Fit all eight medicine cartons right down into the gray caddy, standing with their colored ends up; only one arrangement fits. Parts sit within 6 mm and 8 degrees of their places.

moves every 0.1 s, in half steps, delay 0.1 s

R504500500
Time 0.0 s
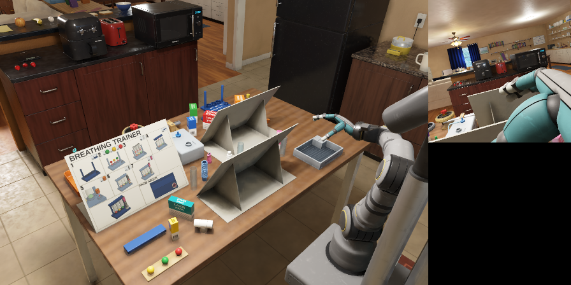C533 R596650499408539503490469595081t513490603i518589604m503589605e615626404

R503500501499498498500
R494498502497494495500
R479494501491486487500
R465488501485478476500
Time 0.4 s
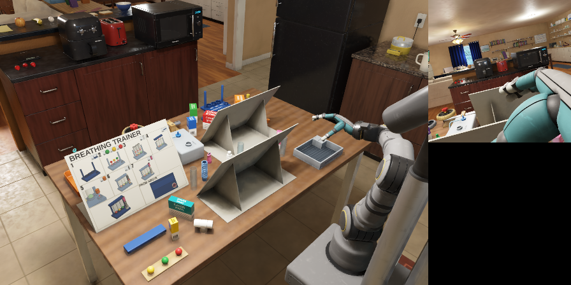C533 R595650499409542499486472595081t513490603i518589604m503589605e616626405

R451482501480472465500
R439476501477470453500
R432472501476470444500e507492533
R430464502479476437500e508492538
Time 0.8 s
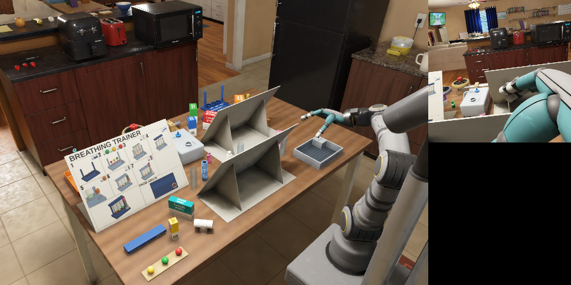C533 R585647499425562477464491593081t513490603i518589604m503589605e616625410

R429452505484486434500e504492543
R432440508494498435500e498494544
R435428510504508440500e493494545
R440418510514516451500
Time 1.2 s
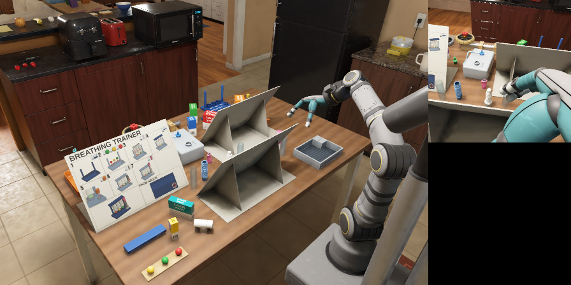C533 R573639500455584469461512591081t513490603i518589604m503589605e616624418

R446410508521522463500
R454410506524526475500
R464416504525524487500
R475430502521520496500
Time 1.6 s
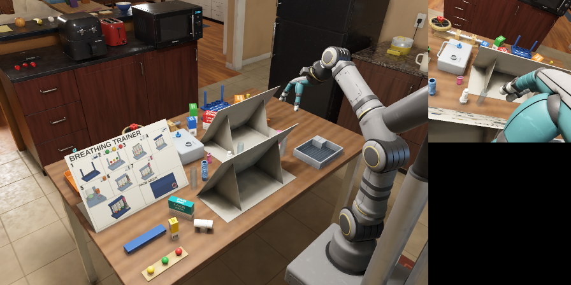C533 R564623502469594486476507597081t513490603i518589604m503589605e614623424

R486450500514514500500
R494472499508508502500
R500490500
hold
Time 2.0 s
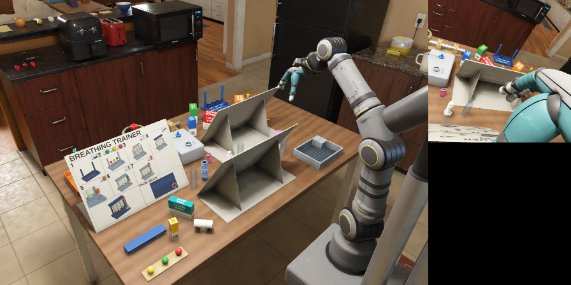C533 R562617502469595494482500598081t513490603i518589604m503589605e613623426

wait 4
R507502500
R509502499
hold
R509500499
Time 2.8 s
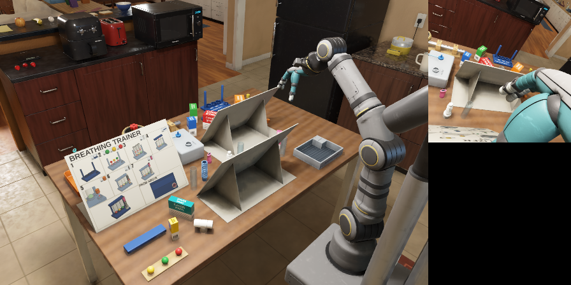C533 R562617502469595494482500598081t513490603i518589604m503589605e613623425

hold
hold
hold
B500499500
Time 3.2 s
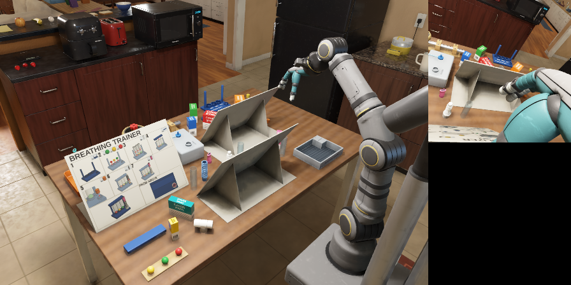C533 R563617502469595494482500598081t513490603i518589604m503589605e613623425

B501495500
B501487499
B502478499
B503469499
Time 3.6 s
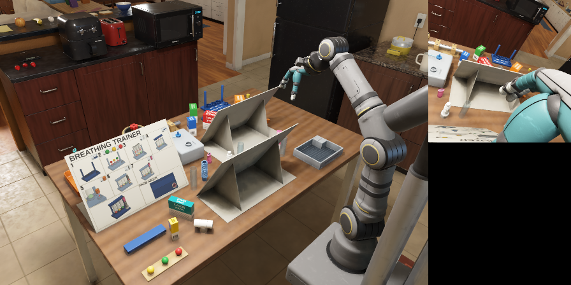C533 R566617505469595494482500598081t513490603i518589604m503589605e617623429

B504461499
B505454498
B505448498
B506442498
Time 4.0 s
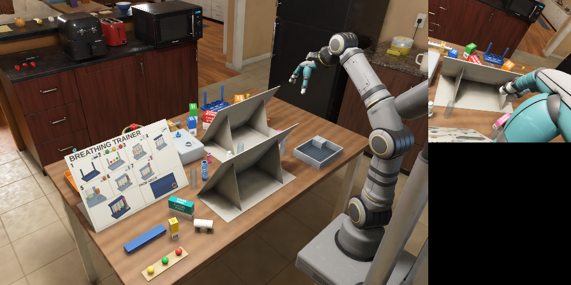C533 R579617519469595495483500598081t513490603i518589604m503589605e629623442

B506436497
B507431497
B507428497
B507426497
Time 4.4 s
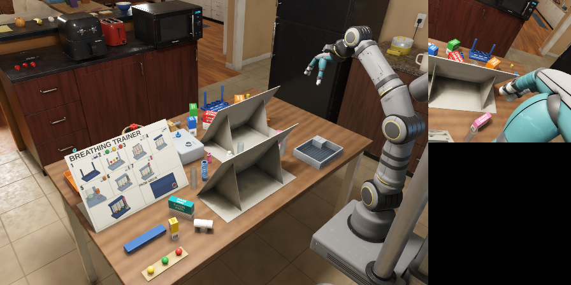C533 R598617540469595495483500599081t513490603i518589604m503589605e648623462

B507425497
B507425497
B507426497
B507428497
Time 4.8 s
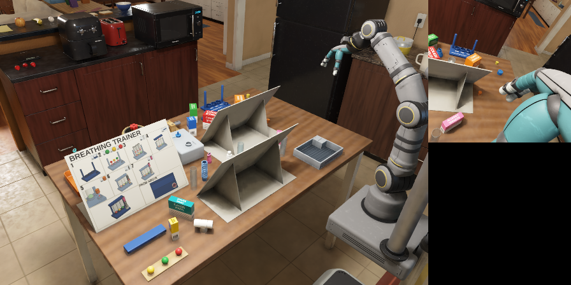C533 R621617563469595495485500599081t513490603i518589604m503589605e669623484

B507429499
B506434498
B506440498
R502504499 B506446497
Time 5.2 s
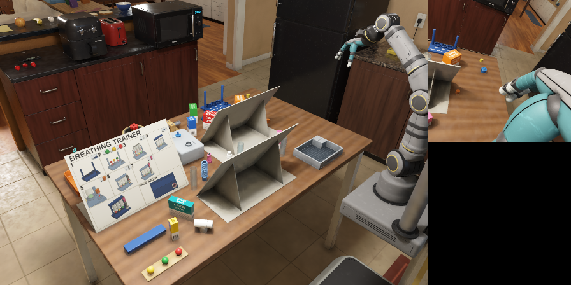C533 R640617583468595495485500599081t513490603i518589604m503589605e689623502

B505452498
B504459498
B503466499
B502474499
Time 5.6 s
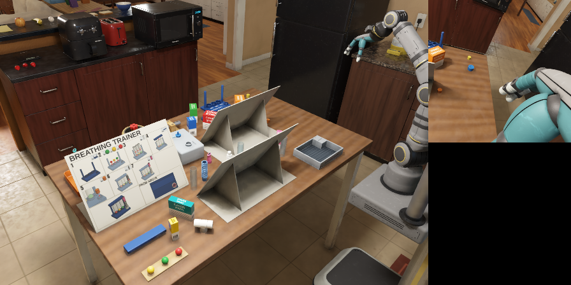C533 R653617596468595495485500599081t513490603i518589604m503589605e701623515

B501483499
hold
hold
hold
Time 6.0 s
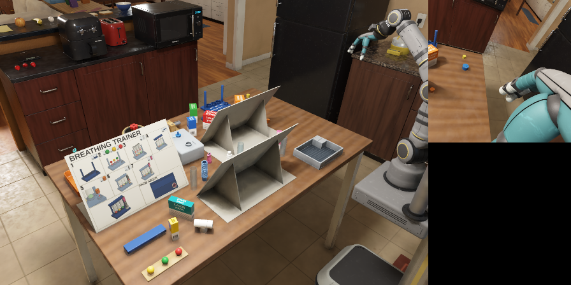C533 R656617599468595495486500599081t513490603i518589604m503589605e704623518

hold
hold
R486524497501490497500t500504501i500496501m500496500
R465548494501480494500t500510501i500490501m500490500
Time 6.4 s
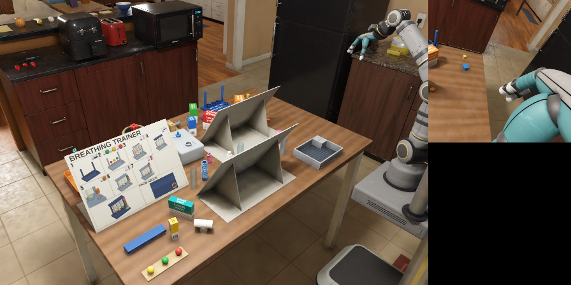C533 R656617599469595495485500599081t513491604i518588605m503589605e704623518

R444572493502468492500t500511501i500487501m500488500
R432586491503462491500t500512500i500488500m500488500
R426592493503458491500t500503500i500499500m500499500
R425596491505456490500t500515500i500492500m500495500
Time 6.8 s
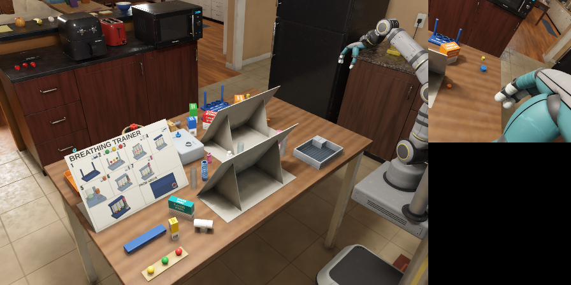C533 R644631598476597491464500593059t513503605i518574606m503576605e704623517

R425596491505456490500t500504500i500497500m500496500
R425596491506456491500t500510500i500495500m500496500
R424594489506456491500t501522496i500486498m500490499
R424594489509456492500t500497500i500501500m500498500
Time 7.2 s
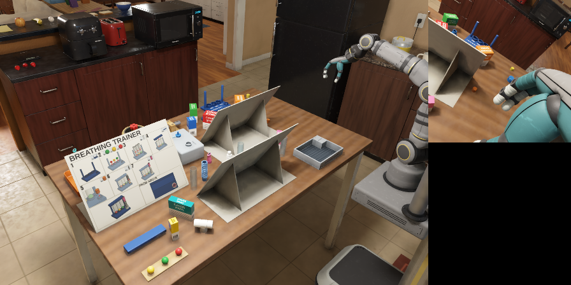C533 R631647597485598488441500581040t513517604i518567605m504571605e703623520

R424596489509456492500
R425596491510458494500i500508500
R425596491508458495500m500502500
R425594491508458495500
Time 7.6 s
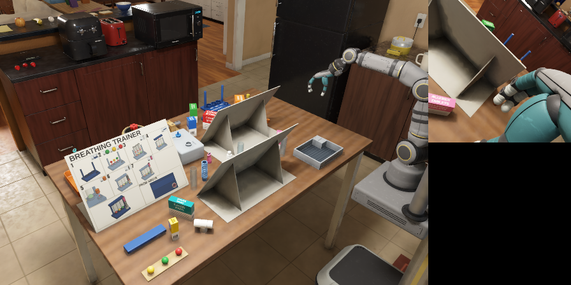C533 R617664595493599491422500562050t513508605i518571605m503571605e699624528

R424594489510456494500
R424594489511456495500
R427594490512458497500
R431590489511460498500
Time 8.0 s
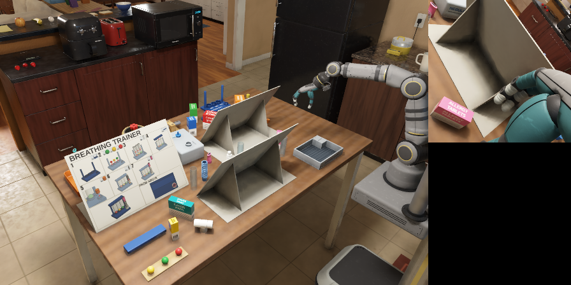C533 R604680594498600496408500540051t513508605i518571605m503571605e693627538

R444574491509466499500
R457556492506474498500
R478532495
R492516495503494501500
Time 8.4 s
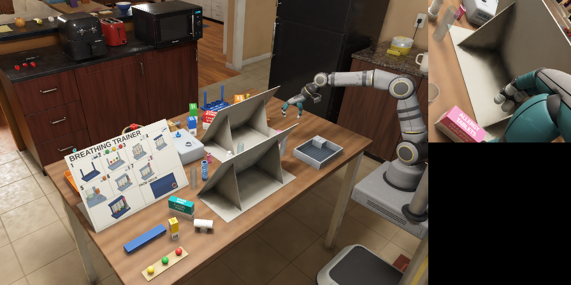C533 R595691593500600500403501524051t513508605i518571605m503571605e687632546

R502504499501498502500
hold
R504500500
R502504499
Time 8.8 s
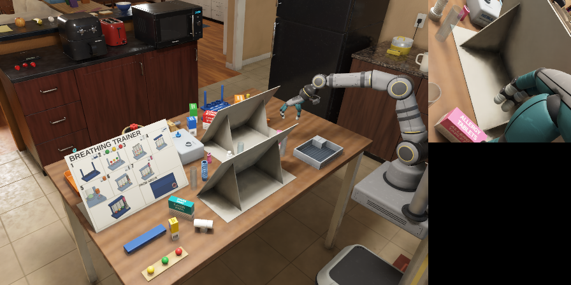C533 R594692593500600500403500523051t513508605i518571605m503571605e687632546

R493526507
R481552519
R471580528
R464592533
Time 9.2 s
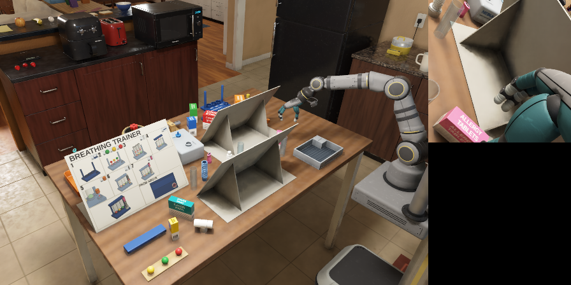C533 R591699596500600500403500523051t513508605i518571605m503571605e684635550

R469584529
R476566522
R489538512
hold
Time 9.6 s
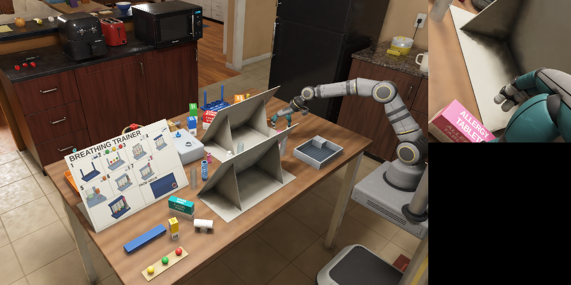C533 R586711601500600500403500523051t513508605i518571605m503571605e678642556

R502504499
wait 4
R503498498
hold
hold
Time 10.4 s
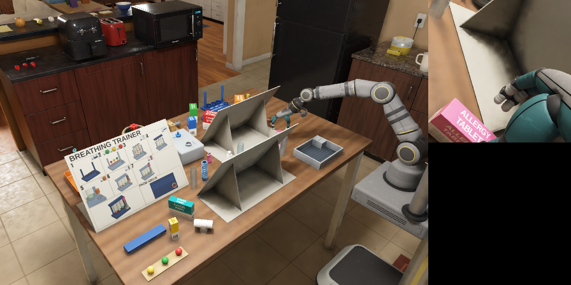C533 R586712601500600500403500523051t513508605i518571605m503571605e678643556

hold
R502514496t500502500i500498500m500498500
R502528496t500506500i500495500
R503538498t500501500i500498500m500498500
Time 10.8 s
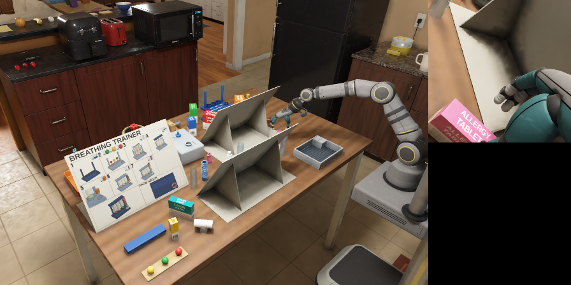C533 R586713600500600500403500523048t513509605i518569605m503570605e678643556

R503540498t500503500i500497500m500498500
R503536498t501515498i500490499m500494499
R503532498t500502500i500498500m500499500
R503520498t501514497i500491499m500494499
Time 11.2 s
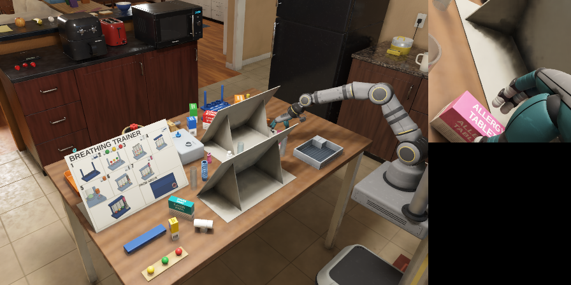C533 R585720600500600500403500523033t513518604i518562605m504566605e677645558

R503510498t499494500i500504500m500500501
hold
Ri500505501
Rm500501500
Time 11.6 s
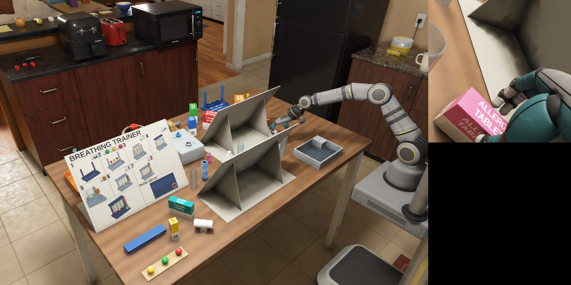C533 R585721600500600500403500523040t512514604i518566605m504566606e676645558

Rt500503500i500497500m500496499
R504504500t500507500i500491500m500491499
R504506500t500503500i500496500m500497500
R504508500t501510498i500494499m500498499
Rt500501500i500498500m500498500
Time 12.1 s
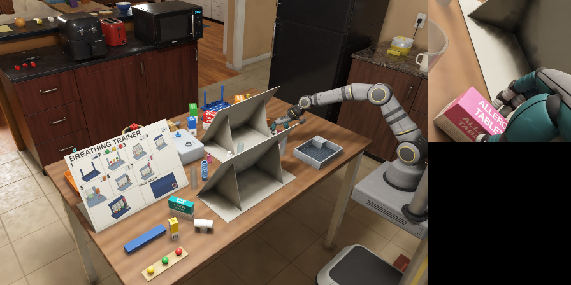C533 R586722601500600500403500523030t512518604i518560605m504560605e676646558

R503502498t500503500i500496500m500496500
Rt500496501i500501501
Rt500502500i500498500m500499500
Rt502517496i500489497m500496499
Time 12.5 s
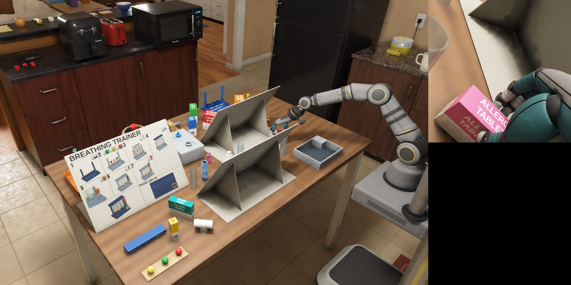C533 R586722601500600500403500523026t513519604i518558606m504557605e676646558

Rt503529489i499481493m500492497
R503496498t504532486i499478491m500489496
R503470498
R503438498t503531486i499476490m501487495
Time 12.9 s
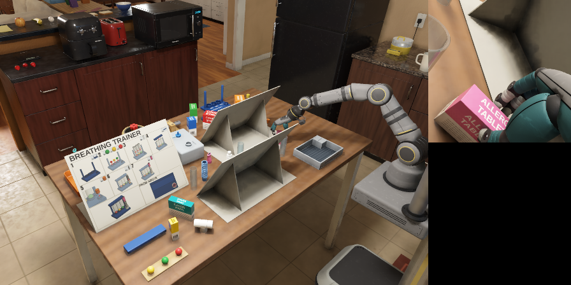C533 R586722600500600500403500523021t513523604i518556605m503557605e677645558

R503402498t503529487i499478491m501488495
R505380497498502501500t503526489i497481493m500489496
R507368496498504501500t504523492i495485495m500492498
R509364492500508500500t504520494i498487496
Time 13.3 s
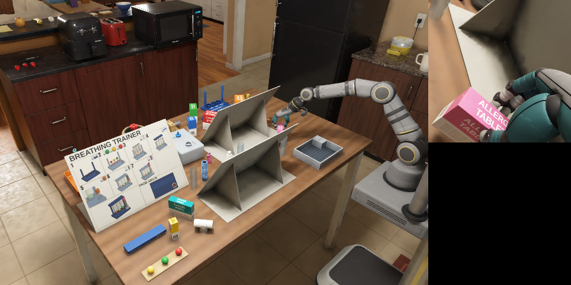C533 R586705600500600500403500523021t512523604i518555605m504556605e679640554

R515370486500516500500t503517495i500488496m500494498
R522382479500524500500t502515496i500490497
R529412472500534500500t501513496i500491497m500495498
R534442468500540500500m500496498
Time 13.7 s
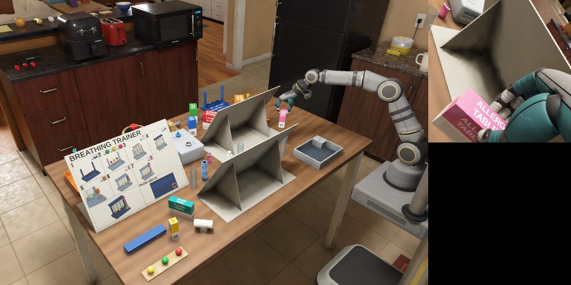C533 R588683598500600500406500533022t513522604i517555605m504556605e682634546

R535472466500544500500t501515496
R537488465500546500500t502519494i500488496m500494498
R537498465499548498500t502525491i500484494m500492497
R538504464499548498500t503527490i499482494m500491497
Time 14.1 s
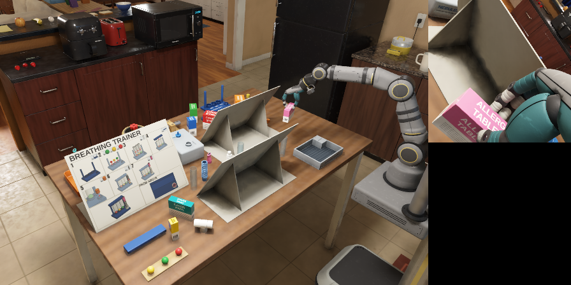C533 R593677592500600500418500557022t513522604i518555605m504556605e686629536

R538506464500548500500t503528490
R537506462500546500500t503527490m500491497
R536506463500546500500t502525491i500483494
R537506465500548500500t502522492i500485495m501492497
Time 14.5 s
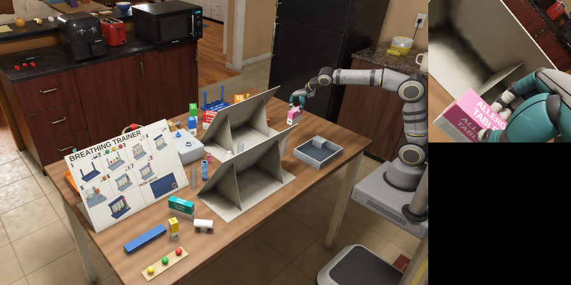C533 R599678586500600500437500578021t513522604i517555605m503556605e690626529

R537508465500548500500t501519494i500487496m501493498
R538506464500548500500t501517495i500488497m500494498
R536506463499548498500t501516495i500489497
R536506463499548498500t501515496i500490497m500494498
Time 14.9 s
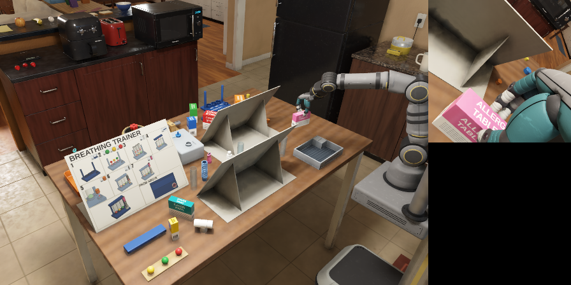C533 R605679580499600500462500592021t513522604i517556605m503556605e693625525

R536508463499548498500t501513496i500491497m500495498
R537508465500546500500
R537506465500546500500t500513497
R537506465500548500500t501517495i500489497m500494498
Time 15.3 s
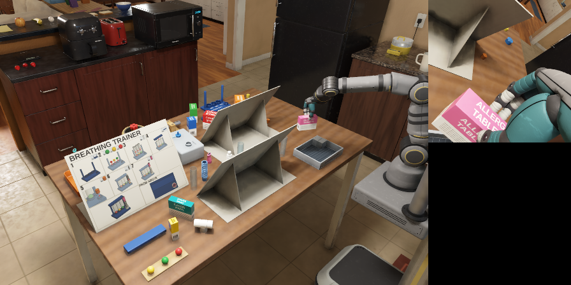C533 R611680574500600500489500599022t513521604i518555605m503556605e693624523

R536506463500548500500t502522493i499487496m501493498
R538508464499548498500t502523493i499486496
R538508464499546498500m500492497
R537508465499546498500t502521493
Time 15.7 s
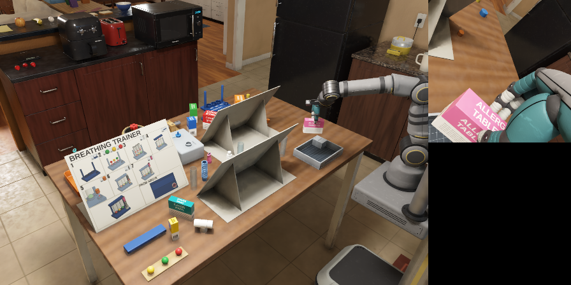C533 R617681568499600500518500598021t513522604i517555605m504556605e693625523

R536508463500546500500t501519494i500487496m500493497
R536508463500548500500t501516495i500489497m500494498
R537506465500548500500t501515496i500490497m501495498
R537506465499548498500t501513496i500491497
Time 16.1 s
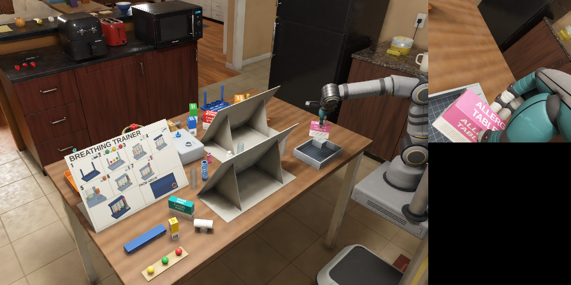C533 R623683562499600500545500589022t512522604i518555606m503556605e692625522

R537506465499546498500t501513497i500492498
R537512465499546498500
R531536471500538500500t501516495i499491497
R524562478500528500500t501517495i499490497
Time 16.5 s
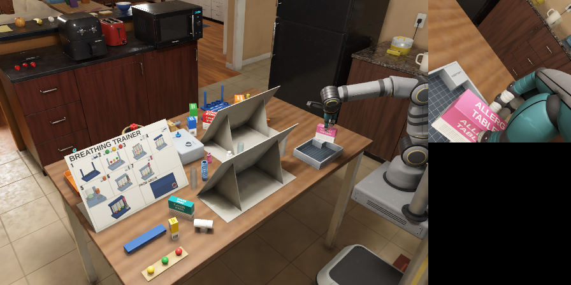C533 R628684556500600500568500573022t512521604i518555606m504556605e691625522

R516572488500518500500
R512564492499512498500t502518495i500489497m500494498
R508540495t502519495m500493498
Ri500488496
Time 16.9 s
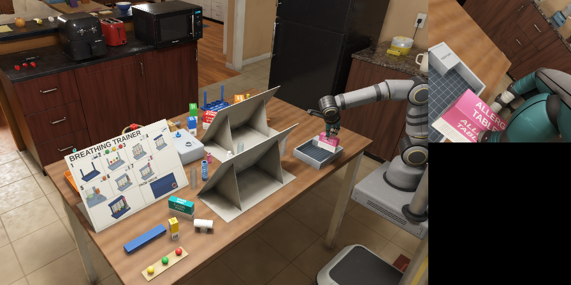C533 R631695553500600500576500565022t512522604i518555605m504556605e689626523

hold
Rt502517495i499489497
Rt502516496i499491498m499494498
Rt502514496i499492498m499495498
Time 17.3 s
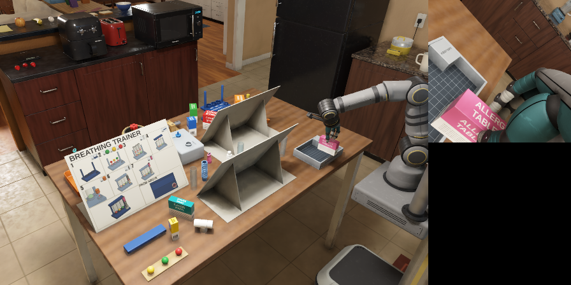C533 R631696553500600500576500565022t512522605i518555605m504556605e688626523

Rt502513496
R503502501t501512497i499493498
Rt501511497m501496499
Rt501513497i500492498
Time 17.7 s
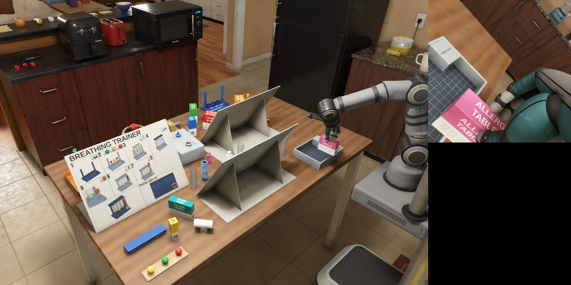C533 R631696553500600500576500565022t513521604i517556606m503556605e688626523

Rt501514496i500491497m500495498
Rt501515496m500495498
hold
Rt501516495i500490497m500495498
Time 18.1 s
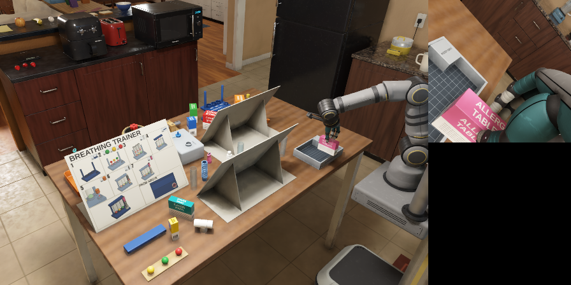C533 R631696553500600500576500565022t513521604i518555605m503556605e688626523

R501506513501500502500t501518495i500489497m500494498
R498516537t501519495
R492526565503500501500i499488497
R490534585504500502500
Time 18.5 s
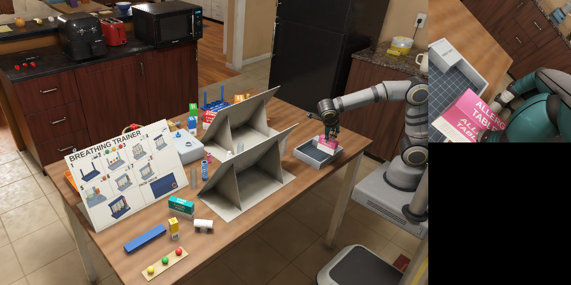C533 R630698557500600500576500565022t513522604i518555605m503556605e687626524

R488540596506500501500t501516495i499489497
R489540597506500501500t501514496i500491497m500495498
R491538589506500501500t501512497i500492498
R493530574t500511497i500493498m500496499
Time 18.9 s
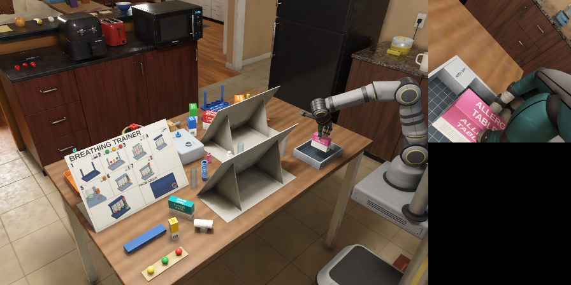C533 R628704573500600503576498565022t513521605i518555606m503556605e680630530

R495522548
R499516524
R502514506t501512497
R504516500t501513497i499492498
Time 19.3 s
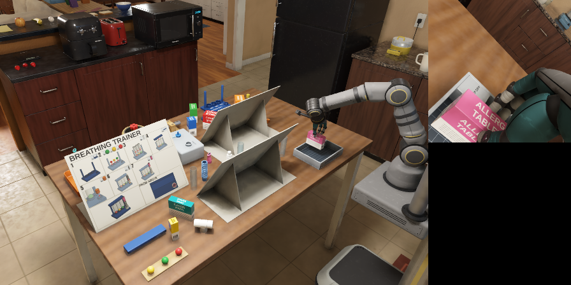C533 R626708582500600504576498565022t512521604i518555606m503556605e677631532

R503516498t501514497m501495498
R503516498501500502500
R502518499
R501522502e483514518
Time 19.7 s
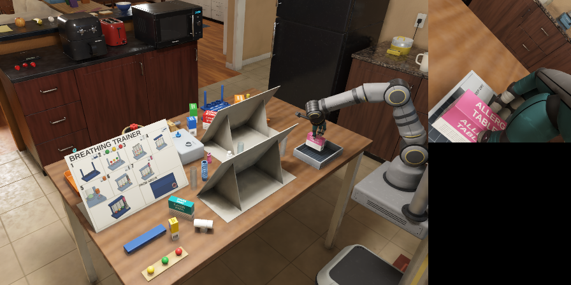C533 R626711582499600504576498565022t512521605i517556606m504556605e677632532

R499526506t501512497i500493498
R499528506t501511497
R498526504m500496498
R500520500501500502500i500494498
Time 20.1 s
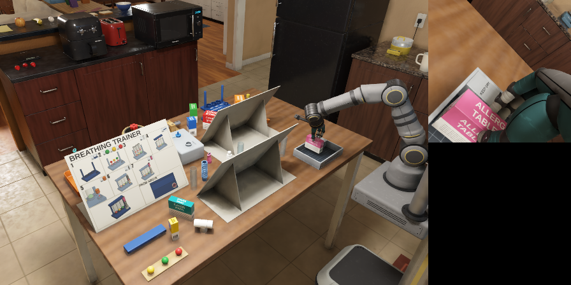C533 R626715582499600504576498565022t512521605i518555606m504556605e675633534

R502516499t502513497i500493498
R504514500t502516495i500490497m500494498
R504514500t502520494i499488496m500493498
R504512500
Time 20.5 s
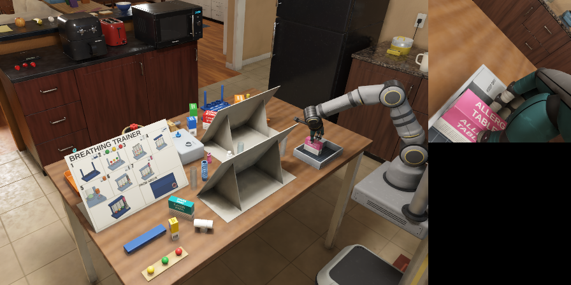C533 R625718583498600505576498564022t513522604i518555605m504556605e674634535

Rt502520494i499487496
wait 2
Rt501510498i500494499m500497499
Rt500501500i499500500m500499500
Rt500499500i500501500m500501500
Rt500499500i500502500m500502500
Rt500498500i500502500m500503500
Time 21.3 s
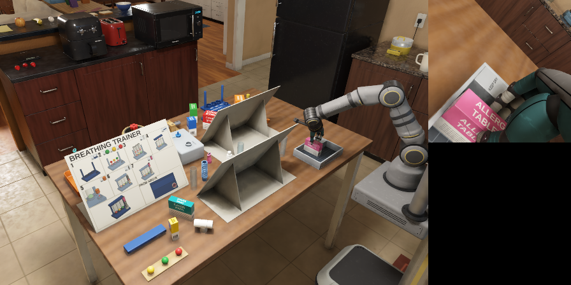C533 R626719583498600505576498565025t513519605i517557606m504557605e674634535

Rt500498500i500503500m500503500
Rt500497500i500503500m500503500
Ri500503500
Rt500499500
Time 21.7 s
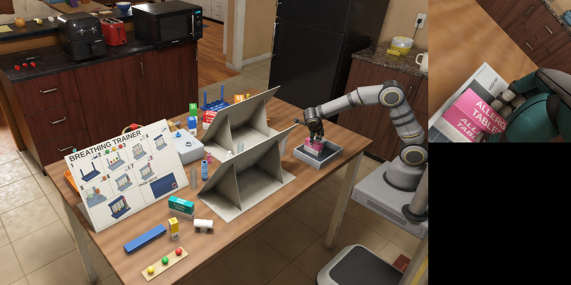C533 R626719583498600505576498564032t513517605i517561606m504561605e674634535

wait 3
R503486498501498502500
R503460498500496504500
R502426492500490507500
R502396485504480509500
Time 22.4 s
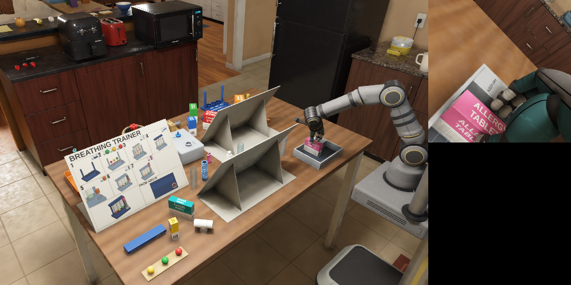C533 R625715583497600505575499566032t513517605i517562606m504561605e677632533

R501380476508470512500
R502372470510464512500
R501372468511460514500
R501372468511460514500
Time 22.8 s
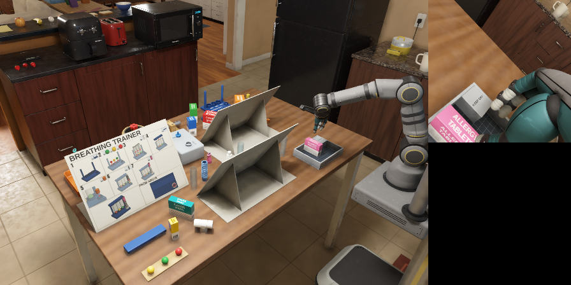C533 R625695579489599508563501578032t513517605i517562606m504561605e691625525

R499374469511458517500
R499374469510460515500
R501376471508460516500
R501378471508462516500
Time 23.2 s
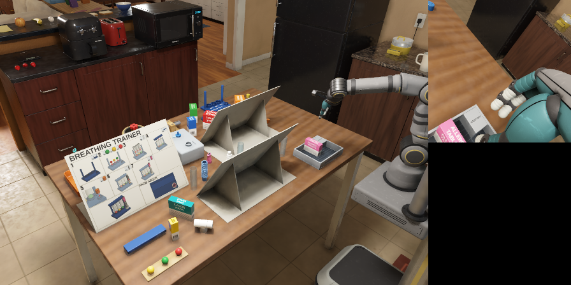C533 R624672574477597510541500591032t513517605i517562606m504561605e704623518

R503392475505466516500
R503416479503472512500
R503446486503482508500
R502472492500490504500
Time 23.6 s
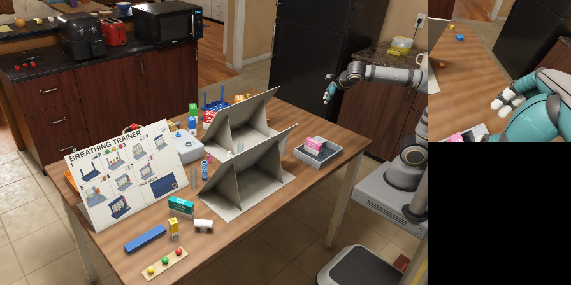C533 R623654569467594507523500597032t513517605i517562606m504561605e712623515

hold
hold
hold
hold
B499504500
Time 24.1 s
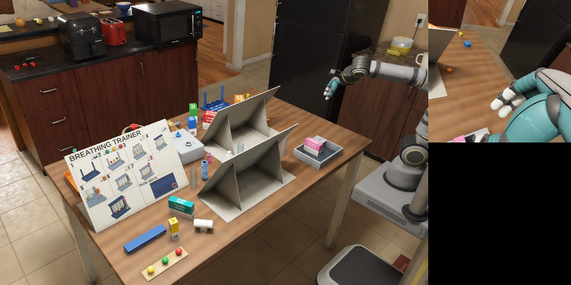C533 R623652569466594507520500598032t513517605i517562606m504561605e712624515

B498512500
R501502497 B496521500
B494530501
B492538501
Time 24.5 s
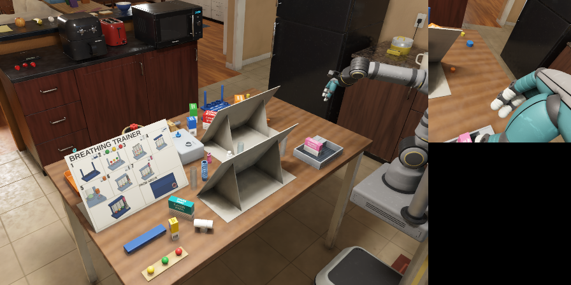C533 R618652563466594506520501598032t513517605i517562606m504561605e707624509

B491546501
B490553501
B489559501
B488564501
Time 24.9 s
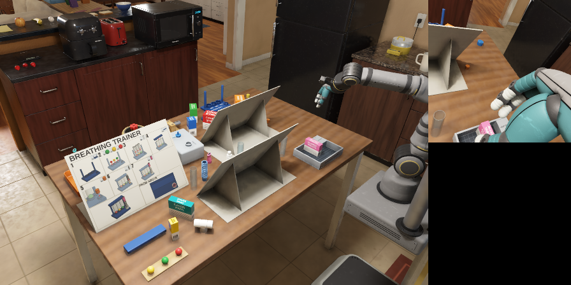C533 R605652546466594506520501598032t513517605i517562606m504561605e694623492

B487568501
B486571502
B486573502
B486574501
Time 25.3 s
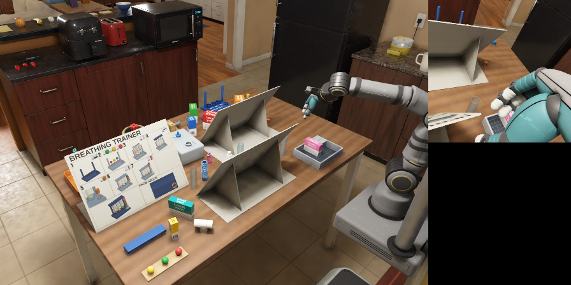C533 R586652522466594507519500598032t513517605i517562606m504561605e675623470

B486573501
B486571501
B487568501
B488565501
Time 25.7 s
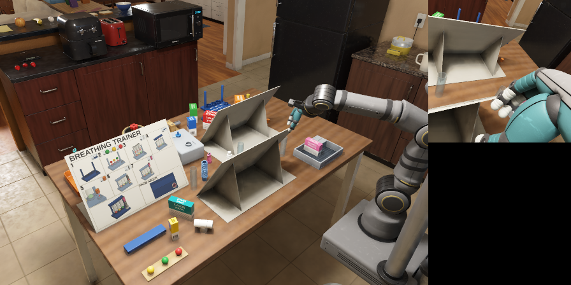C533 R567652499466594506519500598032t513517605i517562606m504561605e656623447

B489560502
B489554501
B490547501
B492539501
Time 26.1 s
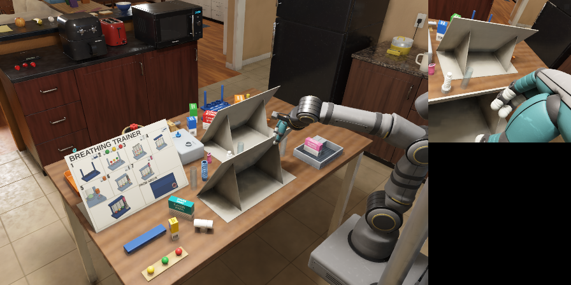C533 R552652481466594506519500598032t513517605i517562606m504561605e642623429

B494531501
B496523500
B498514500
hold
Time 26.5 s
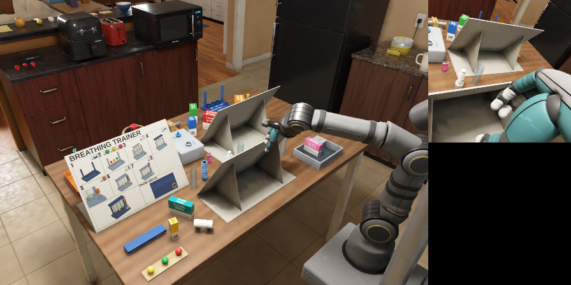C533 R545652473466594506519500598032t513517605i517562606m504561605e635623421

hold
hold
hold
R477506491502494503500m500501500
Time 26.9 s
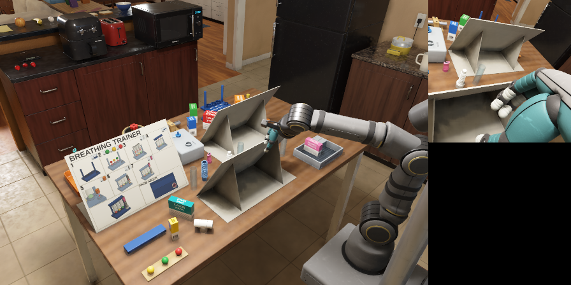C533 R546652473466594506518500598032t513517605i517562606m504561605e635623421

R450510482503486508500t500495500i501506500m500506500
R416518473503478512500t500491500i501510500m500510500
R398520468501472516500
R387524465499470517500
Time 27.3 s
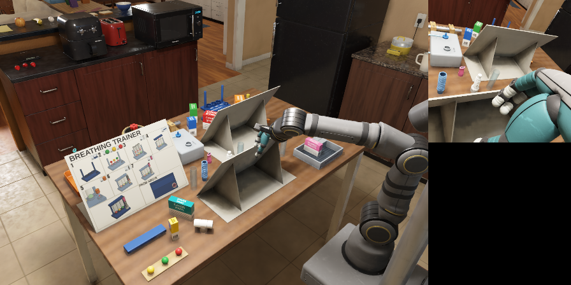C533 R533654469461592503508500600048t512510605i518570606m504570605e630623423

R382524464500468519500
R381524462500468519500
R379524463499468520500
R380524465497468518500
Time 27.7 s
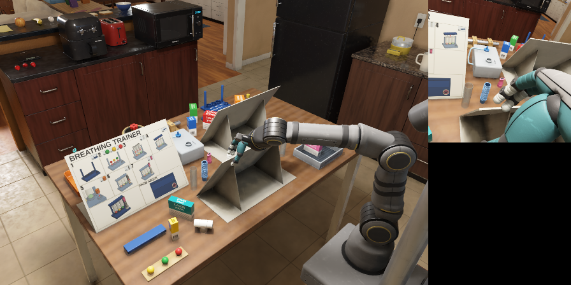C533 R511658463452587495489500599051t512508605i518571606m504571605e619624427

R380526465496468519500
R382530464496468519500
R385536465496468519500
R391550468495470518500
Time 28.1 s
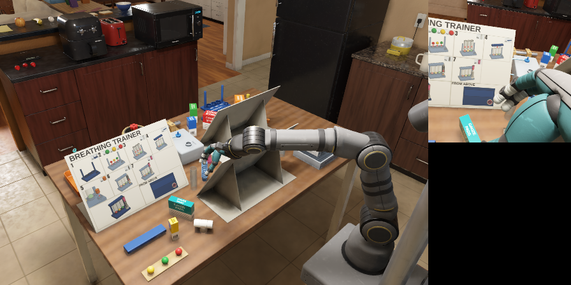C533 R490663456445582483471501596051t513508605i518571606m504571605e606628431

R402568473496474517500
R417590477495478515500
R436606482498482511500
R458620486497488507500
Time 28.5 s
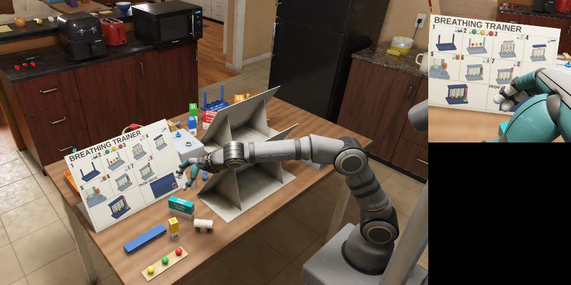C533 R474677452442577473457500590051t513508605i518571606m504571605e594635434

R476626492499492506500
R491626497
R499620498
R504598500
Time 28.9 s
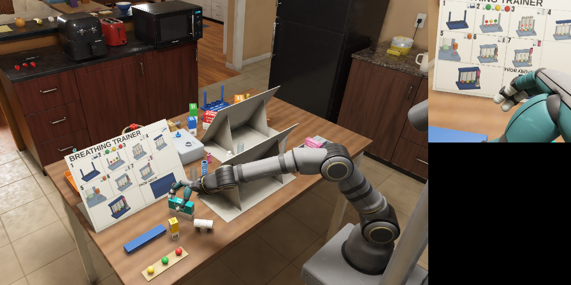C533 R470699451442576470454500589051t512508605i518571606m504571605e587640432

R504574500
R504540500
hold
hold
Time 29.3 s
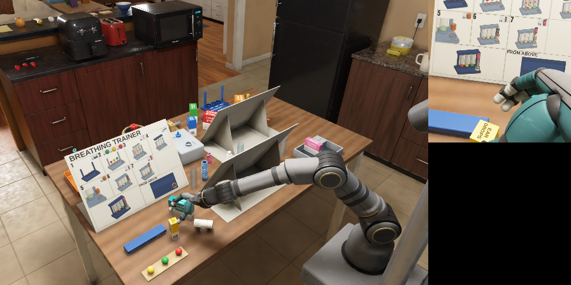C533 R470709450442575470454500589051t512508605i518571606m504571605e583642429

hold
R504500500
hold
R502510499t500501500i500501500
R498526497t501510500i499495500m500497500
R492540495t500502500i500499500m500498500
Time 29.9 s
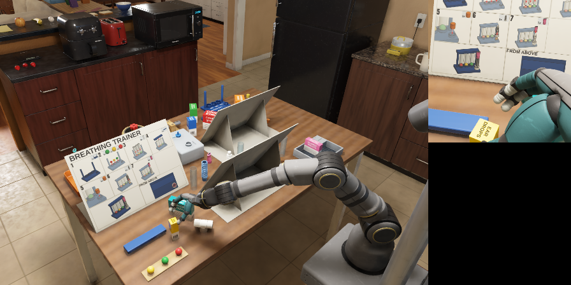C533 R469710451442576470454500589048t513510605i518571606m504571605e582643428

R491546494t500502500i500496500m500495500
R492536495t500506499i500496500m500498500
R499520498t501518497i499489499m500495499
Rt500502500i500498500m500498500
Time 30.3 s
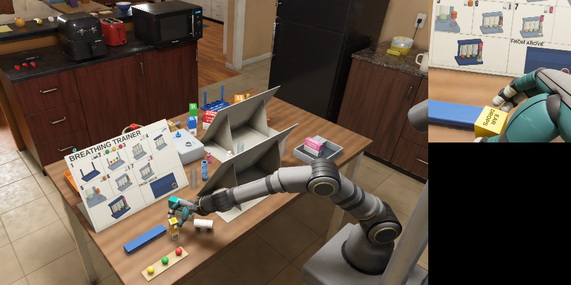C533 R467717450442576470454500589034t513519604i518564606m504566605e579647426

Rt500494500i500502499m499500500
Rt499490501i500504500
Ri500502500m500501500
hold
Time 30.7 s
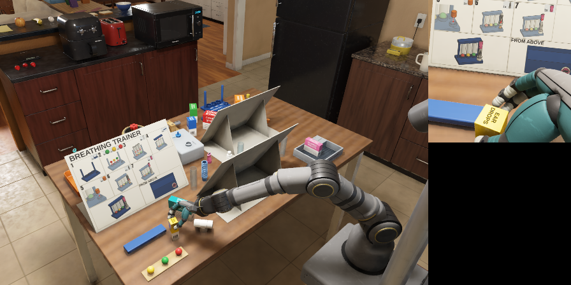C533 R467717450442576470454500589041t513513604i517566605m504566605e579647426

hold
R506500498
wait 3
R503502498t500504500i500497500m500498500
R503506498t500509500i500492500m500492500
Rt500503500i500496500m500496500
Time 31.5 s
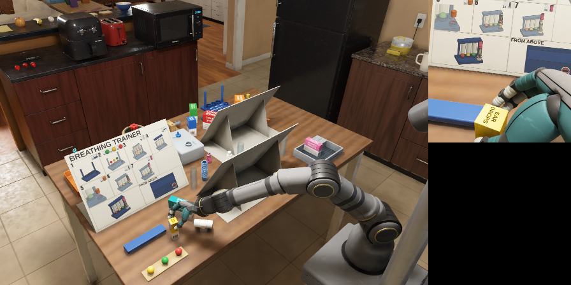C533 R468717450442576470454500589034t513516605i517563605m504564605e579647425

Rt501510498i500494499m500497499
Rt500501500i500498500m500498500
Rt500503500i500496500m500496500
Rt500497501i500501501
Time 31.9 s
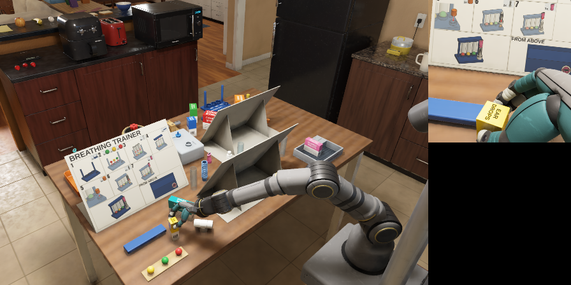C533 R467718450442576470454500589026t513521604i517559605m504559605e578647425

Ri500502500m500496500
Rt501512497i500492498m500498499
R506496498t502526491i500483494m500494497
R511472498t504534485i499477492m500490496
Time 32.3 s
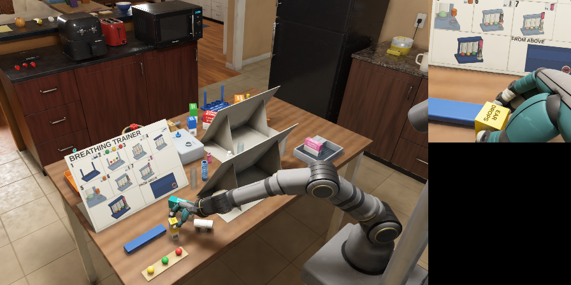C533 R468718450442576470454500589022t513523604i518557605m504557604e578647425

R515442497m500489496
R521408499i499478492m500488496
R525386498t503531486i501477491
R528374496t502528488i501479492m501490496
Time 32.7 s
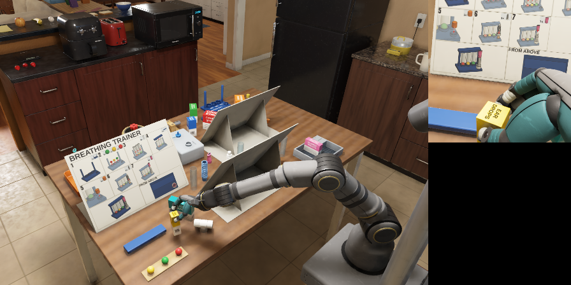C533 R470705450441575470454499589020t514524604i517556605m503556604e585641429

R530370495499500498500t502526489i499481493
R531370497t502523492i497485495m500493498
R533370500500502500500t502519494i500487496
R537370505t502517495i501488496m500494498
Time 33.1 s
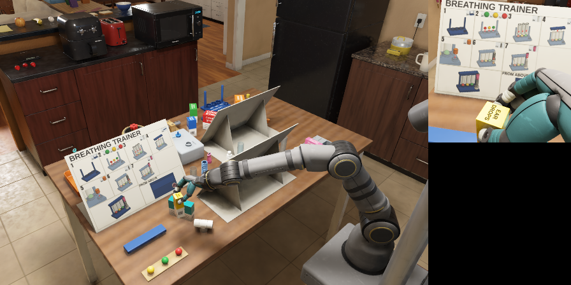C533 R475682449442576471455500589021t513523604i517556605m503557605e595634433

R543374508500504500500t501516495i500489497
R551378517500506500500t501515496i499490497m501495498
R560384523500510500500t502517495i499489497
R570392531500512500500t502519494i500488496m500494498
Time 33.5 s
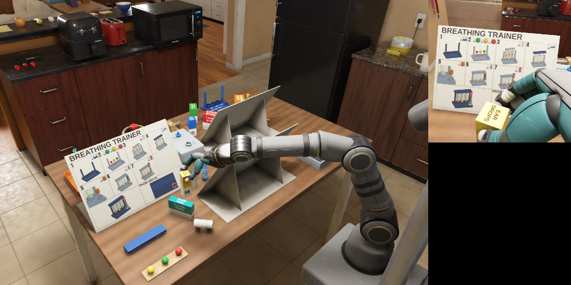C533 R482661452440575473458500591022t512522604i517556605m504557605e603629432

R578400536500514500500t502521493i500487496
R587412546500516500500t503523492i499485495m500491497
R594424554500518500500t503524492i499484495
R602442563500522500500
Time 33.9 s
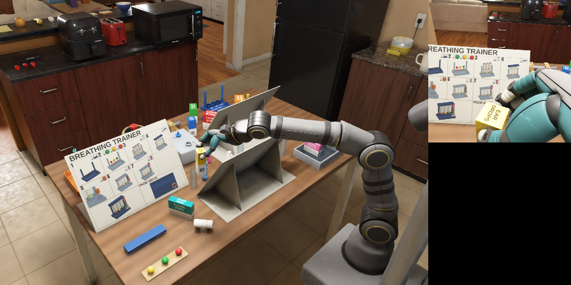C533 R496645459438575478467500594021t513522604i517556605m503556605e614625430

R605456568500524500500
R609468570499526498500t502522492i500486495m500492497
R610476575499526498500t502521493i499486496m500493498
R611484576499526498500t502520494i499487496
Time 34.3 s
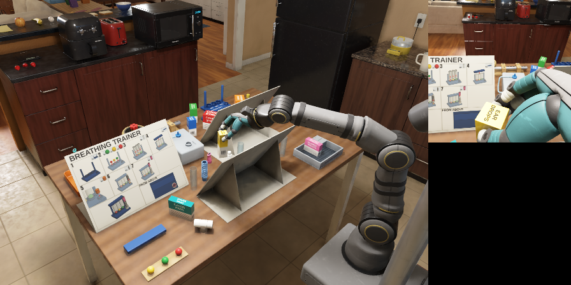C533 R514638472435575487481500598021t513522604i518556605m503556605e625623425

R611492576500526500500t502519494i499488496
R611496576500528500500t502518495m501494498
R609498577502528499500t502517495i500489497
R609500577502528499500
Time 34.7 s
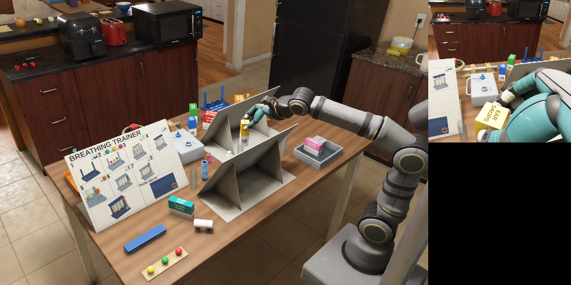C533 R532637485434575498497500600022t513522604i517556605m504556605e634623421

R609500577500526500500t502516495i500490497
R609502577500526500500
R607502578499526498500t501516496m500495498
R607504581499528498500t501517495i499489497m500494498
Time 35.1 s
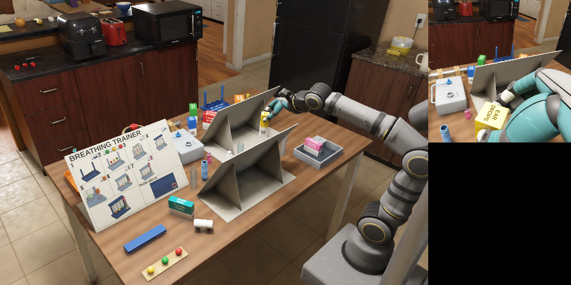C533 R551637499434575508513500599022t513522604i518556605m504556605e638624418

R607504581499528498500t501519495i499488497
R607504581500528500500
R607506581502528499500i500488496
R605506582502528499500t502517495i500489496
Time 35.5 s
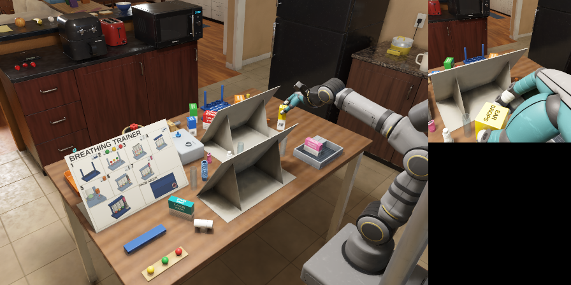C533 R569638514437575519529501596021t513522605i517556606m504556605e639624417

R603508583500528500500t502515496i500490497m500495498
R603508583500528500500t502514496i500491497
R603508583500528500500
R603508583502528499500t501514496
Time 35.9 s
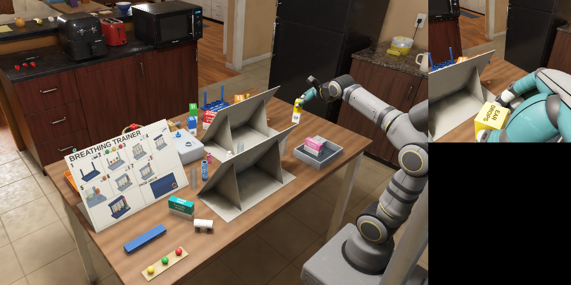C533 R586639528441576529544501590022t513522605i518556605m504556605e636624420

R603508583502528499500t501516495i499490497
R603508583500528500500t501518495i499489497m500494498
R603510583500528500500t501519494i500488496
R603516583500526500500t502520494i500487496
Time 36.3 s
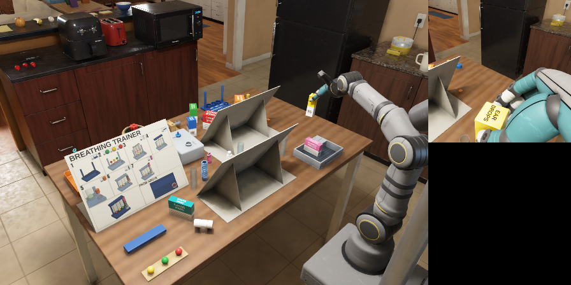C533 R604641543447576538558501581022t513522605i517556605m504556605e632623427

R602524582502526499500
R598538579503526501500
R592554574503526501500
R577578560500520500500
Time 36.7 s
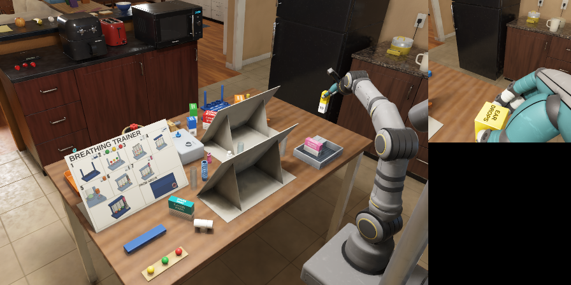C533 R621646557453576546570500571021t513522605i518556605m504556605e627625438

R559598548500516500500
R542616532500512500500
R532624524
R520626513
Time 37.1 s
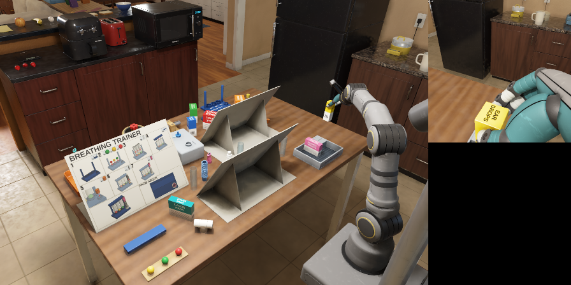C533 R629665564457576549575500566021t513522605i518556605m504556605e625626444

R513616506500502500500
R506580501
R504540500
hold
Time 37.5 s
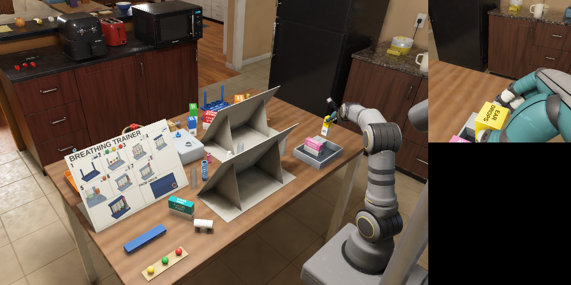C533 R630680565458576550576500565021t513522605i518556605m504556605e624628447

hold
R506500501
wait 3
R505502504
hold
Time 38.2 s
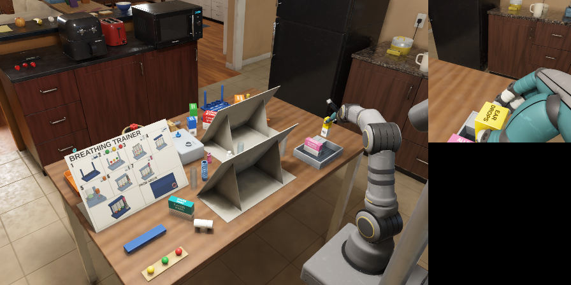C533 R630680565458576550576500565021t513522605i518556605m504556605e624628447

hold
hold
hold
R506518501
R506534501
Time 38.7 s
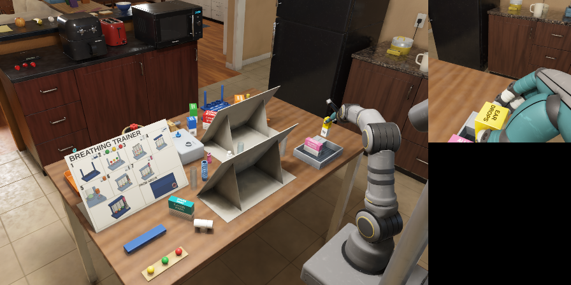C533 R630681565458576550576500565021t513522605i518556605m504556605e624628448

R506534501
hold
hold
hold
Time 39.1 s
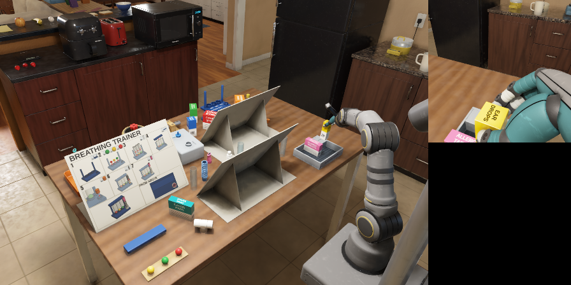C533 R630685565458576550576500565021t513522605i518556605m504556605e624628449

R514518522
R522534545
R533554569
R535558577
R533554569502500499500
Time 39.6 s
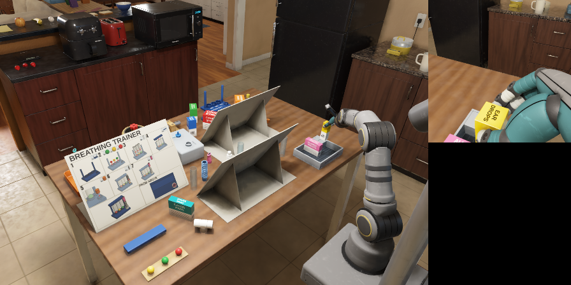C533 R633691573458576549576500565021t513522605i518556605m504556605e626634460

R527542554
R518528531
R510518515
R505516504
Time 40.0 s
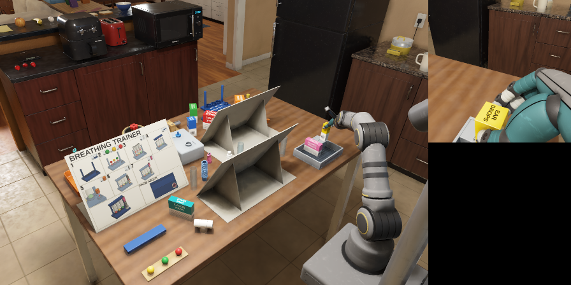C533 R637698582458576550576500565021t513522605i518556605m504556605e628639467

R504518500
R504518500
R504516500
R502512499
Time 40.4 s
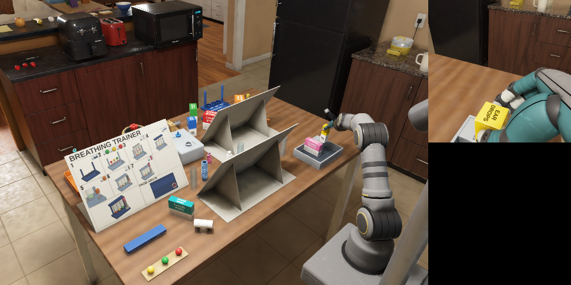C533 R637701582458576550576499565021t513522605i518556605m504556605e628640468

R502510499
hold
R504504500
hold
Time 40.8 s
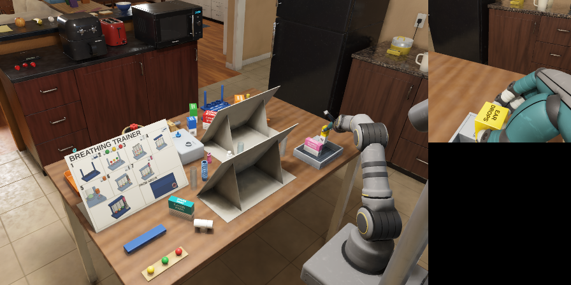C533 R636702582458576550576499565021t513522605i518556605m504556605e628640468

hold
hold
hold
R503502498
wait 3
R501520497
R498536494
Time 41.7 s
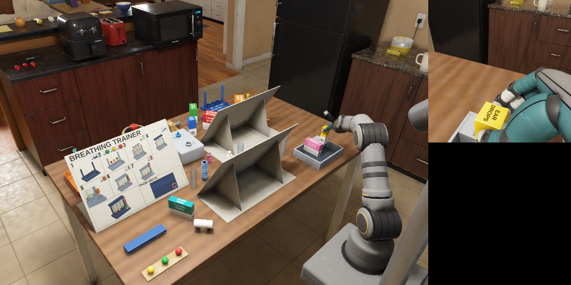C533 R636702582458576550576499565021t513522605i518556605m504556605e628640468

R498536494
R501524497
R502528499
R503540501
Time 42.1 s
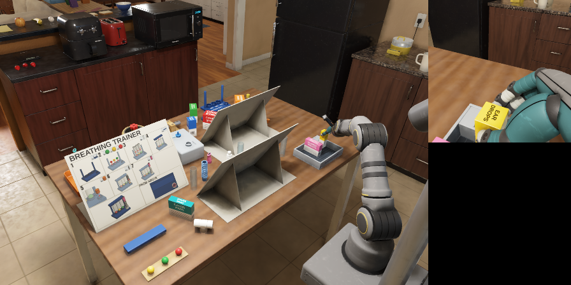C533 R636708581458576550576499565021t513522605i518556605m504556605e628641469

R504544500
R504538500
R504528500
R504522500
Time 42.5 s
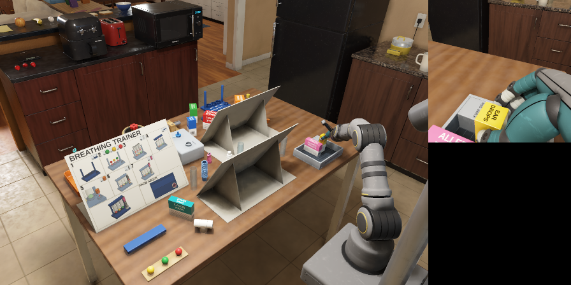C533 R635714581458576550576499565021t513522605i518556605m504556605e629643471

R504514500
R504510500
hold
hold
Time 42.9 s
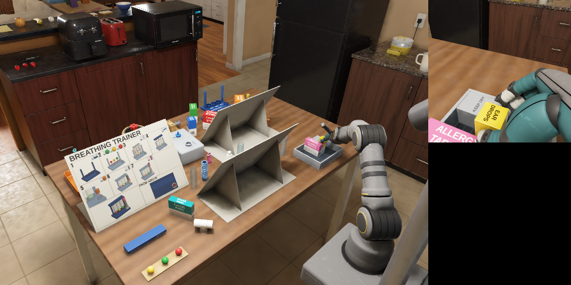C533 R636717581458576550576499565021t513522605i518556605m504556605e629644472

Rt501514496i499491497m500495498
Rt500505499i500497499m500498499
Rt500499500i500501500m500501500
Rt500499500i500501500m500501500
Rt500499500i500502500m500502500
Rt500498500i500502500m500503500
Rt500496500i500504500m500504500
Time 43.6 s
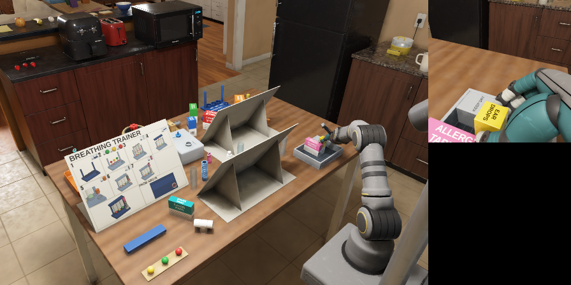C533 R636717581458576550576499565027t514520605i518559605m504559605e629644472

Ri500503500m500502500
Rt499496500i500501500
hold
hold
hold
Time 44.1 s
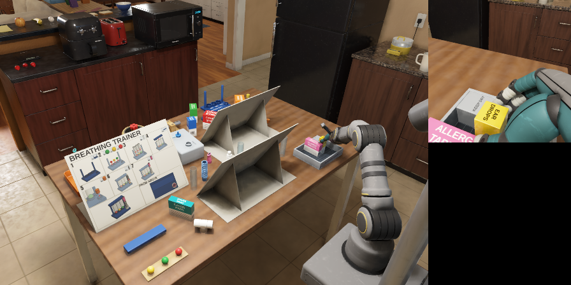C533 R636717581458576550576499565033t513516605i518561605m504561605e629644472

R503496498
R503472498498500501500
R504440500
R503404501t500501500i500501500
R502382499m500501500
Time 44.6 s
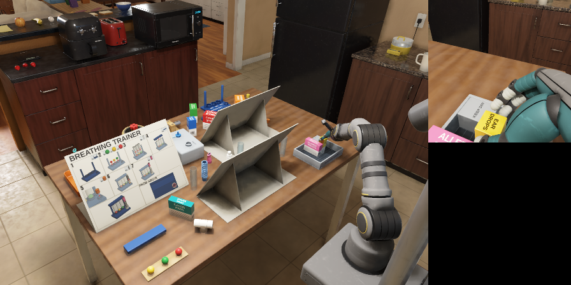C533 R635708581458576549576500565033t513515605i518561605m504561605e628641469

R496370493t500502500
R490368488500498500500
R476372477500496500500
R463378469500494500500
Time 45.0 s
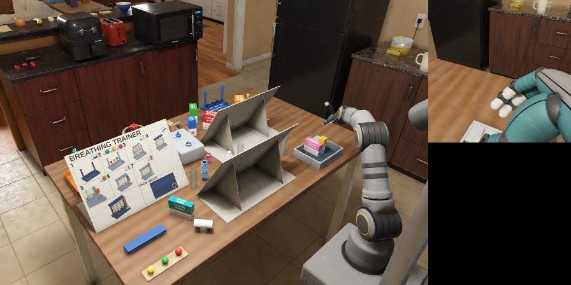C533 R633685579457576549575500566032t513517605i518562605m504562605e625635462

R445392455500494500500
R428408444497492499500
R415426434497492499500
R409440428497490499500
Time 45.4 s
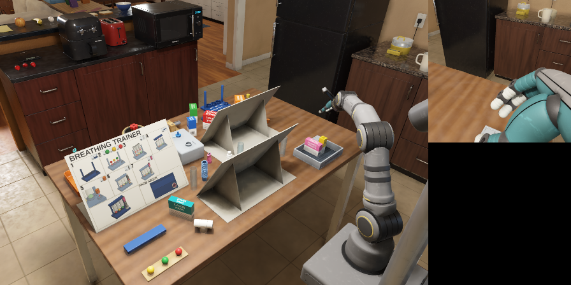C533 R621668570456576547573500569032t513517605i518562605m504562605e622629450

R404452424499488498500
R401460423499488498500
R398464423497488499500
R398464423497488499500
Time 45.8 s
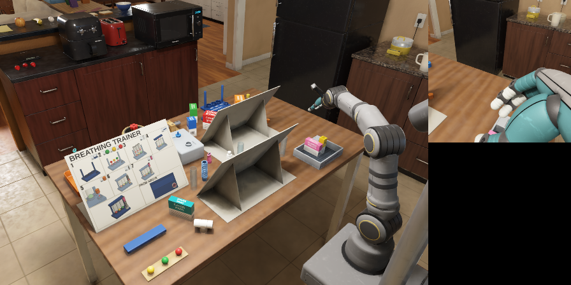C533 R603660557454577544568500573032t513517605i518562605m504562605e623625438

R400464422497488499500
R400464422499488498500
R401464423500488500500
R406466427498490501500
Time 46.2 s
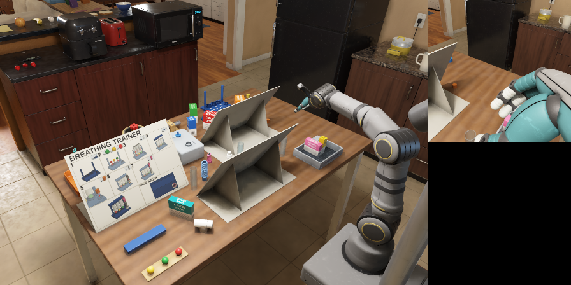C533 R585654543451578540563500578032t513517605i518562605m504562605e627624431

R423472440498492501500
R445478455497494499500
R469488474
hold
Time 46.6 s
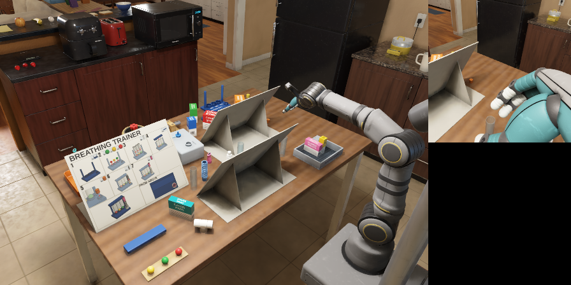C533 R573650534450578537560500580032t513517605i518562605m504562605e628623429

hold
hold
hold
B500504500
B500515500
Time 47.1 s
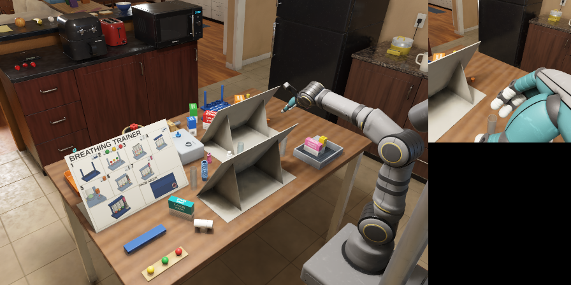C533 R573650534450578537560500580032t513517605i518562605m504562605e628623429

B500531499
B500546499
B500555498
B500558498
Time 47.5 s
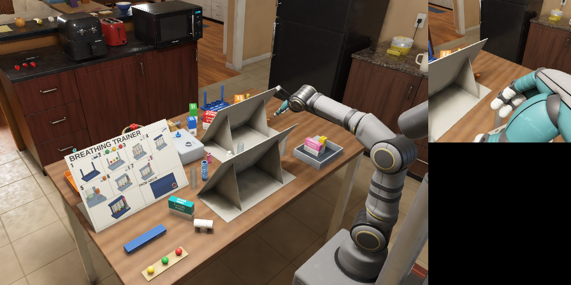C533 R560649523450578537560500580032t513517605i518562605m504562605e615623418

B500555498
B500547499
R492504503 B501535499
B501519500
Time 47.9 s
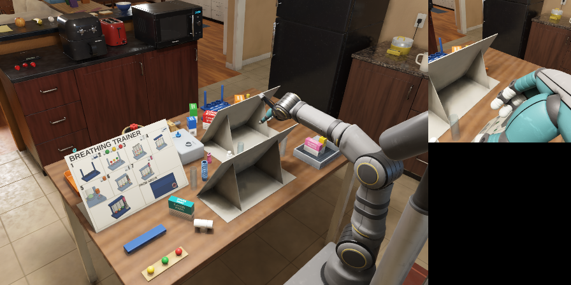C533 R546650510450578538560500580032t513517605i518562605m504562605e599623406

hold
hold
hold
hold
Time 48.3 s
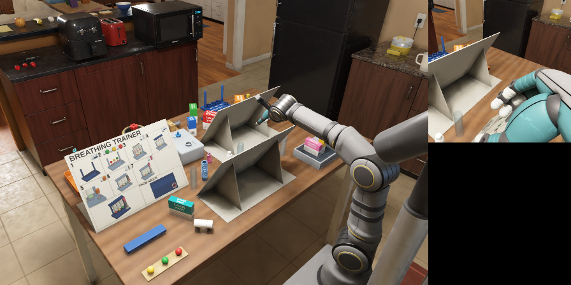C533 R545650510450578537560500580032t513517605i518562605m504562605e598623405

hold
hold
R476506489500498500500t500499500i500501500m500501500
R449514476500496500500t500493500i500507500m500507500
R417524460501492502500t500491500i500509500m500509500
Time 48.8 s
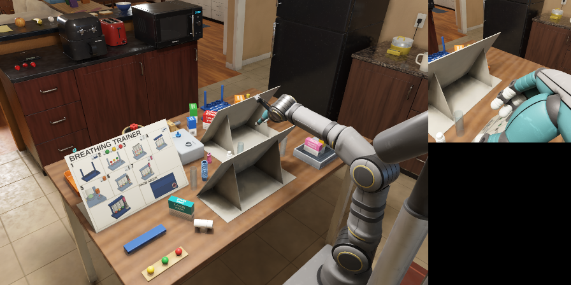C533 R543650509450578537560500580033t513517605i518562605m504563605e598623405

R399528450501490502500t500492500
R389530445501488502500i500504500
R385532443501488502500
R383532444501488502500
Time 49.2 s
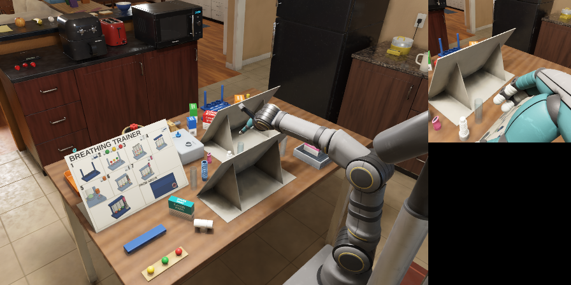C533 R526655500447578535555500584050t513508605i518571605m504571605e593624406

R385532443501488502500
R386532445501490502500
R386534445501490502500
R386538445501490502500
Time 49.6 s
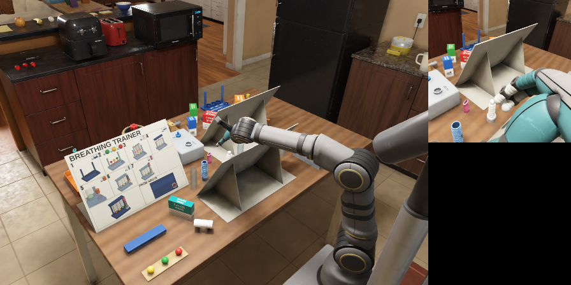C533 R506661490445577532550500587051t513508605i518571605m504571605e585626408

R389544445501488502500
R398558449499488503500
R407574455499490503500
R423594461499492503500
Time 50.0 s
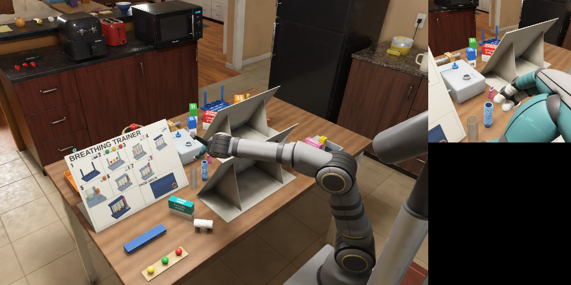C533 R487669481442576528544500590051t513508605i518571605m504571605e574630410

R438608471501494502500
R459620481
R475626487
R490626495500498500500
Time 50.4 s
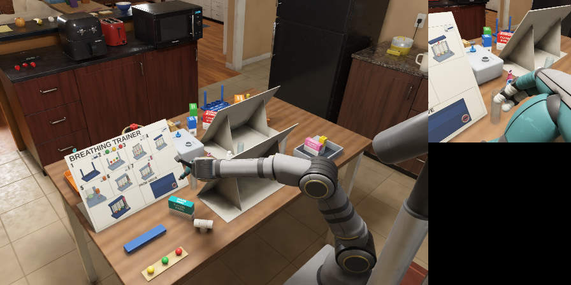C533 R476688475441576527541500591051t513508605i518571605m504571605e564635410

R496620498
R501600502
R503574501
R504540502
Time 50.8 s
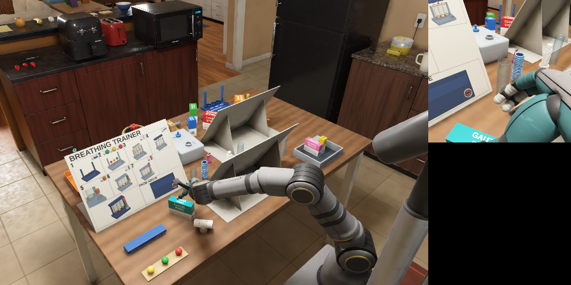C533 R475708475441576526540500592051t513508605i518571605m504571605e558640410

hold
hold
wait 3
R499498503
R498496504
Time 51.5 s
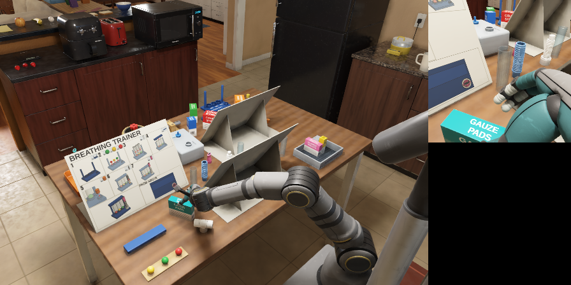C533 R475712475441576526540500592051t513508605i518571605m504571605e557640410

hold
hold
hold
R495518503t500502500i500498500m500499500
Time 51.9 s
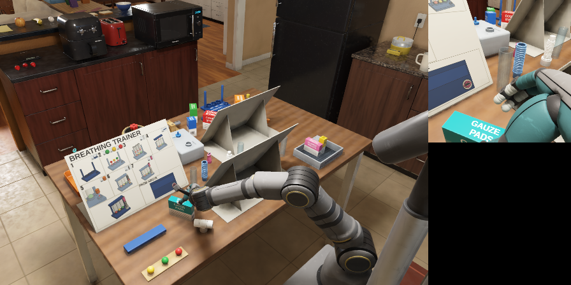C533 R475711475441576526540500592051t513508605i518571605m504571605e557641410

R490536506t500505500i500497500
R487548509t501516498i500490499m500495499
R489544509498498501500t500503500i500497500m500496500
R494530506t500510499i500492500m500495500
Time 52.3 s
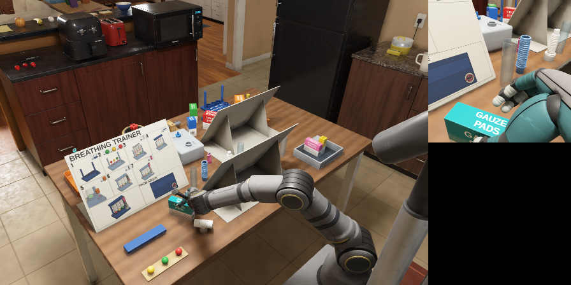C533 R473718476441576526540500592036t514517604i518564605m504567604e553644410

Rt499495501i500502501m500499501
Ri500502500
hold
Rt500497500
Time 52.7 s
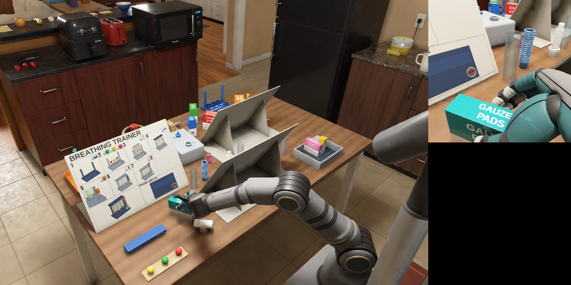C533 R472720476440576525539501592040t512513605i518566605m504566605e552645411

R501500502t500505500i500497500m500497500
R501502502i500491500m500491500
R504506502t500506500i500490500m500489500
Rt500506500i500495500m500495500
Rt500506500i500496500m500496500
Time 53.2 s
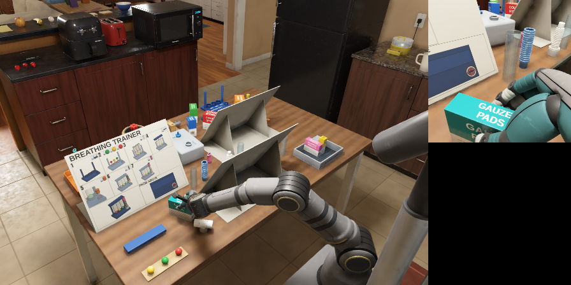C533 R472721476440576525540501592026t513519605i518557605m504557606e552646411

R501500502t500507498i500497499m500497499
Rt501519494i499488496m500492497
Rt503530488i499481493m500489495
Rt503527490i499483494m500490496
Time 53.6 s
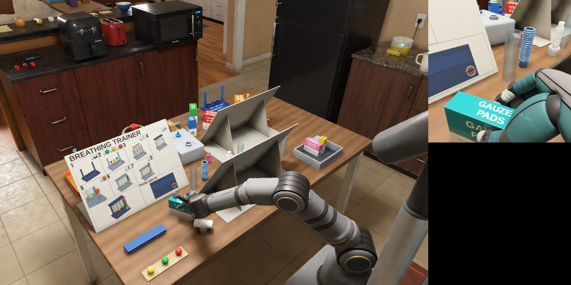C533 R472721477440576525539501592021t513522604i517555605m503556605e552646411

Ri500482494m500489496
R501494502i500483494m501490496
R500470500t502523492i499484495m501491497
R500440500t501520493i498487496m501492497
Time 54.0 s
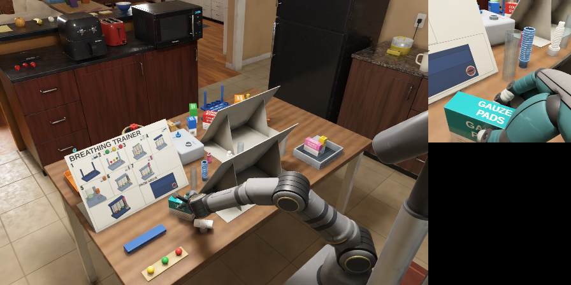C533 R472720476440576525539500592021t513522605i518555605m504555605e553645411

R501404502t501517495i499489497m500493498
R501382502t501515496i500491497m500494498
R502368503t501513496
R505364504t501512497i500493498m500495498
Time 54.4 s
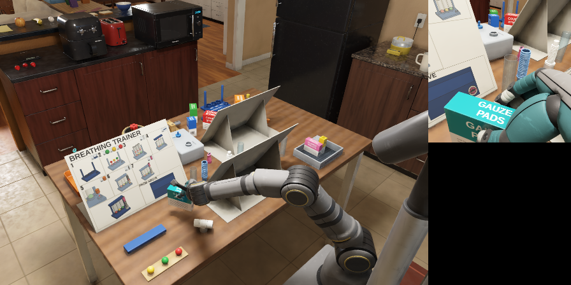C533 R472702476440576525539501592022t513521604i518555605m504556605e559639411

R510364508500502500500t501511497
R516366511t501515496i500491498m500494498
R525368517500504500500t502517495i499490497m500493498
R537372524500504500500t502519495i499489497
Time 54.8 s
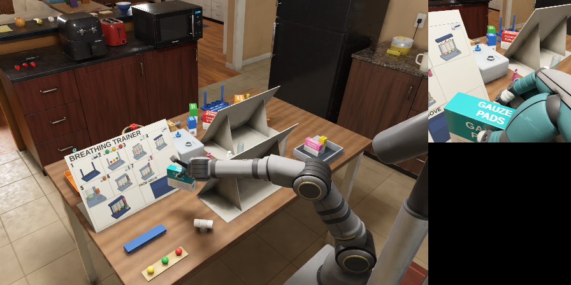C533 R475678478440576526541501591022t513521604i518555605m504555605e566634411

R549378533500506500500t502518495
R561386539500508500500
R572396546500510500500t501516496i500490497
R581406552500512500500t501515496m500494498
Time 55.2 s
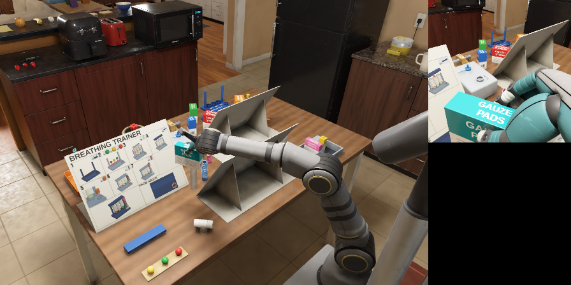C533 R484658484441576528544501590022t513521604i517555605m503555605e572631412

R590418559500512500500t501514496i500491497
R597430562500514500500m500495498
R600438564502514499500t501513497i500492498
R604446566502514499500t501514497
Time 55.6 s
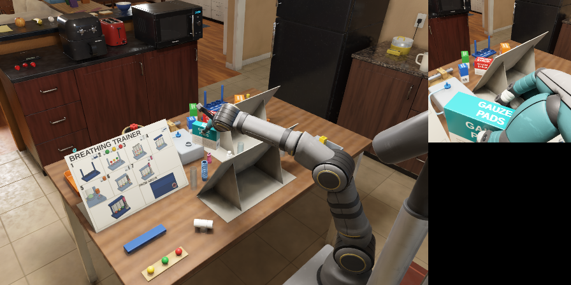C533 R500645494444576533551501586022t513521604i518555605m503555605e579628412

R601450566500514500500t501516496i499491497m501494498
R597454562500514500500
R580462551500512500500
R560470538
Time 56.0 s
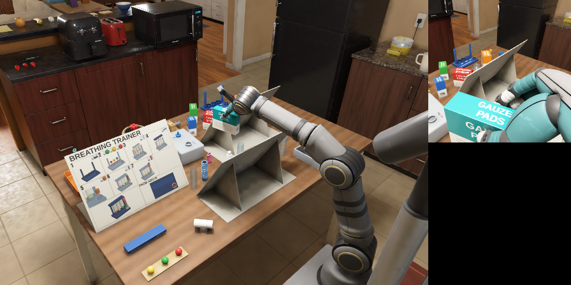C533 R517637505447576537558500582022t512521605i517555605m504555605e583627413

R534484523500504500500
R515492512
hold
hold
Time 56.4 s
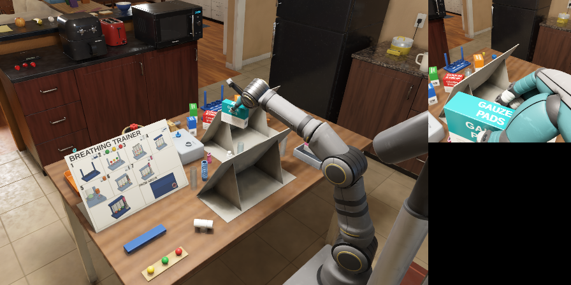C533 R521635508447576538559500581022t512521605i517555605m504555605e584627414

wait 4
R500502500
hold
hold
R501498502
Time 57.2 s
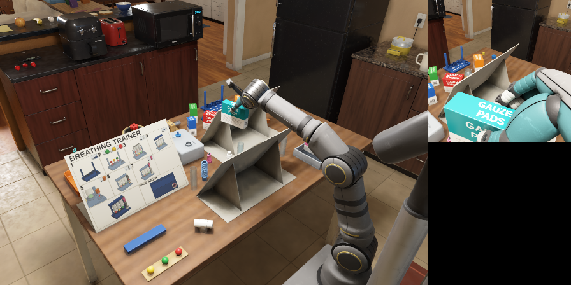C533 R521635508447576538559500581022t512521605i517555605m504555605e584627414

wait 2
B496494500
B490484500
B483471500
B476461500
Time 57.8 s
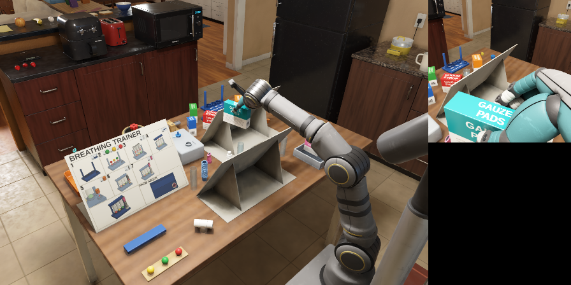C533 R527635509448576538559500581022t512521605i517555605m504555605e591627415

B471453500
B467447499
B466444499
B466444500
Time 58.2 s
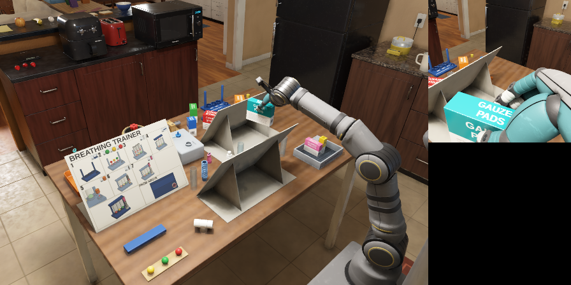C533 R549635510448576539559499581022t512521605i517555605m504555605e615627419

B468447500
B472453500
B478463500
B484475500
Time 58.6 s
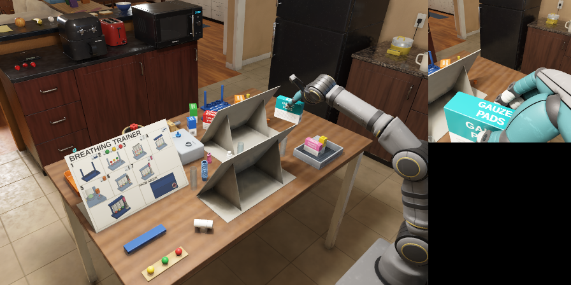C533 R575634516447576539559500580022t512521605i517555605m504555605e637627423

B491487500
hold
hold
hold
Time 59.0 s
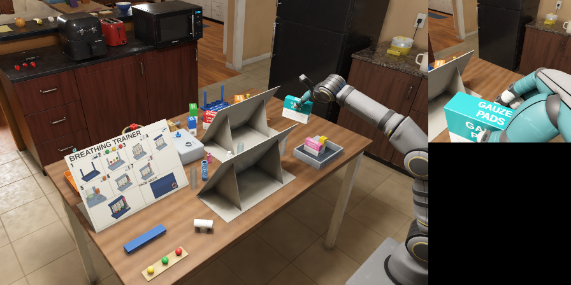C533 R578635516448576539559500581022t512521605i517555605m504555605e641627423

hold
hold
hold
R506502506
R527508516500504500500
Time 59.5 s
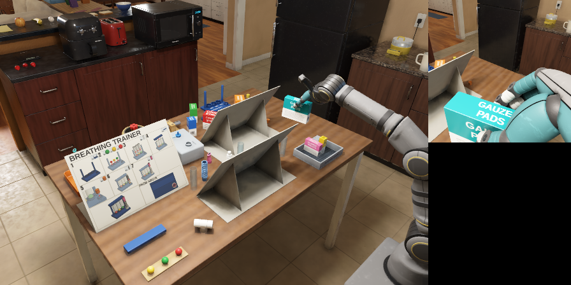C533 R578635516448576539559500580022t512521605i517555605m504555605e641627423

R554516532500506500500
R581524548500510500500
R600530559500514500500
R611534566500516500500
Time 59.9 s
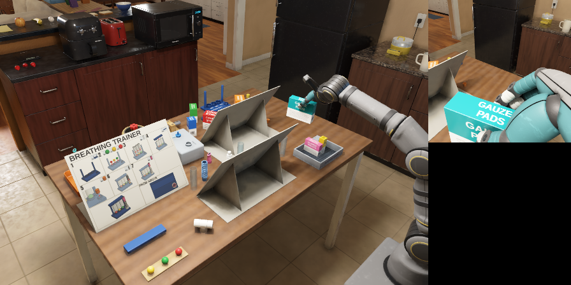C533 R588637522449576541563500578022t512521605i517555605m504555605e645626423

R615536569500516500500
R614538570500514500500
R613544568500516500500
R605558563500514500500
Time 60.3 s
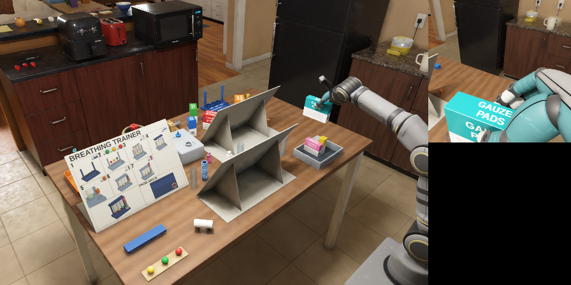C533 R607643533453576545569500572022t512521605i517555605m504555605e647626424

R596572557500514500500
R582594550500512500500
R566610541
R544624529500506500500
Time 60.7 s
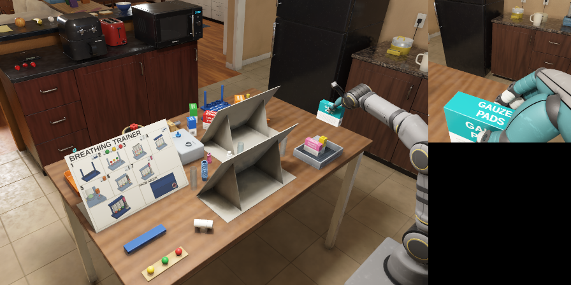C533 R623656542457576549575500566022t512521605i517555605m504555605e648627427

R529630519
R514632510
R508626505
R504604502
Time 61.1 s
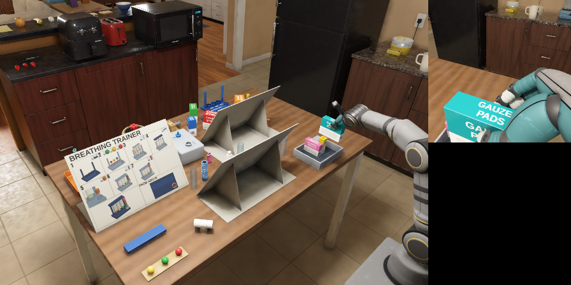C533 R628678545458576550576500565022t512521605i517555605m504555605e645628430

R502578503
R502544503
Ri501491497m499493497
hold
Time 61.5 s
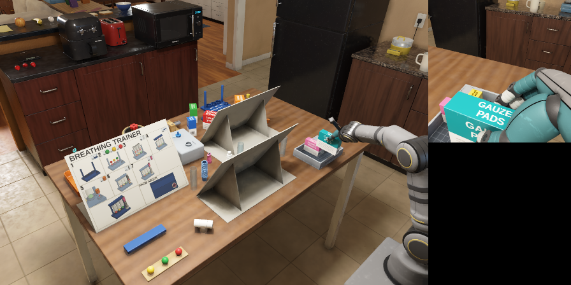C533 R628691545458575550576500565022t512521605i517555605m504555605e642630433

hold
Rt502517496
hold
R503502508
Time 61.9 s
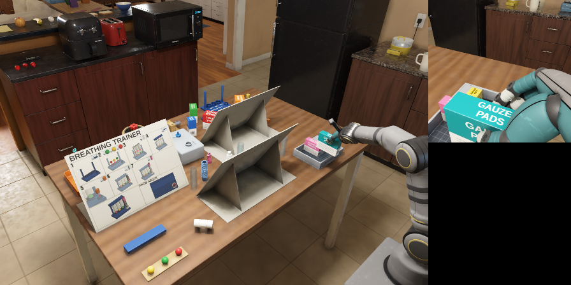C533 R628691545458576550576500565022t512521605i519554605m503555605e642630433

R504502509
hold
Rt501515496i499493498m501495498
hold
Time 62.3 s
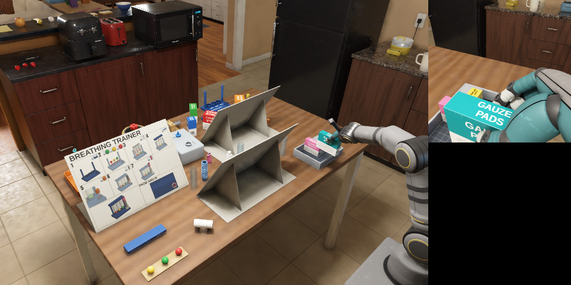C533 R628691546458576550576500565022t513521605i518555605m503555605e642630433

hold
R492508529
R480512553497500499500i500492498m500494498
R469518582
R465522589
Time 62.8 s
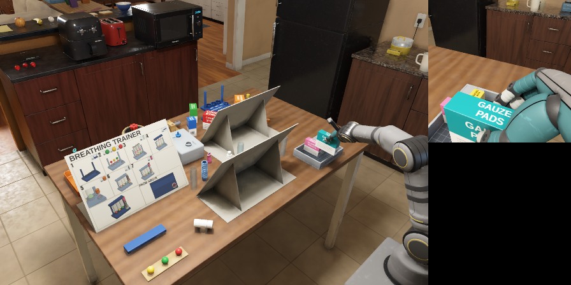C533 R626692551458576549576500565022t513521605i518555605m503555605e640633439

R470532579
R477540557500498500500
R487546532
R497548514
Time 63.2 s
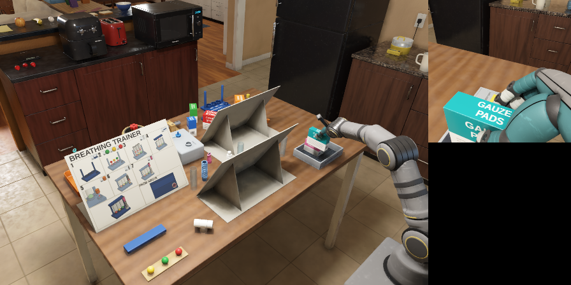C533 R621698563458577548576501565022t513521605i518555605m503555605e637642450

R502552506
R502552503
R501546502t501514496i499493498m500495498
R502534503
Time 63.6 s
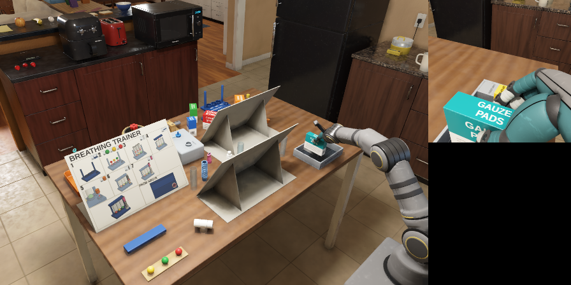C533 R620706564458576549576500565022t513521605i518555605m503555605e634645451

R502524503
R502520503t501515496i500491498m500494498
R501518502t502517495i500490497
R501518502m500493497
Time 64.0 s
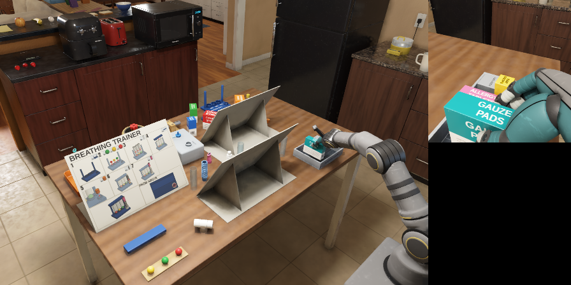C533 R621710564458576549576500565022t513521605i518555605m503555605e633646452

R502522499
R502526496
R503528493
R503528493
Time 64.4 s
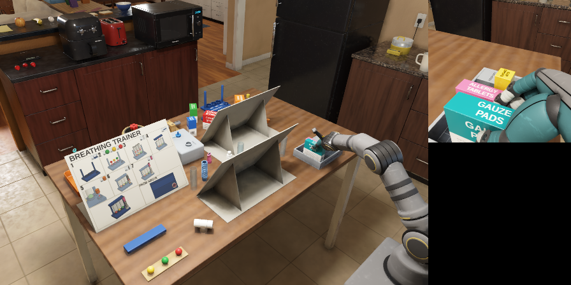C533 R620714563458576549576500565022t513521605i518555605m503555605e631647452

R504524495497500499500
R502520499496500500500
R502516503
R502518503
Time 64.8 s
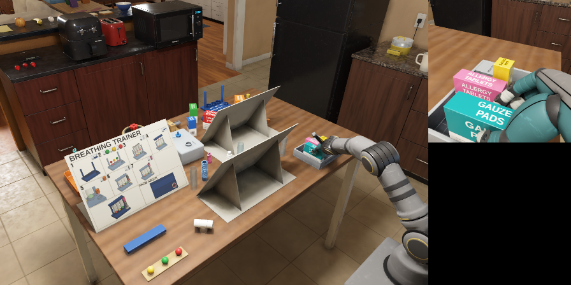C533 R621718562458577548576501565022t513521605i518555605m503555605e630648453

R501514502
R501510502
R501506502
hold
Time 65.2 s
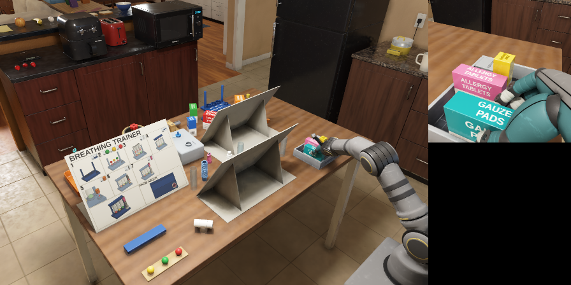C533 R621720562458577547576502565022t513521605i518555605m503555605e630649453

hold
Rt501518495m501494498
Rt500513497i499493498m501495499
Rt500505499i500497499m500498499
Rt500499500i500501500m499500500
Rt500499500i500501500m499501500
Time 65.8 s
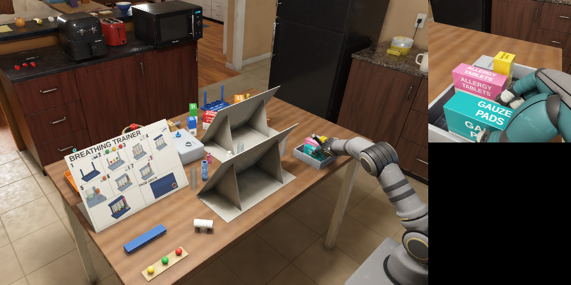C533 R621720562458577547576502565023t513520605i518555605m503555605e630649453

Rt500499500i500502500m500502500
Rt500498500i500503500m500503500
Rt500497500i500504500m500504500
hold
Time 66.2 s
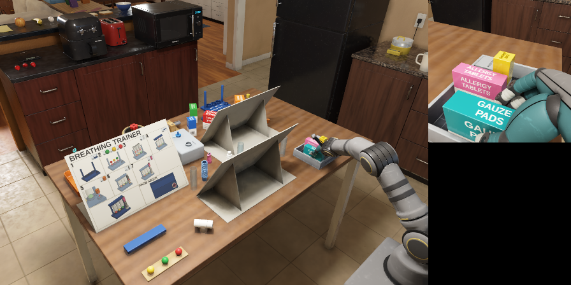C533 R621720562458577547576502565029t513517605i518559605m503559605e630649453

Rt500499500m500502500
Ri500501500m500502500
Rt500501500i500501500
Rm501501500
R502498503
R502476503
R501448502501500497500
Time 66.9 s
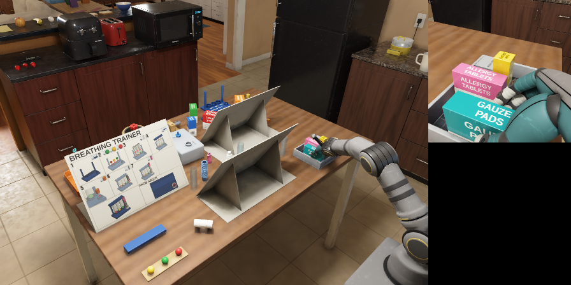C533 R621719562458577547576502565032t513517605i518561605m504562605e630649453

R500418488501496497500
R499404472501492497500
R495410444500484500500
R493426419500478500500
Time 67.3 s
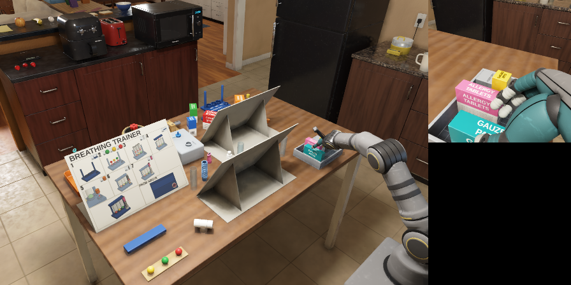C533 R620706558457577547574500567032t513517605i518561605m504562605e635639446

R490444399499472498500
R489454391499470498500
R490460388497468499500
R488462389497468499500
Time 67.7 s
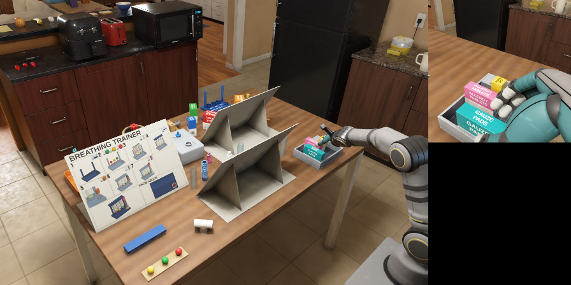C533 R618695541451578540562499578032t513517605i518561605m504562605e644628430

R490464392497468499500
R490468399496470498500
R492474417497476499500
R493480438497482499500
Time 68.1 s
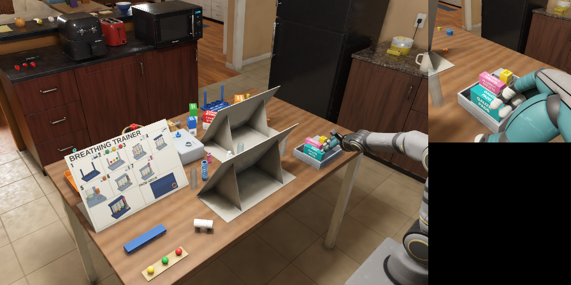C533 R616688521445578530547499588032t513517605i518561605m504562605e657623415

R497490466497488499500
hold
hold
hold
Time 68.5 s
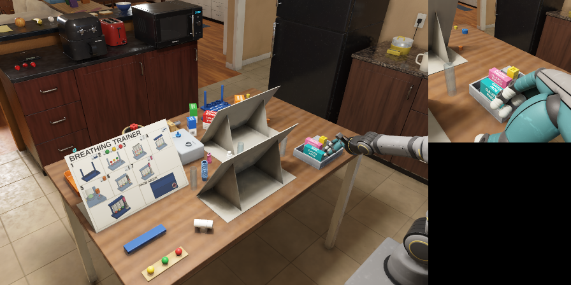C533 R614686514444579526541499591032t513517605i518561605m504562605e660623411

hold
hold
B500497501
B499493503
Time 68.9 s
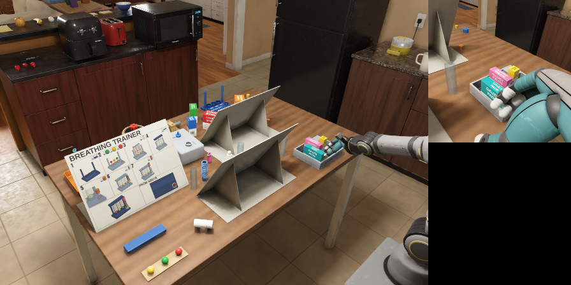C533 R614686514444579526541500591032t513517605i518561605m504562605e661623411

B498488505
B498484508
B498478510
B497473512
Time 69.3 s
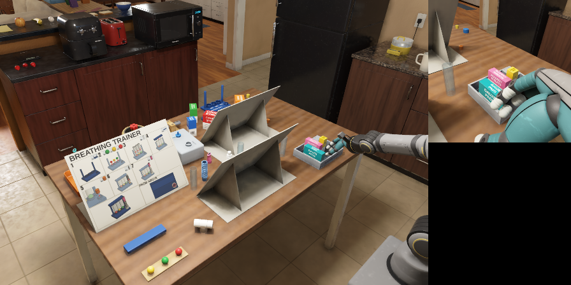C533 R617686517443579525540500592032t513517605i518561605m504562605e666623415

B497468515
R505500508 B496464517
B496459519
B495455521
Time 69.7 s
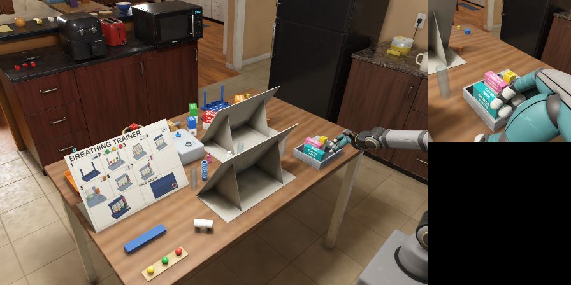C533 R624686523442579522535500594032t513517605i518561605m504562605e677623423

B495451523
B495447524
B495443526
B495440528
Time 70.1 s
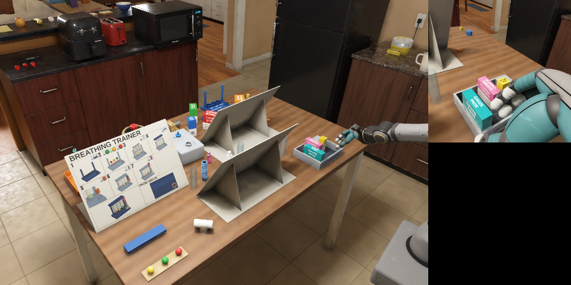C533 R633686532441579518529500596032t513517605i518561605m504562605e692623436

B494437529
B494433531
B494429533
R508498495 B493428533
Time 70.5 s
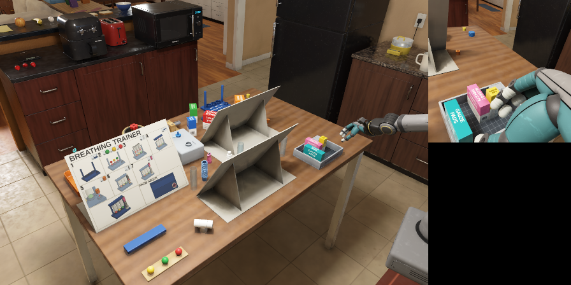C533 R644686545439578512520500598032t513517605i518561605m504562605e711623453

R492506498 B493425533
B494425534
R497504499 B494424535
B493423536
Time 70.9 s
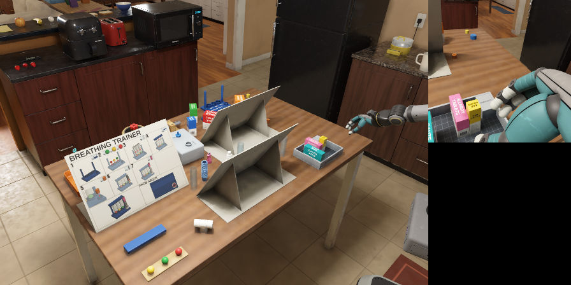C533 R654686560439579506510500599032t513517605i518561605m504562605e730623476

B493421537
B493421537
B494421537
B494421537
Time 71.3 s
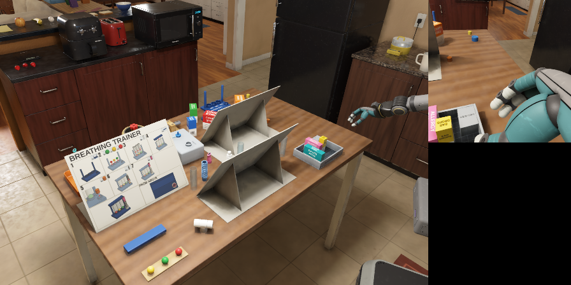C533 R663687578438579500500500600032t513517605i518561605m504562605e749623501

B493421536
B493422536
B493423535
B494424535
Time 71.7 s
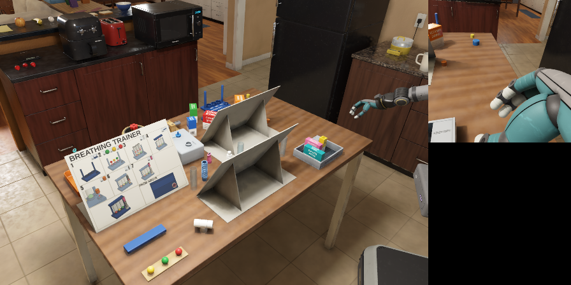C533 R671687595439579493489500599032t513517605i518561605m504562605e764623528

B494426534
B494428533
B494431532
B494433531
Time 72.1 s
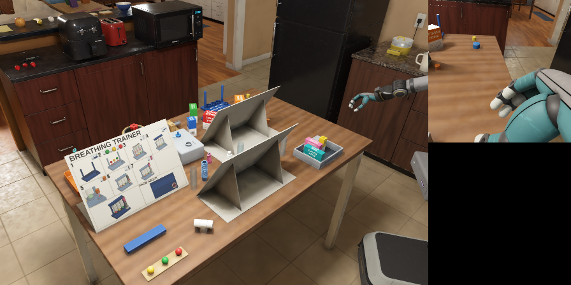C533 R676687613439579487480500598032t513517605i518561605m504562605e775623554

B494436529
R491504487 B494440528
B495443527
B495447525
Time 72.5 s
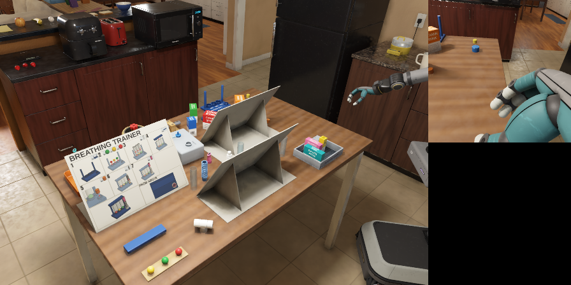C533 R679686627441579483472500596032t513517605i518561605m504562605e782623577

B495450522
R498506489 B495455521
B496459519
B496464517
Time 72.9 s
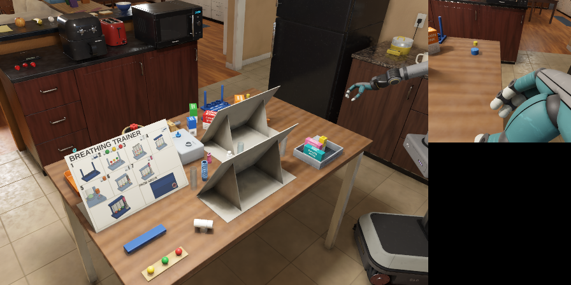C533 R680686638442579479466500594032t513517605i518561605m504562605e786623594

B496468515
B497473513
B498478510
R504500495 B498483508
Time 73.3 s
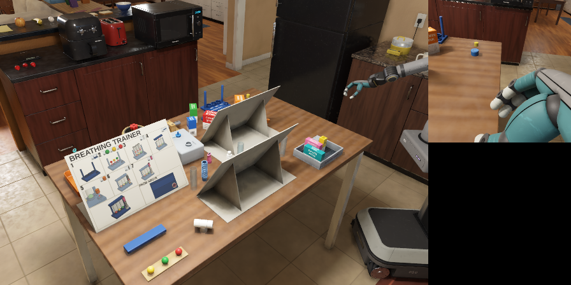C533 R681687645443579477463500593032t513517605i518561605m504562605e789623605

B498488505
B499493503
B500496502
B501496502
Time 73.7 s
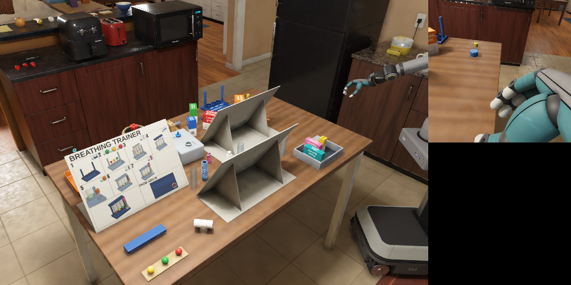C533 R681687647443579476462500592032t513517605i518561605m504562605e790623609

B503492504
B504486508
B506479511
R503500498 B507474514
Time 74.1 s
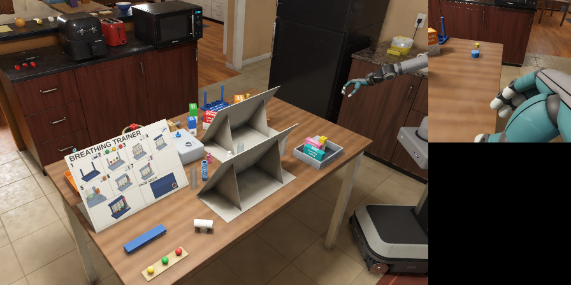C533 R679687650444579475460500592032t513517605i518561605m504562605e789623614

B509469517
B511465519
B512460522
B513455525
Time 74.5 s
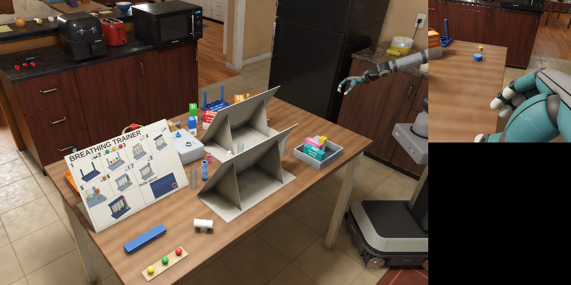C533 R674687657445579472455500589032t513517605i518561605m504562605e783623627

B515450527
B516446529
B517442532
B518439534
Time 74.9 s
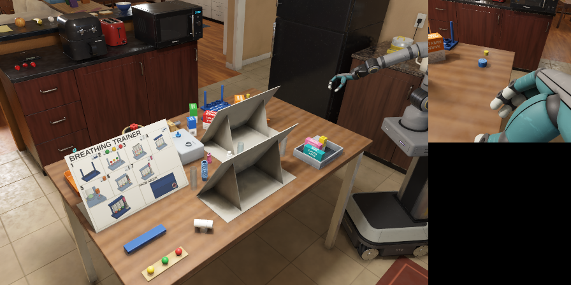C533 R664687668447579468448500585032t513517605i518561605m504562605e776623648

B520436535
B521433537
B522431538
B522429539
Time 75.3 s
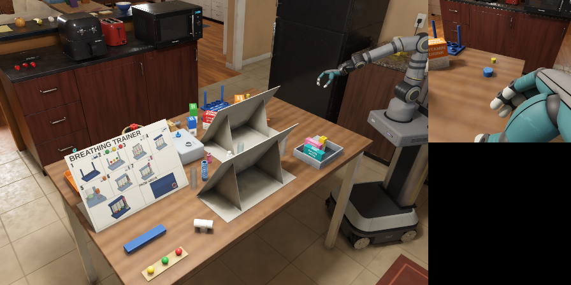C533 R651687681451579463439500579032t513517605i518561605m504562605e764623672

B522427540
B523425541
B524425542
B524425542
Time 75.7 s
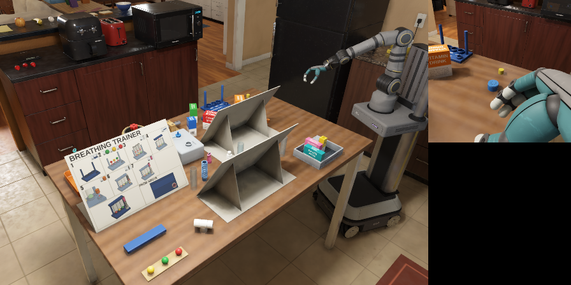C533 R635687693456579457430500572032t513517605i518561605m504562605e748623698

B523425542
B523425541
B523425541
B523426540
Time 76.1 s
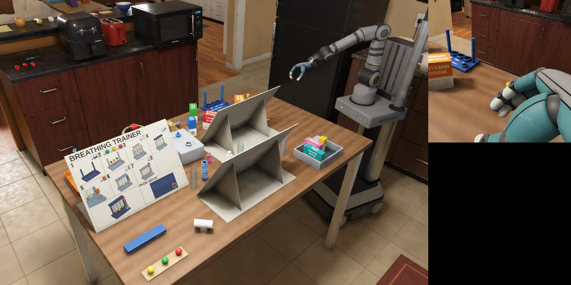C533 R617687704461579452422500563032t513517605i518561605m504562605e729623721

B522428540
B522431538
B521433537
B520436536
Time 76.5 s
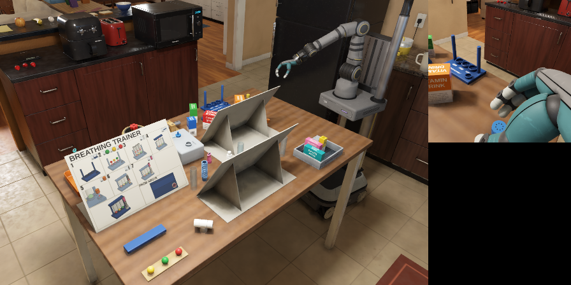C533 R599687711467579448416500554032t513517605i518561605m504562605e708623742

B518438534
B517442532
B516446530
B515450528
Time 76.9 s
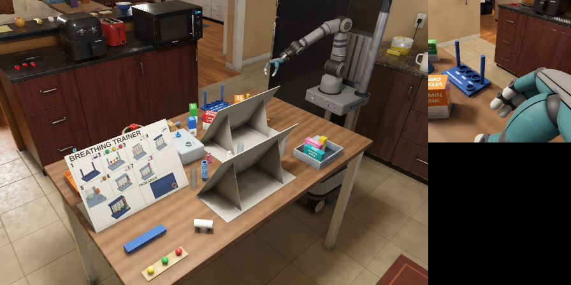C533 R583687717472579445411500546032t513517605i518561605m504562605e690623757

B514454525
B513458522
B511463520
B509468517
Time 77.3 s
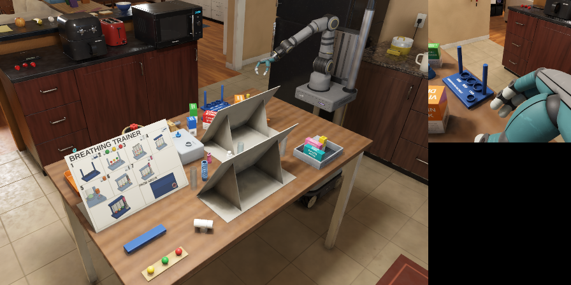C533 R572687719475579443408500540032t513517605i518561605m504562605e675623766

B507474515
B506479512
B504485509
B503490505
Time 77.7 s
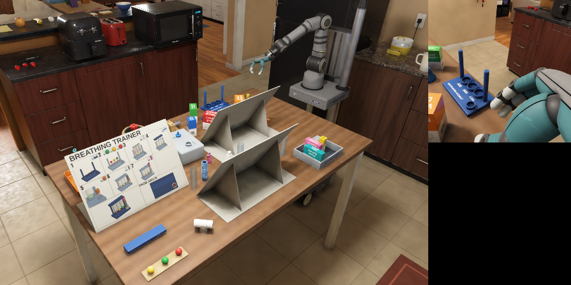C533 R566687720477579443407500537032t513517605i518561605m504562605e668623771

hold
hold
hold
hold
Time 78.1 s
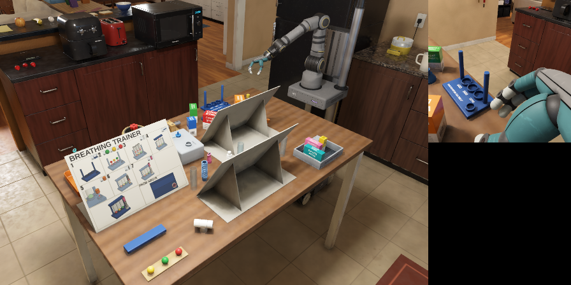C533 R565687720478579443407500536032t513517605i518561605m504562605e667623772

hold
R484500479500490500500t500496500i500505500m500505500
R470502460502480499500t500490500i500511500m500510500
R459502448502472499500t500485500i499515500m500515500
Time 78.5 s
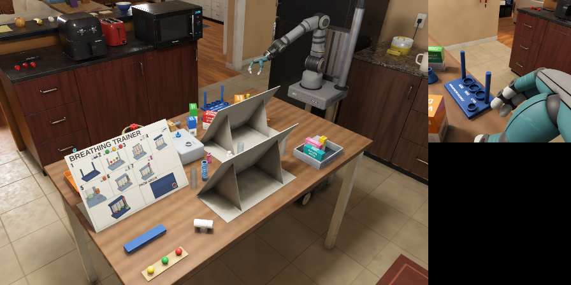C533 R564687717481579442405500532041t513513605i518566605m504566605e664623770

R457500447503472501500t500482500i499517500m500517500
R458496446501472502500t500485500i500511501m500514500
R454496439501468502500i500508500
R451498434500464500500
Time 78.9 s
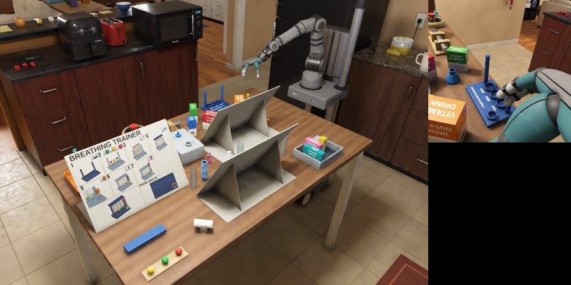C533 R556687708491580441401500515077t513494605i518583606m504584606e656625759

R456500438500466500500
R463500450498474501500
R479500471498484501500
hold
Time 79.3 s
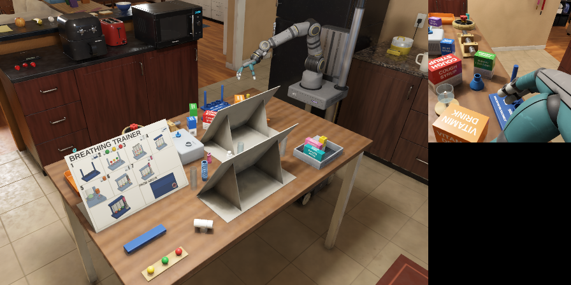C533 R550687699501580440400500498079t513493604i518585606m504585605e647629752

R498498497
R500498500
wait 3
R502498499
hold
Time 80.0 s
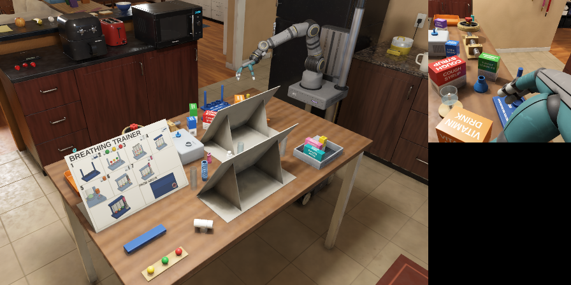C533 R550687698502580440400500497079t513493604i518585606m504585605e647629752

hold
hold
R492516491
R483534480497502499500
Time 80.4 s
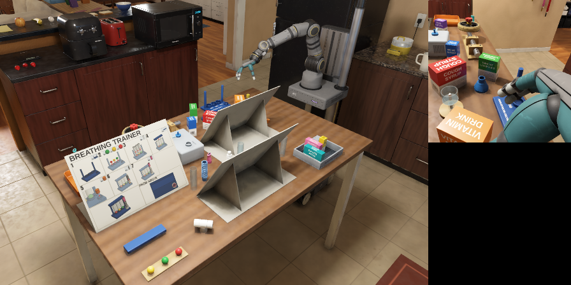C533 R550687698502580440400500497079t513493604i518585606m504585605e647629752

R471554466494502499500
R465564461493502500500
R463568457493500500500
R467566459493500500500
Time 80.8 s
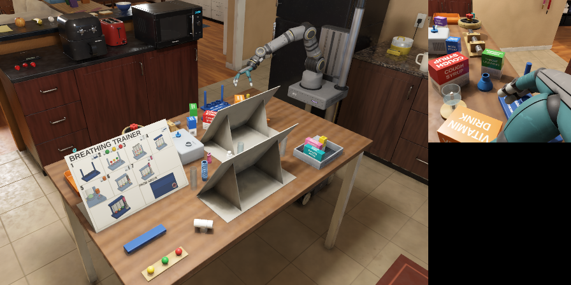C533 R545697692502578437400500498079t513493604i518585606m504585605e639634748

R471554466493502500500
R479538475
R489520486
R496508493498500501500
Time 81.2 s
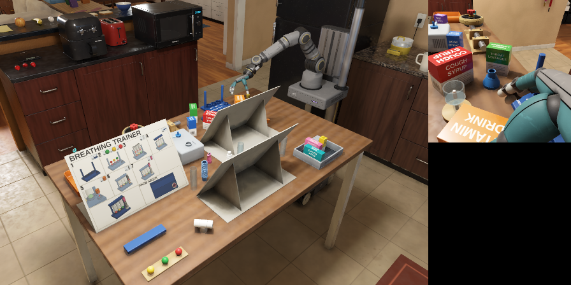C533 R541705686501576435400501499079t513493604i518585606m504585605e633639745

hold
hold
hold
R500516496t500503500i500498500m500498500
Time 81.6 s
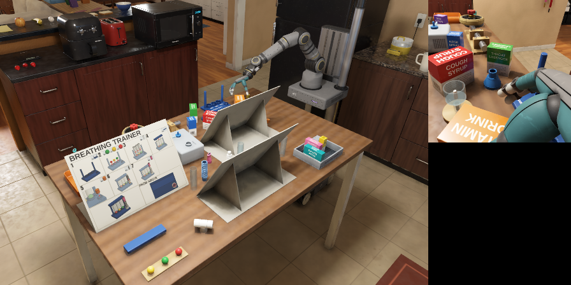C533 R541705686501576435400500499079t513493604i518585606m504585605e633639745

R500532488t500505501i500497501m500499500
R499544484t500517502i500490502m500494500
R497542485t500502500i500497500m500496500
R499528491t500509501i500495501
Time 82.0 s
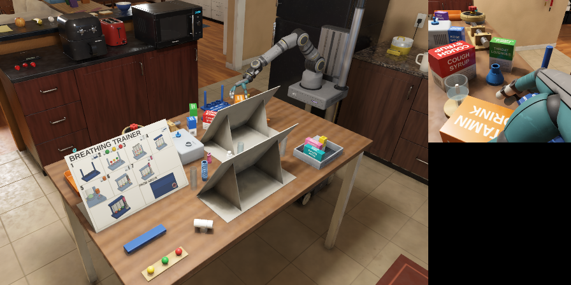C533 R541712684501576435400500499062t513504606i518577607m504580605e630642745

R500514496t500494499i500505499
Rt500499500i500502500m500498500
Rt500513500i500492501m500494500
Rt501529497i499482500m500489499
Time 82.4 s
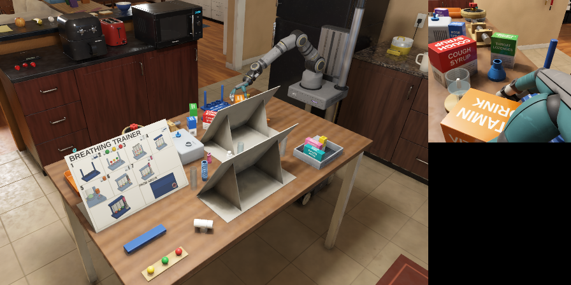C533 R541713683501576434400500499061t513504606i518578607m504578605e629642745

Rt500492499i500504499m500498500
R498502501t500489499i500510498m500499500
R499504503t501505499i500499500m500495500
Rt501526497i500485501m500490499
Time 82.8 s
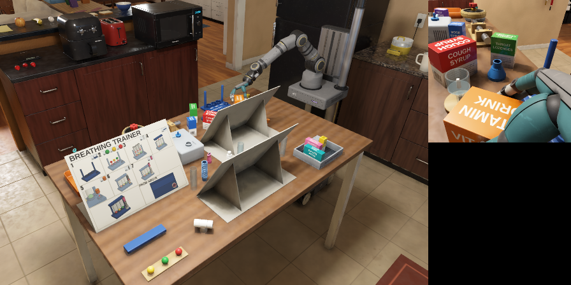C533 R540714684501576435400500498060t513504606i517580606m504574605e629642745

Rt502536493i500477500m500487498
Rt502529494m500487498
Rt502531491i500481497m500483497
Rt502531491i499481497
Rt502532491
hold
R500496500t502529493i500485498m500485497
R500472500t501523495i500489499m500488498
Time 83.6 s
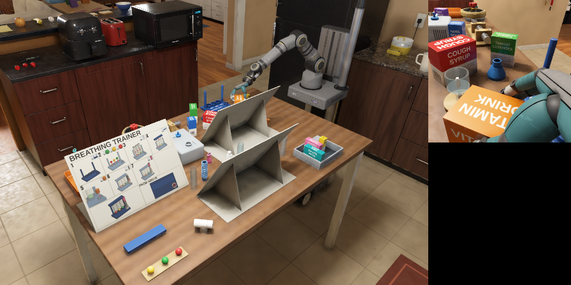C533 R540714684501576435400500498048t513511605i517571606m503571605e629642745

R500444500t500517497i500493499m500490498
R500408500t500512498i500496500m500492499
R503386501t500509499i500499500m501493499
R507374503500502500500t500507499
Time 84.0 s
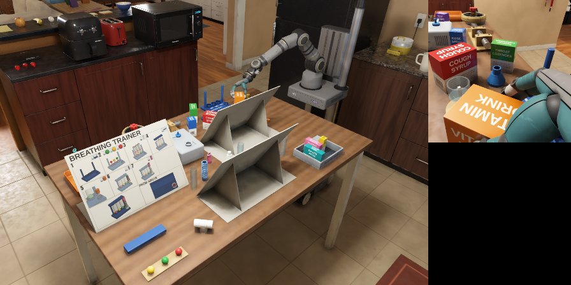C533 R540704683501575434400500498050t513510605i517572606m503571605e634639744

R515372505500504500500t500512499i500496500m501491499
R531378508500510500500t501522497i500490500m500488498
R552386514500514500500t502530494i500484499m500486497
R578404521500522500500
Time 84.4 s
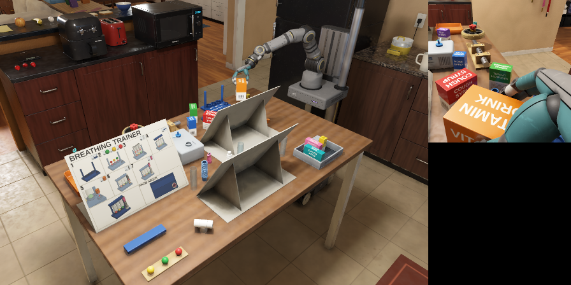C533 R544682684499576435400500502049t513510605i517572606m503571605e644633745

R593426526500526500500t502531492i500482497m500482496
R589454524500524500500t501529493i500483498
R572476520500520500500t501527494i500485498m501484497
R560490516500516500500t500523496i500490499m501487498
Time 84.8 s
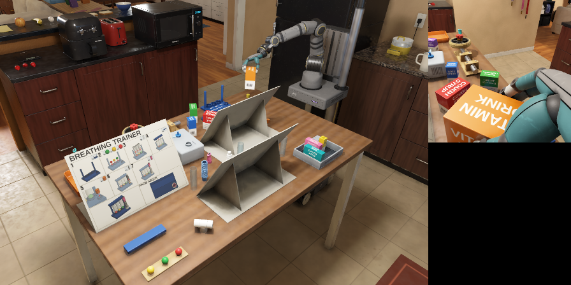C533 R558670688489575435401499516048t513510605i517570606m503570605e659625754

R556496514501514497500t500517497i500494499m501489498
R561502513501516497500t500510499i500499500m500491499
R567504516501518497500t500507499i501500500m500492499
R574500519500522500500
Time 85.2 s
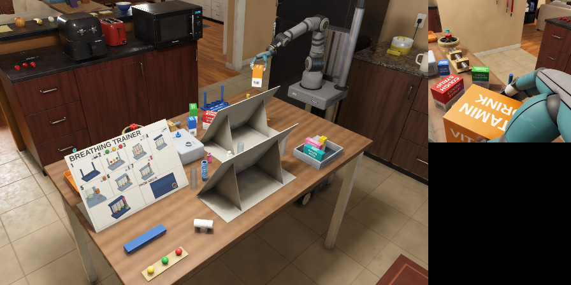C533 R569670691484576437403501525050t513509605i517572606m503571606e661624768

R572494520499520503500t500512499i500497500m501491498
R567494519499518503500t501519498i499492500m501489498
R546496513501514502500t501523496i499490499m501487497
R526498507m500487497
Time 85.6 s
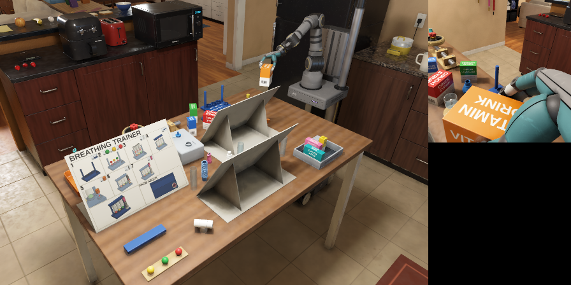C533 R581669694475575439407500537049t513509604i517571606m504570606e662624780

hold
Rt501519498i500492500
Rt500516498i500494500m501489498
Rt500512499i500497500m501490498
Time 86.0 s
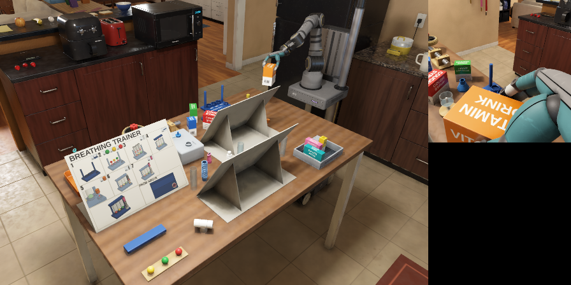C533 R583669695474575440408499539049t513509605i517571605m503570606e662624780

Rt500509499i500499500m501491498 B500501499
B499505497
Rt500514499i500497500m500490498 B497510495
Rt501519498i500494500m500489498 B495516492
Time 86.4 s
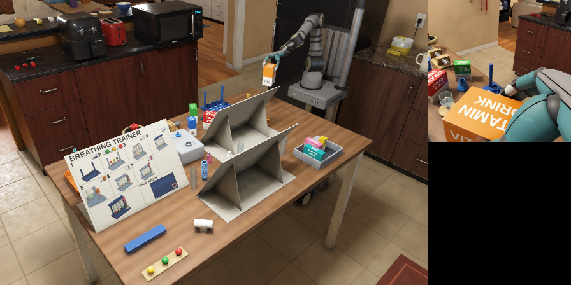C533 R583669695474575440408500539050t513508604i517571606m504570605e663624779

Rt501521498i500492500m500488498 B494522488
Rt501521497 B492527485
Rt501519497 B491532483
B490537480
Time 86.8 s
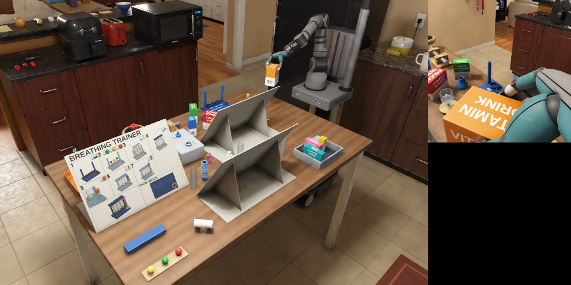C533 R589669693472576441410500543049t513509605i517571606m503570606e673624774

Rt501518498i500493500 B489542477
B487546475
Rt501516498i500494499 B486551473
Rm501489497 B485555471
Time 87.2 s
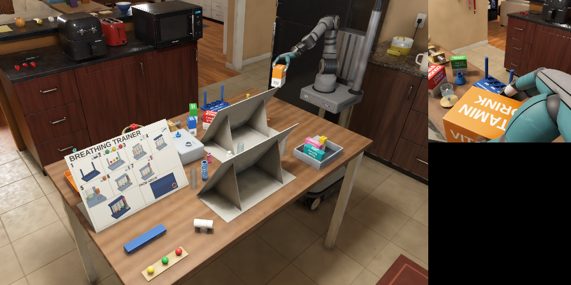C533 R599669690468575443413500548049t513509605i517571606m503570606e689624764

Ri500495500 B484559468
Rt500515498i500496500 B484562466
Rt500514499 B483565465
B482568464
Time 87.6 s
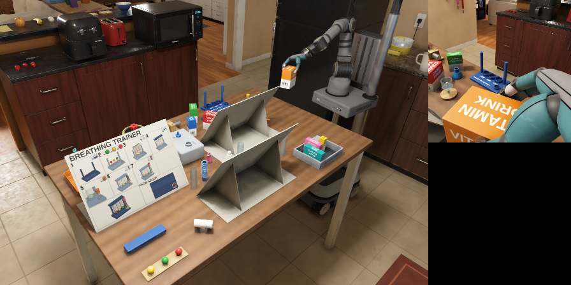C533 R612669684463575446417500556050t513508605i517571605m504570605e709624749

Rt500516498i500495500 B482570462
Rt500520497i500494500m500489498 B482572461
Rt501523497i500492500m500488498 B481574460
B480576459
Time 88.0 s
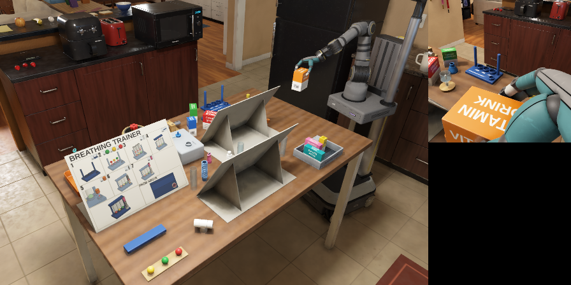C533 R627669675457575450424500565049t513509605i517571605m503570605e731624730

Rt501520497 B480576459
Rt500518498i500493500 B481576459
Rt500517498 B481577459
Rm501488497 B481577459
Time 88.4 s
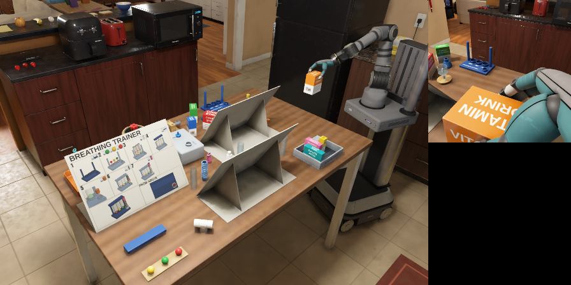C533 R642669664452575456432500573049t513509605i517571606m503570605e752624706

B480576459
Rt500518497 B481574460
Rt501520497 B481572461
B482571462
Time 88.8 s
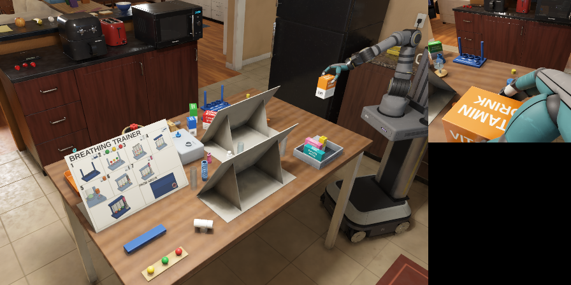C533 R656669652447575462441499581049t513508605i518570606m504570605e769624681

B482569463
B483566464
Rt501519497m500488497 B484562466
B485559468
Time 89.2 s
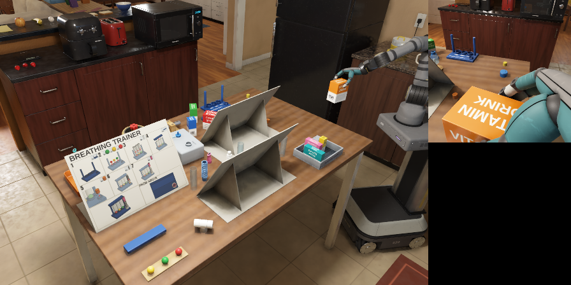C533 R667669639443575467450499587049t513509605i518571606m504570605e782624657

B485555470
B486551472
Rt500518498 B487547475
B488543477
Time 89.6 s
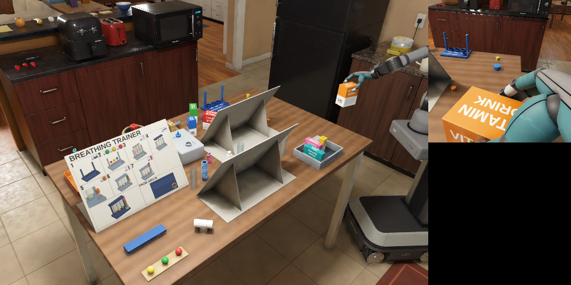C533 R674669628440575472457499590049t513509604i518571606m503570605e791624637

Rt500517499i499495500m501489498 B489538479
B491533482
Rt501518498 B493527485
Rt501526495i500489499m500486497 B494522488
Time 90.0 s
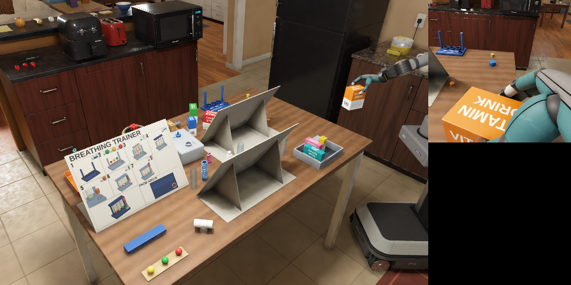C533 R679669620439576476462499593049t513508605i517571606m504570605e795624624

Rt502532492i500485498m500484496 B496518490
Ri500484498 B497513493
Rt501528494i500487499 B499507496
Rt501523496i500490499m501486497 B500504497
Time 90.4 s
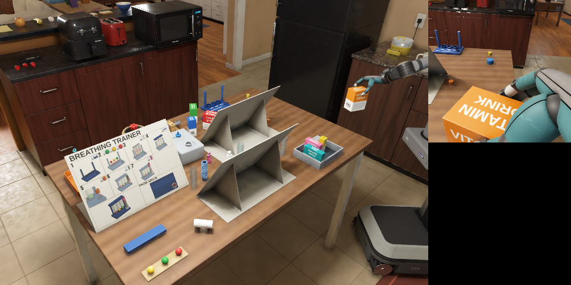C533 R680669618439576477465500594048t513510605i517570606m503570605e797625619

Rt500517498i500494500m501488497 B499506496
Rt500512499i500497500m501490498 B497513492
Rt500509499i500499500m500491499 B496520487
Rt500508499i501500500m500492499 B496527481
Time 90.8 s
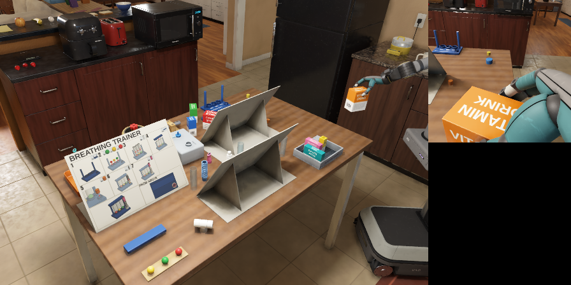C533 R681669616438575478467500594050t513508605i517571606m504570605e798625614

Rt500514499i500497500m500490499 B494534477
Rt501522497i500491500m500488498 B493541473
R498502489500500500500t502530494i499486499m501485497 B493548469
Rt502529494m501485496 B493553464
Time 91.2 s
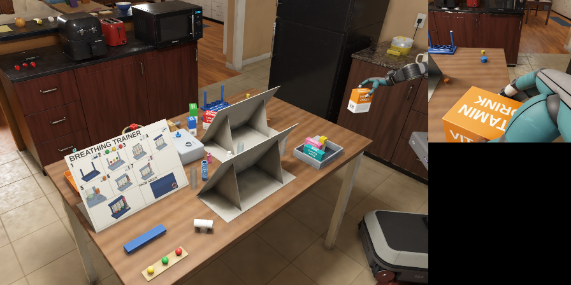C533 R684669610437575483473500596049t513509605i517571606m503570606e799624597

Rt501527495i500488499 B493558460
Rt501523496i500490499m500487497 B492562457
Rt501520497i500492499m500488497 B492566454
Rt500517498i500495500m500489498 B492569452
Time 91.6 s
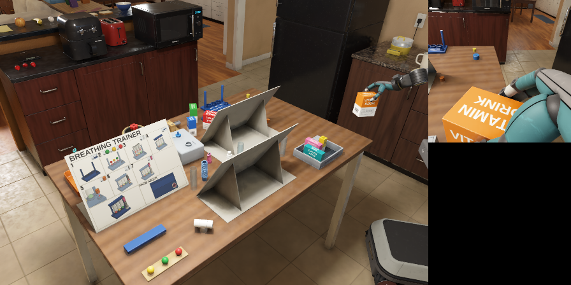C533 R686669600435575490484500599049t513509605i517570606m503570606e799624573

Rt500514499i500496500m501490498 B492572450
Rt500511499i500498500 B491574449
B491576448
R499502498t501518498i500494500m500489498 B491577448
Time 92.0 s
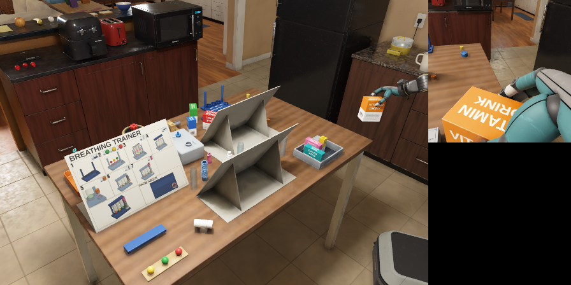C533 R688669588434575499499500600050t513508605i517571606m504570606e796624545

Rt501526495i500489499m500487496 B492578447
Rt501527495i500488499m500486496 B492577447
Ri500489499 B490575448
Rt501522496i500491499m501487497 B490573450
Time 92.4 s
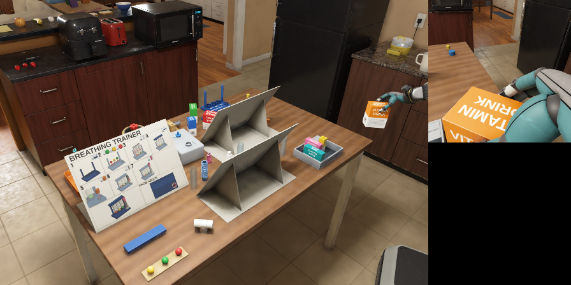C533 R687669573435575509514500599049t513509605i517570606m503569605e789624516

Rt500518498i500494500m501488498 B491570452
Rt500515498i500496500m501489498 B492566455
Rt500513499i500497500m500490498 B493562457
Rt500512499i500497500m500491498 B493558460
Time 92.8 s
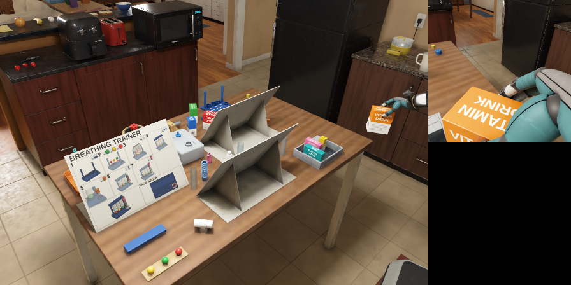C533 R685668562437575518527500596049t513508605i517571606m504570605e779624492

Rm500490498 B493554463
Rt500517498i500495500m501489498 B493548467
Rt501524496i500491499m501488497 B494542471
Rt501525496i500490499m501487497 B495535476
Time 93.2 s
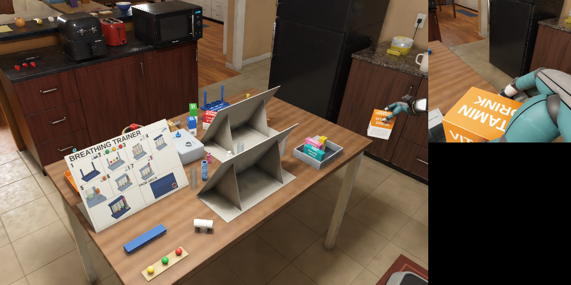C533 R683669553439575524537500593050t513508605i517571606m504570605e769624475

B496529480
Rt501521497i500493500m500488497 B497522485
Rt501518498i500495500 B498515490
Rt501515498i500496500m500489497 B499508495
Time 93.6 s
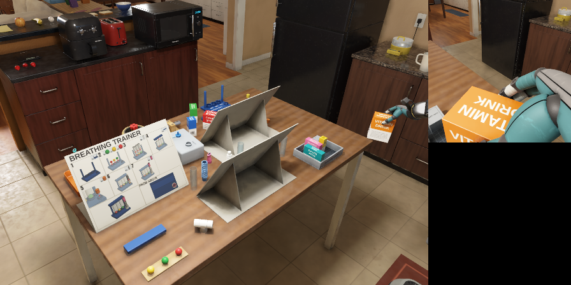C533 R681669549440575527542500591049t513509605i517570606m504570605e764624467

Rt501514499m500490498
hold
Rt500515499
Rt500520498i500494500m501489498
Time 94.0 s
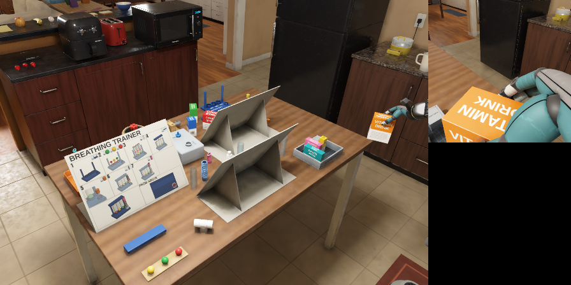C533 R681669548440575528542500591050t513508605i517571606m503569605e763624466

Rt501524496i500491499m501488497
Rt501525496i500490500m501487497
hold
Rt501523496
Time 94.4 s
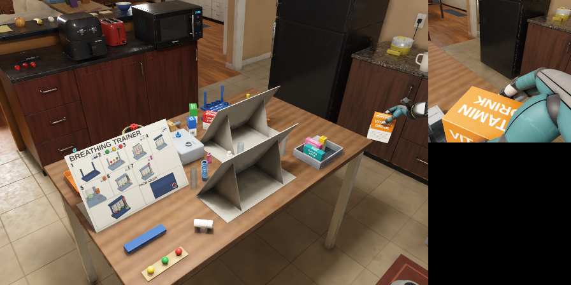C533 R681669548440575528542500591049t513509605i518570606m504570605e763624466

Rt501521497i499492499
hold
Rt501520497
R501502502i500493500m500488497
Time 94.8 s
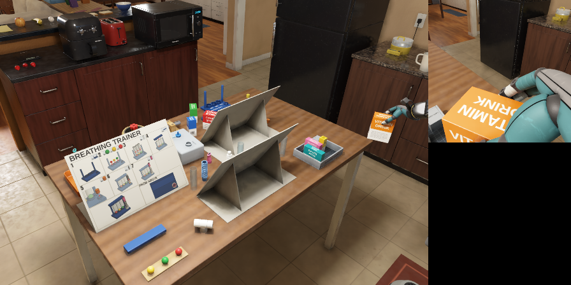C533 R681669548440575528542500591049t513509605i517570606m504570605e763624466

R481506500500506500500t500518498i500494500
R453512497500516500500t500517498i500495500m500489497
R417520496500530500500i500494500
R391526494500540500500t501522497i500492500m500487497
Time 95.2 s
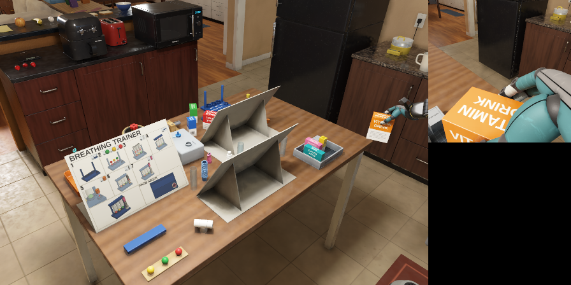C533 R676669548442575531547500588049t513508605i517571606m503570605e754623466

R377528493500544500500t501525496i500489500
R373530491500544500500t501526495i500488499m501486497
R388528491500538500500t501524496i500489499
R410524493500532500500t501525496
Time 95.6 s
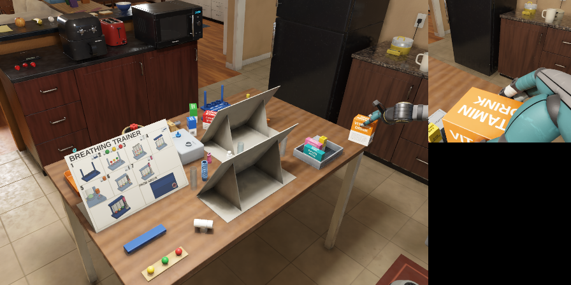C533 R656673547452576545568500573049t513509605i517570606m503569605e724630463

R441518497501520502500t501524496i500490499
R471512499501510502500t500522496i500492499m500487497
Rt500521497i500493499
R501500502t500519497m500488497
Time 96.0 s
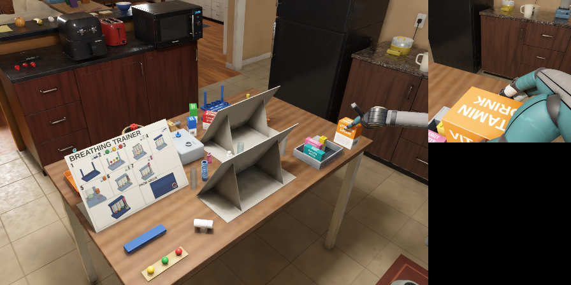C533 R646676547458576550577500564049t513509605i517570606m504569605e713636464

Rt501517498i500494500m500489498
Rt500515498i500496500m500490498
R504508517t500514498
R506516539503498501500
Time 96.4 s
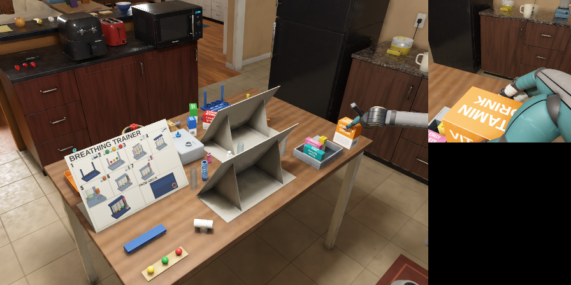C533 R646675547458575550576500564049t513508605i517571606m503569605e714636464

R506524565504498502500t501521497i500493499m501488497
R509530584507498503500
R508534594505498504500t501520498i500493500
R509536599507498503500t501518498i500494500
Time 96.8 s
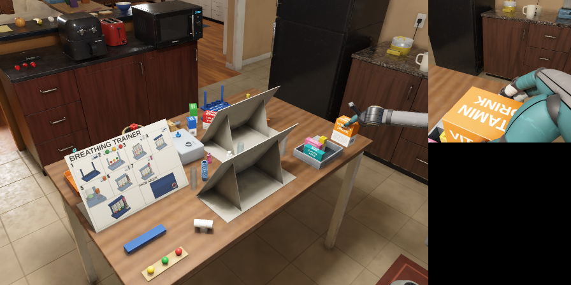C533 R647679558456574552576499565049t513508604i517570605m504569605e710639469

R509536599507498503500t500516499i500495501m500489498
R510536601507498503500i500496500
R510536589505498504500t500515499m500490498
R509538573505498504500t501523496i500491499m500488497
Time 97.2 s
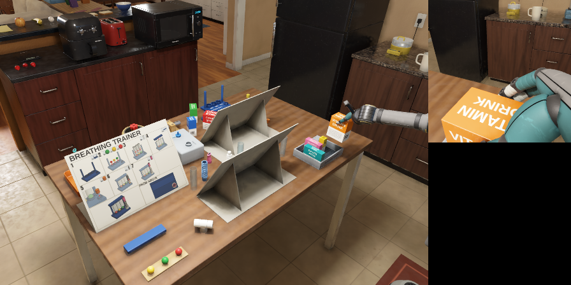C533 R648684575455571553575498566050t513508605i517570606m503569605e706645478

R506534546t502530494i500487499m501486497
R503528524
R503524508t501525496i500489500
R501522502t501521497i499492500m500487497
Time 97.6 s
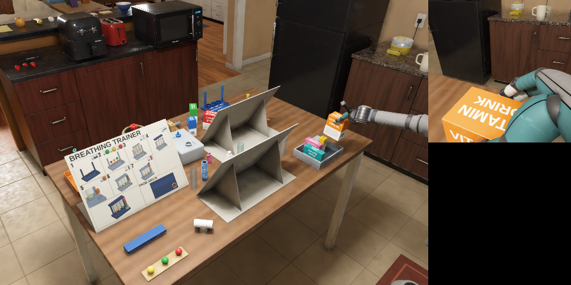C533 R649689583454570554575498566048t513509605i518570606m504569605e704649481

R502520499t501517498i499494500m500489498
R501516502t501516498i500495499
R501512502t501518497i500494499m500488497
Rt501521497i500492499
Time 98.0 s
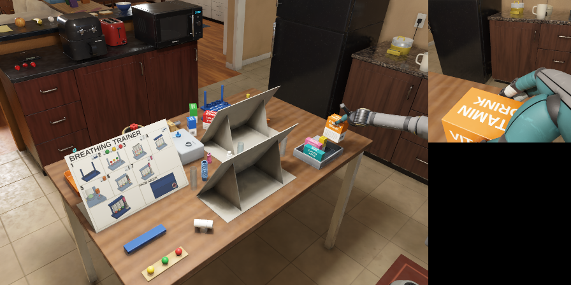C533 R649692583454570554575498566049t513508605i517571606m503570605e704649481

Rt501519498i500493500
Rt500517498i500494500
Rt500516498i500495500m501489498
hold
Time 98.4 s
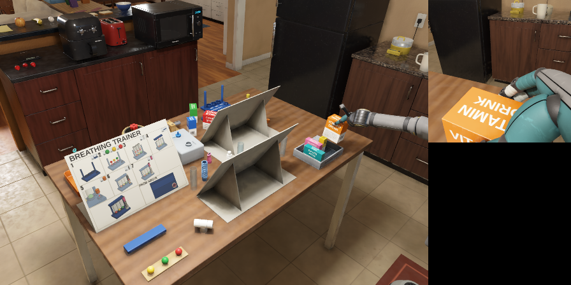C533 R649692583454570554575498566049t513508605i517570606m503569605e704649481

hold
hold
R502508499t500518498
Rt501520497i500493499m501488497
R502508499t501519498i500493500
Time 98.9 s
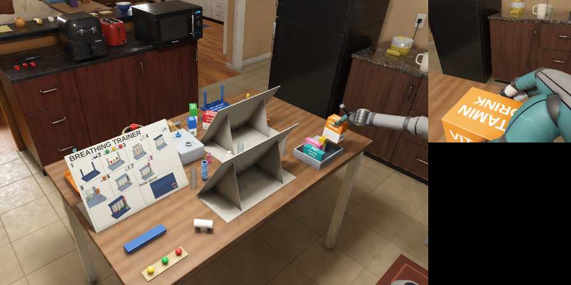C533 R649692583453570554575498566049t513508605i517570606m503569605e704649481

R503506501t500518498i500494500
Rt500517498i500495500m500489498
hold
Rt501518498i500494500
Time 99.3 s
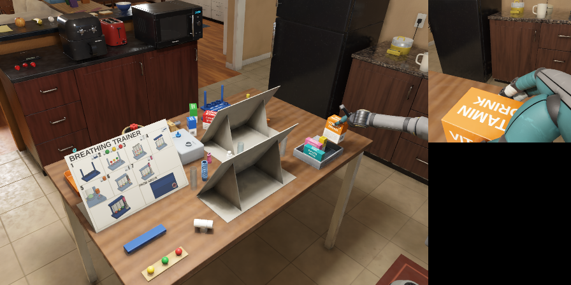C533 R649693583453570554575498566049t513508605i517570606m504569605e704649481

R503506501503500501500t501517498
R504506500505500504500i500495500
R502516496505500504500t501519498i500494500
R500526496
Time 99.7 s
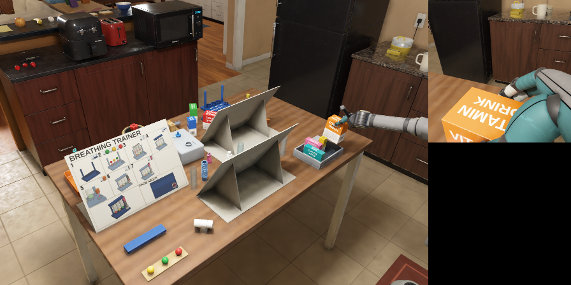C533 R649693583452568556575498566049t513508605i517570606m503569605e703649480

R497534495
R497534499t501520497i500492499m500488497
R500536500t501521497
R503536501499500503500t501520497
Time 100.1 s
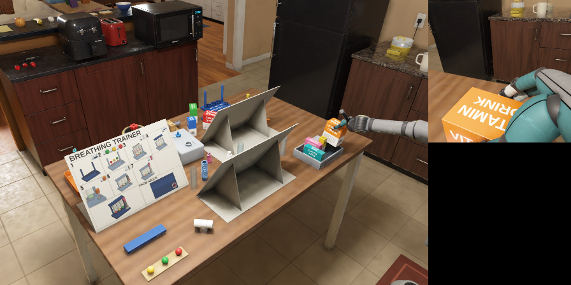C533 R648698582452568556575498566049t513508605i517570606m503569605e702651479

R502530499498500504500t501518498i500494500
Rt500517498i500495500m501489498
R500510500t500516498
Ri500495500
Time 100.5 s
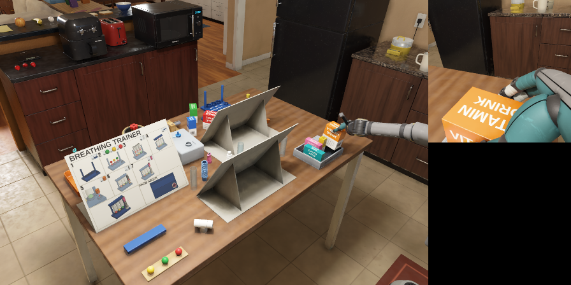C533 R648701582451567556575499566049t513508605i517571606m504569605e701652479

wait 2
R501510502499500498500
R501516502
R501520502
R503516501
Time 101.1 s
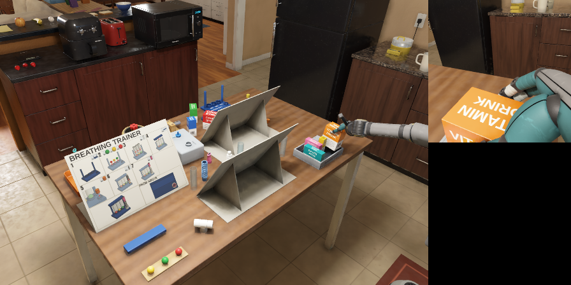C533 R648703582452568555575499566049t513508605i517571606m504569605e700653479

R503512498
R507508496
R506506494
R507504493499498498500
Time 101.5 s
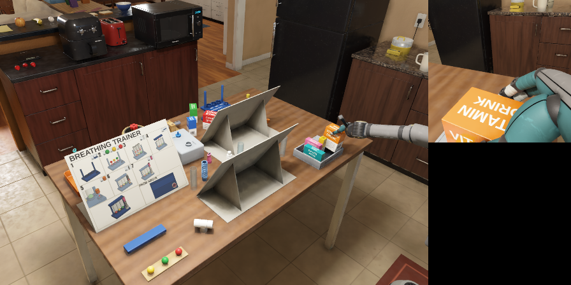C533 R649704582452568555575499566049t513508605i517571606m504569605e700652479

R507504496496500498500
R505504497496500498500
R504510500
R502514499
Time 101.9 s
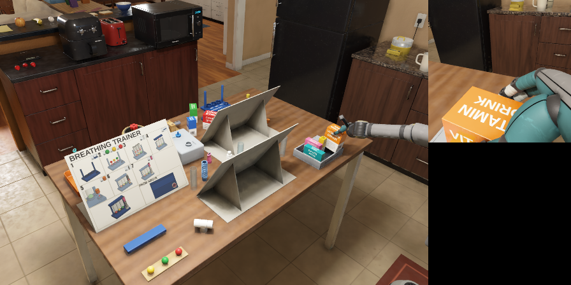C533 R649704581452569554575499567049t513508605i517571606m504570605e701652479

R501516502499500498500t501517498i500494500
R499512503498500497500
R499510503497500495500
R499508503t501519498m500488497
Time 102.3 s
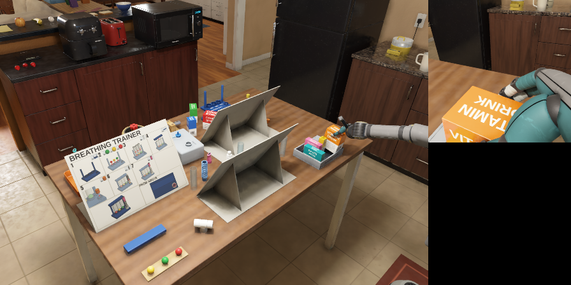C533 R649706581454571553575499567049t513508605i517571606m504570605e700653479

Ri500493500
Rt501521497i500492500m500487497
hold
Rt501520497
hold
R501506502499500498500
R498508504493500493500
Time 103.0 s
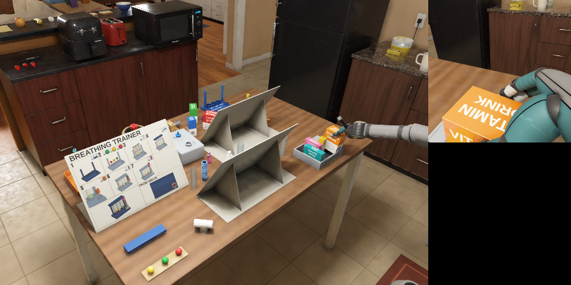C533 R649706581454571553575498567049t513508605i517570606m503569605e700653480

R495510508490500488500
R494512509489500486500
R496514512491500489500
R498514508
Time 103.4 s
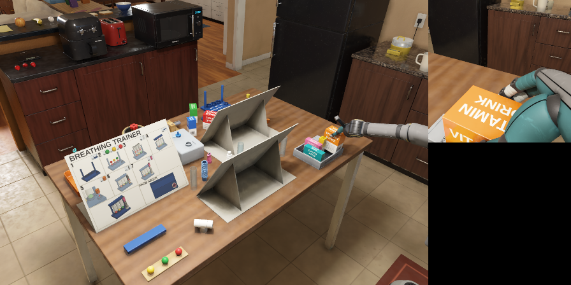C533 R648708582459577549574497567049t513508605i517570606m503569605e700656484

R500514504
R501518502502500499500
R503522501
R501526502t500519497m501488497
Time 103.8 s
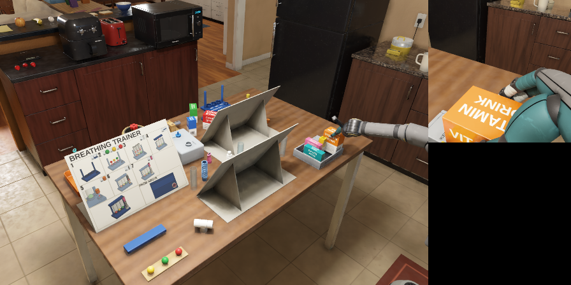C533 R648710583461578548574496567049t513508605i517570606m503569605e700658485

R503522501
R502516499
R502512499
hold
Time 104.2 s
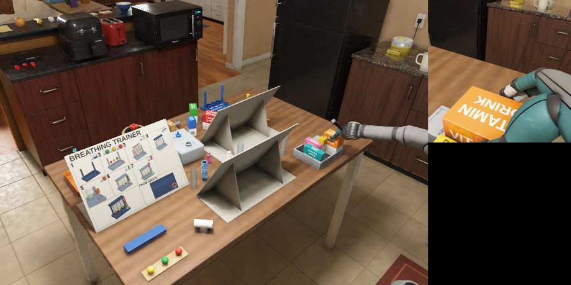C533 R648713583461578549574496567049t513508604i518570606m504569605e699659485

Rt500518498i499494499
R501506502
Rt500517498
Rt500516499i500495500m500489498
Rt500512499i500497500m500492498
Rt500504500i500499500m500497500
Rt500499500i500501500m500501500
Rt500499500i500501500m500501500
Rt500499500i500502500m500502500
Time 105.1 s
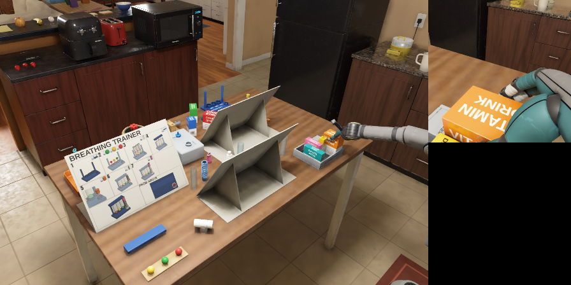C533 R648713583461578548574496567054t513506605i517573605m503572605e699659485

Rt500498500i500502500m500502500
Rt500496500i500504500m500504500
Ri500503500
Rt499498500
hold
R501502502i501500500
R503480501497500502500t500501500
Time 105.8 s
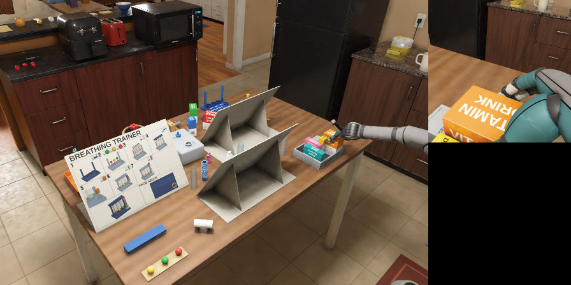C533 R648713583461578549574496567061t513502605i517576605m503575605e699659485

R506452501494498506500
R519422507494496506500
R538410511498492504500
R568424521498486501500
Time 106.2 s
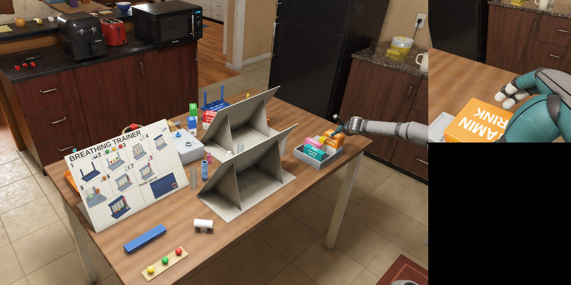C533 R649703584458578546574499568060t513503605i518576605m503575605e704652485

R595448529499480498500
R614472534499478498500
R621484537499476498500
R623488535497474499500
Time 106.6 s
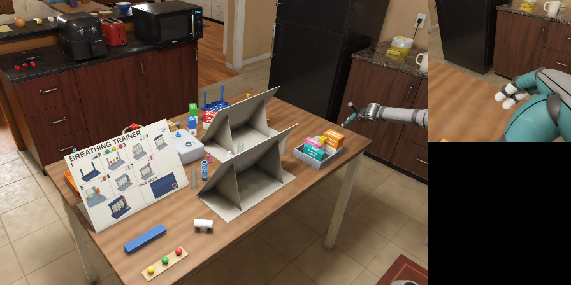C533 R665693588454579541565499576060t513503605i518576605m503575605e715640484

R624490537497474499500
R624490537499474498500
R624492537500476500500
R624492537500474500500
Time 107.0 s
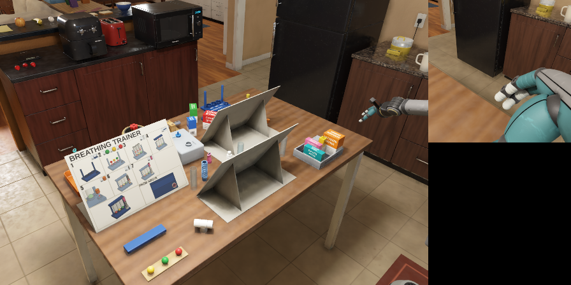C533 R686691594448579532553500585060t513503605i518576605m503575605e730633487

R624490537499476498500
R618488536499476498500
R611490533499476498500
R592492529500480500500
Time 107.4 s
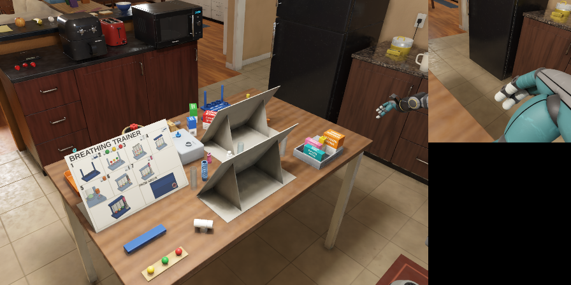C533 R707689600445580524540500592060t513503605i518576605m503575605e747632492

R571496521502484499500
R539500513
R518504505
hold
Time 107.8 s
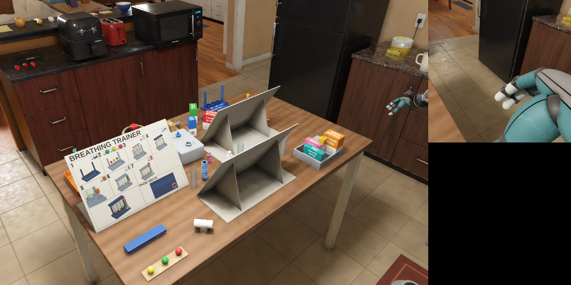C533 R718687603443580520532499595060t513503605i518576605m503575605e754633494

R500506500
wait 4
R498508501
hold
hold
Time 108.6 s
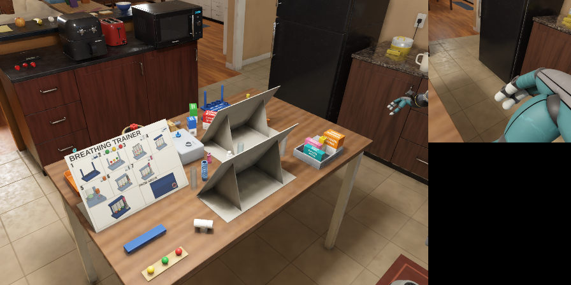C533 R718687603443580520532499595060t513503605i518576605m503575605e754633494

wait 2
B501497503
B502490507
B504483512
B507476517
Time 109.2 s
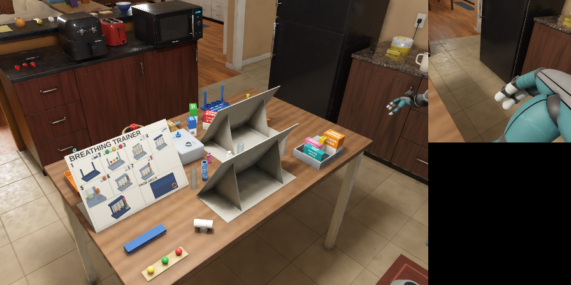C533 R717687604443580519531499595060t513503605i518576605m503575605e756633497

B509469523
B511462528
B512456532
B514451536
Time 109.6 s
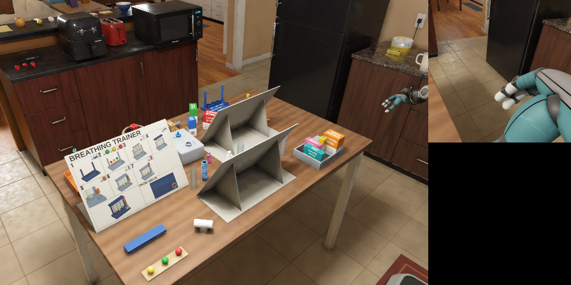C533 R714687613442580515524499597060t513503605i518576605m503575605e760633509

B516445540
B517441544
B519437547
B520433549
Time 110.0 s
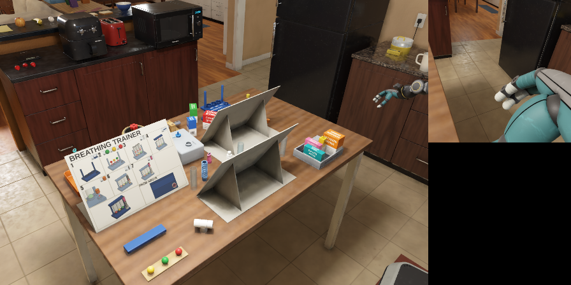C533 R708687627440580508513499599060t513503605i518576605m503575605e765633530

B521430551
B522428553
B522427554
B522426554
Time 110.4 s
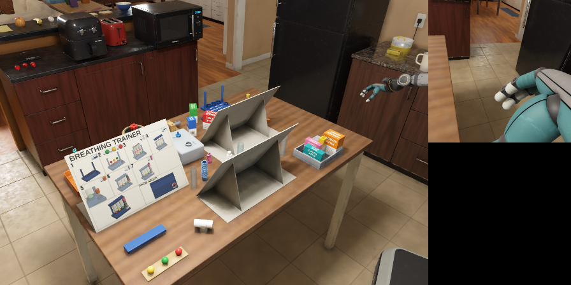C533 R697688643440580499498500600060t513503605i518576605m503575605e769633556

B523426554
B523427554
R501500494500500500500 B522429553
B520431551
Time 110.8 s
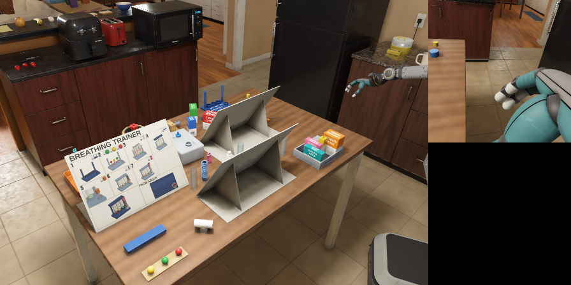C533 R685688659441580490483500598060t513503605i518576605m503575605e768632582

B520434549
R496500493 B519437546
B517441543
B515446540
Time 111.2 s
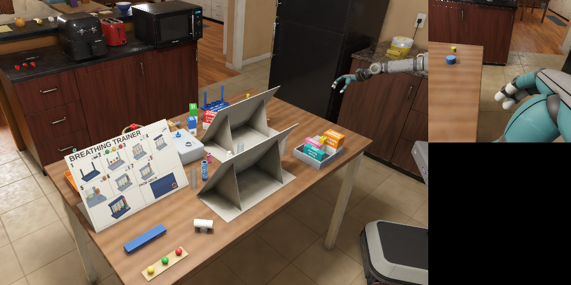C533 R670688670443580481469500595060t513503605i518576605m503575605e764632604

B514452536
B513458532
B510464527
B508469522
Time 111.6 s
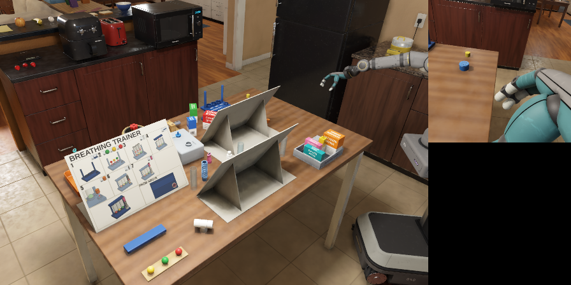C533 R658688676445580476460500592060t513503605i518576605m503575605e760632620

B506476517
B504484512
B502492506
B501496503
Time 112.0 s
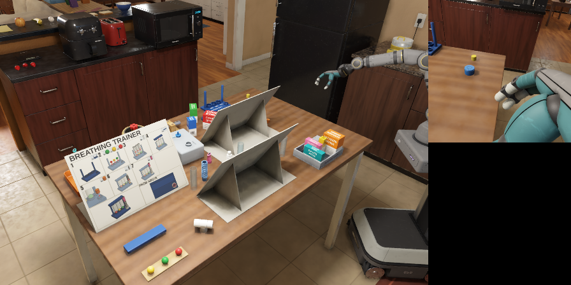C533 R654688679446580473456500590060t513503605i518576605m503575605e758632626

B500494503
B500488507
B500482511
B500475515
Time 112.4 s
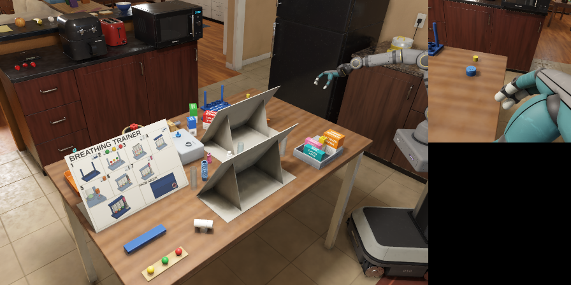C533 R653688680447580473454500589060t513503605i518576605m503575605e758632630

B500469519
B500463523
B500457527
B500452530
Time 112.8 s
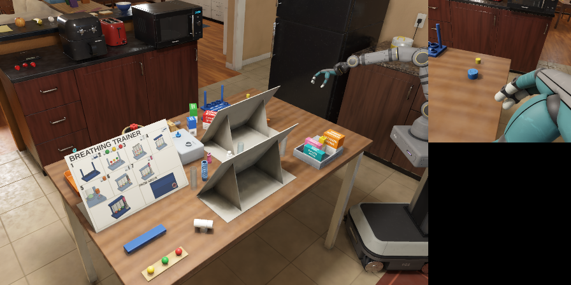C533 R649688685448580470449500586060t513503605i518576605m503575605e757632642

B501447533
B501442536
B502437538
B502434541
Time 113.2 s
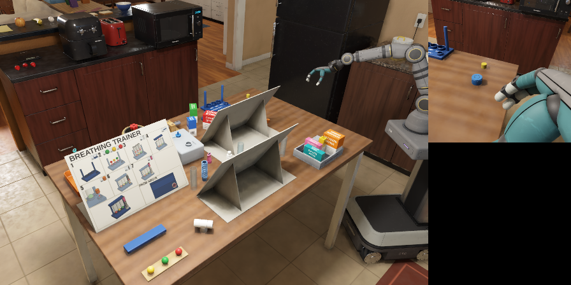C533 R643688693451580465441500581060t513503605i518576605m503575605e752633662

B502431543
B501428545
B501425546
B502423547
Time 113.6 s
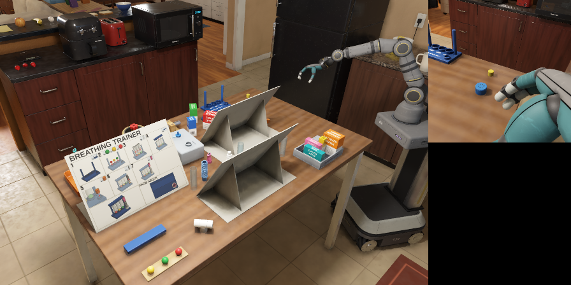C533 R633688702456580459432500573060t513503605i518576605m503575605e745633686

B502422548
B502422548
B502422548
B502423548
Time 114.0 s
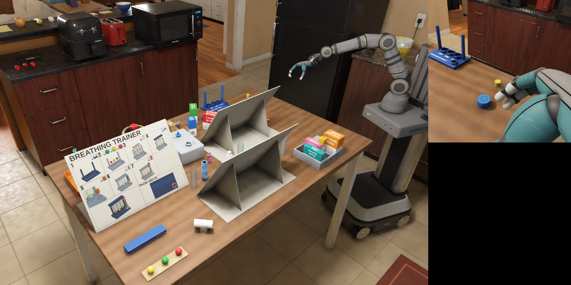C533 R622688712462580454422500563060t513503605i518576605m503575605e735633710

B502424548
B502425547
B502427545
B502430543
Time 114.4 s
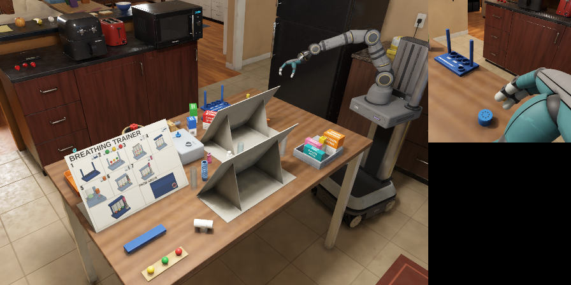C533 R609688718469580449415500552060t513503605i518576605m503575605e721633732

B502433542
B501436540
B501440537
B501445533
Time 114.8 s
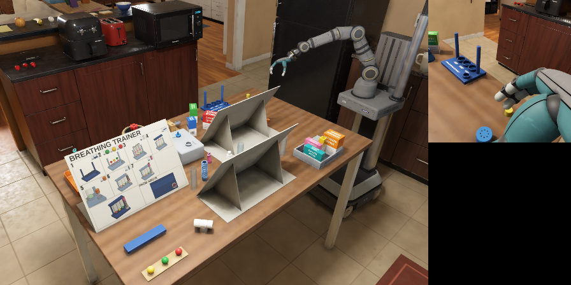C533 R597688723475580445409500542060t513503605i518576605m503575605e707633749

B501451530
B500456527
B500461524
B500467521
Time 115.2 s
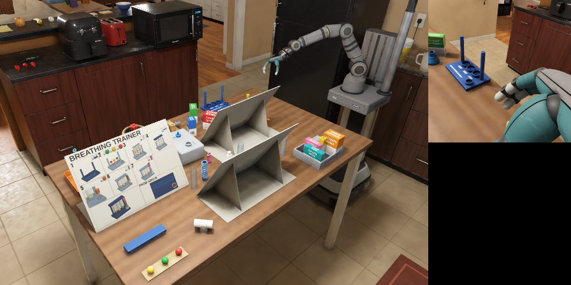C533 R588688726480580444406500534060t513503605i518576605m503575605e696633760

B500474517
B500480513
B500486508
B500493504
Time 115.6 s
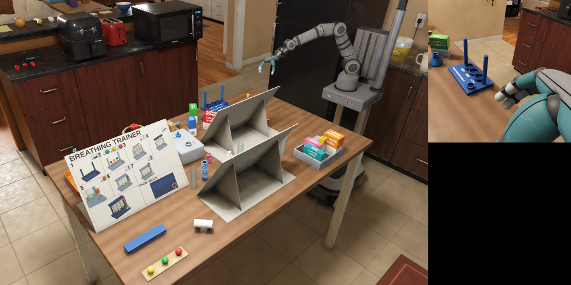C533 R583688726482580443404500529060t513503605i518576605m503575605e691633765

B500496502
B500494504
B500488507
B500482511
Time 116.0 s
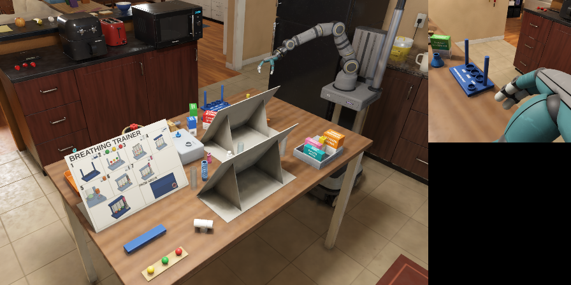C533 R582688726483580443404500528060t513503605i518576605m503575605e689633767

B500475515
B500469519
B500462522
B500457526
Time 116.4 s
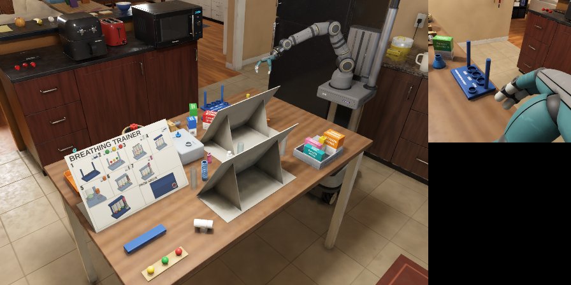C533 R577688727485580442403500524060t513503605i518576605m503575605e681633773

B500452529
B501447532
B501442535
B501438538
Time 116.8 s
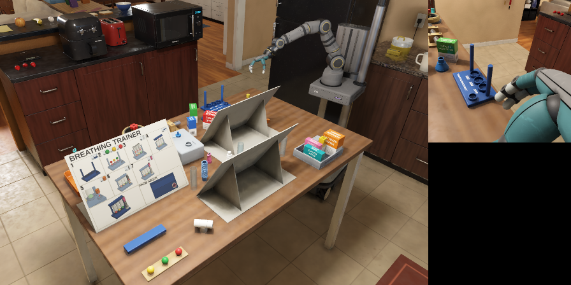C533 R567688728490580441401500516060t513503605i518576605m503575605e666633784

B501434540
B502430541
B502428543
B502426545
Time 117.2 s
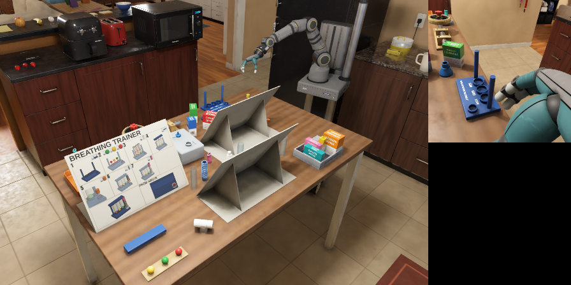C533 R554688729497580440400500504060t513503605i518576605m503575605e646633795

B502424546
B502422546
B502422547
B502422547
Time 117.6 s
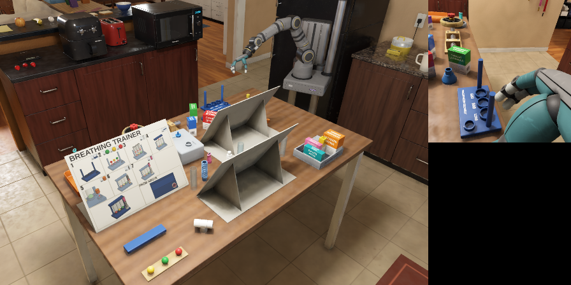C533 R539688727505580440400500491060t513503605i518576605m503575605e621633805

B502422547
B502422547
B502424546
B502427544
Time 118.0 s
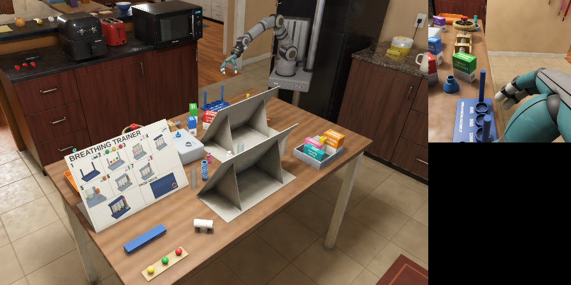C533 R524688724513580441402500478060t513503605i518576605m503575605e595633812

B502429543
B501432541
B501435539
B501439536
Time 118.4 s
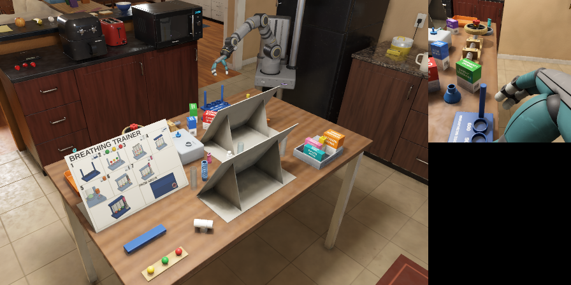C533 R511688719520580443406500466060t513503605i518576605m503575605e572633815

B501443534
B501449531
B501454528
B500459525
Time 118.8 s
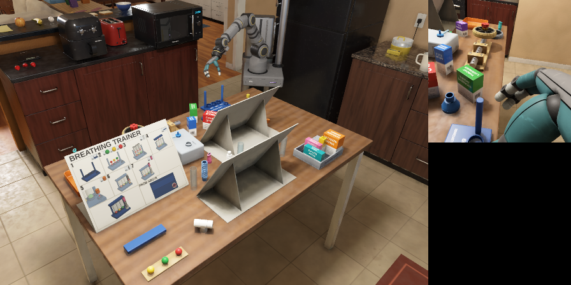C533 R501688714525580446409500458060t513503605i518576605m503575605e553633815

B500464521
B500471518
B500477514
B500483510
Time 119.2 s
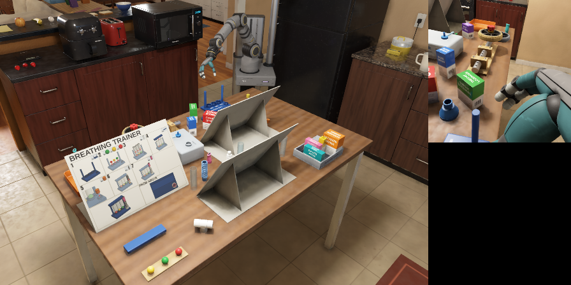C533 R496688710529580447412500452060t513503605i518576605m503575605e543633814

B500489506
hold
hold
hold
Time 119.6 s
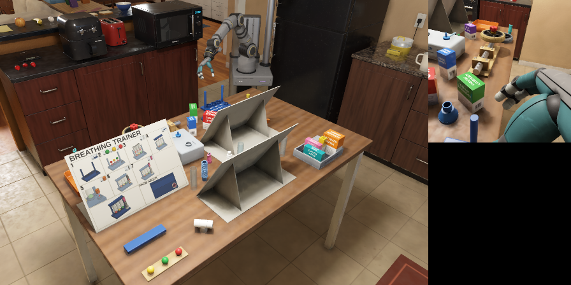C533 R494688709529580448413500451060t513503605i518576605m503575605e540633814

B500498502
B501492507
B501483514
B502474521
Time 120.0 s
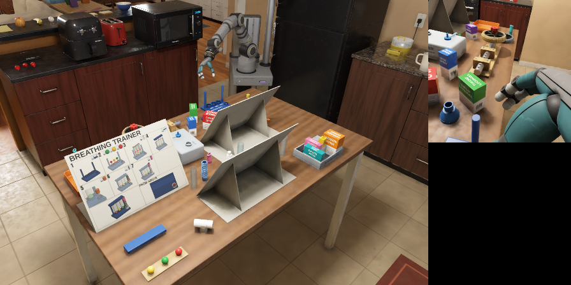C533 R495688708530580448414500450060t513503605i518576605m503575605e538633813

B503466528
B504459535
B505452541
B506445546
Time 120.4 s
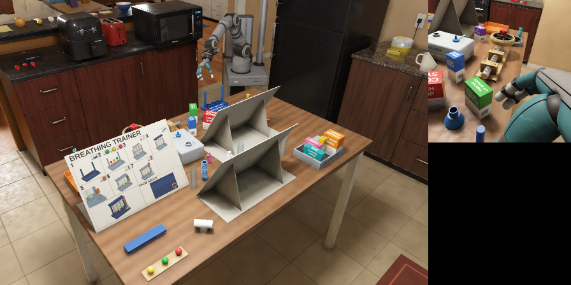C533 R492688701534580451418500443060t513503605i518576605m503575605e526633809

B506439551
B507435556
B508431559
B509428561
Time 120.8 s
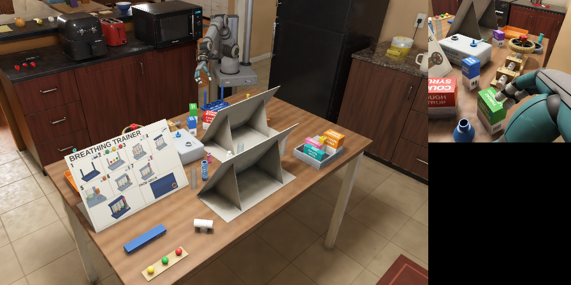C533 R491688689541580456428500431060t513503605i518576605m503575605e507633801

B509426563
B509425564
B509425564
B509426562
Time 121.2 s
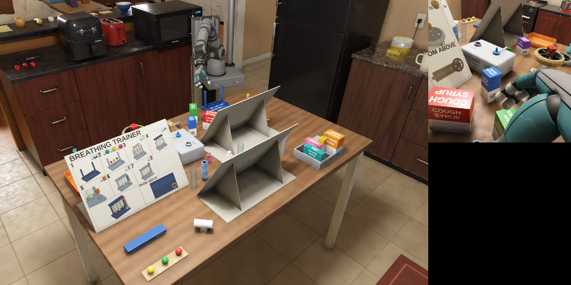C533 R491688674548580464441500419060t513503605i518576605m503575605e487633787

B508428560
B508432558
B507436555
B507441551
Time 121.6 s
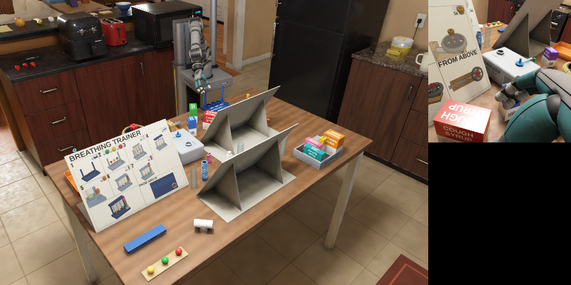C533 R493688660554580473456500410060t513503605i518576605m503575605e471633771

B506446545
B505453539
B503461533
B503469527
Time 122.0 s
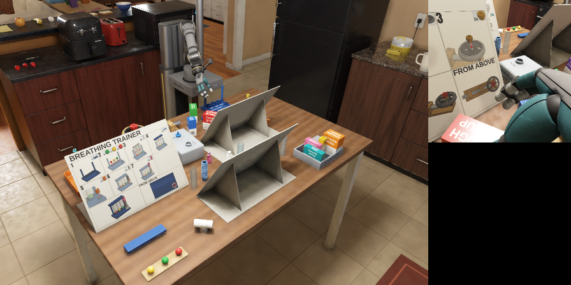C533 R497688649557580480467500406060t513503605i518576605m503575605e461633758

B502476520
B501485513
B500493506
hold
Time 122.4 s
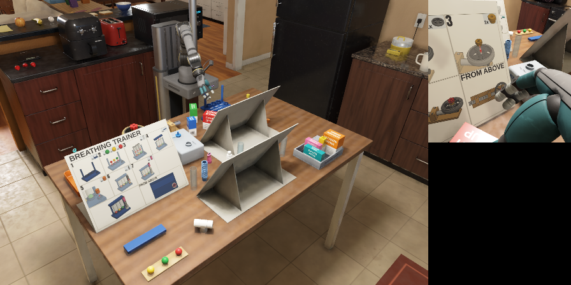C533 R498688646558580483472500404060t513503605i518576605m503575605e458633753

hold
hold
hold
R480498499500502500500t500494500i500506500m500506500
R465498497500506500500t500490500i500509500m500510500
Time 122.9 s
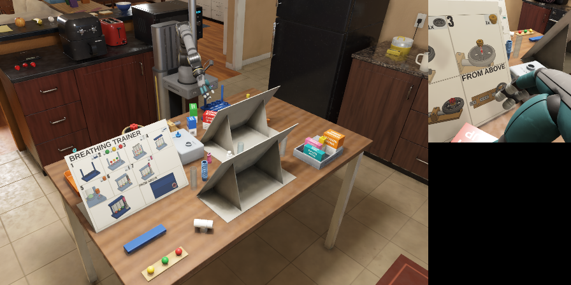C533 R499688646558580483472500404060t513503605i518576605m503576605e458633753

R465498497
R480500499
hold
hold
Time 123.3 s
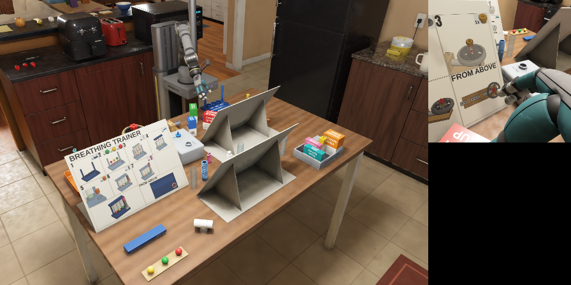C533 R494688646557580482470500405079t513493604i518585605m503585605e457632754

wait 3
R502496499
R502492499
hold
hold
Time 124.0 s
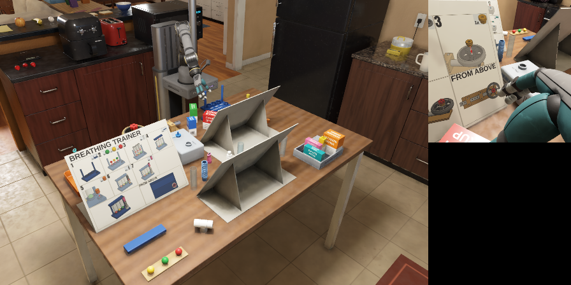C533 R494687646557580482470500405079t513493604i518585605m503585605e457632754

hold
R506524494501502497500
R512550490498504494500
R518580484497504492500
R521588482496506491500
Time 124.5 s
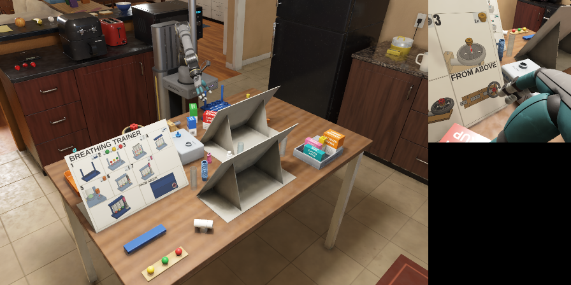C533 R495692644559579481468500405079t513493604i518585605m503585605e457634751

R521580484497506492500
R517562489498504494500
R510534494
hold
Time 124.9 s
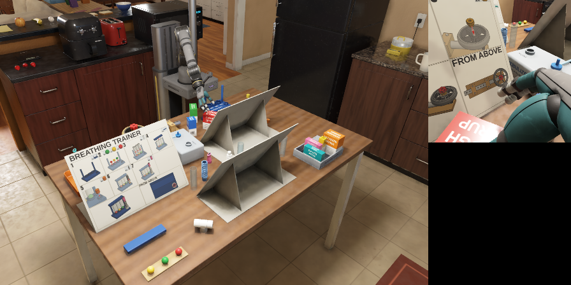C533 R498705642561576478466500406079t513493604i518585605m503585605e457638746

R501502497
hold
hold
R506518498t500503500i500498500m500497500
R512536497t500508502i499495501
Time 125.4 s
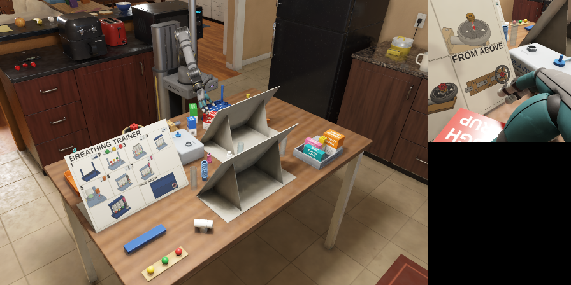C533 R499706641562576478466500406079t513493604i518585605m503585605e457639745

R516548495t500502500i500498500m500498500
R516544495t500504500i500498500m500498500
R509528496500502500500t500517501i500489501m500494500
R506514498t500500499i500499499m500498500
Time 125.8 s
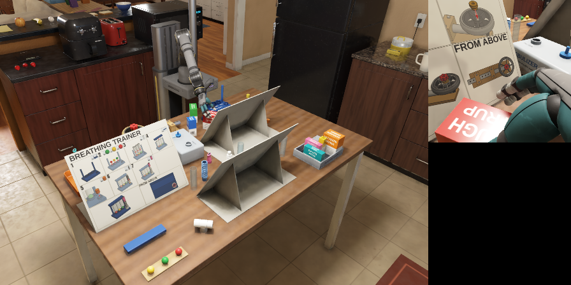C533 R501713641562576478466500406069t513499605i518580606m503582605e458642741

Rt500509500i500494500m500495500
Rt500492498i500505499m500501500
Rt500494499
Rt500492499
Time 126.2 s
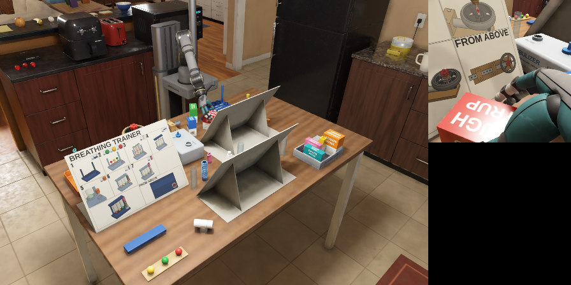C533 R502714641561576477465500406062t513503605i518577606m503578605e459642741

Rt500499500i500500499m500499500
R499502498500498500500t500508500i500493500m500493500
R499506498t500507500i500497500m500496500
Rt500512500i500493501m500496500
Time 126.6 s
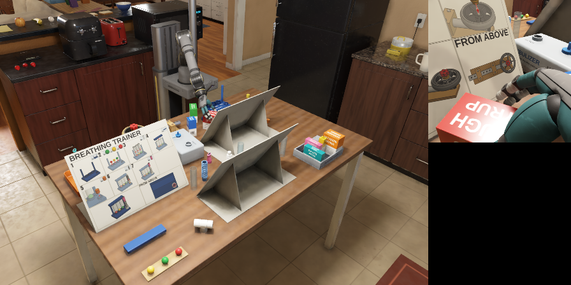C533 R501715640562576478466500406060t513503605i518576605m503576605e458643741

R499504498t500499500i500497500m500497500
Ri500496500m500495500
Rt500501500i500501500m500498500
R500500500t501518499i500492500m500496500
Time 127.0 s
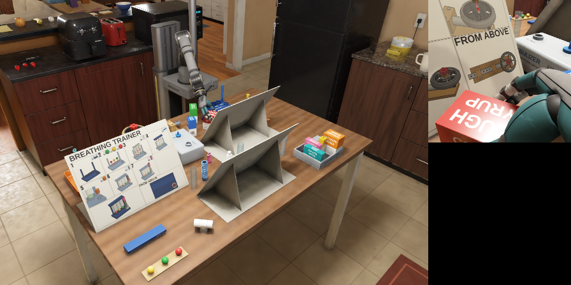C533 R501715640562576478466500406055t513504605i518571605m503571605e458643741

Rt502532495i500483498m500492499
Rt502537490i499477496m500489497
Rt502534491m500488497
Rt502532491m500486497
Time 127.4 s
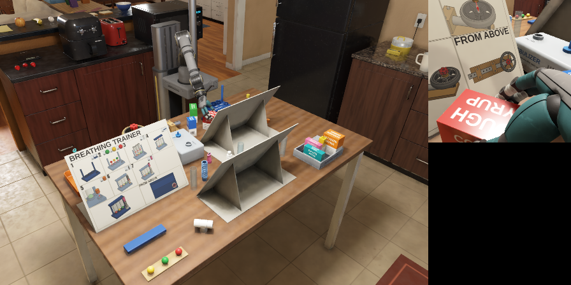C533 R501715640562576478466500406048t513510605i517571606m503571605e458643741

R500498500t502526494i500482497m500490498
R500480500t501519496i500486498m500492499
R501452502t501514498i500490499m501494499
R503416501t501510499i500493500m501496500
R501390502t501508500i500496500m500497500
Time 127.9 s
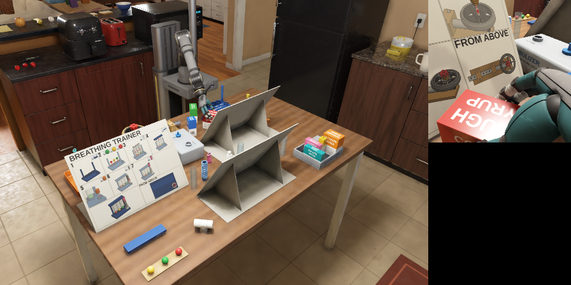C533 R501711640562576478466500406049t513509604i517570605m503571605e459640743

R502376503500502500500t501506500i500497500m500498500
R505370508t501508500i500495500m500496500
R516374521500504500500t501514499i500492499m500494499
R527380535500506500500t502522497i500487499m500492499
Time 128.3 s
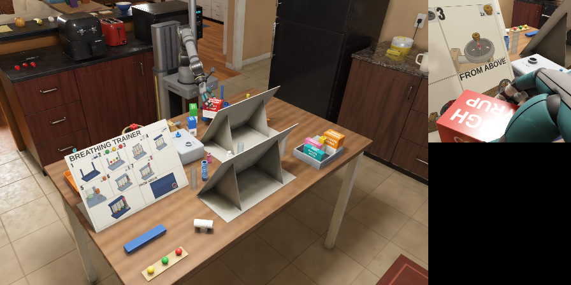C533 R502690641561576477465500406051t513508605i518571605m503571605e462634751

R542396554500508500500t502528495i500483498m500490498
R555414571500512500500t502526495i500484498
R565438587500514500500t502523496i499486498m500491498
R573458596500514500500t502520497i499488499m500492499
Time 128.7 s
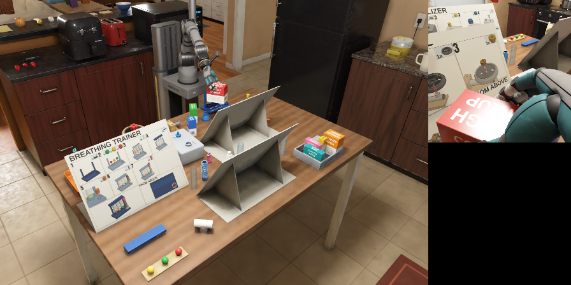C533 R509673651560575474460500408049t512509605i518570605m503570605e467628764

R576478601500514500500t502516498i500490499m500494499
R579488601500516500500t502514498i500492499m501495499
R579496601500516500500t501512499i500493500
R577496598500516500500t501511499
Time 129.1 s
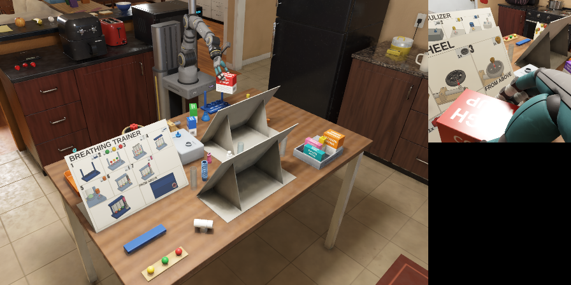C533 R523669668558575468452500412050t513508605i518570605m503571605e468625776

R563498583500512500500t501512499
R548498564500510500500t501516498i500490499m500494499
R529498538t501519498i500489499m500493499
hold
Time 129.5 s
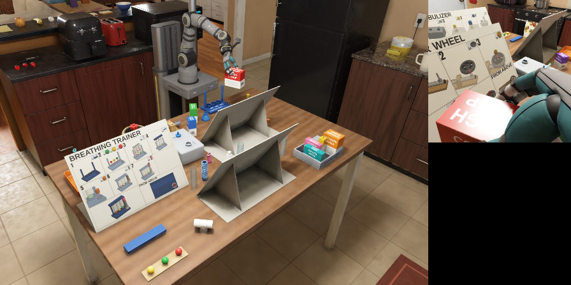C533 R533668682555575464445499416050t513508604i518570605m504571605e467624779

R505500504t501518498
Rt501517498
hold
hold
R499498498 B500501499
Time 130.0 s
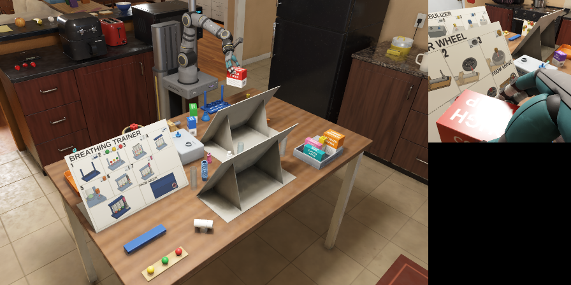C533 R534668683555575464445500416049t513508605i518570605m504570605e467624779

B498505494
B497511488
Rt502516498i499491499m500494499 B495517483
B494522477
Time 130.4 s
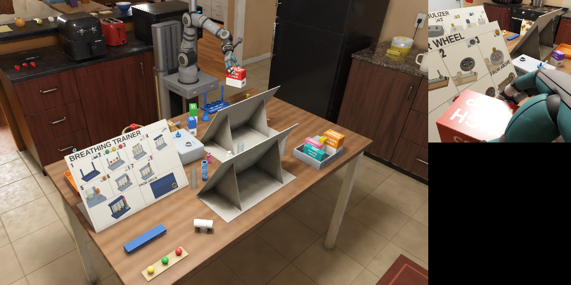C533 R533668684554575463443500418049t513508605i518570605m504570605e469624782

B493527471
Rt501516498i500490499 B492532466
B491537461
B489542456
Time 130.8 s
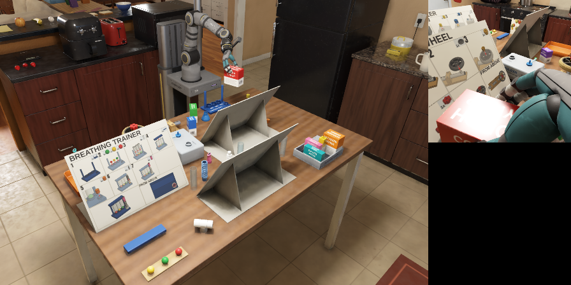C533 R529668687551575458436500423049t513509605i517570605m503570605e474624792

B488547451
B488551446
B487555442
B486559438
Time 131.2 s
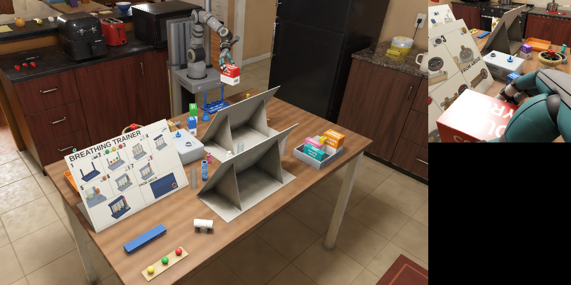C533 R524668694544575451426500433049t513508605i517570605m503570605e485624805

B486562434
B486565431
B485568428
B484571426
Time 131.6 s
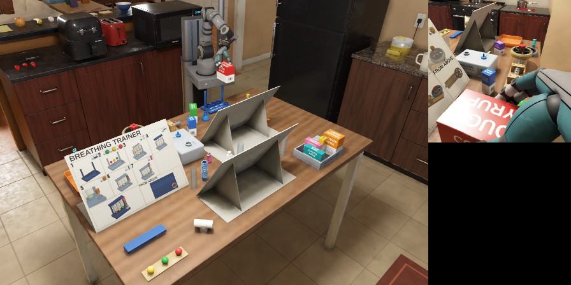C533 R518668703534575444415500448049t513508605i517570605m503570605e501624820

B484573424
B484575422
B484576420
B483577419
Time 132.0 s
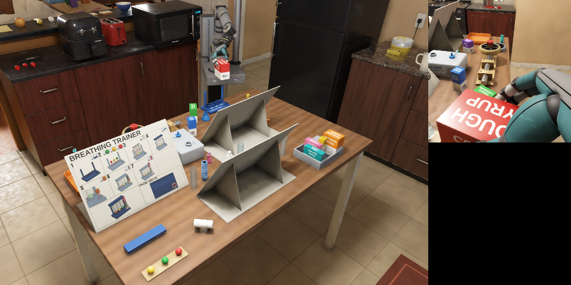C533 R514668715521575438405500468049t513508605i517570605m503570605e523624833

B483577418
B483578418
B484578419
Rt500515498 B484577420
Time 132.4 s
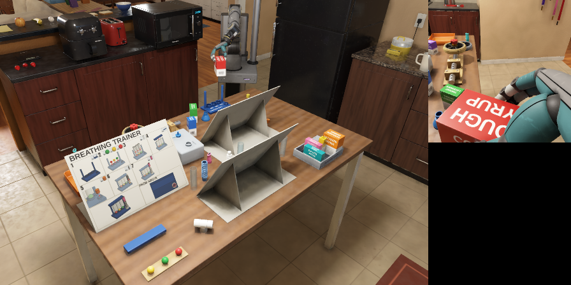C533 R512668728506575434400500491049t513508605i517570605m503570605e549624841

B484575421
B484574422
B484572424
B484570426
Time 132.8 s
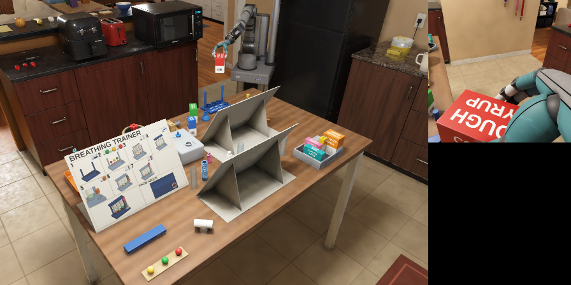C533 R513668741491575435401500513050t512508604i517570605m503570605e574624843

B485567429
B486565432
B486561436
B486557440
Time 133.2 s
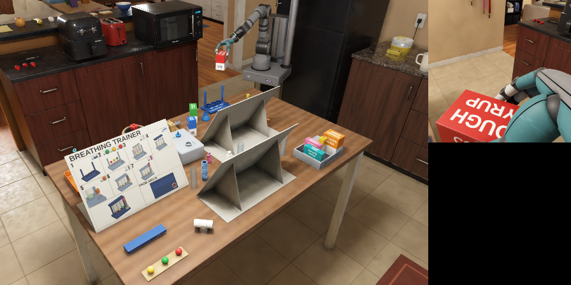C533 R517668752478575438406500533050t512508604i517570605m503570605e596624840

B487553443
Ri500492499 B488550447
B489546452
B490541458
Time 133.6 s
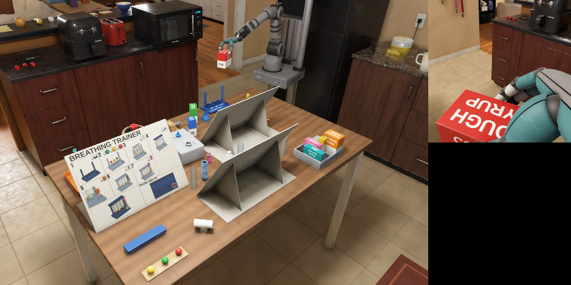C533 R522668760469575442412500547050t512508604i517570605m503570605e613624834

B491535463
Rt502515499i500492500 B492530468
Rt502514499 B494525473
B495520478
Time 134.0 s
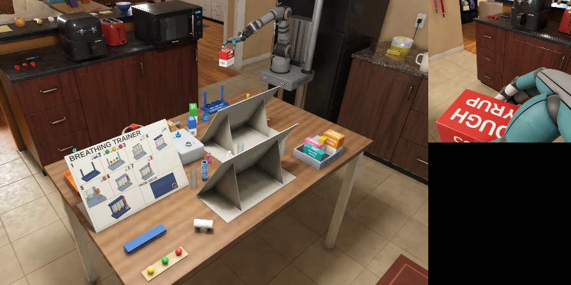C533 R525668765463575446417500556050t513508604i517570605m503570605e623624830

Rt501516498i500491499 B496515484
Rt501517498i500490499 B497509490
B499504496
B500504499
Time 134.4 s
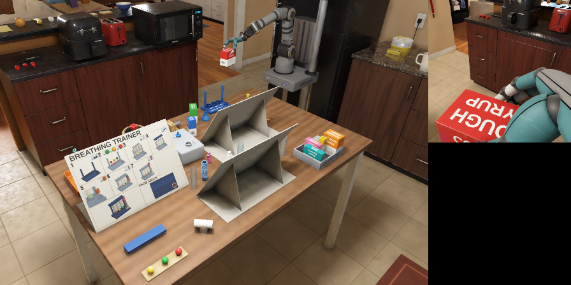C533 R527668766461575447420500560050t513508604i518570605m503570605e626624828

B501508500
B502514501
B503520501
Rt501516499i500491500 B503527500
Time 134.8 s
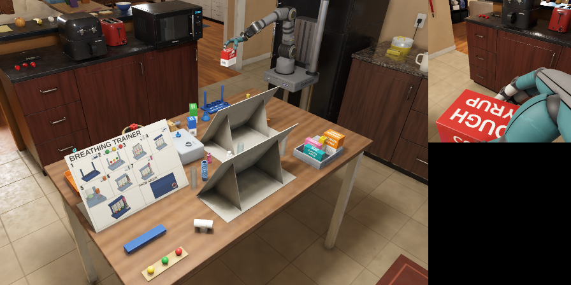C533 R528668763461575447420500559050t513508604i518570605m503570605e629624823

B504533500
B505539500
Rt502519498i500489499m500493499 B506544501
Rt502524495i500485498m500491498 B506549501
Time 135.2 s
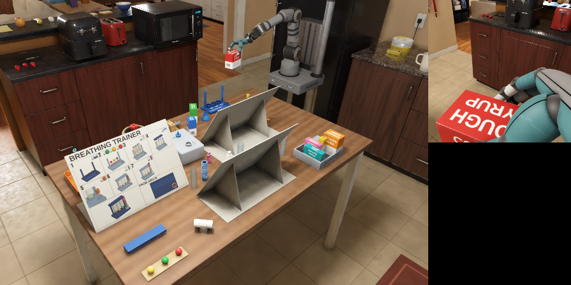C533 R536668751461575447420500559050t513508605i518570606m503570605e637624811

Rt502526495i500484498 B507553500
Rt502525495 B507558500
Rt502521497i499487499m500492499 B508562500
Rt502517498i499489499m500494499 B508566501
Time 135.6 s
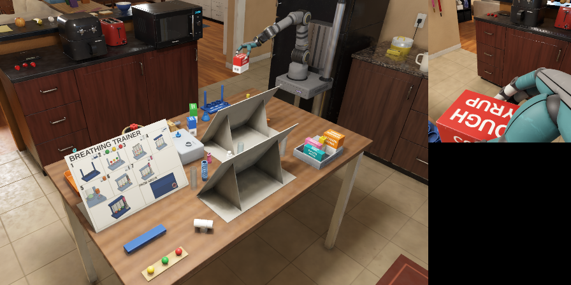C533 R549668732461575447419500559049t513509605i518570605m503570605e650624791

Rt501514498i500491499m500495499 B509569501
Rt501511499i500493500m500496500 B509572501
Rt501511499i500494499 B510574500
Rt501512499i500493499m500495499 B510576500
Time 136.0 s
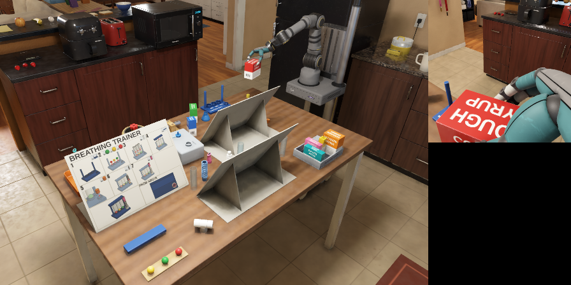C533 R565668708461575447419500559050t513508605i518571606m503571605e667624766

Rt501516498i500490499m501493498 B510577501
B510577501
Rm500494499 B510578501
B510578500
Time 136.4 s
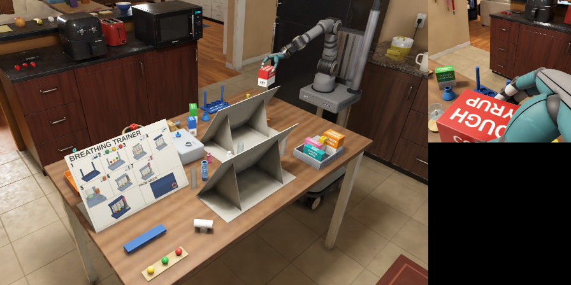C533 R583668681461575447419500559049t513508604i518570605m504570605e684624740

B510577500
B509575500
Rt501515499i500491500 B509573501
B509571501
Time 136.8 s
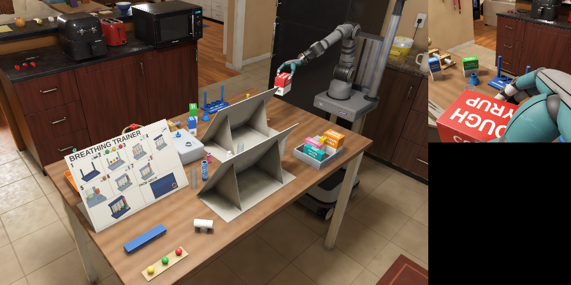C533 R600668655461575447419500559050t513508604i518570605m503570605e702624714

B509569501
Rt501518498i500489499m501493499 B508566500
Rt501523496i499486498m501492499 B508562500
Rt501524496i499485498m500491499 B507557500
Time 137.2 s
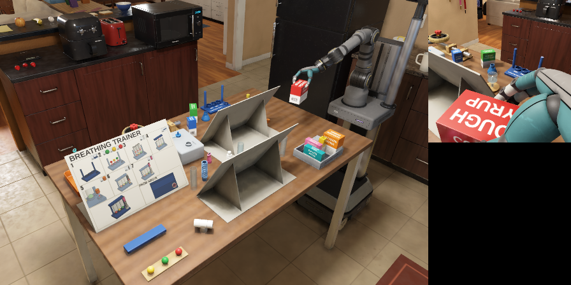C533 R616668631461575447419500559049t513508605i518570605m503570605e717624691

B507553501
Rt502521497i500488499m500492499 B506548501
Rt502518498i500489499m501493499 B506543500
Rt502516498i500491499m501494499 B505538500
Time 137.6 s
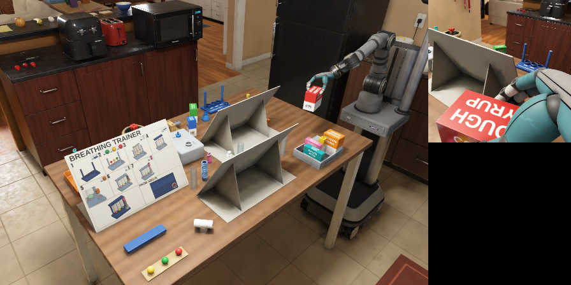C533 R628668613461575447419500559049t513509605i517570605m503570605e728624674

Rt501515498i500492499 B504532500
Rt501514498m500495499 B503526501
Ri500492500 B502520500
B502514500
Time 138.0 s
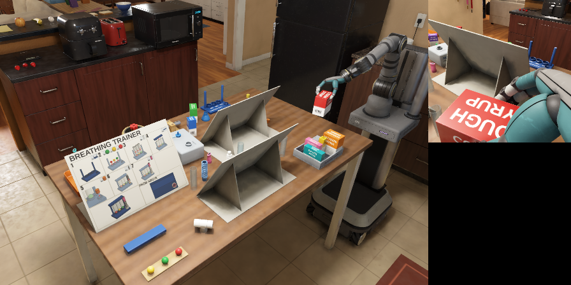C533 R635668602461575447419500559050t513508604i517570605m503570605e735624664

B501507500
Rt501516498i500490499m500494499
Rt501517498i500489499m500493499
Rt501518498
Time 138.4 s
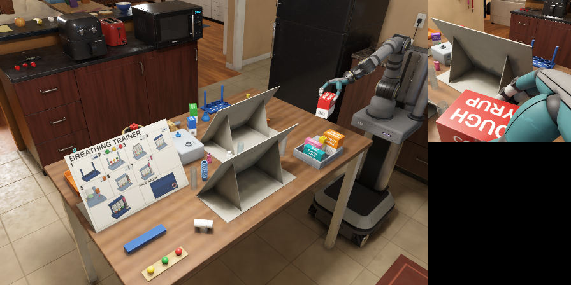C533 R636668600461575447419500559049t513508604i518570605m503570605e736624663

Rt501517498
Ri500490499
Rt501516498
Rm500494499
Ri500491499
Rt501515499
hold
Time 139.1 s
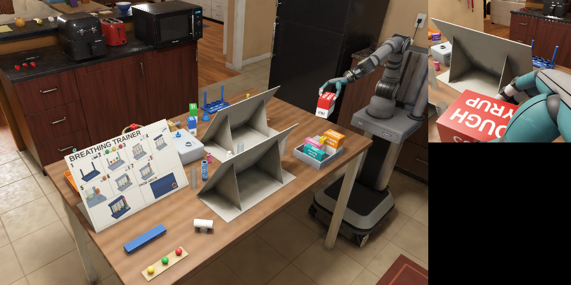C533 R636668600461575447419500559049t513508604i518570605m503570605e736624663

hold
R522504486500502500500
R547510470500504500500t501518498i500490500
R577516450500508500500t501519498m501493499
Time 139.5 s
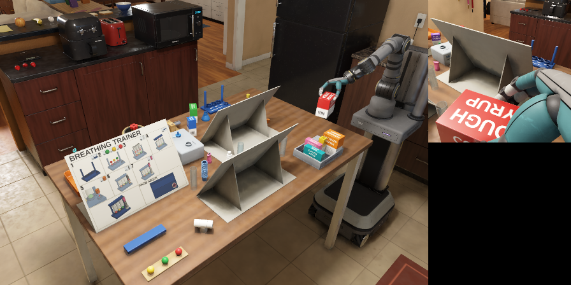C533 R638669599461575447419500559050t513508605i518570605m503570605e736624663

R593520441500510500500t501519497i500489499
R602522432500510500500t501520497i499487499
R605522430499510498500
R607522429499510498500t501519498i499489499
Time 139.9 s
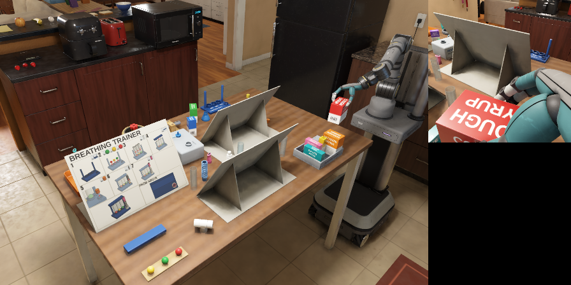C533 R654672589458575449423500563049t513509605i518570606m504570605e738624661

R607522429500510500500t502518498i500489499
R607524429502510499500t502517498m500493499
R605524430502510499500i500490499
R602522432499510498500
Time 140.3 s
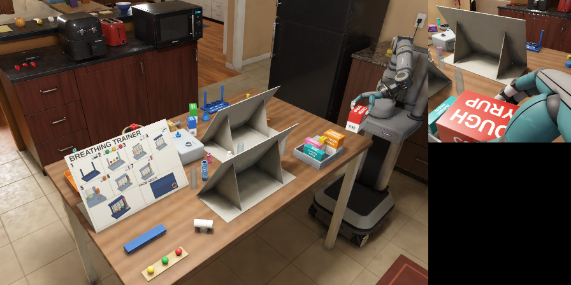C533 R673676576455575452427500568049t513508605i518570606m504570605e738626654

R598522437500510500500t501516498m500494499
R579518449i500491499
R559514462500506500500
R532506479
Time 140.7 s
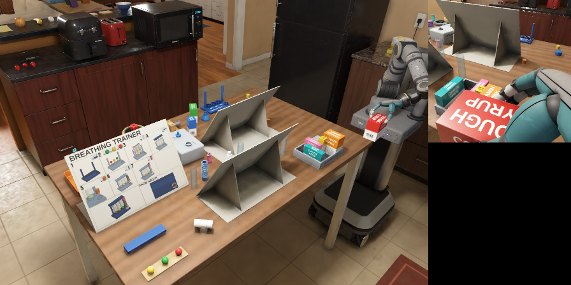C533 R689680566452575455431499572049t513508605i518570605m504570605e738629645

hold
hold
hold
Rt501515498
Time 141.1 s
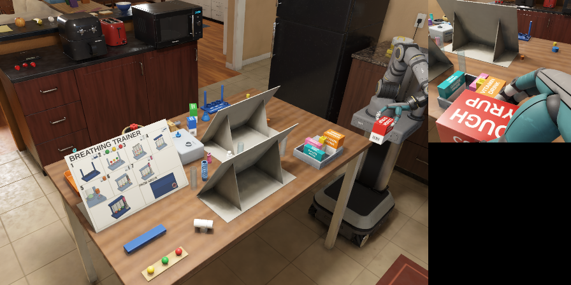C533 R692681564452575455432500573049t513508605i518570605m504570605e738629644

hold
hold
R497498502
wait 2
R472500504
R446502504
R415504505502502499500
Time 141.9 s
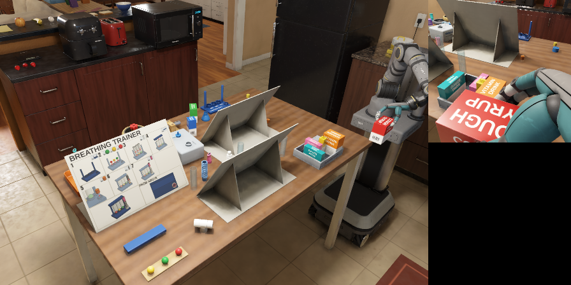C533 R690681564452575455432500573050t513508604i518570605m504570605e737629644

R401506504
R394506506502504499500
R393506507
R393504507500504500500
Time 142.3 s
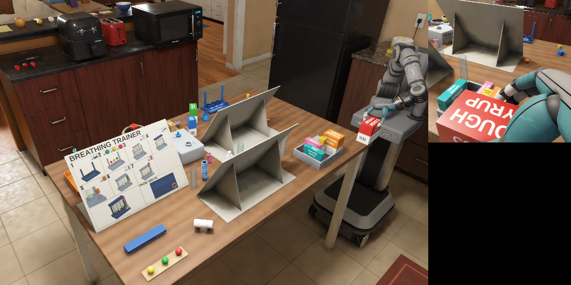C533 R673682565452576457433499574050t513508604i518570605m504570605e733631641

R392504505
R392506505500502500500
R393506507501502502500
R394506506501502502500
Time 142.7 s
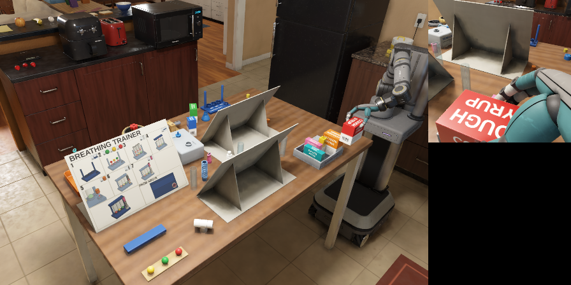C533 R654683566451576458434499575050t513508604i518570605m504570605e726635637

R399504505501504502500
R415504505
R437504505500502500500
R464504504
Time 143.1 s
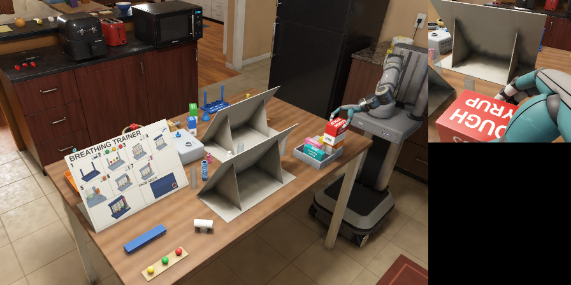C533 R638685567450577460436498577050t513508604i518570605m504570605e719641633

R483506504
R496510500
R498514501
R500514500
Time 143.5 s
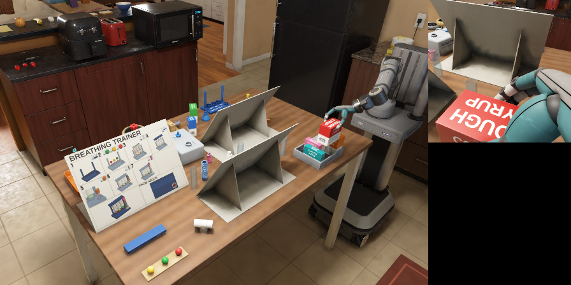C533 R635686567450577460436498577050t513508604i518570605m504570605e718642633

R501512502
R502510503t502516499
R504508507
hold
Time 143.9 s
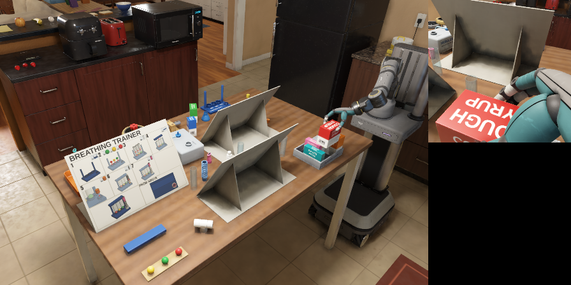C533 R635689567450577460436498577050t513508605i518570605m504570605e718642633

R502502503t502518498i499490499m500493499
Rt502521497i499488499
Rt502522497i500487499m500492499
hold
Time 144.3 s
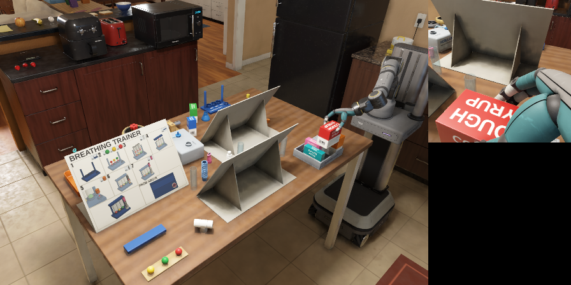C533 R635689567450577460436498577049t514508605i517570605m503570605e718642633

Rt501520497i500488499
hold
R501498502t501518497i500489499m500493498
Rt501517498i500490499
Rt501516498m500494499
Ri500491499
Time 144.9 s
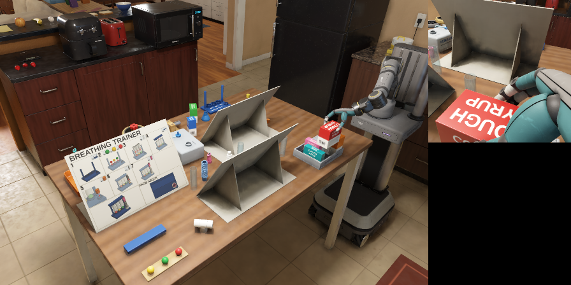C533 R635689567450577460436498577049t514508605i518570605m503570605e719642633

Rt500515498
hold
hold
R503502505502498499500
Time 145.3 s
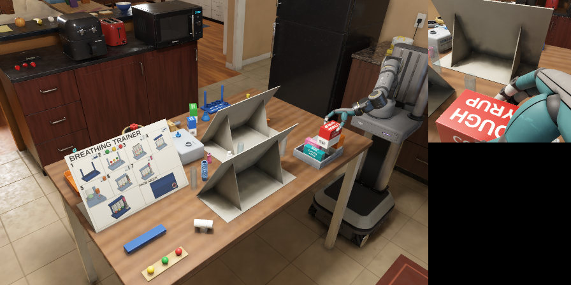C533 R635689567450577460436498577050t513508604i518570605m503570605e719642633

R506504506502496499500
R506506506503496498500
R502504503504498495500
R501508502
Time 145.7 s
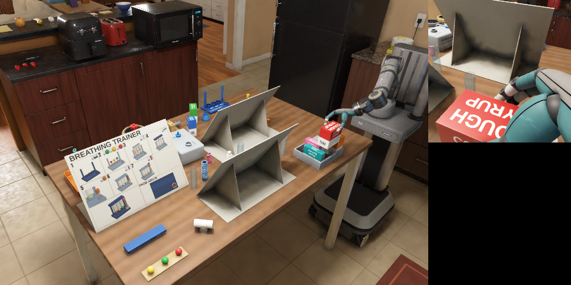C533 R636690568451578460434498575050t513508604i518570605m503570605e719641633

R499512503
R499514503
R499516503
R500516500
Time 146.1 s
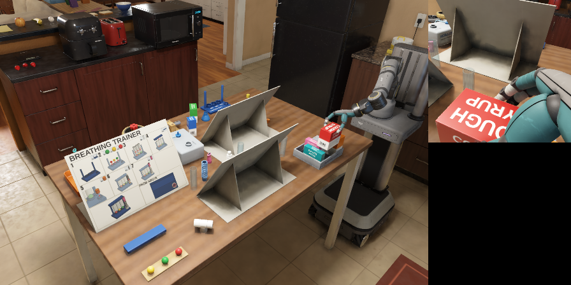C533 R636692568453579461434498575050t513508604i518570605m503570605e719641633

R500516500
R500512500
R499508503
hold
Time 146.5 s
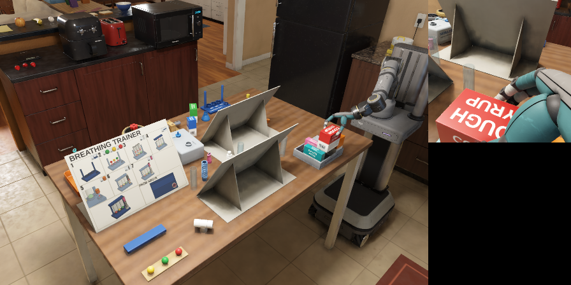C533 R636695568453579461434498575050t513508604i518570605m503570605e718642632

R499500503498500501500
hold
hold
hold
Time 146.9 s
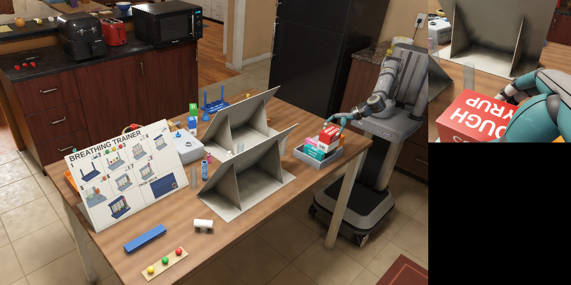C533 R637696568452578460434498575050t513508604i518570605m503570605e719642633

R498508501
R496516500
R496518500
R496512500
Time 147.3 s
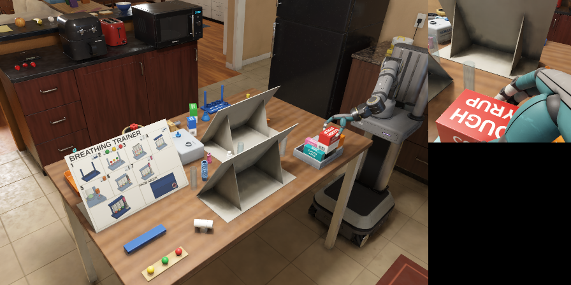C533 R636698568452578460434498575050t513508604i518570605m503570605e718643632

R498508504
R497508507
R495510508503500501500
R496510505504500502500
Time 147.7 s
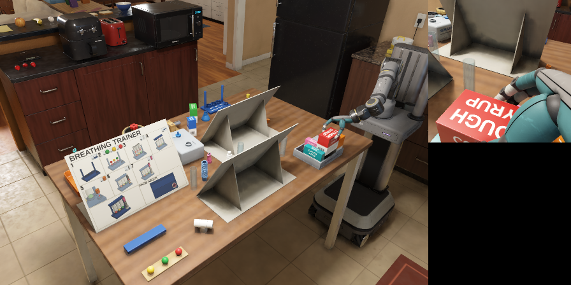C533 R636700568452578461434498575050t513508604i518570605m503570605e718643632

R497516502504500502500
R498520501
R499518503
hold
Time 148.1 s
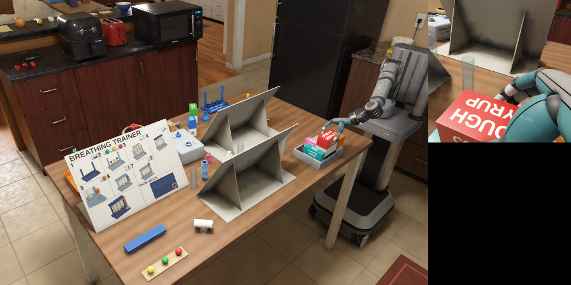C533 R635703569451579462434496575050t513508604i518570605m503570605e718644631

hold
hold
R500506500499500503500
R501512502
R501514502499500503500
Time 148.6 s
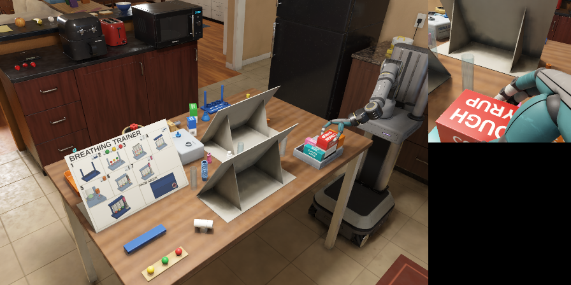C533 R635704569451578462434496575050t513508604i518570605m503570605e718644630

R499512503
hold
R498504501
R498502501
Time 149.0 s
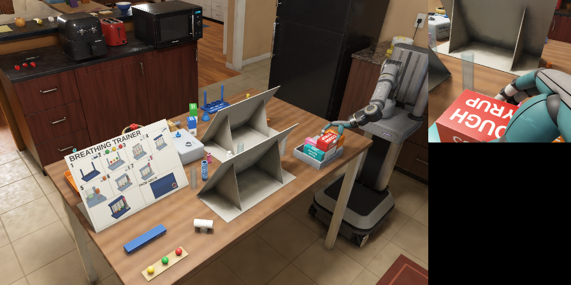C533 R635706569450578462434495575050t513508604i518570605m503570605e718645630

hold
hold
hold
R501508502497502499500
R501518502493502497500
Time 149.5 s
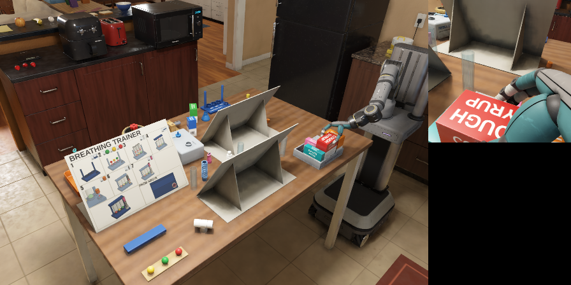C533 R635707569450578462434495575050t513508604i518570605m503570605e718645630

R503528501
R500530500
R500528500
R498520501
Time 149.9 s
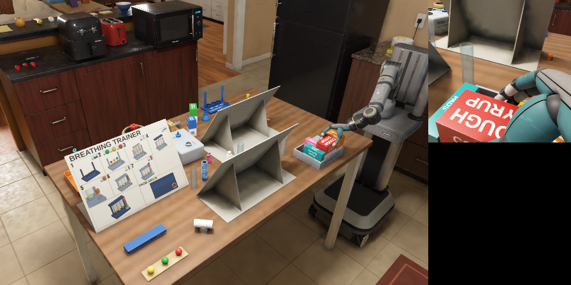C533 R636711568451577460435498576050t513508604i518570605m503570605e717646628

R499512503
R499506503
hold
hold
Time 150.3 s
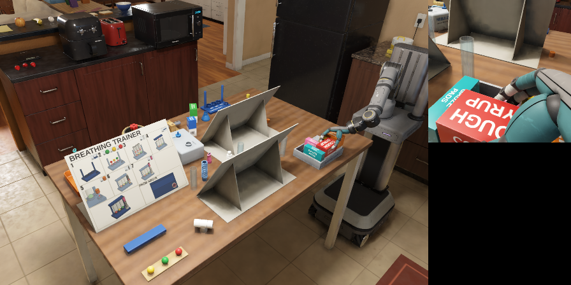C533 R636714569451577460435498576050t513508604i518570605m503570605e717647628

hold
Rt501508500i500496500m500497500
Rt499500500i500499500m500499500
Rt500499500i500501500m500501500
Rt500499500i500502500m500502500
R500500500t500499500i500502500m500503500
Rt500498500i500503500m500503500e493500504
Rt500496500i500504500m500504500
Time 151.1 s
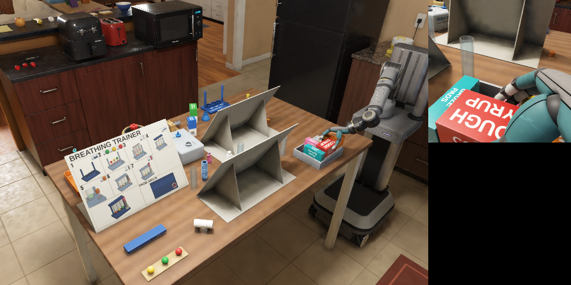C533 R636714568451577460435498576055t513505604i518573605m503573605e717647628

Rt500497500i500503500m500504500
hold
hold
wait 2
R499484503497502499500m499500500
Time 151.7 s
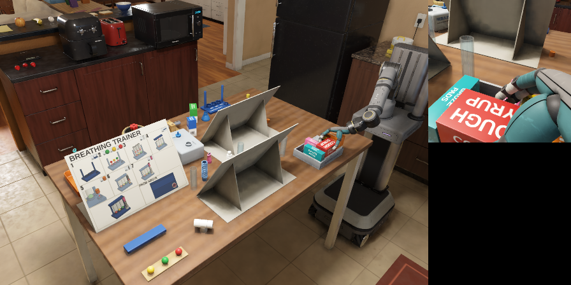C533 R636714568451577460435498576061t513503604i518576605m503577605e716647628

R498458504
R491436523496502498500m500499500
R479430552499504498500
R469440584501508497500
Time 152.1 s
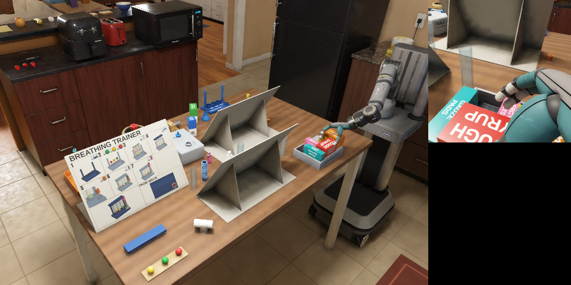C533 R634705572451577459436500577061t513502604i518576605m503576605e717643632

R461458606502510499500
R457472615501510497500t500501500
R455480619501510497500
R455482619502512499500
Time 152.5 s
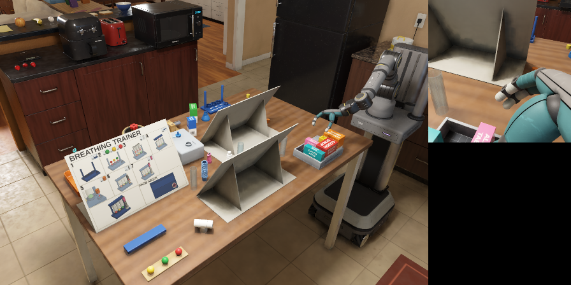C533 R628699591449578462441500580061t513503604i518576605m503576605e718636642

R455482619502512499500
R455482619502512499500
R455482619501512497500
R455482619502510499500
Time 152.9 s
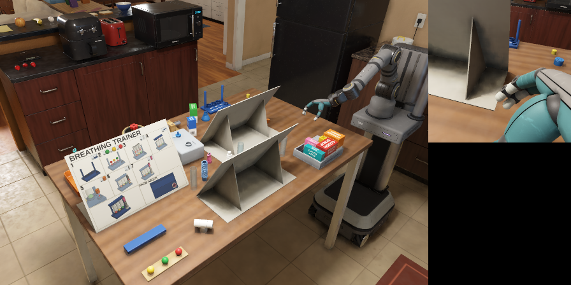C533 R620696611447578466446500584061t513503604i518576605m503576605e719632649

R455482619502510499500
R455482619502510499500
R456482621501512497500
R455482619501512497500
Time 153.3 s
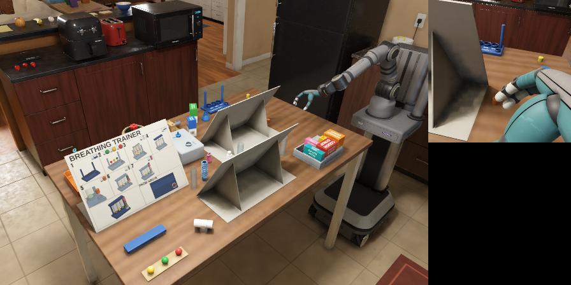C533 R612693632446579470452500588061t513503604i518576605m503576605e719630655

R455480619502512499500
R455482619502512499500
R457482618500512500500
R457482618500510500500
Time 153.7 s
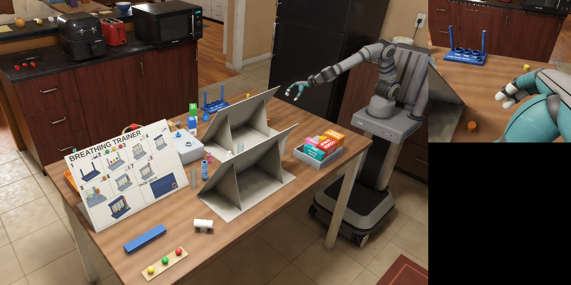C533 R605690653445580474458500591061t513503604i518576605m503576605e716630659

R458482612500510500500
R464484599502508499500e473510529
R471488578502508499500
R480492551
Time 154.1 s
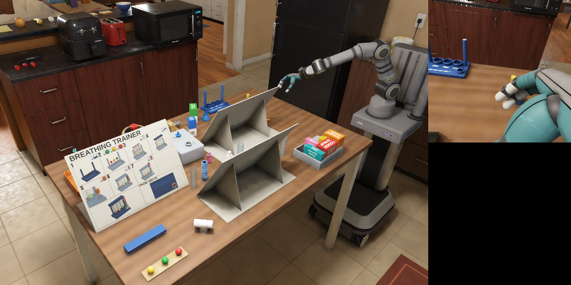C533 R598687671444580478463500593061t513503604i518576605m503576605e712632664

hold
R495498508
hold
hold
hold
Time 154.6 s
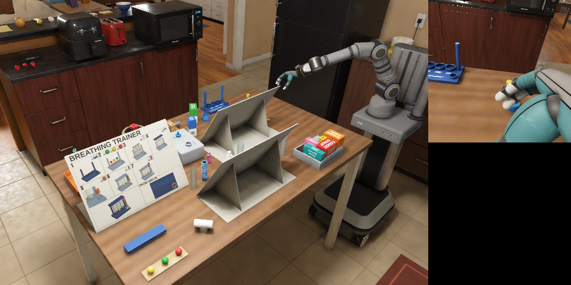C533 R597687674444580478464500593061t513503604i518576605m503576605e711633665

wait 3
R499500498
hold
hold
B500499500
B499496502
R500500500 B497492504
B495488505
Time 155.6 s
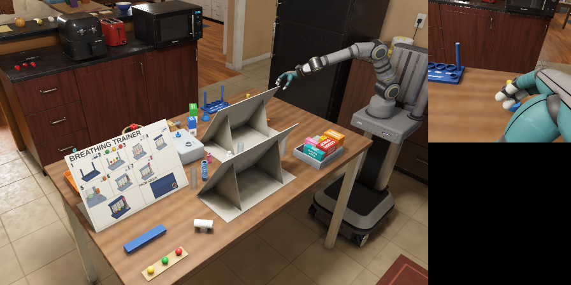C533 R596687674444580478463500593061t513503604i518576605m503576605e710633666

B493483507
B491479509
B490474511
B488470513
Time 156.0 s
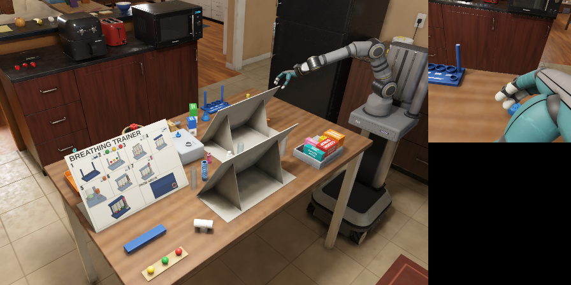C533 R595687678444580477462500592061t513503604i518576605m503576605e709633671

B487466515
B485462516
B484458518
B482455520
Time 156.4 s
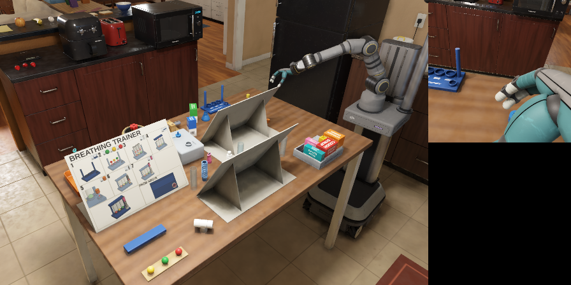C533 R589687686446580475458500591061t513503604i518576605m503576605e702633686

B481451521
B480448522
B479445524
B478442525
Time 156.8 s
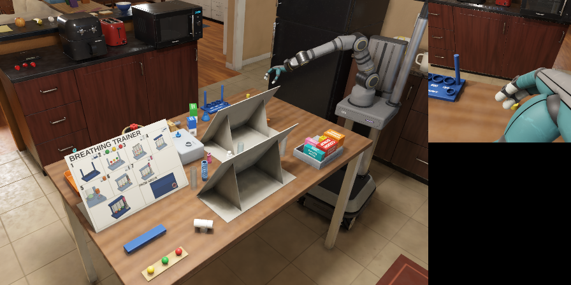C533 R581687696447580471452500588061t513503604i518576605m503576605e694633704

B477439526
B476436527
B475434529
B474432529
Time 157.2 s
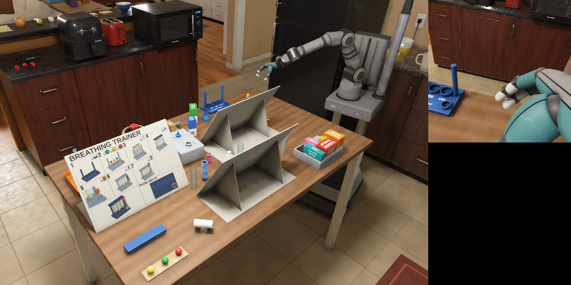C533 R571687708450580467446500584061t513503604i518576605m503576605e683633725

B474430530
B474428531
B473427531
B472426531
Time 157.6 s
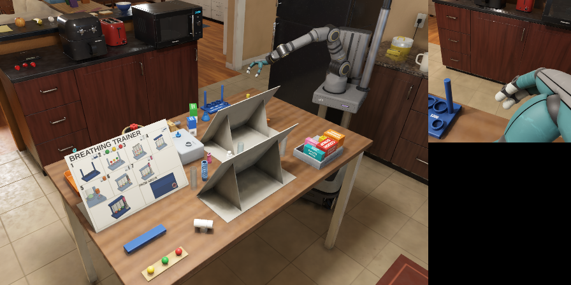C533 R558687721453580463438500579061t513503604i518576605m503576605e667633747

B472426532
B472425533
B472425532
B472425532
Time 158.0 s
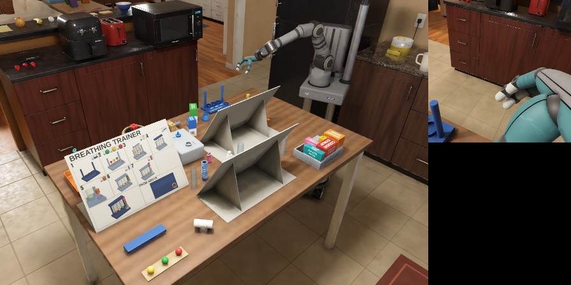C533 R543687733456580459431500573061t513503604i518576605m503576605e650633769

B473425532
B473426532
B473427531
B473428531
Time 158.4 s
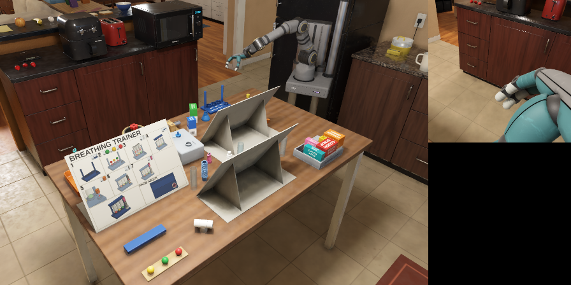C533 R527687744460580455425500566061t513503604i518576605m503576605e630633789

B473429531
B474431530
B475433529
B476435528
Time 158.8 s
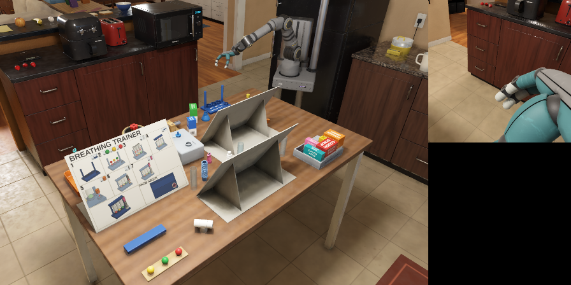C533 R511687752464580452420500560061t513503604i518576605m503576605e610633807

B476437527
B477440525
B478443524
B479446523
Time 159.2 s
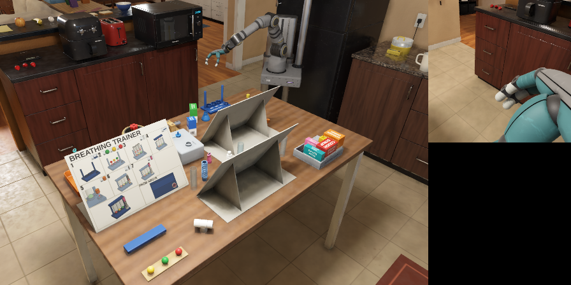C533 R496687759468580449415500553061t513503604i518576605m503576605e591633820

B481449522
B482452521
B483456519
B484460517
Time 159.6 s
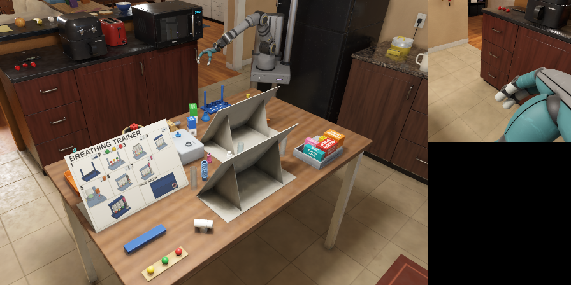C533 R484687763471580447412500548061t513503604i518576605m503576605e576633830

B486464515
B488468514
B489472512
B491476510
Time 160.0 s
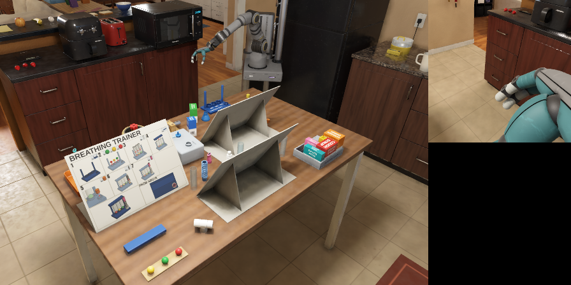C533 R475687766473580446410500544061t513503604i518576605m503576605e565633836

B492481509
B494485507
B496490505
B498494502
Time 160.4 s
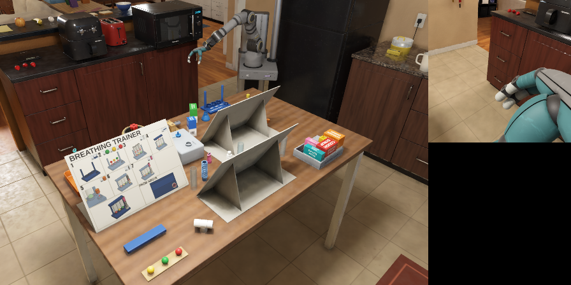C533 R471687767475580446409500542061t513503604i518576605m503576605e559633839

B499497502
B501494505
B505488510
B508479517
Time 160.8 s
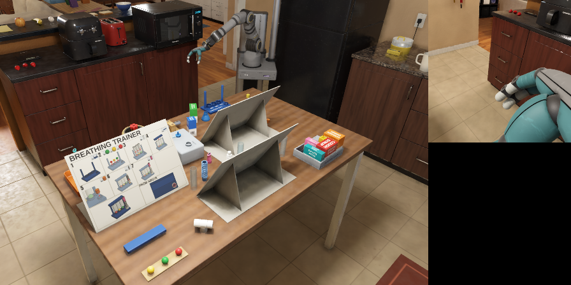C533 R470687766475580445409500541061t513503604i518576605m503576605e557633839

B511472523
B514465529
B517459535
B519452541
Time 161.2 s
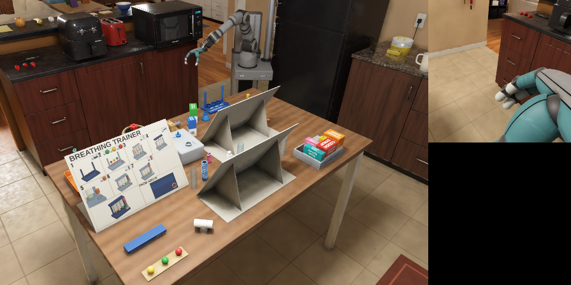C533 R466687755479580444406500535061t513503604i518576605m503576605e547633833

B521446545
B524442549
B526438553
B528435556
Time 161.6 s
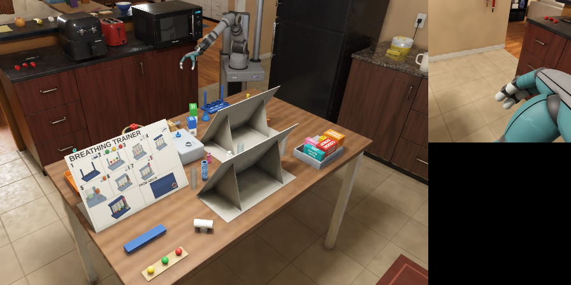C533 R461687733487580441402500522061t513503604i518576605m503576605e530633820

B528432558
B529431559
B530430560
B530431559
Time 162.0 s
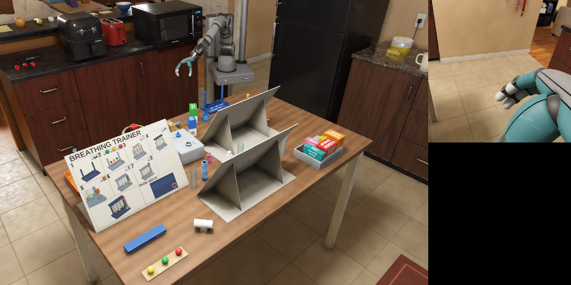C533 R459687706497580440400500505061t513503604i518576605m503576605e512633803

B529432558
B528433557
B527436555
B525440551
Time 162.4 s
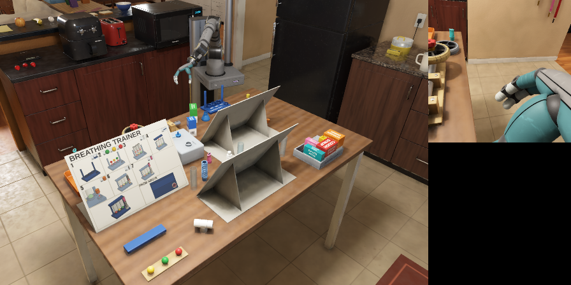C533 R461687677507580440401500489061t513503604i518576605m503576605e498633783

B523444547
B521449543
B518455539
B515461533
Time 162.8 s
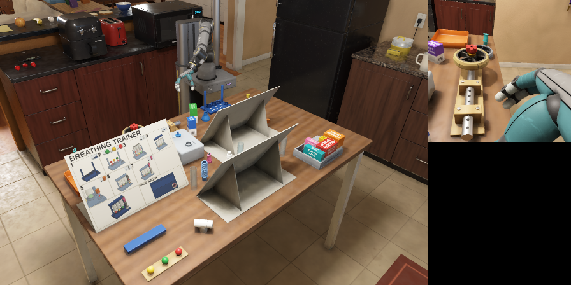C533 R466687655514580442403500476061t513503604i518576605m503576605e490633766

B512468527
B510475521
B507483515
B504490508
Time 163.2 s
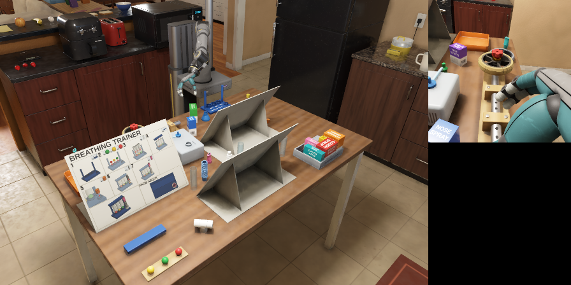C533 R470687644519580443405500469061t513503604i518576605m503576605e486633757

hold
hold
hold
hold
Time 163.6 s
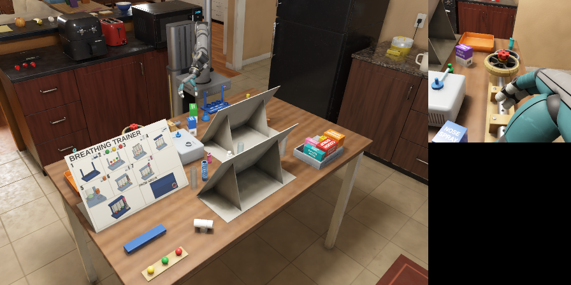C533 R471687643519580443405500468061t513503604i518576605m503576605e486633756

hold
R513500506t500497500i500502500m500502500
R528498513
R537498517t500498500
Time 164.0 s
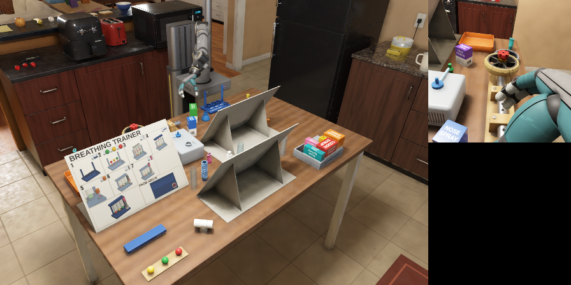C533 R473687644519580443405500468064t513501605i518577605m503577605e486632757

R535498513
R523500509
hold
hold
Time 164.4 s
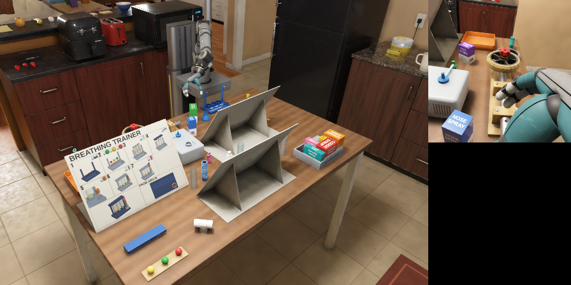C533 R477687646519580443405500468065t513501605i518578605m503578605e488631758

hold
R496516483499500498500
R490534466496500498500
R484554446494498499500
R482564435493498497500
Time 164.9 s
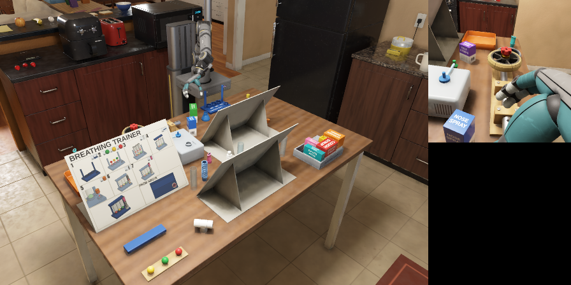C533 R477690642520579442405500468065t513501605i518578605m503578605e488634754

R480568432493498497500
R481564434493498497500
R484554446493498497500
R489538460494498499500
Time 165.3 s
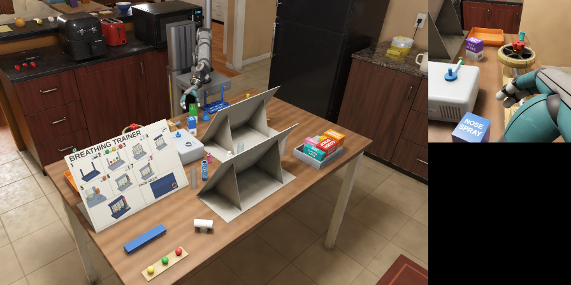C533 R473701631522577440406500467065t513501605i518578605m503578605e488643743

R495522477
hold
hold
hold
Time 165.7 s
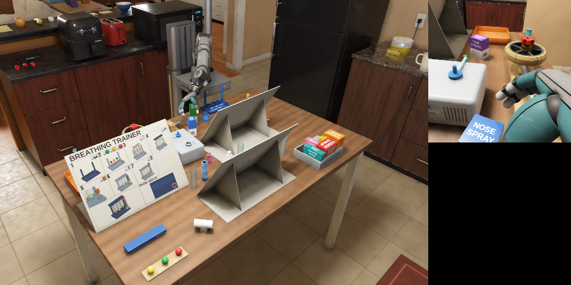C533 R472705627522576439406500466065t513501605i518578605m503578605e488646740

R501516494t500503500i500497500m500497500
R502532489t500507501i500495501m500498500
R505544485t500502500i500498500
R505542485498502501500t500504500i500497500m500498500
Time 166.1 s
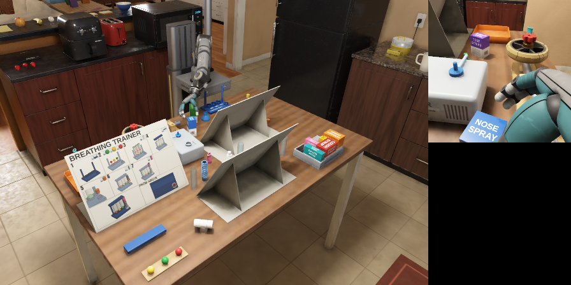C533 R473710625522576439406500466058t513505605i518574606m503576605e489649738

R505528490t501517498i500489499m500494499
Rt500501500i500499500m500499500
Rt500496500m500499500
hold
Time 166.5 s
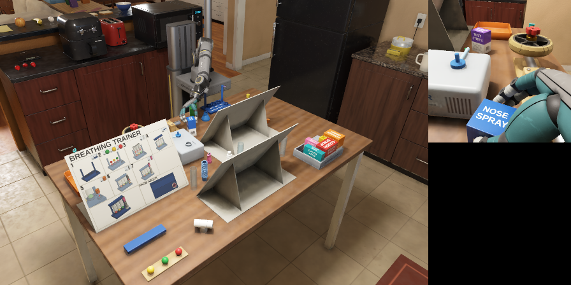C533 R473713624521575438406500467050t513509605i518571606m503573605e491651737

hold
R501504502t500502500i500498500m500497500
R501506502500498500500t500509500i500492500m500492500
Rt500501500i500499500m500498500
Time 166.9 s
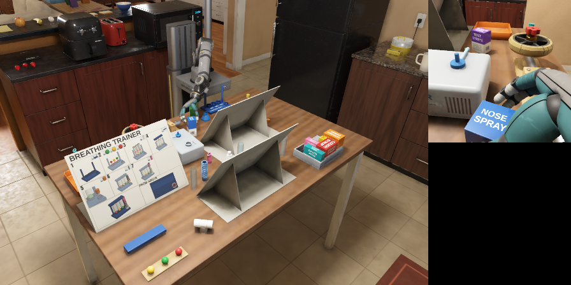C533 R473714624522575438406500467049t513509605i518570606m503570605e491651737

Rt500510499i500494499m500497499
R500500500t500501500i500498500m500498500
Rt500504500i500495500m500495500
Rt500499500i500496500
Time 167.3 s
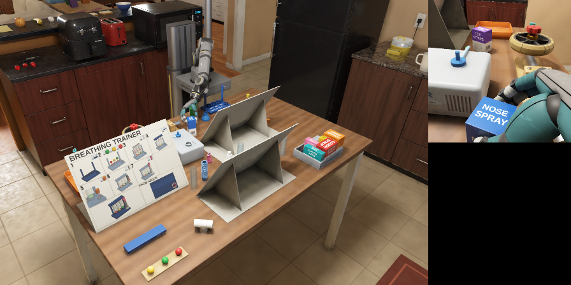C533 R473714624522575438406500466040t513513605i518566605m503566605e491651737

Rt500502500i500498500m500499500
Rt501517497i500491498m500496499
Rt503531491i499483496m500492498
Rt503535487i499478494m500489497
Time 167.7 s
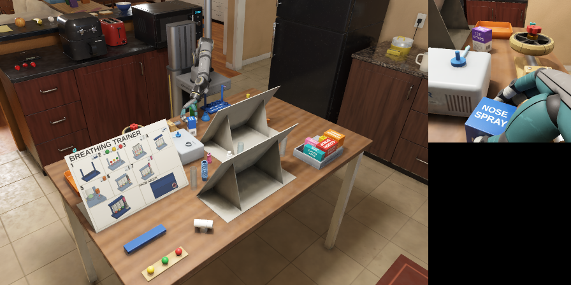C533 R473714624522575438406500466035t513516604i518564605m503564605e491651737

R500496500t503531489i499479494
R503474501t503529490i500478494m501488497
R507446503t502525492i500481495m501489497
R524420515500498500500t502520495i500485497m501492498
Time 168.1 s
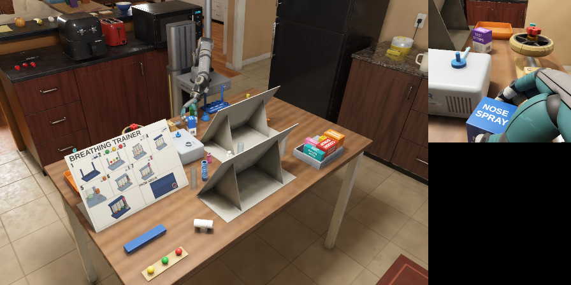C533 R474711624522575438406499466034t513517604i518563605m504564605e490650738

R544410531500494500500t501515497i499489498m500495499
R562408545500492500500t501511498i499492499m500496499e501440557
R573412551500490500500t501508499i500494500m500497500
R576414551500490500500t501507499
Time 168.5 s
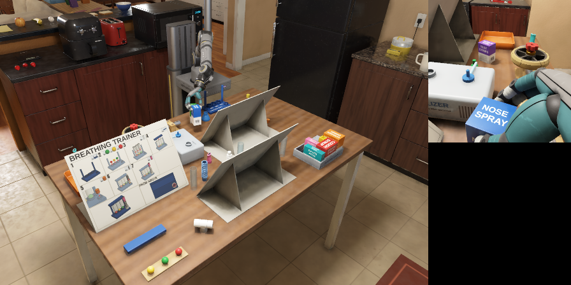C533 R483695631524575439407499462036t513515605i518564605m504564605e490640746

R577416553502490499500t501511498i500492499m500496499
R578416552502490499500t501514498i499491498m500495499
R577416553502490499500
R575418550500490500500t501515497i500491498m500495499
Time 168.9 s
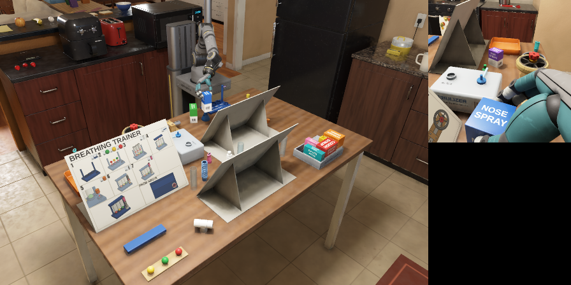C533 R496681640528575440410500457036t513515605i517563605m503564605e491633757

R571422547500490500500i500490498
R555436538500492500500t502515497
R542452528500494500500
R524474515
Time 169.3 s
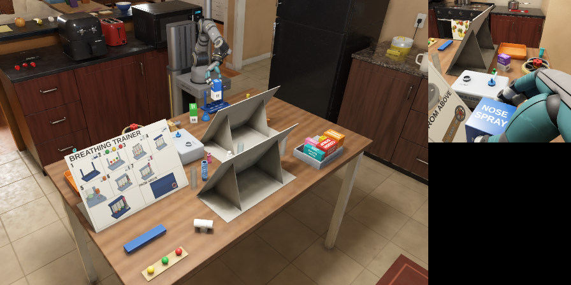C533 R507669647531575442412500452036t513515605i518563605m503564605e491629763

R512488507
R503498501502498499500
hold
hold
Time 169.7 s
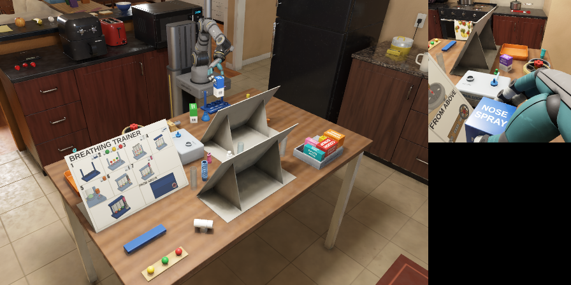C533 R509667648532575442413500451036t513515605i518563605m503564605e491629764

hold
hold
B499502497
B498507492
B496514485
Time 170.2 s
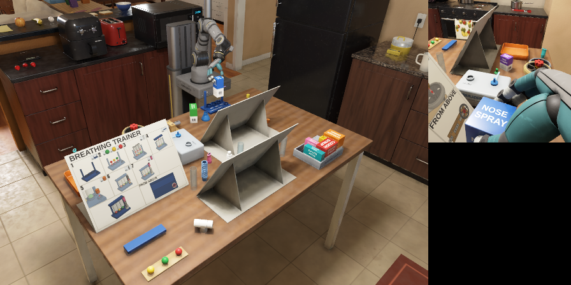C533 R507668648532575442412500452036t513515605i518563605m503564605e491629765

B494520479
B492525472
B491530466
B489536460
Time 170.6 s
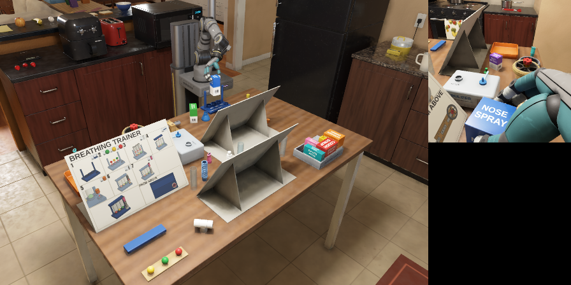C533 R502668654527575440409500459036t513515605i518563605m503564605e494629772

B488541454
B487546449
B486550444
B485555439
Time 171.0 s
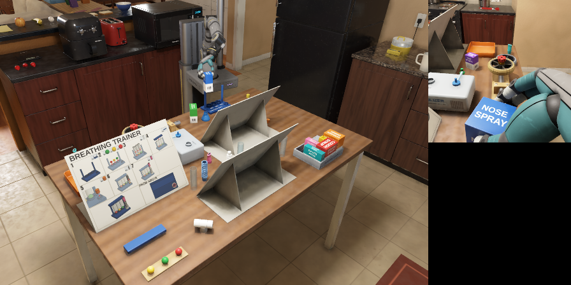C533 R492668667519575437404500472036t513515605i518563605m503564605e501629784

B484559434
B484563431
B483566427
B483568424
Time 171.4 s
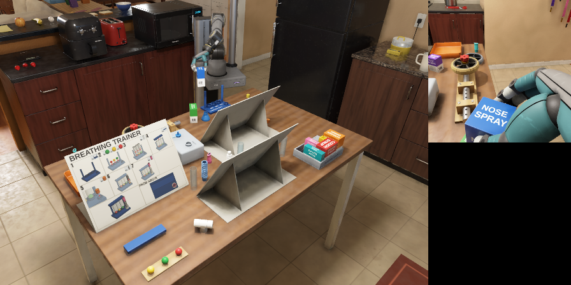C533 R482668686506575434400500491036t513515605i518563605m503564605e514629799

B482571421
B481573419
B481575418
B481575417
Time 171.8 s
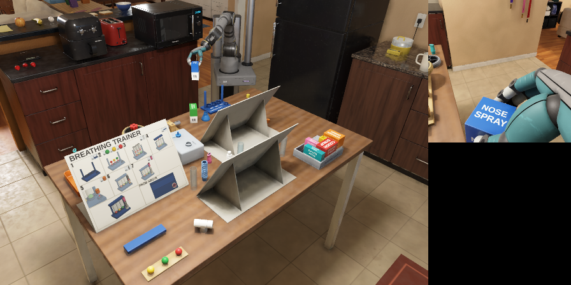C533 R475667710491575435401500514036t513515605i518563605m503564605e532629813

B481576416
B481576415
B481577415
B481576416
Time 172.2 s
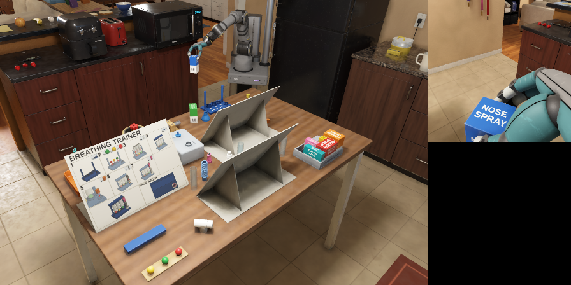C533 R474667737476575439407500537036t513515605i518563605m503564605e553629823

B482574418
B482572420
B482570422
B482568425
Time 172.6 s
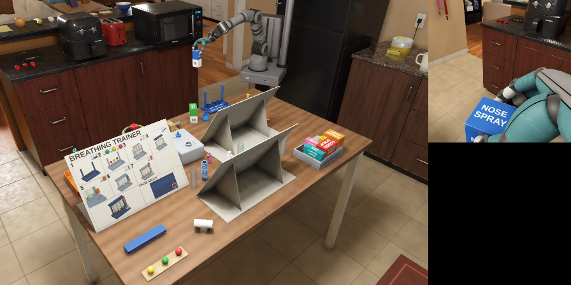C533 R479668762462575446418500558036t513515605i518563605m503564605e576629827

B483565428
B484561432
B485557436
B486553441
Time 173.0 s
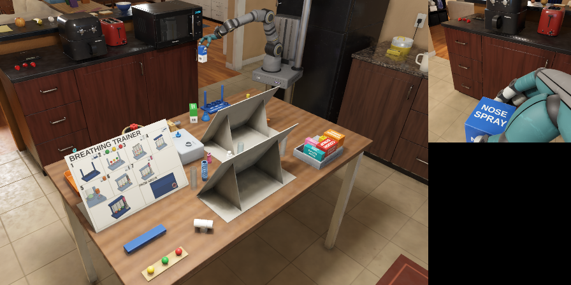C533 R487667782452575454431500573036t513515605i518563605m503564605e595629827

B486549446
B487544451
R498500501 B489539456
B490534462
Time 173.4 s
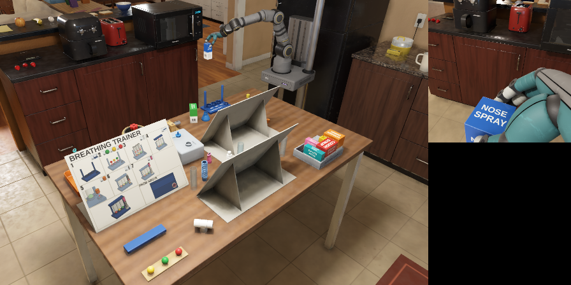C533 R496667795446575462442500582036t513515605i518563605m503564605e609629824

B491529468
B493523474
B495517480
B497512487
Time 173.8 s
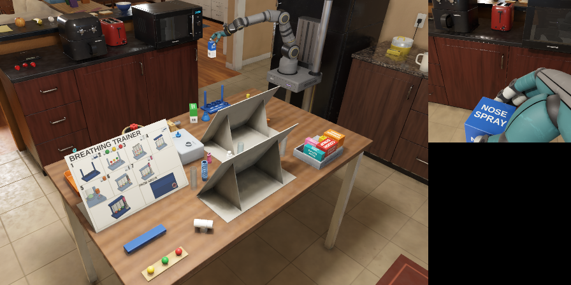C533 R502667801443575466449500586036t513515605i518563605m503564605e617629822

B498506494
B499503498
B499504498
B498509497
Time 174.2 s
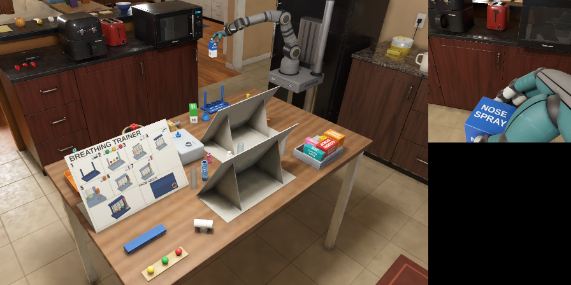C533 R503668803443575467450500587036t513515605i518563605m503564605e619629821

B496513495
B495518493
B495522491
B494527490
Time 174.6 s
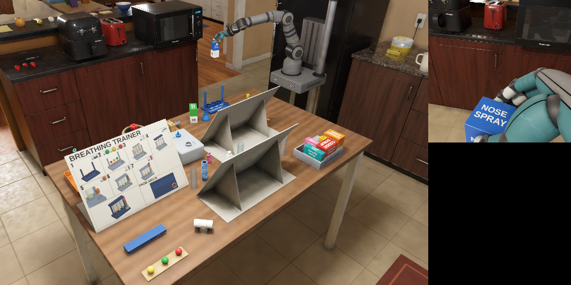C533 R508668801442575468452500588036t513515605i518563605m503564605e624629818

B492531488
B491535486
B491538485
B490542484
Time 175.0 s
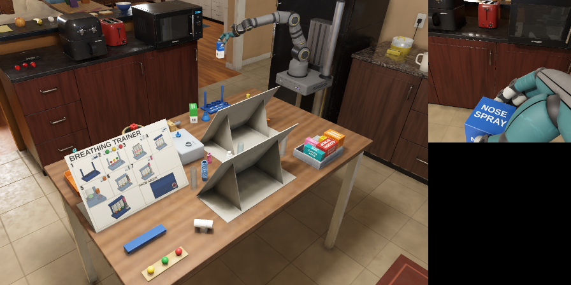C533 R518668798441575470455500589036t513515605i518563605m503564605e634629810

B489547482
B488550480
B487553479
B487556478
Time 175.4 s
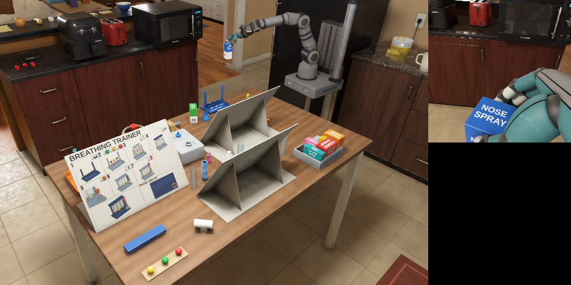C533 R532668793440575473460500592036t513515605i518563605m503564605e649629799

B486560477
B485563476
B485566475
B485568474
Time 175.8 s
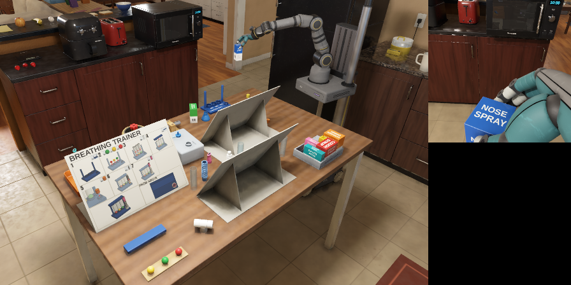C533 R549668785438575478466500594036t513515605i518563605m503564605e667629783

B484570473
B483571472
B483573471
B483575471
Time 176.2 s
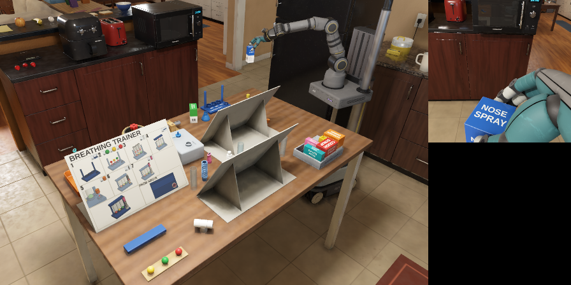C533 R569668775436575483474500597036t513515605i518563605m503564605e685629764

B483576470
B483577470
B482578470
B482579470
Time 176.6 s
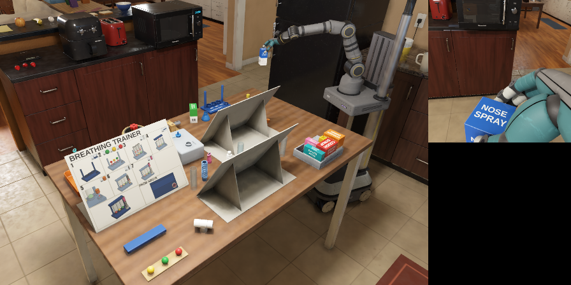C533 R588668762435575488482500598036t513515605i518563605m503564605e704629741

B482579469
B482578469
B482578470
Rt500515497i500491498m500494498 B483577470
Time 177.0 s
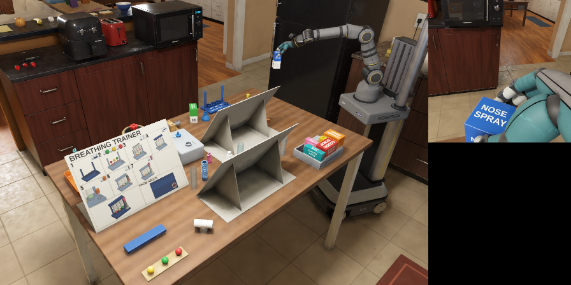C533 R608668748434575494491500600036t513515605i518563605m503564605e721629716

B483577470
B483576471
Rt501516496i500490498 B483574471
Rt501518496i499489498 B483572472
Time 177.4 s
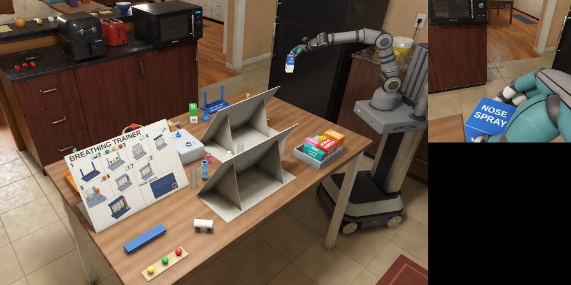C533 R625667732434575499499500600036t512515605i518563605m503563605e735629691

Rt502519496m500494498 B484571472
Ri499488498m500493498 B484569473
Rt502520496 B485567474
B485564476
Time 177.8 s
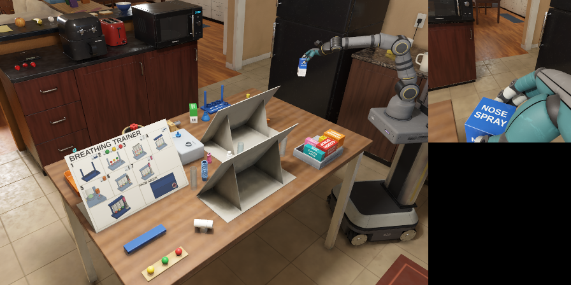C533 R639667717434575505507500600035t512515604i517563605m503563605e746629667

Rt502519496 B486561476
Rt502517497i500489498m500494499 B486558477
Rt501516497i500490498 B487555478
Rt501515497 B487552480
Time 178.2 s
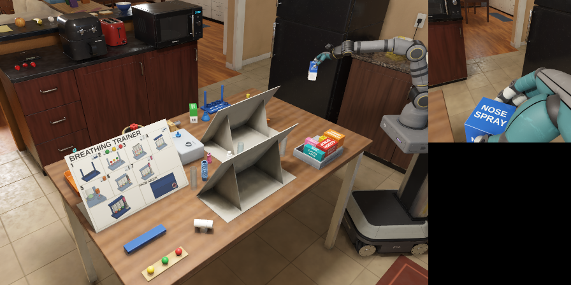C533 R651667703435575509514500599036t513515605i518563605m503563605e754629646

Ri500491498m500495498 B488549481
Rt501514497 B489545483
B491541484
Rt501515497 B491537486
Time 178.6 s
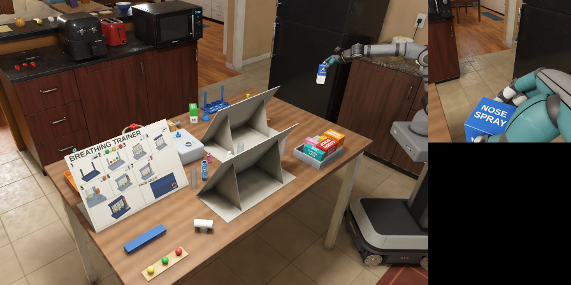C533 R659667691435575512519500598036t513515605i518563605m503563604e759629630

Rt501519496i500489498m501494499 B492533487
Rt502522495i500487498m501493499 B494529488
B495525489
Rt502520495 B495521492
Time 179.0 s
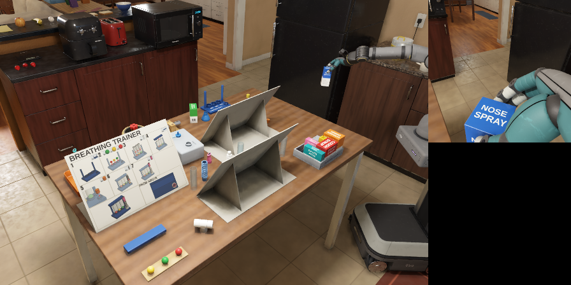C533 R663668685436575514522501598035t512516605i518563605m504564605e762629621

Rt502518496i499488498m500493498 B496516494
Rt502516497i499490498m500494498 B497511496
Rt502514497i499491498 B498507498
Rt501513497i499492498m500495498
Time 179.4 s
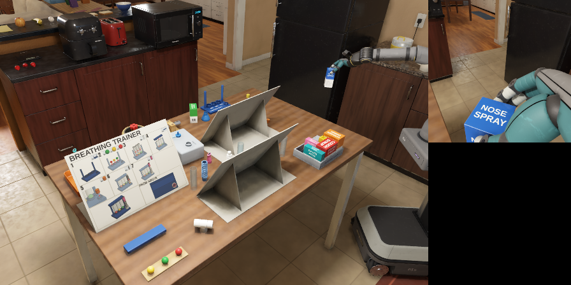C533 R665668681436575515523500597036t513515605i518563606m504563605e764629613

Rt501513498m500496499
Rt501515497i500491498m500495499
Rt502520496i500488498m500494499
Rt502522494i500487497m500493498
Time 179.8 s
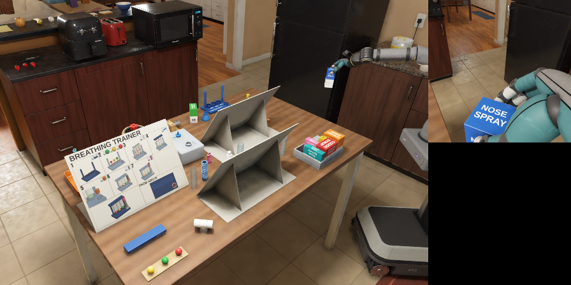C533 R665668680436575515523500597036t513515604i518563605m503563605e764629613

Rt502523494i499486497m500492498
Rt501521495
Rt501520495i500487497m500493498
Rt501519496i500488498
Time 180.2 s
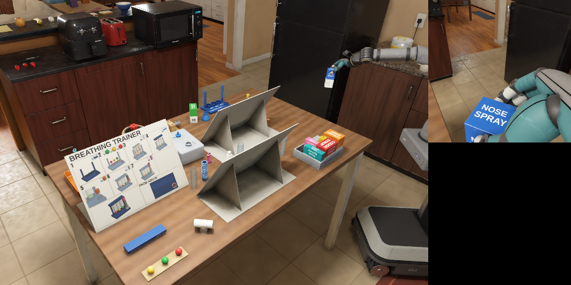C533 R665668680436575515523500597035t513516604i518563605m503563605e764629613

Rt501517496i500489498m500494498
Rt501516497i500490498m500494499
Rt501514497i500491498
Rm500495499
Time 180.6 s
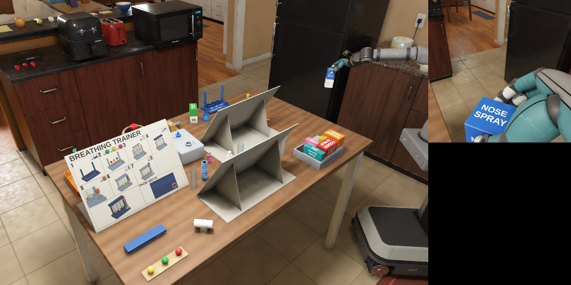C533 R665668680436575515523500597036t513515605i518563605m503563605e764629613

B500503498
Rt501515497 B500509496
Rt501518496i499489498m500494498 B500515492
Rt501520496i499488498m500493498 B500521489
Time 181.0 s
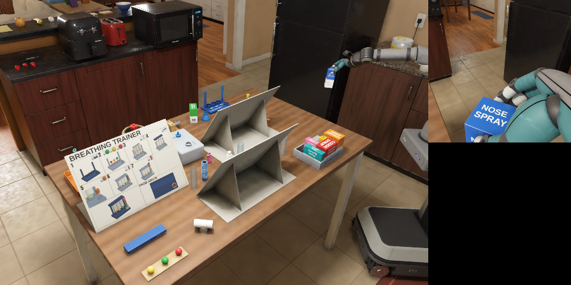C533 R666668679436575516524500597036t513515604i518563605m503563605e764629611

B500527486
B500533484
B501538481
Rt501518496i500489498 B500543478
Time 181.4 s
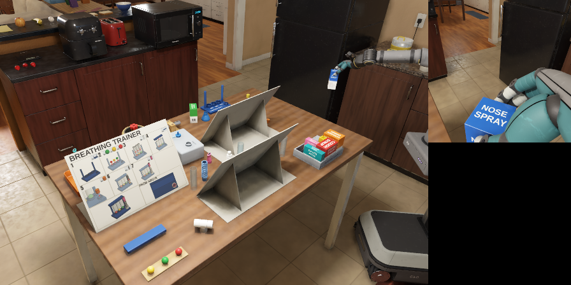C533 R669667673437575519529501596035t513515605i517563605m503563605e763629600

Rt501516496m501494498 B500549476
Rt501516497i500490498 B500554473
Rt501515497m501495499 B502558470
Rt501517497m500494499 B502561468
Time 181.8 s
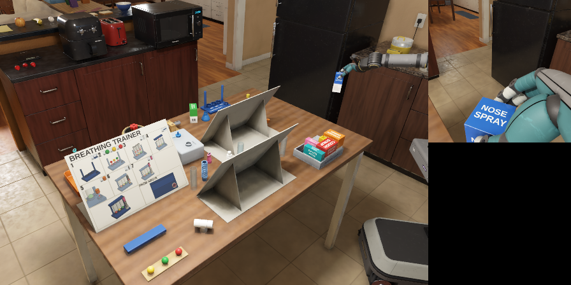C533 R672667661438575523536500593036t513515605i518563605m504563605e760629581

Rt501518496i500489498 B502565466
B502568464
B503571463
B503573462
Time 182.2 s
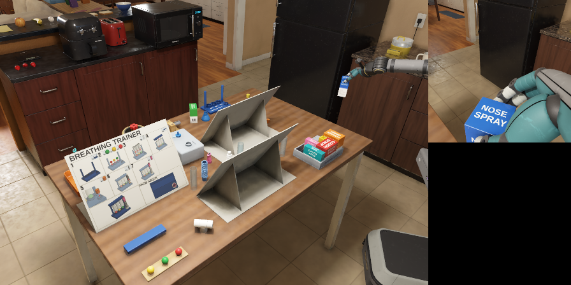C533 R676667646441575530545500589035t512515604i518563605m503564605e755629559

Rt502517497i499490498 B503576461
B503578460
B502578459
B502579459
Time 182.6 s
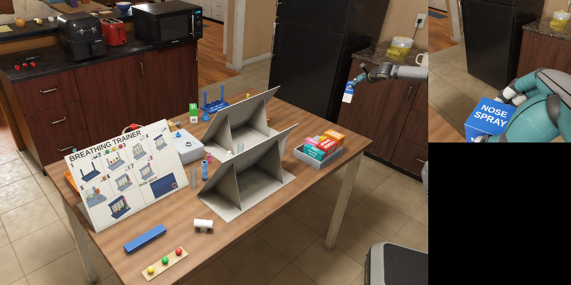C533 R677667629445575536555500583036t513515605i518563605m503563605e747629533

Rt502516497 B502579460
B502578460
B502577460
Rt501515497i500491498m500495498 B501576460
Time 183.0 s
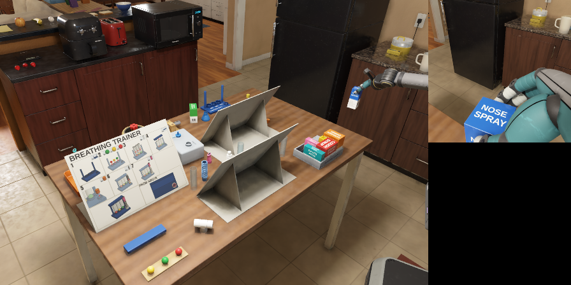C533 R677667611449575542564500577036t513515605i518563605m503563605e734629509

B502574462
B503571463
Rt501517497i500490499 B503569464
Rt501519496i500489498m500494499 B502566466
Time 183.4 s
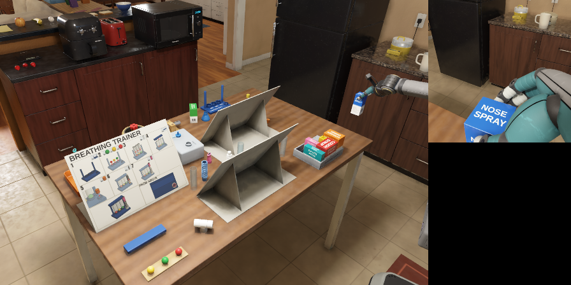C533 R675667595454575547572500569036t513515605i518563605m503563605e721629488

Ri499488498 B502562468
Rt501518496 B502558470
Rt501517496i500489498 B501554472
B501549475
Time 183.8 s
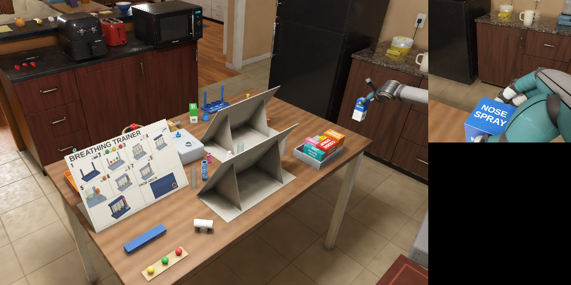C533 R672667583459575551578500563035t513515605i517563605m503563605e709629471

Rt501515497i500490498 B501544477
B501539480
Ri499491498 B500533483
Rm501495498 B500527486
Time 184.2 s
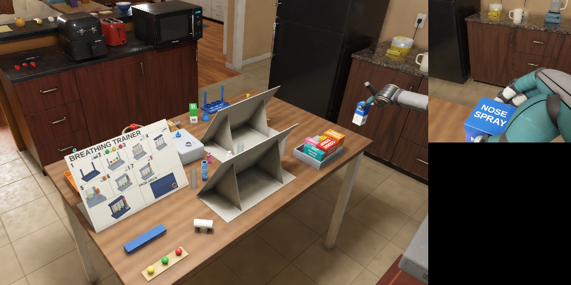C533 R669667574462575554581500558036t513515605i518563605m503563605e699629461

B500521488
B500516491
Rt501518496i500489498m500494499 B500510495
Rt501519496i500487498m500493499
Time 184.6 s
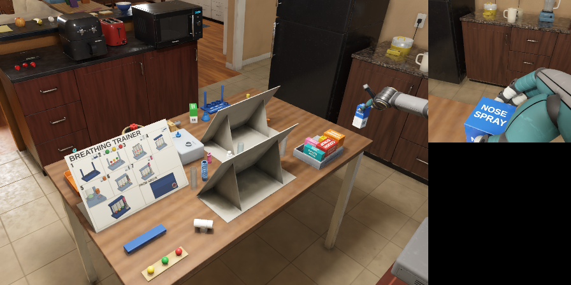C533 R668667569463575555583500556036t513515605i517563605m503564604e696629456

Rt501520495
hold
Rt501518496i500489498
Rt501516497m500494498
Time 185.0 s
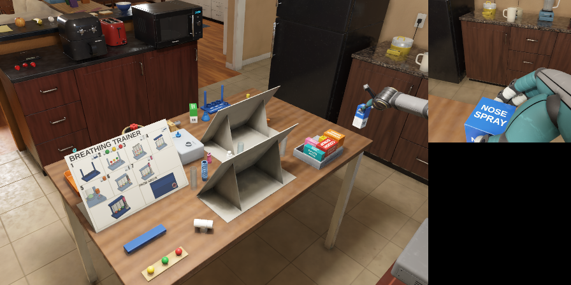C533 R668667570463575555583500556035t513516605i518563606m503564605e695629457

Rt501514497i500490498
Rt501513497i499491498
Rt501513498i499492499m500495499
Rt501514497
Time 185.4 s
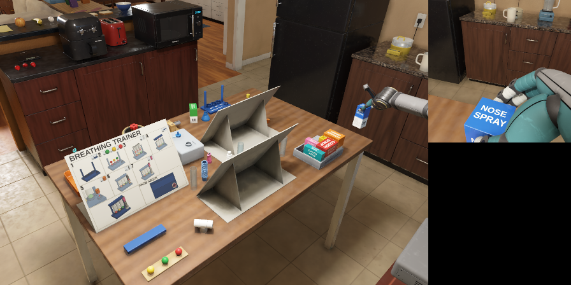C533 R668667570463575555583500556036t512515604i518563605m503563605e695629457

Rt501519496i500489498m500494499
hold
Rt501518496
R499502498t502517497
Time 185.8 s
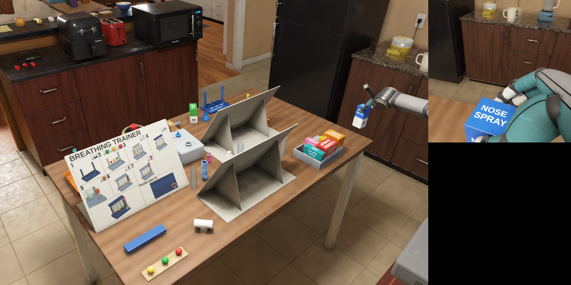C533 R668667570463575555583500556036t512515604i518563606m503563605e695629457

R479508490500498500500
R454514477500496500500t502516497i500490498
R428522465500494500500m501495498
R411526457500494500500t501515497i499491498
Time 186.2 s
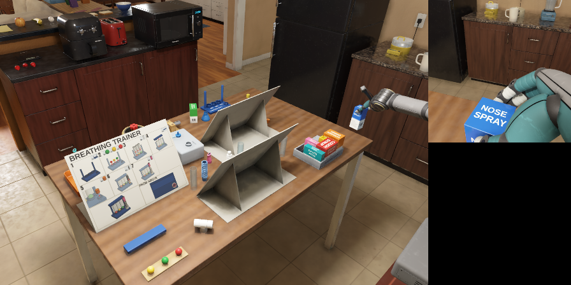C533 R661669567462575554582500557036t513515605i518563606m503563605e694629456

R402528454500494500500t501514497
R398530452500492500500t501515497m500495499
R398530452498492501500t502517497i500490498m500494499
R399530450498492501500t502520496i500488498
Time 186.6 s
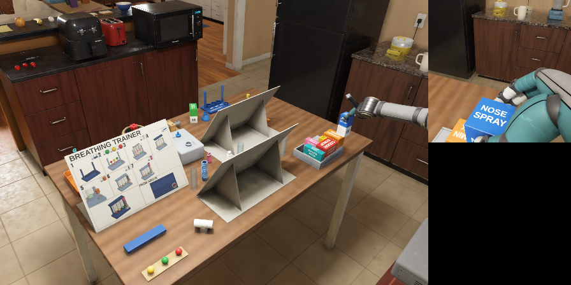C533 R643674559460575552579500561036t513515604i517563605m504563605e689630455

R403528453498492501500m500493498
R410526456500492500500
R425522465t502518496
R448516474500496500500t502516497i500489498m500494499
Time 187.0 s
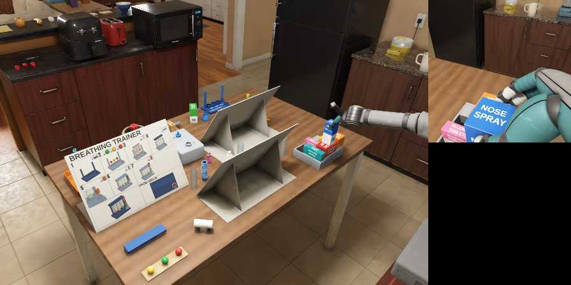C533 R626679551458576550577500564035t513515605i518563606m503563605e683632455

R471510485t501515497i500490498m500495499
Ri500491498
Rt501514497
hold
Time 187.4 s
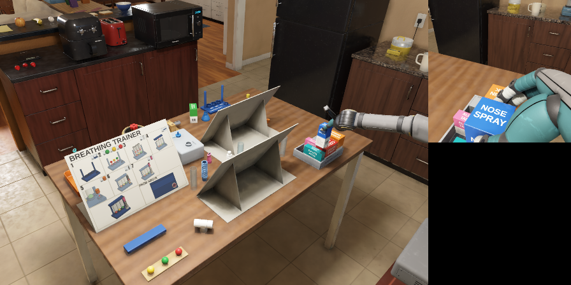C533 R622680549458576550576500565036t513515605i518563605m503563605e681633455

hold
Rt501516497i499490498
Rt501518496i499489498m500494498
R506502501t501519496i499488498
R507502500
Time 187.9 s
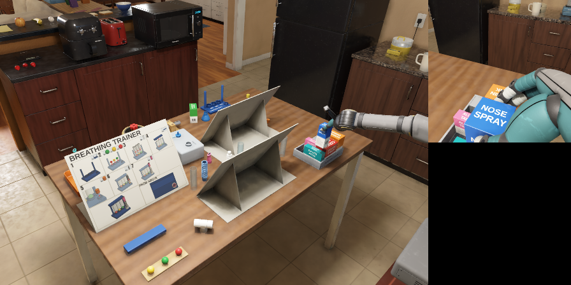C533 R622680549457576550576500565035t513515604i518563605m503563605e681633455

hold
hold
hold
R503504524t502518497i500489498m500494499
R504508550503500501500
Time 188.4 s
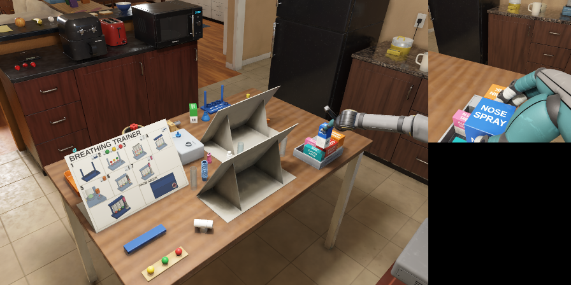C533 R623680549457576550576500565035t513515604i517563606m503563605e681633456

R503514579
R502516592504500502500t501515497i500490498m500495499
R503518598504500502500t501513497i500492498m500496499
R504520592t501511498i500493499
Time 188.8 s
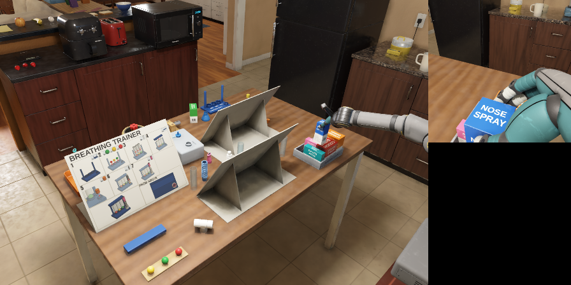C533 R622682563457575551576500565036t513515605i518563606m503563605e677641465

R503528567503500501500t501511498i500494499
R503534538503500501500t501515497i500491498m501495499
R503532515t501517497i499489498
R503526505t501518496m500494498
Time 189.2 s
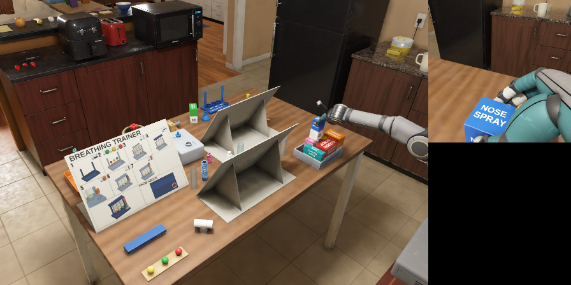C533 R623687573457574552576499565036t513515605i518563605m503563605e674647471

R503520501
R503518501i500489498
R503514498
R504512500
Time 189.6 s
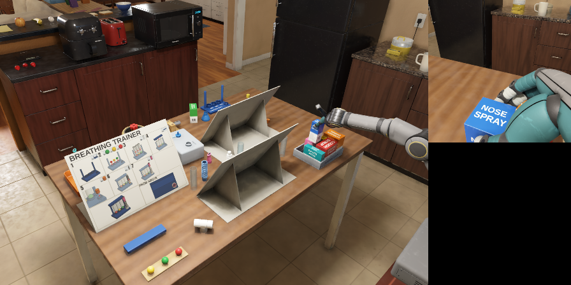C533 R623690574457574552576499565035t513515605i517563605m503563605e674648471

hold
hold
hold
hold
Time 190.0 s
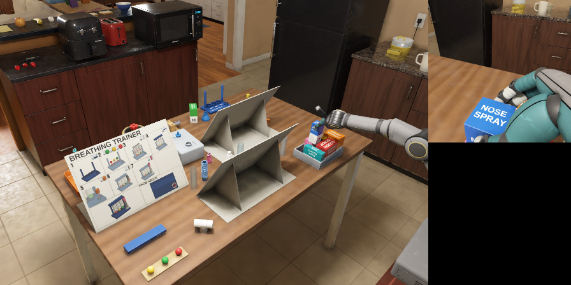C533 R623691574457574552576499565035t513515605i518563605m503563605e674648471

R503506498
R502512496
R504516495
R504516495
R502514496
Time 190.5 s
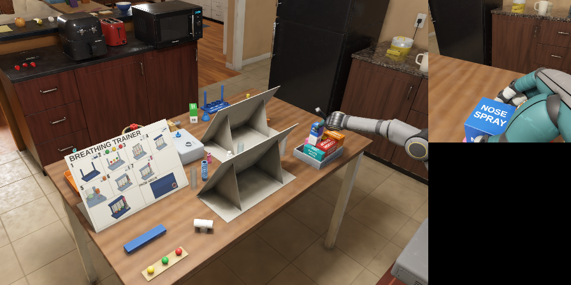C533 R623694573457574552576499565035t513515605i518563605m503563605e674648470

R501512494
R501510494498500501500
R501510494497500502500
R502510496
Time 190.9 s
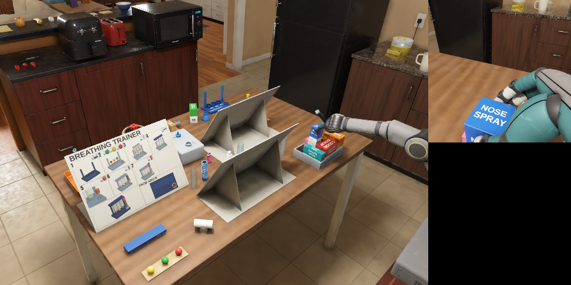C533 R622695572457574551576499565035t513515605i518563605m503563605e673648470

R503512498
R503512498
R502510499
R503510501e499502503
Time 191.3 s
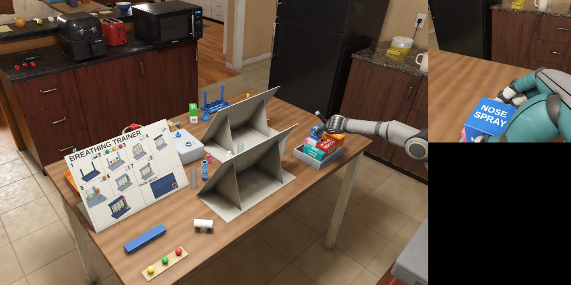C533 R622697572457574551576500565035t513515605i518563605m503563605e673648470

hold
hold
hold
hold
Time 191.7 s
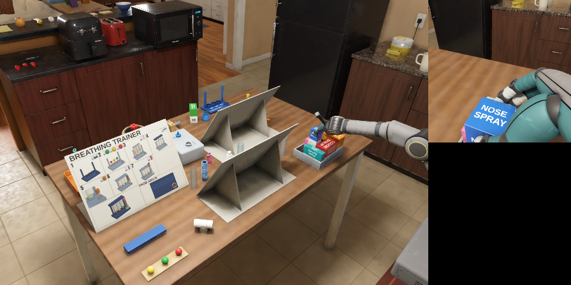C533 R622698572457574551576500565035t512515605i518563605m503563605e674648471

R502510499502500499500
R502522499501502497500
R502538499501502497500
R503548501
R504554500
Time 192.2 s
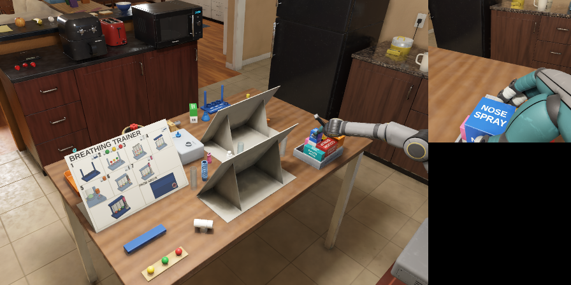C533 R622702572458575552577499564035t512515605i518563605m503563605e672650471

R504556500
R504544500
R502532499
R503518501
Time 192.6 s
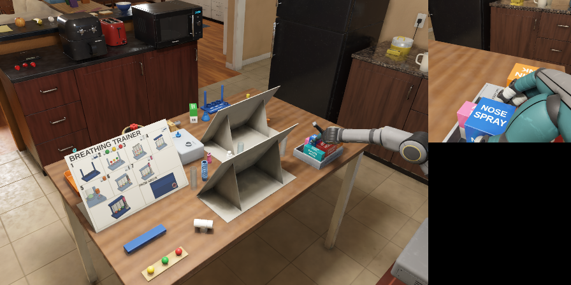C533 R622711572458575552577499564035t513515605i518563605m503563605e670652472

R503510501
hold
hold
R504504500
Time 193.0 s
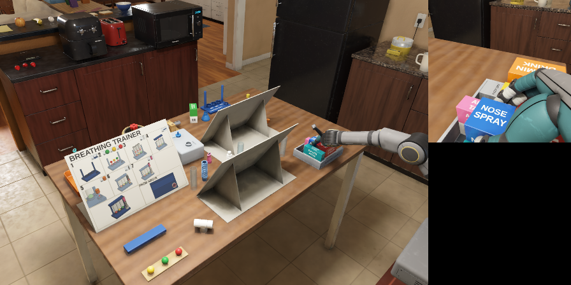C533 R622713572458575552577498564035t513515605i518563605m503563605e670653472

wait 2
Rt501513498i500492499m500496500
Rt500504500i500497500m500499500
Rt500499500i500501500m500501500
R503502501t500499500i500501500
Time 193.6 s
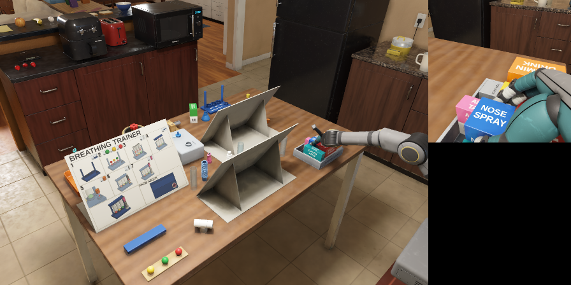C533 R622713572458575552577498564038t512514605i518564606m504564605e670653472

Rt500499500i500502500m499502500
Rt500498500i500502500m499503500
Rt500496500i500504500m499505500
hold
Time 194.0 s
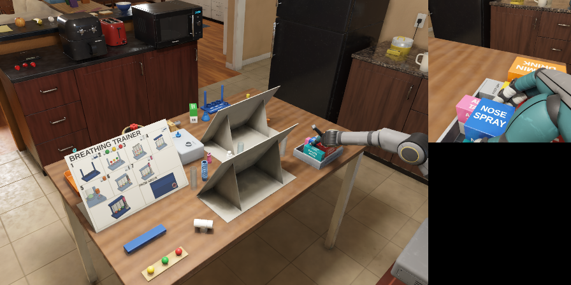C533 R622713572458575552577498564043t512511605i518567606m504567605e670653472

Rt500498500m499504500
Rm499503500
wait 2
R504496500
R503474498
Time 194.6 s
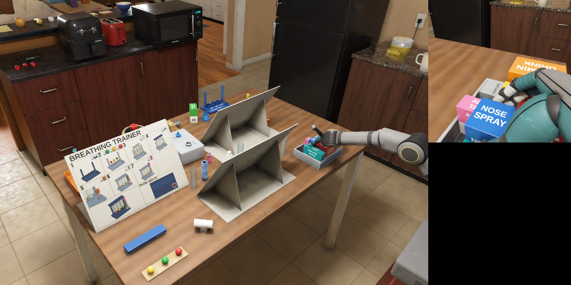C533 R622713572458575552577498564047t512509605i518569606m504569605e670653472

R504448495497498502500m499502500
R503418482496492500500
R502400466492486495500m500498500
R502394447489480490500
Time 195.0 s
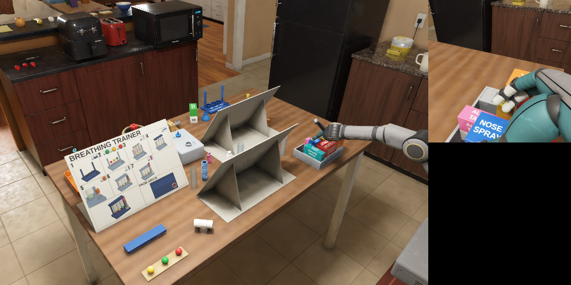C533 R622701569457576548574500567048t512509605i518569606m503571605e674646469

R502396437487476487500
R502400430486472485500
R501400428486472485500
R501398428488470484500
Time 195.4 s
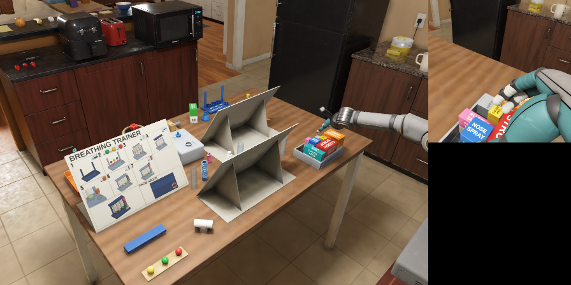C533 R622683557457583536563500577047t512509605i518569606m503569605e682636462

R500400429488472484500
R499400427489470483500
R499400427489472483500
R500402429489472483500
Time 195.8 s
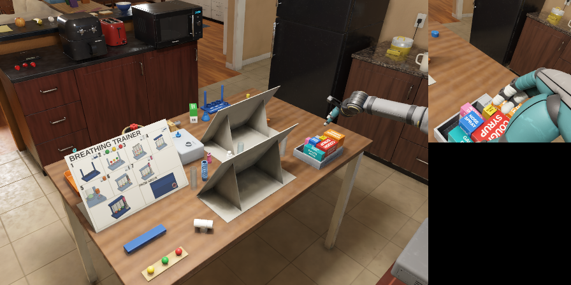C533 R622665544460589523549499587047t512509605i518569606m503569605e687631455

R503410434490474485500
R502426447493478485500
R503446460495484489500
R501470476
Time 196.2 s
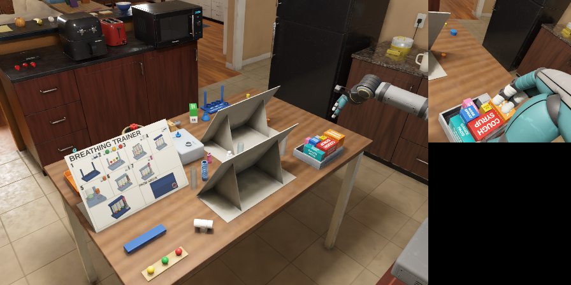C533 R621651534466593514537500593047t512509605i518569606m503569605e689629452

hold
hold
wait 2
B501502500
B502507500
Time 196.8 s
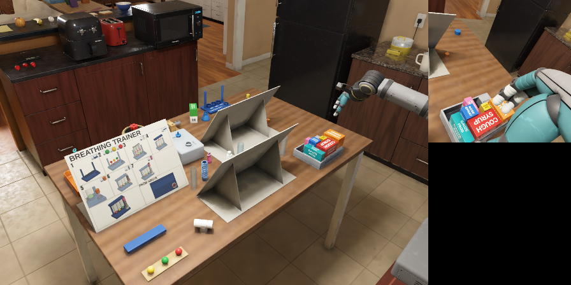C533 R621650532466593513535500594047t512509605i518569606m503569605e689629452

B503513499
B505518499
R502502503 B506523498
B508529498
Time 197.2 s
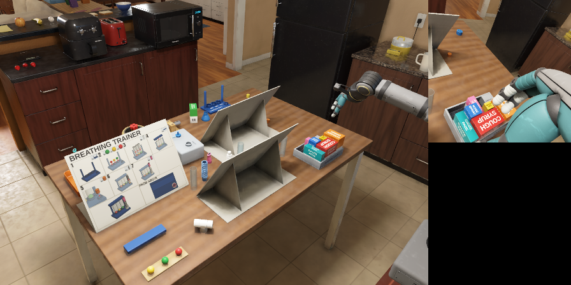C533 R617650529466593513535500594047t512509605i518569606m503569605e683629449

B509534498
B510538499
B511542498
B513547498
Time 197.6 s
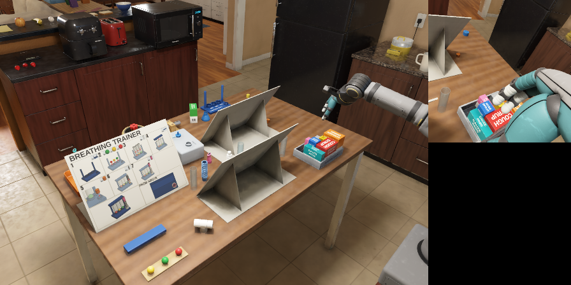C533 R604650523466593513536500593047t512509605i518569606m503569605e669629442

B514551498
B515554498
B516558497
B517562497
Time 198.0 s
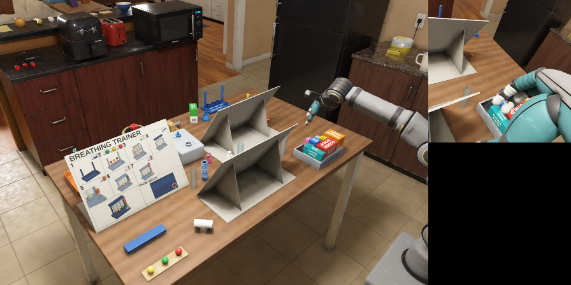C533 R586650513466593513536500593047t512509605i518569606m503569605e649629432

B518565497
B518567497
B519569497
B520571497
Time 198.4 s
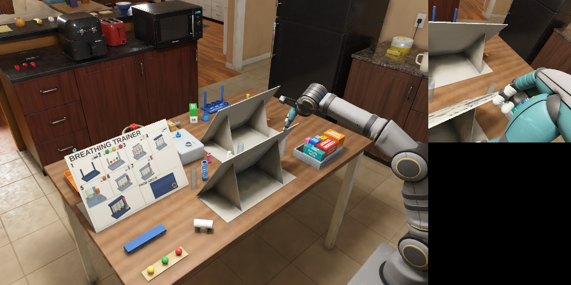C533 R562650502467593514537500593047t512509605i518569606m503569605e624629419

B520573497
B520575496
B521576496
B521577497
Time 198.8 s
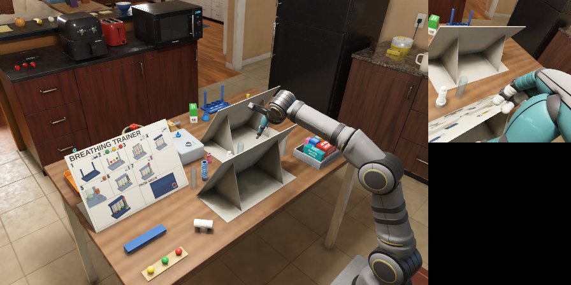C533 R536650490466593514538500592047t512509605i518569606m503569605e596629405

B521577497
B521576496
B521576496
B520575497
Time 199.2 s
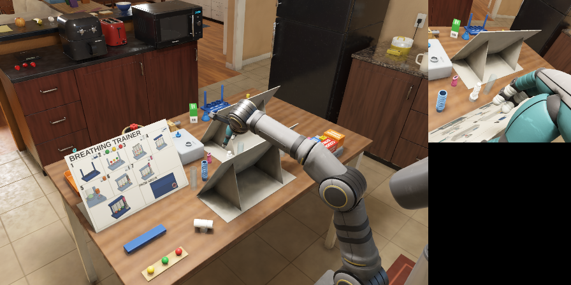C533 R507650475467593514539500592047t512509605i518569606m503569605e567629391

B520574497
B520572497
B520570497
B519568497
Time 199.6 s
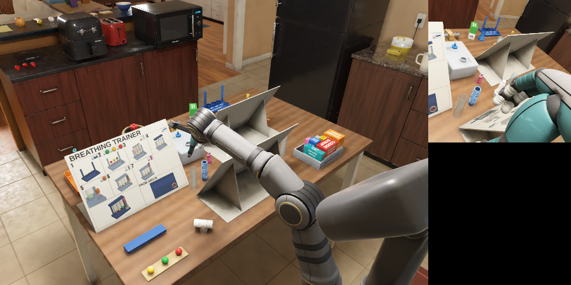C533 R480650463467593515540500592047t512509605i518569606m503569605e539629378

B518565497
B517562497
B516559497
B515556497
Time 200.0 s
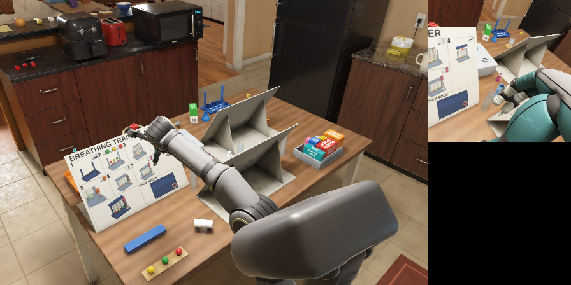C533 R456650452467593515541500591047t512509605i518569606m503569605e515629367

B514552498
B513548498
B511543498
B510539498
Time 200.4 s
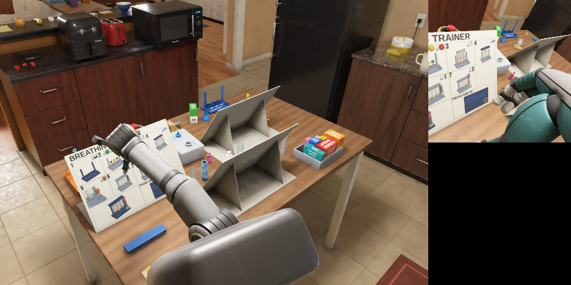C533 R437650443467593515541500591047t512509605i518569606m503569605e496629358

B509534499
B508529499
B507524499
B505519499
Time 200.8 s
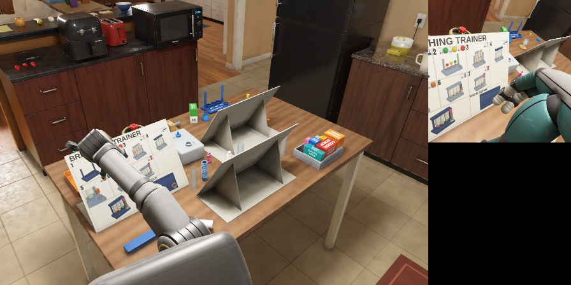C533 R424650438467593515542500591047t512509605i518569606m503569605e485629353

B504514499
B502508499
B501504499
B500503496
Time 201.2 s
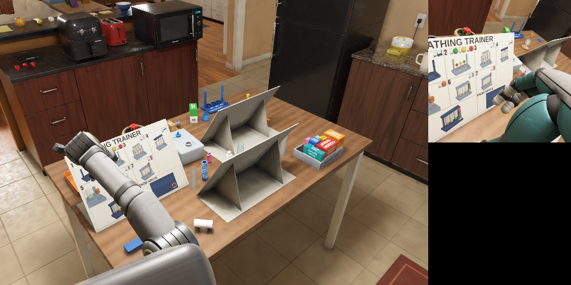C533 R420650436467593515542500591047t512509605i518569606m503569605e481629351

B500506490
B500510483
B501515476
B501520468
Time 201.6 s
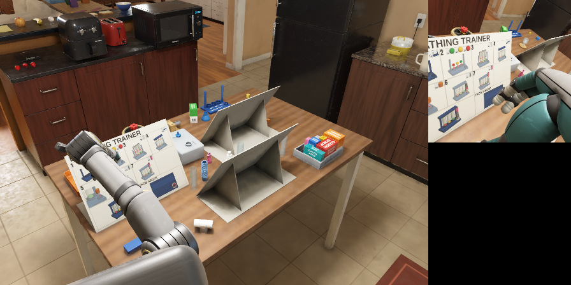C533 R422650437468593516545500589047t512509605i518569606m503569605e479629350

B501524461
B501528455
B501532449
B502535443
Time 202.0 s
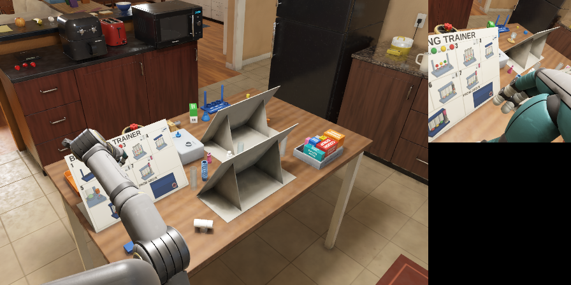C533 R428650440470593520555500584047t512509605i518569606m503569605e475629347

B502538437
B503542432
B503545427
B503547423
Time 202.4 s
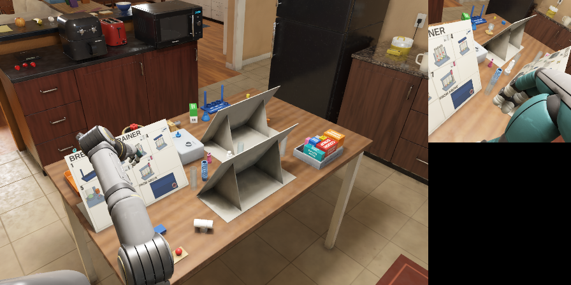C533 R438650444474593525569500572047t512509605i518569606m503569605e467629344

B503549420
B504551417
B504553414
B504554412
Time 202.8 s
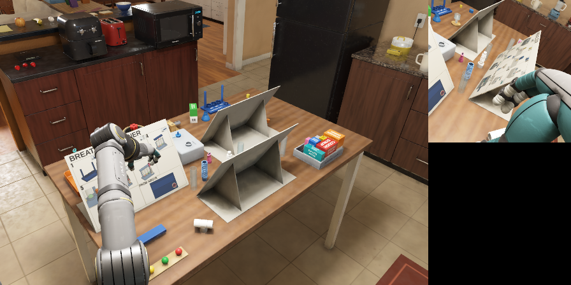C533 R452650445480593530584500554047t512509605i518569606m503569605e456629341

B504555411
B505555410
B505556410
B505555411
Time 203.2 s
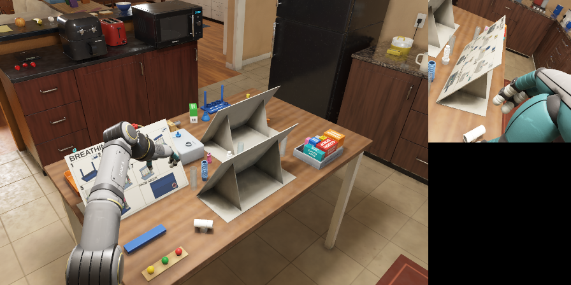C533 R466650444489593534595500531047t512509605i518569606m503569605e444629342

B504554412
B504553413
B504552415
B504551418
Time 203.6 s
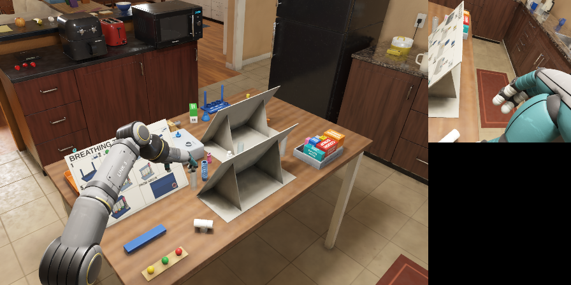C533 R480650438498593536600500507047t512509605i518569606m503569605e433629345

B503548422
B503546426
B503543430
B503540434
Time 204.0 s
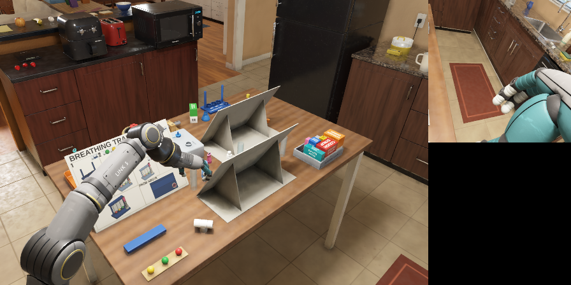C533 R490650431506593536599500485047t512509605i518569606m503569605e425629350

B502537440
B501534446
B501530452
B501525458
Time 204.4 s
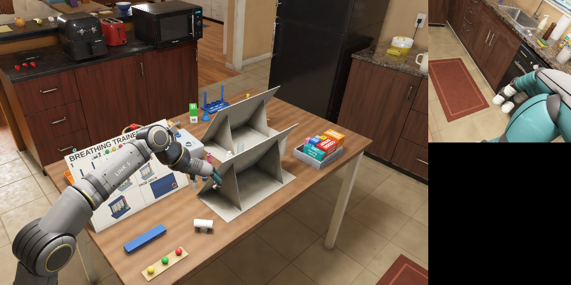C533 R497650424512593534595500468047t512509605i518569606m503569605e419629355

B501521465
B501517472
B500513479
B500509486
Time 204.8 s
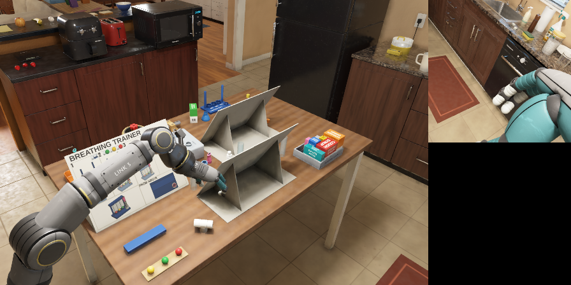C533 R501650420515593533591500460047t512509605i518569606m503569605e417629358

B500505493
B500504498
B501508500
B501517500
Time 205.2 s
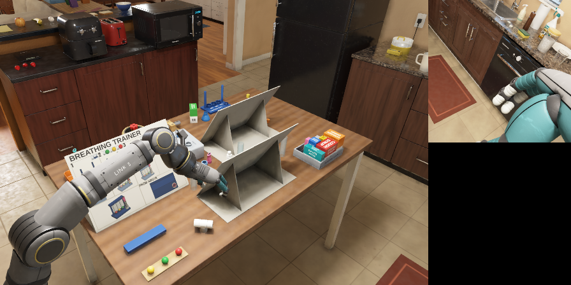C533 R501650419515593533591500458047t512509605i518569606m503569605e416629359

B502525500
B503533500
B503540500
B504547500
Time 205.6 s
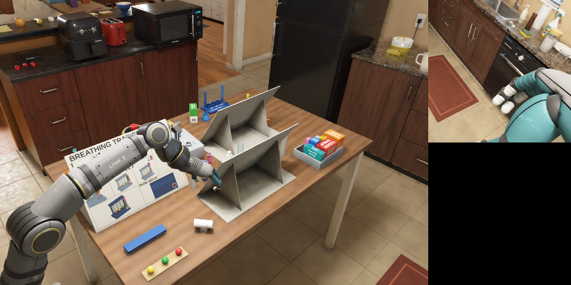C533 R495650428515593533591500458047t512509605i518569606m503569605e408629370

B504553500
B505558500
B505563500
B505568500
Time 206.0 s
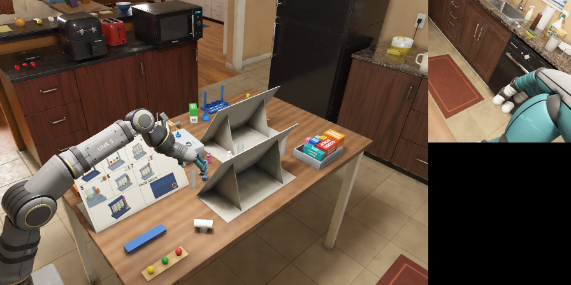C533 R482650446515593533591500458047t512509605i518569606m503569605e395629389

B505571499
B506573499
B506575500
B506576500
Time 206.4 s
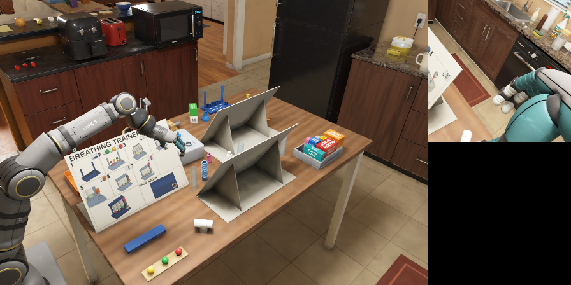C533 R466650471515593533591500458047t512509605i518569606m503569605e378629414

B506576500
B506575499
B506573499
B506570500
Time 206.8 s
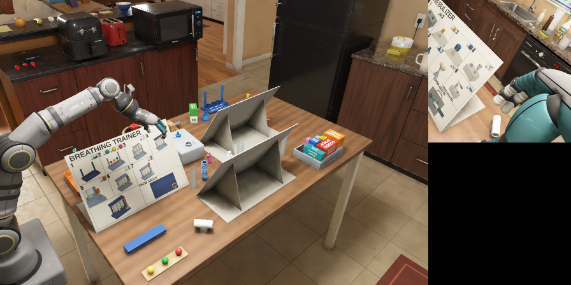C533 R448650496516593532591500458047t512509605i518569606m503569605e361629439

B505567500
B505563500
B505557500
B504551500
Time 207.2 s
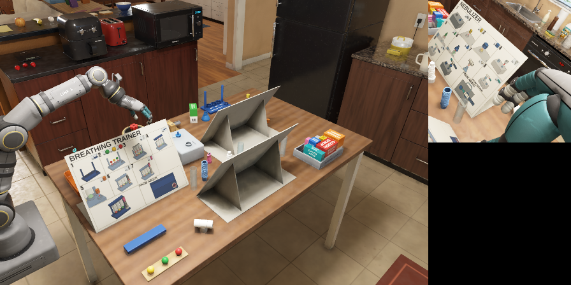C533 R433650519516593532591500458047t512509605i518569606m503569605e347629461

B503545499
B503539499
B503531500
B502523500
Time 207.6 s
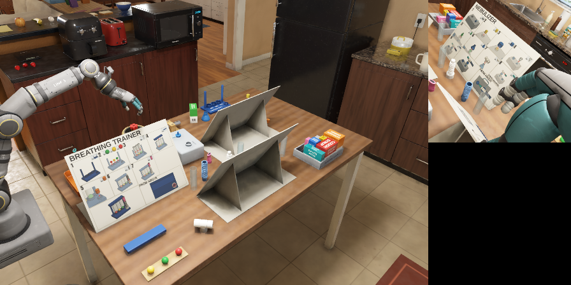C533 R423650533516593532590500457047t512509605i518569606m503569605e337629474

B501515500
B500508500
hold
hold
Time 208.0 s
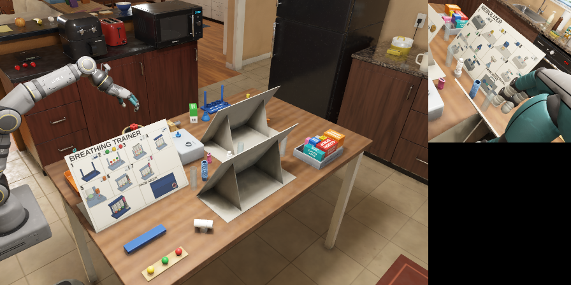C533 R420650538516593532590500457047t512509605i518569606m503569605e335629478

hold
hold
R495520510495490503500t500498500i500502500m501503500
R490542521487478506500t500493500i500508500m501508500
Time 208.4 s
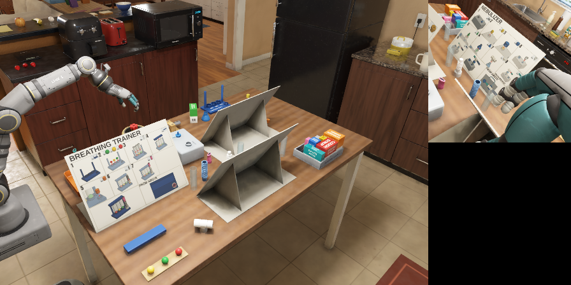C533 R420650538515593532591500458047t512509605i518569606m503569605e335629478

R483562530481470507500t501491500i500509500m500509500
R483566532478466507500
R482568535477464505500
R480570536477464505500m500501500
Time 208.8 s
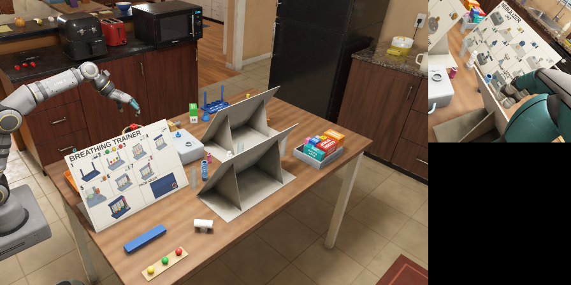C533 R417660543507597524597500474064t513501605i518578606m503578605e336630479

R480572536479464504500
R479574535478464502500
R481580534478466502500
R481590534479468501500
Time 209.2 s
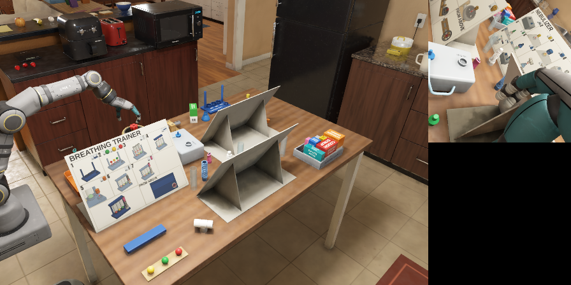C533 R413673548501599511600500496065t513500605i518578606m503578605e337631481

R484602527483474499500
R489612519487480499500
R495616510493488500500
R499612506
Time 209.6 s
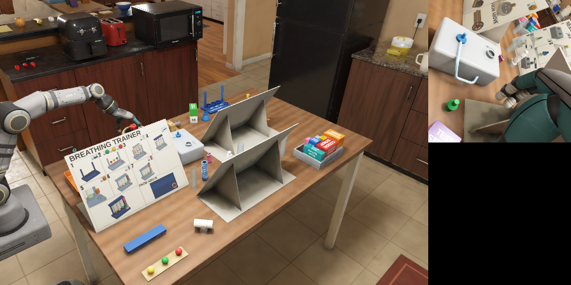C533 R411691553500600501599500511066t513500605i518578606m503578605e339633485

R500592500500498500500
R499568498
R499536498
R502516499
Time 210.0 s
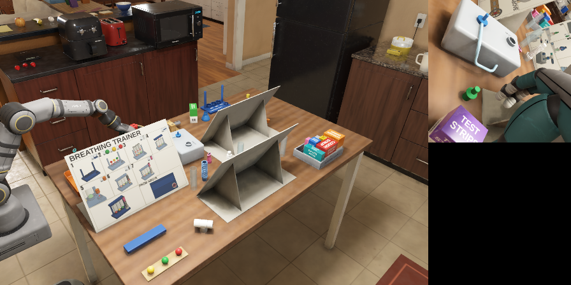C533 R410707553500600500599500513066t513500605i518578606m503578605e341635487

R502504499
hold
hold
hold
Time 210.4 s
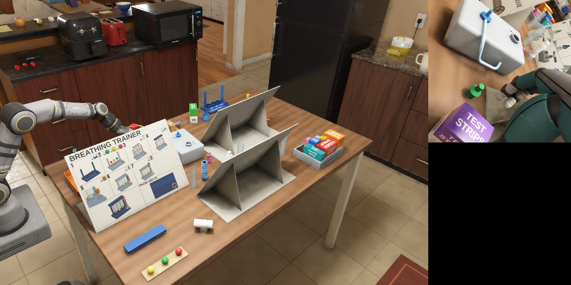C533 R410708553500600500599500512066t513500605i518578606m503578605e341635487

hold
R501498502
R501496502
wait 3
R503512501t500501500i500499500m500498500
R504526500500498500500t500503500
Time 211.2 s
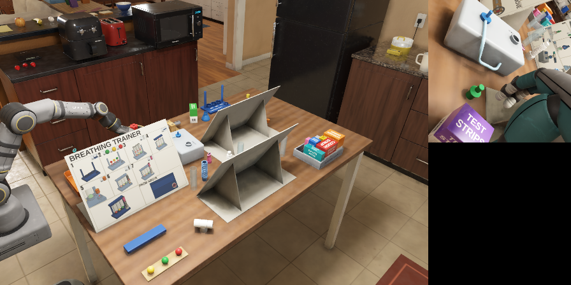C533 R410707554500600500599500512065t513500605i518578606m503578605e341635487

R504538500t500515500i499491500m500494500
R504538500t499503500i500497500m500496500
R504536500t500502500i500499500m500498500
R504532500500498500500t500497499i500501499
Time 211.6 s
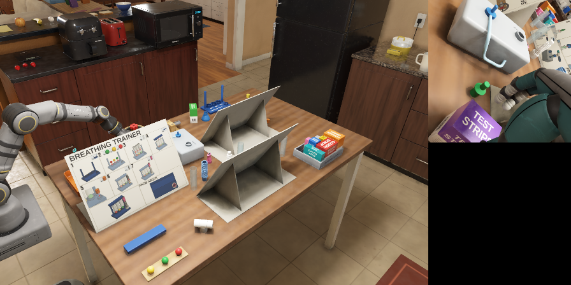C533 R411714554500600500599500513053t513508605i518573606m503573605e342637489

R503520501
R502510499
Rt500499500
hold
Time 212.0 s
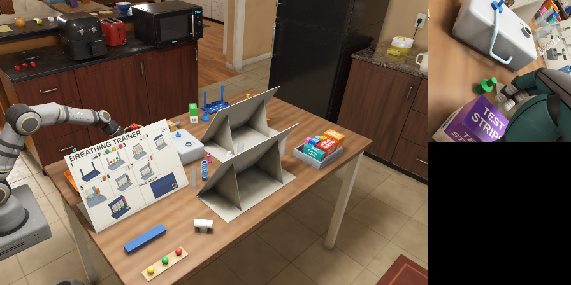C533 R411717554500600500599500514055t513506604i518573605m503573605e343638490

hold
R502504499t500507500i500493500m500494500
R501506497t500512500m500489500
R501506497m500490500
Rt500504500i500495500m500495500
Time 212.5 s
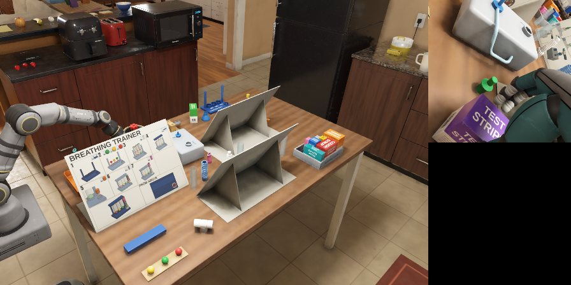C533 R411718554500600500599500514041t513513604i518567605m503566605e343638490

Rt500498500i500496501m500501500
Rt500499500i500498501m500499500
Rt501514498i500494499m500495499
R500500500t502527493i500485496m500490497
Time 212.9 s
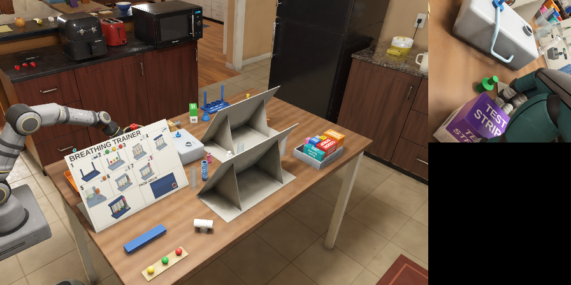C533 R411718554500600500599500514039t513512605i518564606m503564605e343638490

Rt503536487i499478493m500487496
Rt502532489i499480494
Rt502530490
Rt501526492i500483496m501488497
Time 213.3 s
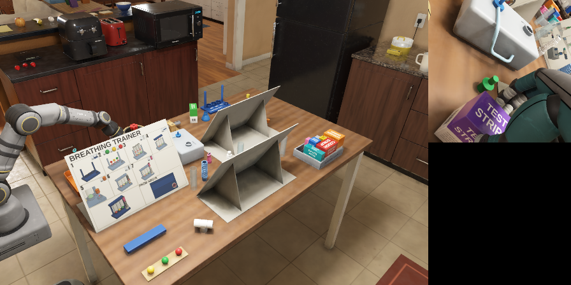C533 R411718554500600500599500514034t513516604i517563605m503563605e343638490

Rt501520495i500487498m501491498
R501494497t500515497i500491499m501493499
R497472495t500510498i500493499m500495499
R495444492t499507499i500495499m500495499
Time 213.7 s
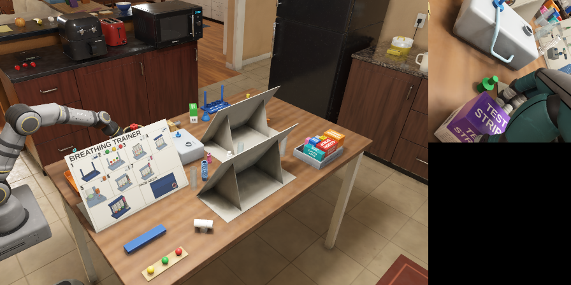C533 R411717553500600500599500514036t513515604i517564605m503563606e343638490

R489412486t499506499i500496499m500496499
R485388481t500508499i500495499m500495499
R483376478t501513498i500492499m500494499
R483372478t501520496i500489498m501492498
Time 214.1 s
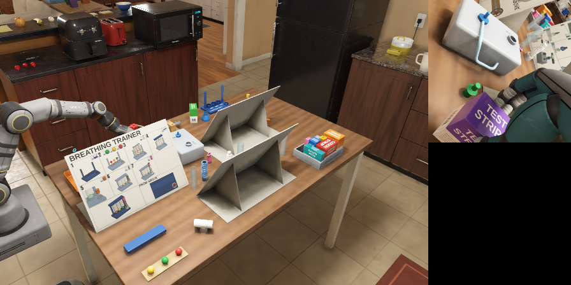C533 R409700551500600500599500514036t513514605i517563605m503563606e338632483

R484372475i500488498
R483372473i500489498
R483372470500502500500t501518496i500490498
R482374469500504500500t501516497i500491499m500493498
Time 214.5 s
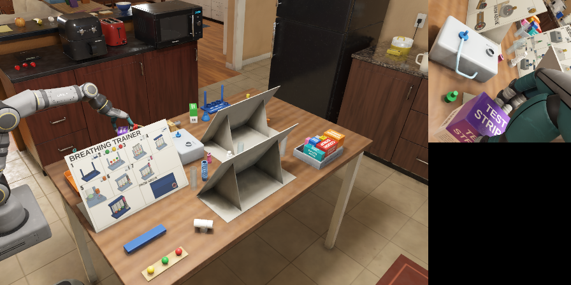C533 R406678546500600500599500514035t513515605i518562605m504563606e332628478

R485376465500506500500t501515497i499492499
R485378458498510501500m500494498
R488382448498514501500t501513497i499493498
R489388438498516501500t501513498
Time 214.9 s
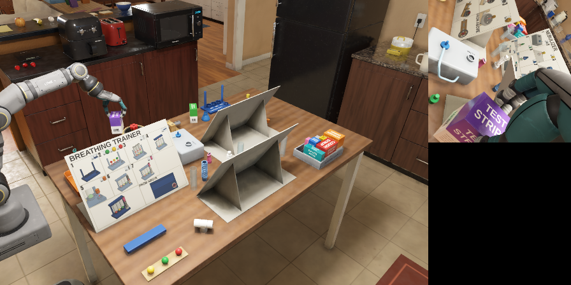C533 R403656539500600500600500509036t513515604i517563605m504563605e328626475

R491394427500522500500
R494402416500526500500t501517496i500491498m500493498
R498418404500534500500t501521495i500489498
R502432396498538501500m500492498
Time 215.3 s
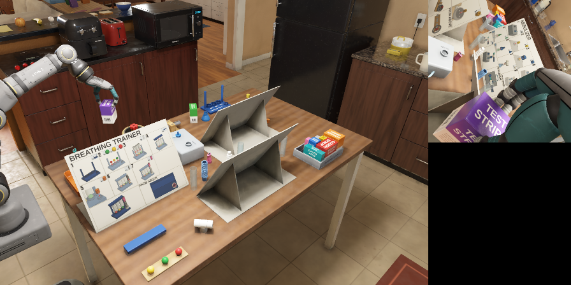C533 R401639526500600501600500494035t513515604i518563605m504563605e326625472

R506452391498542501500
R507466393498542501500t501519496
R508480409500536500500
R507488429500528500500
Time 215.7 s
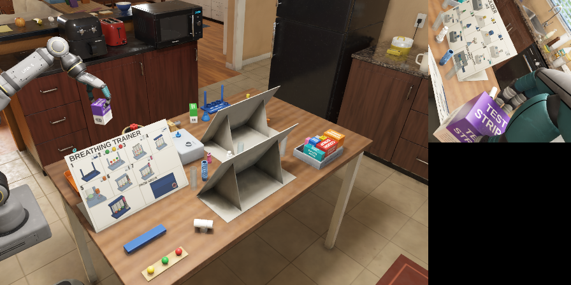C533 R402632507500600500595500470035t513515604i518563605m504563605e324624469

R505494459t501517496i500490498m500493498
R504498481498508501500t501517497i500491499
Rt501516497
hold
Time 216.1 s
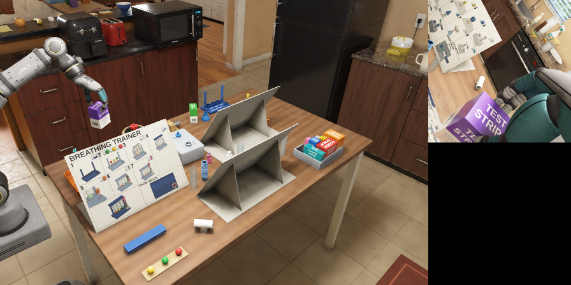C533 R402631502500600500593500463035t513515604i518563605m503563605e324624468

hold
Rt501515497i500492498m500494498
Rt501514498
Rt501513498i500493499
Rt501515498i499492499
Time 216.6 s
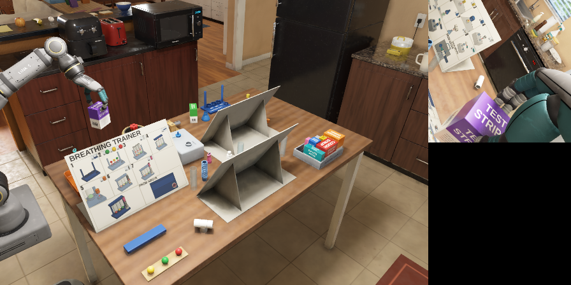C533 R402631502500600500593500463036t513514605i518563605m503563605e324624468

Rt501518496i499491498m500493498
hold
Rt501517496
Rt501516497
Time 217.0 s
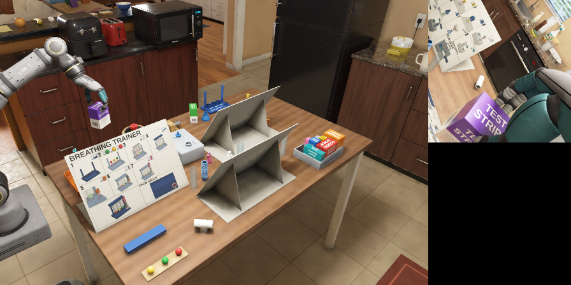C533 R402631502500600500593500463035t513515605i517563605m503563605e324624468

hold
Rt501518496i500490498 B500499501
B498496502
B496491505
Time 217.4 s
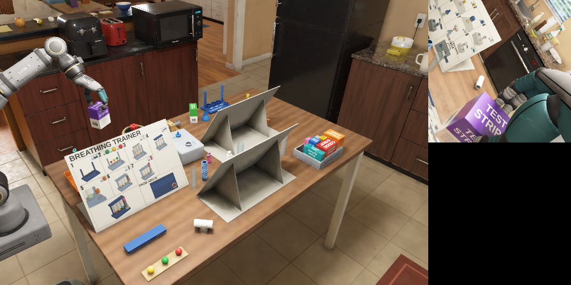C533 R402631502500600500593500464035t513515604i517563605m503563605e324624468

B494485508
B492480511
R503500498 B490475514
B488471516
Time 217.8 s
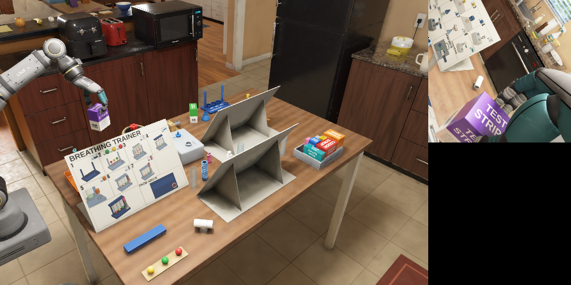C533 R403631497500600500594500466035t513515604i517563605m503563605e326624460

B486466519
B484461521
B483456524
B481452526
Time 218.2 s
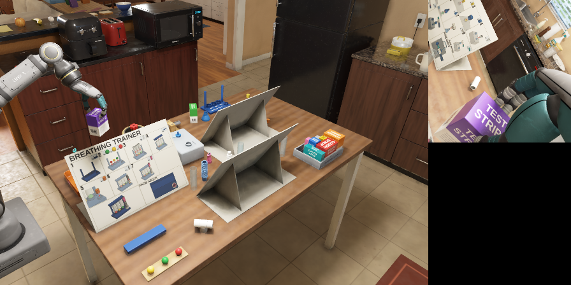C533 R405631487500600500596500472035t513515604i517563605m503563605e330624446

B480449529
B478445530
B477442532
B476438534
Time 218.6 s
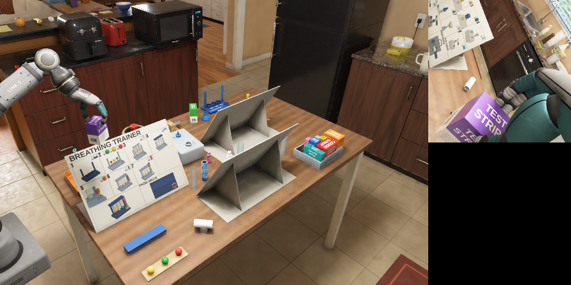C533 R409631473500600500598500480035t513515604i517563605m503563605e338624426

B475436536
B474433537
B474431538
B473429539
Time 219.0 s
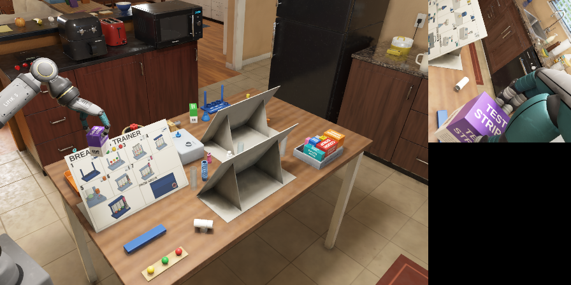C533 R415631457500600500600500491035t513515604i517563605m503563605e350624402

B472428539
B472427540
B472426541
B472426541
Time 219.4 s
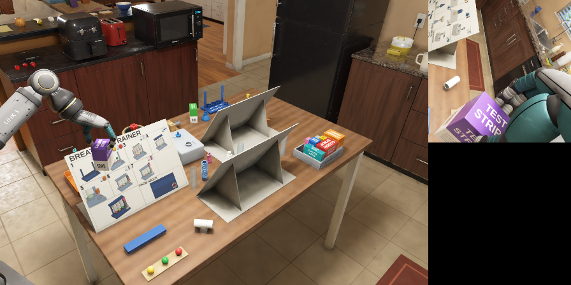C533 R424631439500600500600500502035t513515604i517563605m503563605e365624377

B472426540
B472426540
B472427540
B472429539
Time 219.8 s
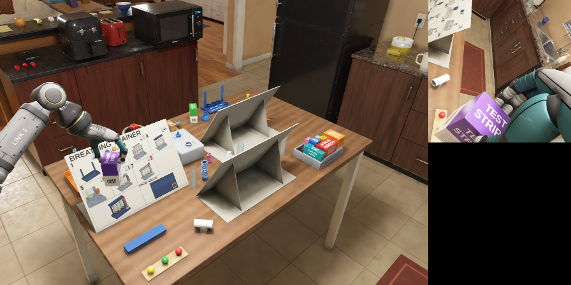C533 R436631423500600500599500514035t513515604i517563605m503563605e384624355

B473430538
B474432538
B475434537
B476437535
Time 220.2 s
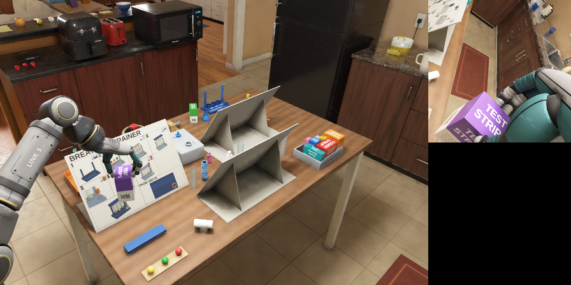C533 R448631409500600500597500524035t513515604i517563605m503563605e403624336

B477440533
B478443531
B479447529
B480451527
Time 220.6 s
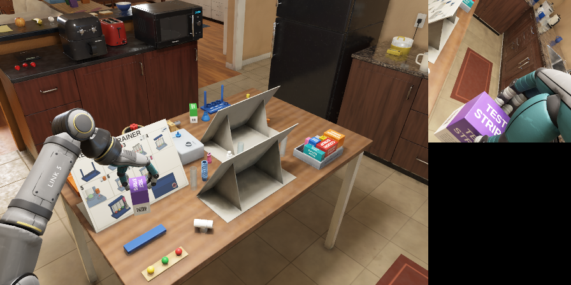C533 R459631398500600500594500533035t513515604i517563605m503563605e421624321

B482455525
B484459523
B486463520
Rt500518496 B487468517
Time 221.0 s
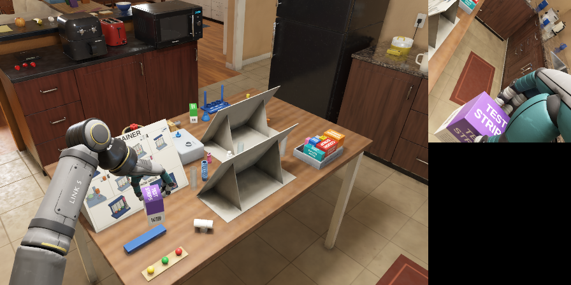C533 R468631391500600500592500539035t513515604i517563605m503563605e435624312

B489473515
B491478512
B493483510
B495488507
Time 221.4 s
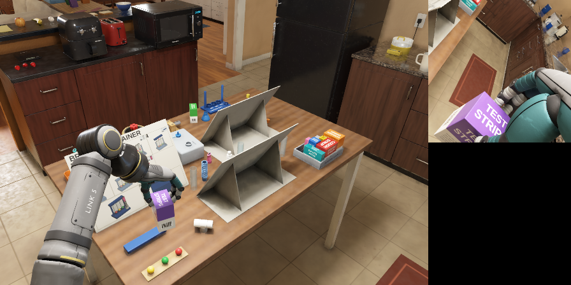C533 R473631388500600500591500542035t513515604i517563605m503563605e443624307

B497494504
B499497501
B501496501
B503492503
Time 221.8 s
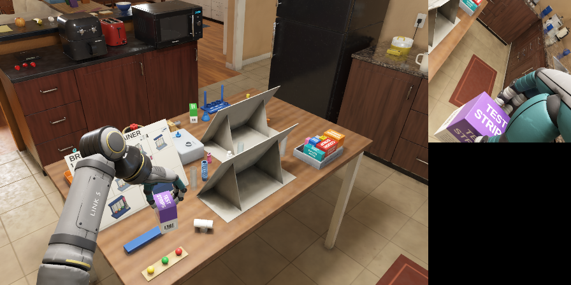C533 R473631387500600500590500543035t513515604i517563605m503563605e445624306

B505488506
B507483508
B509479510
B511474511
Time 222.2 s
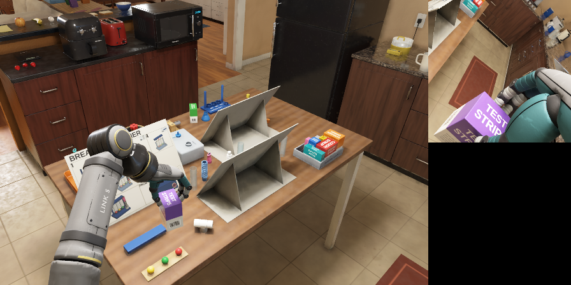C533 R478631390500600500589500545035t513515604i517563605m503563605e451624308

B512470513
B514465516
B516461518
B518457519
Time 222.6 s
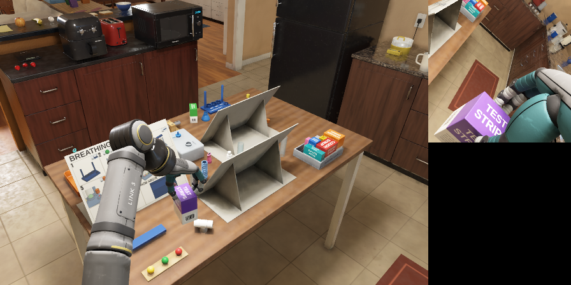C533 R487631396500600500587500549035t513515604i517563605m503563605e464624313

B519454521
B520451523
B522447524
B523444525
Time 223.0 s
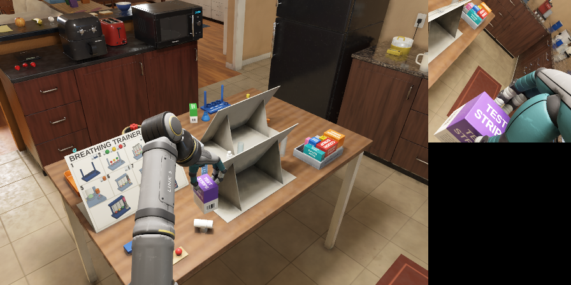C533 R500631405500600500584500554035t513515604i517563605m503563605e482624322

B525441526
B526439528
B527436529
B527434530
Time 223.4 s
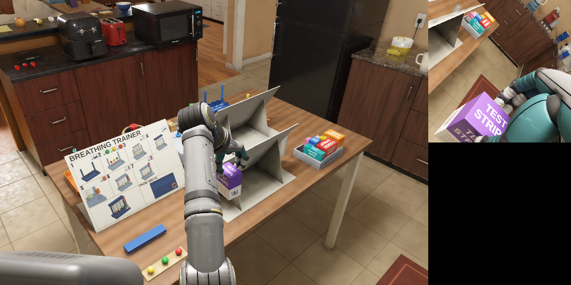C533 R516631419500600500579500561035t513515604i517563605m503563605e504624334

B528432531
B530430532
B531429533
B531428533
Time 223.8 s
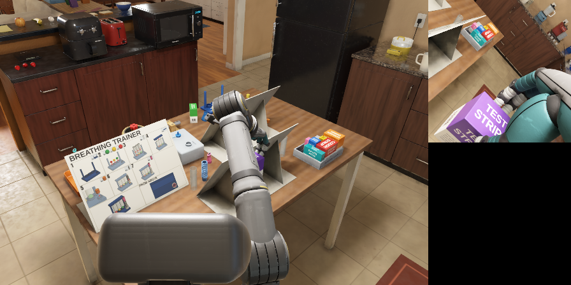C533 R532631435500600500574500568035t513515604i517563605m503563605e528624349

B531427533
B531426533
B531426534
B531426534
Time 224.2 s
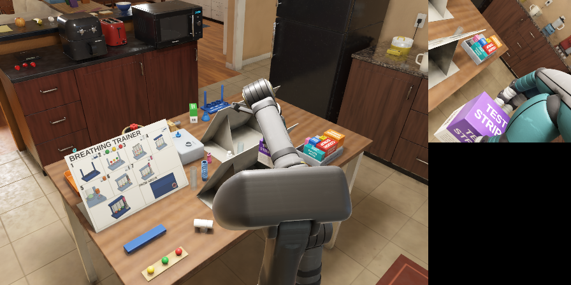C533 R547631454500600500567500574035t513515604i517563605m503563605e552624368

B531427533
B531428533
B531428533
B530429532
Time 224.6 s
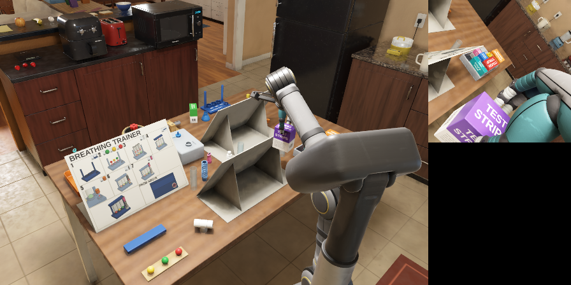C533 R561631474500600500559500580035t513515604i517563605m503563605e574624389

B529431531
B528433531
B528434530
B527436529
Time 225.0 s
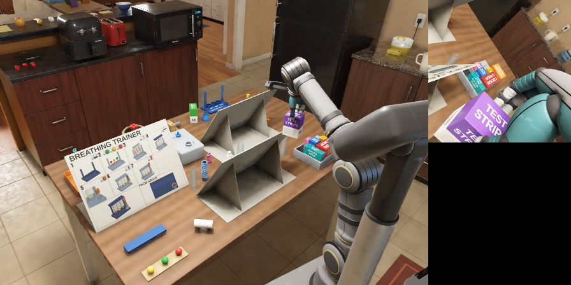C533 R572631494500600500552500585035t513515604i517563605m503563605e592624410

B526439528
B524442526
B523445525
B521448524
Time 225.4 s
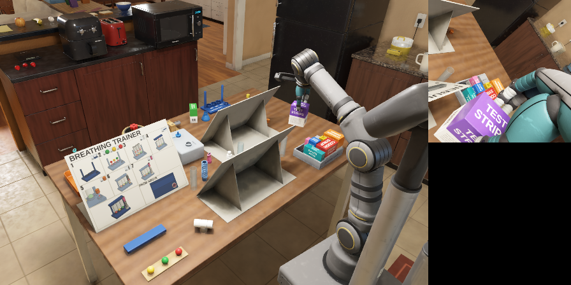C533 R580631512500600500546500589035t513515604i517563605m503563605e606624430

Rt501518496i500491499 B520451522
B519454521
B517458519
B515462517
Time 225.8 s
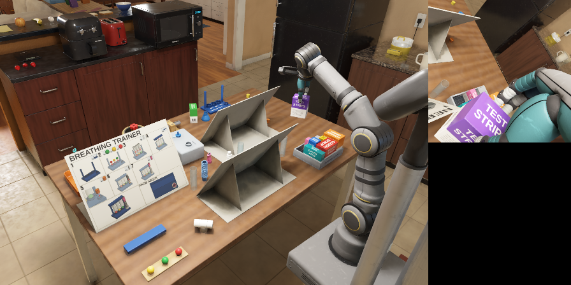C533 R585631526500600500540500592035t513515604i518563605m503563605e617624445

Rt501516496 B514466515
Rt501516497i500492499 B512471513
Rt501515497m500493499 B510476511
Rt501516497 B508480509
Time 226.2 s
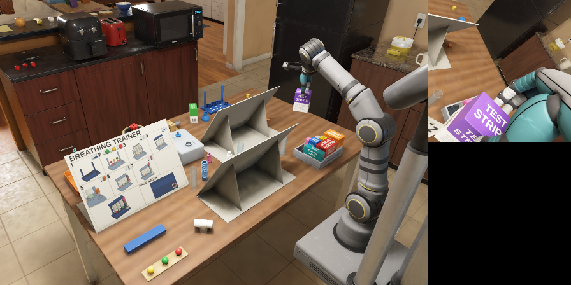C533 R587631536500600500537500593036t513515604i518563606m503563605e623624456

B507484507
Rt501515497 B505488505
Rt501513498i500493499m500494498 B503493503
Rt501512498
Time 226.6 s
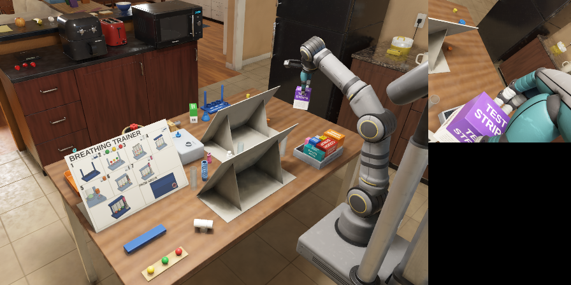C533 R588631540500600500535500594036t513515604i518563606m503563606e625624461

Ri500494499
hold
Rt500514498i500493499
hold
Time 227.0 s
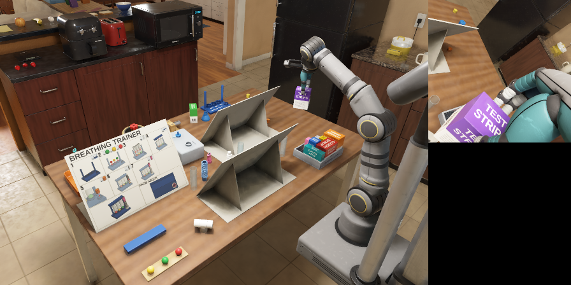C533 R588631540500600500535500594036t513515604i518563606m503563605e625624461

hold
R516514518500510500500
R528528537500522500500
R541544557500532500500
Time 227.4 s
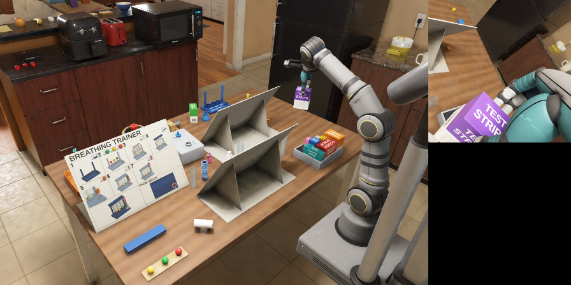C533 R590633542500600500540500592036t513515605i518563606m503563605e625624462

R547550565500538500500t500512498i500494499
R550554570500540500500
R550556570501542502500
R548564571503540501500m501495499
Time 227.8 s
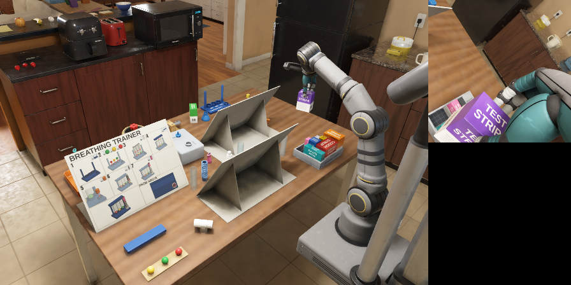C533 R598642554500600499560501580036t513515605i518563606m503563605e622626469

R545576566503538501500
R535592558500530500500
R522604545500522500500
R512608533500512500500
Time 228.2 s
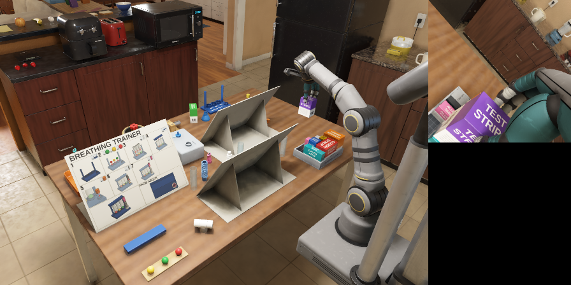C533 R603657565500600500574500567036t513515605i518563606m504563606e620629476

R504606521
R501588513
R500566507
R500536504
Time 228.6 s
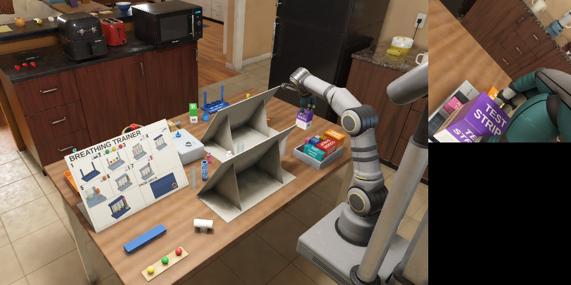C533 R603673568500600500576500565036t513515605i518563606m504563606e620630477

hold
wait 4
R506500498
Rt501512498m500494498
R508500497
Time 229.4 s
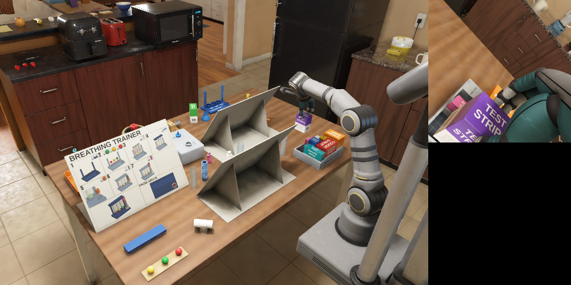C533 R603675568500600500576500565036t513515605i518563606m504563606e620630477

hold
R504500500
Rt501513498
Ri499493499
R513504509
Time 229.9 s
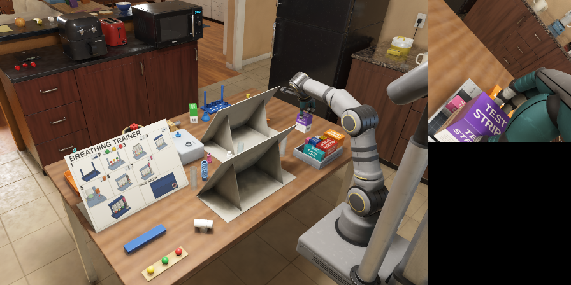C533 R604675568500600500576500565036t513515605i518563606m504563605e620630477

R530514524
R550522541501500502500
R564530556
R572532563
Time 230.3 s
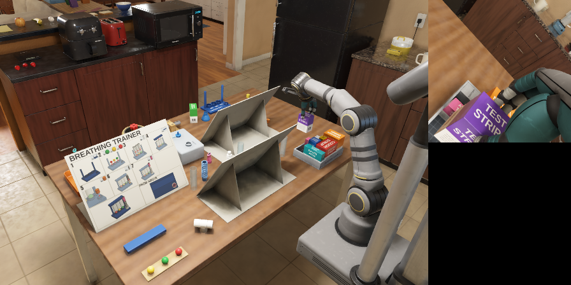C533 R609677573500600500576500565036t513515605i517563606m504563605e620631481

R576536567503498501500
R576536567
R574534564503498501500
R566530558
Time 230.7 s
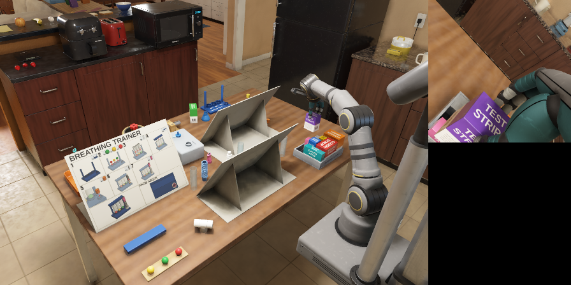C533 R621683584499600501575500566036t513515605i517563606m504563605e622636489

R554524546
R537520531503500501500
R521514515
R510514505
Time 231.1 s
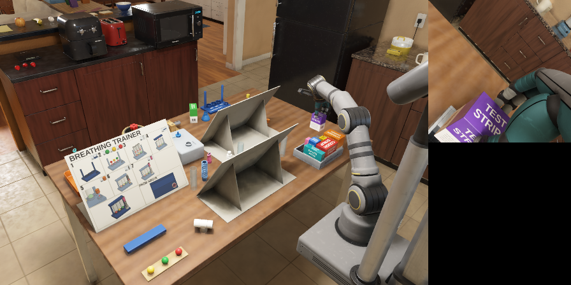C533 R629688592499600501575500566036t513515605i517563606m504563605e624640494

R504514500
R502516499
R502516499
R503514501
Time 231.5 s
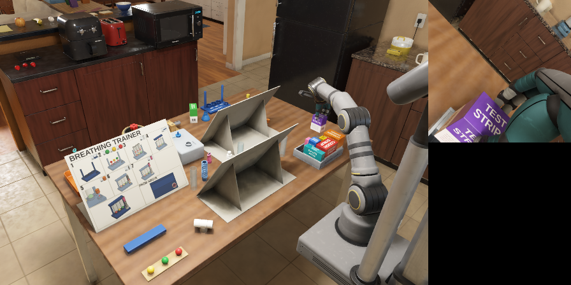C533 R630690593499600502575499566036t513515605i517563606m504563605e624640494

R504512500
hold
R502504499
hold
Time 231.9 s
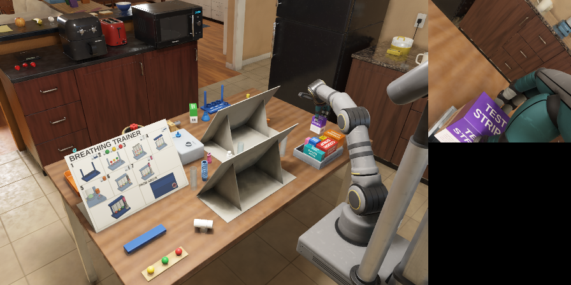C533 R630692593499600502575499566036t513515605i517563606m504563605e624640494

hold
hold
R504514500501496502500
R504528500t500514497i500493499
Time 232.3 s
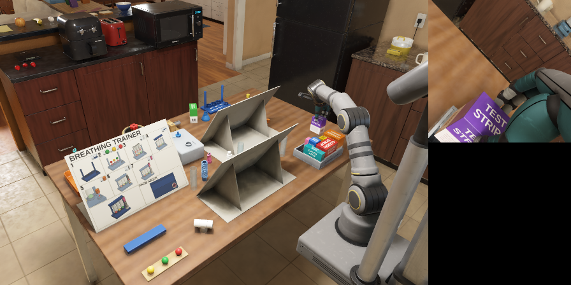C533 R630693593499600502575499566036t513515605i517563606m504563605e624640494

R506532498499496503500
R505526497
R507520493
R507516493t500515497i500492499m500493499
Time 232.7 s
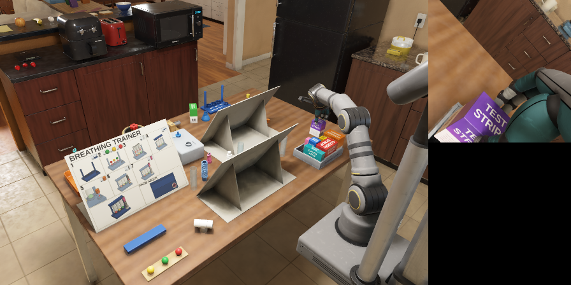C533 R630697592498600502574500567036t513515604i517563606m504563605e624639494

R507516496i500491498
R504516500t500516497m500493498
R504518500t500515497i500492498
R502516499t500514497i500493499
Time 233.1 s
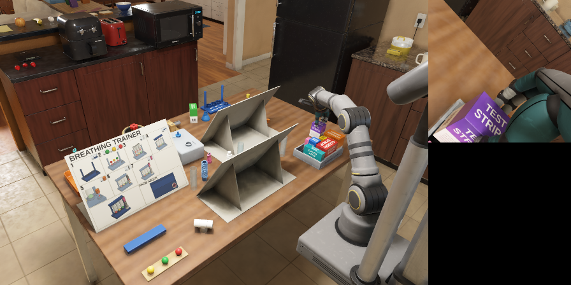C533 R630700592498600502574500567036t513515604i518563605m503563605e624639494

R501514497
R500512496t501517496i500491498
R500510496t501518496i500490498m500493498
R501510497
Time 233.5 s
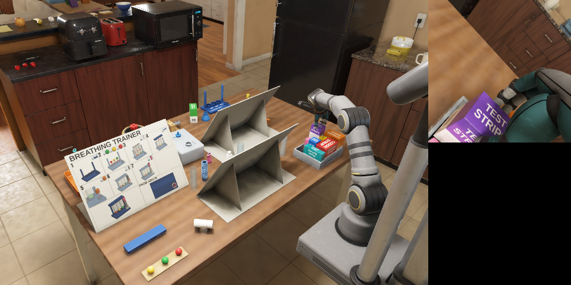C533 R630703591498600502574500567035t513515604i518563605m503563605e624639494

R502508499498500501500m500492498
R502508499495500503500
R503514498493500500500
R503520498492500495500
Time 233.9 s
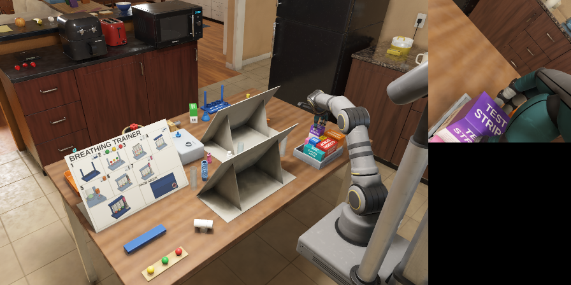C533 R630704591497600500574502567035t513515604i518563605m503563605e624640495

R503520498e499512513
R504512500496500498500e501508509
hold
hold
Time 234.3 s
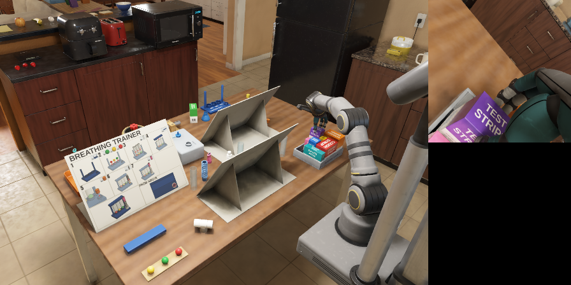C533 R630707591499600497574502567035t513515604i518563605m503563605e624641496

R502500499
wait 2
R503506498499500498500
R503510498498500494500
R502514499
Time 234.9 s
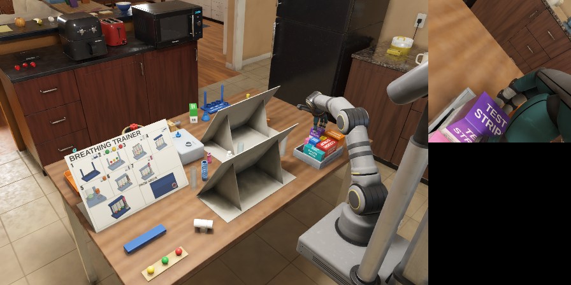C533 R630707590501600496574502567035t513515604i518563605m503563605e624642496

R502514499
hold
R503508498
hold
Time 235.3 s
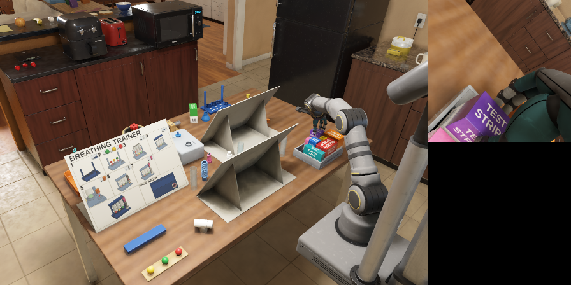C533 R630709590502600496574501567035t513515604i518563605m503563605e623642497

hold
hold
R503510501502502499500
R504520502503502498500
R504530502
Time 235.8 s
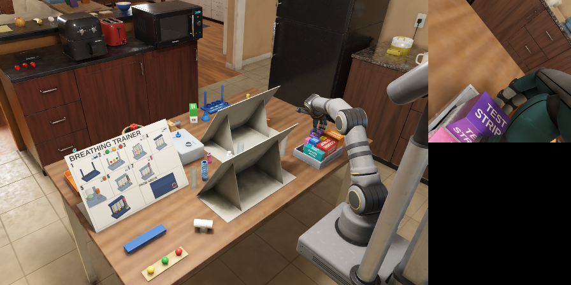C533 R630710590503600497574500567035t513515604i518563605m503563605e622643497

R506532501
R503528501
R503524501
hold
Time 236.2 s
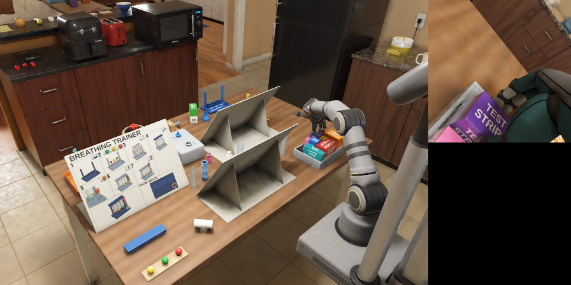C533 R630715591503600498575499567035t513515604i518563605m503563605e622644498

R502508499
hold
hold
hold
R504502500t501513497i500493499m500494498
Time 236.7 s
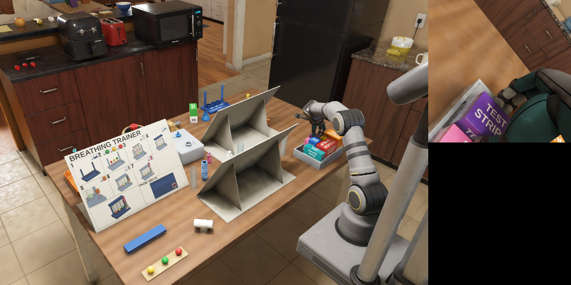C533 R630717591503600498575499567036t513515604i518563605m503563605e622644498

Rt500504500i500498500m500498500
Rt500499500i500501500m500501500
Rt500499500i500501500m500501500
Rt500499500i500502500m500502500
Rt500498500i500502500m500502500
Rt500496500i500504500m500504500
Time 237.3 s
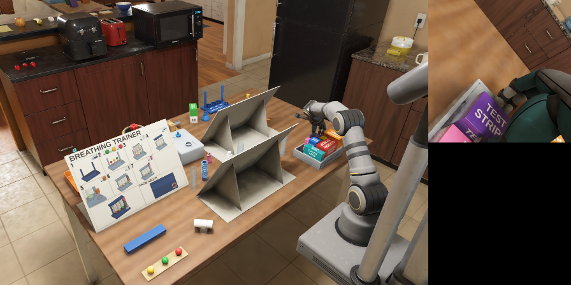C533 R630717591503600498575499567040t513513604i518566605m503565606e622644498

Rt500495500i500503500
Rt500495500
Rt500496500
hold
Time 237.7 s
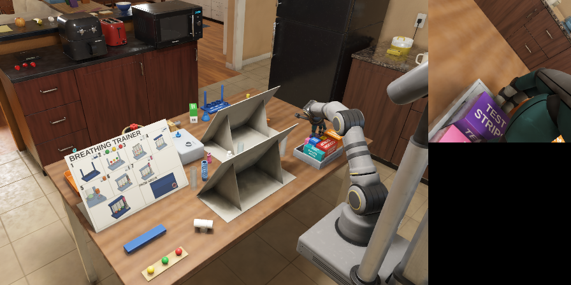C533 R630717591503600497575499567047t513509604i518569605m503569606e622644498

hold
R502498499t500498500
R502472499
R498442497499498503500t500499500
R485410488500496504500t500502500
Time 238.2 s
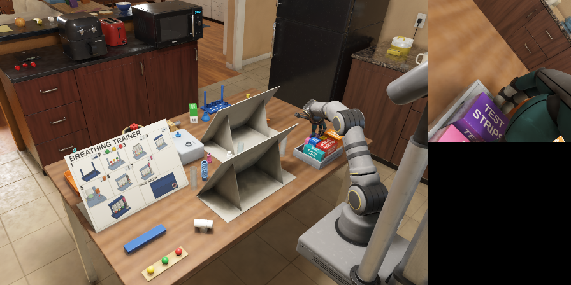C533 R630713591503600498574499567049t513507604i518569605m503569606e622643497

R467396474503492505500
R442398458507488507500
R424410444508484509500
R414422436508482509500
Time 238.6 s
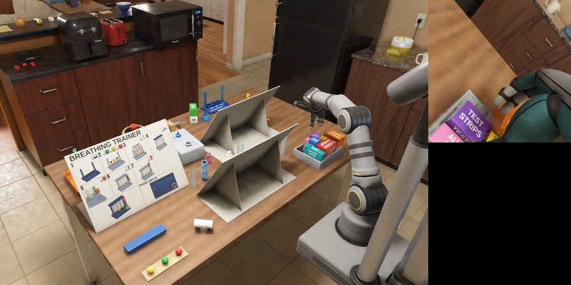C533 R621695585499600501570500571047t513509604i518569605m503569606e622635487

R410426434509480511500
R410426434508480512500
R411426436508480512500
R411426436508480512500
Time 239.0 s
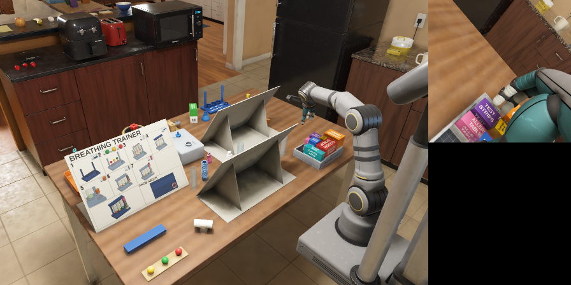C533 R604682573492600506561500579047t513509604i518569605m503569606e623628475

R410428434508480512500
R410426434506480513500
R410426434506480513500
R410426437506480513500
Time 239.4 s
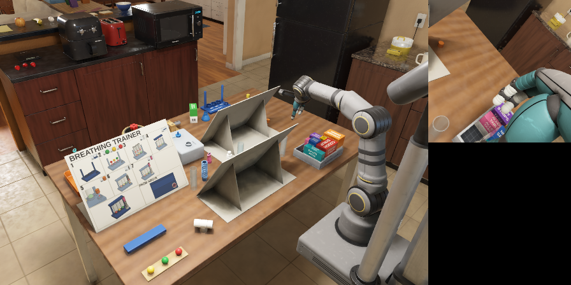C533 R588669562485598509551500586047t513509604i518569605m503569606e625625465

R411428436506480513500
R412430437506480513500
R419432440504482514500
R433444451503486512500
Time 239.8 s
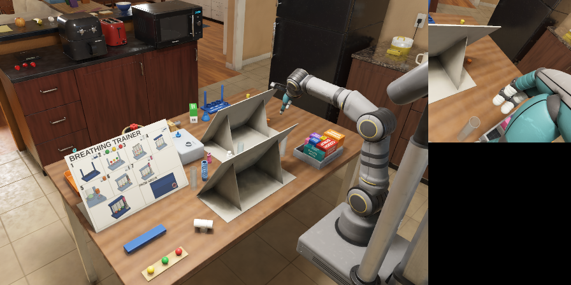C533 R571657551476596511540500591047t513509604i518569605m503569606e625624461

R450458463503488508500
R473476480
hold
R501498497
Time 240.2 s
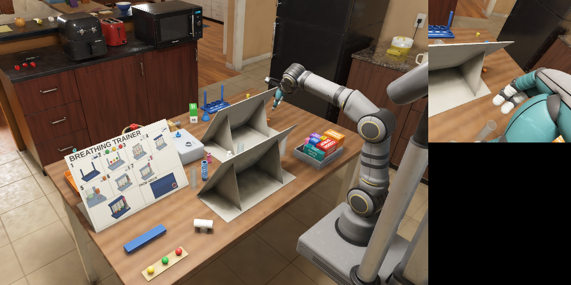C533 R564651547472596511536500593047t513509604i518569605m503569606e625624460

hold
hold
B500501500
B499504498
B497508496
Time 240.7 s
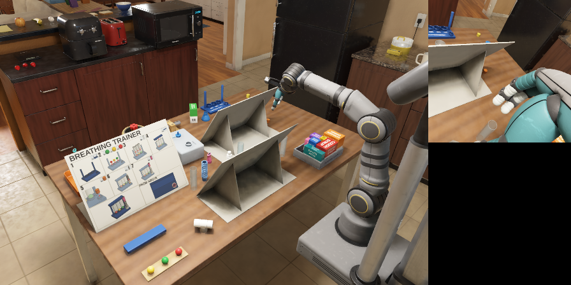C533 R564651546472596511536500593047t513509604i518569605m503569606e624624460

B495513494
B493518492
B492522490
B491526488
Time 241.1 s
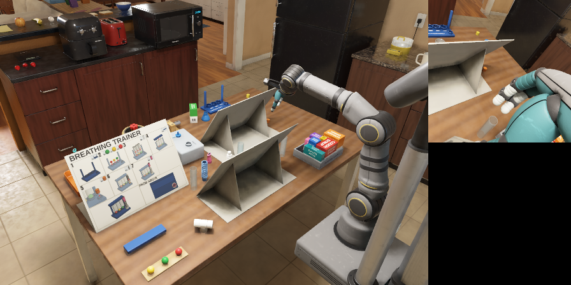C533 R563651542473596511538500593047t513509604i518569605m503569606e621624454

B489531486
B488535484
B486539483
B485543481
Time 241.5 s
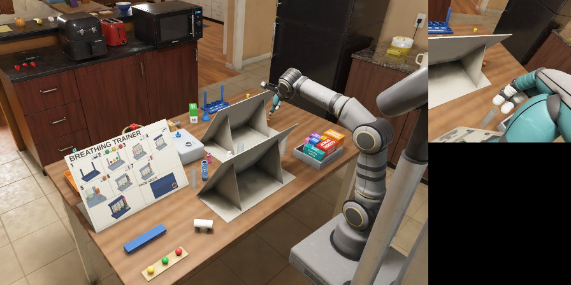C533 R559651533473596512542500591047t513509604i518569605m503569606e614624442

B484547479
B483551477
B482554476
B480557474
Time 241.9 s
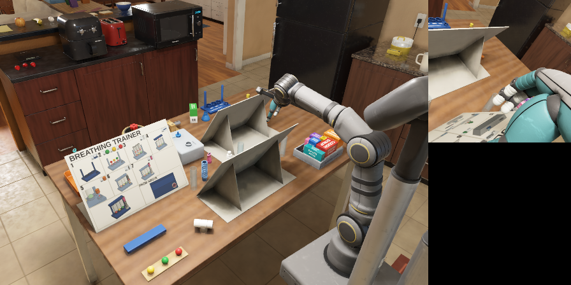C533 R556651519473595514548500588047t513509604i518569605m503569606e603624426

R489504502500500500500 B480560473
B479563471
B478566470
B477568470
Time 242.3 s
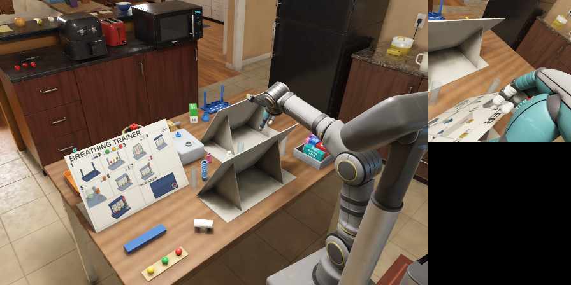C533 R547651503475595516555500584047t513509604i518569605m503569606e587624407

B477570469
B476572468
B476573467
B476574467
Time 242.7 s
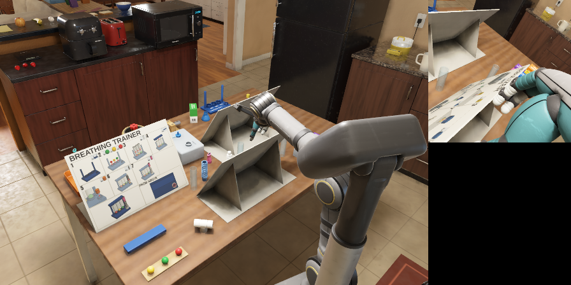C533 R536651486476595519562500578047t513509604i518569605m503569606e567624386

B475575466
B475576466
B475576466
B475576466
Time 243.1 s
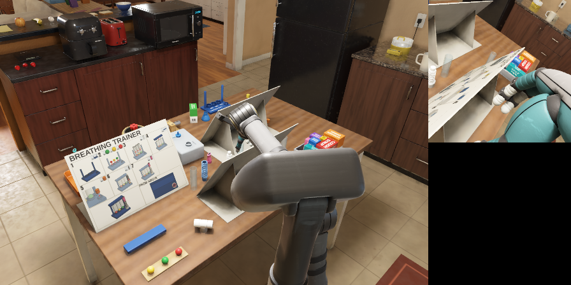C533 R523651468478595521569500572047t513509604i518569605m503569606e545624366

B475576466
B475575466
B475574466
B476573467
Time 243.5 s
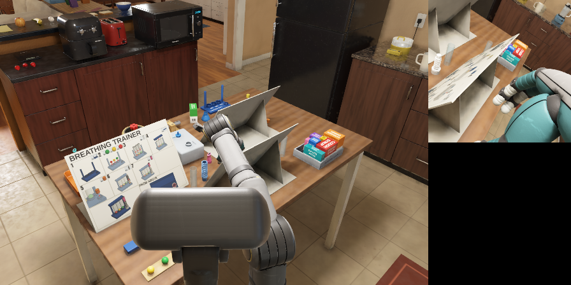C533 R509651452480595523576500565047t513509604i518569605m503569606e520624349

B476572468
B477571469
B477569469
B478566470
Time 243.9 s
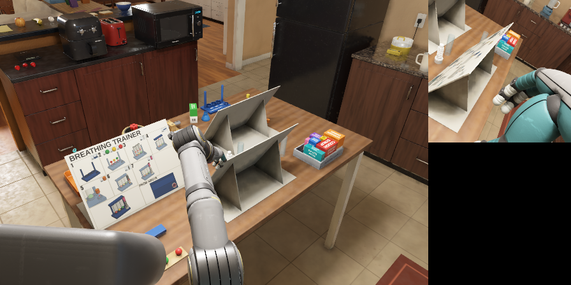C533 R494651439483595525582500558047t513509604i518569605m503569606e496624335

B479563471
B480561473
B480558474
B481555475
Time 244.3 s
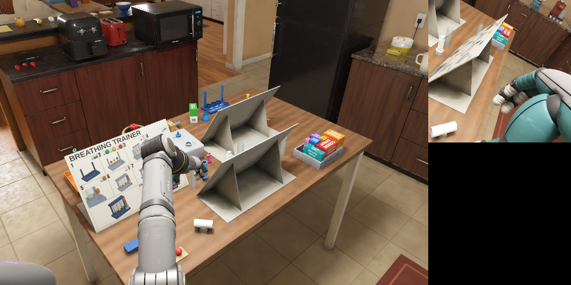C533 R480651428485595526586500551047t513509604i518569605m503569606e474624324

B482551477
B484548478
B485544480
B486541482
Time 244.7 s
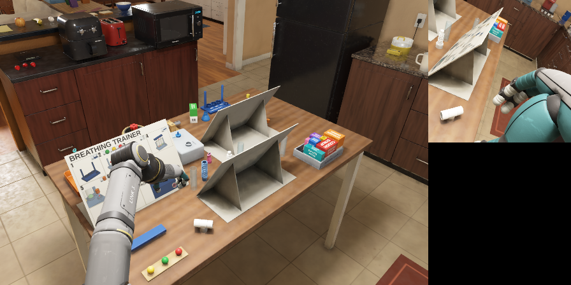C533 R468651420486595527589500546047t513509604i518569605m503569606e455624317

B487536484
B489532485
B490528487
B492524490
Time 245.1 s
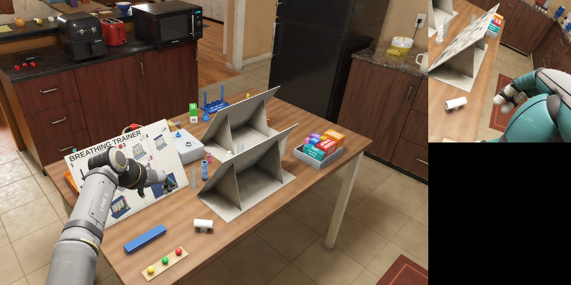C533 R460651416487595527591500542047t513509604i518569605m503569606e443624313

B493519492
B495514493
B497509495
B499505498
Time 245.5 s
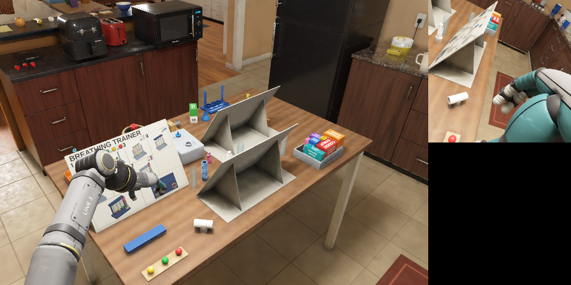C533 R456651413488595528592500540047t513509604i518569605m503569606e437624311

hold
B501504499
B502508497
B504513495
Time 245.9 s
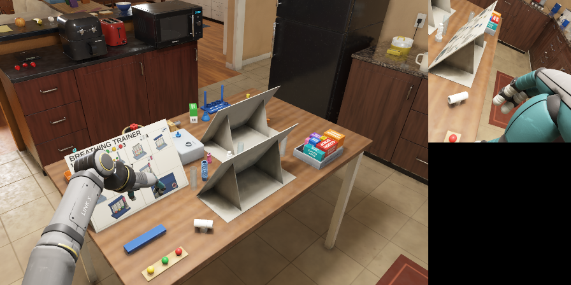C533 R455651414488595528592500540047t513509604i518569605m503569606e435624311

B505516493
B506520492
B507525490
B509529489
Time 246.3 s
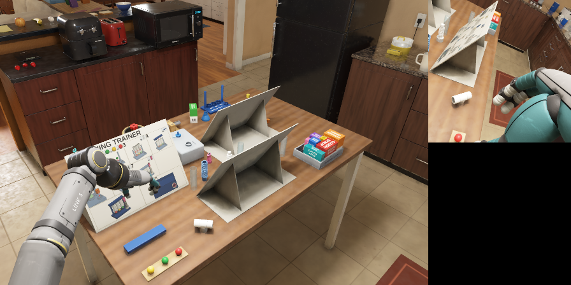C533 R450651416489595528593500537047t513509604i518569605m503569606e428624315

B510533487
B511536486
B512540484
B514543483
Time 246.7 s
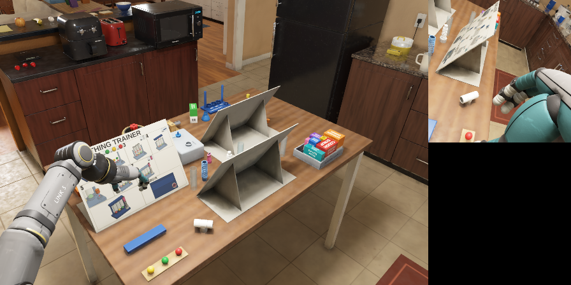C533 R442651422490595528594500534047t513509604i518569605m503569606e415624321

B515547482
B516550480
B517554479
B518557478
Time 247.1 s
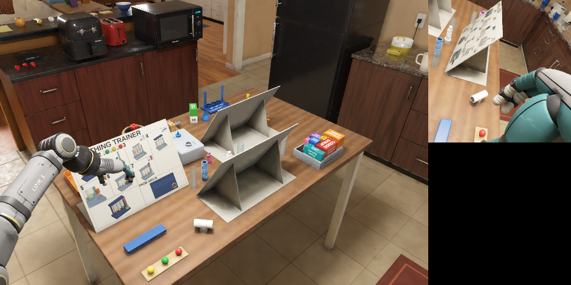C533 R430651430491595529596500528047t513509604i518569605m503569606e398624331

B519559477
B519561476
B520564475
B521567474
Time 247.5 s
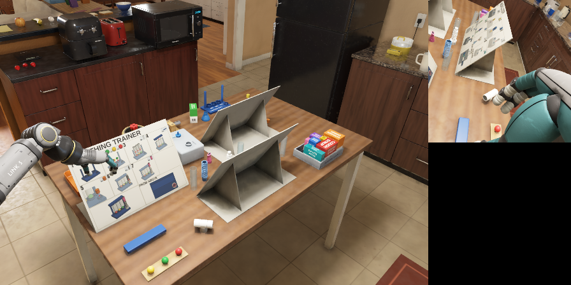C533 R416651440493595529598500522047t513509604i518569605m503569606e377624344

B522569473
R501500502 B523570472
B523572471
B524573471
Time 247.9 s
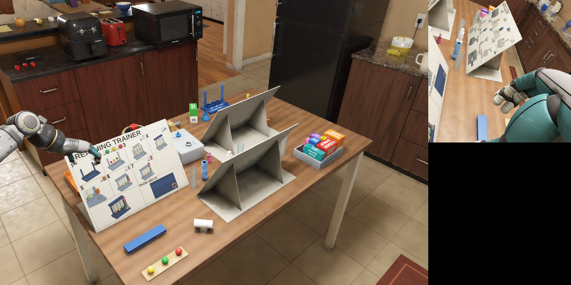C533 R401651454496595530599500514047t513509604i518569605m503569606e355624360

B524574471
B525575471
B525576470
B525577470
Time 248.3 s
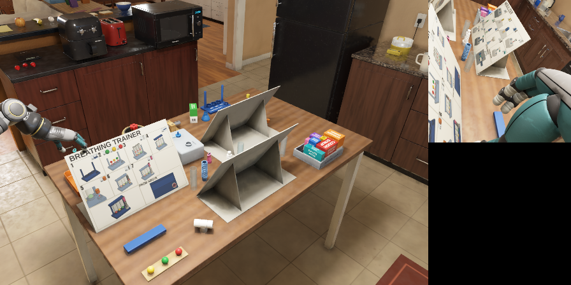C533 R386651470498595530600500506047t513509604i518569605m503569606e332624380

B524577470
B525577470
B525576470
B525576470
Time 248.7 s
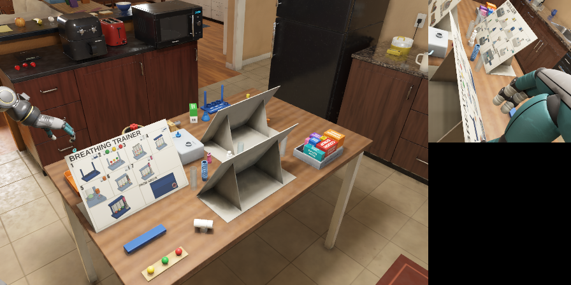C533 R372651487501595530600500497047t513509604i518569605m503569606e311624403

B524576470
B524575470
B524573471
B523572472
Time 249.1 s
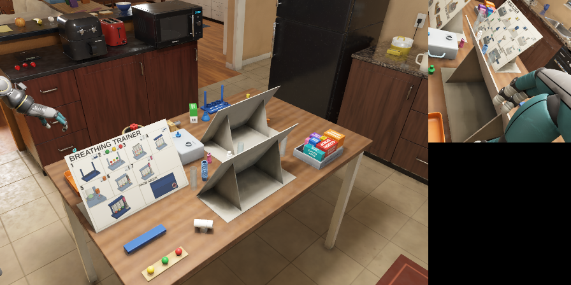C533 R360651505504595530599500489047t513509604i518569605m503569606e292624426

B523571472
B522569473
B522567474
B521565475
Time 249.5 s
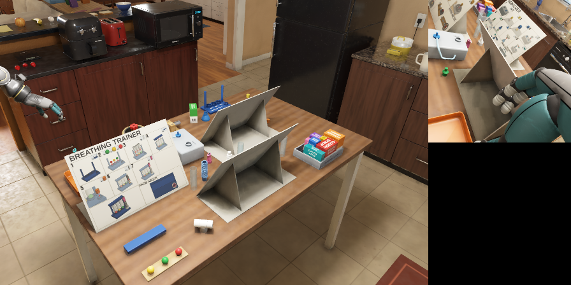C533 R350651523506595530598500481047t513509604i518569605m503569606e276624449

B520562475
B519559476
B518557477
B517555479
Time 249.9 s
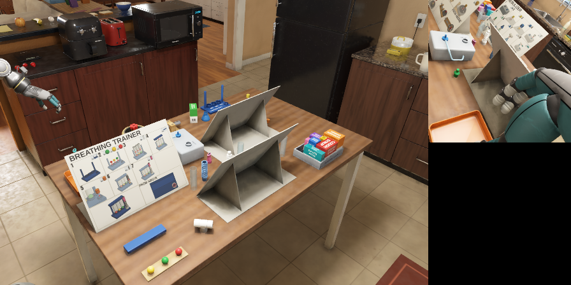C533 R343651538508595529597500474047t513509604i518569605m503569606e264624470

B516551480
B515548481
B514544483
B513541484
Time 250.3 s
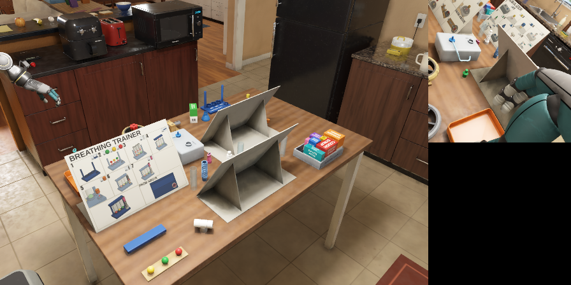C533 R338651552509595529595500469047t513509604i518569605m503569606e255624488

B511537485
B510534487
B509530489
B508526490
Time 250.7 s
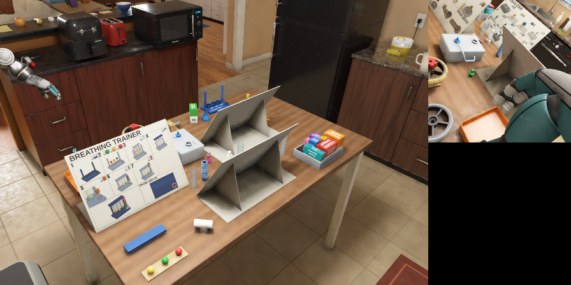C533 R335651561511595528594500465047t513509604i518569605m503569606e250624501

B507521491
B505517493
B504513495
B503510496
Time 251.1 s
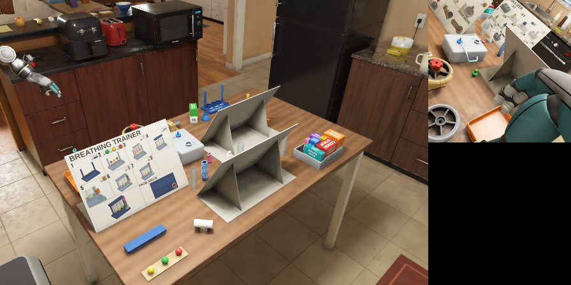C533 R333651566511595528593500463047t513509604i518569605m503569606e247624507

hold
hold
hold
hold
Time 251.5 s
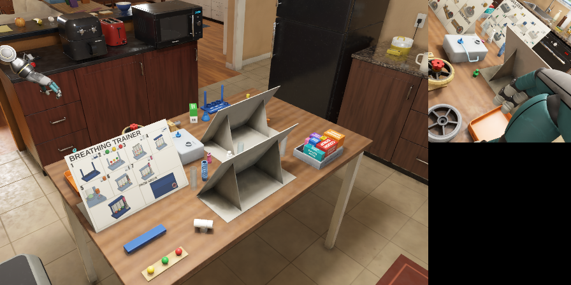C533 R333651567511595528593500463047t513509604i518569605m503569606e247624508

B501502498
B502506494
B503511490
B505516486
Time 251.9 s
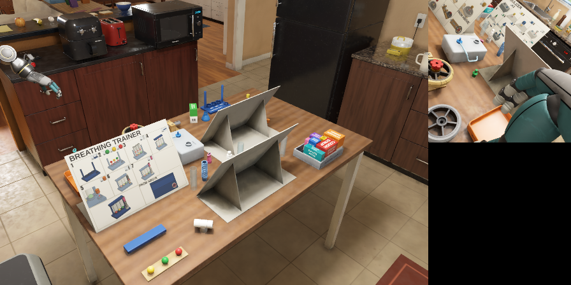C533 R334651567512595528592500462047t513509604i518569605m503569606e246624510

B506521482
B508525478
B509529474
B511533470
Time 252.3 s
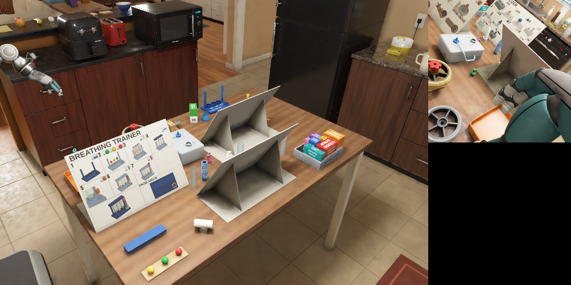C533 R334651570513595527590500456047t513509604i518569605m503569606e244624519

B512538466
B514542463
B515545459
B516549456
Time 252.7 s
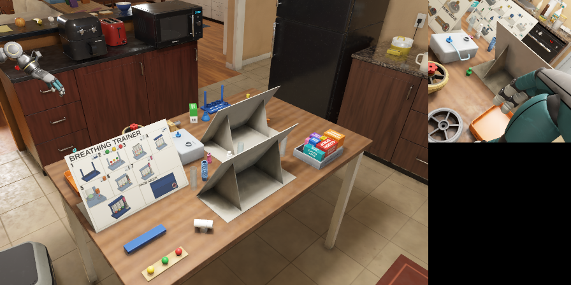C533 R336651575516595526585500447047t513509604i518569605m503569606e240624533

B517553453
B519556450
B520558447
B522561444
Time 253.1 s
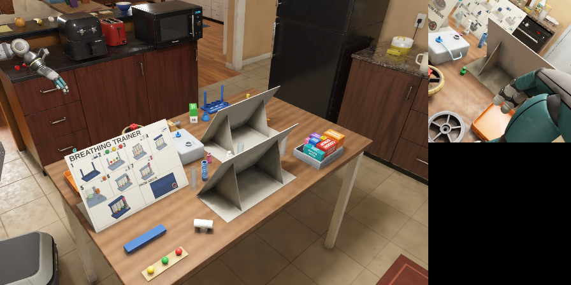C533 R339651581519595523577500436047t513509604i518569605m503569606e239624553

B523564441
B523567439
B524569438
B525570437
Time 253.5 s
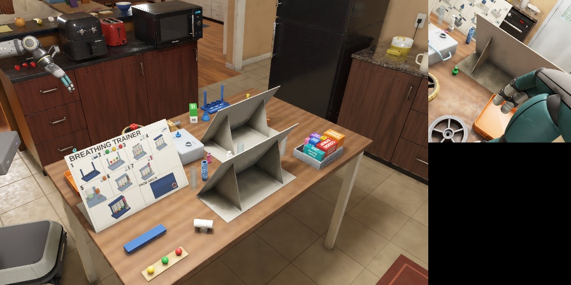C533 R344651588523595519564500423047t513509604i518569605m503569606e240624577

B526572435
B526573433
B526574432
B527575432
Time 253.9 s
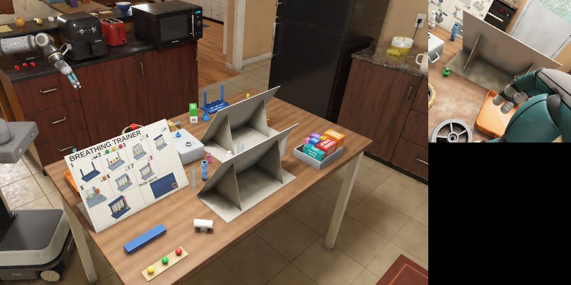C533 R350651594526595515549500413047t513509604i518569605m503569606e247624603

B527575432
B527575431
B527575431
B527575432
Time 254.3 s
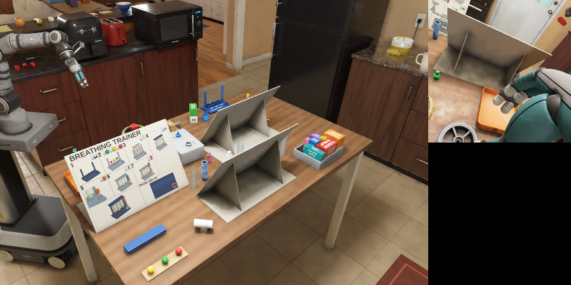C533 R358651599529595509531500405047t513509604i518569605m503569606e259624628

B526574433
B526573434
B526572435
B525571436
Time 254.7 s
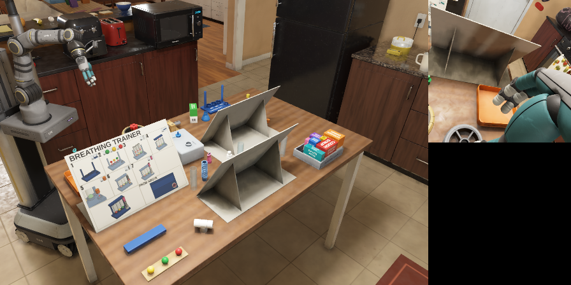C533 R367651602530595504512500401047t513509604i518569605m503569606e275624650

B524569437
B523566439
B523564442
B522562444
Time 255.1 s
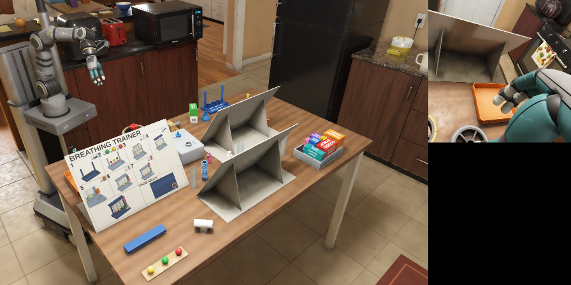C533 R375651604530595498495500400047t513509604i518569605m503569606e292624667

B520559447
B519556449
B518552452
B517549455
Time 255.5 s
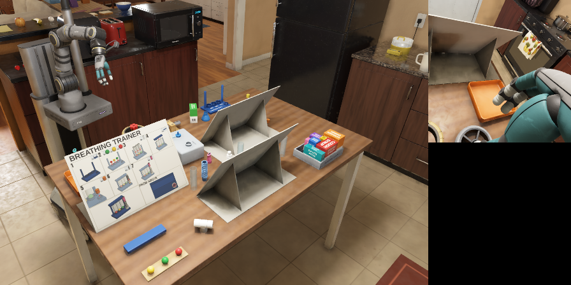C533 R383651604530595494480500402047t513509604i518569605m503569606e310624679

B515546459
B513542463
B512538466
B511533470
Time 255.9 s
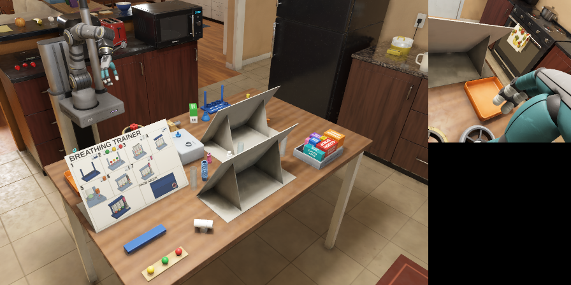C533 R388651604529595491470500405047t513509604i518569605m503569606e324624686

B510529473
B508525477
B506521482
B504516486
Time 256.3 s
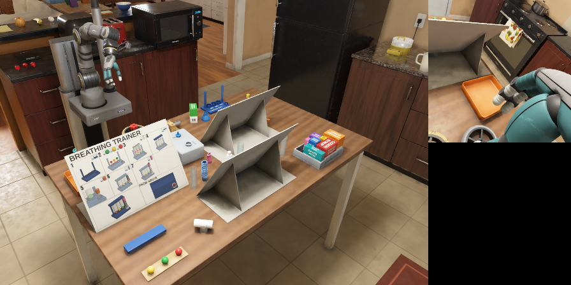C533 R391651603528595489463500407047t513509604i518569605m503569606e333624689

B503511490
B502506494
hold
hold
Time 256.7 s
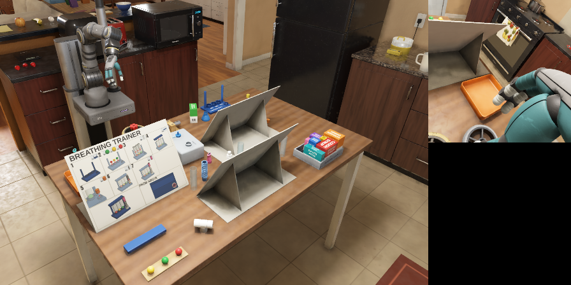C533 R392651602528595488461500408047t513509604i518569605m503569606e335624690

hold
hold
R517508515499496498500t500499500i500502500m500502500
R536520534500492496500t500493500i500507500m500507500
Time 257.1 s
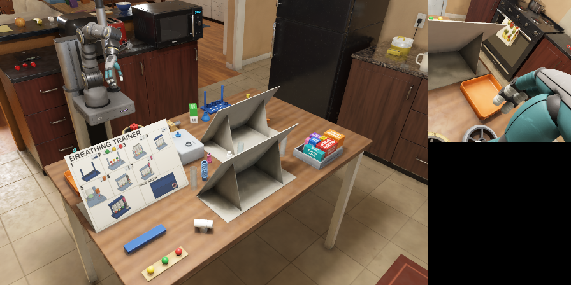C533 R392652603528595488462500408047t513509604i518569605m503569606e335624690

R560532557497488492500t500488500i500512500m500512500
R572538568496486491500t500484500i500516500m501516500
R580542577496482491500t500486499i500513499m501514500
R582542580498482489500m500509499
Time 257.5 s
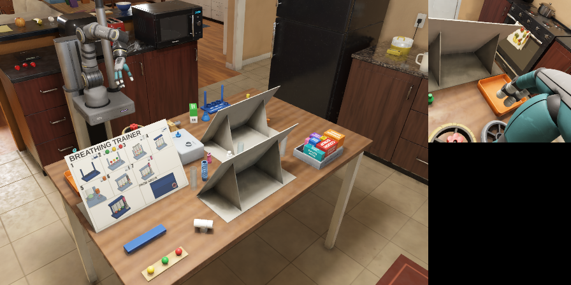C533 R404658614534594489469500405081t513493604i518586605m504586606e334624694

R582544580498482489500i500503499
R583544582500482488500
R584544579500482488500
R584544579500482488500
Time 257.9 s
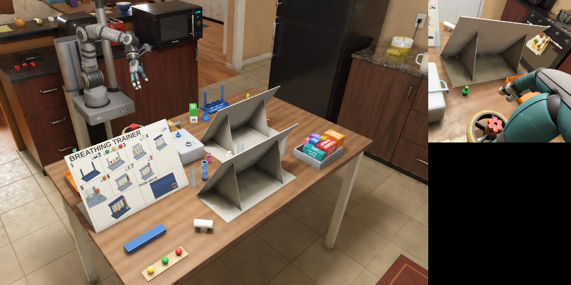C533 R419665628541591492480500402081t513490603i518587605m503590605e334623696

R584544579498482489500
R582544580499482487500
R582544580499482487500
R581544579500482488500
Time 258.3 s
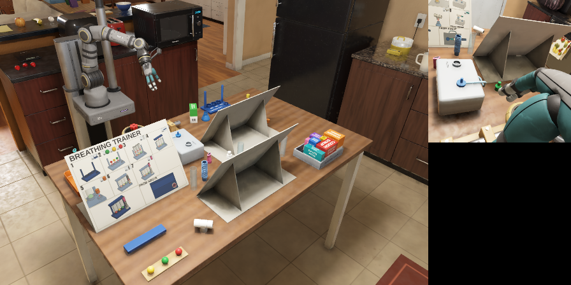C533 R434673642548588495490500400081t513490603i518587605m503590605e338624695

R584544579500482488500
R584544579500482488500
R584544579501480487500
R583542577501480487500
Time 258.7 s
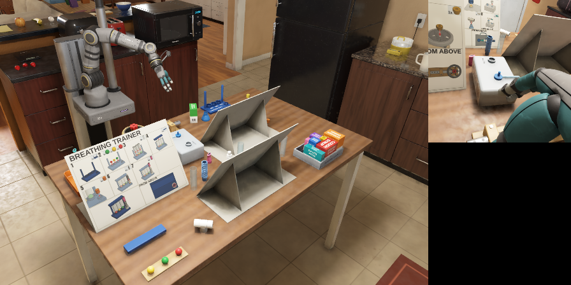C533 R449681657553585500501500400081t513490603i518587605m503590605e345626692

R579542575501482487500
R574540571501484490500
R560532557502488492500
R545522540502490492500
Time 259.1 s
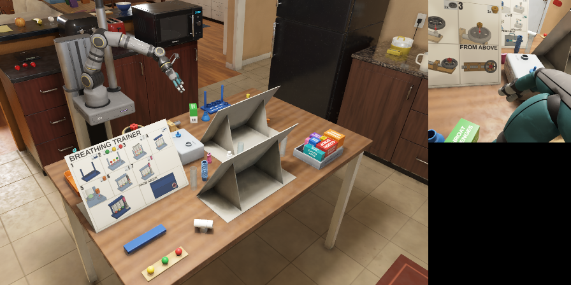C533 R463688670558581506511500401081t513490603i518587605m503590605e355630690

R524512523501494494500
hold
hold
hold
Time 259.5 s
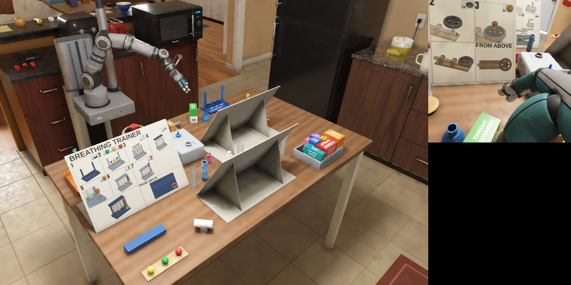C533 R466689673560580508514500401081t513490603i518587605m503590605e357631690

hold
hold
R500498496
R501498494
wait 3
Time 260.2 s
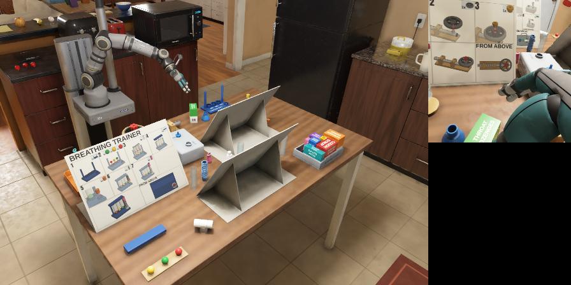C533 R466689672560580508514500401081t513490603i518587605m503590605e357631690

R505522485501500497500
R512548471501502494500
R519578455502504492500
R521588451501504490500
R518578458
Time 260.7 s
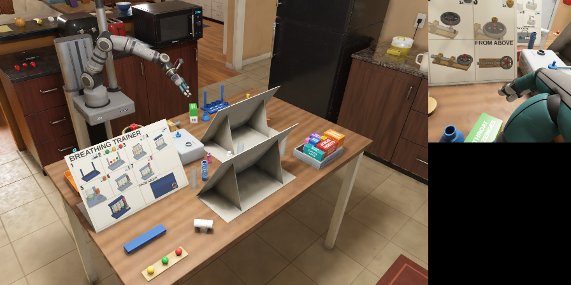C533 R469698667562578508512500401081t513490603i518587605m503590605e362634688

R513560468500502493500
R506534480
hold
R500502496
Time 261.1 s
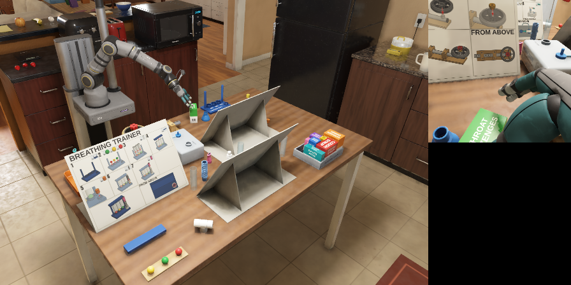C533 R471708662565576507511500401081t513490603i518587605m503590605e366637687

hold
hold
R506516498500502500500t500501500i500501499m500499500
R512534500t500502501i499500500m500497500
R517546501500504500500i500501500
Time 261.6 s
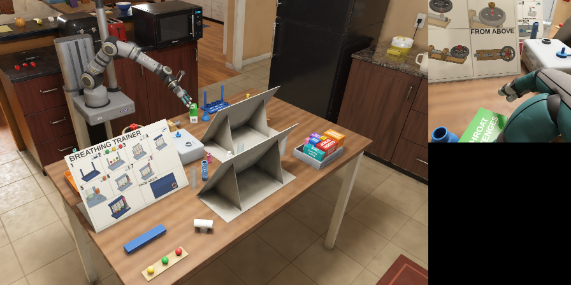C533 R472709662565576507511500401081t513490603i518586605m503589605e368639686

R516544499
R512528500502502499500
hold
hold
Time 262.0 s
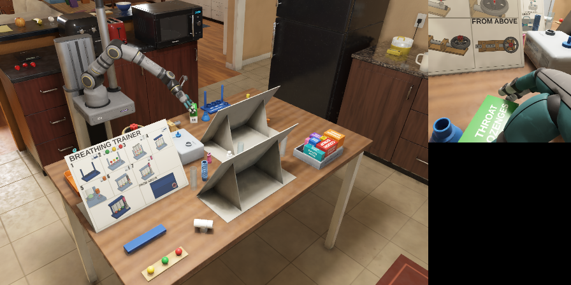C533 R475716662565576506509500400081t513492604i518587605m503587605e372642686

hold
R494502499500498500500t500502500i500497500m500496500
R493504500i500492500m500491500
Rt500503501i500494501m500499500
R496500498500498500500t500514502i500495502m500497501
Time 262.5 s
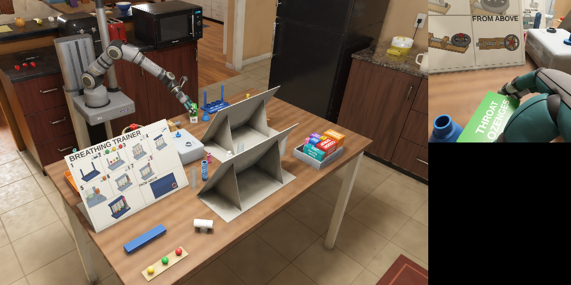C533 R474717662565575507510500400075t513493604i518581605m503581605e372642686

Rt500528501i499487502m500493501
Rt501539496i499477500m500487499
R499500498t502536495i499473499m500488499
Rm500488499
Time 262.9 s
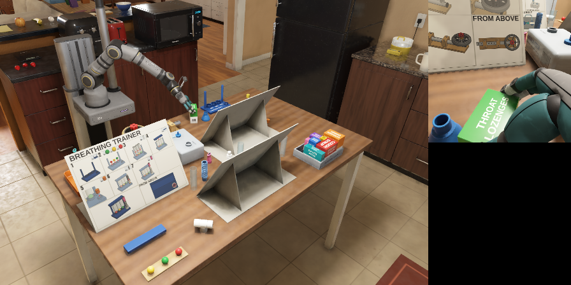C533 R474717662565575507511500401062t513503605i518578606m503578605e372642686

hold
Rt502535495
hold
R499494498
R499472498
R501440497500502500500
R500406496
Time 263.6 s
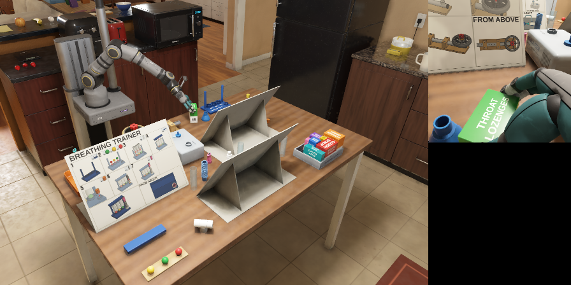C533 R474713662565575507510500401062t513503605i518578606m503578605e370641686

R497382495500504500500e461470494
R489372490500504500500
R475374483500506500500
R456384471500508500500
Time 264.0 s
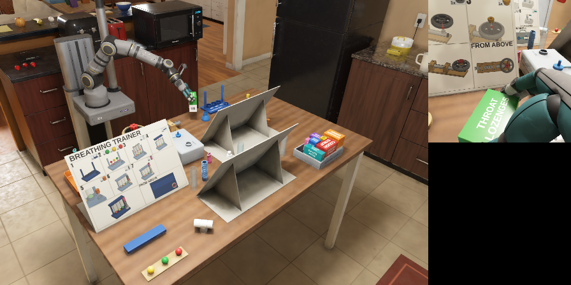C533 R473693661565576505508500400062t513503605i518577606m503578605e363635686

R436400463500512500500
R415424450500516500500
R402446439500518500500
R392470431500520500500
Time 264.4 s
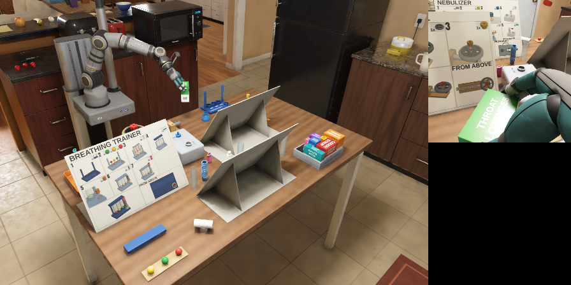C533 R460678653566575500499500400062t513503605i518577606m503578605e350628689

R388486429500522500500
R385496429501522502500
R386498430501522502500
R386500430501522502500
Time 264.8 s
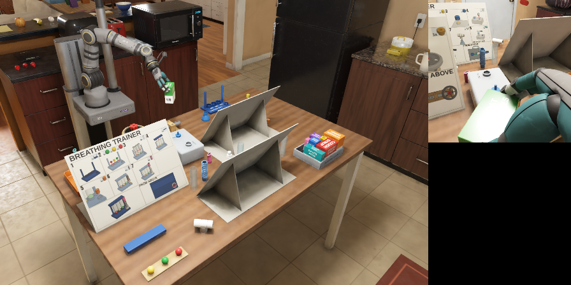C533 R440676641565575492487500401062t513503605i518577606m503578605e338624694

R386500430501524502500
R386500430500524500500
R386500430500522500500
R388500429498522501500
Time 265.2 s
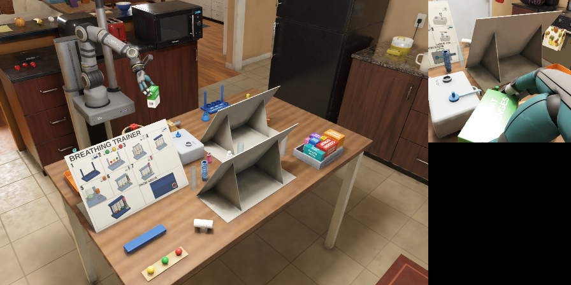C533 R420676629564575483474500404062t513503605i518577606m503578605e329623700

R388500429501522502500
R388500429501522502500
R386500430501522502500
R386498430498522501500
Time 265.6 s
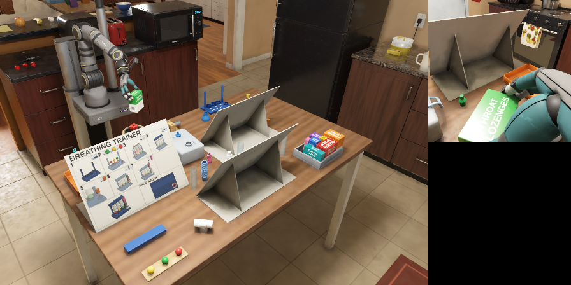C533 R401676617561575475461501408062t513503605i518577606m503578605e324623705

R387500432500524500500
R389500431500524500500
R388500429500522500500
R388498429500522500500
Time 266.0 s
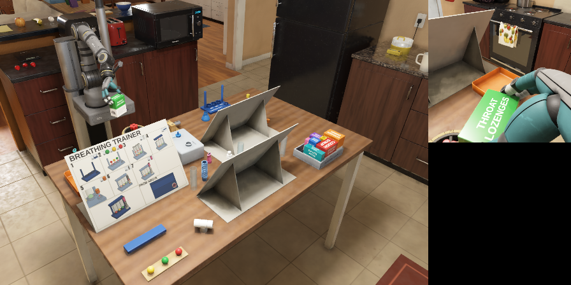C533 R381676605557575467449501414062t513503605i518577606m503578605e322624706

R388498429501522502500
R389498431499522503500
R389500431498522501500
R389500431500522500500
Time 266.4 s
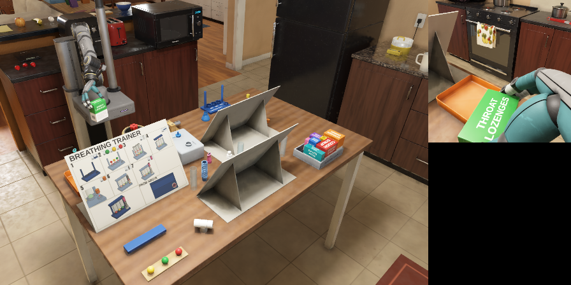C533 R361676593552576460439500421062t513503605i518577606m503578605e323623704

R388500429500524500500
R386500430500524500500
R389500431498522501500
R391498434498522501500
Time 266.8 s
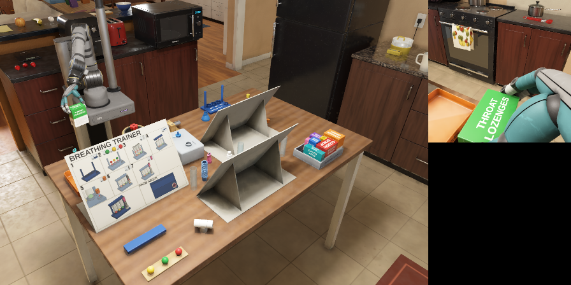C533 R342677581546576453428501430062t513503605i518577606m503578605e325623697

R398498437500520500500
R416500447500518500500
R439500461500512500500t503534495
R466498477
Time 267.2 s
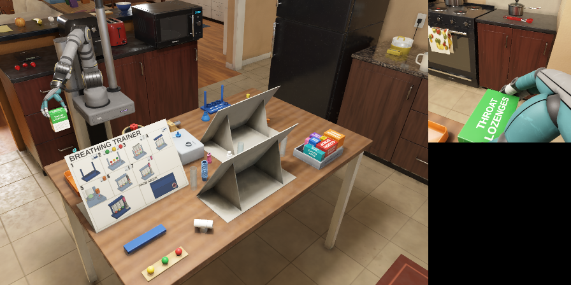C533 R326677571541576449422501438062t513503605i518577606m503578605e328624689

R484498489498504501500
hold
hold
hold
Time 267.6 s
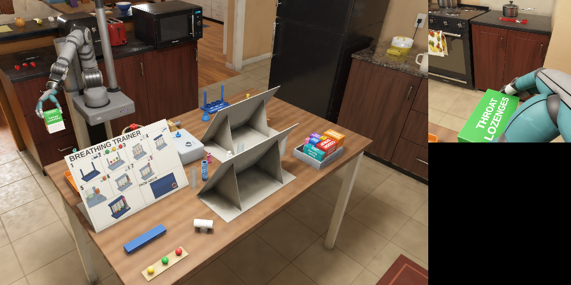C533 R324676570540575448420500439062t513503605i518577606m503578605e328624688

hold
B500497502
B500492505
B499485509
B499478514
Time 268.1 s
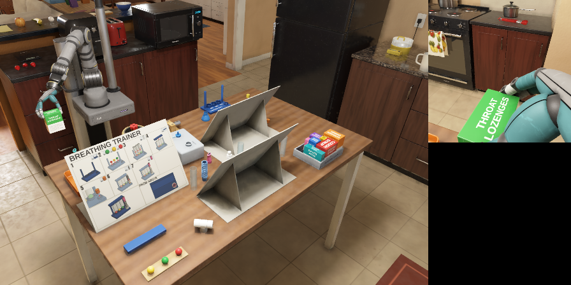C533 R324676569540575448421500439062t513503605i518577606m503578605e326624686

B499472518
B499466522
B498460525
B498454529
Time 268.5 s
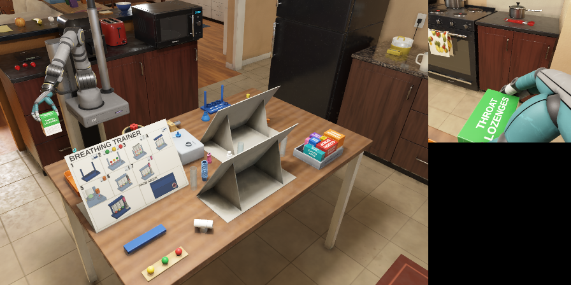C533 R322676562543575450424500434062t513503605i518577606m503578605e317624679

B498449532
B499445535
B499441538
B498436541
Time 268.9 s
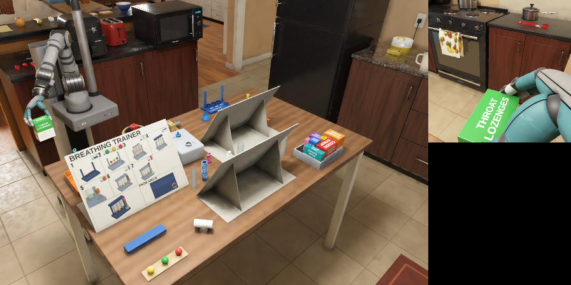C533 R319676550547575455431500428062t513503605i518577606m503578605e302624665

B498432543
B498429545
B499427546
B499425548
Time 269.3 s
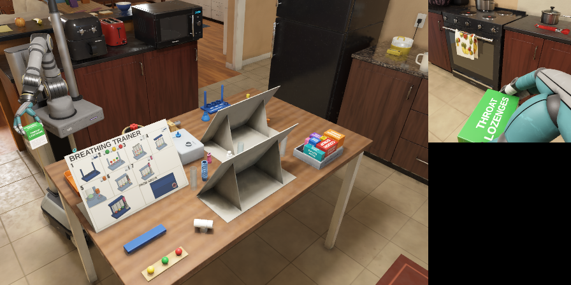C533 R316676534553575461440500420062t513503605i518577606m503578605e286624646

B499423549
B499422550
B499421550
B499422549
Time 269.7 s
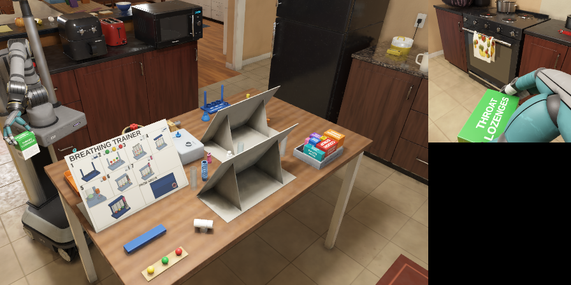C533 R316676516558575469452500412062t513503605i518577606m503578605e270624622

B498423549
B498424548
B499425547
B499427546
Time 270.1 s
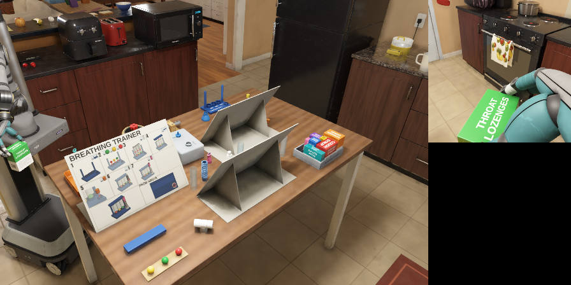C533 R319676498561575477465500406062t513503605i518577606m503578605e258624597

B499430545
B499434542
B499438539
B498442537
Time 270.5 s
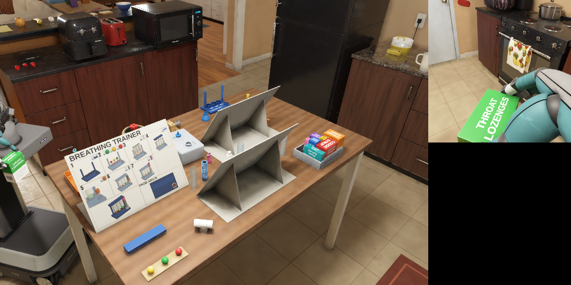C533 R323676482564575485477500403062t513503605i518577606m503578605e251624574

B498447534
B498452531
B499457527
B499463524
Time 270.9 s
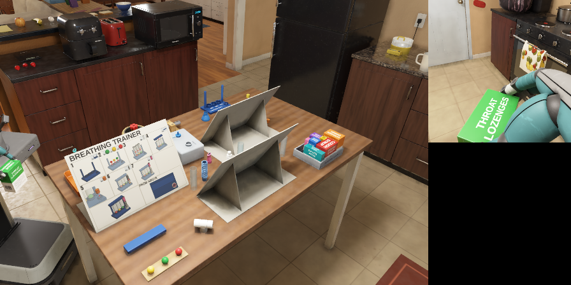C533 R328677471565575491486500401062t513503605i518577606m503578605e247624556

B499469520
B499475516
B499481512
B499487508
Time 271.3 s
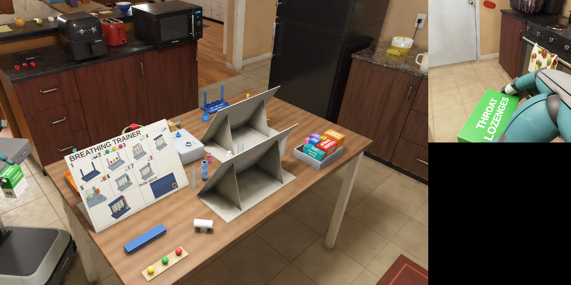C533 R331677465565575494491500400062t513503605i518577606m503578605e246624548

hold
B500496502
B500493504
B500487508
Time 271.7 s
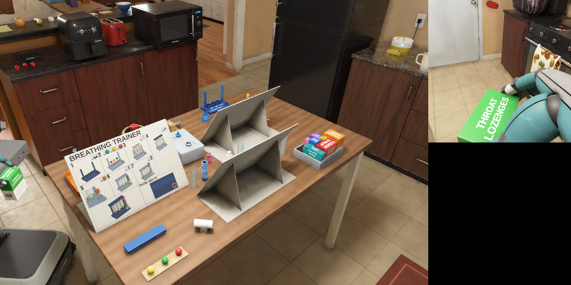C533 R332676464565575495493500400062t513503605i518577606m503578605e246624544

B500480512
B500474515
B500467519
B500462522
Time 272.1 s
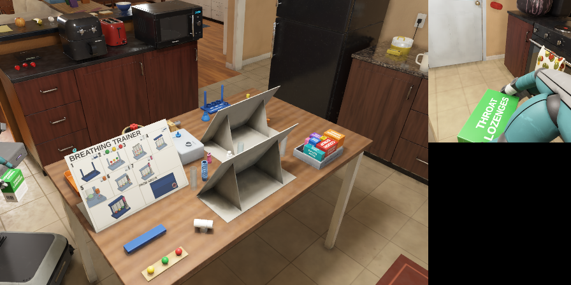C533 R334676459566575498496500400062t513503605i518577606m503578605e246624535

B501456525
B501451528
B501446532
B501441534
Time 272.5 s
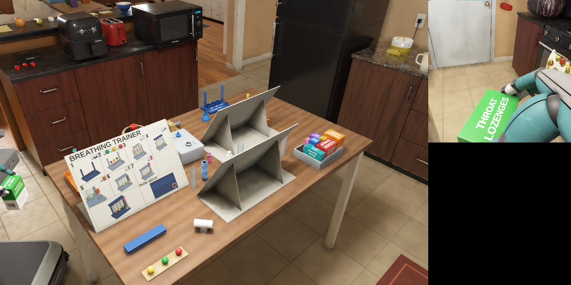C533 R341676449566575502504500400062t513503605i518577606m503578605e246624517

B501437536
B501433539
B502430541
B502428542
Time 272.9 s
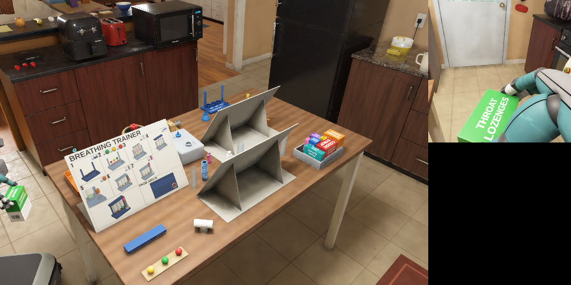C533 R349676437565575508513500401062t513503605i518577606m503578605e248624500

B502426543
B502424545
B502422545
B502421545
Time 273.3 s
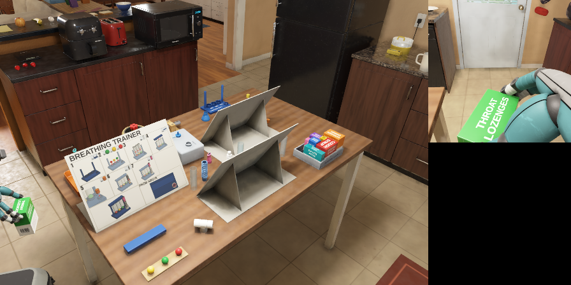C533 R363676422563575517527500404062t513503605i518577606m503578605e256624466

B503421545
B503422545
B502424545
B502425544
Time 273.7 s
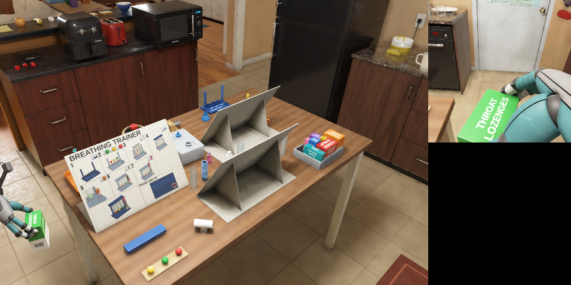C533 R379677409560575525539500408062t513503605i518577606m503578605e267624439

B502427543
B502429541
B502433539
B502436537
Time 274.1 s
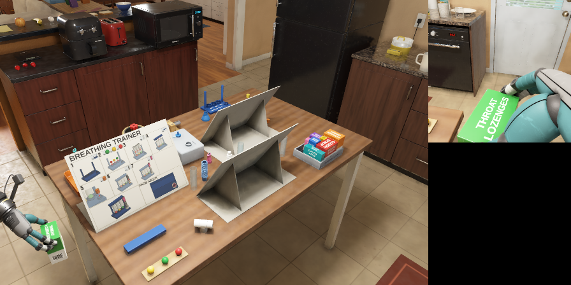C533 R395676399557575533550500413062t513503605i518577606m503578605e280624416

B501440535
B501445532
B501450529
B501455526
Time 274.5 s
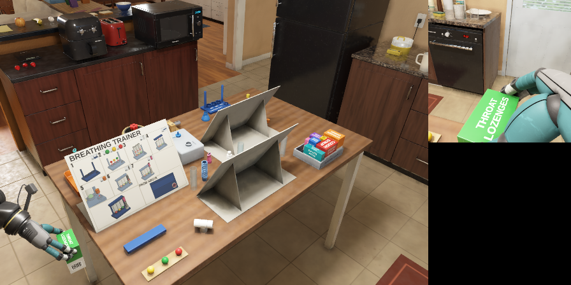C533 R408676393554575538558500418062t513503605i518577606m503578605e292624399

B500460523
B500466520
B500472517
B500478513
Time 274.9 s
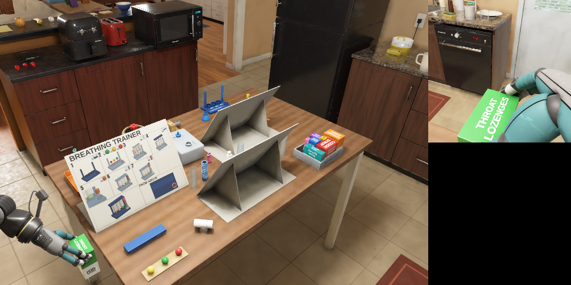C533 R417677389551575541563500422062t513503605i518577606m503578605e300624389

B500484509
B500491505
B500496502
B500495503
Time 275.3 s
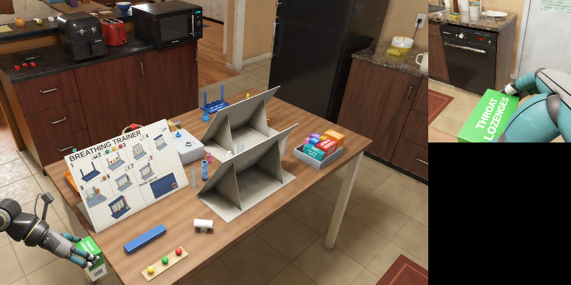C533 R421677388550575543565500424062t513503605i518577606m503578605e303624386

B500490506
B500483510
B500477514
B500471518
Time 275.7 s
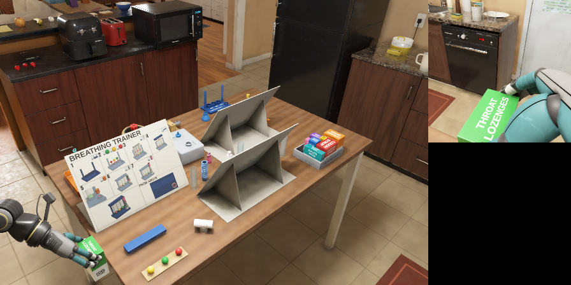C533 R423676388549575543566500425062t513503605i518577606m503578605e306624382

B500465521
B500458524
B501453528
B501448531
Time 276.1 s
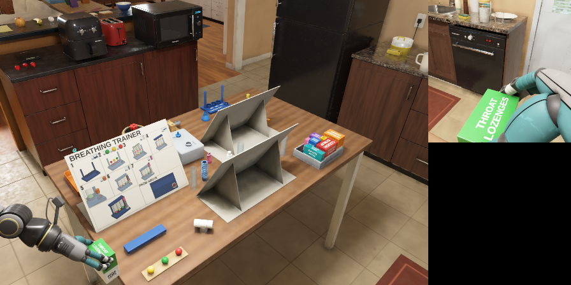C533 R432676385546575546571500430062t513503605i518577606m503578605e317624372

B501443534
B501439536
B501435539
B502432541
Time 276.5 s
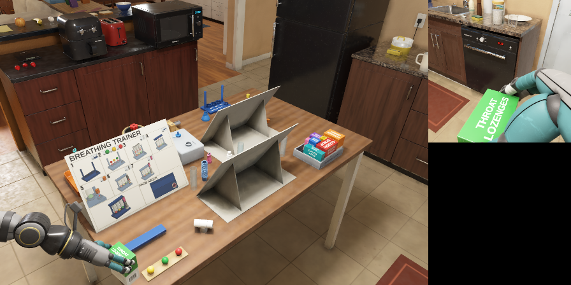C533 R447676383542575551578500437062t513503605i518577606m503578605e334624358

B502428543
B502426544
B502424545
Rt502533495m500489500 B502423546
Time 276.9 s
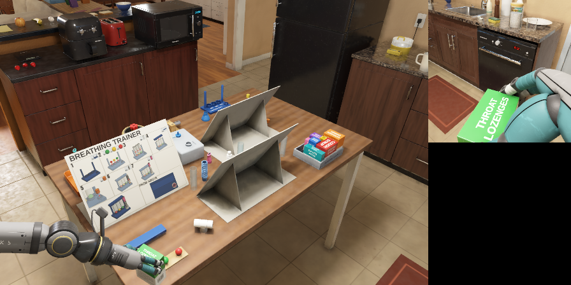C533 R465676382535575556585500447062t513503605i518577606m503578605e356624343

B503422546
B503422547
B502422547
B502423546
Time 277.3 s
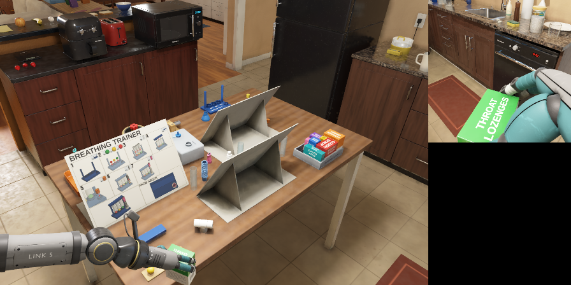C533 R485676384527575560591500459062t513503605i518577606m503578606e382624330

B502424545
B502426544
B502429543
B502432541
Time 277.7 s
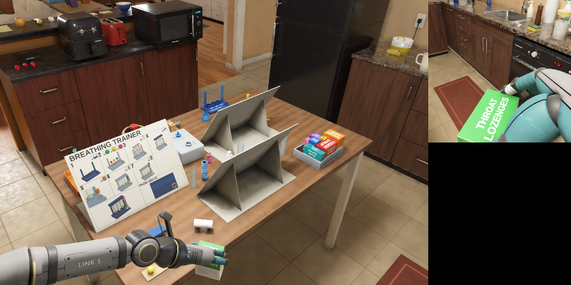C533 R503676388519575563596500471062t513503605i518577606m503578606e408624322

B502435539
B501438536
B501443534
B501448531
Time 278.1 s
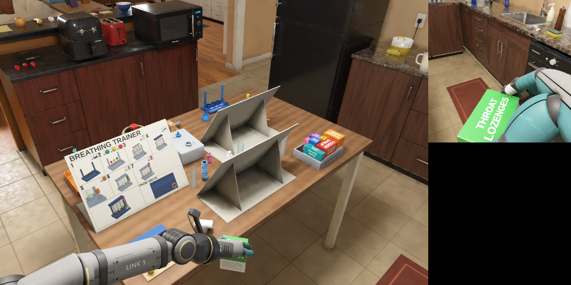C533 R519677393512575564598500481062t513503605i518577606m503578606e430624317

B501453528
B500458525
B500464522
B500470518
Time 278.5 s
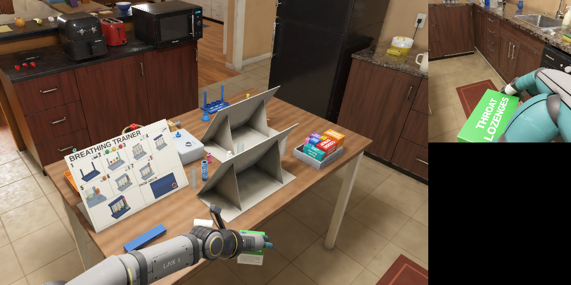C533 R529677398507575565599500489062t513503605i518577606m503578606e446624315

B500476514
B500482511
B500489507
hold
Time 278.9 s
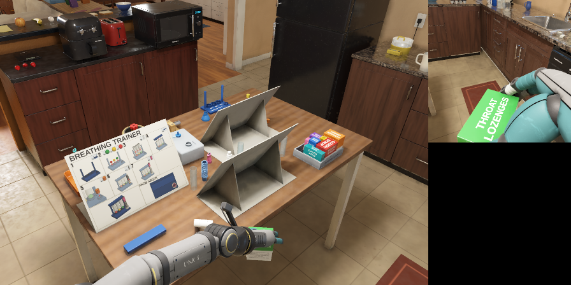C533 R534677400505575565600500493062t513503605i518577606m503578606e453624315

hold
hold
hold
hold
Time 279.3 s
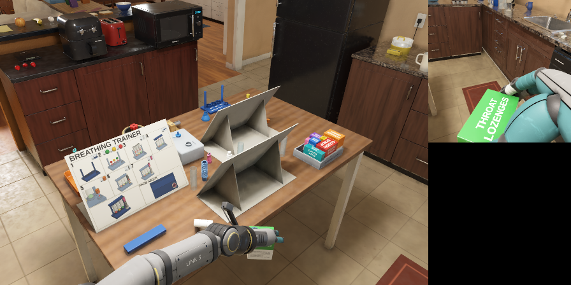C533 R534676401505575565600500493062t513503605i518577606m503578606e453624315

B500499501
B501495502
B503490505
B504485508
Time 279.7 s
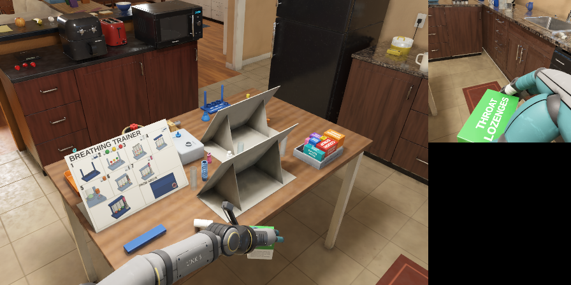C533 R535676401504575566600500494062t513503605i518577606m503578606e455624315

B505479511
B506474513
B508468516
B510464519
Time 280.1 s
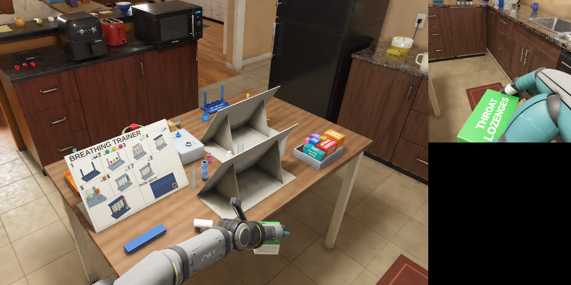C533 R541676407502575566600500497062t513503605i518577606m503578606e464624317

B511459521
B512454523
B513450526
B515446528
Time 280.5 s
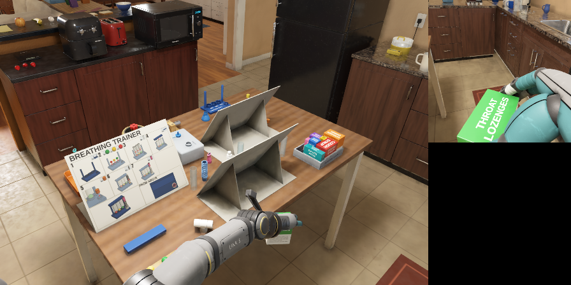C533 R552676417498575566600500504062t513503605i518577606m503578606e481624323

B516442530
B517438531
B518436533
B518433535
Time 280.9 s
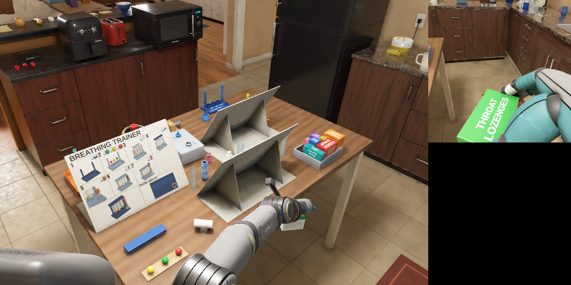C533 R566676431492575565599500513062t513503605i518577606m503578606e503624331

B519431536
B520428537
B521427538
B521425538
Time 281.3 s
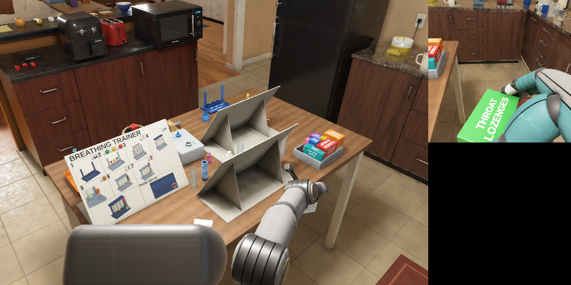C533 R580676450485575564597500523062t513503605i518577606m503578606e528624344

B521424539
B521424539
B521424539
B521424539
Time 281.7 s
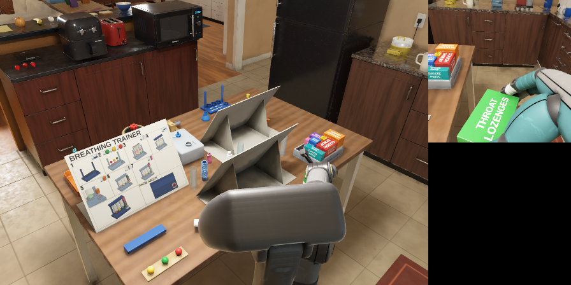C533 R593676472478575562594500534062t513503605i518577606m503578606e553624360

B522424539
B521426539
B521427538
B520429537
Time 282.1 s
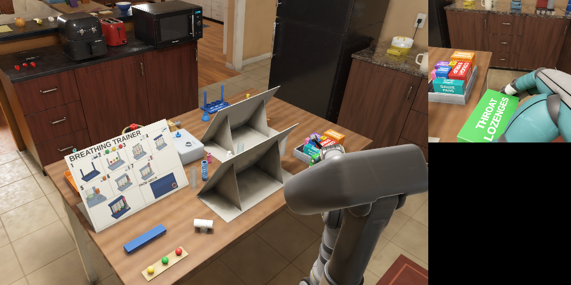C533 R603676494471575559590500544062t513503605i518577606m503578606e575624379

B519431535
B518434534
B517436533
Rt501534495m501489500 B517439531
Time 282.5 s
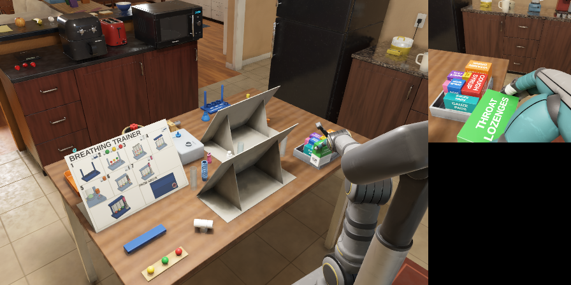C533 R610676515465575556585500553062t513503605i518577606m503578606e594624398

B516443529
B514447527
B513451526
B512456523
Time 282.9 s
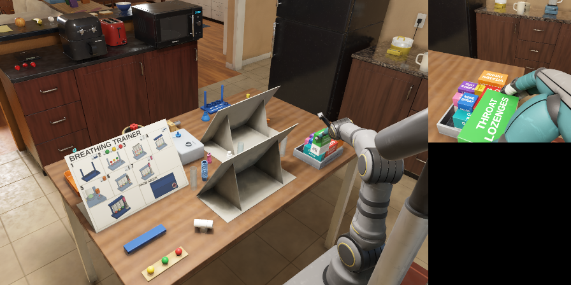C533 R614676533461575553581500559062t512503605i518577606m503578606e607624415

B511460520
B509465518
B508470516
B506475514
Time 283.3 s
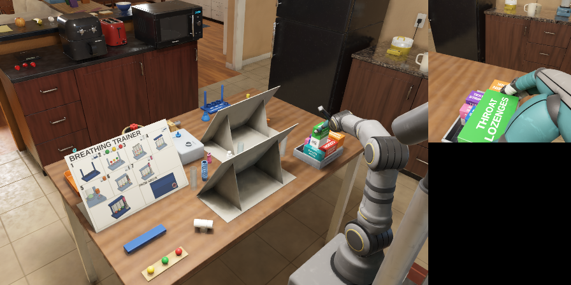C533 R613676544459576551577499563062t512503605i518577606m503578606e615624426

B505479511
B503485507
B502491504
Rt503534495i499477499
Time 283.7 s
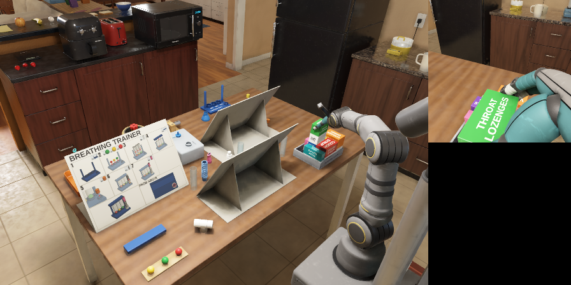C533 R615676549457576550576500565062t512503605i518577606m503578606e619624431

hold
hold
hold
R508502502
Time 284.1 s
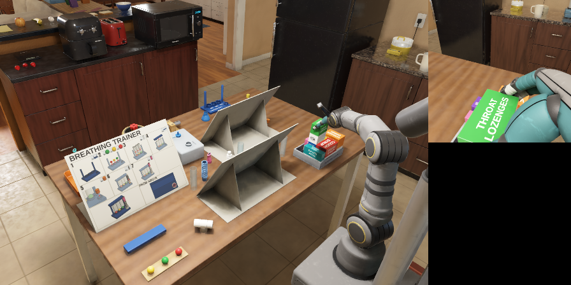C533 R615676549457576550576500565062t512503605i518577606m503578606e619624431

R516514499
R525528498
R529534498499502503500
R528532499
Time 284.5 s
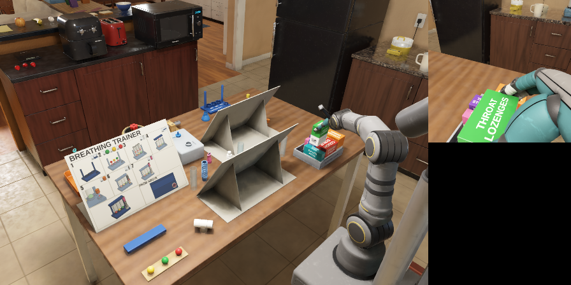C533 R618680549457575550576500565062t512503605i518577606m503578606e619624432

R521520499t504534495m500489499
R513510499
hold
hold
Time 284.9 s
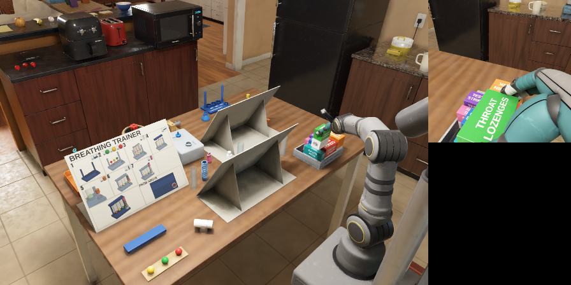C533 R620683548457575550576501565062t514503605i517577606m503578606e619624432

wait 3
R508500502
R511500502
hold
hold
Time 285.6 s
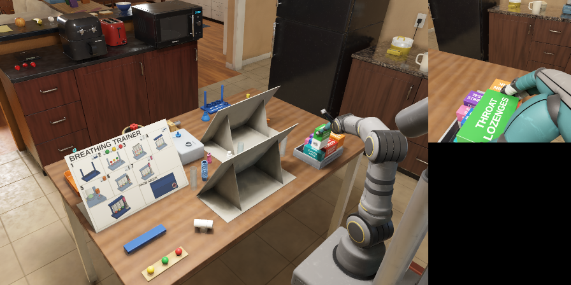C533 R620683548457575550576500565062t514503605i517577606m503578606e619624432

R508500502500500500500
hold
Rt501534495
R504502507
R498504530500500500500
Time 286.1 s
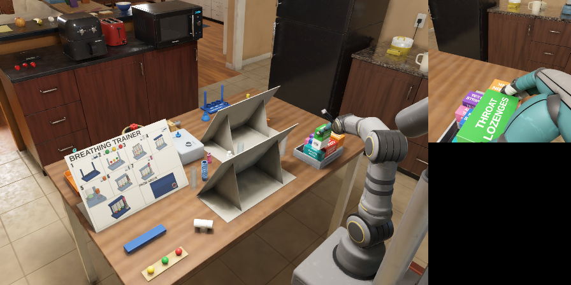C533 R620683548457575550576500564062t514503605i517577606m503578606e619624432

R489506557
R482510583501502497500
R478512595
R475512602502502496500
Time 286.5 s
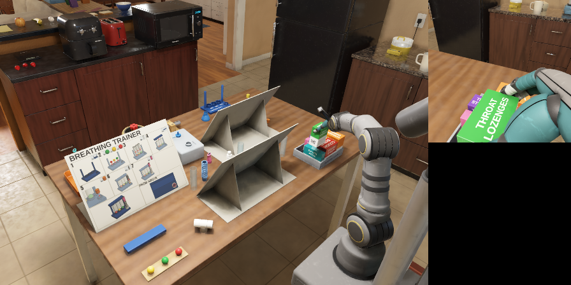C533 R618684558458576550577500564062t513503605i517577606m503578606e615628443

R474514600502502496500
R479518585
R483524563
R492522536502500499500
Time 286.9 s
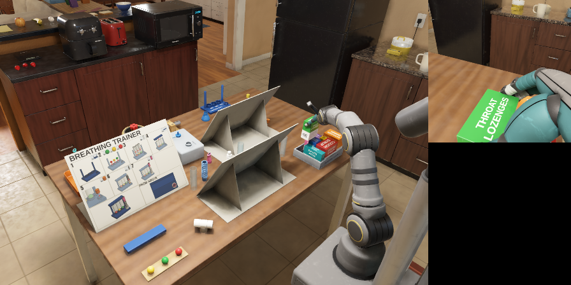C533 R613687574460576551577498563062t513503605i517577606m503578606e611635457

R499520517
R503518505
R504516500
R504514500
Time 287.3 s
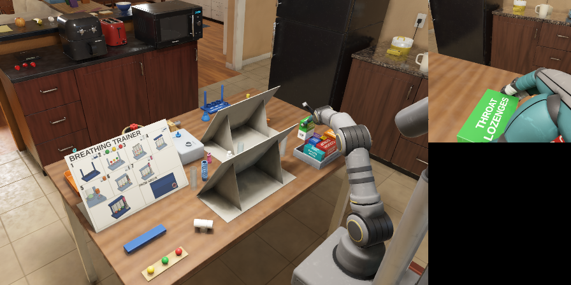C533 R612691578461576551577497563062t513503605i517577606m503578606e610637460

R504510500
hold
Rt500534495i500477499
hold
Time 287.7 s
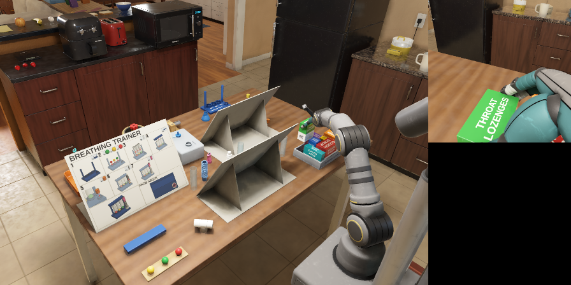C533 R612692578461576551577497563062t513503605i517577606m503578606e610638460

R503500501
hold
hold
hold
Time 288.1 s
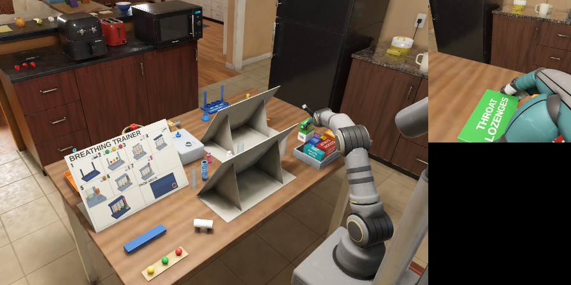C533 R612692578461576551577497563062t511503605i518577606m503578606e610638460

R502500499
Rt503534495
hold
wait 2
R502500499499504503500
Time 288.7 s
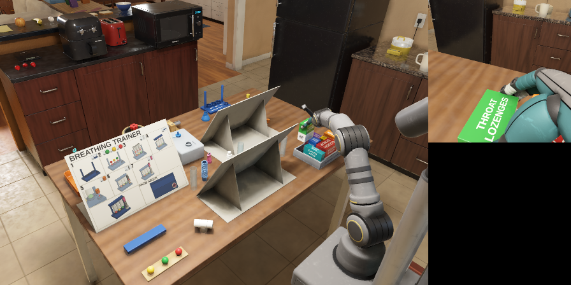C533 R611692578461576551577497563062t512503605i518577606m503578606e610638460

R500500500499506506500t504534495
hold
R501500502
R503498501
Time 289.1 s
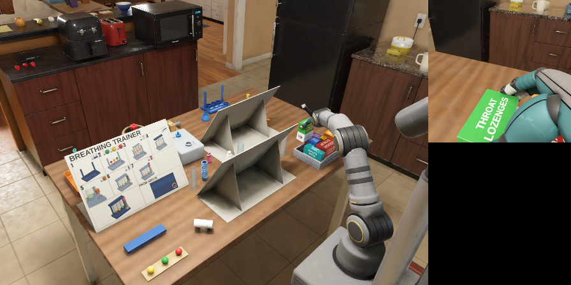C533 R611692578460576552579499561062t513503605i518577606m503578606e609638460

hold
hold
R504520500499498498500
R504536500501498497500
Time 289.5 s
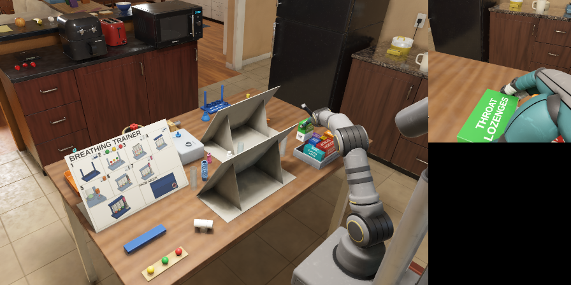C533 R611692578461576552579499561062t513503605i518577606m503578606e609638460

R505542497
R507530496
R510522494
R510516494
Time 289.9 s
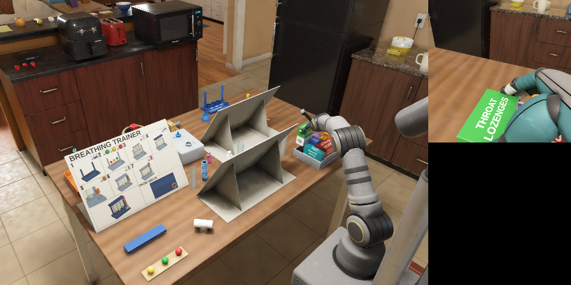C533 R611698577461576552578498562062t513503605i518577606m503578606e608639461

R508514495
R506508498
R507508503
R508508505
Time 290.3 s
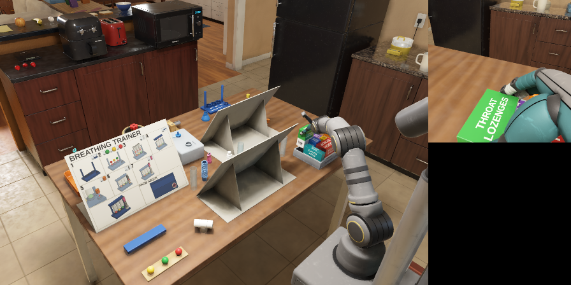C533 R612700576461576552578498562062t513503605i518577606m503578606e607639461

R510510505501500497500
R509510503502500496500
R507510503502500496500
R507508503502500496500
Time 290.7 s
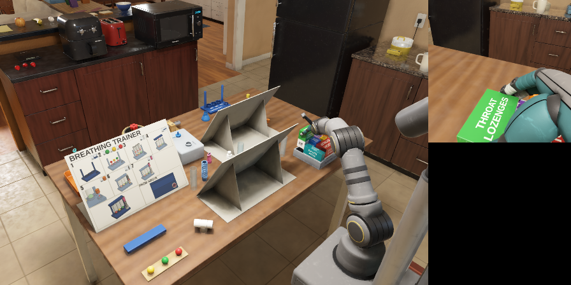C533 R613702577462576553578496562062t513503605i518577606m503578606e607640462

R506514501498500497500
R506518501495500496500
R506518501495500496500
hold
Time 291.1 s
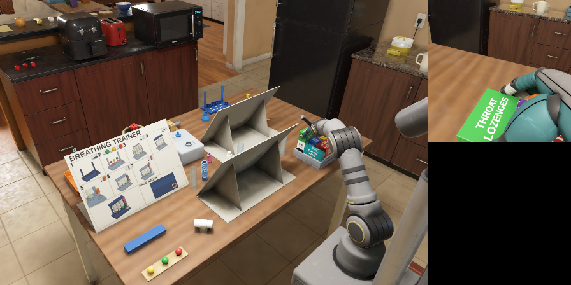C533 R613705577464578551578495562062t514503605i518577606m503578606e606642463

hold
hold
R504506500498498497500
R504512500497498495500
R504514500495498496500
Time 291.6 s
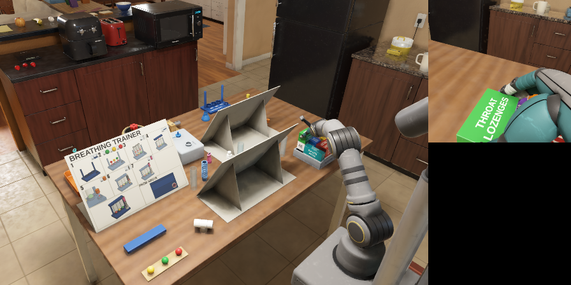C533 R613706577465579550578494563062t514503605i518577606m503577606e605642464

R504514500
R504510500
R503508498500500500500
hold
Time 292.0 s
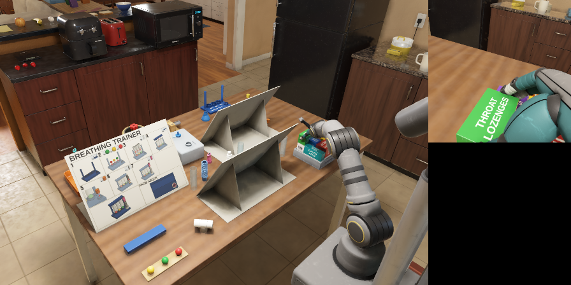C533 R613708577466580549577495563062t515503605i518577606m503577606e605643464

hold
hold
R503510501498500501500
R503520501498500504500
R503524501
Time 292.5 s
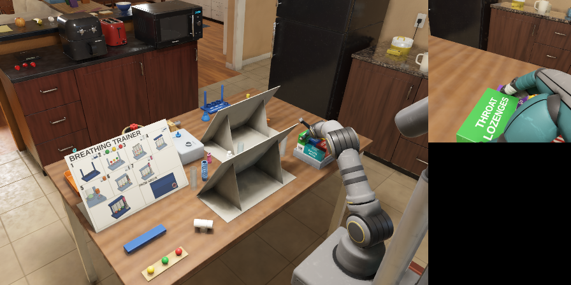C533 R613709577466580549578495563062t515503605i518577606m503577606e605643465

R504518500
R502516499498498501500
R502516499
hold
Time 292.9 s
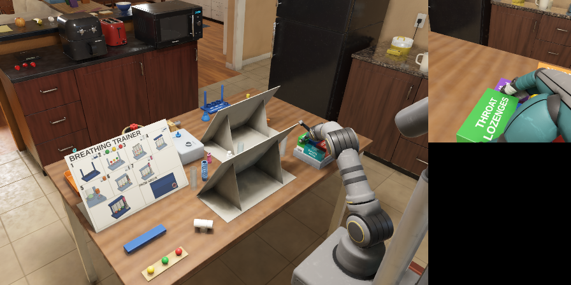C533 R613712577464580548577496563062t515503605i518577606m503577606e606644466

R504508500t500534495
hold
hold
hold
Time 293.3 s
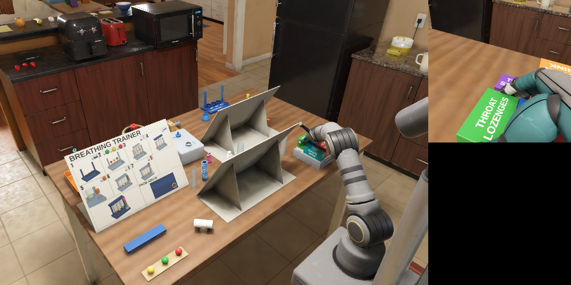C533 R613714577464580548577497564062t514503605i518577606m503578606e605645466

Rt499526498i499483500m500492499
Rt500509500i500494500m500497500
Rt500499500i500501500m500501500
Rt500499500m500501500
Rt500499500i500501501m500502500
Ri500501501
hold
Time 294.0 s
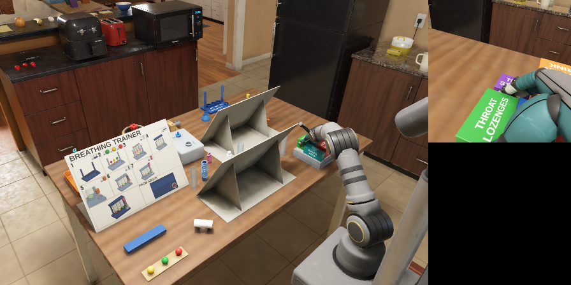C533 R613714577464580548577497564068t514500605i518580607m503580606e605645466

hold
R503496501
R503476501498500504500i500498500
R504448500496500505500
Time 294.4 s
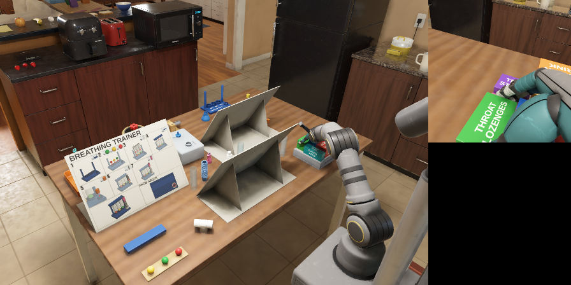C533 R613713577464580548577497564069t514500605i518581607m503581606e606644466

R506418494496500505500
R509398487498500504500
R512390474t499498500i500501499m500501499
R516390461t499497500i500502499m500502499
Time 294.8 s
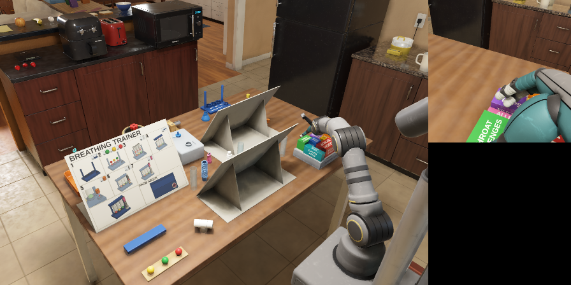C533 R613699576462580546577500563068t514500605i518579607m503581606e610638460

R517396453t499497500
R517402453t499498500i500502500
R516422461i500502500
R512442471
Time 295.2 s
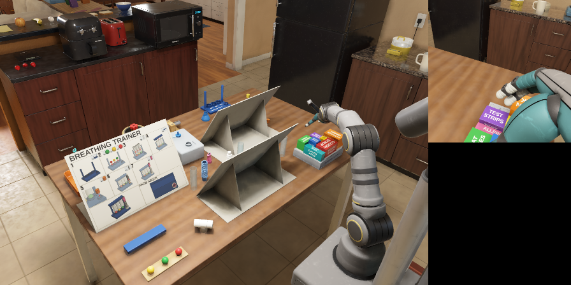C533 R616681568462580547577500563074t513496605i518582606m503583605e614631450

R508468483
hold
hold
hold
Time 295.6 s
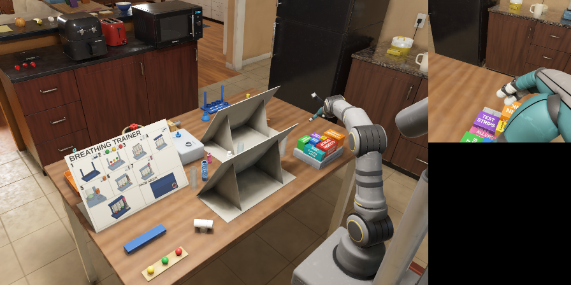C533 R616675565462580546577500563074t513496605i518583606m503583605e614629447

hold
hold
hold
hold
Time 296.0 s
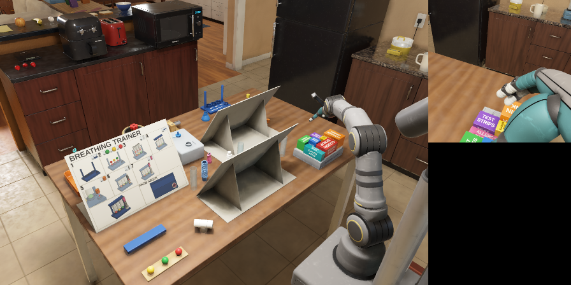C533 R616675565462580546577500563074t513496605i518583606m503583605e614629447

hold
hold
hold
hold
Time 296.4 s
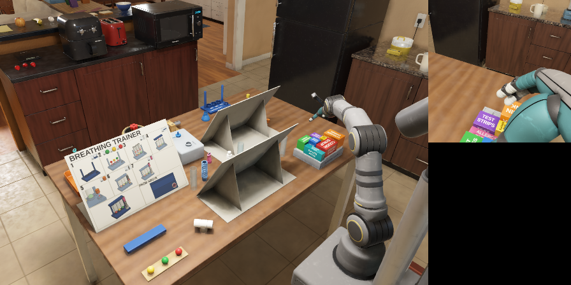C533 R616675565462580546577500563074t513496605i518583606m503583605e614629447

done
